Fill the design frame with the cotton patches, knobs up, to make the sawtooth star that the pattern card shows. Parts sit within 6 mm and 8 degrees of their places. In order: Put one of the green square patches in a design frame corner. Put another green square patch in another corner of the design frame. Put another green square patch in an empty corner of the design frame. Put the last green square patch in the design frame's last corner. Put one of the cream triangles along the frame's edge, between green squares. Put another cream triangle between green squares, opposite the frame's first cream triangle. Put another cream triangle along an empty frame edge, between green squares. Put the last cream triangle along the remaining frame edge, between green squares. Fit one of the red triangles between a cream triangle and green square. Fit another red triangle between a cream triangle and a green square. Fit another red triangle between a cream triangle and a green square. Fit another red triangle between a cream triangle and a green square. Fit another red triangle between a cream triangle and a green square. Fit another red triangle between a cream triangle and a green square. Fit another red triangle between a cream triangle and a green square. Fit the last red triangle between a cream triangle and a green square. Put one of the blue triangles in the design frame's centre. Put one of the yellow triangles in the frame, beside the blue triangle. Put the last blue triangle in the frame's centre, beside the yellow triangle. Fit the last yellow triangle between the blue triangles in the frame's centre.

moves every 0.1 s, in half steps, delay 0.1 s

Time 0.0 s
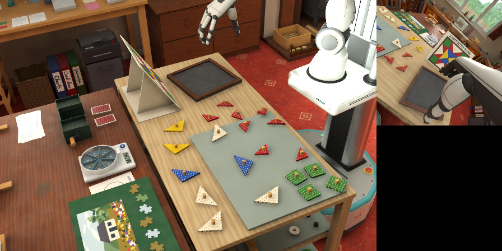C539 R528711652500600499413500451136t521485675i530648677m506649678r482650673l460647646e641614626

hold
B500504500
B501515500
R503498497 B502530500
B503544500
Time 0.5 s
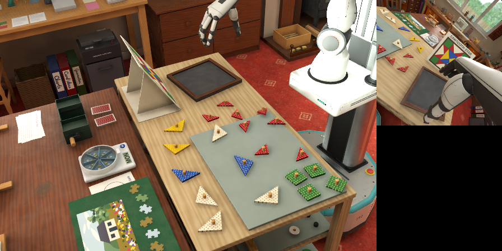C539 R531711647500600499413500451136t521485675i530648677m506649678r482650673l460647646e644614620

B503552501
B503556501
B503556500
B503552500
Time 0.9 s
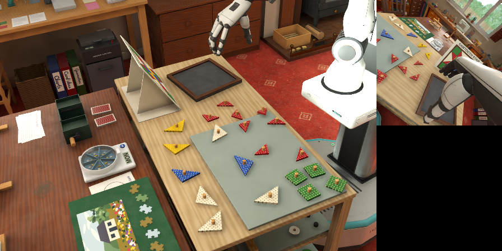C539 R541711627500600499413500451136t521485675i530648677m506649678r482650673l460647646e652614604

B503545500
B502532500
B501518500
hold
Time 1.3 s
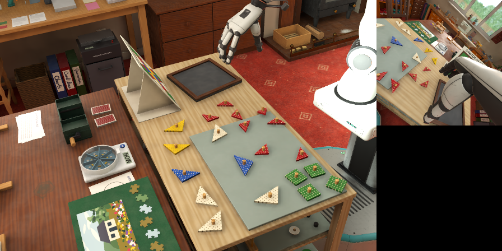C539 R549711610500600500413500451136t521485675i530648677m506649678r482650673l460647646e661614585

hold
R499500503
hold
hold
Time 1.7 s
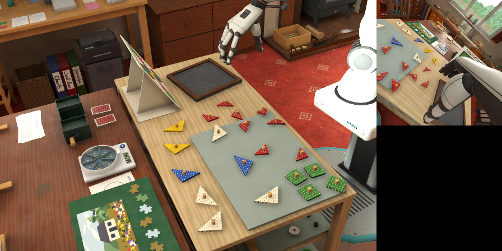C539 R548711611500600499413500451136t521485675i530648677m506649678r482650673l460647646e661614585

R502502499
R500512500e500514500
R500528500e500530500
R502542499e500540500
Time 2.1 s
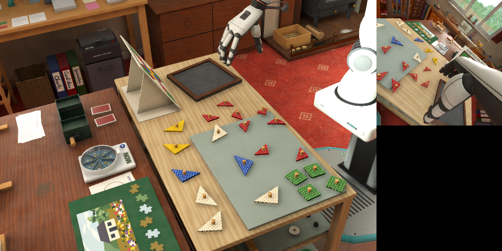C539 R548713611500600499413500451136t521485675i530648677m506649678r482650673l460647646e661615585

R502552499e498542501
R500548500e498542501
R500542500e500542500
R500540500e500542500
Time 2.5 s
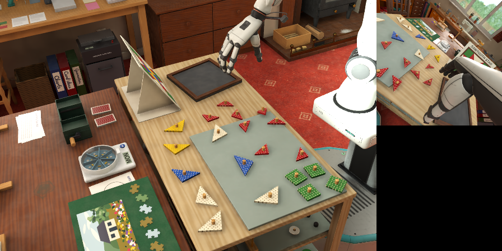C539 R548724611500600499413500451136t521485675i530648677m506649678r482650673l460647646e661624585

R502542499e500542500
R502538499e502540499
R500536500e502540499
R500528500e504540498
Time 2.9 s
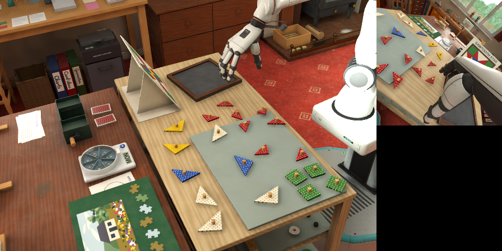C539 R548733611500600499413500451136t521485675i530648677m506649678r482650673l460647646e661633585

Re504526498
R502502499
hold
hold
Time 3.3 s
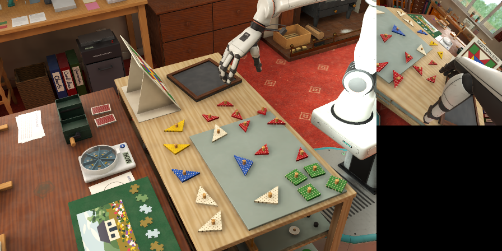C539 R548735611500600499413500451136t521485675i530648677m506649678r482650673l460647646e661639585

R500500500
hold
Ri499500500m500495500
Ri496500500m500466495r500478502l501493503
Ri494500500m501428470r500439488l503462509
Ri493500499m502426443r503412448l509419487
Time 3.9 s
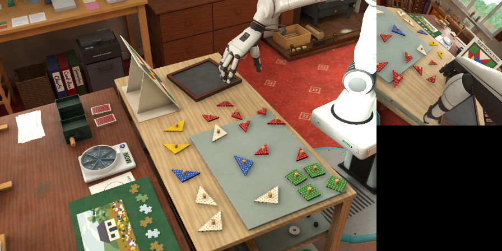C539 R548735611500600499413500451136t521485675i529648677m506639678r482645673l460645647e661639585

Rm503453439r504433425l509417448
Rm502482463r503470442l506450435
Rm501496487r501496475l502489456
Rm500498492l501502482
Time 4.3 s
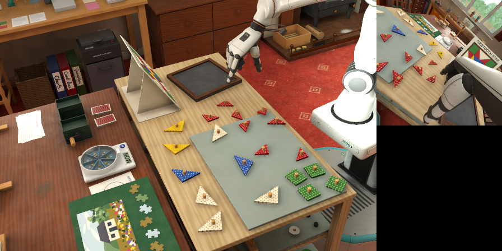C539 R548735611500600499413500451098t521484675i522643678m508564613r486556604l469553604e661639585

Rt500501500i499500500r500501493l501502493
R501500493t500507501i500495500
R504502485t500512501i500490500
R511506462t500516501i500489500
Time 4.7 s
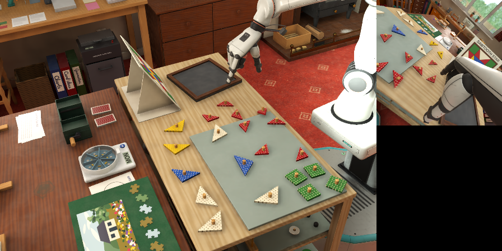C539 R548736610500600499413500451094t522487676i521642678m508562606r486557595l470556585e661639585

R516508435t500513500i500490499
R521508413t500513500i500489500
R524508401501502502500t500513500i500488500
R526510395t500513500i500487500
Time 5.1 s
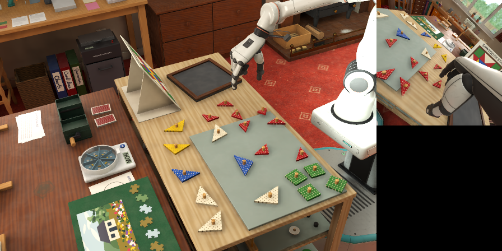C539 R552737597500600500413500451069t522504676i521627678m508562606r486557594l470556585e669639582

R528510394t500511500i500488500
R527510393t500510500i500488500
R526508393t500510500i500488500
R525508396498502501500t500509500i500488500
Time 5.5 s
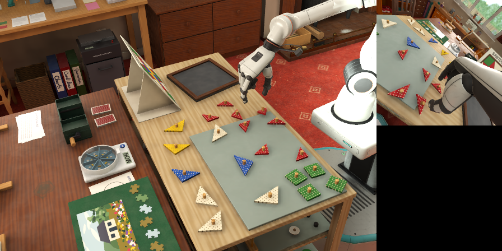C539 R558740574500600501412501452046t522519677i521611678m508562605r486557594l470556585e681641582

R525508396t500509500i500488500
R526510395t500510500i500488500
R526510393t500510500i500490500
R526510393t500510500i500494500
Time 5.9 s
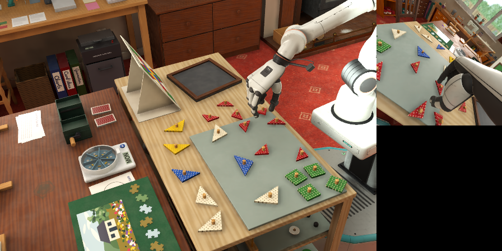C539 R564742548500600502412501453025t522532677i522595678m508562605r486557594l470556585e685642591

R526508393496502500500t499500500
R526508393t500508498i501489497m500500498r500501498l500500498
R526508393t500502500i500499500m500500501r500500499l500499500
R525508392498500501500t500504500i499501500m500500501
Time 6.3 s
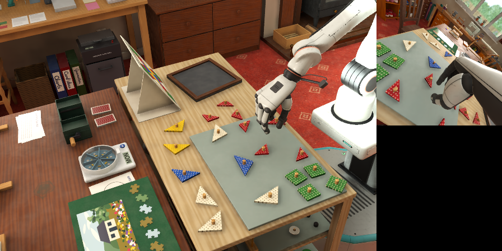C539 R569744528500600501411501454017t521537676i522589678m508562605r486557594l470556584e680641594

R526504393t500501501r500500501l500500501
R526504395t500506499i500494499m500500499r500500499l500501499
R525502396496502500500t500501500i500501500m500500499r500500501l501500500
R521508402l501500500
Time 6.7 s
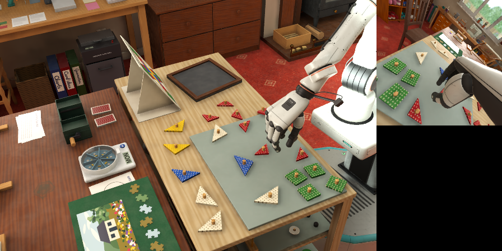C539 R575745504499600502411500454011t522542676i522589678m509562606r486557593l469556584e669639591

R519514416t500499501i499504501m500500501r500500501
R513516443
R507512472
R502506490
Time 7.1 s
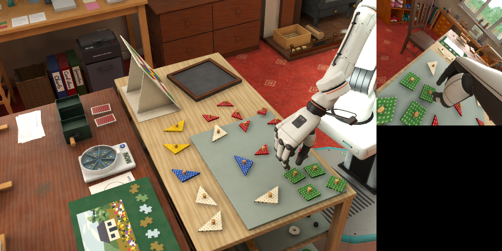C539 R579748486500600501411500455012t522543677i522590678m509562606r486557594l470555584e660639582

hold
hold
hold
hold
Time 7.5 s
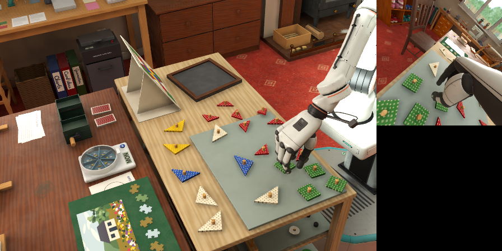C539 R580749484500600500411500455011t522543677i522590678m509562606r486557594l470555584e660639581

hold
hold
R499500507
R493498519500502500500
R487500539
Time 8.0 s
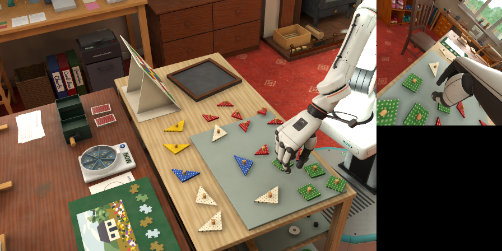C539 R580749485500600500411500455011t522543677i522590678m509562606r486557594l470555584e660639581

R476508568500504500500
R474516578502506499500
R479516560
R487514535
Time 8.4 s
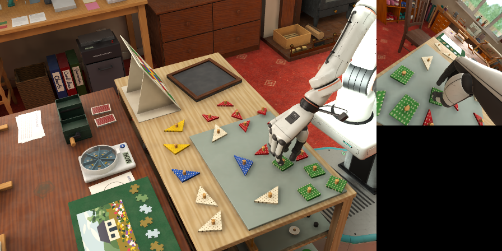C539 R575751497500600500410500457011t522543677i522590678m509562606r486557594l470555584e663639586

R495506513501502502500
hold
hold
hold
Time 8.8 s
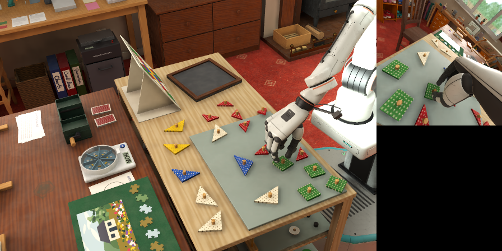C539 R573753502500600500409500458011t522543677i522590678m509562606r486557594l470555584e664639586

hold
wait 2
R501502502t500506500i501494500
R503508503
R506514504t500506500i501493500
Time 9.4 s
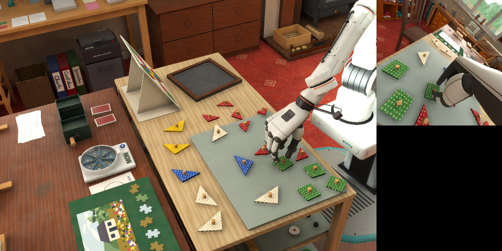C539 R573753502500600501409500459010t522544677i522589679m509562606r486557594l470555584e664639586

R503512503t499505500i500494500
R501506502t499505500i500494500
R500502500t500505500i501493500
Rt501503499i501496499m500500499
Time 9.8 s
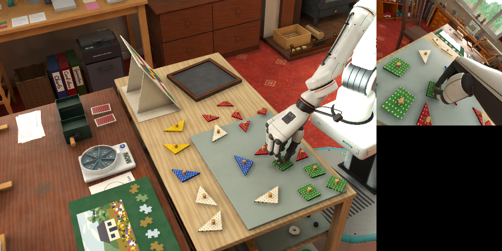C539 R574756502500600501409500459000t521551677i522582679m509562606r486557594l470555584e663639586

R501500502t501506497i501493497m500500497r500501497l500500498
Rt501508497i501492496m500499495r500500496l501500496
Rr500500496
Rt501509498i502491498m500500495r500500496l501501496
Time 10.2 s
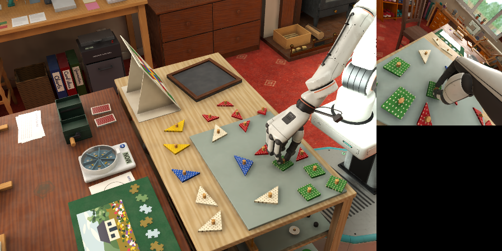C539 R574756502500600501409500459000t521551676i523580678m509562603r486557592l470556583e663639586

Rm500500495r500500496l501501496
hold
Ri501491497m500500496r500501496l500501497
Rm500500496r500501496l500501497
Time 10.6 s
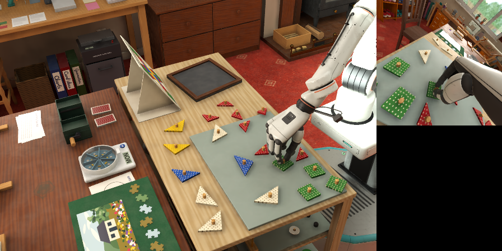C539 R574756502500600501409500459000t521552677i524580679m509561597r486557587l471557578e663639586

R501492502
R501472502m500500496r499501496l500501497
R499458503
R496456511m500501497r499501497
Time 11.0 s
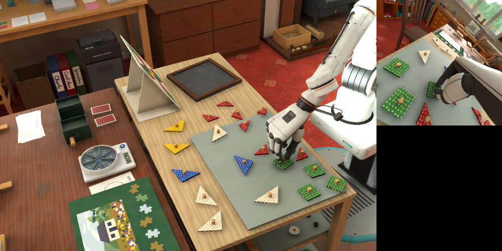C539 R574753502500600501409500459000t521551677i523579679m509562593r486558583l470558575e664639587

R492464526m500502498r500502498l500501499
R483478550
R475490574
R468496592m500500499r499502499
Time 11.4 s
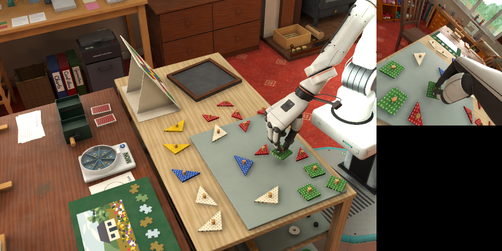C539 R572746508500600500409500458000t521551677i523579679m509564590r486560580l469559573e669639591

R467498599502502499500
R466500604
R464500603
R464500603503502501500
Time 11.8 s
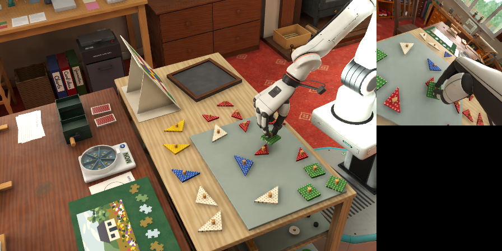C539 R565745528500600500409500459000t521551677i523579679m509564589r485561579l469559572e677640592

R466500602
R465500605503502501500
R464500603
R464500603
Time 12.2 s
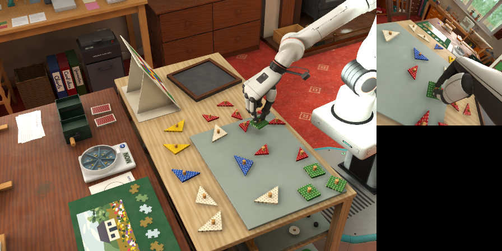C539 R557745551500600499408500460000t521551677i523579679m509564589r485561579l469559572e679640588

R465502605504502500500
R464500603
R466500602
R464500603502502499500
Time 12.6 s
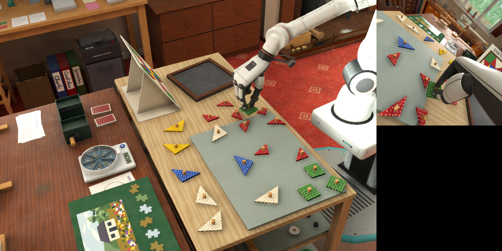C539 R548745576499600500408499461000t521551677i523579679m509564589r485561579l469559572e669639584

R464502603
R464502603
R464500603503502501500
R467500599
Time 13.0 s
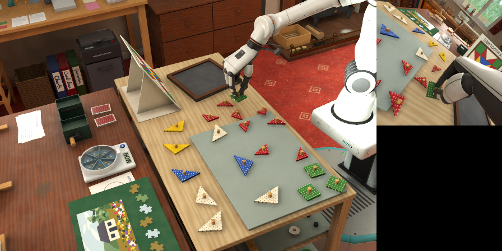C539 R540745596500600500408500462000t521551677i523579679m509564589r485561579l469559572e659639586

R467500599
R466500602504502500500
R465498600
R466498597502502499500
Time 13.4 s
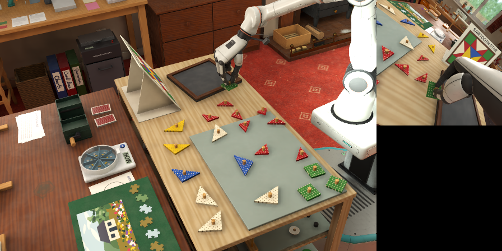C539 R531745622500600500407500463000t521551677i523579679m509564589r485561579l469559572e643641595

R467498599
R465498600501504502500
R465498600
R466500597
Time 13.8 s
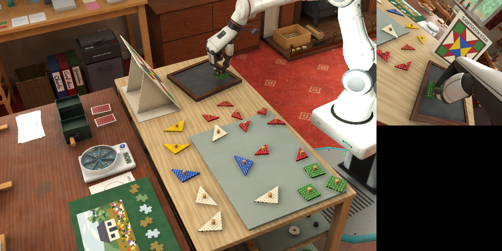C539 R524745641500600500407500464000t521551677i523579679m509564589r485561579l469559572e634645604

R467500599503502501500
R466502602
R467510595
R471522584
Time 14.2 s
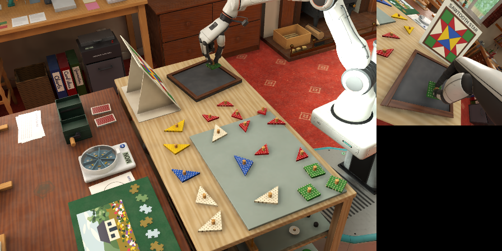C539 R516746664500600500406500465000t521551677i523579679m509564589r485561579l469559572e623654617

R476528566503502503500
R487526539
R494518516
R499508503
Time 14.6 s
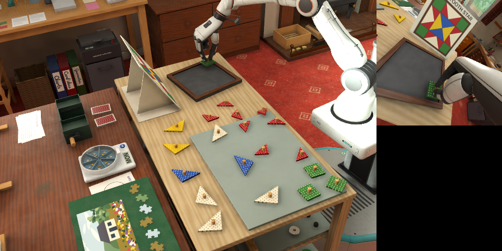C539 R511752679500600500406500465000t521551677i523579679m509564589r485561579l469559572e616665627

hold
hold
hold
hold
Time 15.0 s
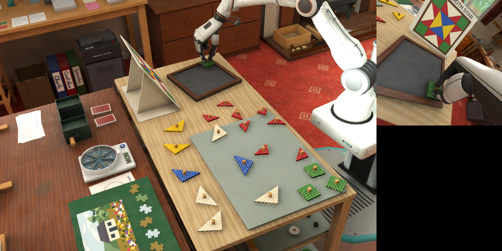C539 R511753679499600501406500466000t521551677i523579679m509564589r485561579l469559572e616665627

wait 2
R502498499500502500500
R502500499498504501500
R504504498499506503500
R504510498
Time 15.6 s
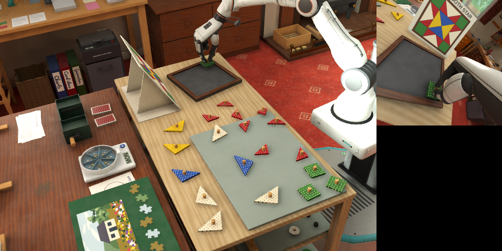C539 R511753679499600501405499468000t521551677i523579679m509564589r485561579l469559572e616665627

R502512499
R502508504
R503504503
R503500501
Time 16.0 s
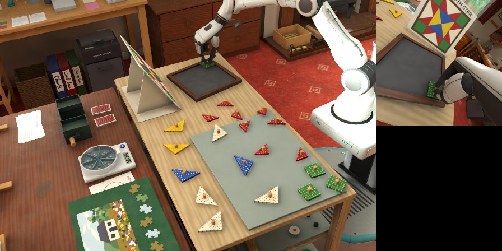C539 R511756680498600501405499469000t521551677i523579679m509564589r485561579l469559572e616664627

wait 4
Rt501505498i501495498
R502498499497500499500t500501500i500499500
Rt500499500i500501500
R500498500500500500500t500498500i500501500
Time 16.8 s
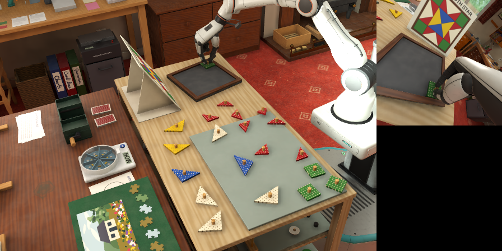C539 R511756680498600500405499469000t521551677i523580679m509564589r485561579l469559572e616665628

R501496497503500501500t500498500i500502500
R501492497t500498500i499503500
R502480499t501494500i499508500m500498504r500498503l501498503
R502470499t500494500i498509500m500499506r500499505l501497504
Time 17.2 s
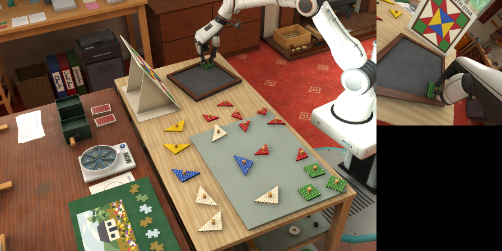C539 R511755680498600501405499469003t521548677i523583679m509564589r485561579l469559572e617664627

R505464491m500496508r500497510l501497508
R509466481t500498500i499503500m500500509
R517478455500498500500i500500499r500500505
R526488428m500502505r500500503l501500502
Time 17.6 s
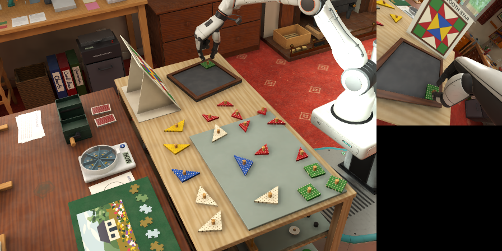C539 R512748677498600501405498469011t521543677i522591679m509561599r486558589l469556580e620660623

R534494407500498500500m500500503r500500503l501500502
R538496396m499500503r500499504l500500503
R540498391499496498500m499500503
R542498390l500500502
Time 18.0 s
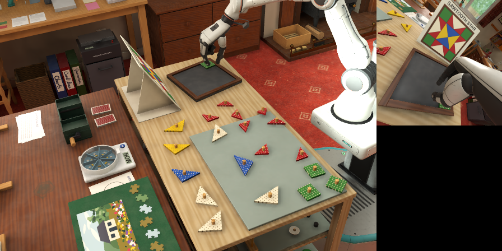C539 R519747659497600501405498468012t521543677i522590678m509561603r486558592l470556583e627651613

R540498391499496498500
R540498391
R540498391497496499500l501500500
R541498388
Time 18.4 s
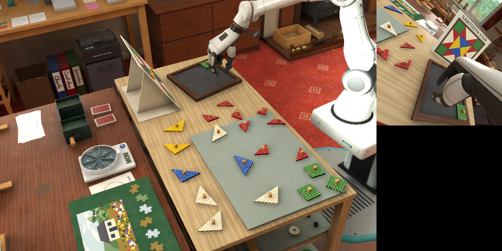C539 R527747636498600502406499466012t521543677i522590678m509562605r486557594l469556585e639643600

R540500391499496498500
R539500394
R539498394497496497500
R540498391
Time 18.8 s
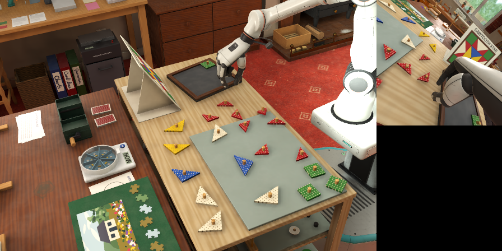C539 R538747608498600502407499464012t521543677i522590678m509562605r486557594l470556584e656639587

R540498391497498499500
R540498391497496499500
R540498391
R538500392
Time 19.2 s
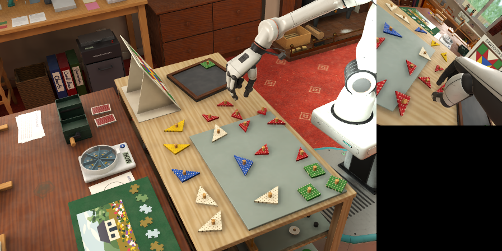C539 R547747584499600501408499461012t521543677i522590678m509562605r486557594l470556584e669639583

R538498392498496501500
R540498391
R539498394497496499500
R540498391
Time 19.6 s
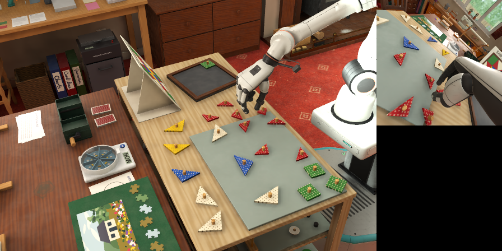C539 R555747561499600502408499460012t521543677i522590678m509562605r486557594l470556584e679640587

R538498392
R538498392497498499500
R538498392497496499500
R537500390497496499500
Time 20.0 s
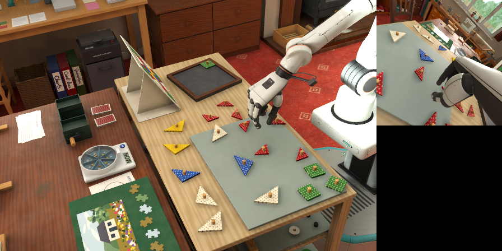C539 R563747540499600502409500459012t521543677i522590678m509562605r486557594l470556584e680641591

R536500393
R539498389497496497500
R541498388
R538500392
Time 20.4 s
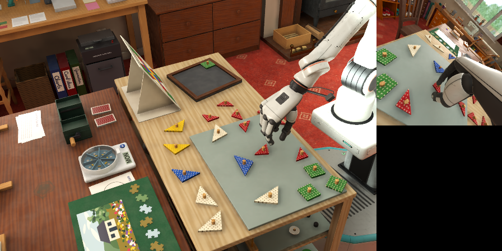C539 R572747516499600502410500456012t521543677i522590678m509562605r486557594l470556584e673640593

R538500392497496499500
R538500392
R538500392
R537504395497498497500
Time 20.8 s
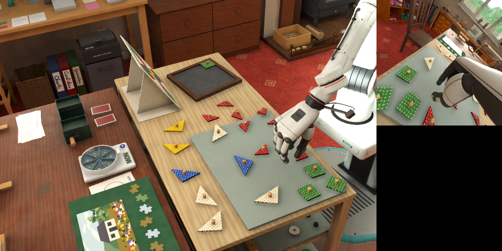C539 R581747492499600502411500454012t521543677i522590678m509562605r486557594l470556584e663639586

R535510404497496497500
R527516421497496499500
R518516448
R509514476
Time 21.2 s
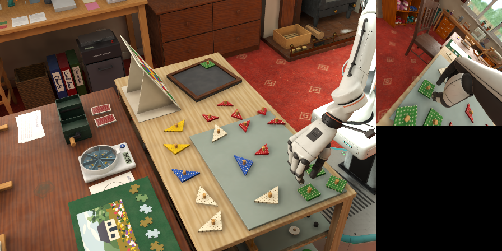C539 R589750469500600502412501453012t521543677i522590678m509562605r486557594l470556584e656640571

R502506495
hold
hold
hold
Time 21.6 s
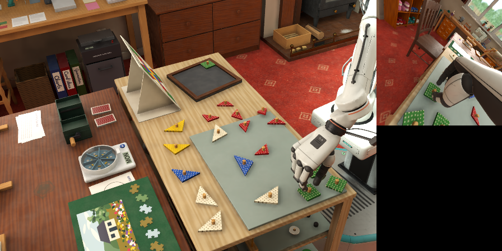C539 R590752467500600501412501453012t521543677i522590678m509562605r486557594l470556584e655640571

hold
hold
R499498503
R498498505
hold
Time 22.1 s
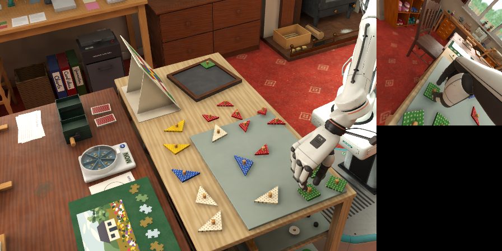C539 R590752467500600501412501453012t521543677i522590678m509562605r486557594l470556584e656640571

hold
R501498502
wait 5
R499506503t500506500i500496500
R499518503498500501500
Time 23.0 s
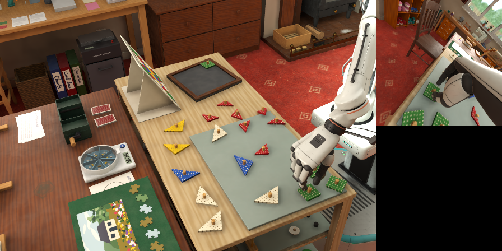C539 R590752467500600501412501453012t521543677i522590678m509562605r486557594l470556584e656640571

R499524503t500506500i500496500
R502516504t500505500i500495500
R501508502t500505500
Rt500505500i500495500
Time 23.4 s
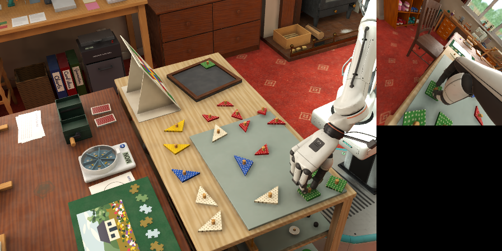C539 R590756467500600500412500453000t521551677i522584678m509562605r486557594l470556584e655640569

Rt500505500i500495500
Rt500502499i500498499
Rt501506498i501495498m500500498r500500498l500500498
Rt501508497i501493497m500500495r500500496l501500496
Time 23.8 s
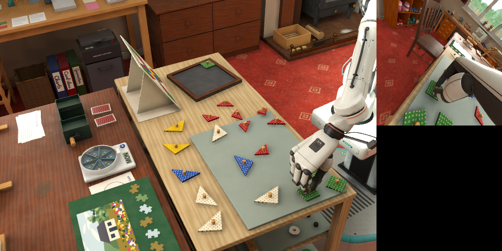C539 R590756467500600500412500453000t521552677i522582678m508562605r486557594l470556584e655640569

Rr500500496
Ri501493498m500500495r500500496l501501496
Rm500500496r500500496l501501496
Rm500500496r500501496
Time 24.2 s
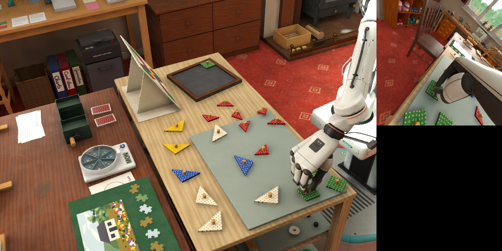C539 R590756467500600500412500453000t522553677i523582678m509562600r486557589l470556580e655640569

Rm500500496r500501496l500501497
R499486503m500500496r500501496l500501497
R500466504m500500496r500501496l500501497
R499454507m500500496r500501496l500501497
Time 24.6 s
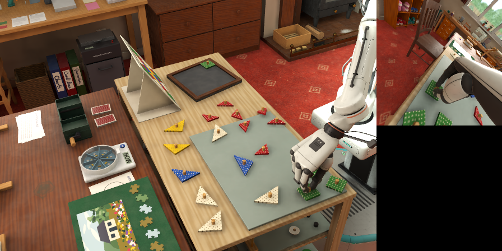C539 R590754467500600500412500453000t522553677i523582678m509563595r486558584l470558575e655640570

R497456512m500500496
R492466530m500501496r499502498l500501498
R484478556500498500500
R478490581500496500500
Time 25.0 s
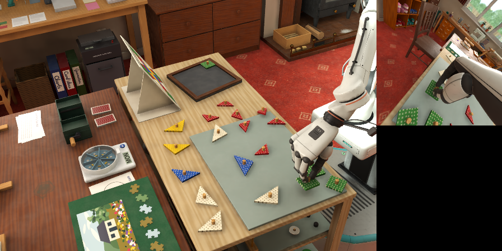C539 R588746472500600500412500452000t522553677i523582678m509564590r486559580l469559573e658639576

R470496598t500508498m500500499r500502499
R468498603502498499500
R469500605502498499500
R471500604502498499500
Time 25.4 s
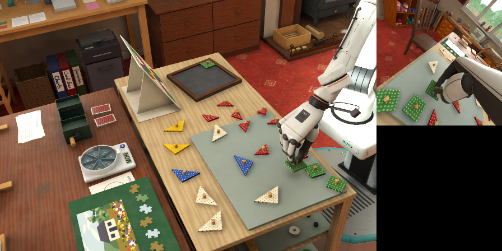C539 R582745493500600500413500450000t521553677i523582678m509564589r486561580l469559572e665639588

R471500604502496499500
R468500603
R468500603503498501500
R470498602503498501500
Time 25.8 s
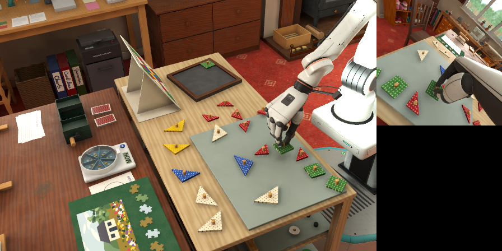C539 R574745518500600499415500448000t521553677i523582678m509564589r486561580l469559572e677641595

R470498602503498501500
R468500603503496501500
R468502603
R469502605504498500500
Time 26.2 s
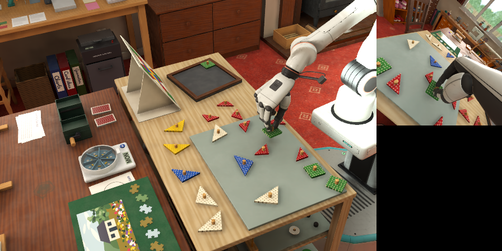C539 R568745538499600499416499446000t521554677i523582678m509564589r486561580l469559572e683642593

R468500603504496500500
R468500603
R470502602502498499500
R468502603502496499500
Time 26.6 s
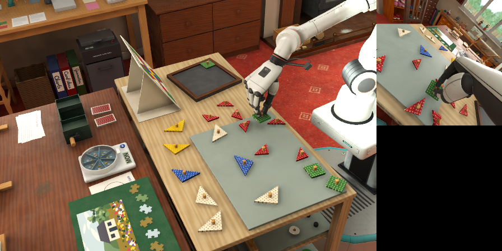C539 R561745560499600499417498445000t521554677i523582678m509564589r486561580l469559572e682641585

R467502605504496498500
R468500603
R468500603504498498500
R468502603504496498500
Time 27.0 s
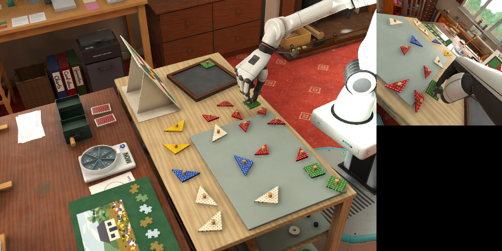C539 R554745583499600498418498443000t521554677i523582678m509564589r486561580l469559572e672639582

R469502600
R469500600502498499500
R469500600502496499500
R468500603
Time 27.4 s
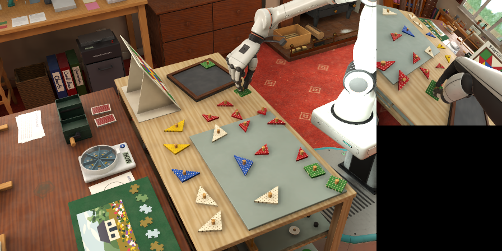C539 R547745606499600499419498441000t521554677i523582678m509564589r486561580l469559572e657639587

R470500602504498498500
R470502602502496499500
R469506600
R471514595503498501500
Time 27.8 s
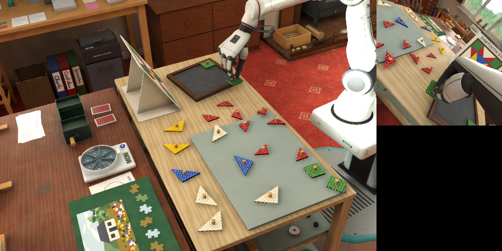C539 R539745628499600498421498439000t521554677i523582678m509564589r486561580l469559572e644642597

R475524584
R481530559
R490530535
R495518513503498501500
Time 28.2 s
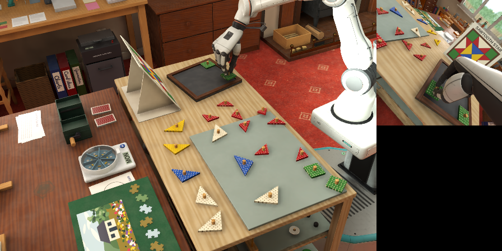C539 R534751645499600498422498438000t521554677i523582678m509564589r486561580l469559572e633647609

R499506503
hold
hold
hold
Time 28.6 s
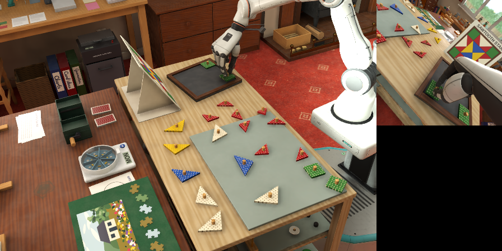C539 R534753646499600499422499437000t521554677i523582678m509564589r486561580l469559572e631649611

hold
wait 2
R503500497500502500500
R504502494499502503500
R506506493499502503500
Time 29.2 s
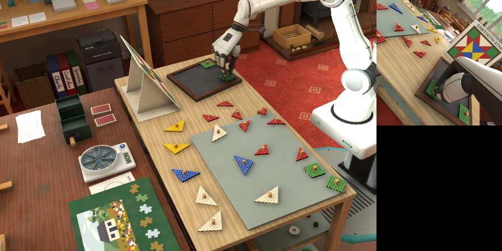C539 R534753646499600499422499438000t521554677i523582678m509564589r486561580l469559572e631648610

R505510497
R504510498
R505508497
R505504497
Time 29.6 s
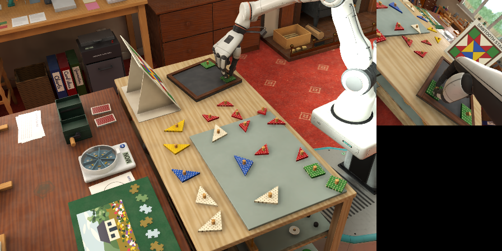C539 R535755645498600499421498439000t521554677i523582678m509564589r486561580l469559572e632648610

hold
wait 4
Rt500504499i500496499
R502498499497500499500t499500500i500499500
Rt500499500i500501500
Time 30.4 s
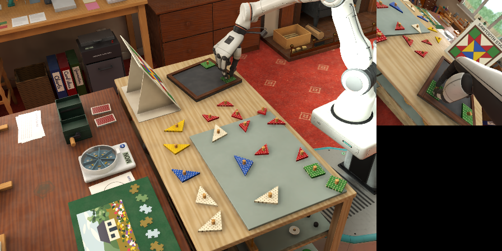C539 R535756645498600498421497439000t521553677i522583678m509564589r486561580l469559572e632648611

R502498499500500500500t500498500i500502500
Rt501498500i500502500
Rt500497500i499503500
R501490497501500502500t500491500i499507500m500499506r500497504l501498504
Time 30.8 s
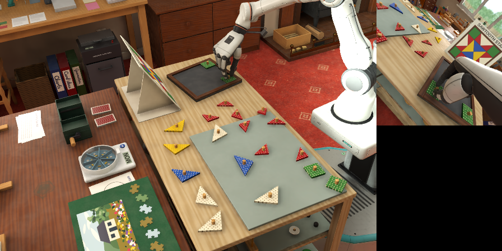C539 R535756645498600498421497439002t521551677i523584678m509564589r486561580l469559572e632648611

R501474497t500492500i499505500r500498504l500498505
R503466497m500498511r500497509l501497509
R505464491i500501500m500500506r500499506
R513474470502496499500m500501506l500500504
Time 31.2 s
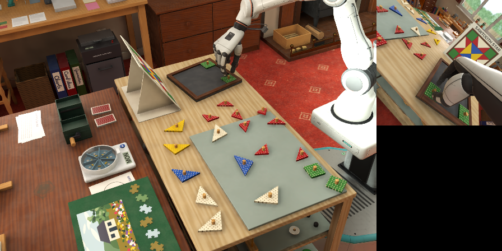C539 R535750645497600499421497439012t521543677i522590678m509562598r486558587l469556579e633647609

R524482443502492499500m500500503r500500503l500500503
R532492421499490498500m500500503r500500503
R539496407499486498500m500500503r500500503l501500502
R542498399499486498500m499500503r500500503l501500502
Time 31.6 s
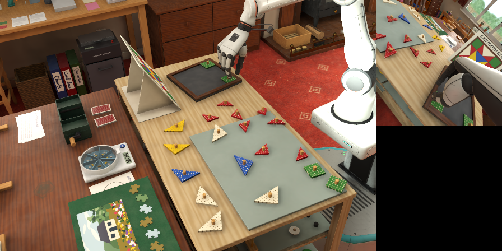C539 R541747631498600499425498434012t521542677i522590678m509562602r486558591l469556583e639644602

R542498397500486500500r500499502
R542500399499486498500
R543500398497486499500m500500501
R543500398497486499500
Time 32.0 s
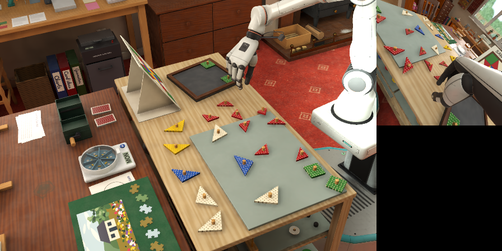C539 R550747609498600500432499426012t521542677i522590678m508562605r486557593l470556585e650640592

R543500398497486499500
R542500399497484499500
R543498398497484499500
R542498397497486499500
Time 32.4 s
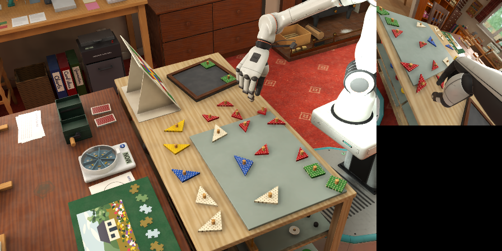C539 R560747587498600500441499419012t521542677i522590678m509562605r486557593l470556585e662639585

R541500397497486499500
R542500399497486499500
R541498402497488499500
R542498397497486499500
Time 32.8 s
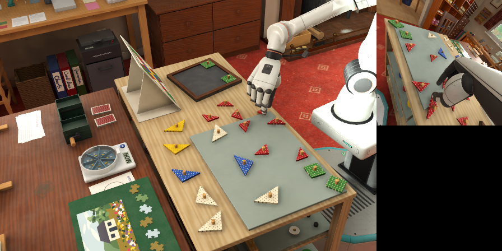C539 R569747565498600501450500414012t521542677i522590678m509562605r486557593l470556585e674640583

R542498399497486499500
R540498400497486499500
R543500398496486500500
R542498397496486500500
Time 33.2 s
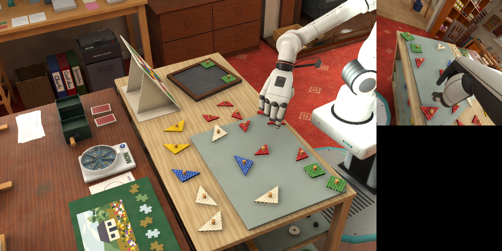C539 R578747542499600502459501409012t521542677i522590678m509562605r486557593l470556585e681641586

R542498399496486500500
R541498397496486500500
R540498400496486500500
R541498397496486500500
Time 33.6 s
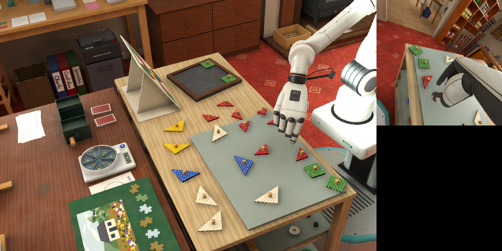C539 R588747520499600502469501405012t521542677i522590678m509562605r486557593l470556585e680641592

R540500400496486500500
R540506406496488500500
R536512415496488500500
R525514435496492500500
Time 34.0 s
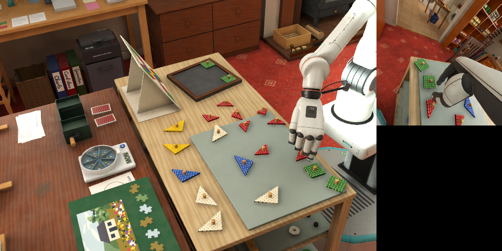C539 R598749497499600502480502402012t521542677i522590678m509562605r486557593l470556585e669639591

R515514460495496498500
R506508484
hold
R500500500
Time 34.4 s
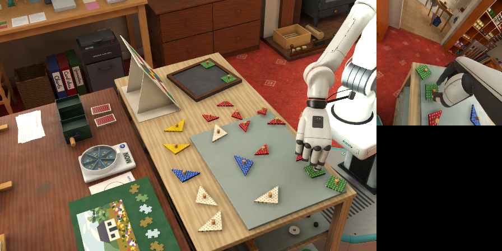C539 R600751491500600501482501402012t521542677i522590678m509562605r486557593l470556585e666639589

hold
hold
hold
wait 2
R501506502t500506500i500494500
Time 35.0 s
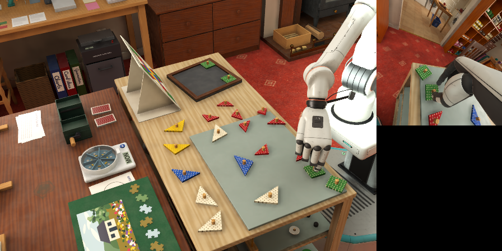C539 R600751491500600500482500402012t521542677i522590678m509562605r486557593l470556585e666639589

R500520504
R499524503t500506500i500494500
R499516503t500506500i500494500
R499506503t500506500i500494500
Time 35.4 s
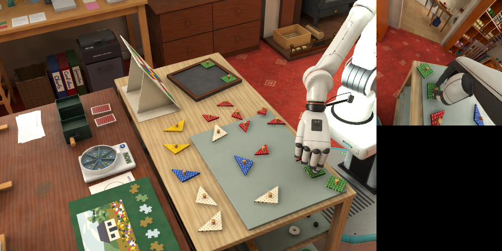C539 R600755491500600500482500402003t521548677i522584678m509562605r486557593l470556585e665639587

R499502503501498502500t500506500i501494500
Rt500502499i500497499
R500502500500500500500t500506498i501493498m500500498r500500498l500500498
Rt501508497i502491497m500499495r500500496l501500496
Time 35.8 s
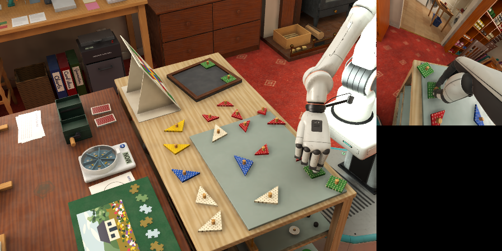C539 R600756491499600500483500402000t521551677i522581679m509562605r486557593l470556585e665639587

R501500502r500500496
Rt501510497i502491497m500500495r500500496l501501496
Ri501491497m500500495r500500496l501501496
Rr500500496
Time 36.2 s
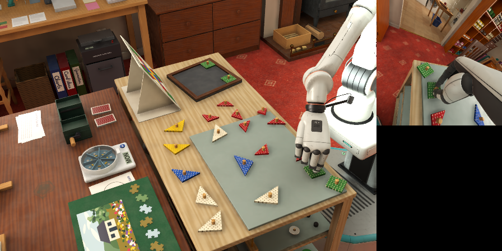C539 R600756491499600500482500402000t521552677i523580679m509562599r486557588l470557579e665639587

Rm500500496r500501496l500501497
Rm500500496r500501496l500501497
R498490501
R499470503m500500496r499501496l500501497
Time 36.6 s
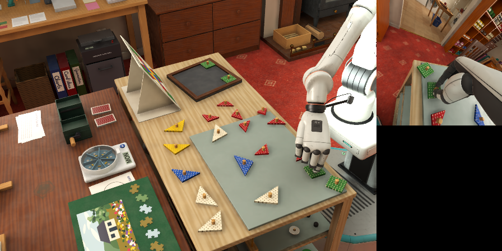C539 R600756491500600500483500402000t521552677i523580679m509562595r486558584l470558576e665639587

R498456505
R493454510500502500500m500501496r499502498l500501498
R481468526500506500500
R464480550500512500500m500502498r500502499l500501499
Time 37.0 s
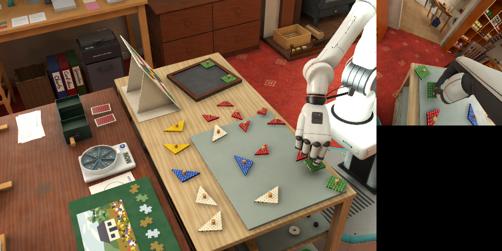C539 R598747493499600500481500402000t521552677i523580679m509563591r486559580l469559573e668639590

R450490569500516500500
R441496582502518499500
R437500588502520499500
R434500590503520501500
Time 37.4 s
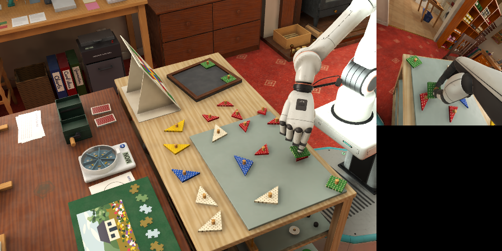C539 R587745508500600499469499405000t521552677i523580679m509564589r486560580l469560573e673640592

R433500593503520501500
R434502590504520500500
R434502590504522500500
R434502590503522501500
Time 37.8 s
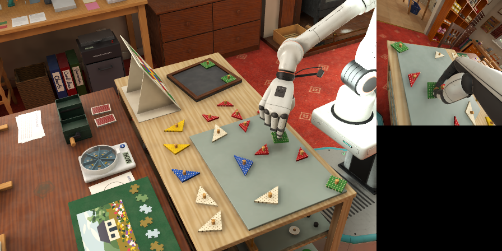C539 R572745528500600499455499411000t521552677i523580679m509564589r486560580l469560573e674640588

R436500589503520501500
R436500589505520502500
R433500593505522502500
R432500591503522501500
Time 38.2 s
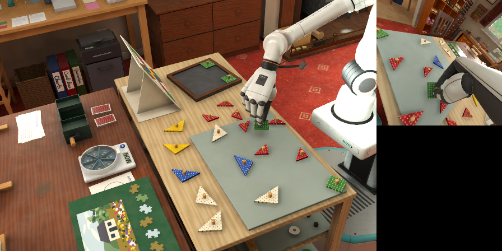C539 R558745548499600499441499419000t521552677i523580679m509564589r486560580l469560573e669639585

R432500591503520501500
R434502590503520501500
R435500592503522503500
R436500589503522503500
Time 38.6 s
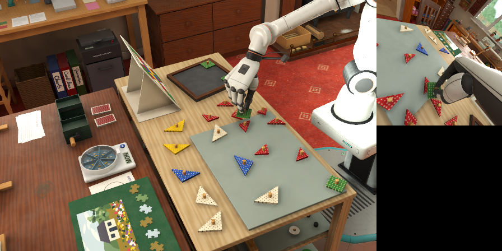C539 R541745570499600499428499431000t521552677i523580679m509564589r486560580l469560573e656639585

R436500589503520503500
R434500590503520501500
R434500590503522501500
R436500589503522503500
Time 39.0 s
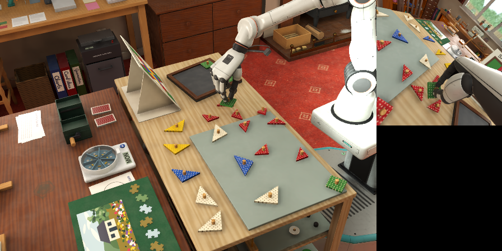C539 R528745587500600499419499441000t521552677i523580679m509564589r486560580l469560573e647640588

R436498589503520503500
R434498590503520503500
R435500588502522504500
R434500590502522504500
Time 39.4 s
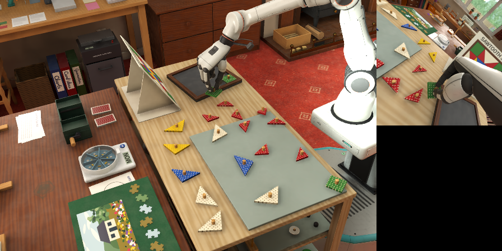C539 R514746607500600500411500455000t521552677i523580679m509564589r486560580l469560573e635644594

R434498590503522503500
R435498588503522501500
R434498590503522503500
R435500588502520504500
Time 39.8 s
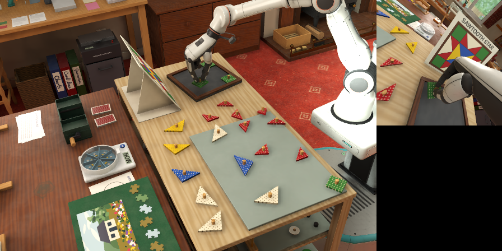C539 R499746627500600500405500470000t521552677i523580679m509564589r486560580l469560573e622650602

R436500589502520504500
R434504590503522503500
R438512581503520503500
R445522572504518505500
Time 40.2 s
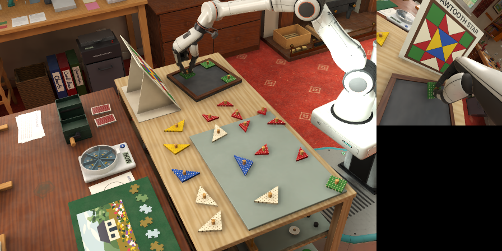C539 R485747647500600501401501485000t521552677i523580679m509564589r486560580l469560573e610661611

R459528554503514505500
R476526533502508504500
R491518513
R496506502
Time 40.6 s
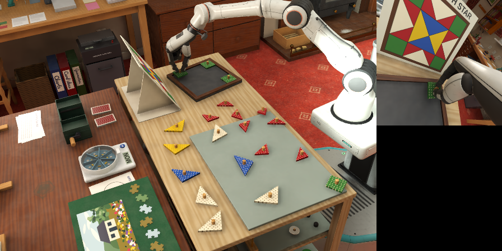C539 R477753657500600501400500493000t521552677i523580679m509564589r486560580l469560573e601672617

hold
R502498499
hold
hold
hold
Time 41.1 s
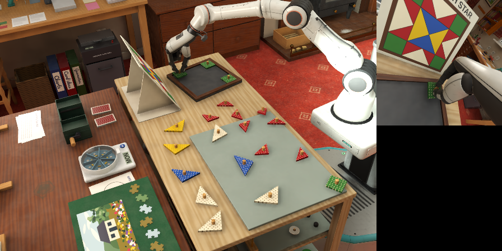C539 R477753657499600502400499493000t521552677i523580679m509564589r486560580l469560573e601671617

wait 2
R503502497498496501500
R503506497496496502500
R504510498
R502508499
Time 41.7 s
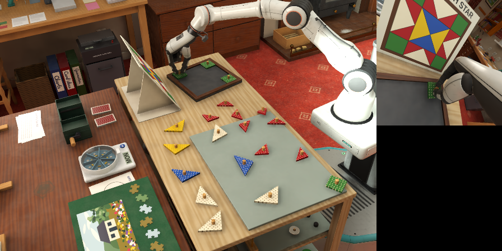C539 R477755657498600500400498491000t521552677i523580679m509564589r486560580l469560573e601672618

R497508499
hold
R500500500
hold
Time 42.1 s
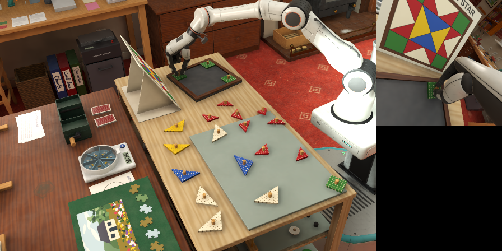C539 R476756657498600500400498491000t521552677i523580679m509564589r486560580l469560573e600673618

hold
hold
hold
R502498499498500501500t500505499i501495499
Rt500499500i500499500
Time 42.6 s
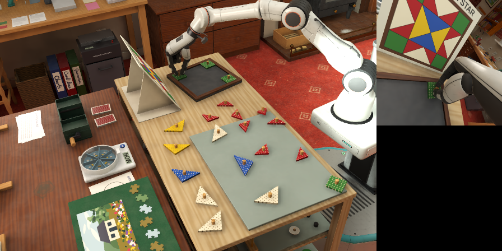C539 R476756657498600500400498492000t521552677i523580679m509564589r486560580l469560573e600673618

R502496499i500501500
Rt500498500i500502500
Rt500498500
R502494499502500499500t500498500i499503500
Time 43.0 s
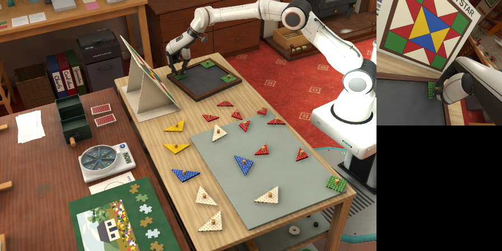C539 R476756657498600499400498492002t521549677i523582679m509564589r486560580l469560573e600673618

R502480499t500493499i498508499m500497504r500500504l501497503
R503466497i499508499m500499505r500498505l500498504
R508462494m500498510r500496506l501497508
R515466484m500501507r500498508l500499505
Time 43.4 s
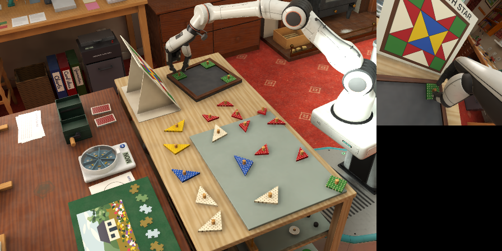C539 R476752657498600500400498492011t521543676i522589678m509562594r486559584l469557576e601672618

R531474462m500500504r500500506
R548486438500498500500m500500503r500500506l501500502
R562492420m500500503l501500502
R568496409t500501500r500500503l501500502
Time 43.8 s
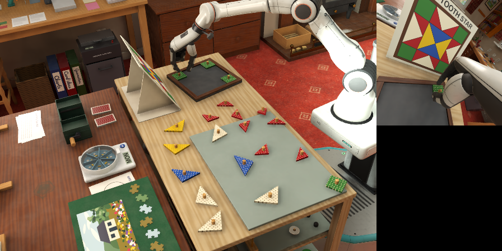C539 R484748647498600500400498491013t521542676i522591678m509562600r486557592l469556581e608663612

R571498405m499500503l500500503
R571498405m499500503
R571498410l500499502
R571498405m500500502
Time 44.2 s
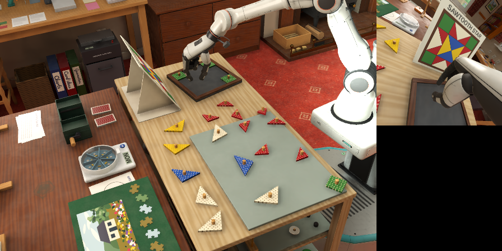C539 R499747626497600500400497491012t521543676i522591678m509562604r486557594l469556584e623650601

R571498405498498496500
R571500405l501500500
R570500408
R571498405
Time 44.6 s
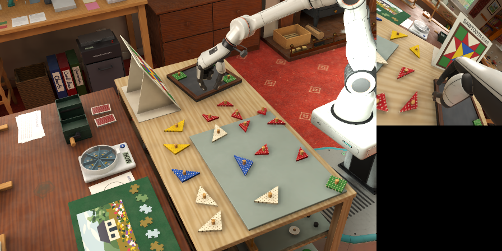C539 R515748606498600500400498491012t521543676i522591678m509562605r486557594l470555585e639642591

R570498408
R568500409
R569500406
R569498406500498496500
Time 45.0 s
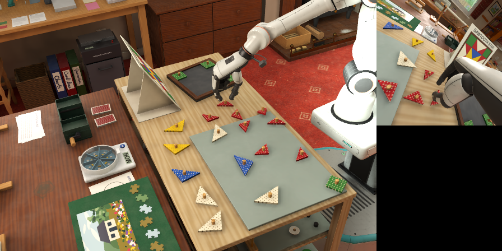C539 R530748586498600500400498491012t521543676i522591678m509562605r486557594l470556585e655639585

R569498406
R568498409
R569498406
R569498406
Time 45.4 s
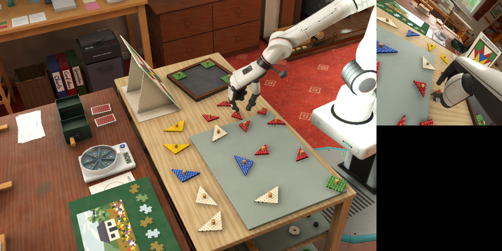C539 R546747566499600501400499490012t521543676i522591678m509562605r486557594l470556585e671639585

R567500407
R569500406
R568500405
R568498405
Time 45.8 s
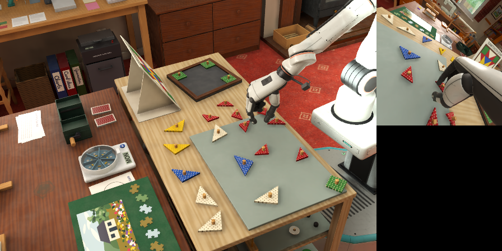C539 R564747543499600501401499490012t521543676i522591678m509562605r486557594l470556585e681641594

R566498405
R567498403
R565500406
R566500405
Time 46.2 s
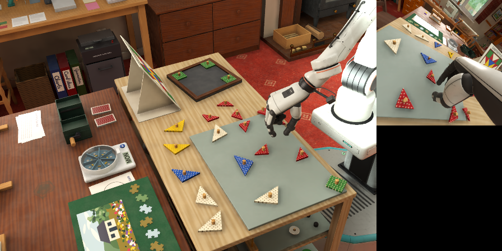C539 R579747522498600502401499490012t521543676i522591678m509562605r486557594l470556585e676641600

R569500406
R567500407498498496500
R567498403
R568498405497498495500
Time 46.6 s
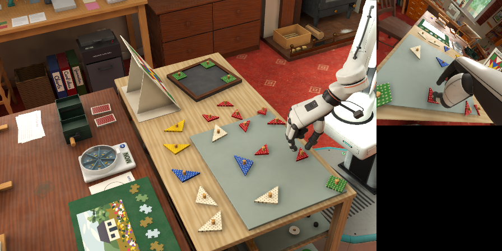C539 R594747502498600502401499490012t521543676i522591678m509562605r486557594l470556585e667639595

R570500404
R568504405
R560510415
R550516428
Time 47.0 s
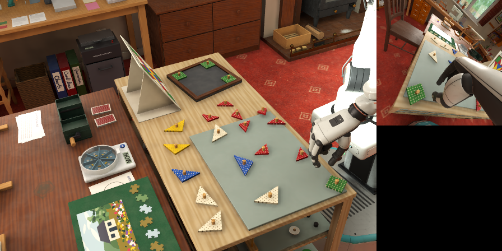C539 R609749483499600502401500489012t521543676i522591678m509562605r486557594l470556585e661639582

R533518452
R517514475
R505506491
hold
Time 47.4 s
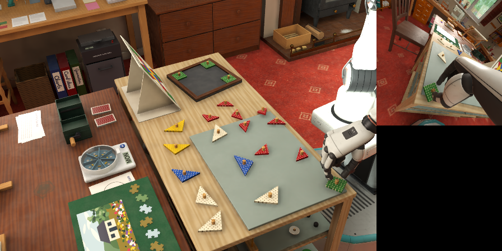C539 R614752476500600502401500489012t521543676i522591678m509562605r486557594l470556585e661639575

hold
hold
hold
R500498500
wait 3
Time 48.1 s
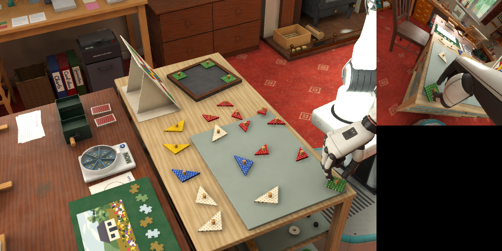C539 R614752475501600501401501489012t521543676i522591678m509562605r486557594l470556585e661639575

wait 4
R499506503t500503500i500496500
R499520503
R497524503t500503500i500495500
R499516503t500503500i500495500
R499506503i500495500
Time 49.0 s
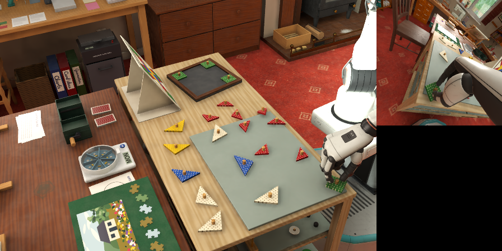C539 R614756476501600501401501489006t521546676i522586678m509562605r486557594l470556585e660640573

Rt500503500i500495500
Rt500503500i500495500
Rt500499500i501495500
Rt500498500i501494500
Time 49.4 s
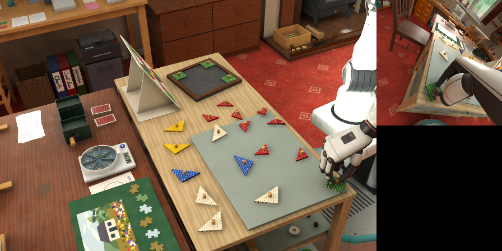C539 R614756476501600501401501489002t521548676i522582678m509562605r486557594l470556585e660640573

Ri501494500
R501500502t500501500i500498499
Rt501506499i501495498m500500498r500500498l500500498
Rt501509498i501494497m500500495r500500496l501500496
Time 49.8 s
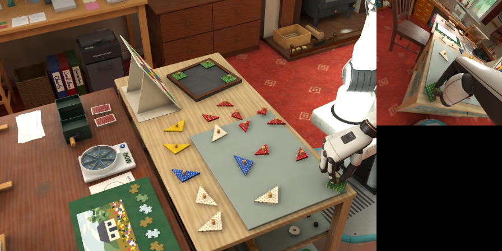C539 R614756476501600501401501489002t521546677i523577679m509562605r486557594l470556585e660640573

Rr500500496
Rt501508498i501493498m500500495r500500496l501501496
R499488503m500500496r500500496l501501496
R499466503m500500496r500500496
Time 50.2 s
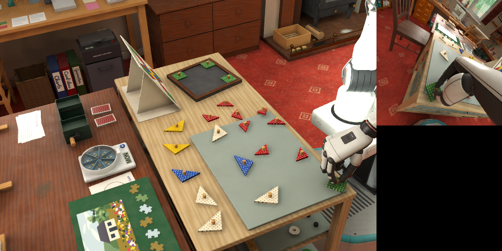C539 R614756476501600501401501489000t521548676i523576678m509562600r486557590l470556580e660640573

R497454503m500500496r499501496l500501497
R493456510m500500496r499501496l500501497
R481466526500502500500m500500496r499501496l500501497
R463478548500504500500m500500496r500501496l500501497
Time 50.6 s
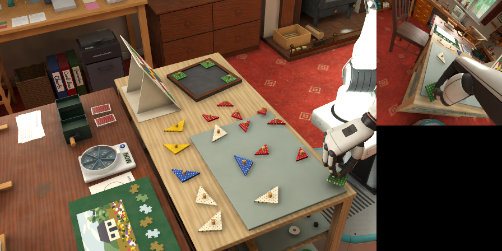C539 R614748476501600501401501489000t522548676i523576678m509562595r486558585l470557576e661639577

R449490566500504500500m500501496
R441496578500506500500r500502498l500501498
R436498585500506500500
R435498588501506502500
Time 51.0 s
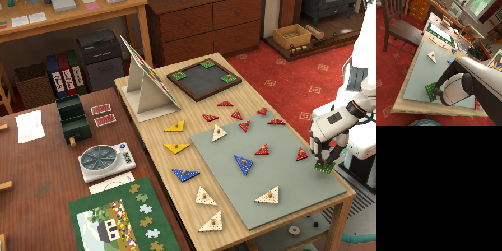C539 R603746489501600500400501492000t522548676i523576678m509563590r486559581l469559573e663639588

R435498588501508502500m500501499r499502499
R435500588502508504500
R435500588502508504500
R434500586502508504500
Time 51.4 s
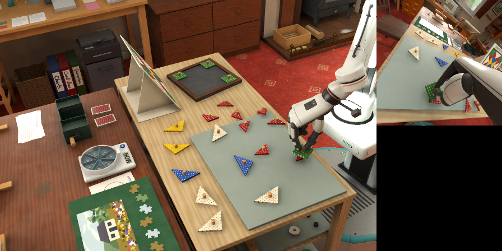C539 R589745508502600500400502497001t522548676i523576678m509564589r485561580l469559572e669640597

R435498583502506504500
R433500588502506504500
R433498588502508504500
R435498588503508503500
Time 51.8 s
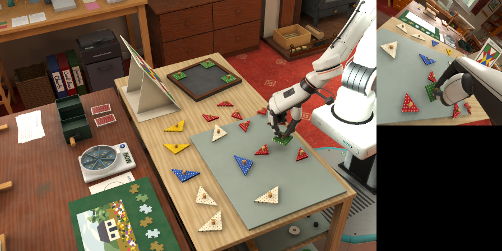C539 R574746527501600499400501501001t522548676i523576678m509564589r485561580l469559572e676641597

R436498585503508503500
R436498585502508504500
R433498588502508504500
R434500586502508504500
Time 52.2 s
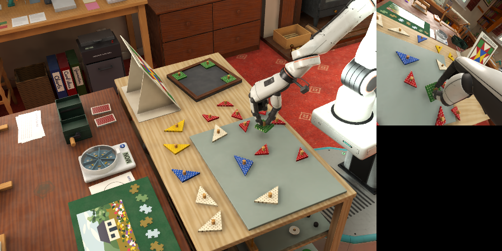C539 R560745545501600499400501507001t522548676i523576678m509564589r485561580l469559572e677640592

R434500586503508503500
R435498588503506503500
R433498588501506502500
R433498588501508502500
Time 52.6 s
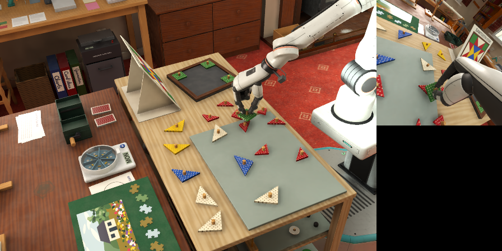C539 R545746564501600499401501512001t522548676i523576678m509564589r485561580l469559572e671639586

R434498586503508503500
R434498586503508503500
R434500586502508504500
R436500585502506504500
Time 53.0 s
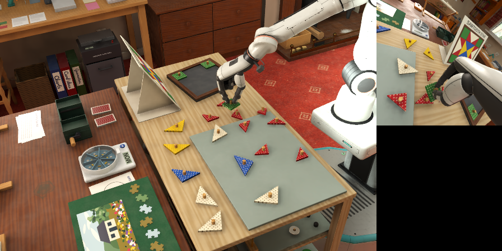C539 R530745583501600499401502517001t522548676i523576678m509564589r485561580l469559572e658639585

R434498586503506503500
R432498587503508503500
R436500585502508504500
R436504585502506504500
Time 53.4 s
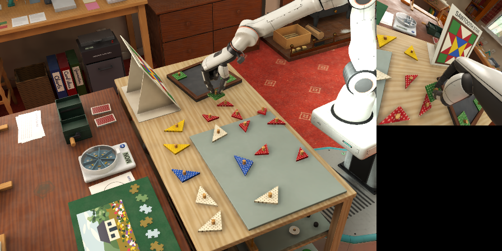C539 R516745601501600499402501522001t522548676i523576678m509564589r485561580l469559572e644641587

R437512582502506504500
R444524570501506502500
R460530552503506501500
R476530529
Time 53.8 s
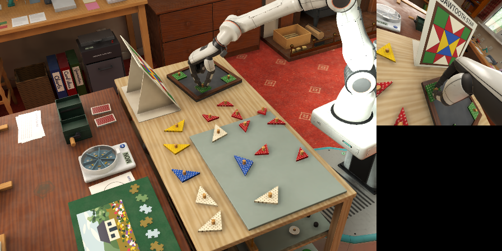C539 R502748619501600499403501526001t522548676i523576678m509564589r485561580l469559572e629646593

R490520511
R497506503502500504500
hold
R501498497
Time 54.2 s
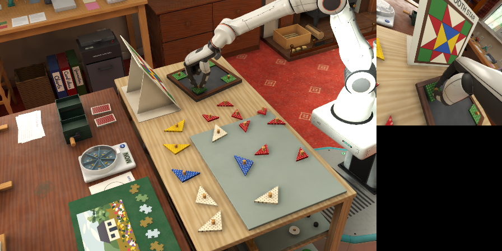C539 R499753623500600499404501527001t522548676i523576678m509564589r485561580l469559572e624648595

hold
hold
hold
hold
R504500498501500502500
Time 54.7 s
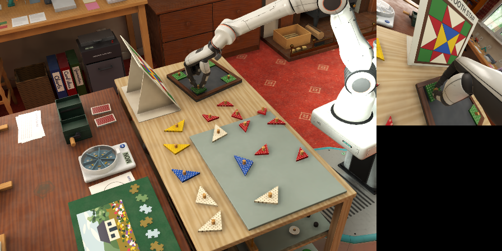C539 R498753623500600500404500527001t522548676i523576678m509564589r485561580l469559572e624648595

R505502497500500504500
R505506497500500504500
R504510500
R501510497
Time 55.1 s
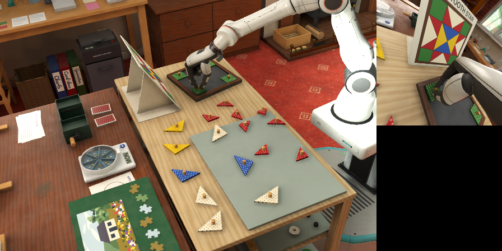C539 R499754623497600500404497527001t522548676i523576678m509564589r485561580l469559572e625647595

R502508495
R502504495
hold
hold
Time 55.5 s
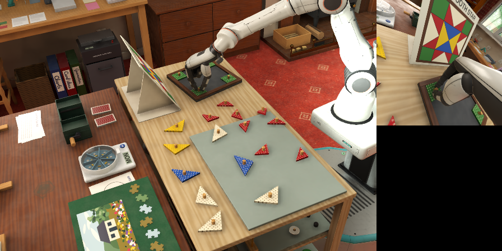C539 R499756622498600500404498527001t522548676i523576678m509564589r485561580l469559572e625648595

R502498499
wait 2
Rt500504499i500497499
R502498499498500501500t500501500i500499500
Rt500499500i500501500
Rt500498500i500502500
Rt500498500i500502500
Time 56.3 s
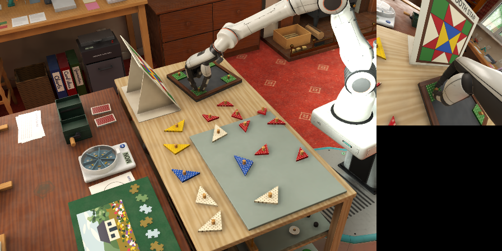C539 R499756622497600499404498527002t521547677i523577679m509564589r485561580l469559572e625648595

R502496499502500499500t500497500i499503500
R502486499t500492500i498513500m500497504r500497504l501498504
R502472499t500494500i498512500m500499505r501496505l500498505
R503464497t500497500i499509500m500498511r500497509l501498508
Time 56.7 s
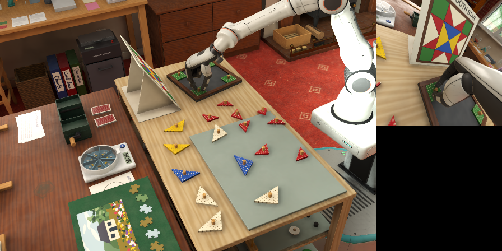C539 R499755622498600500404498527008t521543677i523581678m509564590r485560581l469559573e625648595

R505464491t501502500m500501507r500500506l501499506
R507472472t500503500m500500504r500500504l500500504
R515482447m500500503r500500503l500500502
R521492422502500499500m500500503r500500503l500500502
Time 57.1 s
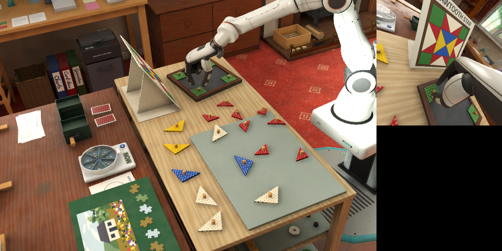C539 R500748619497600500404498527014t521541677i522591678m509562599r486558589l469556581e628646593

R524496409r500500503l501500502
R525498402m500500503r500500503
R524498401499500498500m499500503l501499501
R525498402498500496500l501499501
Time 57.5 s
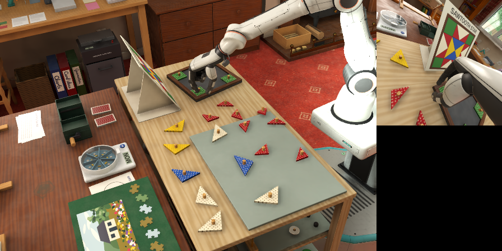C539 R505747600497600501404497528013t521542677i522591678m509562602r486557593l469556583e635643587

R525500402m500500502
R526500400
R526500400m500500501
R525500398498498496500
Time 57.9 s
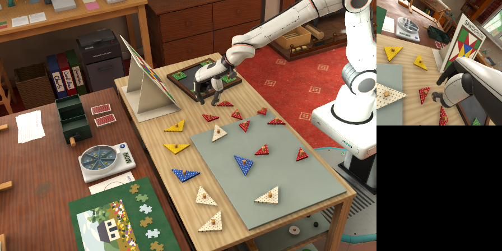C539 R510747578498600501404498528012t521542677i522591678m509562605r486557594l470556584e639642583

R524502401
R523508408
R521514417499500498500
R516518440
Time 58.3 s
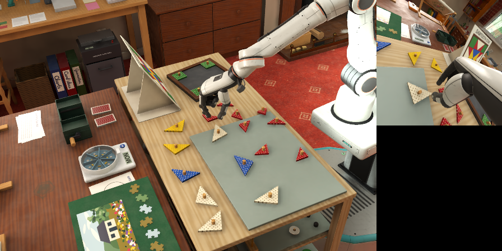C539 R516748556500600501404499527012t521542677i522591678m509562605r486557594l470556584e640642578

R510516465
R504512485
hold
hold
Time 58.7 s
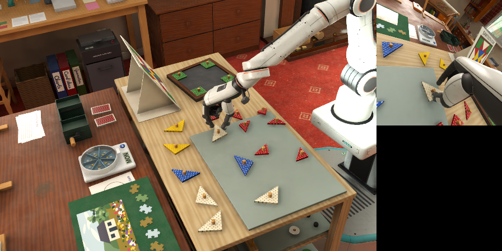C539 R518752547500600501404500528012t521542677i522591678m509562605r486557594l470556584e639642576

hold
hold
R503498501
hold
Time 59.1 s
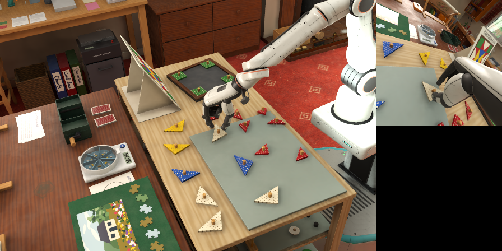C539 R518752547500600501404500527012t521542677i522591678m509562605r486557594l470556584e638642576

hold
hold
R501506502t500505500i500494500
R501520502499500498500
R501524502t500505500i500493500
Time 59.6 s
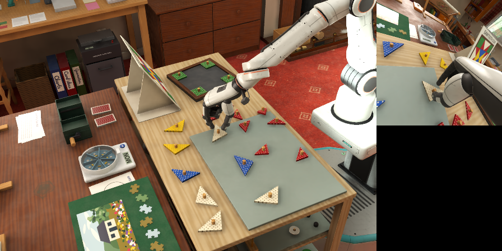C539 R518753547501600501404500527009t521545677i522588679m509562605r486557594l470556584e638642576

R501516502t500504500i501493500
R503506501t500504500i501493500
Rt500504500i501493500
Rt500501500i500497499
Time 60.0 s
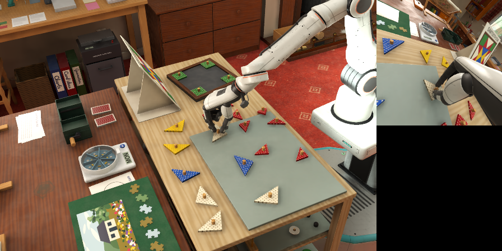C539 R518756547501600500404501527000t521549677i523580679m509562605r486557594l470556584e637643575

Rt500504498i501493497m500500498r500500498l500500499
Rt501507498i502492497m500499495r500500496l500500496
Rr500500496l501500496
Rt501508498i501492498m500500495r500500496l501501496
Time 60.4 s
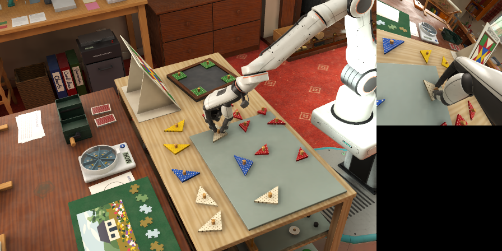C539 R518756547501600500404501527000t521549677i523578678m509561601r486557590l470556581e637643575

R501500502m500500495r500500496l501501496
Rr500500496
Rm500500496r500501496l500501497
Rm500500496r500501496l500501497
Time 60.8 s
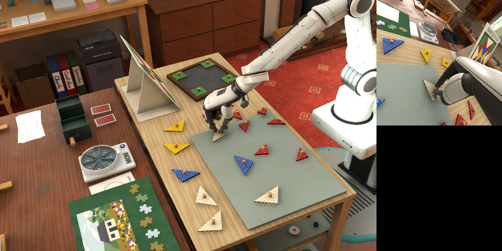C539 R518756547501600500404501527000t521549677i523578678m509561597r486557586l470557577e637643575

R503488501
R503468501m500500496r500501496l500501497
R500454504500498500500
R497452512500498500500m500501497r499501497l500501498
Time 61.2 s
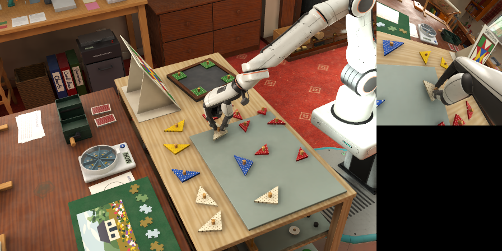C539 R518751548501600500404501527000t521549677i523578679m509562592r486558581l469558573e639642576

R490464531500494500500
R482478557500488500500m500502498r499502499l500501499
R473490581500482500500
R468496598500478500500
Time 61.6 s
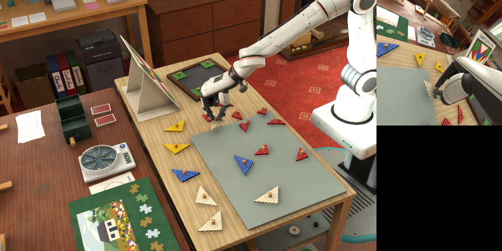C539 R515746556501600501402501520000t521549677i523578679m509564590r486559580l469559572e641642578

R465498606500476500500
R465498606498476501500
R467498605499478503500
R467498605501478502500
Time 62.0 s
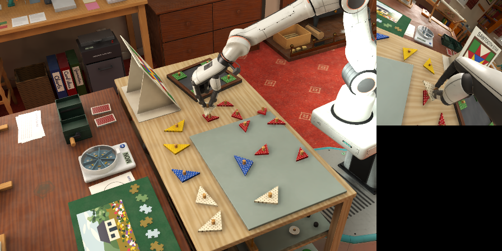C539 R507746579502600500400502502000t521549677i523578679m509564590r486560580l469560572e637642584

R465498606501476502500
R464498607501476502500
R464498607501476502500
R465498606501476502500
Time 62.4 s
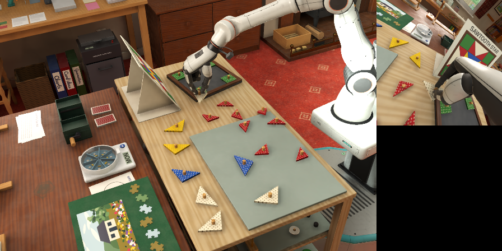C539 R499746602501600501401501484000t521549677i523578679m509564590r486560580l469560572e627646591

R465500606499476503500
R466504604499478503500
R467512601501478502500
R472524588501480502500
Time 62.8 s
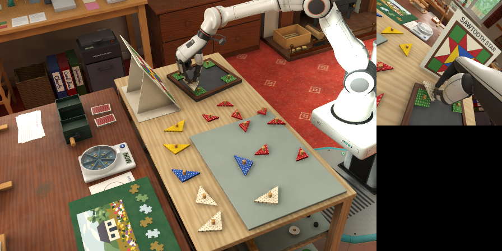C539 R490746626500600500406500466000t521549677i523578679m509564590r486560580l469560572e615655603

R479530565501486502500
R489530538501492502500
R496518515
hold
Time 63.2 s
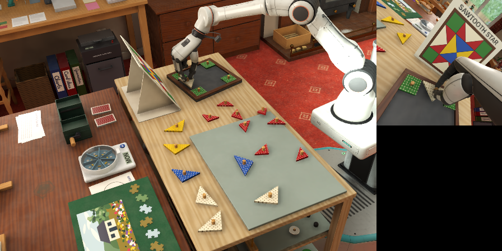C539 R486753638500600500410500457000t521549677i523578679m509564590r486560580l469560572e606665613

R502498499
hold
hold
hold
hold
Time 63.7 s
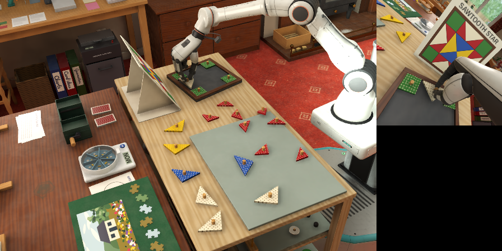C539 R486753638499600501409500458000t521549677i523578679m509564590r486560580l469560572e605665613

hold
R502498499498502501500
R504500498497506503500
R504504498497506503500
R501510497
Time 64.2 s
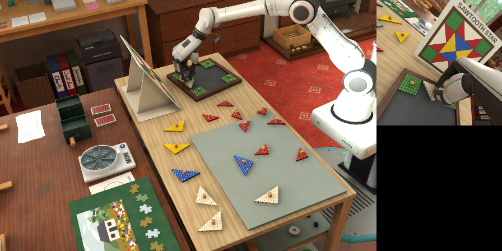C539 R486754638498600499408498460000t521549677i523578679m509564590r486560580l469560572e606665613

R499512498498502501500
R499508498
R501502497
R501500497
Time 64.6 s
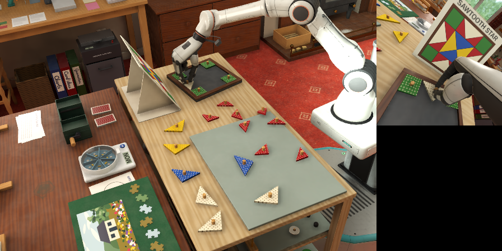C539 R485756638498600498408497461000t521549677i523578679m509564590r486560580l469560572e606665613

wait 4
Rt501504499i501496499
Rt500499500i500499500
R502498499499500498500i500501500
Rt500498500i500502500
Rt500498500i499503500
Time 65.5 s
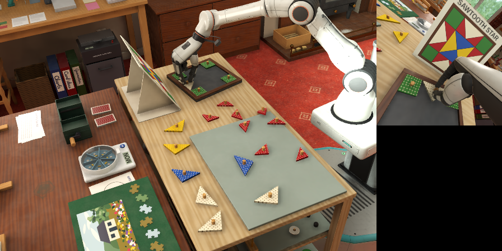C539 R485756638498600498408498461002t521548677i523579679m509564590r486560580l469560572e605665613

R502496499501500502500t500497500i499503500
R502486499t500491500i498511500m500498504r500500504l501498504
R502472499t501493500m500499505r500498505l500498504
R505464496t500497500m500498511r501496506l501497508
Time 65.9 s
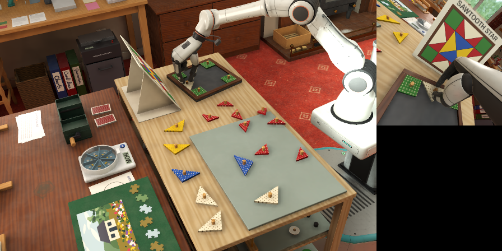C539 R485755638498600498408497461011t521542677i522585679m509563592r486560582l469558574e606665613

R508464490502498499500t501502500m500501507r500498507l500499505
R513470472502496499500t500503500i500500499m500501506r500499506l501500505
R523480445500494500500m500500503r500501505l501500502
R533490423500492500500m499500503r500500503l501500502
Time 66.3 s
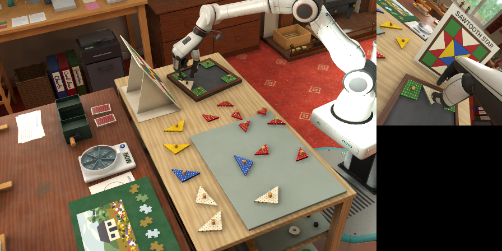C539 R488748631498600499409497459013t521542677i522590678m509563601r486557591l469557581e610660609

R539494407500490500500m499500503r500500503l500500502
R541498402500488500500m500500503l500500502
R542498399499488498500l500499502
R542498399499490498500m500499502
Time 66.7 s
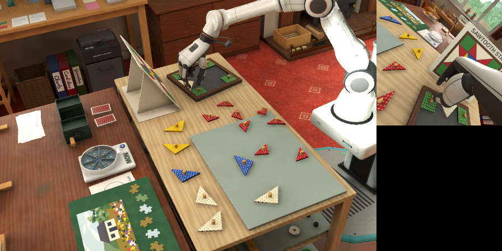C539 R495748613497600499412497452012t521543677i522590678m509562604r486557593l469557583e616654602

R543498398499490498500l501499501
R542498401499488498500
R541498402499488498500
R541498397499488498500
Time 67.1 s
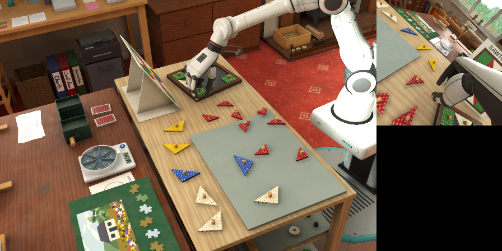C539 R505747591498600499416498445012t521543677i522590678m509561605r486557594l470555585e625648594

R542498399500488500500
R541498404499490498500
R542498399499488498500
R541498402498488501500
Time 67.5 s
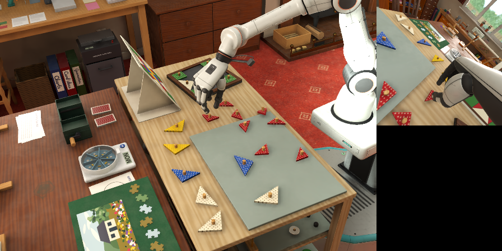C539 R515747566499600500422499438012t521543677i522590678m509561605r486557594l470555585e634643586

R542498399497488499500
R541498404499490498500
R541498402499490498500
R541498402498490501500
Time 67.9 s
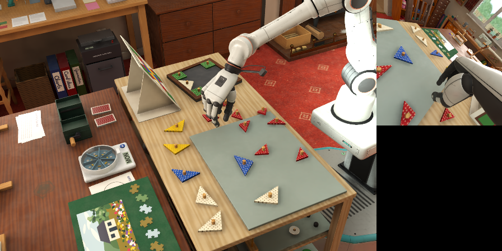C539 R523747546499600500427500432012t521543677i522590678m509561605r486557594l470555585e638642583

R542498399498488501500
R541498402497488499500
R541498402497490499500
R540498405498490501500
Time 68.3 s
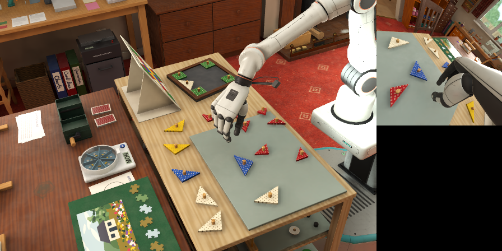C539 R532747524499600500433500426012t521543677i522590678m509561605r486557594l470555585e642641579

R541498404500488500500
R539498403499488498500
R541498402497490499500
R541498402497490499500
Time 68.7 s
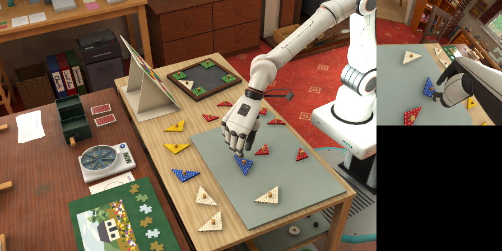C539 R542747500500600501440501420012t521543677i522590678m509561605r486557594l470555585e642642574

R541498402498488501500
R539498403498488501500
R542500399497490499500
R538504405497490499500
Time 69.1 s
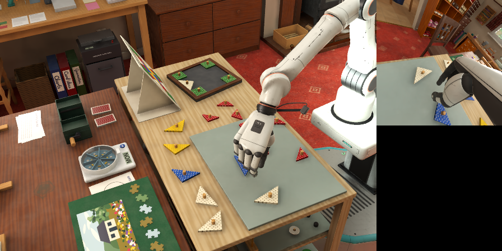C539 R550748480499600502446501416012t521543677i522590678m509561605r486557594l470555585e640643569

R535512418498490501500
R527516439
R514516465496496500500
R505510487
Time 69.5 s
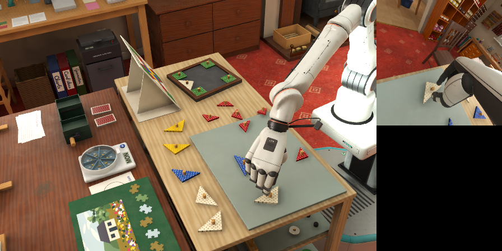C539 R557751463499600502451501413012t521543677i522590678m509561605r486557594l470555585e637646561

hold
R501498502
hold
hold
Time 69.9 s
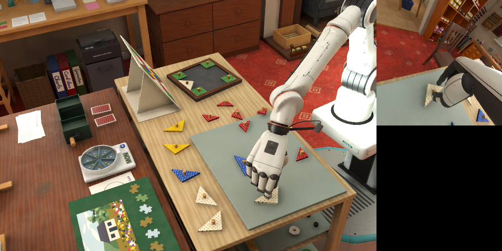C539 R557752463500600500452500413012t521543677i522590678m509561605r486557594l470555585e637646560

hold
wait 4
R500506504t500505500i500496500
R498518505
R500522504t500505500i500496500
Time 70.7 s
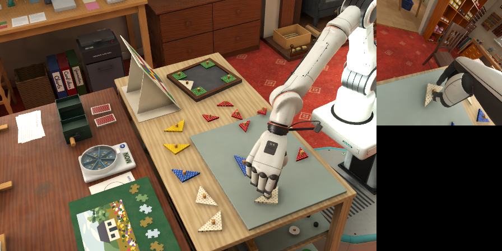C539 R557753463499600500451500413009t521545677i522589678m509561605r486557594l470555585e637646560

R502516504t500505500i500496500
R501506502t500505500i501496500
Rt500505500i501496500
Rt500505500i501496500
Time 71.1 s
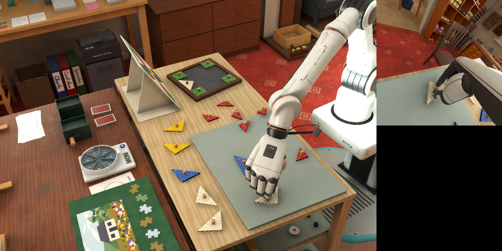C539 R556756463500600500451500413001t522551677i523584678m509561605r486557594l470555585e635647559

Rt500501499i500496500
Rt500503499i500498499m500500499
Rt500507498i500495498m500500496r500501497l500501497
Rt501509498i501494498m500499495r500500496l501500496
Rm500500495r500500496l501501496
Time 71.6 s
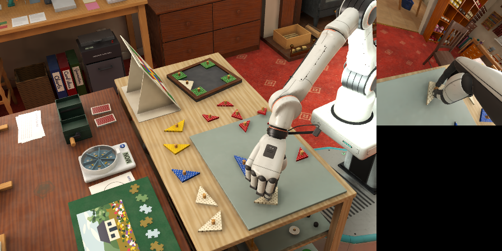C539 R556756463500600500451500413000t521552677i523582678m509562604r486557593l470556584e635647559

Ri501493498m500500495r500500496l501501496
Rm500500495r500500496
Rm500500496r500501496l500501497
R501488502m500500496r500501496l500501497
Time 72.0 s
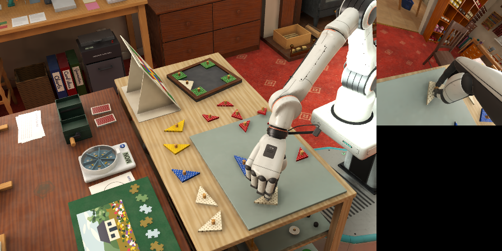C539 R556756463500600500451500413000t522553677i523582678m509562598r486557588l470557579e635647559

R502468504m500500496r500501496l500501497
R501454506
R500454513500502500500m500500496r499501496l500501497
R495464533502508499500
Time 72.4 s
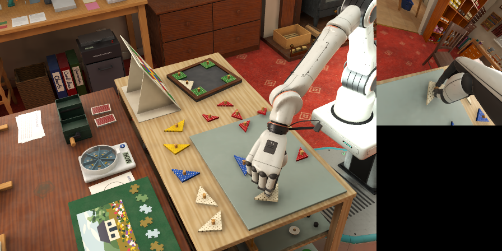C539 R557751463499600500451500413000t522553677i523582678m509562593r486558583l470558575e637646561

R490476560502514499500m500501497r499502498l500501498
R487488586500518500500
R485496602500522500500m500502498r500502499
R486498608501524497500
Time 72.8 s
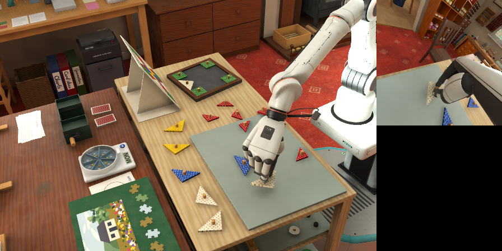C539 R554746475500600500443500418000t522553677i523582678m509563590r486560580l469559573e643642568

R484498609503526497500
R483500611504526498500
R483500611504524500500
R485500611504524498500
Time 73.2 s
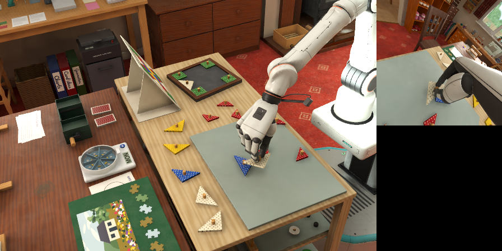C539 R551745499501600500429501430000t522553677i523582678m509564589r486561580l469559573e650640577

R484500609504524498500
R483500611504526498500
R483500611504526498500
R485500611504524498500
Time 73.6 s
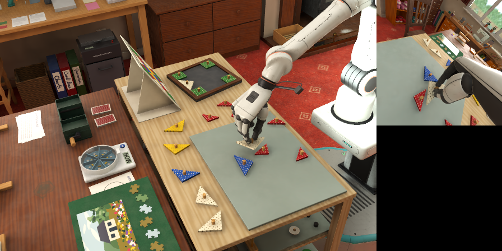C539 R547745523502600499417501445000t522553677i523582678m509564589r486561580l469559573e658639583

R485500611504524498500
R484500613504526498500
R482500610504524500500
R483500611504524500500
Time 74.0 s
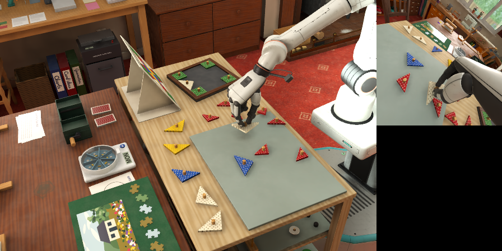C539 R544745546503600499408502462000t522553677i523582678m509564589r486561580l469559573e663639585

R484500613504526498500
R483500611504526498500
R482500610504524498500
R484500609504524498500
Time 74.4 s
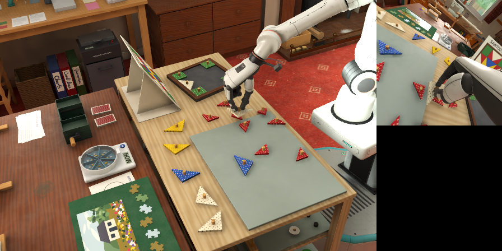C539 R539745573504600498402503482000t522553677i523582678m509564589r486561580l469559573e663639585

R483500611504526498500
R484500613504526500500
R484500609503524501500
R483498611502526499500
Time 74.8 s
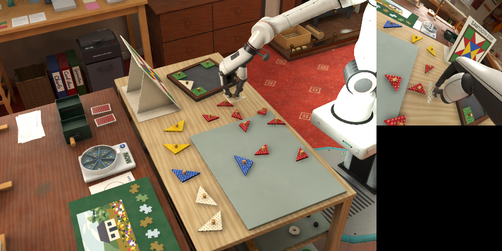C539 R536746594504600497400504499000t522553677i523582678m509564589r486561580l469559573e660639585

R483500611504526498500
R482500610504524498500
R484498609502524499500
R484498609503526501500
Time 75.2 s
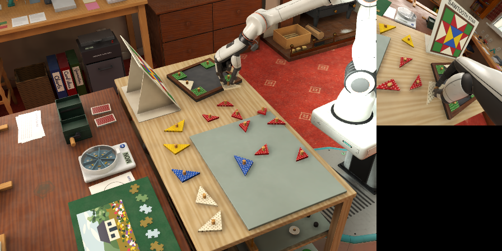C539 R532745621505600495402506520000t522553677i523582678m509564589r486561580l469559573e651640589

R484500609504526500500
R483502611504526498500
R482504610502526499500
R485512606503524501500
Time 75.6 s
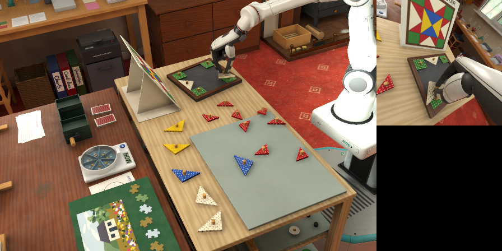C539 R529746642505600494407507536000t522553677i523582678m509564589r486561580l469559573e644641594

R487526592503520501500
R490530569504516500500
R494530540504510500500
R497520517
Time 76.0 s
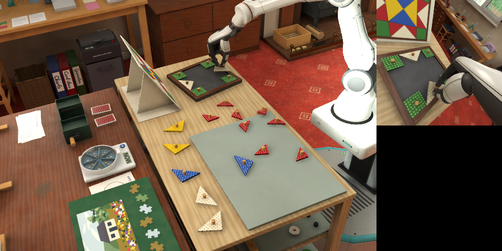C539 R526750662504600493414507550000t522553677i523582678m509564589r486561580l469559573e635645602

R500508504503502501500
hold
hold
hold
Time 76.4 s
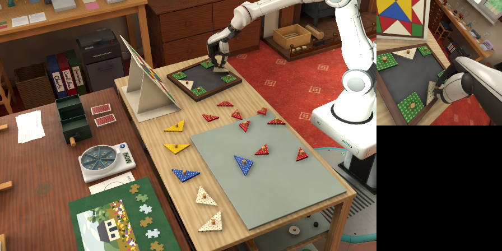C539 R525753665504600494415507552000t522553677i523582678m509564589r486561580l469559573e634646604

hold
hold
hold
R501500497503500503500
R499504494508500507500
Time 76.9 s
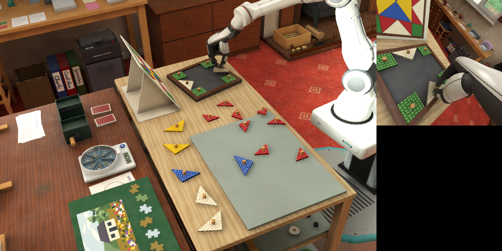C539 R525753665504600495415506552000t522553677i523582678m509564589r486561580l469559573e634646604

R501508493510498507500
R503510497
R502512499501500502500
R504510500
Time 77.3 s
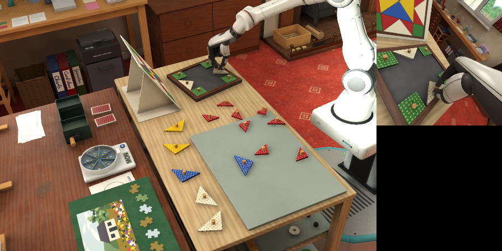C539 R525755664500600499414500552000t522553677i523582678m509564589r486561580l469559573e635645602

hold
R503500501
hold
R502500499
hold
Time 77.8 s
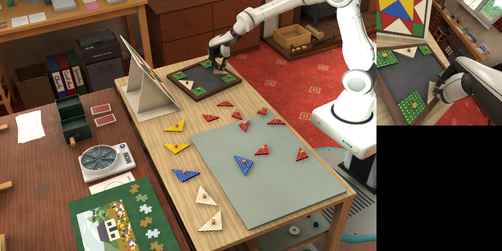C539 R525756664500600499415500552000t522553677i523582678m509564589r486561580l469559573e635645602

hold
Rt500504499i500497499
R502500499498500501500t500499500i500499500
Ri500501500
R502498499500500500500t500498500i500502500
Rt500498500i500503500
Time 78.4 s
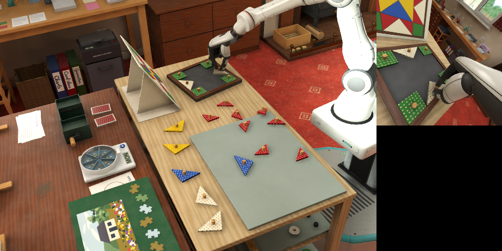C539 R525756664499600498414500552000t522552677i523582678m509564589r486561580l469559573e635645603

R502494499502500499500t500497500i499503500
R500482500t500492500i499509500m500498506r500499502l501498503
R499468498i499507500m500499506r500497509l500498504
R500462491i499504500m500498511l501497508
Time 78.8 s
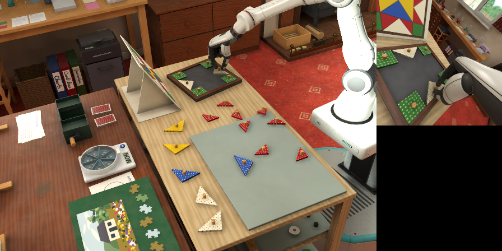C539 R525755664500600499415500552006t521548677i522586678m509564590r486560580l469559573e635645602

R502464479500498500500m500500506r500499504l500499505
R498476453500496500500m499501506r500500503
R493488424500492500500m499500503r500500503l500500502
R492494402502490499500i500499500m500500503r500498504l501500502
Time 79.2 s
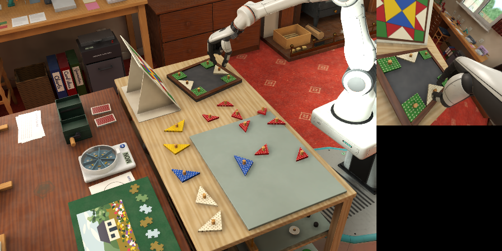C539 R525748659499600499414500551012t521543677i521591678m509562600r486558588l469557580e639643599

R493496391500490500500m500500503r500500503l501500502
R494498386499488498500m500500503r500500503l501500502
R492500387499488498500l500500502
R490500388497488499500m500500502l500499502
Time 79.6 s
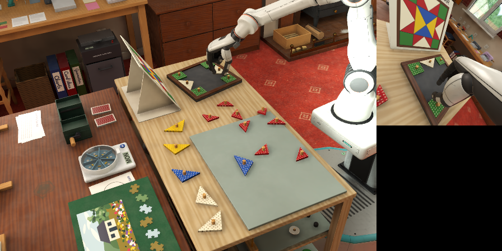C539 R523748636500600500410500543012t521543677i522591678m509562603r486557593l470556582e644641592

R492500387497488499500
R491498385498488501500
R493500384498488501500
R492500387497488499500l501500500
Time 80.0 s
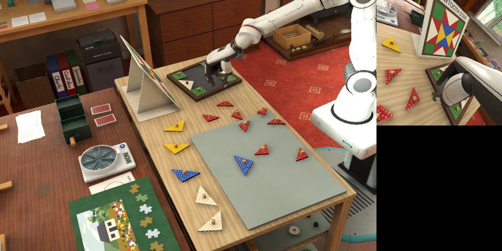C539 R521748611500600501406500535012t521543677i522591678m509562605r486557594l469555584e647640587

R492500387497488499500
R491500385497488499500
R492498387497490499500
R491498385496488500500
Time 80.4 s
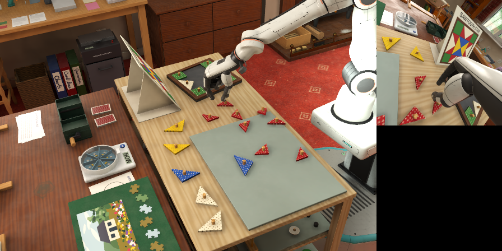C539 R520748586501600501404500527012t521543677i522590678m509562605r486557594l470556584e647640584

R493498389498488501500
R492500387498488501500
R492500383497488499500
R493500389497488499500
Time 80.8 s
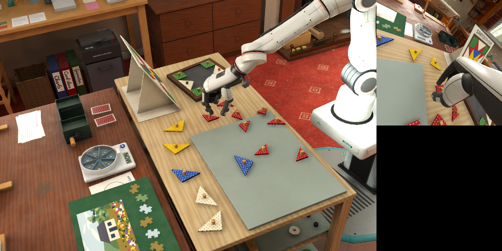C539 R518747560500600501402500519012t521543677i522590678m509562605r486557594l470556584e643641580

R493498389498488501500
R493498389498488501500
R492498387497488499500
R490498388497488499500
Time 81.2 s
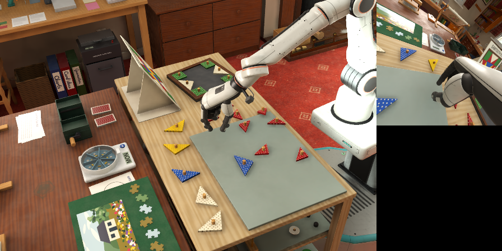C539 R516748535501600502401500510012t521543677i522590678m509562605r486557594l470556584e637643574

R491498390496488502500
R493498389496488502500
R493498391498488501500
R492498391498490501500
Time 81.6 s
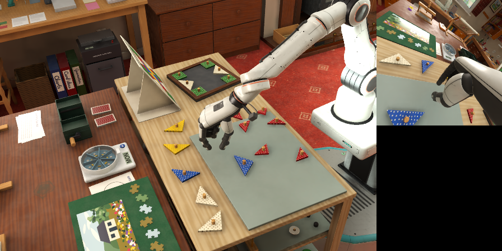C539 R514748510501600501400501501012t521543677i522590678m509562605r486557594l470556584e630647565

R492498387498488501500
R493498389498488501500
R493496389498488501500
R491498390498488501500
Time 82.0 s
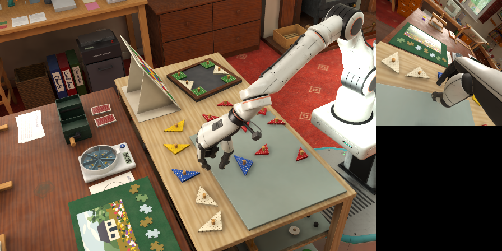C539 R513748485501600502400501492012t521543677i522590678m509562605r486557594l470556584e623654554

R491498390496488502500
R492502391496490502500
R491504390496490502500
R491516399498490501500
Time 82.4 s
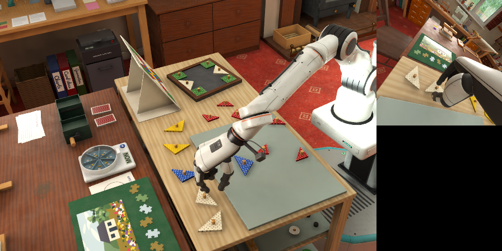C539 R511748460501600502401501484012t521543677i522590678m509562605r486557594l470556584e616666541

R493526417498490501500
R495528447
R495522476496498502500
R498510492
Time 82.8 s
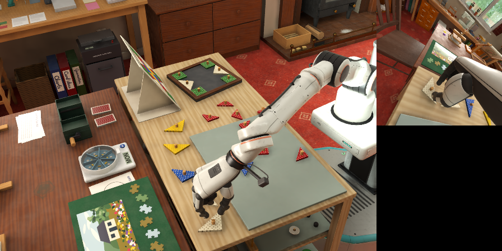C539 R510753441501600503403502478012t521543677i522590678m509562605r486557594l470556584e610682529

hold
hold
hold
hold
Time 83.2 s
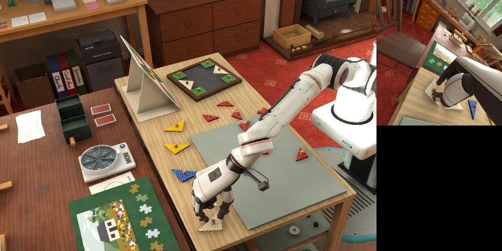C539 R510755440501600501403501477012t521543677i522590678m509562605r486557594l470556584e610683528

hold
hold
R502498504
hold
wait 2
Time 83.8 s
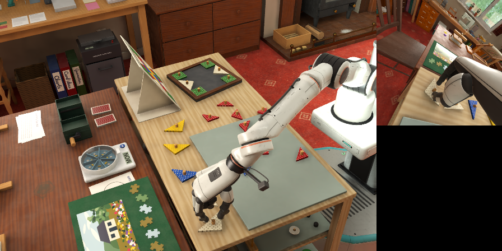C539 R509755440501600501403501477012t521543677i522590678m509562605r486557594l470556584e610682529

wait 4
R500504504t500506500i501494500
R498516505
R497522503498500501500t500506500i501494500
R499516503t500505500i500494500
R502506504t500505500i500495500
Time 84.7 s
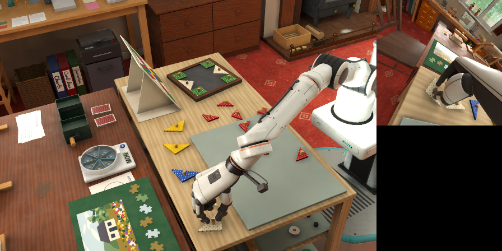C539 R509758440501600501403501477004t522548677i523585678m509562605r486557594l470556584e610683529

Rt500502500i501494500
Rt500502499i501498499
R501500502t500505498i501494498m500500499r500500499l500500499
Rt500509497i501492497m500499495r500500496l500500496
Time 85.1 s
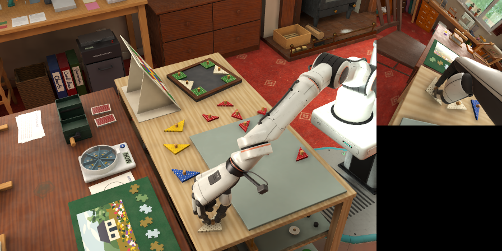C539 R509759440500600500403500477000t522550677i523581679m509562605r486557594l470556584e610682529

Rl501501496
Rm500500495r500500496l501501496
Rm500500495r500500496l501501496
Rr500500496
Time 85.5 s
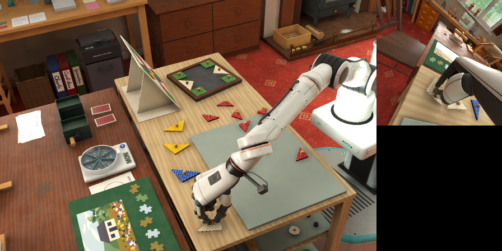C539 R509759440500600500403500477000t521551677i523580678m509562600r486557590l470556580e610682529

Rm500500496r500501496l500501497
Rm500500496r500501496l500501497
R501484502
R501458502m500500496r499501496l500501497
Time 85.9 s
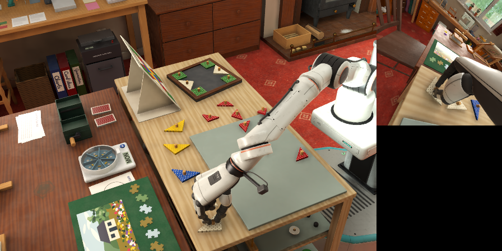C539 R509759440500600500403500477000t521551677i523580678m509562595r486558585l470558576e610682529

R501440506m500501496l500501497
R500440515
R498454534m500501497r500502498l500501499
R495470562
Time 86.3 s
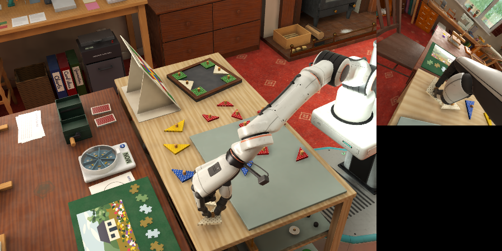C539 R509749441500600500403500477000t521552676i523580678m509563591r486558581l469559573e610680530

R495486588500502500500
R495494604500504500500r499502499
R494496611
R494498615501504497500
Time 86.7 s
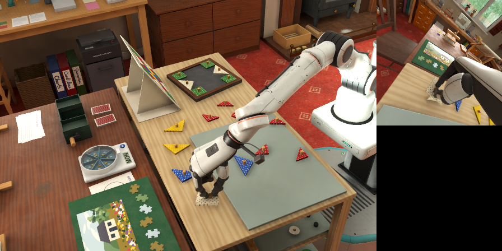C539 R507746461500600500402500479000t521552676i523580678m509564589r486561580l469560572e616663545

R495498613501504497500
R495498613502504499500
R494498611502504499500
R493498613502504499500
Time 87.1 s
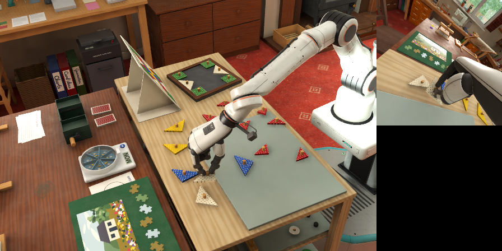C539 R506745483500600500402500481000t521552676i523580678m509564589r485561579l469560572e619656554

R493498613
R494498611502504499500
R494500611
R494500611502504499500
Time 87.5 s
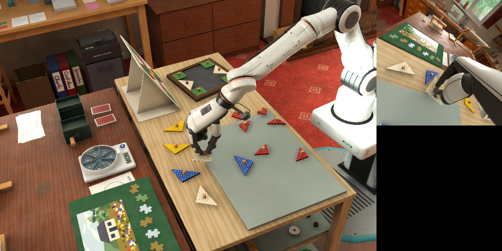C539 R504745508500600500401500484000t521552676i523580678m509564589r485561579l469560572e624650565

R495498613
R495498608500504500500
R495498613
R494498615502504499500
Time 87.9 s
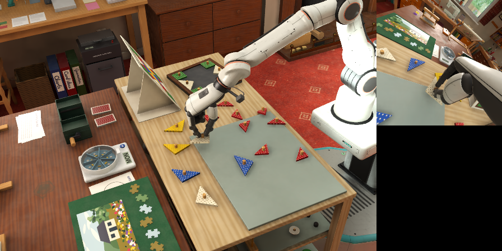C539 R502746532500600500401500486000t521552676i523580678m509564589r485561579l469560572e627647573

R494498611502504499500
R494498611502504499500
R495498613502504499500
R496498610
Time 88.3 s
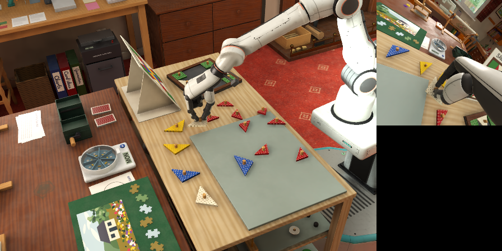C539 R501746557500600500401500489000t521552676i523580678m509564589r485561579l469560572e629645580

R495498608502504499500
R496498610
R495498608503504501500
R495498613503504501500
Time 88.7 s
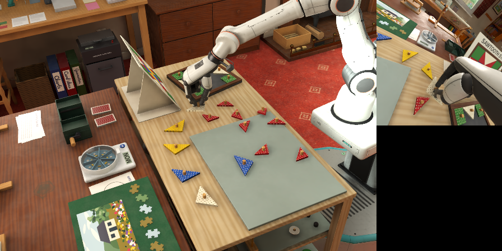C539 R499745581501600500400501491000t521552676i523580678m509564589r485561579l469560572e629645586

R494498611500504500500
R495498613500504500500
R494500611503504501500
R493498609503504501500
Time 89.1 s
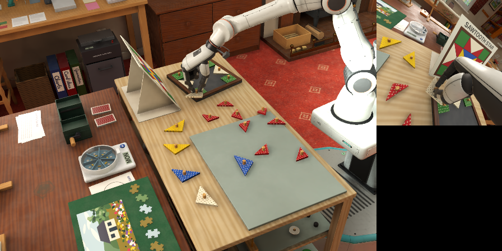C539 R497745609500600500400500494000t521552676i523580678m509564589r485561579l469560572e625648595

R496498610
R495498608500504500500
R496498610
R495498608503504501500
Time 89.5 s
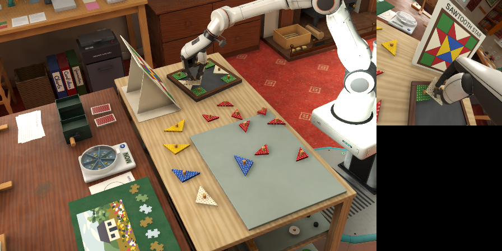C539 R495745631501600500400501496000t521552676i523580678m509564589r485561579l469560572e621651601

R494500611503504501500
R495504608503504501500
R495512604503504501500
R495522590501504502500
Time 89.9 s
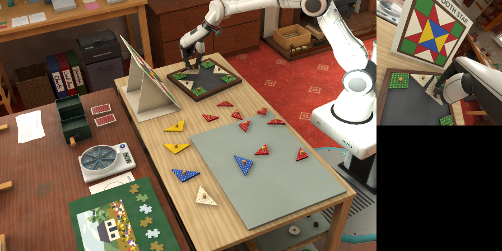C539 R494746655501600501400501499000t521552676i523580678m509564589r485561579l469560572e615657611

R497528565
R500528538
R501520517503502501500
hold
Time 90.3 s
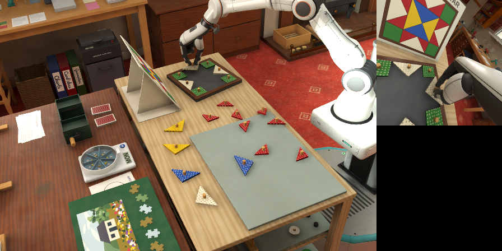C539 R493753671501600500400501500000t521552676i523580678m509564589r485561579l469560572e610665620

Rt501507498i501493498m500500501
Rt501504499i501496499m500500502r500499501l501499501
Rm500499504r500499503l501498503
Ri500496499m500499505r500498504l501498504
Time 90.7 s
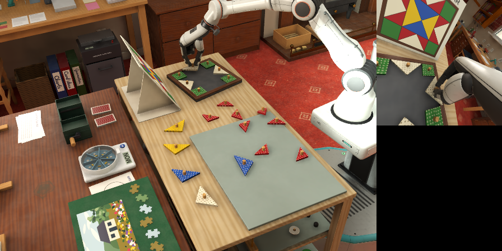C539 R493753671500600501400500501000t521552676i523581678m509563590r485560580l469559573e610665620

Rr500499504
Rm500500503l501499502
hold
hold
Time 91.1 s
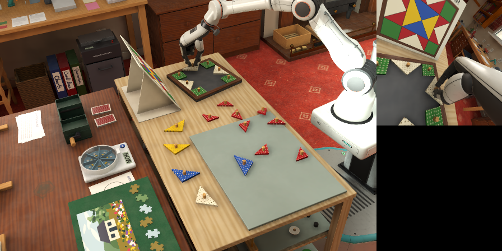C539 R493753671500600501400500501000t521551677i523581679m510563596r486559585l470557577e610665620

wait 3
R502500499496500502500
R504502498494504505500
R504506498494504505500
R504508498
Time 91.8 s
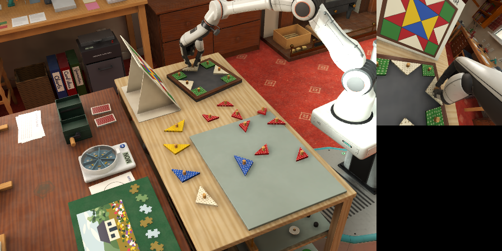C539 R493754671499600499400499502000t521551677i523581679m510563596r486559585l470557577e611664620

R500510500498500501500
R501508502
R501504502
hold
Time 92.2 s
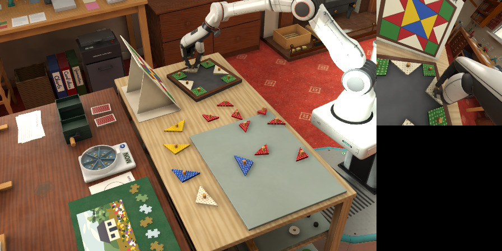C539 R493756671498600497400498503000t521551677i523581679m510563596r486559585l470557577e610665621

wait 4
Rt500502499i500498499
R502498499498500501500t500501500i500499500
Rt500499500i500501500
Rt500498500i500502500
Rt500497500i500503500
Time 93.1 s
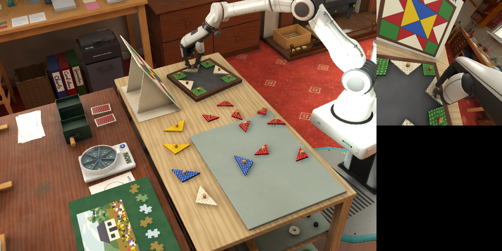C539 R492756671497600496400497503001t521550677i523582679m510563596r486559585l470557577e610665621

R502496499502500499500t500497500i499503500
R502486499t500491500i499508500m500500503r500500503l500499502
R502472499t500493500m500498505r500499506l500500504
R502464495t500496500m499499507r500498507l500500504
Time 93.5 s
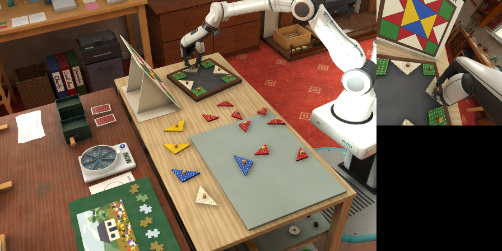C539 R492755671498600497400498503009t521544677i522587678m510563597r486559586l469556578e611665621

R501464488m499499505l500501504
R503472468500496500500r500500503l501500502
R504480441500492500500m500501503r500500502l501500502
R504490414500488500500
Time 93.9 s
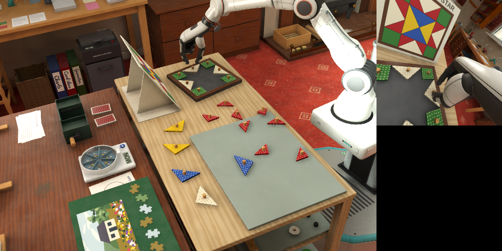C539 R493749668498600497400498501012t521542677i522591679m509561603r486557592l469557582e612663619

R505494396502486499500l500499501
R507498391502486499500l500499501
R506498389499484498500
R505498387499484498500
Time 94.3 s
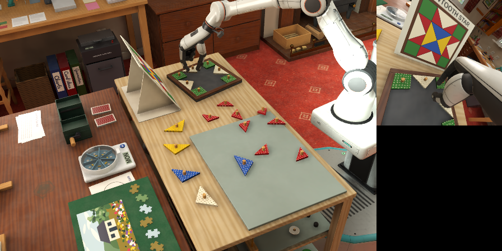C539 R494747644498600498400498491013t521542677i522591679m509562605r486557594l469556584e617655607

R505498387499484498500l501500501
R508498388498484501500
R508498393498484501500
R506498389499484498500
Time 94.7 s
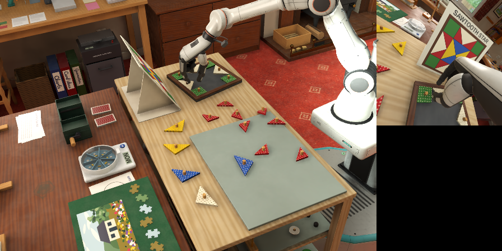C539 R495748623498600498402498480013t521542677i522591679m509562605r486557594l470556585e620651601

R505498392499486498500
R507496391498486501500
R508498388498484501500
R505498392500484500500
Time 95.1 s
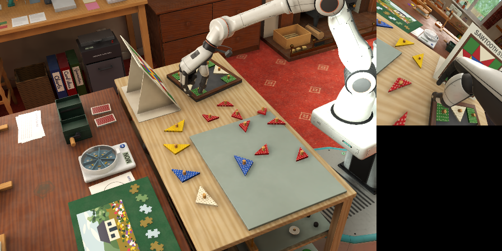C539 R496747595499600499405498468013t521542677i522591679m509562605r486557594l470556585e623648592

R506498389499486498500
R505498387497486499500
R506498394498484501500
R507498391498484501500
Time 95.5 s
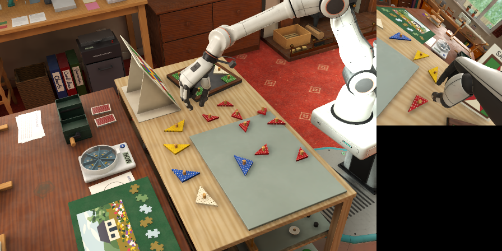C539 R497748574500600499409499458013t521542677i522591679m509562605r486557594l470556585e623648587

R507496391498486501500
R506496389498486501500
R506498394500484500500
R506498389500484500500
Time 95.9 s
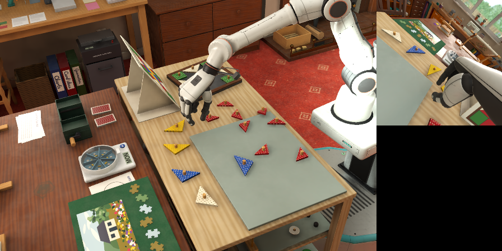C539 R498747546500600499415500447013t521542677i522591679m509562605r486557594l470556585e621649579

R504498395498486501500
R506498394498486501500
R507498391498484501500
R506496394498486501500
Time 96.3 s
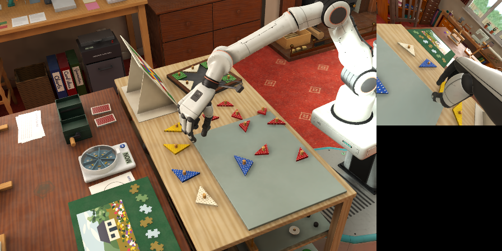C539 R499748525500600500421500438013t521542677i522591679m509562605r486557594l470556585e618651574

R504496395498486501500
R504498390498484501500
R506498394498486501500
R505500392498486501500
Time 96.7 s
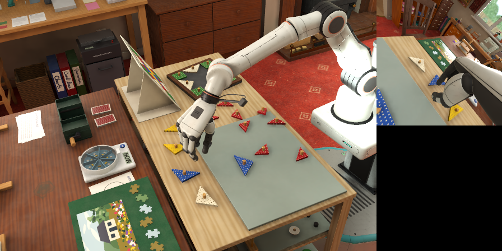C539 R501747501501600501429501429013t521542677i522591679m509562605r486557594l470556585e613656565

R506502394498486501500
R506512398497486503500
R504522412497488503500
R502528433498490501500
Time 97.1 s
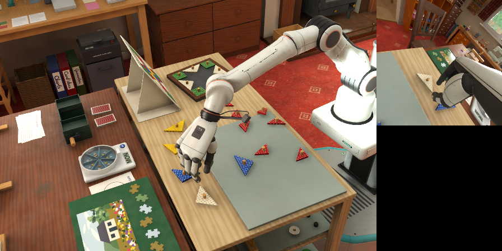C539 R502750474500600501438501421013t521542677i522591679m509562605r486557594l470556585e606666553

R500526462
R500516487496498502500
R501506497
hold
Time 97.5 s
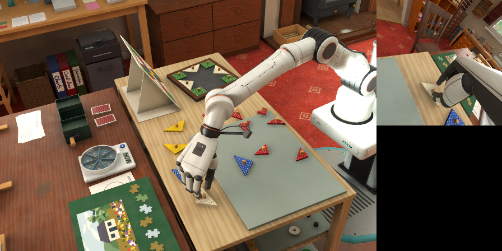C539 R502755466500600501441501419013t521542677i522591679m509562605r486557594l470556585e604670550

hold
hold
hold
hold
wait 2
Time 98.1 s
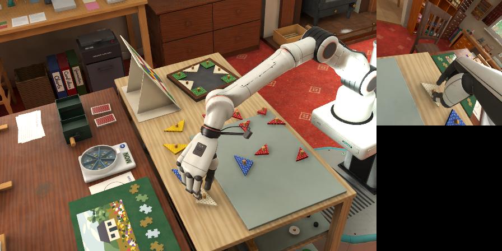C539 R502755466500600500441500419013t521542677i522591679m509562605r486557594l470556585e604670550

R502504504t500505500i500493500
R502516504
R502522504t500505500i500493500
R501516502t500504500i501493500
R501506502t500504500i501493500
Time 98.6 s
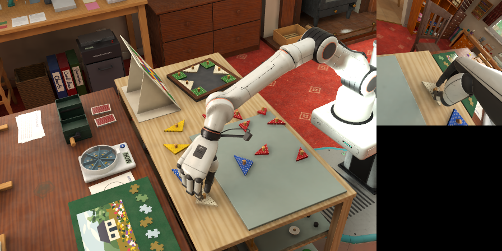C539 R502758467500600500441500419005t521547677i522584679m509562606r486557594l470556585e604670550

Rt500504500i501493500
Rt500501499i501495499
Rt500504499i501494498m500500498r500500499l500500499
Rt501508497i502491496m500499495r500500496l501500496
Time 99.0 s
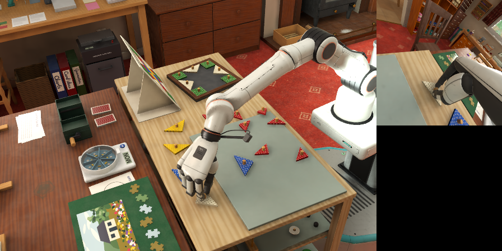C539 R502759467499600500441500419000t521549677i523579680m509562606r486557594l470556585e604670550

Rt501508498i501492497
Rt500509498i501491497m500500495r500500496l501501496
Rm500500495r500500496l501501496
Rt501508498r500500496
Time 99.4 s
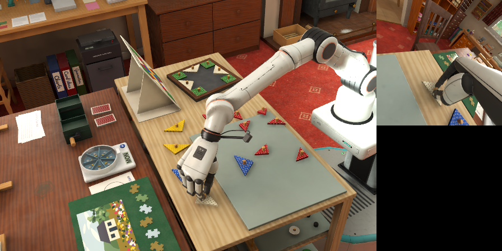C539 R502759467500600500441500419000t521549676i523578678m509562600r486557590l470556581e604670550

Rm500500496r500501496l500501497
Rm500500496r500501496l500501497
R501486502
R501460502m500500496r500501496l500501497
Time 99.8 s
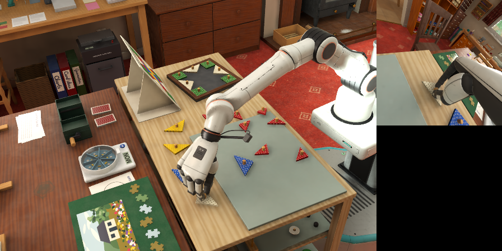C539 R502759467500600500441500419000t521550677i523578678m509562595r486557585l470558576e604670550

R503440505
R503438512500502500500m500501497r499501497l500501497
R504456531500508500500
R505474559500516500500m500502498r499502499l500501499
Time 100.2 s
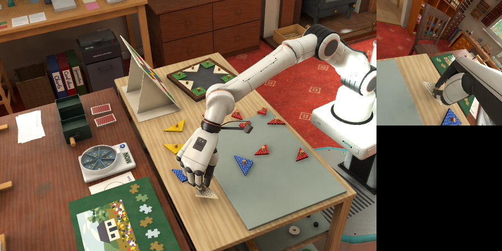C539 R503748468500600500440500420000t521550677i523578679m509563591r486558581l469559573e607666552

R508486584500522500500
R509494601500526500500
R511498610502528499500r500502499
R513498609501528497500
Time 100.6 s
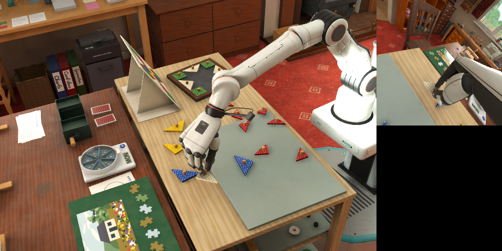C539 R504746485499600499429499430000t521550677i523578678m509565590r486560580l469560572e614657560

R514498610502530499500
R514498610502530499500
R512500611504528498500
R512500611504528498500
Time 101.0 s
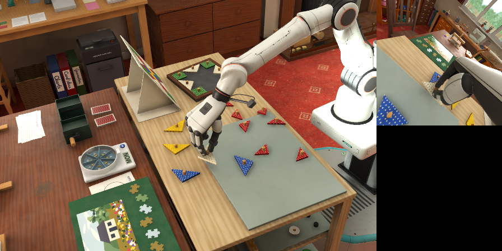C539 R506745508499600499415499448000t521550677i523578678m509565590r486561580l469560572e624649569

R511498610504530498500
R511498610504530498500
R511500610504528498500
R512500611502528499500
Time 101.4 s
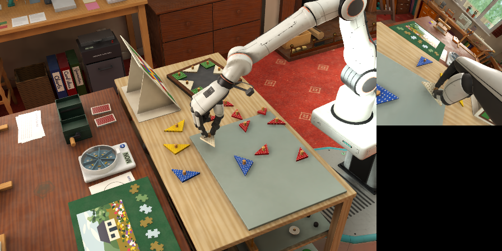C539 R509745532500600499405500468000t521550677i523578678m509565590r486561580l469560572e632645576

R513498609502528499500
R513498609504528498500
R511498610504530500500
R510498612504530500500
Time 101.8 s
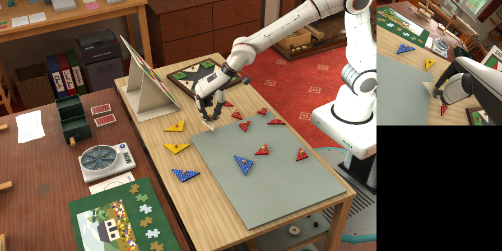C539 R511746556500600498401500489000t521550677i523578678m509565590r486561580l469560572e638642581

R511498610504530498500
R511498610504530498500
R511498610502528499500
R512498611502528499500
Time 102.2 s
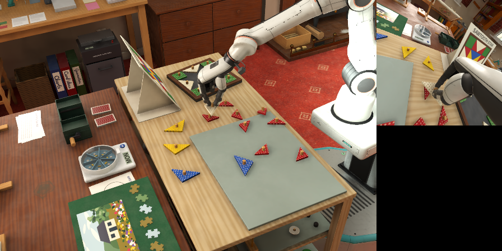C539 R514745584500600498401500515000t521550677i523578678m509565590r486561580l469560572e643641585

R511500610504530498500
R511498610504530500500
R512500611504530500500
R511504610504530498500
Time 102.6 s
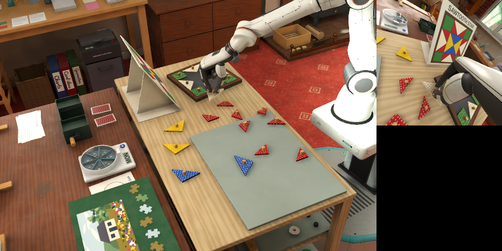C539 R516746605500600498406501534000t521550677i523578678m509565590r486561580l469560572e644641587

R508512604502528499500
R509524591502524499500
R507528572504518500500
R504528542504512500500
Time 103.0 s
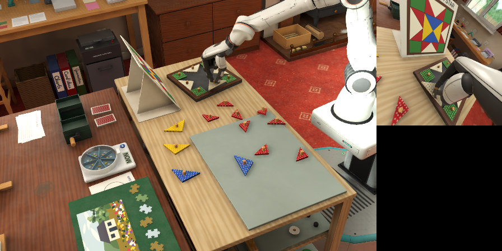C539 R518749627500600497415502552000t521550677i523578678m509565590r486561580l469560572e640642591

R502518519
R501508506
hold
hold
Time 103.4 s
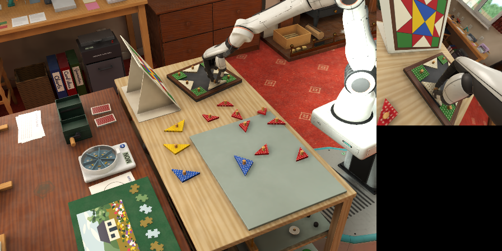C539 R518753633500600499418501557000t521550677i523578678m509565590r486561580l469560572e638643592

hold
hold
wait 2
R500500500500502500500
R500502500501508502500
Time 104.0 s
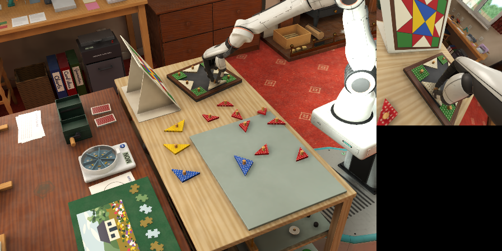C539 R518753633500600499418501557000t521550677i523578678m509565590r486561580l469560572e638643592

R499506498503508501500
R501510497
R501512497500502500500
R503510497
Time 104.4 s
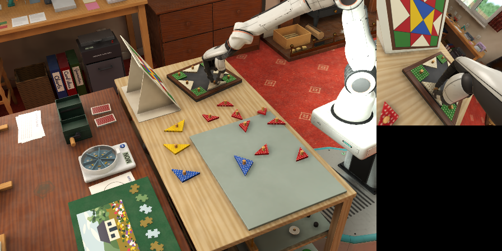C539 R518755633500600500420500560000t521550677i523578678m509565590r486561580l469560572e636643592

hold
hold
R502500499
hold
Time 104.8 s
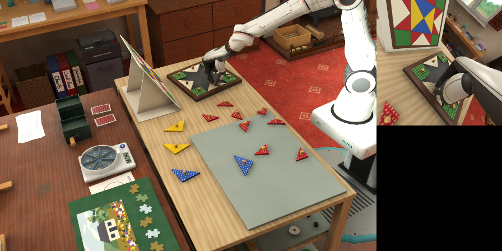C539 R518756632500600500420500561000t521550677i523578678m509565590r486561580l469560572e636643592

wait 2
Rt500504499i501496499
R502498499498500501500t500499500i500499500
Ri500501500
Rt500498500i500501500
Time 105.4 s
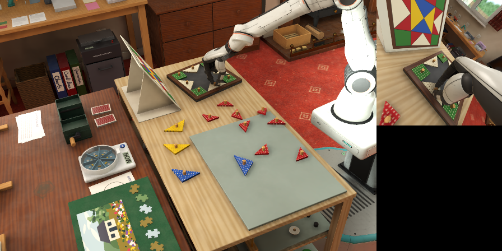C539 R518756632500600499421500561001t521549677i523578679m509565589r486561580l469560572e636643592

Rt500498500i499502500
R502496499502500499500t500497500i499503500
R502488499t500493500i498514500m500497504r500497504l501497503
R500474500t501495500i499512499m500499505r500496505l500498504
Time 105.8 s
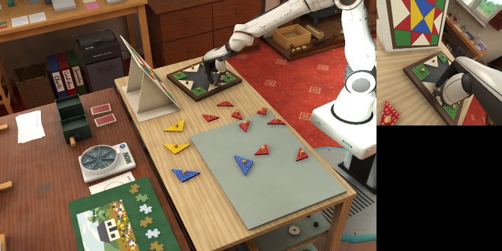C539 R518756632500600500421500561005t521546677i523580679m509565589r486561580l469560572e636643592

R503464497500498500500t500498500i499508499m500498510r500497509l501497508
R506462489500496500500m500500506r500499506l500500505
R510472469500492500500t500501500i500499500m500500503l501499503
R517482441500484500500m499500503r500500503l501500502
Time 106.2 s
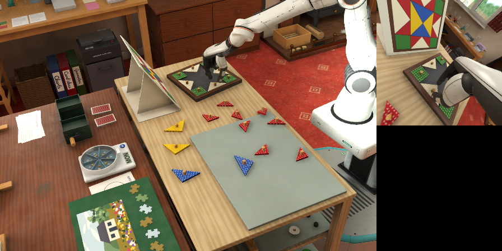C539 R519750631500600500420500560013t521542677i522591678m509562598r486557588l469556579e640642591

R526494418500476500500r500500503l501500502
R531500404499472498500r500500503l500500502
R530512402499472498500m500500503r500500503l500500503
R527524410499474498500m500500503
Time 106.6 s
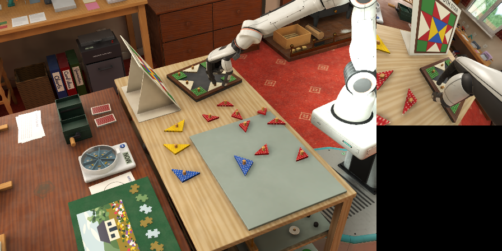C539 R524748615500600501411500546012t521542677i522591678m509562601r486557591l469556582e648640587

R522530433497480499500m500500503r500500502
R512528459497488499500m500500503l501499501
R505518482
hold
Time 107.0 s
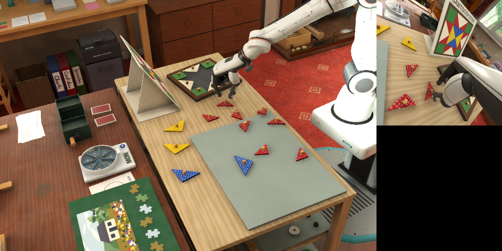C539 R528753600500600502405500532012t521542677i522591678m509561604r486557594l469556584e652639586

R502502499
hold
hold
hold
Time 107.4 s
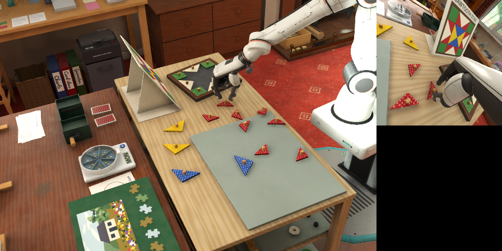C539 R528754599500600501405500532012t521542677i522590678m509561605r486557594l470555585e651639586

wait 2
R500506500t500506500i500496500
R500520500
R500526500498498501500i500495500
R500518500t500505500i500495500
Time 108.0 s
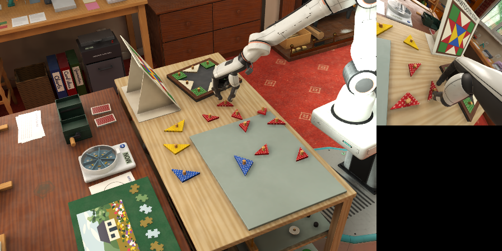C539 R528756599501600500405500532007t521547677i522588678m509561605r486557594l470555585e650640586

R501506502500500500500t500505500i500495500
Rt500502500i500495500
Rt500499499i501495500
Ri501495500
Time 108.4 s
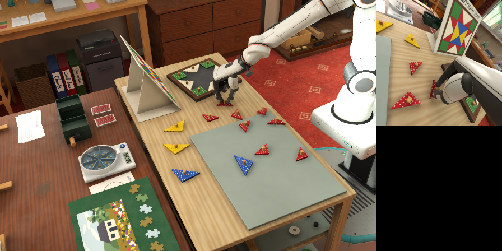C539 R528759599500600500405501531000t521550677i522582678m509561605r486557594l470555585e649640586

Ri501494500
Rt500503500i500498499
Rt501507499i501495498m500500498r500500498l500500498
Rt501509498i501494497m500499495r500500496l501500496
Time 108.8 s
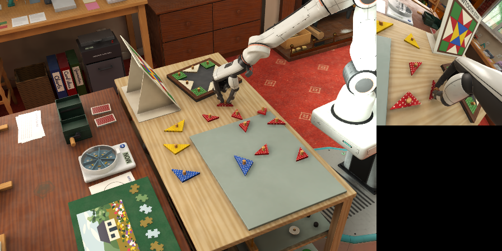C539 R528759599500600500405500531001t521548677i523579679m509561605r486557594l470555585e649640586

Rr500500496
Rt501509498i501493498m500500495r500500496l501501496
Rm500500495r500500496l501501496
R502488499r500500496
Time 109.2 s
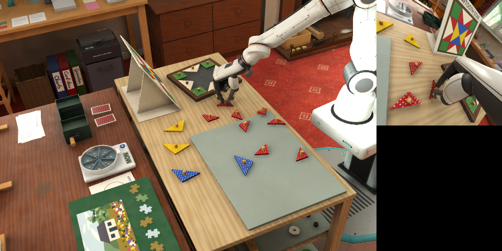C539 R528759599500600500405500531000t521550677i523578678m509561600r486557589l470556580e649640586

R502462499m500500496r500501496l500501497
R500444504m500500496r500501496l500501497
R499444512
R497458528500502500500m500500496r499501496l500501497
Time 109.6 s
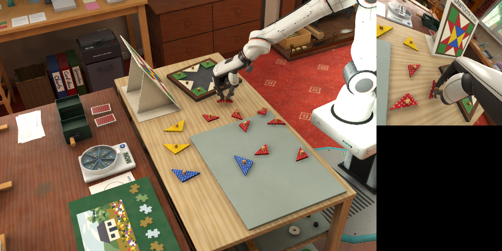C539 R528752600500600500405500531000t521550677i523579678m509561595r486557585l470557576e653639586

R494474554500504500500
R491488575499506498500m500501497r499501497l500501498
R489496591499506498500m500502498r500502498l500501499
R487500601500506500500
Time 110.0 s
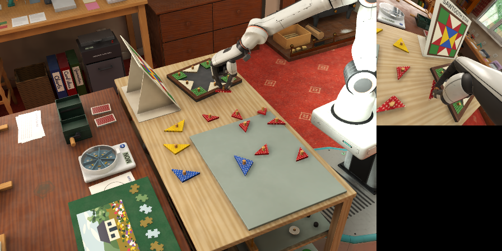C539 R527746610501600500406501534000t521550677i523579678m509562591r486558581l469558573e652639587

R488504603501506502500
R490512593503506501500m500501499r499502499
R492522583503506501500
R494530562
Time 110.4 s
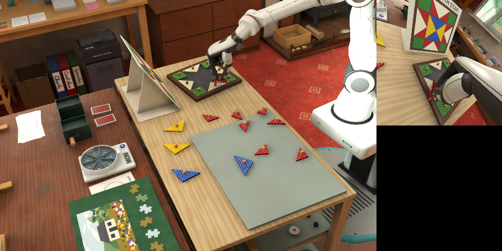C539 R523748634501600499408501538000t521550677i523579678m509564590r486560580l469559572e643641593

R495528537503504501500
R499520516
hold
hold
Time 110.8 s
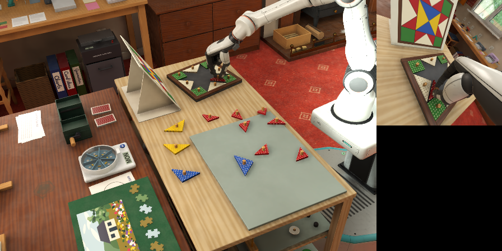C539 R522753642501600499408501540000t521550677i523579678m509564589r485561579l469559572e639642595

hold
R502500499
R502500499
hold
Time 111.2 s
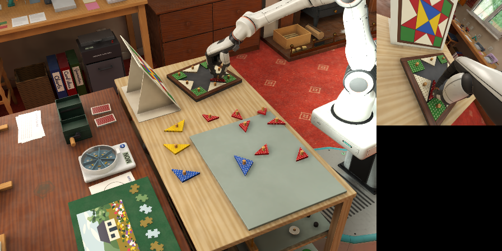C539 R522753642501600500408501540000t521550677i523579678m509564589r485561579l469559572e639642595

hold
R501500497499496503500
R503502497499490503500
R505504497499490503500
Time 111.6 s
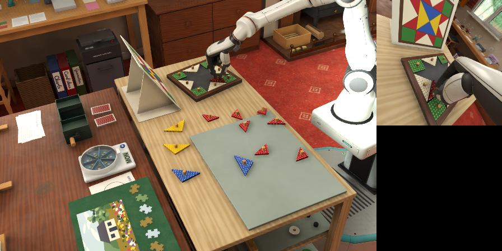C539 R523754641500600500407500537000t521550677i523579678m509564589r485561579l469559572e639642595

R504510498
R504512498
R507510497
R507502497
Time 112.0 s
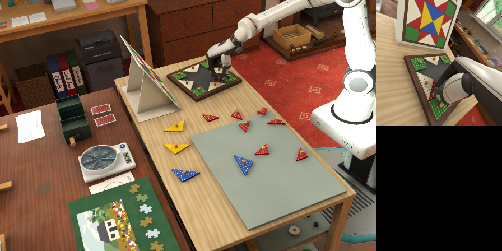C539 R523756641499600499406499535000t521551677i523579678m509564589r485561579l469559572e639642596

hold
R502500499
hold
hold
hold
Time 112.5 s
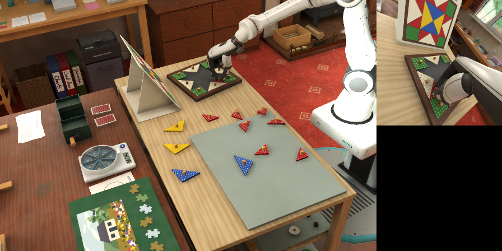C539 R524756641499600499406499535000t521550677i523579678m509564589r485561579l469559572e640642596

Rt500504499i500496499
R502498499498500501500t500501500i500499500
Rt500499500i500501500
Rt500498500i500502500
Rt500498500i500502500
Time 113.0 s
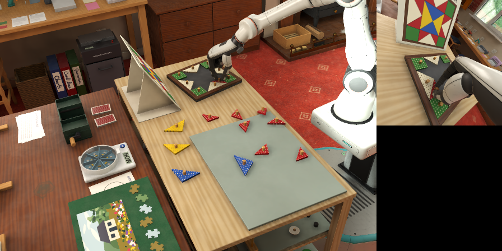C539 R524756641499600498406499535002t521549677i523580679m509564589r485561579l469559572e640642596

R500496500502500499500t500497500i499503500
R500488500t500493500i499510500m500497504r500498505l501498503
R501474497t501495500m500499505l501496505
R500466496t500497500i499507500m500498511r500498510l501497508
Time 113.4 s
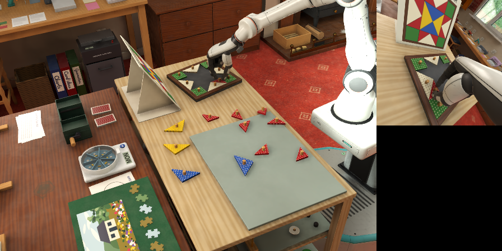C539 R524755641499600499406499535009t521544677i522586679m509562591r485559582l469558574e640642595

R499464489m500501507r500499507l500499504
R495470471500498500500m500500504r500500505l501500502
R490482445m499500503r500500503l501500502
R484492422501496497500m499500503r500500503
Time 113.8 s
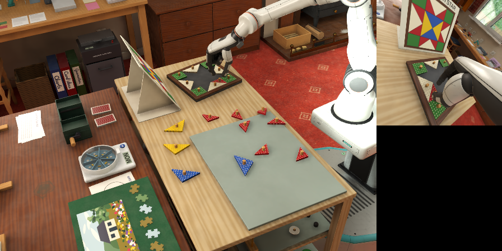C539 R523748636499600499406499534013t521543677i522591679m509562599r486558590l469556580e643641593

R480496410l500500502
R481498401500496500500m500500503r500499502l500500503
R479498397500494500500m500500503
R480500399m500500503r500499501
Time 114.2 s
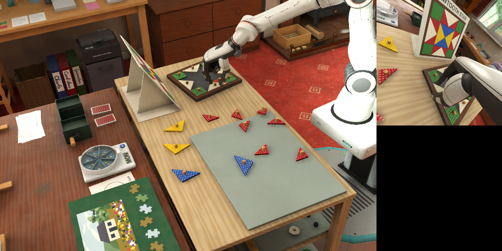C539 R519747616500600500405500532012t521543677i522591679m509562603r486558593l469555583e644641589

R479500397497496499500
R480500399497494499500
R480504399500494500500
R481512407500496500500
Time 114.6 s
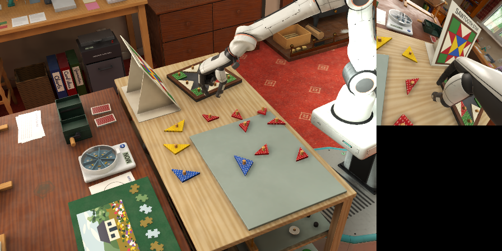C539 R514748594501600500404501528012t521543677i522591679m509562605r486557594l469555584e642641586

R482522414498496501500
R488528435
R495526465498498501500
R498518486
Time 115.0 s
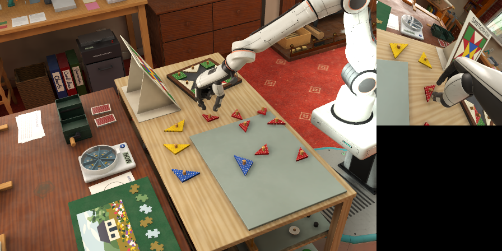C539 R511753577501600501404501526012t521543677i522591679m509562605r486557594l469555584e637642582

hold
hold
hold
hold
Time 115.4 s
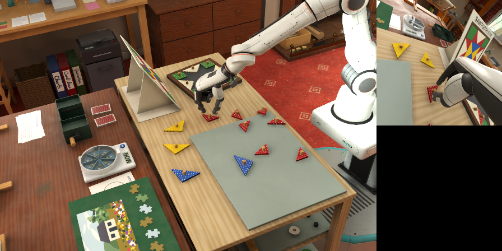C539 R510755576501600500403501526012t521543677i522591679m509562605r486557594l469555584e635643582

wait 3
R500506500t500506500i500493500
R500520500
R503524501t500506500i501492500
R503518501t500506499i501492499
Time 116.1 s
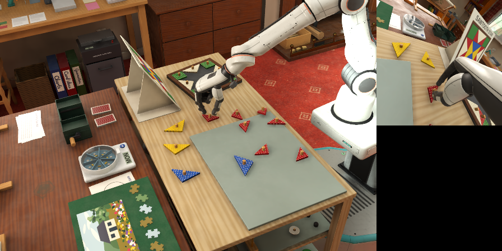C539 R510757576501600500403501526004t521548677i522585679m509562605r486557594l469555584e634643582

Rt500505500i501493500
R502502499t500505500i501493500
Rt500502499i500497499
Rt501505498i501494497m500500498r500500498l501500498
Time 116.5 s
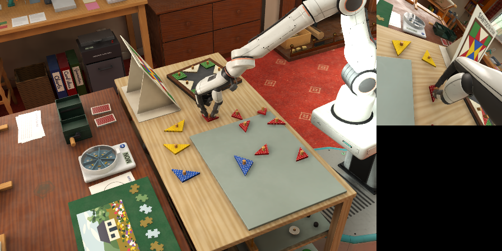C539 R510759576500600500403500526000t521550678i523580680m509562605r486557594l469555584e633644582

Rt501508497i501492496m500500495r500500496l501501496
R503502501r500500496
Rt501509498i502491498m500500495r500500496l501501496
Rm500500496r500500496l501501497
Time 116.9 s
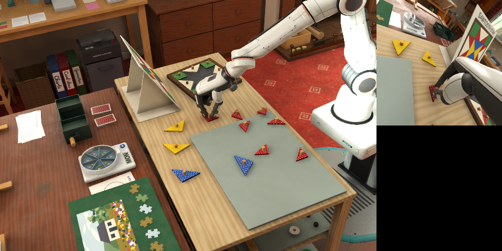C539 R510759576500600500403500526000t521551677i523579678m509562601r486557590l470556581e633644582

Rm500500496r500501496l501501497
Rm500500496r500501496l500501497
Rm500500496r500501496l500501497
R502488499m500500496r500501496l500501497
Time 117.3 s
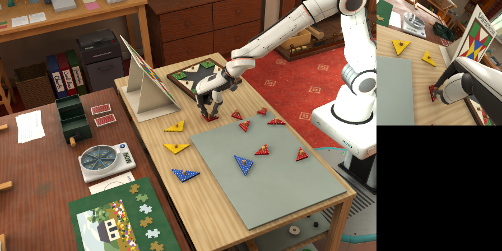C539 R510759576500600500403500526000t522551677i524579679m509562596r486558586l470558577e633644582

R502464499i501492497m500500496r500501496l500501497
R500444504m500501496l500501497
R501444511r499502498
R496456529500498500500
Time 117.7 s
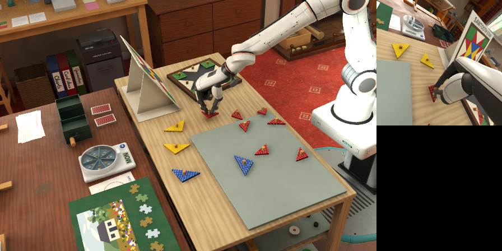C539 R510752576500600500403500526000t521551677i524579679m509563591r486558581l469559573e636643582

R488476554
R481488577499498498500m500501499r500502499
R478496590499496498500
R477498597500496500500
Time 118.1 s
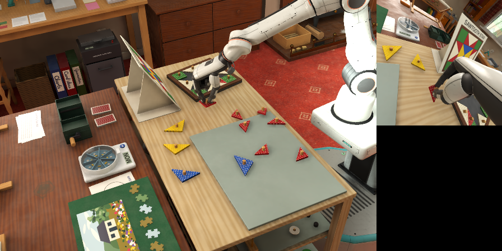C539 R507746589501600500403501524000t521551677i523579679m509564589r486561580l469559572e635643586

R477498599501496502500
R477498599501496502500
R477498599501496502500
R478498596
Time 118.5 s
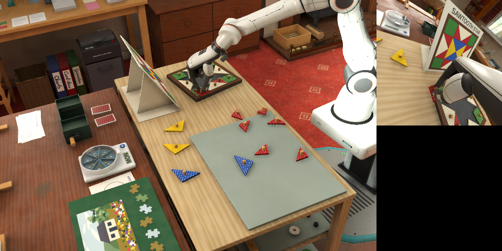C539 R501746611501600500402501521000t521551677i523579679m509565589r486561579l469559572e629646592

R477498599503498501500
R477498599501496502500
R477498597501496502500
R478500596501496502500
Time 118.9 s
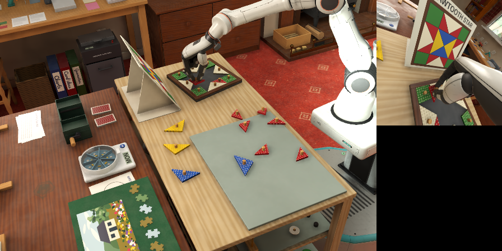C539 R495746633501600500402501518000t521551677i523579679m509565589r486561579l469559572e620651601

R478502596
R478512592502498504500
R480522580
R487530561503498501500
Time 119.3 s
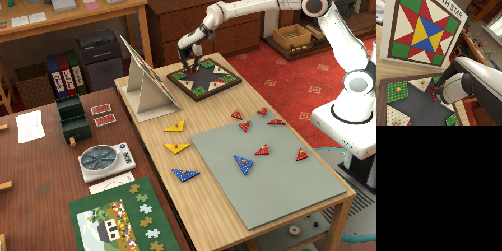C539 R490747651501600500401501515000t521551677i523579679m509565589r486561579l469559572e614657608

R494528534
R497518512
hold
R502498499501500502500
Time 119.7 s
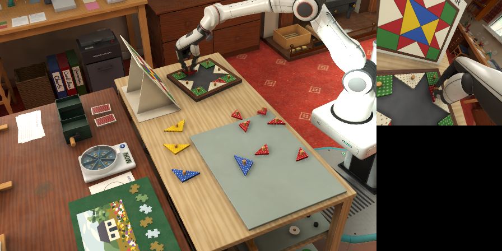C539 R488754661501600500401501514000t521551677i523579679m509565589r486561579l469559572e609662614

hold
hold
hold
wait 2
R502498499498506501500
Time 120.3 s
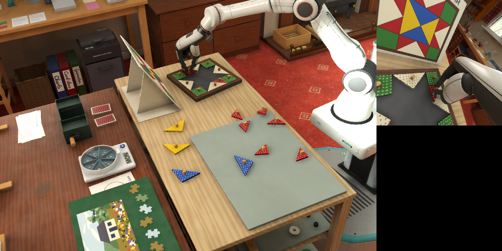C539 R488754661500600500401500514000t521551677i523579679m509565589r486561579l469559572e610662614

R502498499497514503500
R502502499499516503500
R502508499
R500512500
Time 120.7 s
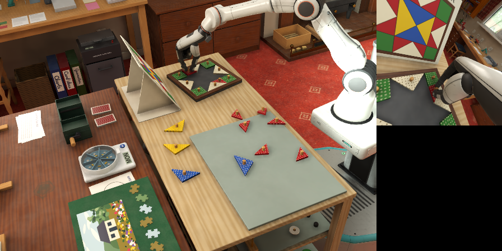C539 R488754661499600499402499522000t521551677i523579679m509565589r486561579l469559572e610661613

R495510504
hold
R500498500
hold
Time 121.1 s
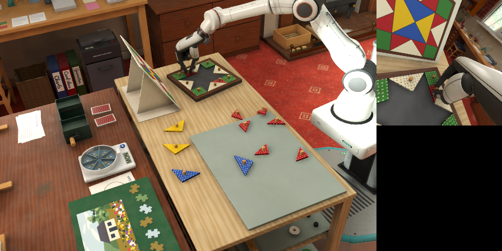C539 R487756662499600499403499523000t521551677i523579679m509565589r486561579l469559572e609662613

R502498499
hold
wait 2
R502498499498500501500t500504499i500496499
Rt500501500i500499500
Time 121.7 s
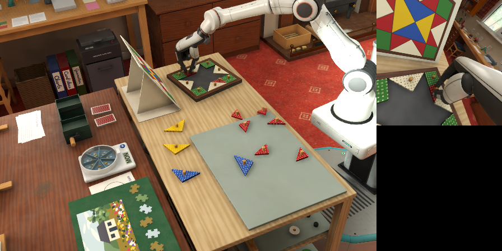C539 R487756662499600499403499523000t521551677i523579679m509565589r486561579l469559572e609662613

R503498501498500501500t500499500i500501500
R502496499t500498500i500501500
R502496499502500499500t500498500i500502500
Rt501497500i500503500
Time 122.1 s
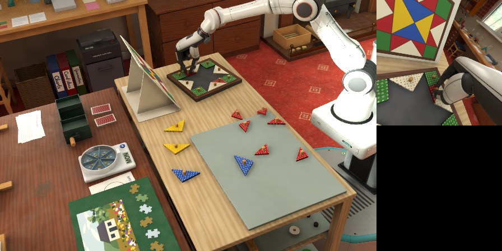C539 R487756662499600498403499523002t521549677i523580679m509564589r486561579l469559572e609662614

R502488499t501493499i499510499m500497504r500497504l501498505
R502472499m500499505r500496505l500498505
R503462497t500497500i498507500m500498511r500497509l501497508
R507462490i499502500m500499507r500499505l501498506
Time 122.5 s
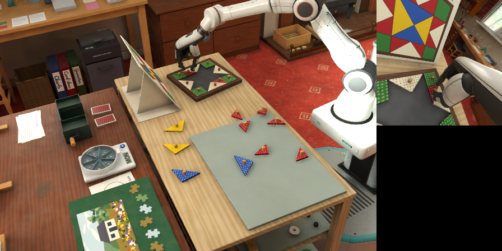C539 R487753662499600499403499523012t521542676i523589678m509563593r486558584l469557576e610662613

R517472475500498500500m500500504r500500504l500500504
R531482453500494500500m500500503r500500503l500500502
R542490434502494499500m500500503r500500503l501500503
R550496422502492499500m500500503r500500503l501500502
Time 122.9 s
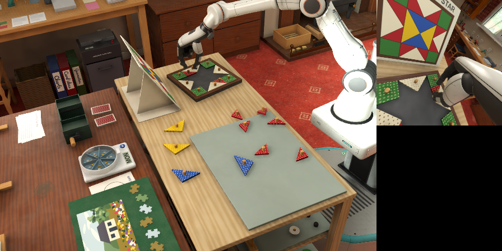C539 R491748654499600499402499520012t521543677i522590678m509562600r486557590l469556582e614657610

R553498414499492498500m500500503r500500503l501500502
R555498413499492498500m500500503
R554498416499492498500m499500503
R554500416498492496500r500500501
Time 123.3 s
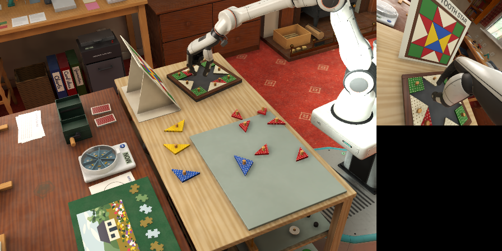C539 R503747636498600500401498515011t521543677i522590678m509561604r486557593l470556584e626648600

R556500412498490496500
R556498412499490498500
R554498416499492498500
R553500414498492496500
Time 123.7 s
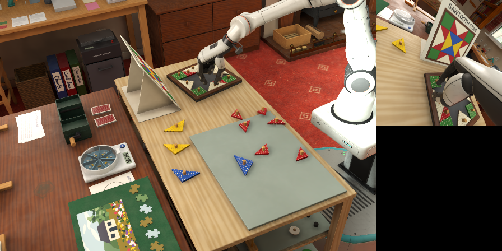C539 R515747617498600501400498508011t521543677i522590678m509561605r486557594l470556584e639642592

R555500413497492497500
R553498414497492499500
R553500414499492498500
R552504417498492496500
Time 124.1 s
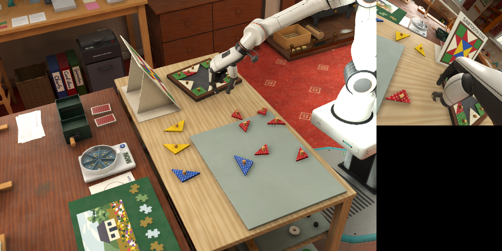C539 R527747598499600501400499503011t521543677i522590678m509561605r486557594l470556584e652639587

R549512420498492496500
R545524426498492496500
R534528445499494498500
R519526469497496499500
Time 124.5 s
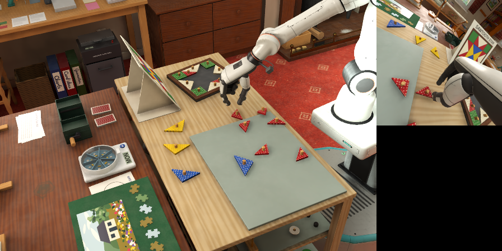C539 R538752581500600501400500497011t521543677i522590678m509561605r486557594l470556584e663639585

R508518488
hold
hold
R500500500
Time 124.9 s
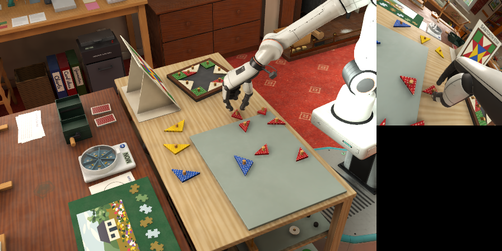C539 R539754579500600500400500496011t521543677i522590678m509561605r486557594l470556584e662639585

hold
hold
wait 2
R500506500t500506500i500495500
R500520500
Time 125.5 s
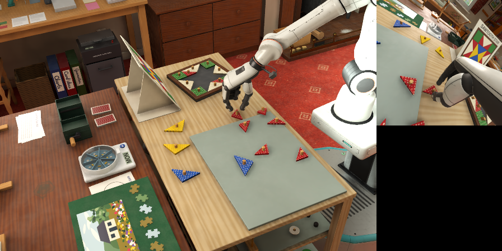C539 R539755579500600500400500496011t521543677i522590678m509561605r486557594l470556584e662639585

R500524500502500499500t500506500i500495500
R502516499t500506500i500495500
R502508499t500505500i500495500
Rt500506500i501495500
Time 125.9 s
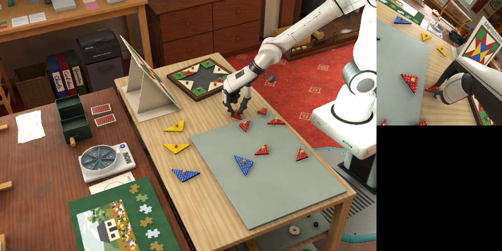C539 R539759579500600501400500496000t521551677i522583678m508561605r486557594l470556584e659639585

Rt500501499i501494500
Ri501494500
Rt500506498i500496498r500500499
Rt501511497i501493497m501500496r500500496l500500497
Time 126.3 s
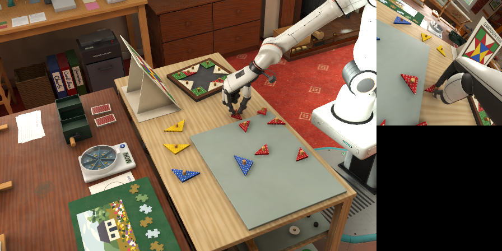C539 R539758579500600501400500496000t521550677i523580679m508561605r486557594l470556584e659639585

Rt501512497l501500496
Rm500500495r500500496
Rm500500495r500500496l501501496
Rr500500496
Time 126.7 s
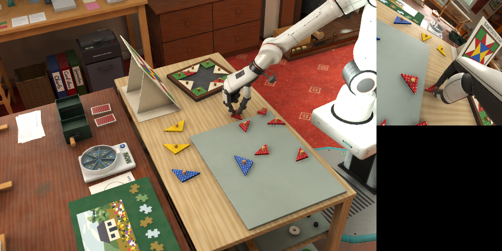C539 R539759579500600501400500496000t521552677i523581678m509562601r486557589l470556581e659639585

Rm500500496r500501496l501501497
R501488502m500500496r500501496l500501497
R501464502
R499446503i501492497m500500496r499501496l500501497
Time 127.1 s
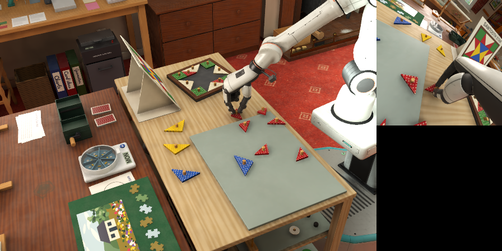C539 R539755579500600501400500496000t521553677i523581679m509562595r486558584l470558576e661639585

R497446508500502500500m500500496l500501497
R487460524500506500500
R474476545500510500500m500501497r500502498l500501498
R464488561500514500500
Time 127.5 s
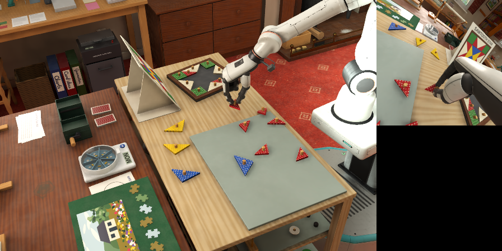C539 R537747583500600501400500499000t521553677i523581678m509562591r486558581l469559573e664639585

R457494573500518500500
R454498581500520500500m500501499r499502499
R453500584500520500500
R453500584503520501500
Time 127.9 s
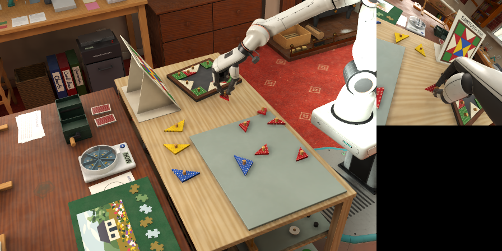C539 R527746599501600499401501513000t521553677i523581678m509564590r486561580l469559572e655639586

R455500583503520503500
R456500580503520503500
R453502584503522501500
R456512576503520501500
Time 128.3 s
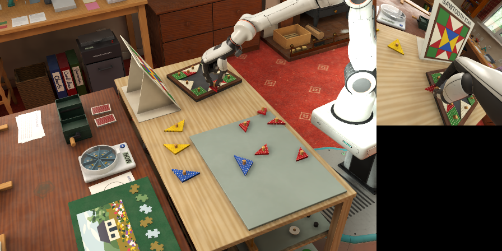C539 R517746617501600499404501527000t521553677i523581678m509564589r485561579l469559572e644641589

R460524571503518503500
R473530550503512503500
R483528530503506503500
R494518511503504503500
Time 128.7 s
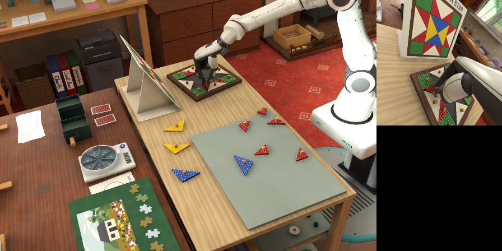C539 R509752630501600499408501538000t521553677i523581678m509564589r485561579l469559572e632645594

R499508503
R502500499501500502500
R502498499
hold
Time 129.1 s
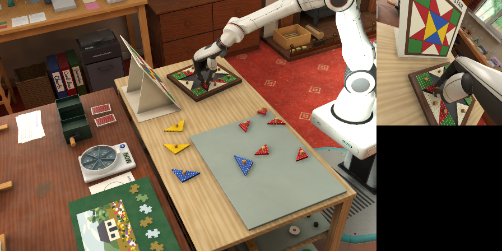C539 R508754631500600500408500539000t521553677i523581678m509564589r485561579l469559572e630645595

hold
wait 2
R503500497500496500500
R503502497501490502500
R504506498501488502500
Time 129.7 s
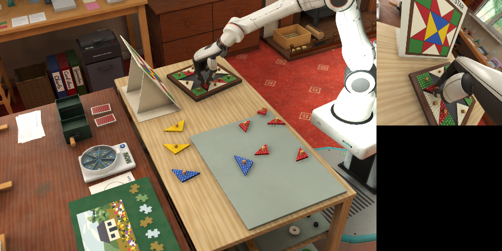C539 R508754631500600500407500537000t521553677i523581678m509564589r485561579l469559572e630645595

R504510498499494503500
R503510497
R502508495t500508498
R502504495
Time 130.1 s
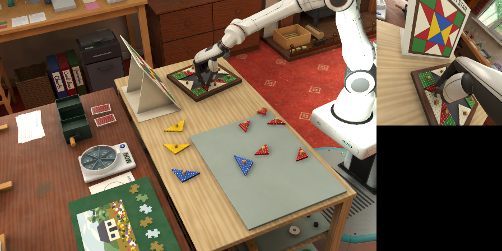C539 R508756630498600500406499533000t521553677i523581678m509564589r485561579l469559572e630645595

hold
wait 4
Rt500504499i501496499
R502500499498500501500t500499500i500499500
Ri500501500
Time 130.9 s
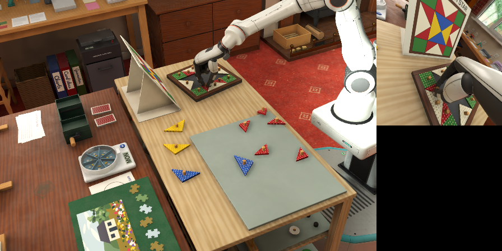C539 R508756630498600500406499533000t521553677i523582678m509564589r485561579l469559572e630645595

R503498501500500500500t500498500i500501500
Rt500498500i500502500
R502498499502500499500t500497500i499503500
R502488499t500490500i498508500m500497504r500497504l501498504
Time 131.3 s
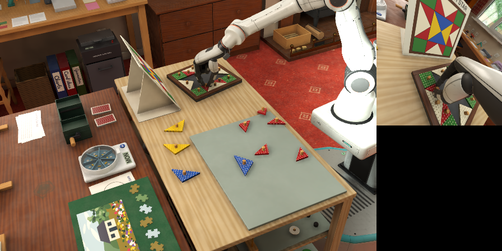C539 R508756630499600500406499533002t521551677i523584679m509564589r485561579l469559572e630645595

R501474497m500499505r501496505l500498504
R503464497t501494500i500504500m500498511r500497509l501497508
R507464490m499501507r500499505l500499505
R515470471m499500505r500500504
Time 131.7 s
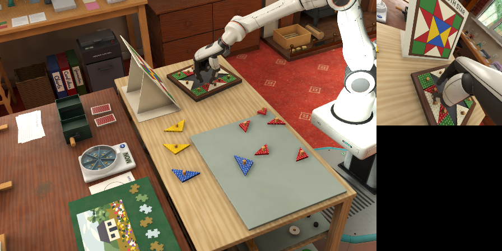C539 R509750629499600500406499533013t521542677i522591679m509562599r486557588l469556580e633644594

R525480444500498500500m500500503r500500503l500500502
R536492421502496499500m500500503l501500502
R543496407502496499500m500500503r500500503l501500502
R547498397499496498500m500500503r500500503l501500502
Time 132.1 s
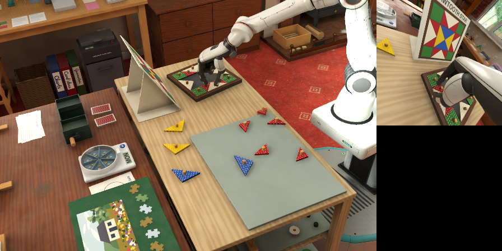C539 R515748616498600501405498532013t522542677i522591679m509562602r486557591l469556582e640642590

R547498397499494498500m500500503r500500503l500500502
R547500397499494498500
R545500398498496496500l501499501
R547502397497496497500l501499501
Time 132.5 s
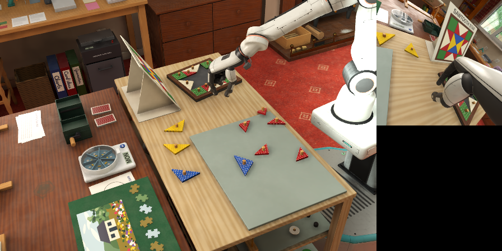C539 R525747594498600502404498528013t522542677i522590679m509562605r486557594l469556584e652639585

R545500398497494497500
R545500398498494496500
R545500398498496496500
R546502399497496497500
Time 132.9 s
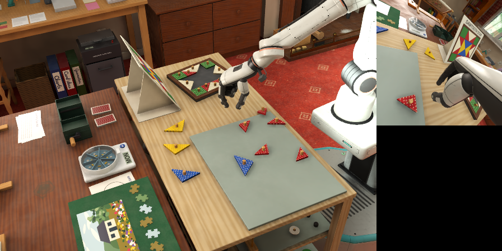C539 R536747571499600502403499525013t522542677i522590679m509562605r486557594l470555585e661639584

R547502397497494497500
R545500398498494496500
R546500395498494496500
R546502395
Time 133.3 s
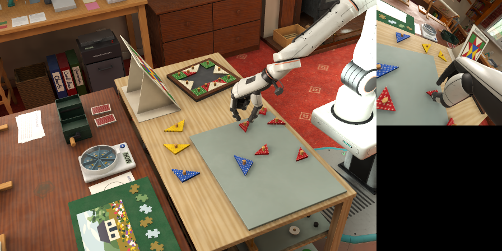C539 R546747549499600502402499522013t522542677i522590679m509562605r486557594l470555585e664639586

R547504397497494497500
R544508405
R539516413498496496500
R528520436498496496500
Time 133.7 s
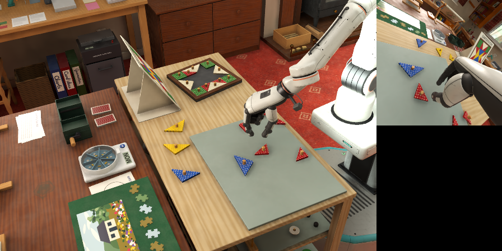C539 R556749527499600502402499519012t522542677i522590679m509562605r486557594l470555585e662639585

R515518462
R509512485
R503506497
hold
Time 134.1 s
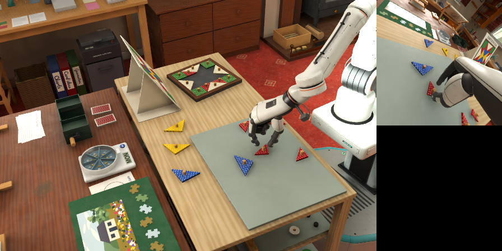C539 R559752520500600502402500517012t522542677i522590679m509562605r486557594l470555585e659639581

hold
hold
hold
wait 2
R500506500t500506500i500493500
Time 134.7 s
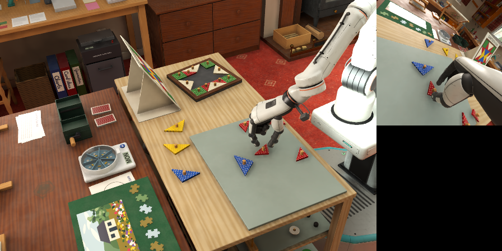C539 R559752520501600501402501517012t522542677i522590679m509562605r486557594l470555585e659639581

R498518501
R497522503i500493500
R499516503t500505500i501493500
R501508502t500505500i501493500
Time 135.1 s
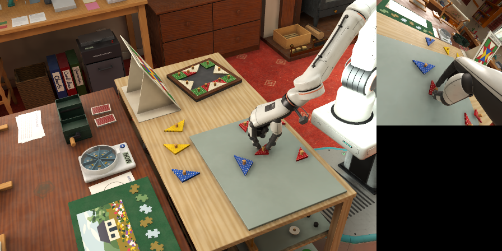C539 R559756520501600501402501517002t522548677i522582679m509562605r486557594l470555585e657639580

Rt499505500i501492500
Rt500502499i501496498
Rt500505498i501493497m500500498r500500498l500501498
Rt501508497i502491496m500500495r500500496l501500496
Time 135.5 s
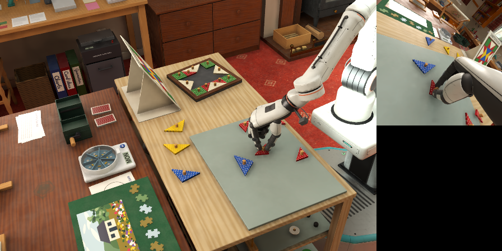C539 R559757520501600501402501517000t521549677i523579679m509562605r486557594l470555585e657639580

Ri501491497r500500496l501501496
Rt500506498i501493498m500500495r500500496l501501496
Rt500505499i500495499m500500496r500500496l500501496
Rm500500496r500501496
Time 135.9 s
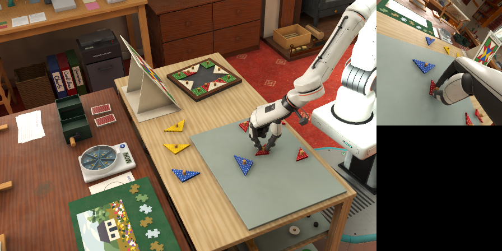C539 R559757520501600501402501517000t521549677i523579679m509562599r486557589l470557580e657639580

hold
Ri501495498
R501486502
R501466502
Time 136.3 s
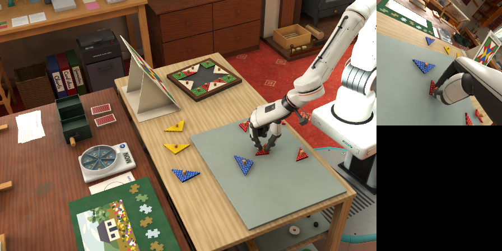C539 R559757520501600501402501517000t521549677i523578679m509562596r486558586l470557577e657639580

R498454505
R494454511499498498500
R485464529499496498500
R473480552500494500500
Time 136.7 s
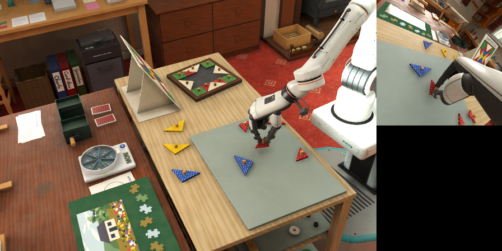C539 R557747523501600501401501516000t521549677i523578678m509562596r486558586l470557577e661639584

R459490574500492500500
R453496588500490500500t501506498i501494498r499501499
R451498595500490500500t501507498m500500499r499501498l500501499
R449498599501490502500t501508498i501493498m500501497r500501497l500501498
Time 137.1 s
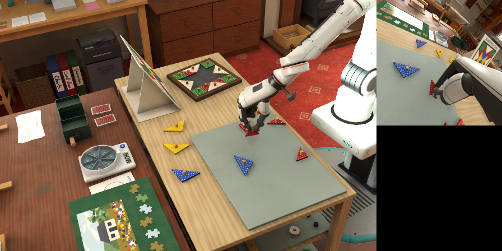C539 R549746538502600500400502509000t521549677i523578678m509562596r486558585l470557577e664639586

R448498597501490502500t501509498i501492498m500501496r500501497l500501498
R448498597501490502500m500500496r500501497l500501497
R448498597501490502500i501492497m500501496r500501497
R450500596501490502500r500501497l500501498
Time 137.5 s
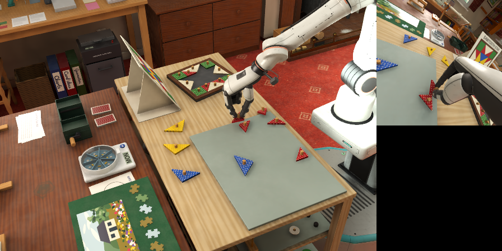C539 R537745559502600500400502501000t521549677i523578679m509563592r486559582l469558574e662639585

R450500596501488502500
R448498597501488502500
R447498600502490504500m500500499r499501499
R448500597502490504500
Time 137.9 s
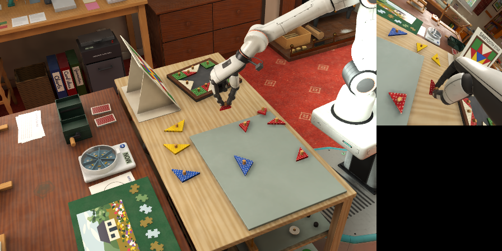C539 R525745580502600500400502492000t521549677i523578678m509564590r486560580l469559573e653639585

R448500597501490502500
R448498597503488501500
R448498597503488501500
R451500593501490502500
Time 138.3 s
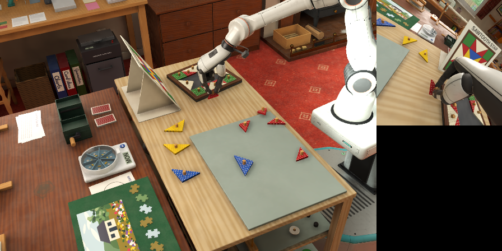C539 R513745602502600500401502483001t521549677i523578678m509564589r485561580l468559573e639642590

R451500593501490502500
R448504597501490502500
R451512589501490502500
R457524579501492502500
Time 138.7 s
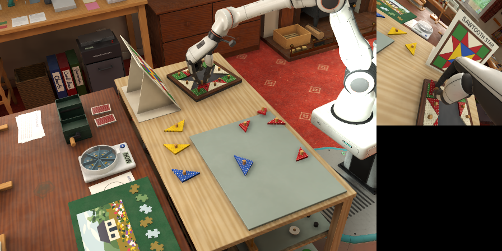C539 R501746622502600500403502475000t521549677i523578678m509564589r485561580l468559573e625648599

R470530558501494502500
R483530534
R494518511
R500506500501500502500
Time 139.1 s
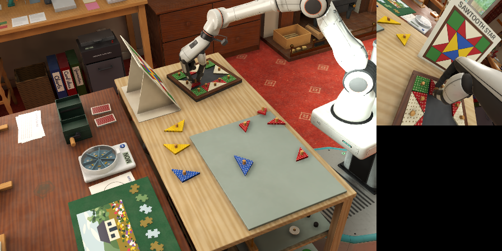C539 R495753634502600500404502471000t521549677i523578678m509564589r485561580l468559573e614656607

R502498499i501494498
R502496499501500502500t501506498i501496499m500499502r500500501l501499501
Rt501505498m500499504r500499503l501499503
Rm500498505r500499504l501498504
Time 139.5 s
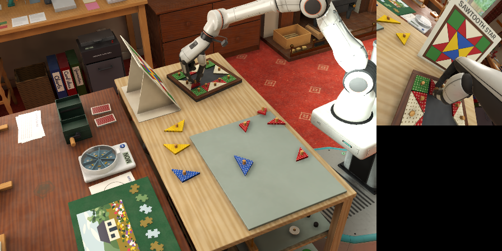C539 R495753634501600500404501470000t521550677i523579679m509564590r485560580l469559573e614657607

Rm500499504r500499504
hold
hold
R504500498503502501500m500500502r500500501l501500501
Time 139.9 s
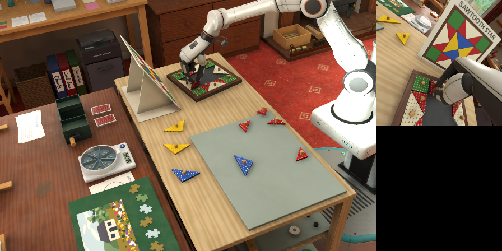C539 R495753634501600500404501471000t521549677i523579679m509562595r486559585l469557577e614656607

R505504496508504503500
R506506493510502502500
R502510495
R501510497
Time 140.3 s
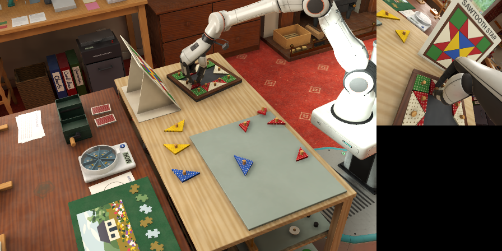C539 R495755633500600505404502472000t521549677i523579679m509562597r486559585l469557578e615655606

R498508496
R499502494
R500500496
Rt500506499i500495499m500500499r500500499l501500499
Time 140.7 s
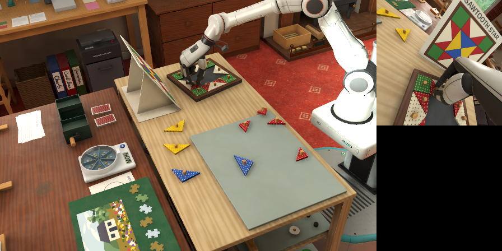C539 R495756633500600505404502472000t521549677i523578678m509562597r486559586l469557578e615655605

Rm500500498
Rt501507498i501494498r500500498
Rt501508498i501494498m500500497r500501498l500501498
Rt501509497i501493497m500501497r500501497
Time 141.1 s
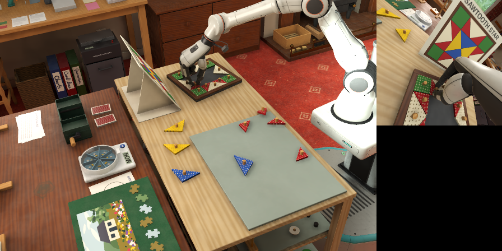C539 R495757632500600505404502472000t521549677i523577678m509562595r486559584l470557577e615655605

Rt501509498m500501497r500501497l500501498
Rm500501497r500501497l500501498
Rt500505499i500496499m500500499r500500499l500500499
R502498499498500501500t500499500i500499500m500499501r500500502l500500501
Ri500501500m500499502
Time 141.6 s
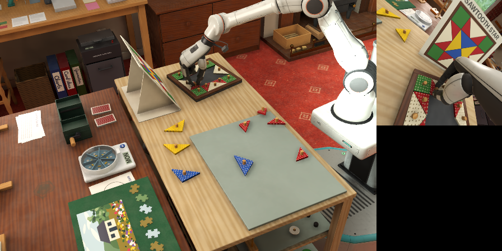C539 R495757632500600505404502472001t521549677i523578678m509564591r486560581l469559574e615655605

Rt500498500i500502500
Rt500498500i499503500
R502496499502500499500t500497499i499504500
R502488499t500493500i498513500m500500503r500499503l501498503
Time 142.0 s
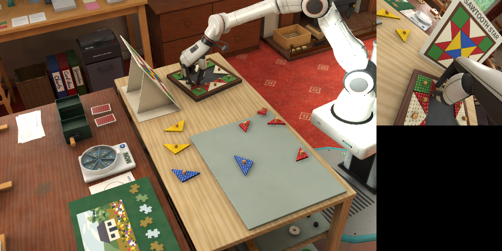C539 R495757632500600505404501472003t521546677i523578678m509563593r486560583l469558575e615655606

R502472499t500495500i498515500r499500504l501498505
R505462497t501498500i499509500m500497506r499501505l500500504
R511462495t501502500i500502500m499498506r500501504l500500504
R526470484497500499500t500502500i500498500m499498506r500500503
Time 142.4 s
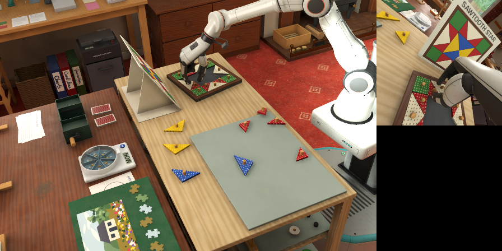C539 R495752632500600505404502472015t521541677i521592678m510562597r485560587l469557579e616654605

R546482470493500499500t500501500l501500502
R562490458490498498500m500500503r500499502l501500502
R576496449488498497500m500501502
R582498444487498495500m500501502r500499502
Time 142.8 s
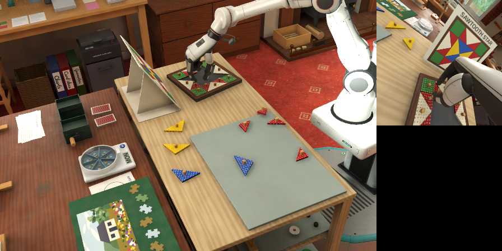C539 R504748626500600501404501471011t521543677i522591678m509560602r485560590l469557582e624649601

R582498444487496495500m500501502l501499501
R580500445486496493500m500501502r500499501
R582500444486498493500r500499501l501499501
R582500444486498493500r500499501
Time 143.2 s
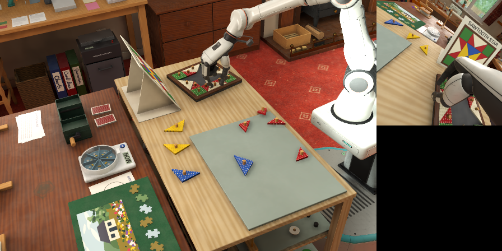C539 R522748614503600492405500470012t521543677i522591678m509561605r486559592l470556584e637643596

R582500444486496493500r500499501
R580500445486496493500
R582500444486496493500
R582502444486496493500
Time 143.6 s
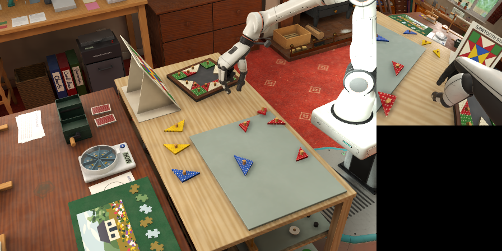C539 R540747601506598483405500468012t521543677i522590678m509561605r486557593l470555584e651640590

R582504444488496492500
R577512447488498492500
R567518454489498494500
R550522466491496495500
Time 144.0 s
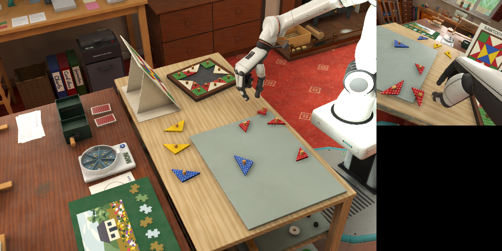C539 R558749589509596474406500467012t521543677i522590678m509561605r486557594l470555584e664639584

R530520479494498496500
R513516490496498495500
hold
hold
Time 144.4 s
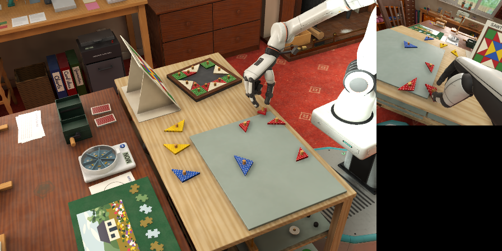C539 R565753584511595470406500465012t521543677i522590678m509561605r486557594l470555584e667639582

R502500499
hold
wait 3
R500506500t500505500i500495500
R500518496
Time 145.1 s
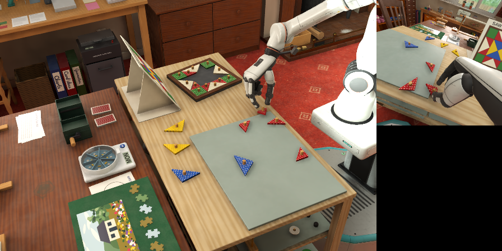C539 R565753583512595470406501465012t521543677i522590678m509561605r486557594l470555584e667639582

R501520493t500505500
R502514495t500505500i501495500
R502506499t500504500i501495500
Rt500505500i501495500
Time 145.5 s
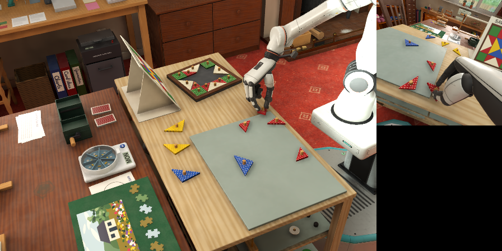C539 R566757582513595470406501465002t522549677i522584678m509561605r486557594l470555584e665639583

R500500500t499505500i500495500
Rt500501500i500499500
Rt500504498i500496498m500500498r500500499l500500499
Rt500507497i501493497m500499495r500500496l500500496
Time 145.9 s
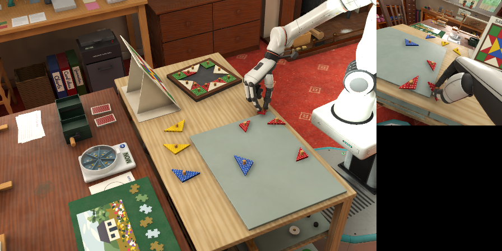C539 R566757582512595470406501465000t521552677i523581679m509561605r486557594l470555584e665639583

Rl501500496
Rt501508498i501493498m500500495r500500496l501501496
Rm500500495r500500496l501501496
Rt501507498r500501496
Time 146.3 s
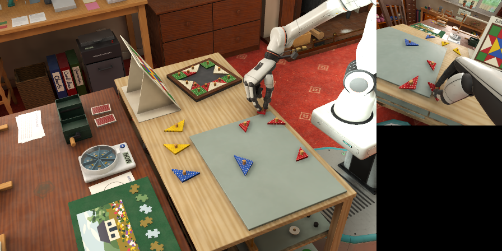C539 R566757582512595470406501465000t521552676i523580678m509561601r486557589l470556581e665639583

Rm500500496r500501496l501501497
R500488500m500500496r500501496l500501497
R500466500
R499454503m500500496r500501496l500501497
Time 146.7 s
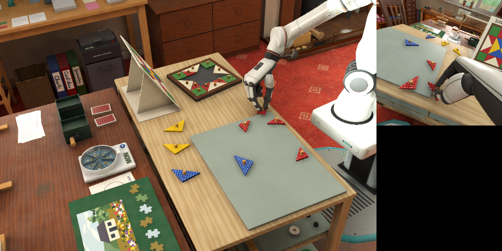C539 R566756582512595470406501465000t521552676i523580678m509562595r486558585l470557576e666639583

R495454509
R487466524503500501500m500501497r499501497l500501498
R473478546505500502500
R461490564506500504500m500502498r499502499l500501499
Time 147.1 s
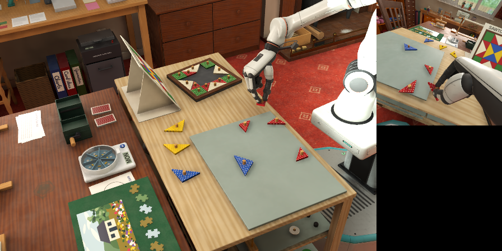C539 R563746586511595471406500465000t521552676i523580678m509562591r486559580l469558573e668639582

R453496579509500505500
R453500584511498506500
R450500587511498506500
R451498584511500506500
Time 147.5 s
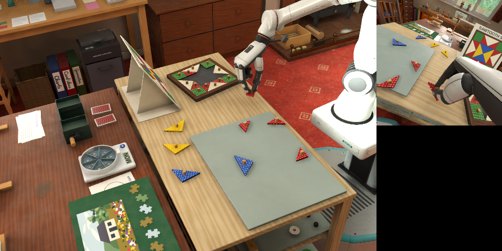C539 R554746602508597477406499465000t521552676i523580678m509564590r485560580l469559572e659639587

R451498584512502508500
R451498584512500508500
R451498584512500508500
R451500584512500508500
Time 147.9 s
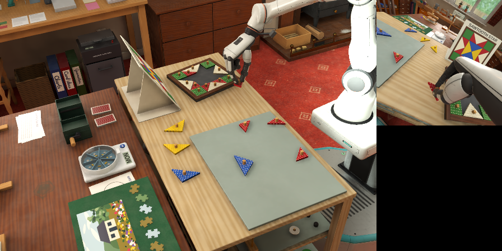C539 R541746624504599485407498464000t521552676i523580678m509564590r485560580l469559572e645641597

R451498584512500508500
R451498584512500508500
R451498584512500508500
R452500582510500508500
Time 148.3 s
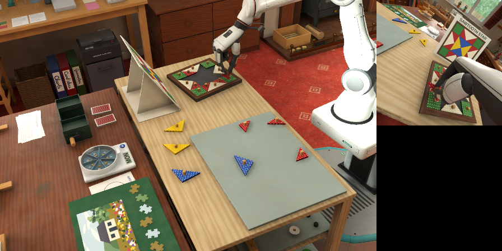C539 R531746641500600492407497464000t521552676i523580678m509564590r485560580l469559572e637645604

R451502584512502508500
R452512582512502508500
R458524570510500508500
R469530552508500507500
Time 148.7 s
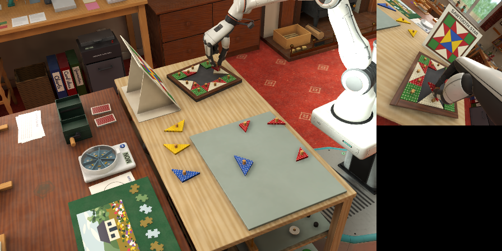C539 R520747659496600499407496464000t521552676i523580678m509564590r485560580l469559572e627651614

R482526528
R492518512
R499508503503500503500
hold
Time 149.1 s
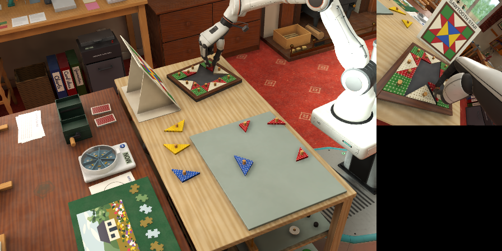C539 R515753668493600502407495463000t521552676i523580678m509564590r485560580l469559572e623656620

hold
hold
hold
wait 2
R501500497502500499500
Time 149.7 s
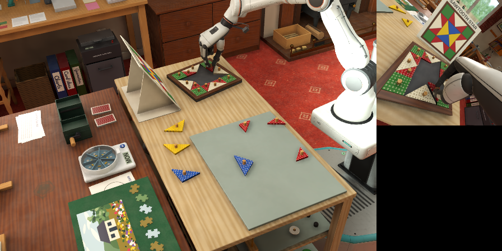C539 R515753668493600503407494463000t521552676i523580678m509564590r485560580l469559572e623656619

R501502497502498499500
R503504497
R503510501
R503510503
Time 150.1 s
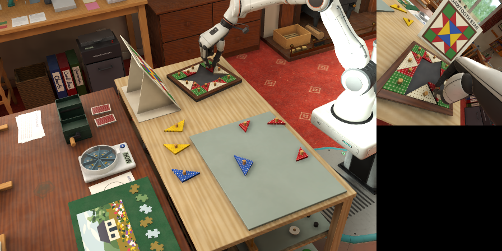C539 R515755667493600504408495462000t521552676i523580678m509564590r485560580l469559572e623656619

R505508506
R507504506
hold
hold
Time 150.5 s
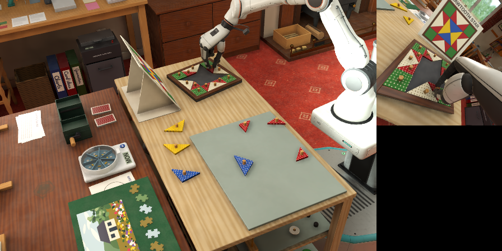C539 R516756669493600503408495462000t521553676i523581678m509564590r485560580l469559572e622656620

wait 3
Rt500503499i500496499
R502500499499500498500t499500500i500499500
Rt500499500i500501500
Rt500498500i500501500
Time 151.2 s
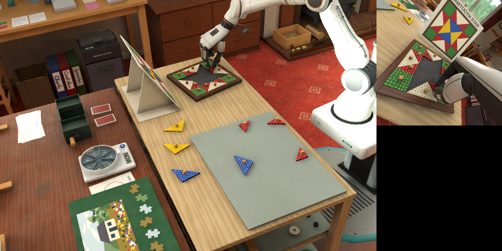C539 R516756669494600503407495462000t521552676i522582678m509564590r485560580l469559572e622657620

Rt500497500i500502500
R502498499501500502500t500496500i499503499
R502488499t501491500i499508499m500498504r500499502l501498503
R502474499t501490501i499507500m500499505r500497509l501496505
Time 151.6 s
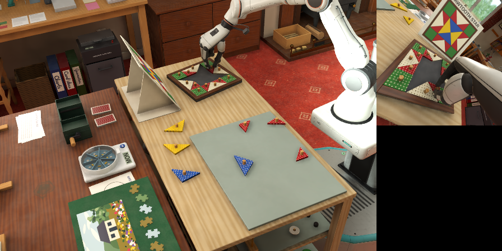C539 R516756669493600503408495462005t521548676i522585677m510563590r485560580l469559573e623656620

R502464495t500494501m499498511l501497508
R504466489500498500500t500499500r500499505l500499505
R508472470500496500500m499501506r500500503l501500503
R516480444501494497500t500501500m500500503r500500503l501500502
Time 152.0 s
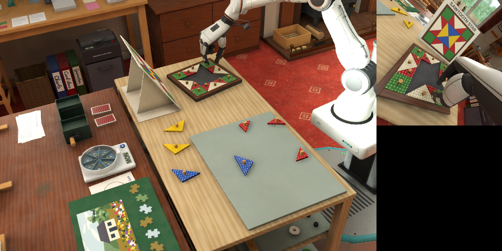C539 R517749667493600503408495461012t521542677i522591678m509561600r486557588l469556580e624655619

R520490420501490497500m500500503l501500502
R523496403499488498500m500500503r500500503l500500503
R527498397497488499500m500501503r500500503
R527500397498488496500l500500502
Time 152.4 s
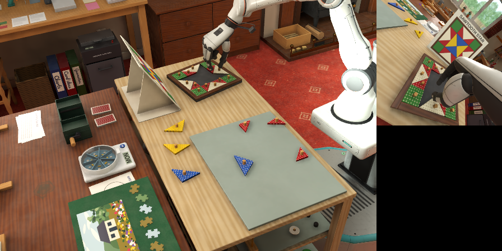C539 R521748649494600503411496455012t521543677i522591678m509562604r486557592l469556583e630649610

R525498398498488496500l501500501
R526498395498486496500m500500501l501500501
R529498396497486497500
R527500397497486497500
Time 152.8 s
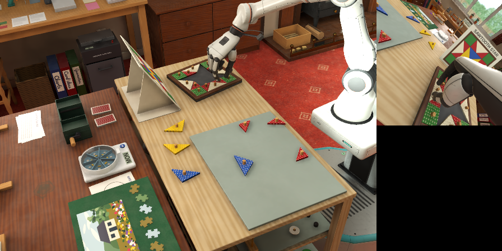C539 R527748626495600503416497447012t521543677i522591678m509562605r486557594l470556584e637644600

R527500397498488496500
R526498395498488496500
R526498395497486497500
R526498400497488499500
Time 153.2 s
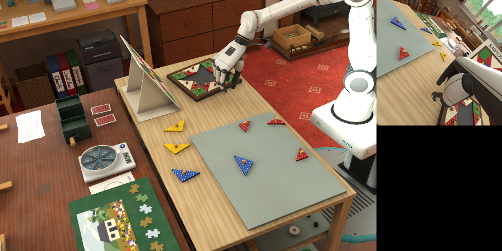C539 R534748601497600502422499438012t521543677i522591678m509562606r486557594l470556585e647640591

R527500397497488499500
R525498398497488497500
R526500395497486497500
R526502395497486497500
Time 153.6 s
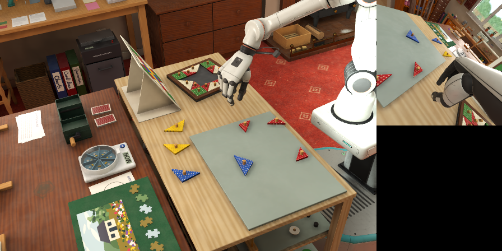C539 R539748581498600502427500432012t521543677i522591678m509562606r486557594l470556585e652639587

R524506405499488498500
R521512417497490499500
R518516434497492499500
R509514463497496499500
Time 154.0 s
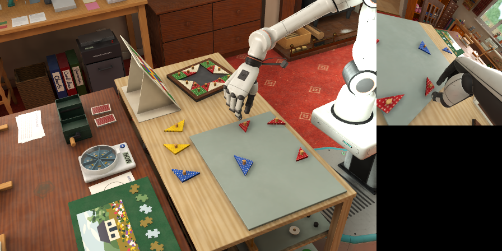C539 R545750560499600502433501425012t522543677i522591678m509562606r486557594l470556585e656639585

R504510485
hold
R500500500
hold
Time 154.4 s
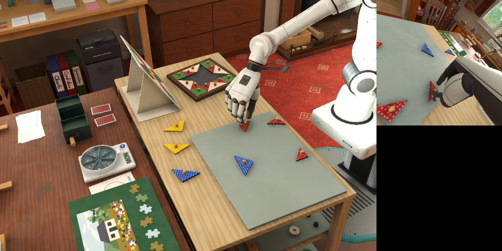C539 R546752557500600501434501425012t521543677i522591678m509562606r486557594l470556585e655639585

hold
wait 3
R501504502t500505500i500495500
R499516503
R499522503498500501500t500505500i501494500
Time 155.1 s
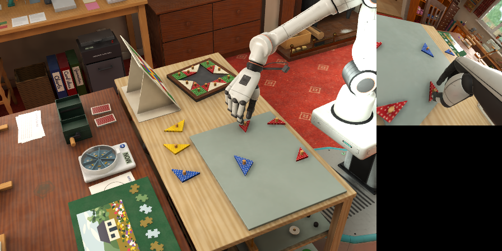C539 R545752557500600501434500425011t522544677i522590678m509562606r486557594l470556585e655639585

R498516501t500505500i501494500
R500508500t500505500i501495500
Rt499505500i500494500
Rt499500500i500494500
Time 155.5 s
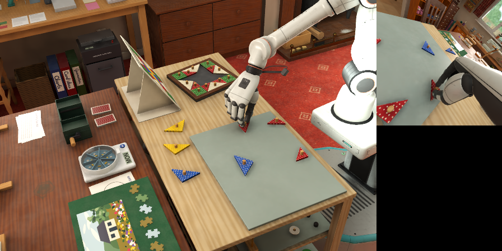C539 R545756557500600500434500425001t522550677i523582678m509562606r486557594l470556585e652639585

Rt500502499i500498499
Rt501506498i501495498m500500498r500500499l500500499
Rt501510497i501493497m500499495r500500496l501500496
hold
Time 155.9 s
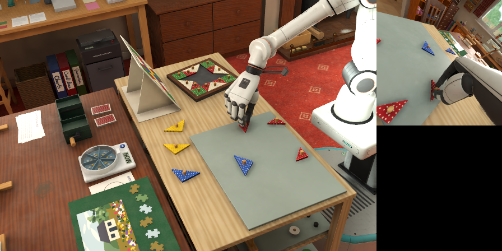C539 R545756557499600500434500425000t521550677i523580678m509562605r486557594l470556584e653639585

Rm500500495r500500496l501501496
Rm500500495r500500496l501501496
Rr500500496
Rm500500496r500501496l500501497
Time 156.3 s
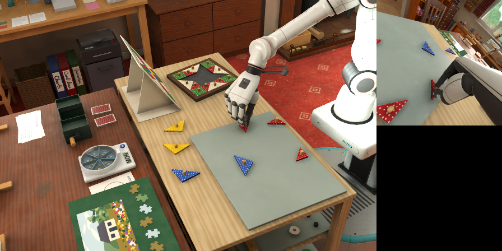C539 R545756557499600500434500425000t521551677i523580678m509562599r486557589l470556579e653639585

R501488502m500500496r500501496l500501497
R501468502
R499456503m500500496r500501496l500501497
R495456509500504500500t501507498i501494498m500501496
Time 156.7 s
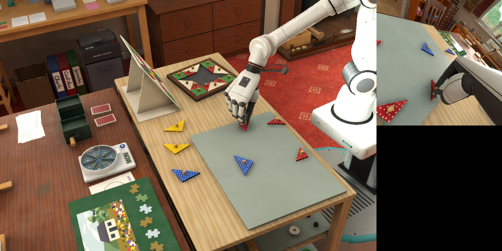C539 R545753557499600500434500425000t521551676i523580678m509562594r486558584l470558575e654639585

R487468524502510499500t501508498i501493498r500501497l500501498
R473480546502520499500t501505499i501495499m500501499r499502499
R458490566500530500500i501496499m500500501r499501501l501500501
R452496577500534500500i501495498m500500503l501499502
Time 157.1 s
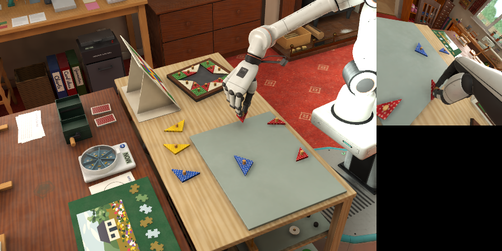C539 R540746565499600501426500433000t521551677i523580679m509563591r486560581l469559573e656639585

R447498582500536500500t501506498i501494498r500500502
R446500584501538502500t501507498i501493498m500500501
R445500587503540501500t501508498m500500499r500501499l500501499
R448498583503538501500i501492497m500501497r500501497
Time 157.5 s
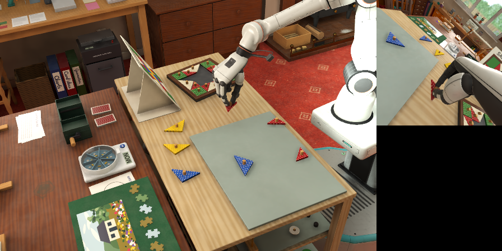C539 R530746581500600499412500453000t521552677i523580678m509563593r486560583l470558575e651640587

R446498584503538503500l500501498
R446498584503538503500m500501497r500501498
R446498584503538503500
R446498584503538503500
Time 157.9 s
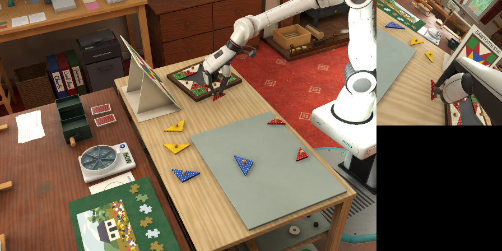C539 R518746599501600499402500481000t521552677i523580678m509564590r486560580l469559573e642641589

R446500584503540503500
R446500584503540503500
R446498584503538503500
R448496583503538503500
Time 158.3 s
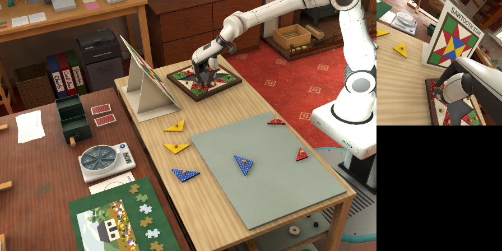C539 R505746620500600499401501514000t521552677i523580678m509564589r486561580l469559573e630645595

R445498587503540503500
R445504585505538502500
R448514579504536500500
R457524568503532501500
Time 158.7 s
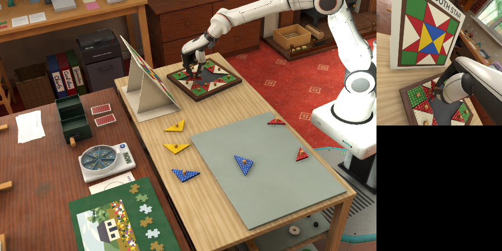C539 R494746637500600499408501538000t521552677i523580678m509564589r486561580l469559573e620650599

R468528555503524503500
R482528533505514502500
R492518512505508502500
R498508501
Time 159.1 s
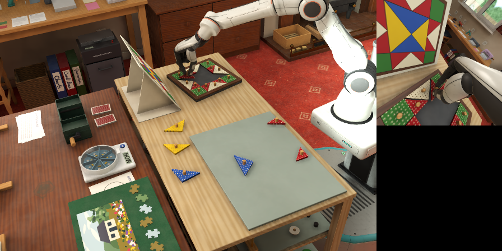C539 R486752648501600500416501554000t521552677i523580678m509564589r486561580l469559573e611657603

hold
R502498499
hold
hold
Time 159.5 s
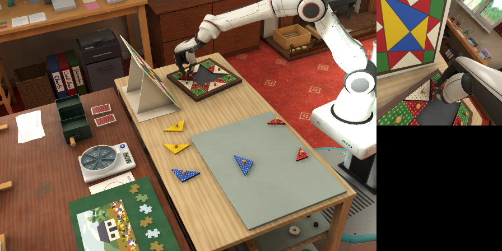C539 R486754649500600501417500556000t521552677i523580678m509564589r486561580l469559573e610658603

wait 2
R502498499498502501500
R502500499496508500500
R502504499496510500500
R501510497
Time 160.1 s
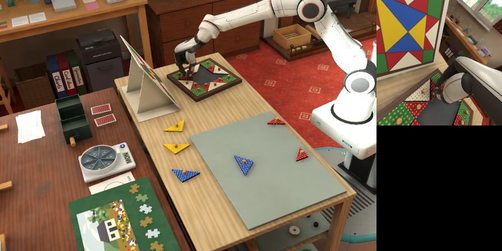C539 R486754649500600499419501559000t521552677i523580678m509564589r486561580l469559573e610658603

R499510498
R497508497
R497502497
hold
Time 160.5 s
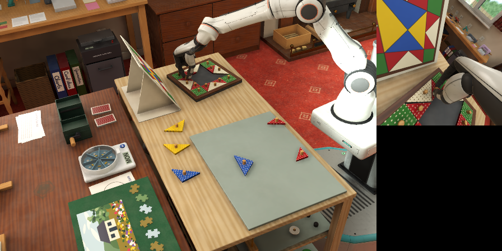C539 R485757648500600499420501560000t521552677i523580678m509564589r486561580l469559573e608659603

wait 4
Rt500504499i500497499
R502498499498500501500t500501500i500499500
Rt500499500i500501500
R503496501t500498500i500501500
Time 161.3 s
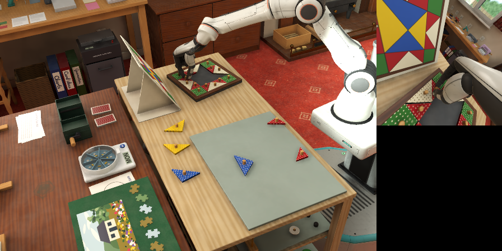C539 R485757648500600498420501560000t521551677i523581678m509564589r486561580l469559573e608659603

Rt500498500i500502500
R502496499502500499500t501497500i500503500
R501488497t501493500i499508500m500497504r500499502l500499502
R501472497m500499505r500495505l501497507
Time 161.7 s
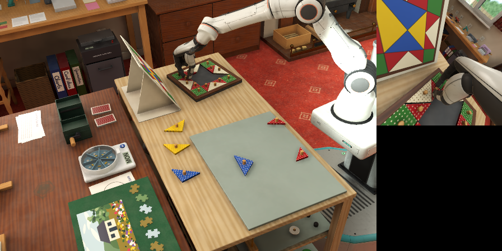C539 R485756648500600498420501560004t521548677i523583678m509564589r486561580l469559573e608659603

R505462497t500496500m499498511r500497509l500499506
R509462491500496500500m499501507r500499505l500499503
R520470476500490500500m500500504r500500503l500500502
R538480454500480500500m500500503r500500503l501500503
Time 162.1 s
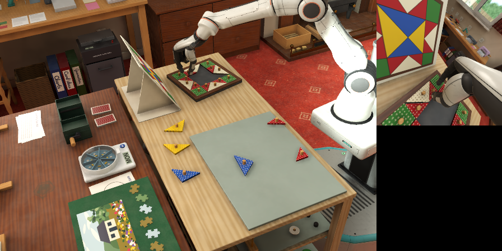C539 R486749647500600499418501558012t522543677i522590678m509562599r486558588l469557579e610658602

R554490435500472500500m500500503r500498504l501500502
R561494423500468500500r500500503l501500502
R565498417500464500500m500500503r500500503l500500502
R568500413499464498500m500500503
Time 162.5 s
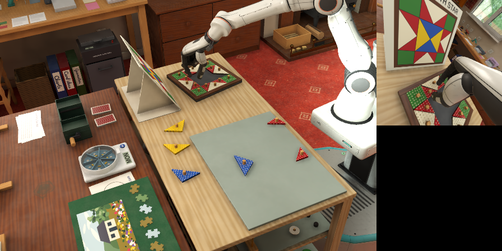C539 R497747633500600500408500539012t522543677i522590678m509562602r486556592l469557582e622649597

R570500413497464497500l500499502
R566498414497462497500m500500502
R568498413497462499500l501499501
R566500414497464499500
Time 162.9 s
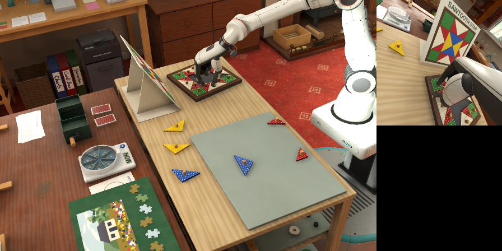C539 R512747614500600501401500512012t522543677i522590678m509562605r486557593l469556584e636643592

R567500416497464497500
R568500413497462497500
R566500414497462497500
R564500415497464497500
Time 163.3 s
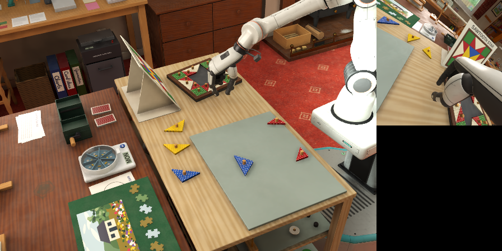C539 R527747595499600502401500484012t522543677i522590678m509562605r486557593l470556584e650640587

R565500417497464497500
R567498416497462497500
R568498413497462497500
R566500414497464497500
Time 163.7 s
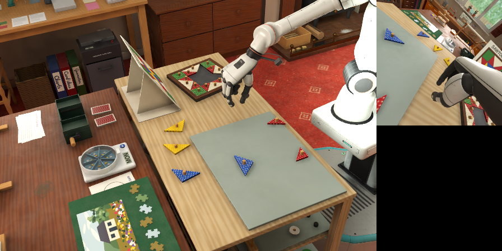C539 R541747577499600502410500457012t522543677i522590678m509562605r486557593l470556584e661639585

R566500414497464497500
R565500417497462497500
R565500417497462497500
R566500414497464497500
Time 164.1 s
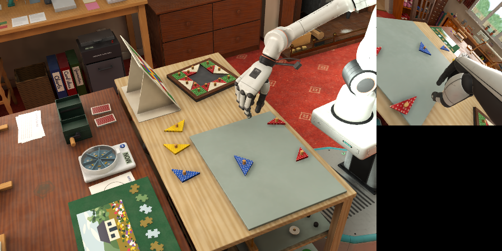C539 R557747556499600502427500431012t522543677i522590678m509562605r486557593l470556584e673639585

R568498413497464497500
R566500414497462499500
R566500414497462497500
R566500414497464497500
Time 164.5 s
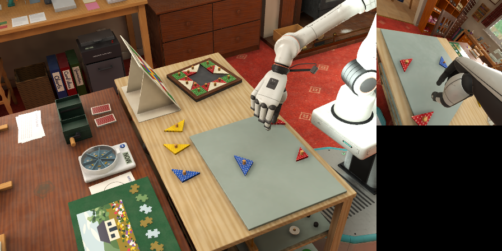C539 R572748538498600502449501414012t522543677i522590678m509562605r486557593l470556584e678640588

R564498415497464497500
R565500417497462497500
R564508420497464497500
R556514430497470497500
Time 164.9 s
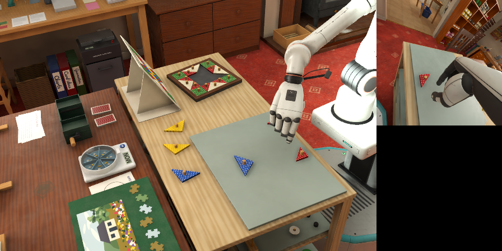C539 R586748520498600502474501403012t522543677i522590678m509562605r486557593l470556584e676640591

R541516446497476497500
R523514469497486497500
R511510486
R504504494497498499500
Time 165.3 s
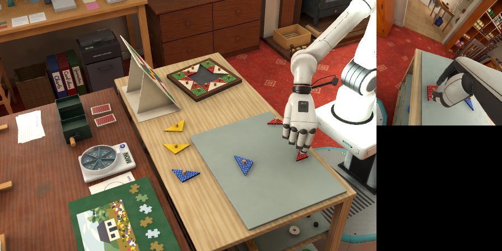C539 R593751512499600501486501401012t522543677i522590678m509562605r486557593l470556584e673640591

hold
hold
hold
hold
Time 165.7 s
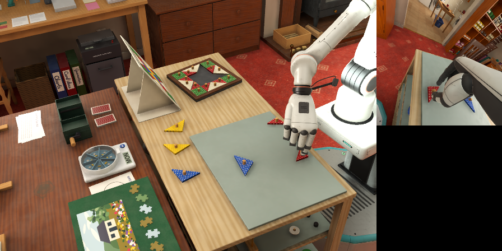C539 R593752511499600500486500401012t522543677i522590678m509562605r486557593l470556584e672640590

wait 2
R501506502t500506500i500495500
R499520503
R499526503t499506500i500494500
R499520503t500506500i501494500
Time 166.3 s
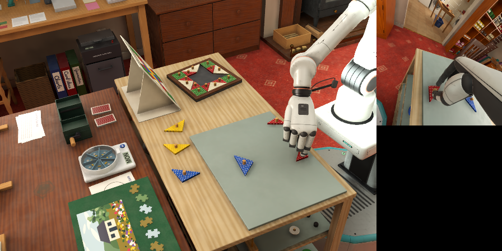C539 R593754511499600501486500401005t522548677i522586678m509562605r486557593l470556584e671639590

Rt500505500i501494500
R500502500498500501500t500506500i501494500
R500502500t500501499i501493499
Ri500494500
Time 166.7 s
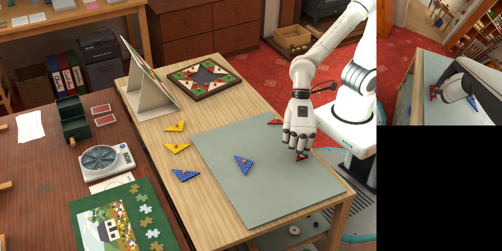C539 R593756511499600500486500401000t521551678i523581679m509562605r486557593l470556584e670639589

Rt500507498i500494498m500500499
Rt500512497i501492497m500500496r500501496l500500497
Rt501512497m500499495r500500496l501501496
Rm500500495r500500496
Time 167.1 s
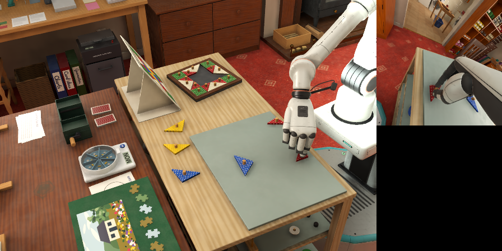C539 R593756511499600500486499401000t521551677i523579679m509562603r486557591l470556583e670639589

Rt501511497m500500495r500500496l501501496
Rm500500496r500500496
Rm500500496r500501496l500501497
R501490502m500500496r500501496l500501497
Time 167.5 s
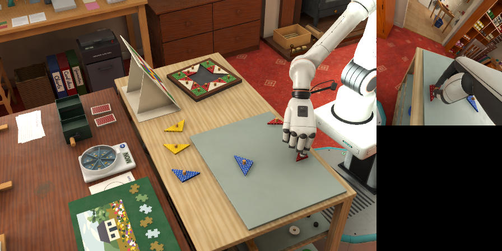C539 R593756511499600500486499401000t521551677i523579679m509562597r486557586l470557578e670639589

R501472502
R497458503500502500500m500500496r499501496l500501497
R494456511m500500496l500501497
R487468530502508499500
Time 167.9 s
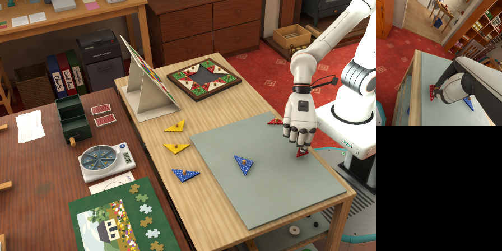C539 R592750512499600499486499401000t521552677i523580679m509562593r486558582l469558574e673640591

R474480554501516497500m500501497r500502498l500501498
R465490576499520498500
R455498594500526500500
R454500601502528499500m500501499r499502499
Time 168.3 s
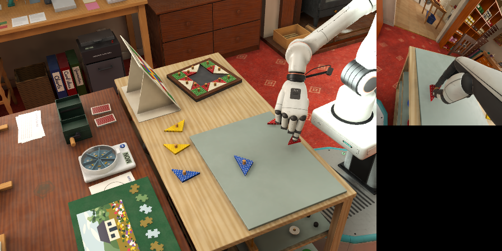C539 R586745525499600498473498404000t521552677i523580679m509563589r486560580l469560572e679641591

R453502603504528500500
R453502603504528500500
R451502604504528500500
R452500601504528500500
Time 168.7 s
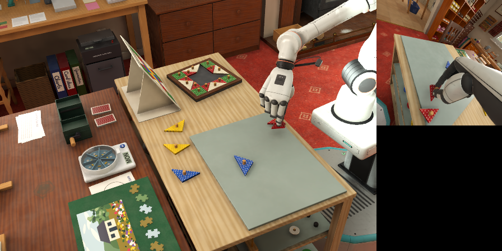C539 R576746547499600498453498412000t521552677i523580679m509564589r485561579l469560572e682641586

R454500601504528500500
R453502603504528500500
R452502601504528500500
R450500602504528500500
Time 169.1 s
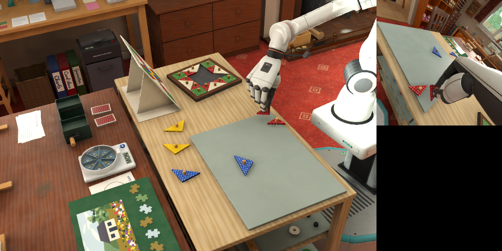C539 R564746572500600498433498426000t521552677i523580679m509564589r485561579l469560572e675640582

R451500600504528500500
R454500601504528500500
R454500601504528500500
R452500601503528501500
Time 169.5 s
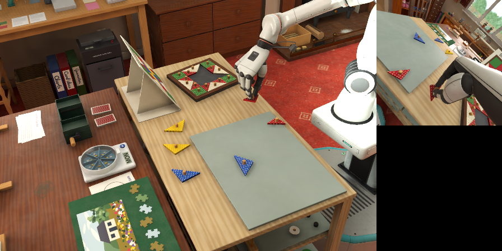C539 R553746594500600499419499441000t521552677i523580679m509564589r485561579l469560572e664639584

R452500601503528503500
R453500599505528502500
R454500601504528500500
R453500603503530501500
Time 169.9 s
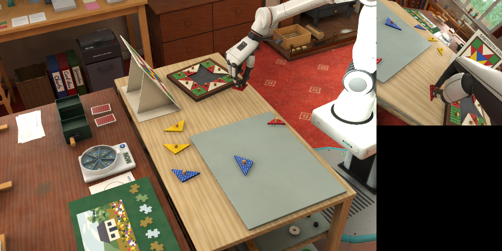C539 R543746617500600499408500460000t521552677i523580679m509564589r485561579l469560572e654639589

R453500599503528503500
R453500599503528503500
R451504600503528503500
R454512596503528503500
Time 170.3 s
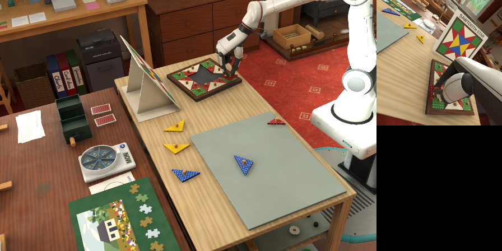C539 R532746639500600499402500480000t521552677i523580679m509564589r485561579l469560572e643642598

R460524585504524500500
R471530562504518500500
R481528535503512503500
R491518515
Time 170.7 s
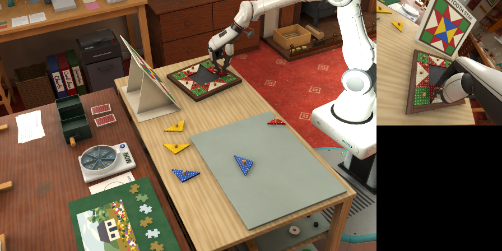C539 R526752653500600499400500494000t521552677i523580679m509564589r485561579l469560572e635645605

R499508503
hold
hold
R500498500
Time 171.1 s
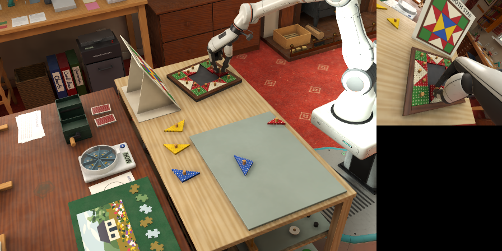C539 R525753654500600500400500495000t521552677i523580679m509564589r485561579l469560572e635646605

R500498500
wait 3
R503500497502500499500
R503504497
R503510497503500501500
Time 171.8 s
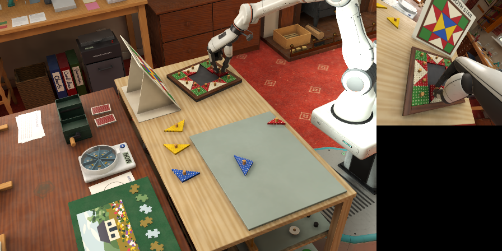C539 R525754654500600501400500495000t521552677i523580679m509564589r485561579l469560572e635646605

R504512498
R506508499
R507506501
hold
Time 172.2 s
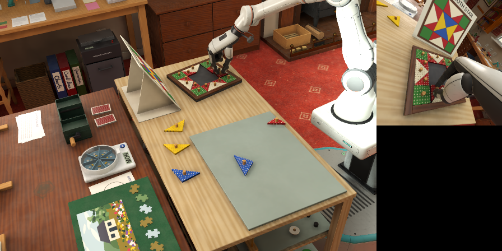C539 R526755653499600502400499494000t521553677i523581679m509564589r485561579l469560572e635645605

hold
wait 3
R503504501
R503498501
R504492500
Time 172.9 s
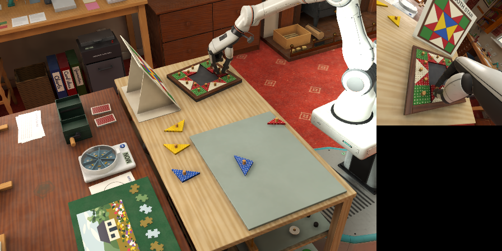C539 R526755653499600502400499494000t521553677i523581679m509564589r485561579l469560572e635645605

R503488501
R502488499
hold
R502496499
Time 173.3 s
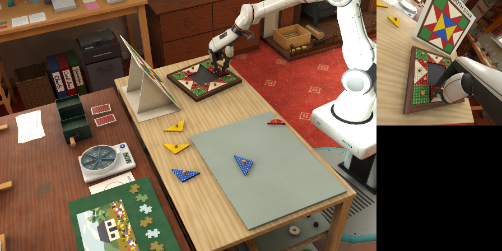C539 R526753654499600502400499495000t521553677i523581679m509564589r485561579l469560572e636645604

hold
hold
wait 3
R500500500496498500500
R501498502487492500500
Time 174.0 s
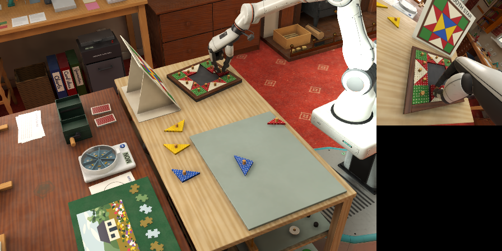C539 R526753654499600502400499494000t521553677i523581679m509564589r485561579l469560572e635645605

R500498504479488498500
R500498504478488499500
R502500504484490499500
R501502502491496500500
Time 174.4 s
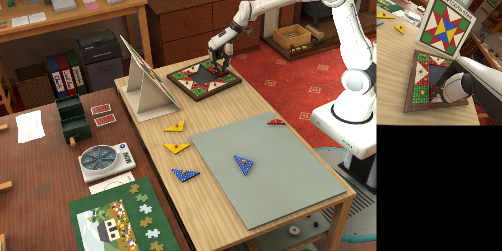C539 R526753654500599489401499487000t521553677i523581679m509564589r485561579l469560572e632648610

R502506499
R501510497
R504510498
R504510498
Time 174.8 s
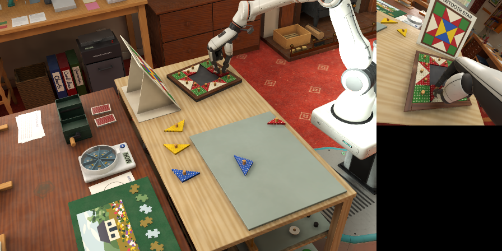C539 R526754654501599485401499485000t521553677i523581679m509564589r485561579l469560572e630650612

R504504500
R504500498
hold
hold
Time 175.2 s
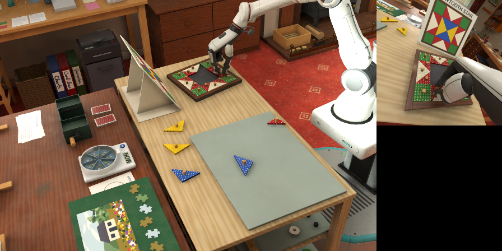C539 R527756654501599485401499485000t521553677i523581679m509564589r485561579l469560572e630650613

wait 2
Rt501505499i501495499
Rt499500500i500499500
Rt500499500i500501500
Rt500498500i500502500
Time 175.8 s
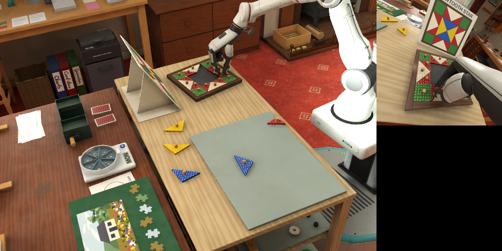C539 R527756654501599485401499485000t521551677i523581680m509564589r485561579l469560572e630650613

hold
R502496499t500497500i499503500
R502488499t501493500i499508499m500498506r500498505l501498504
R502474499t501493500i499508499m500499506l500498504
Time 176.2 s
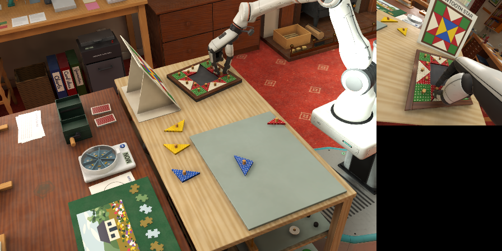C539 R527755654501599485401499485005t521548677i522585679m510564590r485561580l469559573e630649612

R502466495500498500500m499498511r500497510l501497508
R506464489502496499500m499500507r500499506l500499504
R515472471502492499500m499501506r500500505
R528484447503484501500i500499500m500500503r500500503l501500502
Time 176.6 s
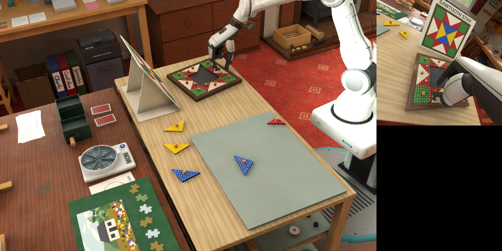C539 R527749652501599486401499483012t521543677i522591678m509562600r486558589l469557579e632648611

R540492424503476501500m500500503r500500503l501500502
R547496412504472500500m500500503r500500503l501500502
R550498404504468500500m500500503r500499502l500500502
R553498400502468499500m500500503r500499502l500500502
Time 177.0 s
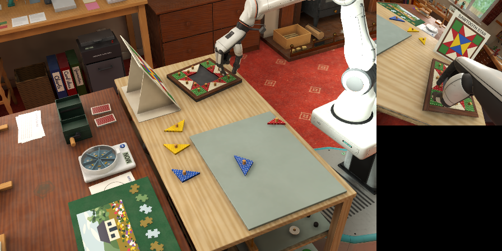C539 R538747633502600491407498462012t521543677i522591679m509562604r486558593l469557582e642642600

R552500403502468499500
R554500402502468499500l501499501
R553500400502468499500l501499501
R551498401502468499500l501499501
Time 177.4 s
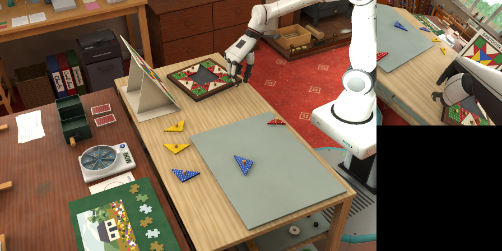C539 R548747614503600495417499444012t521543677i522591678m509562606r486557594l469556583e649640593

R551498401500468500500
R552500403501468502500
R553500405501468502500
R553500405500470500500
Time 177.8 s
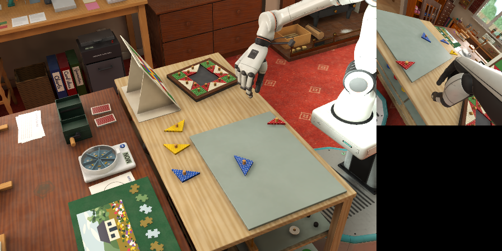C539 R560747593502600499433500426012t521543677i522590678m509562606r486557594l470555584e661639585

R552500403500468500500
R551502401499468503500
R550508408499470503500
R545514417499474503500
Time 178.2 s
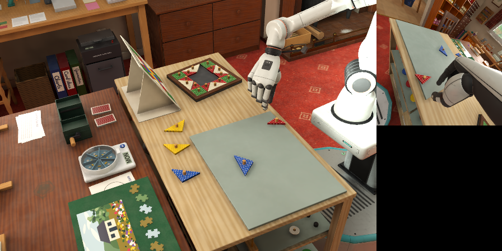C539 R571748572500600501452501412012t521543677i522590678m509562606r486557594l470555584e672639582

R533516438498480501500
R519516465497488499500
R509512485
R502504495496498500500
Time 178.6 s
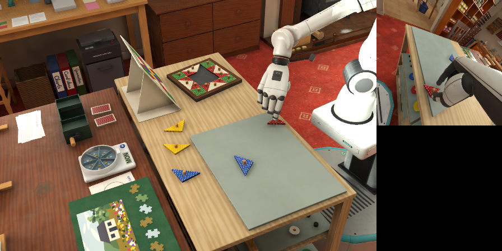C539 R578752561499600502464501407012t521543677i522590678m509562606r486557594l470555584e677640583

hold
hold
hold
hold
hold
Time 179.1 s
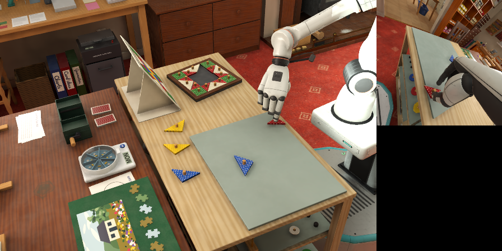C539 R578752561499600500465500406012t521543677i522590678m509562606r486557594l470555584e676640583

hold
R498506501t500507500i500494500
R499520503
R499524503501500497500i501493500
R501518502t500506500i501493500
R500508500t500506500i501493500
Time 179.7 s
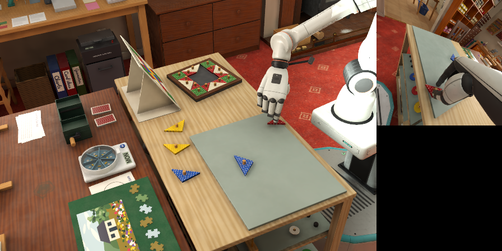C539 R577755561500600500465500406003t522549677i522585679m509562606r486557594l470555584e674640583

Rt500506500i501493500
Rt500504498i500496498m500500499
Rt500507497i501492497m500500496r500500497l500500498
Rt500509496i501491496m500499495r500500496l501501496
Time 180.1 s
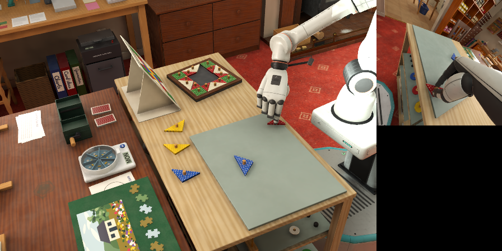C539 R577756561500600501465501406000t522551678i523581680m509562606r486557594l470555584e673639583

Rm500500495r500500496
Rm500500495r500500496l501501496
Rm500500496r500500496l501501497
Rm500500496r500501496l501501497
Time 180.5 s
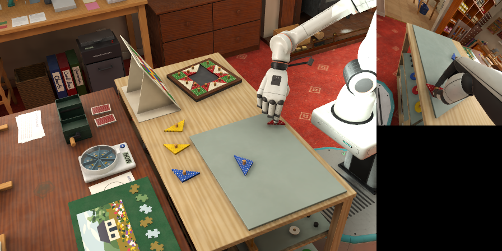C539 R577756561500600501465501406000t521552677i523580678m509562600r486557590l470557580e673639583

Rm500500496r500501496l500501497
hold
R500488500m500500496r500501496l500501497
R500468500m500500496r500501496l500501497
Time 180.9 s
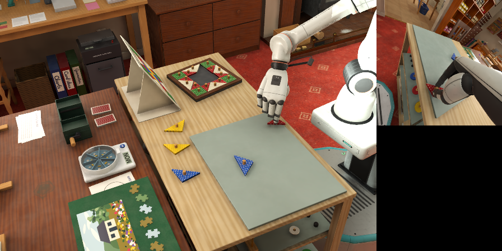C539 R577756561500600501465501406000t521551677i523580678m509562595r486558585l470558576e673639583

R498456505501502502500
R495456509500504500500m500501497r499502497l500501498
R485468525499510498500
R468480546500520500500
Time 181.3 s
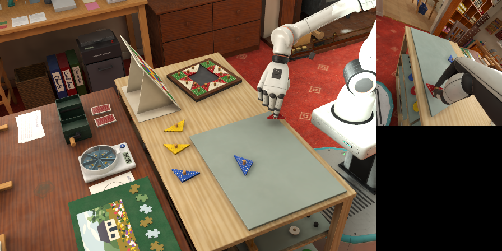C539 R577748562499600501463500407000t521551677i523580678m509563591r486559581l469559573e678640583

R455490565500528500500
R449496576500534500500
R444500583502536499500
R443500586502536499500
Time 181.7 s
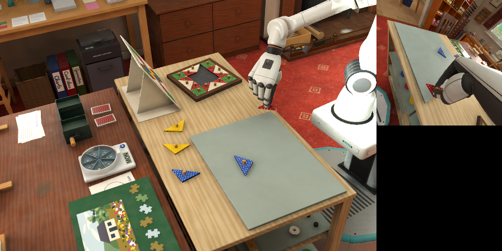C539 R568745575500600500446500416000t521552677i523580678m509564590r485560580l469560572e674640581

R443500586503538501500
R445500585503538503500
R446500582503536503500
R444498583503538501500
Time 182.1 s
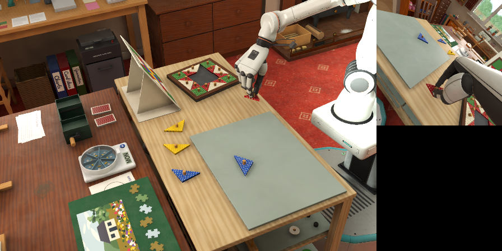C539 R555745593501600499424500435000t521552677i523580678m509564590r485560580l469560572e664639584

R442498584503538501500
R443500586503536503500
R443500586503538503500
R445498585503538503500
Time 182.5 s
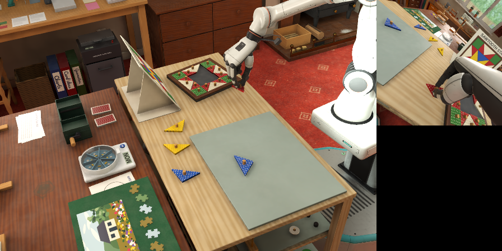C539 R541745615501600499408501462000t521552677i523580678m509564590r485560580l469560572e652639590

R444498583505536502500
R443498582505538502500
R442498584503538503500
R444498583503538503500
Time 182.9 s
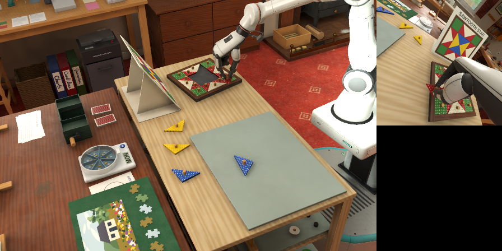C539 R530745631502600499401502486000t521552677i523580678m509564590r485560580l469560572e645641594

R443498586503538503500
R444498583504536505500
R442500584505538502500
R444502583505538502500
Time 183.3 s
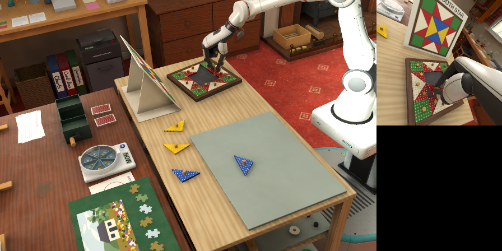C539 R518746650501600499401502514000t521552677i523580678m509564590r485560580l469560572e634645601

R446512578503536503500
R452524568503532503500
R464530552505522502500
R480528529505512502500
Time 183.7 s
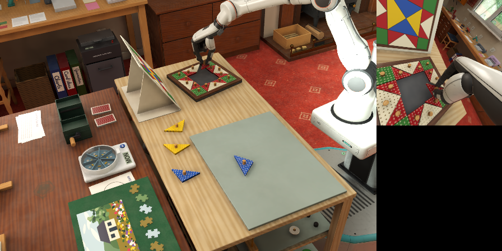C539 R506749667502600498408502540000t521552677i523580678m509564590r485560580l469560572e622652609

R492518510503506503500
R496508502
hold
R501498497503500501500
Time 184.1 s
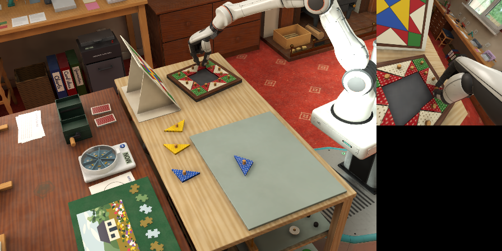C539 R503753671501600499411501545000t521552677i523580678m509564590r485560580l469560572e619655611

hold
R502498499
hold
hold
hold
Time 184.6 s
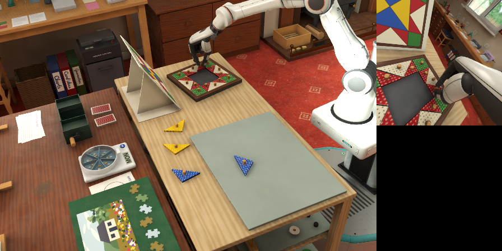C539 R503753671501600500411501545000t521552677i523580678m509564590r485560580l469560572e619655611

R504500498497502499500
R504506498
R503510501497500499500
R502510504
R499508507
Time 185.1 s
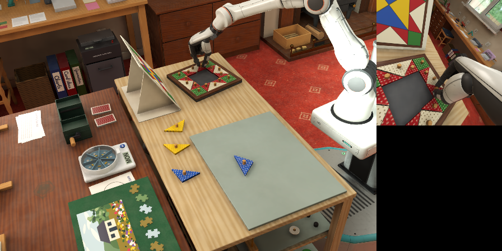C539 R503755671502600498411502546000t521552677i523580678m509564590r485560580l469560572e618655611

R500504504
R501500502
hold
hold
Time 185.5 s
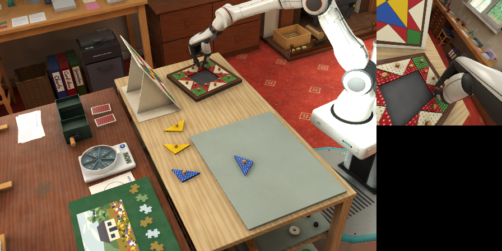C539 R503756672502600498411502546000t521551677i523580678m509564590r485560580l469560572e617656612

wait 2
Rt501505499i501496499
R502498499498500501500t500499500i500499500
Ri500501500
Rt500498500i500502500
R502498499502500499500t500498500i499503500
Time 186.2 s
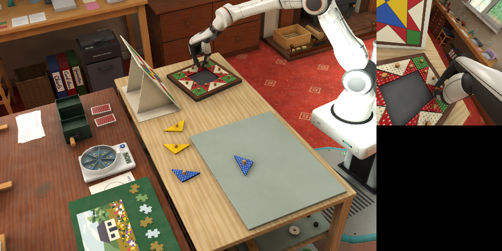C539 R503756672501600497411502546001t521549677i523581679m509564590r485560580l469560572e617656613

Rt500498500i499503500
R501488497t500493500i498510500m500500503r500500504l501497503
R502472499t500495500i499508500m500498510r500498505l500498504
R502462495m500500508r501496507l501497508
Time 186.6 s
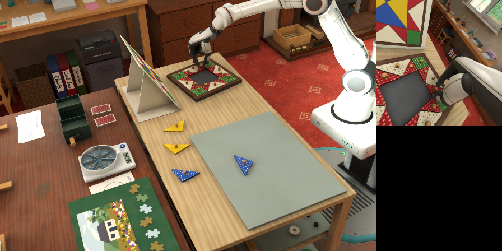C539 R503755672502600498411503546009t521545677i522587678m509563591r486560582l469558574e618656612

R504464489m500500504r500498508l500500505
R508470470502498499500m499500503l501499503
R513480443502496499500m499500503r500501505l500500502
R518490419500494500500r500500503l501500502
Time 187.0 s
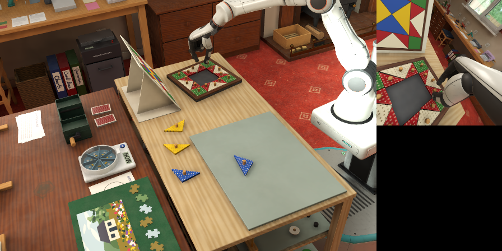C539 R504748668502600499411502545012t521543677i522591679m509562599r486557590l469557580e620653610

R520496405500492500500m500500503r500500503l501500502
R524498399500492500500m500500503l501500502
R524498394500492500500m500500503l500500502
R523498397499492498500m500500503l500499502
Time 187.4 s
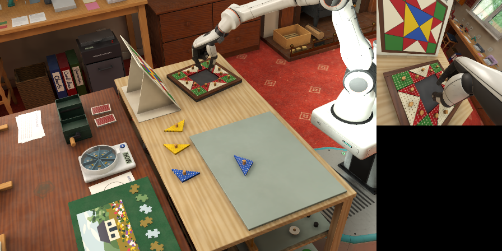C539 R509747644501600500408501539012t521543677i522591679m509562603r486557594l470556583e631646598

R522500395499492498500
R524500394497492499500m500500502
R523498397497492499500
R523498397499492498500
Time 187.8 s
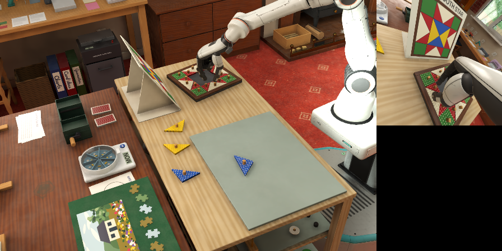C539 R514747624501600500406501535012t521543677i522591679m509562605r486557594l469555584e637643592

R522500395499492498500
R523500397497492499500
R522498400497492499500
R523498397497492499500
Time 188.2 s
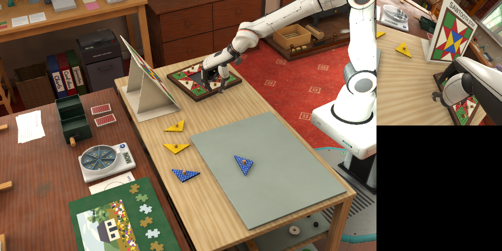C539 R519747598501600501404501528012t521543677i522591679m509562605r486557594l469555584e646640586

R521500398497492499500
R521500393499492498500
R522500395499492498500
R522498395497492499500
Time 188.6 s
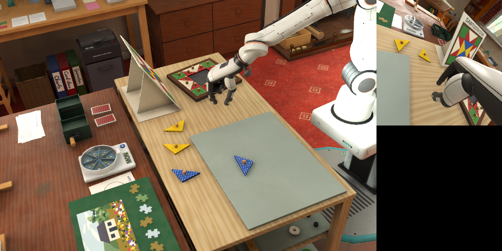C539 R523747578501600501403501523012t521543677i522591679m509562605r486557594l469555584e650640584

R522498400497492499500
R522500400497492499500
R523502397497492499500
R522500395497492499500
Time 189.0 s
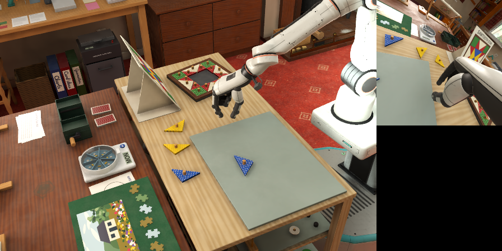C539 R528747555501600501402501518012t521543677i522591679m509562605r486557594l469555584e652639582

R522500395497492499500
R523500397499492498500
R521498398497492499500
R520500396497492499500
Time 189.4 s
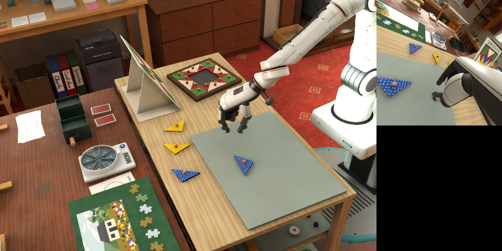C539 R533747532501600502401501512012t521543677i522591679m509562605r486557594l469555584e650640578

R521502398498492501500
R522508404498492501500
R520514414497492499500
R513518437497494499500
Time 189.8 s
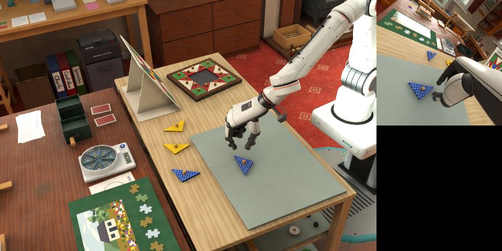C539 R538749510500600502400500507012t521543677i522591679m509562605r486557594l469555584e646641572

R507518464
R504510485
R502504499
hold
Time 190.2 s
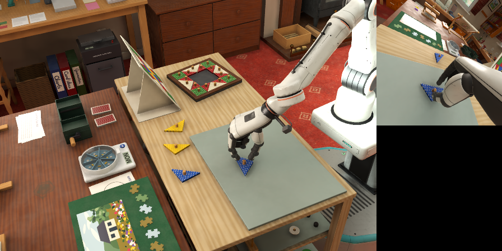C539 R540752502501600501400501505012t521543677i522591679m509562605r486557594l469555584e643643568

hold
hold
hold
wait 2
R499504503t500506500i500493500
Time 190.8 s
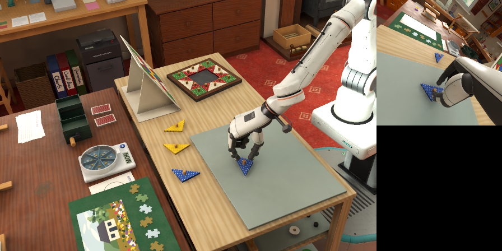C539 R540752503501600501400501505012t521543677i522591679m509562605r486557594l469555584e643643568

R499518503
R500522504t500506500i501493500
R500516504t500505500i501493500
R499506503t500505500i501493500
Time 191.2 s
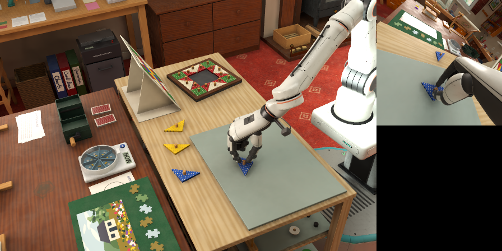C539 R539756503501600501400501505002t521549677i522584679m509562605r486557594l469555584e642643567

R501502502t500505500i501493500
Rt500503499i500496499
Rt501506498i501493497m500500497r500501497l501500498
Rt501508497i501491496m500499495r500500496l501501496
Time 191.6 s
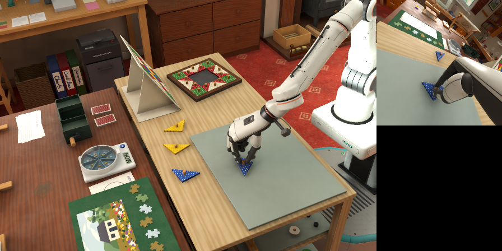C539 R539756503500600501400500505000t521551677i522580679m509562605r486557594l469555584e641643567

Rr500500496
Rt501510497i502490497m500500495r500500496l501501496
Rm500500495r500500496l501501497
Rr500500496l501501497
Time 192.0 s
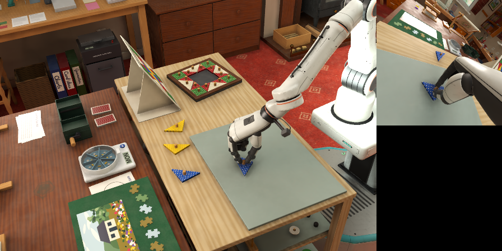C539 R539756503500600501400500505000t521551677i523579679m509562599r486557589l470557579e641643567

Rm500500496r500501496l500501497
Rm500500496r500501496l500501497
R501488502
R501468502m500500496r499501496l500501497
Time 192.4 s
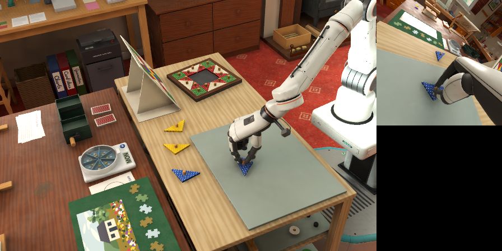C539 R539756503501600501400501505000t521551677i523579679m509562594r486558583l470558575e642643567

R500452504
R498452510499498498500m500501497r499501497l500501498
R492464530m500502498r500502498
R485478558500496500500
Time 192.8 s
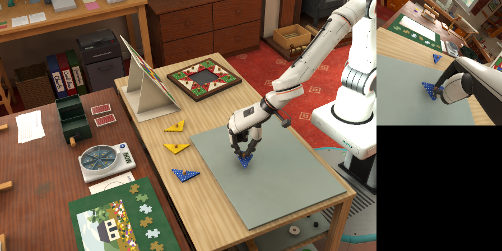C539 R539747505501600500400501504000t521551677i523579679m509563590r486559580l469559573e644642569

R480488580500494500500
R477494592500494500500
R475498602500494500500
R475498602501496502500
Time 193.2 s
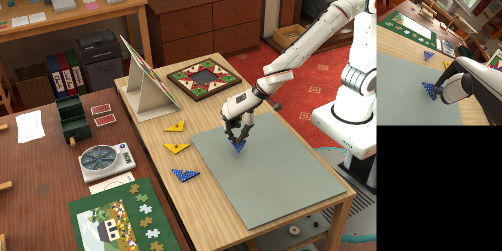C539 R534745522501600500400501499000t521551677i523579679m509564590r486560580l469559572e648640576

R472500601501496502500
R473500603503494501500
R473498603502494499500
R474496600500494500500
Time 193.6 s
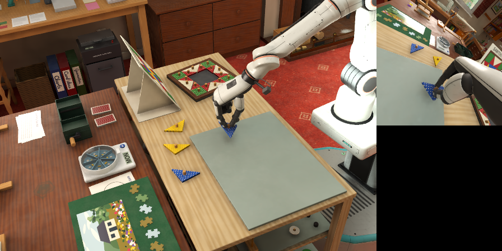C539 R527746545501600501400501495000t521551677i523579679m509564590r486560580l469559572e650640580

R473498603501494502500
R475500602501494502500
R473498603503494501500
R473498603503494501500
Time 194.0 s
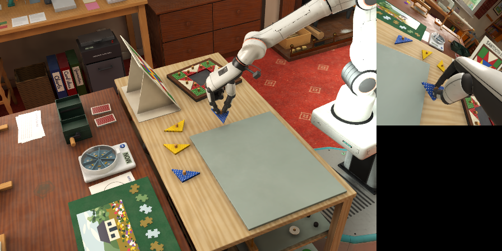C539 R521745567501600500400501490000t521551677i523579679m509564590r486560580l469559572e648640583

R474500600501494502500
R474498600501494502500
R476500599503496501500
R474500600503496501500
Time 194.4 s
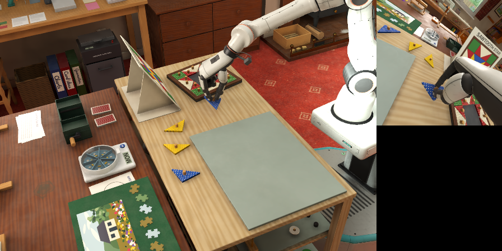C539 R514745592500600500401500485000t521551677i523579679m509564590r486560580l469559572e640641588

R473498603501494502500
R474498600501494502500
R474498600503494501500
R473498599503494501500
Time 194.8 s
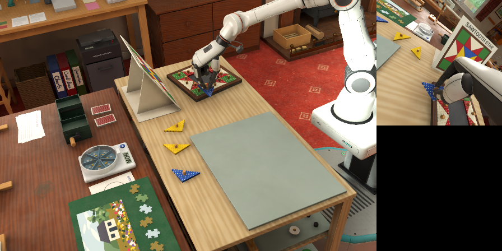C539 R507745615500600501402500480000t521551677i523579679m509564590r486560580l469559572e631645595

R474500600501494502500
R475504602500496500500
R475512598500496500500
R477524583501496502500
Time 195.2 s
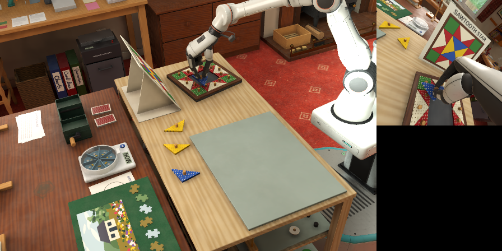C539 R501747637500600500403500476000t521551677i523579679m509564590r486560580l469559572e620652606

R484530560501496502500
R492528535
R498518514
hold
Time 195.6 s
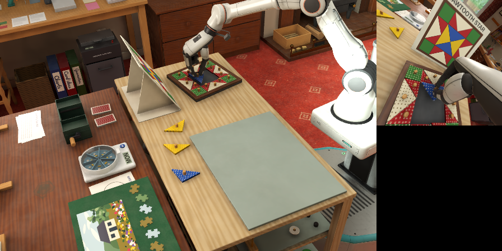C539 R498753647500600500403500474000t521551677i523579679m509564590r486560580l469559572e615657612

hold
hold
hold
hold
hold
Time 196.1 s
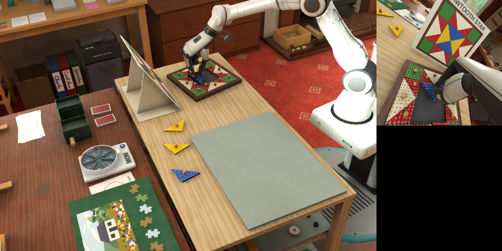C539 R498753647500600500403500474000t521551677i523579679m509564590r486560580l469559572e615657612

hold
R501500497501502502500
R503502497499504503500
R503504497
R502508499
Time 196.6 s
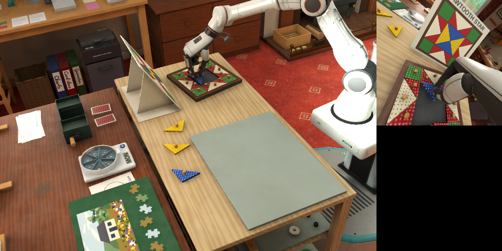C539 R498754646498600500403499476000t521551677i523579679m509564590r486560580l469559572e616657611

R499512498
R498508496
R498504496
hold
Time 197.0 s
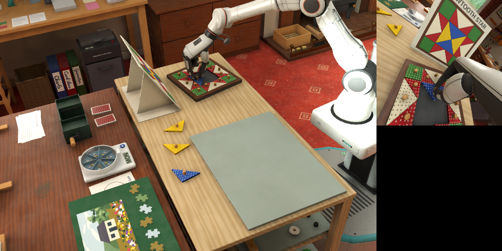C539 R497756646499600500403499476000t521551677i523579679m509564590r486560580l469559572e615657612

hold
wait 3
Rt500505499i500495499
R502498499498500501500t500499500i500499500
Ri500501500
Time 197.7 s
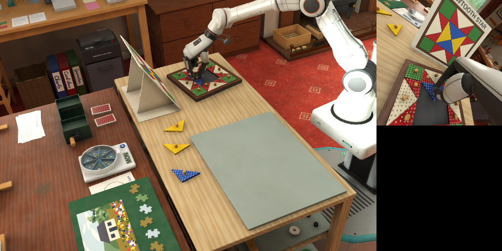C539 R497756646498600499403498476000t521551677i523580679m509564590r486560580l469559572e615657612

Rt500499500i500502500
R502498499502500499500t500498500i500502500
R502496499t500497500i500503500
R502486499t500491500i499510499m500498504r500500504l501498503
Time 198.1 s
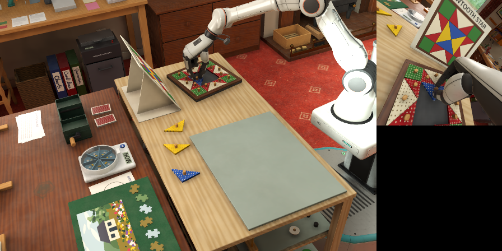C539 R497756646499600500403499476002t521549677i523581679m509564590r486560580l469559572e615658612

R504472498t500493500m500499505r500498505l501496505
R504464494501500502500t500496500i498507500m500498511r500496506l501497508
R504464489501498502500i499502500m500501507r500498507l500499504
R506470471500494500500m500500504l500500503
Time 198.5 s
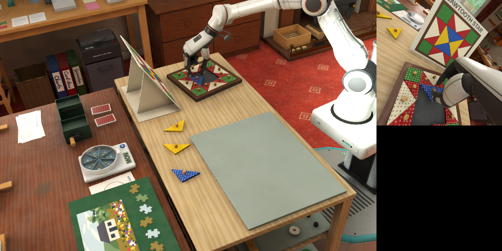C539 R498751645498600500403498476013t521542677i522591678m509562598r486557586l470556579e616656611

R510482445499488498500m499500503r500500506l500500502
R511490418500482500500i500499500m499500503r500500503l501499504
R511494405500478500500r500500503l501500502
R511498400502476499500m500500503r500500502l501500503
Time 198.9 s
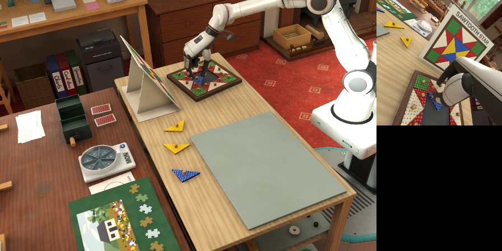C539 R499747632498600500406498466013t521542677i522591678m509562602r486557592l470555583e619653606

R509498401499476498500m500500503
R507498396499476498500
R505498401499478498500m500500502
R500498401497476499500
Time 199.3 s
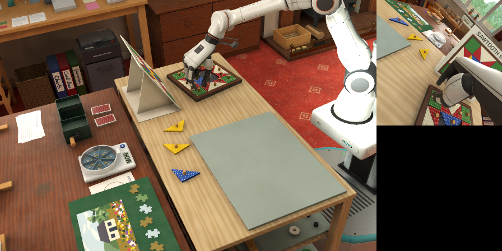C539 R501747606499600501415499447013t521542677i522590678m509562605r486557594l470555585e621650598

R495498403498476501500
R490500403498476501500
R487498405497478499500
R482498405497478499500
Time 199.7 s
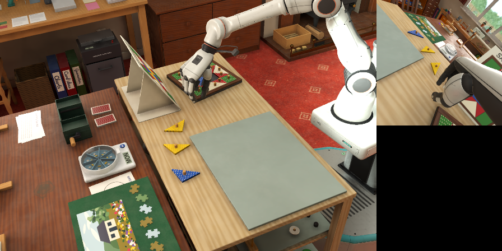C539 R499747588499600501425499434012t521542677i522590678m509562606r486557594l470555585e619650594

R476498405498476501500
R472498405498476501500
R469498409500478500500
R466498412498478501500
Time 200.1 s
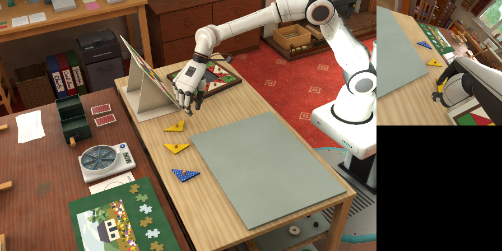C539 R494747566499600501438500422012t521542677i522590678m509562606r486557594l470555585e612655589

R462498409498478501500
R459500411498478501500
R456502410498478501500
R457510416499478503500
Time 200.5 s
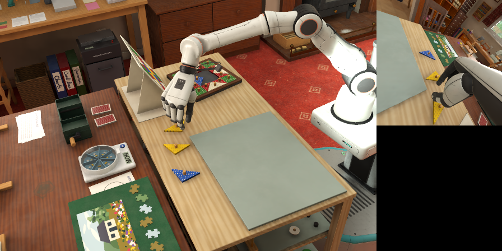C539 R485748546500600501453501412012t521542677i522590678m509562606r486557594l470555585e600664583

R459522426499480503500
R469528444496486502500
R481528469496492502500
R492516488
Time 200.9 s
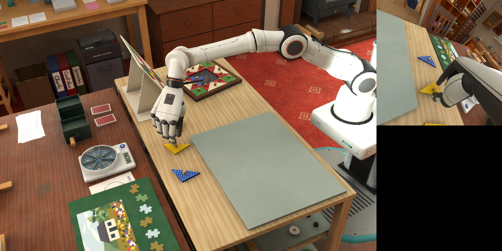C539 R477753531500600501465501406012t521542677i522590678m509562606r486557594l470555585e588680577

R499506498
hold
R501498502
hold
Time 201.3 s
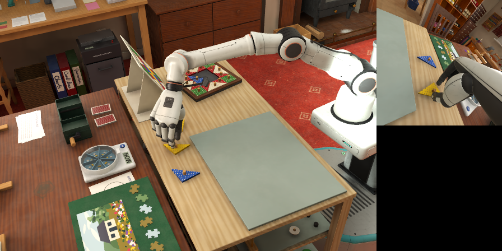C539 R476755530499600500465499406012t521542677i522590678m509562606r486557594l470555585e586682576

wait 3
R503504501t500506500i500494500
R501516502502500499500
R500522500t500506500i500494500
R502516499t500506500i500494500
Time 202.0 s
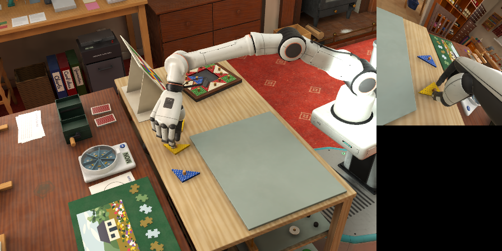C539 R476756531499600500465500406006t521546677i522586679m509562606r486557594l470555585e586683576

R503506501t500505500i501494500
Rt500506500i501494500
Rt500502499i500497499
Rt501505498i501494498m500500498r500501499l500500499
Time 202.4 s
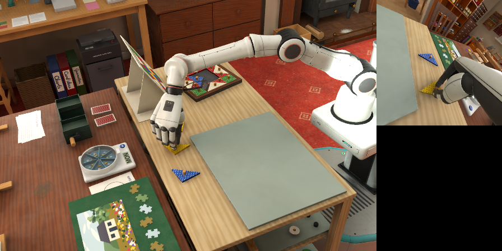C539 R476759531499600500465500406000t521551678i523581679m509562606r486557594l470555585e586683576

Rt501508497i502491497m500499495r500500496l501500496
hold
Ri501491497m500500495r500500496l501501496
Rm500500495r500500496l501501496
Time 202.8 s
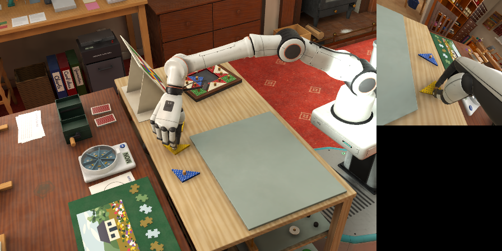C539 R476759531499600500465500406000t522551677i523580679m509561601r486557590l470555581e586683576

Rr500500496
Rm500500496r500501496l500501497
Rm500500496r499501496l500501497
R502484499
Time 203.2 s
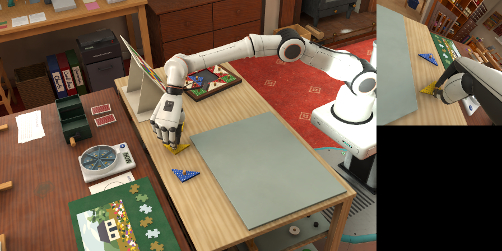C539 R476759531499600500465500406000t521551677i523579678m509562596r487557585l470557577e586683576

R503460501m500500496r499501496l500501497
R503442503
R507442506500504500500m500501496l500501498
R513456514500512500500r500502498l500501498
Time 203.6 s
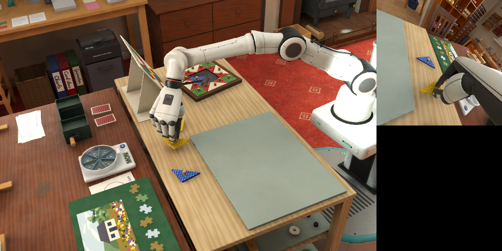C539 R477749531499600500464500407000t521551677i523579678m509562591r486558581l469558573e587681577

R522472529500520500500
R533484542500528500500m500501499r500502499
R539492550500534500500
R540496552500538500500
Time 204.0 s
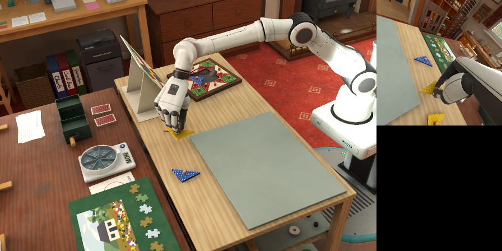C539 R482745539499600500446500416000t521551677i523579678m509564589r486560580l469559572e599666580

R541498556500538500500
R540498554503538501500
R539498555503538501500
R537498556502536499500
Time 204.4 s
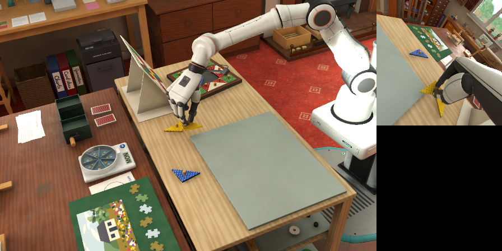C539 R490745550499600500426499433000t521551677i523579678m509564589r486560580l469559572e610656582

R535498557502538499500
R535498557502538499500
R532496556502536499500
R531498556504538498500
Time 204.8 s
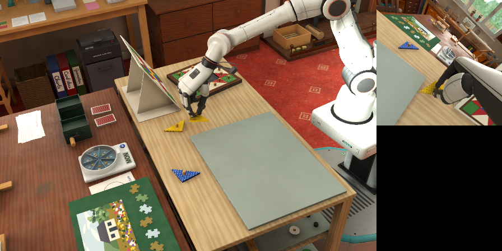C539 R497745563500600499409499458000t521551677i523579678m509564589r486560580l469559572e622648584

R529498557504538498500
R527498558504536498500
R525498559504538498500
R523498560502538499500
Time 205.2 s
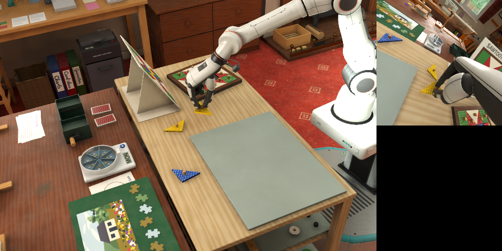C539 R503746576501600500401500485000t521551677i523579678m509564589r486560580l469559572e631644585

R521496561502538499500
R517496560504538500500
R516498563504538498500
R514498564504538498500
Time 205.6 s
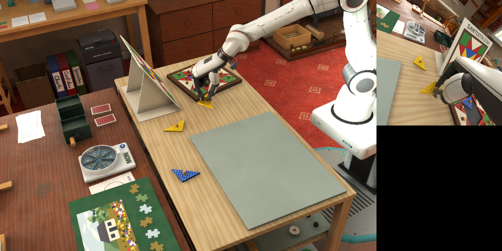C539 R508745589500600499401500515000t521551677i523579678m509564589r486560580l469559572e637642586

R512498565504538498500
R512498563504538498500
R511498566504538498500
R506496566504538498500
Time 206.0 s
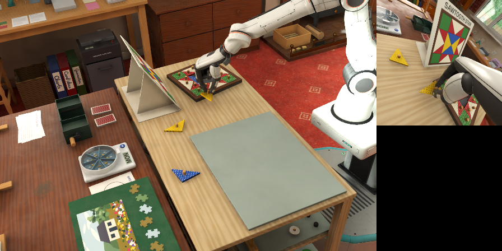C539 R511746603501600499410501543000t521551677i523579678m509564589r486560580l469559572e638642587

R506496566504538498500
R505498568504540498500
R502498567504540498500
R500498566502538499500
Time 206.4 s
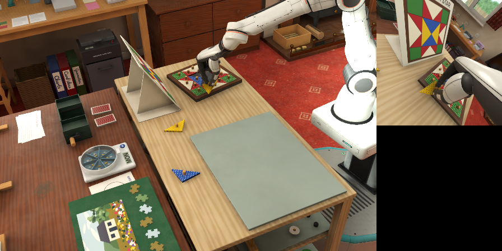C539 R512745619501600499429502570000t521551677i523579678m509564589r486560580l469559572e635643588

R502498567502538499500
R501500568504538498500
R500502566504538498500
R499512564504536498500
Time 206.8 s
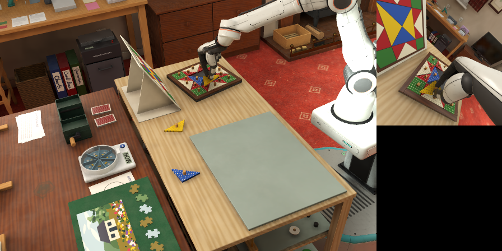C539 R512746632501600498449502586000t521551677i523579678m509564589r486560580l469559572e630645590

R498524558502532499500
R500530542502524499500
R501528526503516501500
R501520511
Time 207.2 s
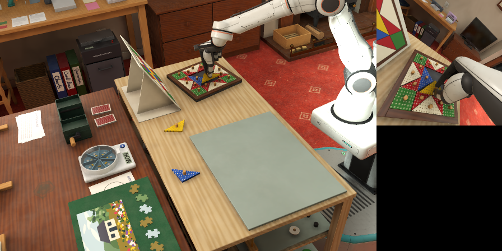C539 R512752643501600498469502595000t521551677i523579678m509564589r486560580l469559572e621649594

hold
R502500499502500499500
hold
hold
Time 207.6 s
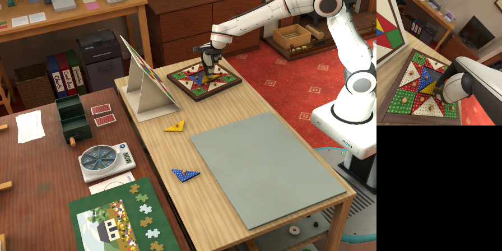C539 R512753644501600499470501595000t521551677i523579678m509564589r486560580l469559572e620650594

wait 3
R500500500
R500502500500502500500
R500506500
R500510500
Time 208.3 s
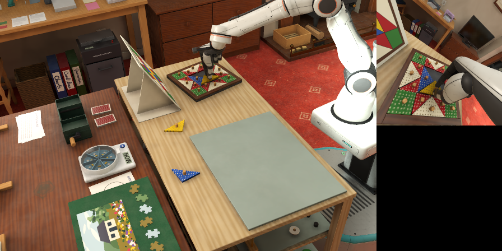C539 R511754644501600499471501596000t521551677i523579678m509564589r486560580l469559572e619650594

R501512497
R500508496
R500504496
hold
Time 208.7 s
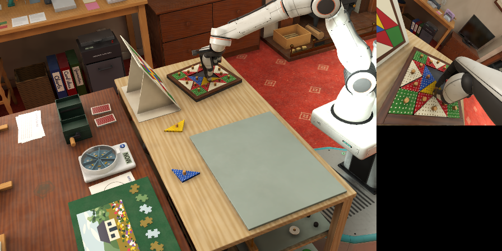C539 R511757643501600499471501596000t521551677i523579678m509564589r486560580l469559572e618651594

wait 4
Rt500504499i500496499
R502498499499500503500t500499500i500499500
Ri500501500
Rt500498500i500502500
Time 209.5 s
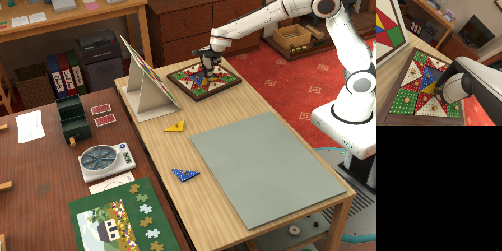C539 R511756643500600499471501596001t521550677i523580679m509564589r486560580l469559572e619650594

R502498499502500499500t500498500i500502500
Rt500497500i499503500
R500488500t500493500i498510500m500498504r500500504l501498504
R502472499i499509500m500496506r500498505l500498505
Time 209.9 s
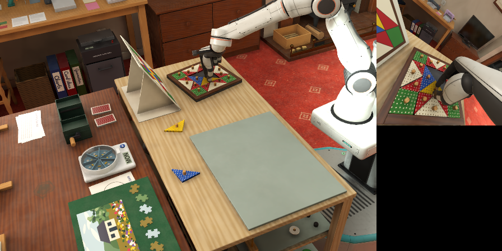C539 R511756643501600499471501596006t521546677i522584678m509563590r486560580l469559573e619650594

R502462495t500496500i499506500m500499510r500496506l501497509
R499460489500498500500m500500506r500498507
R495470471499490498500m500500504r500499506l500500504
R492480444499480498500m500500503r500501505l501500503
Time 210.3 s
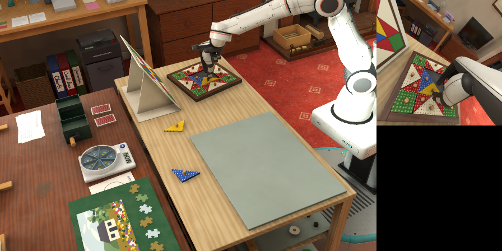C539 R510748640501600499468501595012t521542677i521590679m509561599r486557589l469556581e622649593

R487490420500474500500m499500503r500500503
R484498404500468500500m499500503r500500503l501500502
R483498397500464500500m500500503l500500502
R484498393500464500500t500501500m500500503
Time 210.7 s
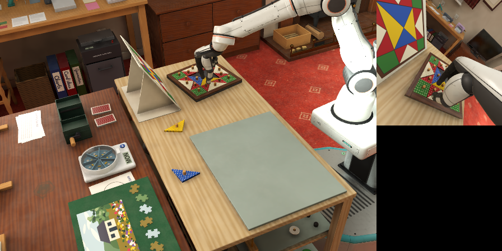C539 R507747623501600500449501586012t521542677i521590679m509561602r486557593l470556584e624647589

R483498396498466501500m500501503
R482498394496464502500
R482498394498464501500
R483500396498464501500
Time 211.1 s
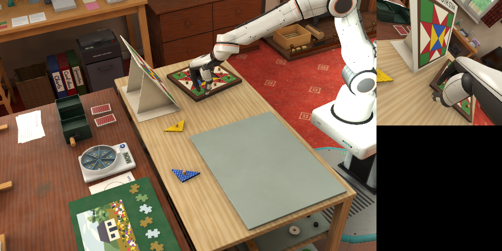C539 R503747600501600501428500569011t521543677i521590679m509561605r486557594l470556585e627646584

R483500396496464502500
R483500396496464502500
R482498394498464501500
R483498397497466499500
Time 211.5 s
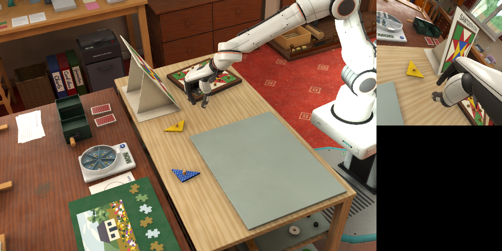C539 R499747577501600502412500547011t521543677i521590679m509561605r486557594l470556585e627646580

R483498397496466500500
R483498396496464502500
R482498398496464502500
R482498398496466502500
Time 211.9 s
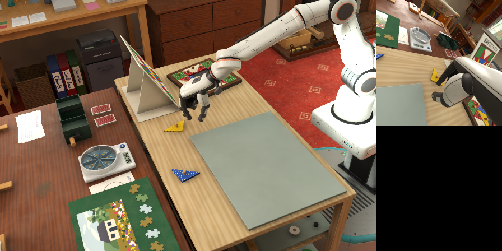C539 R495747553501600502402501522011t521543677i521590679m509561605r486557594l470556585e624648575

R482498398498466501500
R482498394498464501500
R482498394496464502500
R481498397496464502500
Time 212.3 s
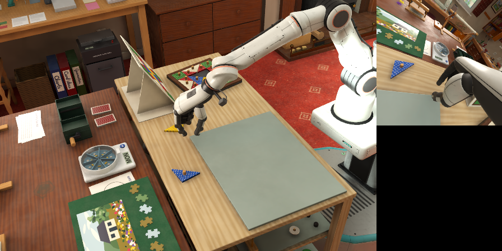C539 R491748530501600502400501495011t521543677i521590679m509561605r486557594l470556585e618652570

R482500398496466502500
R483504396496466500500
R482510405496468500500
R484522413496470502500
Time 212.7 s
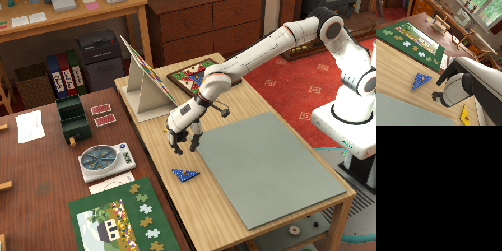C539 R487748507501600502405501469011t521543677i521590679m509561605r486557594l470556585e610659563

R488528437496478502500
R492528464496486502500
R496518486
R498506496
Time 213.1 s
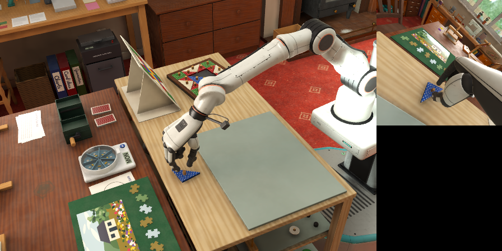C539 R485754495500600502410501456011t521543677i521590679m509561605r486557594l470556585e604666557

hold
hold
hold
hold
hold
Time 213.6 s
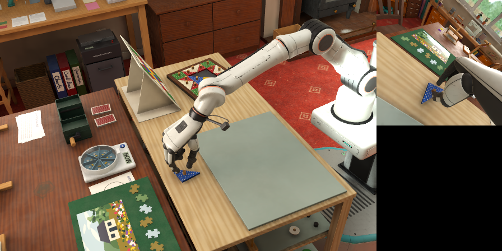C539 R485755495500600501410500456011t521543677i521590679m509561605r486557594l470556585e604666557

hold
R501506502t501506500i501493500
R501518502
R503524503t500506500i501493500
R503516503t500506500i501493500
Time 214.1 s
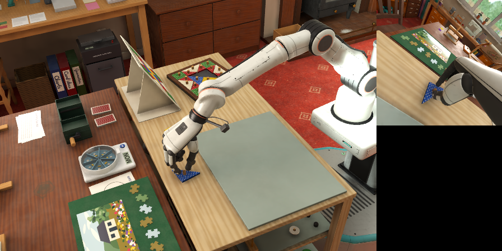C539 R485757495500600501410500456003t522548677i522584679m509561605r486557594l470556585e603667557

R501506502t500505500i501494500
Rt500506500i501493500
Rt500504499i500496499
Rt500507497i501492497m500500497r500500498l501500498
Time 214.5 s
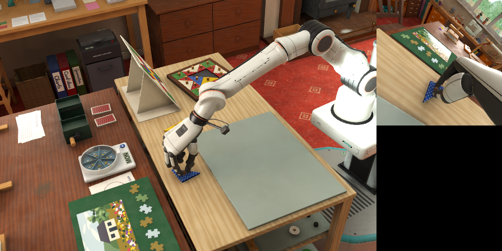C539 R485759495500600501410500456000t521551678i523580680m509561605r486557594l470556585e603667557

R503502501t500509496i501491496m500499495r500500496l501501496
Rt501509497r500500496
Rm500500495r500500496l501501496
Rm500500495r500500496l501501497
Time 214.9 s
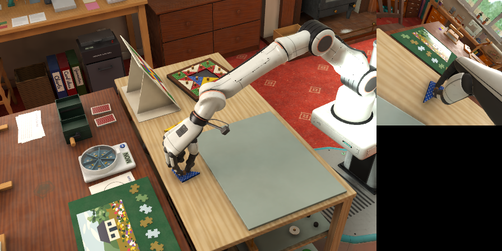C539 R485759495500600500410500456000t521551677i523579679m509561600r486557589l470557581e603667557

hold
Rm500500496r500501496l500500497
Rm500500496r500501496l500500497
R501486502
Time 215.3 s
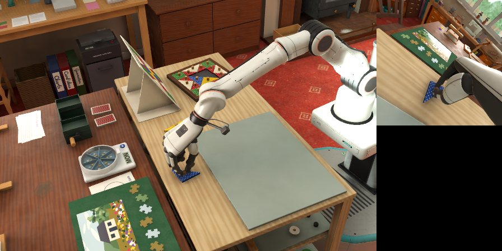C539 R485759495500600500410500456000t521551677i523579678m509561595r486557585l470557577e603667557

R501460502m500500496r499501496l500501497
R503440505
R505442511m500501497r499501497l500501497
R505456531500504500500m500502498r500502498l500501498
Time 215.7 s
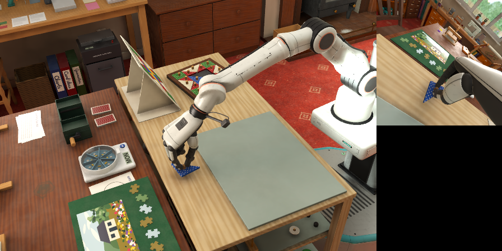C539 R485751495500600500410500456000t521551677i523579678m509562591r486558581l469558574e604665558

R510472559499508498500
R516484583499510498500
R518494595500512500500
R520498605500514500500
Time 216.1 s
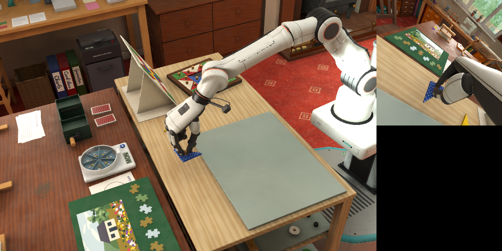C539 R487745509500600500408500462000t521551677i523579678m509564590r486560579l469559572e609659564

R521498607500514500500
R521498607502514499500
R520500605501514497500
R520500605501514497500
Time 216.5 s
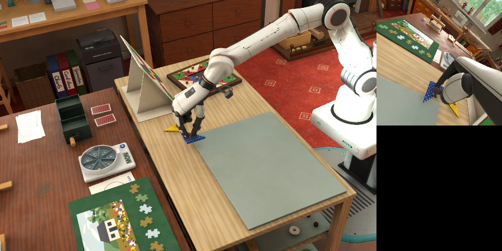C539 R492745533499600499404499472000t521551677i523579678m509564590r486560579l469559572e618652573

R519498608504514498500
R520498605504516498500
R520500605502516499500
R519498608502514499500
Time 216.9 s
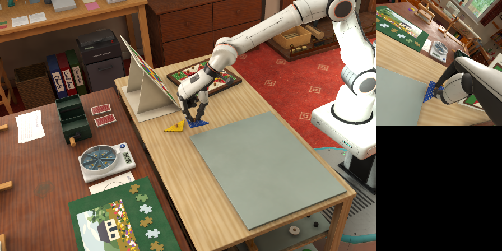C539 R495746556500600499401500483000t521551677i523579678m509564590r486560579l469559572e624647579

R521498607502514499500
R521498607502514499500
R521498607502514499500
R518498606502514499500
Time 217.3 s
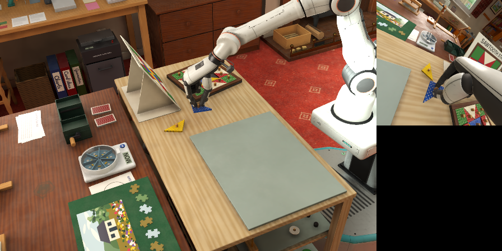C539 R499745580499600499400499494000t521551677i523579678m509564590r486560579l469559572e629645585

R521500607502514499500
R520498605502514499500
R521498607502516499500
R519498608502516499500
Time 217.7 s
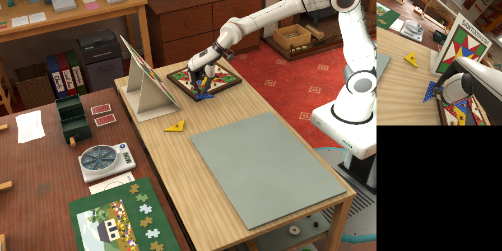C539 R503745603499600499400499505000t521551677i523579678m509564590r486560579l469559572e632644590

R519498603502514499500
R520500605504514498500
R519500603504514498500
R520500605502514499500
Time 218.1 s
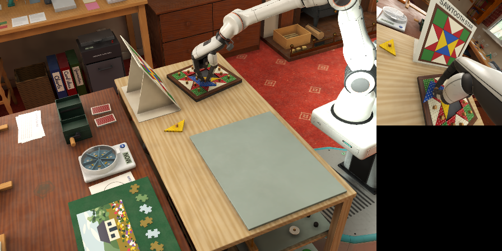C539 R508746627500600499401500516000t521551677i523579678m509564590r486560579l469559572e633644595

R520502605503514501500
R519512599503514501500
R517524589502514499500
R512530563502510499500
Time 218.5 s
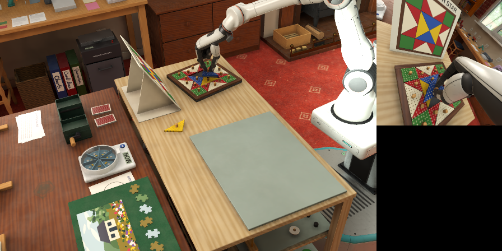C539 R511748649500600499404500526000t521551677i523579678m509564590r486560579l469559572e631646601

R509530538
R503518516503502501500
R502506504
hold
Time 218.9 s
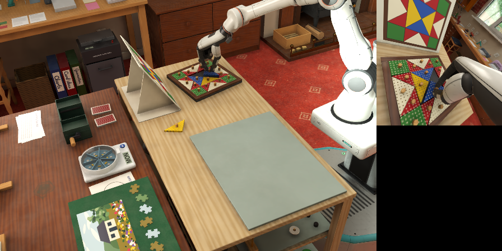C539 R513753657500600499405500530000t521551677i523579678m509564590r486560579l469559572e628648605

R501498497
hold
hold
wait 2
R503500497
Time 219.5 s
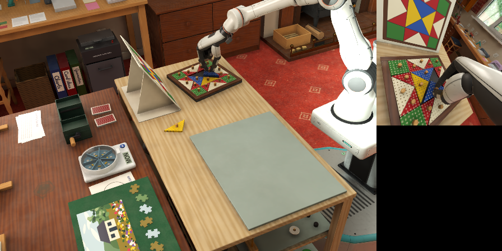C539 R513753657500600500405500530000t521551677i523579678m509564590r486560579l469559572e628648605

R503502497
R503506497498500501500
R501510497
R501510497
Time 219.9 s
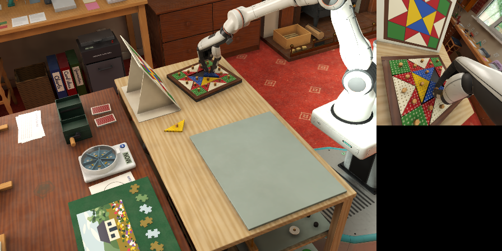C539 R513755657500600499405500530000t521551677i523579678m509564590r486560579l469559572e628648605

R505508496
R505504497
R504500498
hold
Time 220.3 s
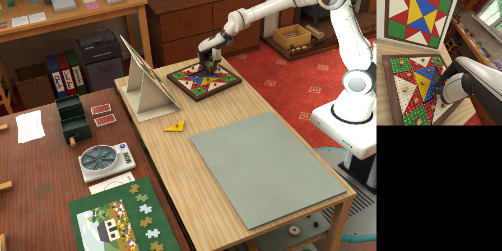C539 R513756656500600499405500530000t521551677i523579678m509564590r486560579l469559572e628648605

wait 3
Rt500504499i500496499
R502498499498500501500t500499500i500499500
Ri500501500
Rt500498500i500502500
R502498499502500499500t500498500i500503500
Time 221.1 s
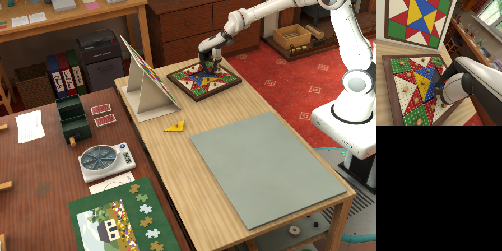C539 R513756656499600498405500530001t521549677i523580679m509564590r486560579l469559572e628648605

R502496499t500497500i499503500
R501488497t500493499i498511499m500498504r500500504l501498504
R501472497t500495499i498509499m500496506r500498505l500498504
R502464495t500497500i499507500m500499510r500497511l501497508
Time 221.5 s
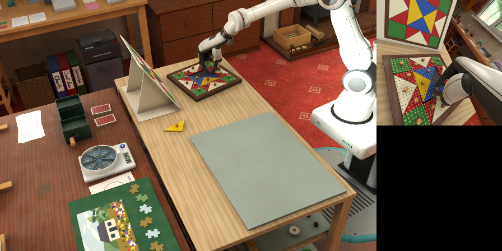C539 R513756656500600499405500530006t521546677i522584678m509563590r486560580l469559573e628648605

R501462488m500500507r500498508l500499505
R501472469m500500505l500500505
R499482441502502499500i500499500m499500503r500500503l500500502
R500492414m499500503r500500503l501500502
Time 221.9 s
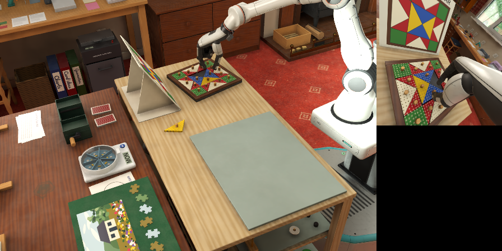C539 R513748651499600499405500530012t521543677i521591678m509561600r486557591l469557581e632645600

R497496398500502500500m500500503l501500502
R495498394500502500500m500500503l501500502
R489498395500502500500m500501503l500499502
R484498395500504500500
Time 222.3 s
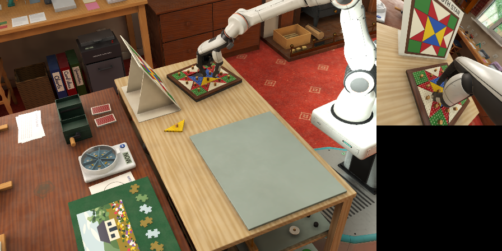C539 R512747632499600500405499532012t521543677i522591678m509560603r486557593l470556583e636643594

R479500397l500499501
R473498398499502498500
R466498403499502498500
R461498406498504501500
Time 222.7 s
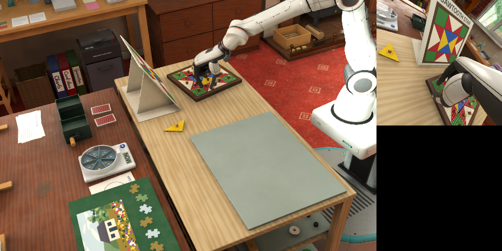C539 R507747607500600501406500535012t521543677i522591678m509561605r486557593l469555585e634643588

R455498408
R447498410500502500500
R441498411499502498500
R436500415498502501500
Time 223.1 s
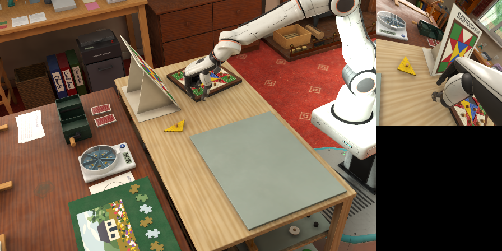C539 R498747589500600501407500537012t521543677i522591678m509561605r486557593l469555585e627646584

R433504417499502503500
R436512424500502500500
R439522431498502501500
R455528450499502503500
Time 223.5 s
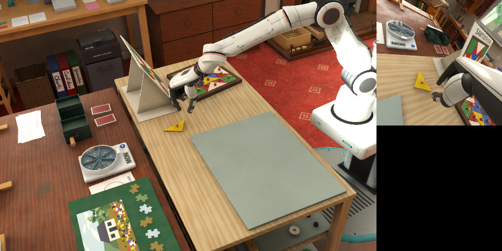C539 R483749570502600501408501539012t521543677i522591678m509561605r486557593l469555585e613654577

R477526473
R490516489
hold
hold
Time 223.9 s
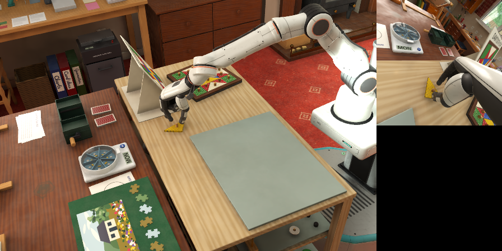C539 R476755562501600501408501539012t521543677i522591678m509561605r486557593l469555585e605660574

hold
hold
hold
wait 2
R500506500t500506500i500494500
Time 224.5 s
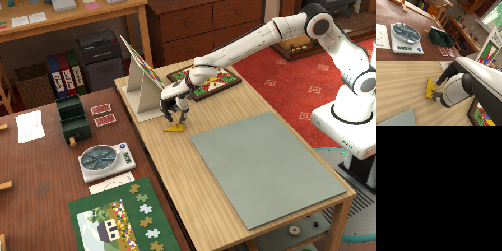C539 R476755562501600501408501539012t521543677i522591678m509561605r486557593l469555585e606660574

R501518502
R501524502i501493500
R503516501t500505500i501493500
R502506499t500505500i501494500
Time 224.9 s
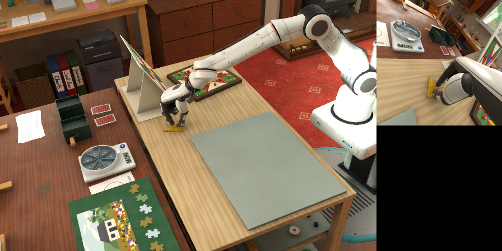C539 R476759563501600501408501539003t521548677i522584679m509562605r486557593l469555585e605661574

Rt500505500i501493500
Rt500502499i500497499
Rt501505498i501494498m500500499r500500499l501500499
Rt501509497i501491496m500500495r500500496l501501496
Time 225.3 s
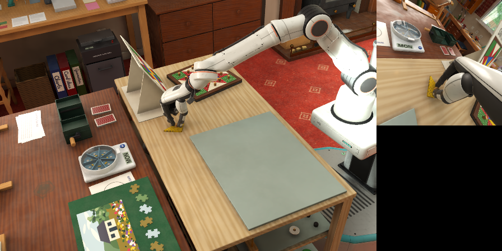C539 R476759562501600501408500539000t521550677i523580679m509562605r486557593l469555585e604661574

hold
Rm500500495r500500496l501501496
Rm500500496r500500496l501501496
Rm500500496r500500496
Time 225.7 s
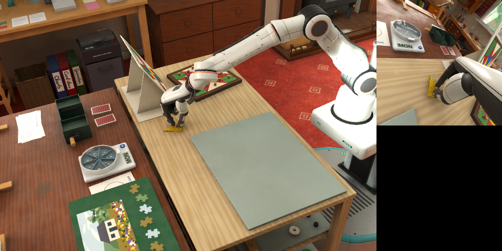C539 R476759562501600501408500539000t521551677i523579678m509562599r486557588l470557579e604661574

Rm500500496r500501496l500501497
Rm500500496r499501496l500501497
R503484501m500500496r499501496l500501497
R503458501m500500496r499501496l500501497
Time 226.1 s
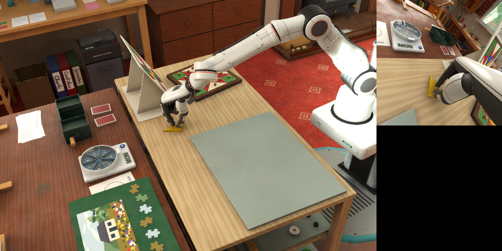C539 R476759562501600501408501539000t521551677i523579678m509562595r486558584l470558576e604661574

R504440505m500500496l500501497
R509442509
R519456527m500501497r500502498
R535474548499502498500
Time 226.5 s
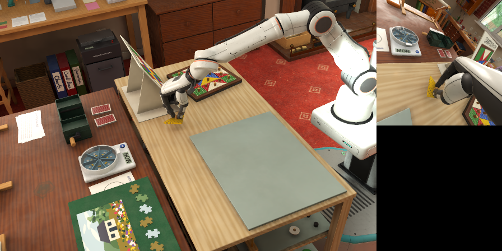C539 R477748564500600501408500539000t521551677i523579678m509562591r486558581l469559573e608658574

R550486570
R556494582500502500500
R557498590500504500500
R555498591
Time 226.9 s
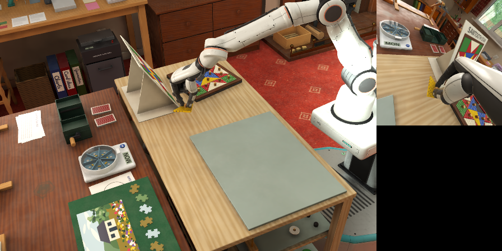C539 R487745580500600500409500541000t521551677i523579678m509563589r486560580l469559572e617651580

R553498595
R546498594501502497500
R540498596501504497500
R531498596500504500500
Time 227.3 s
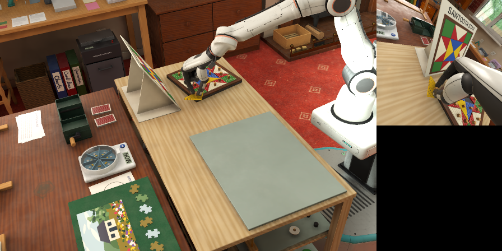C539 R499745603501600500410501543000t521551677i523579678m509563589r486560579l469559572e628646587

R523498597
R518498602502502499500
R512498602502504499500
R506500603
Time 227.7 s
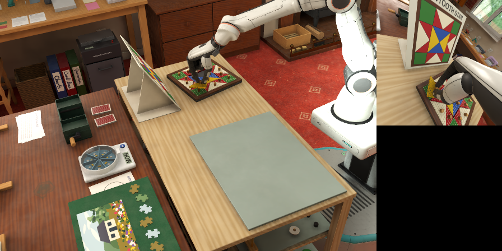C539 R503745626501600500410501545000t521551677i523579678m509563589r486560579l469559572e629646593

R502500605502504499500
R497502607
R493512600
R492524592501502502500
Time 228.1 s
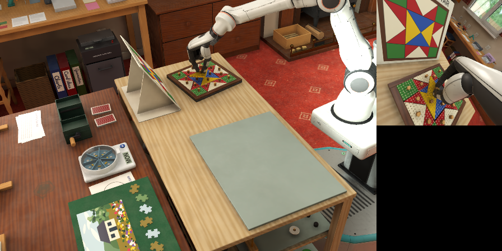C539 R502746646501600500411502546000t521551677i523579678m509563589r486560579l469559572e625648599

R494530567
R497528537503502501500
R500518515
R502506504
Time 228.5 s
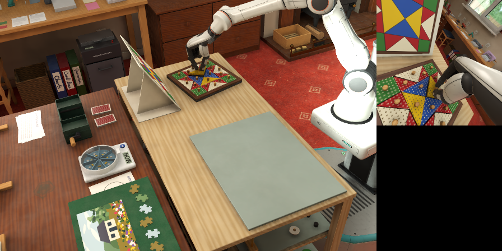C539 R500753659502600499412502547000t521551677i523579678m509563589r486560579l469559572e620652606

hold
R501498497
hold
hold
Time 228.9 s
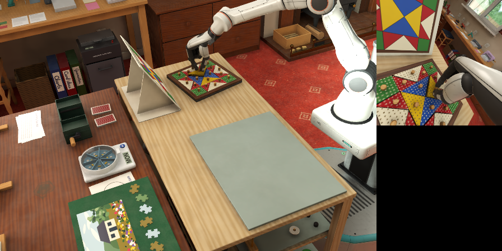C539 R500753659501600500412501547000t521551677i523579678m509563589r486560579l469559572e619653606

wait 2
R501500497
R501502497498502501500
R501506497
R502510499
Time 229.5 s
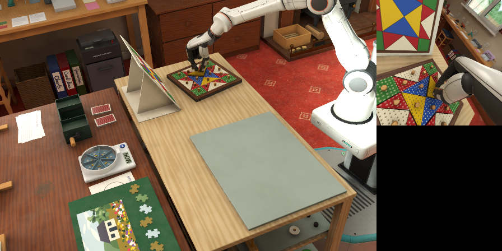C539 R500754659501600499412501548000t521551677i523579678m509563589r486560579l469559572e619653606

R502510499
R502508499
hold
hold
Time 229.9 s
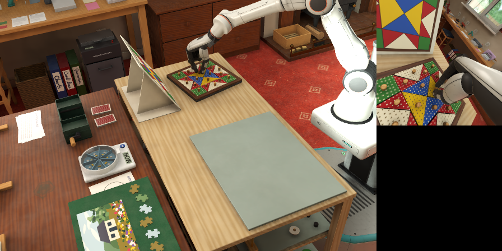C539 R500756659501600499412501548000t521551677i523579678m509563589r486560579l469559572e618653606

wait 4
Rt501504499i501496499
R502498499499500503500t500499500i500499500
Ri500501500
Rt500498500i500502500
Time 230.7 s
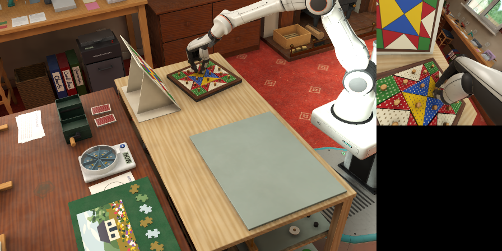C539 R500756659500600499412500548001t521549677i523580678m509563589r486560579l469559572e619653606

Rt500498500i500503500
R501496497502500499500t500497500i499503500
R501486497t500493500i498510500m500499506r500500504l501498504
R502468499t500495500r500498505l500498504
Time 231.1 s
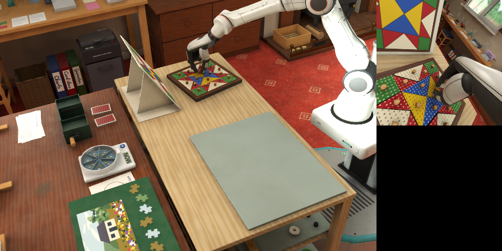C539 R500756659500600499412500548005t521547677i523583678m509563589r486560580l469559572e619653606

R504448500i499506500m500499511r500497511l501498508
R510432502r500498508l501498506
R519424507m499501506l500500505
R533422514499502498500m499500503r500500503l500500502
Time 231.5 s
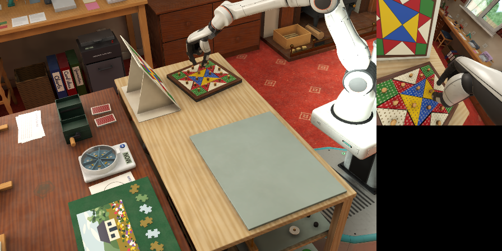C539 R501744659500600500412500548012t521542677i521591678m509562600r486557590l470556581e622651605

R546424518m499500503r500500503l500500503
R553424524500502500500m500500503
R553430524m500500503
R549440521499502498500
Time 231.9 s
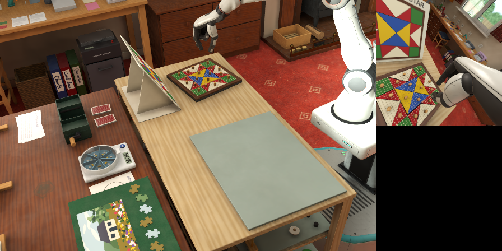C539 R511728664499600500413500549013t521542677i522591678m509562604r486557593l469556584e631646602

R538456515
R524470509
R510484502
R504494500
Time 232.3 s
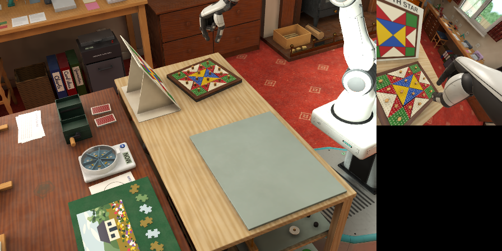C539 R518719667500600499413500550012t521542677i522590678m509562605r486557593l469556584e637644601

hold
hold
hold
hold
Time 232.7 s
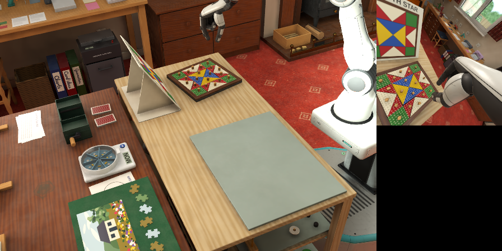C539 R518719667500600499413501550012t521542677i522590678m509562605r486557593l469556584e637644601

hold
hold
hold
hold
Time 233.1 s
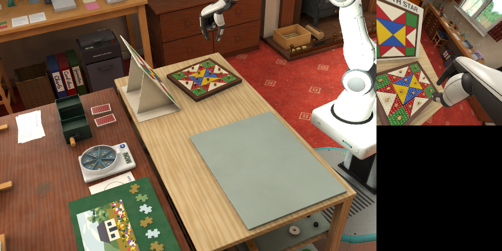C539 R518719667500600499413501550012t521542677i522590678m509562605r486557593l469556584e637644601

hold
hold
hold
hold
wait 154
done
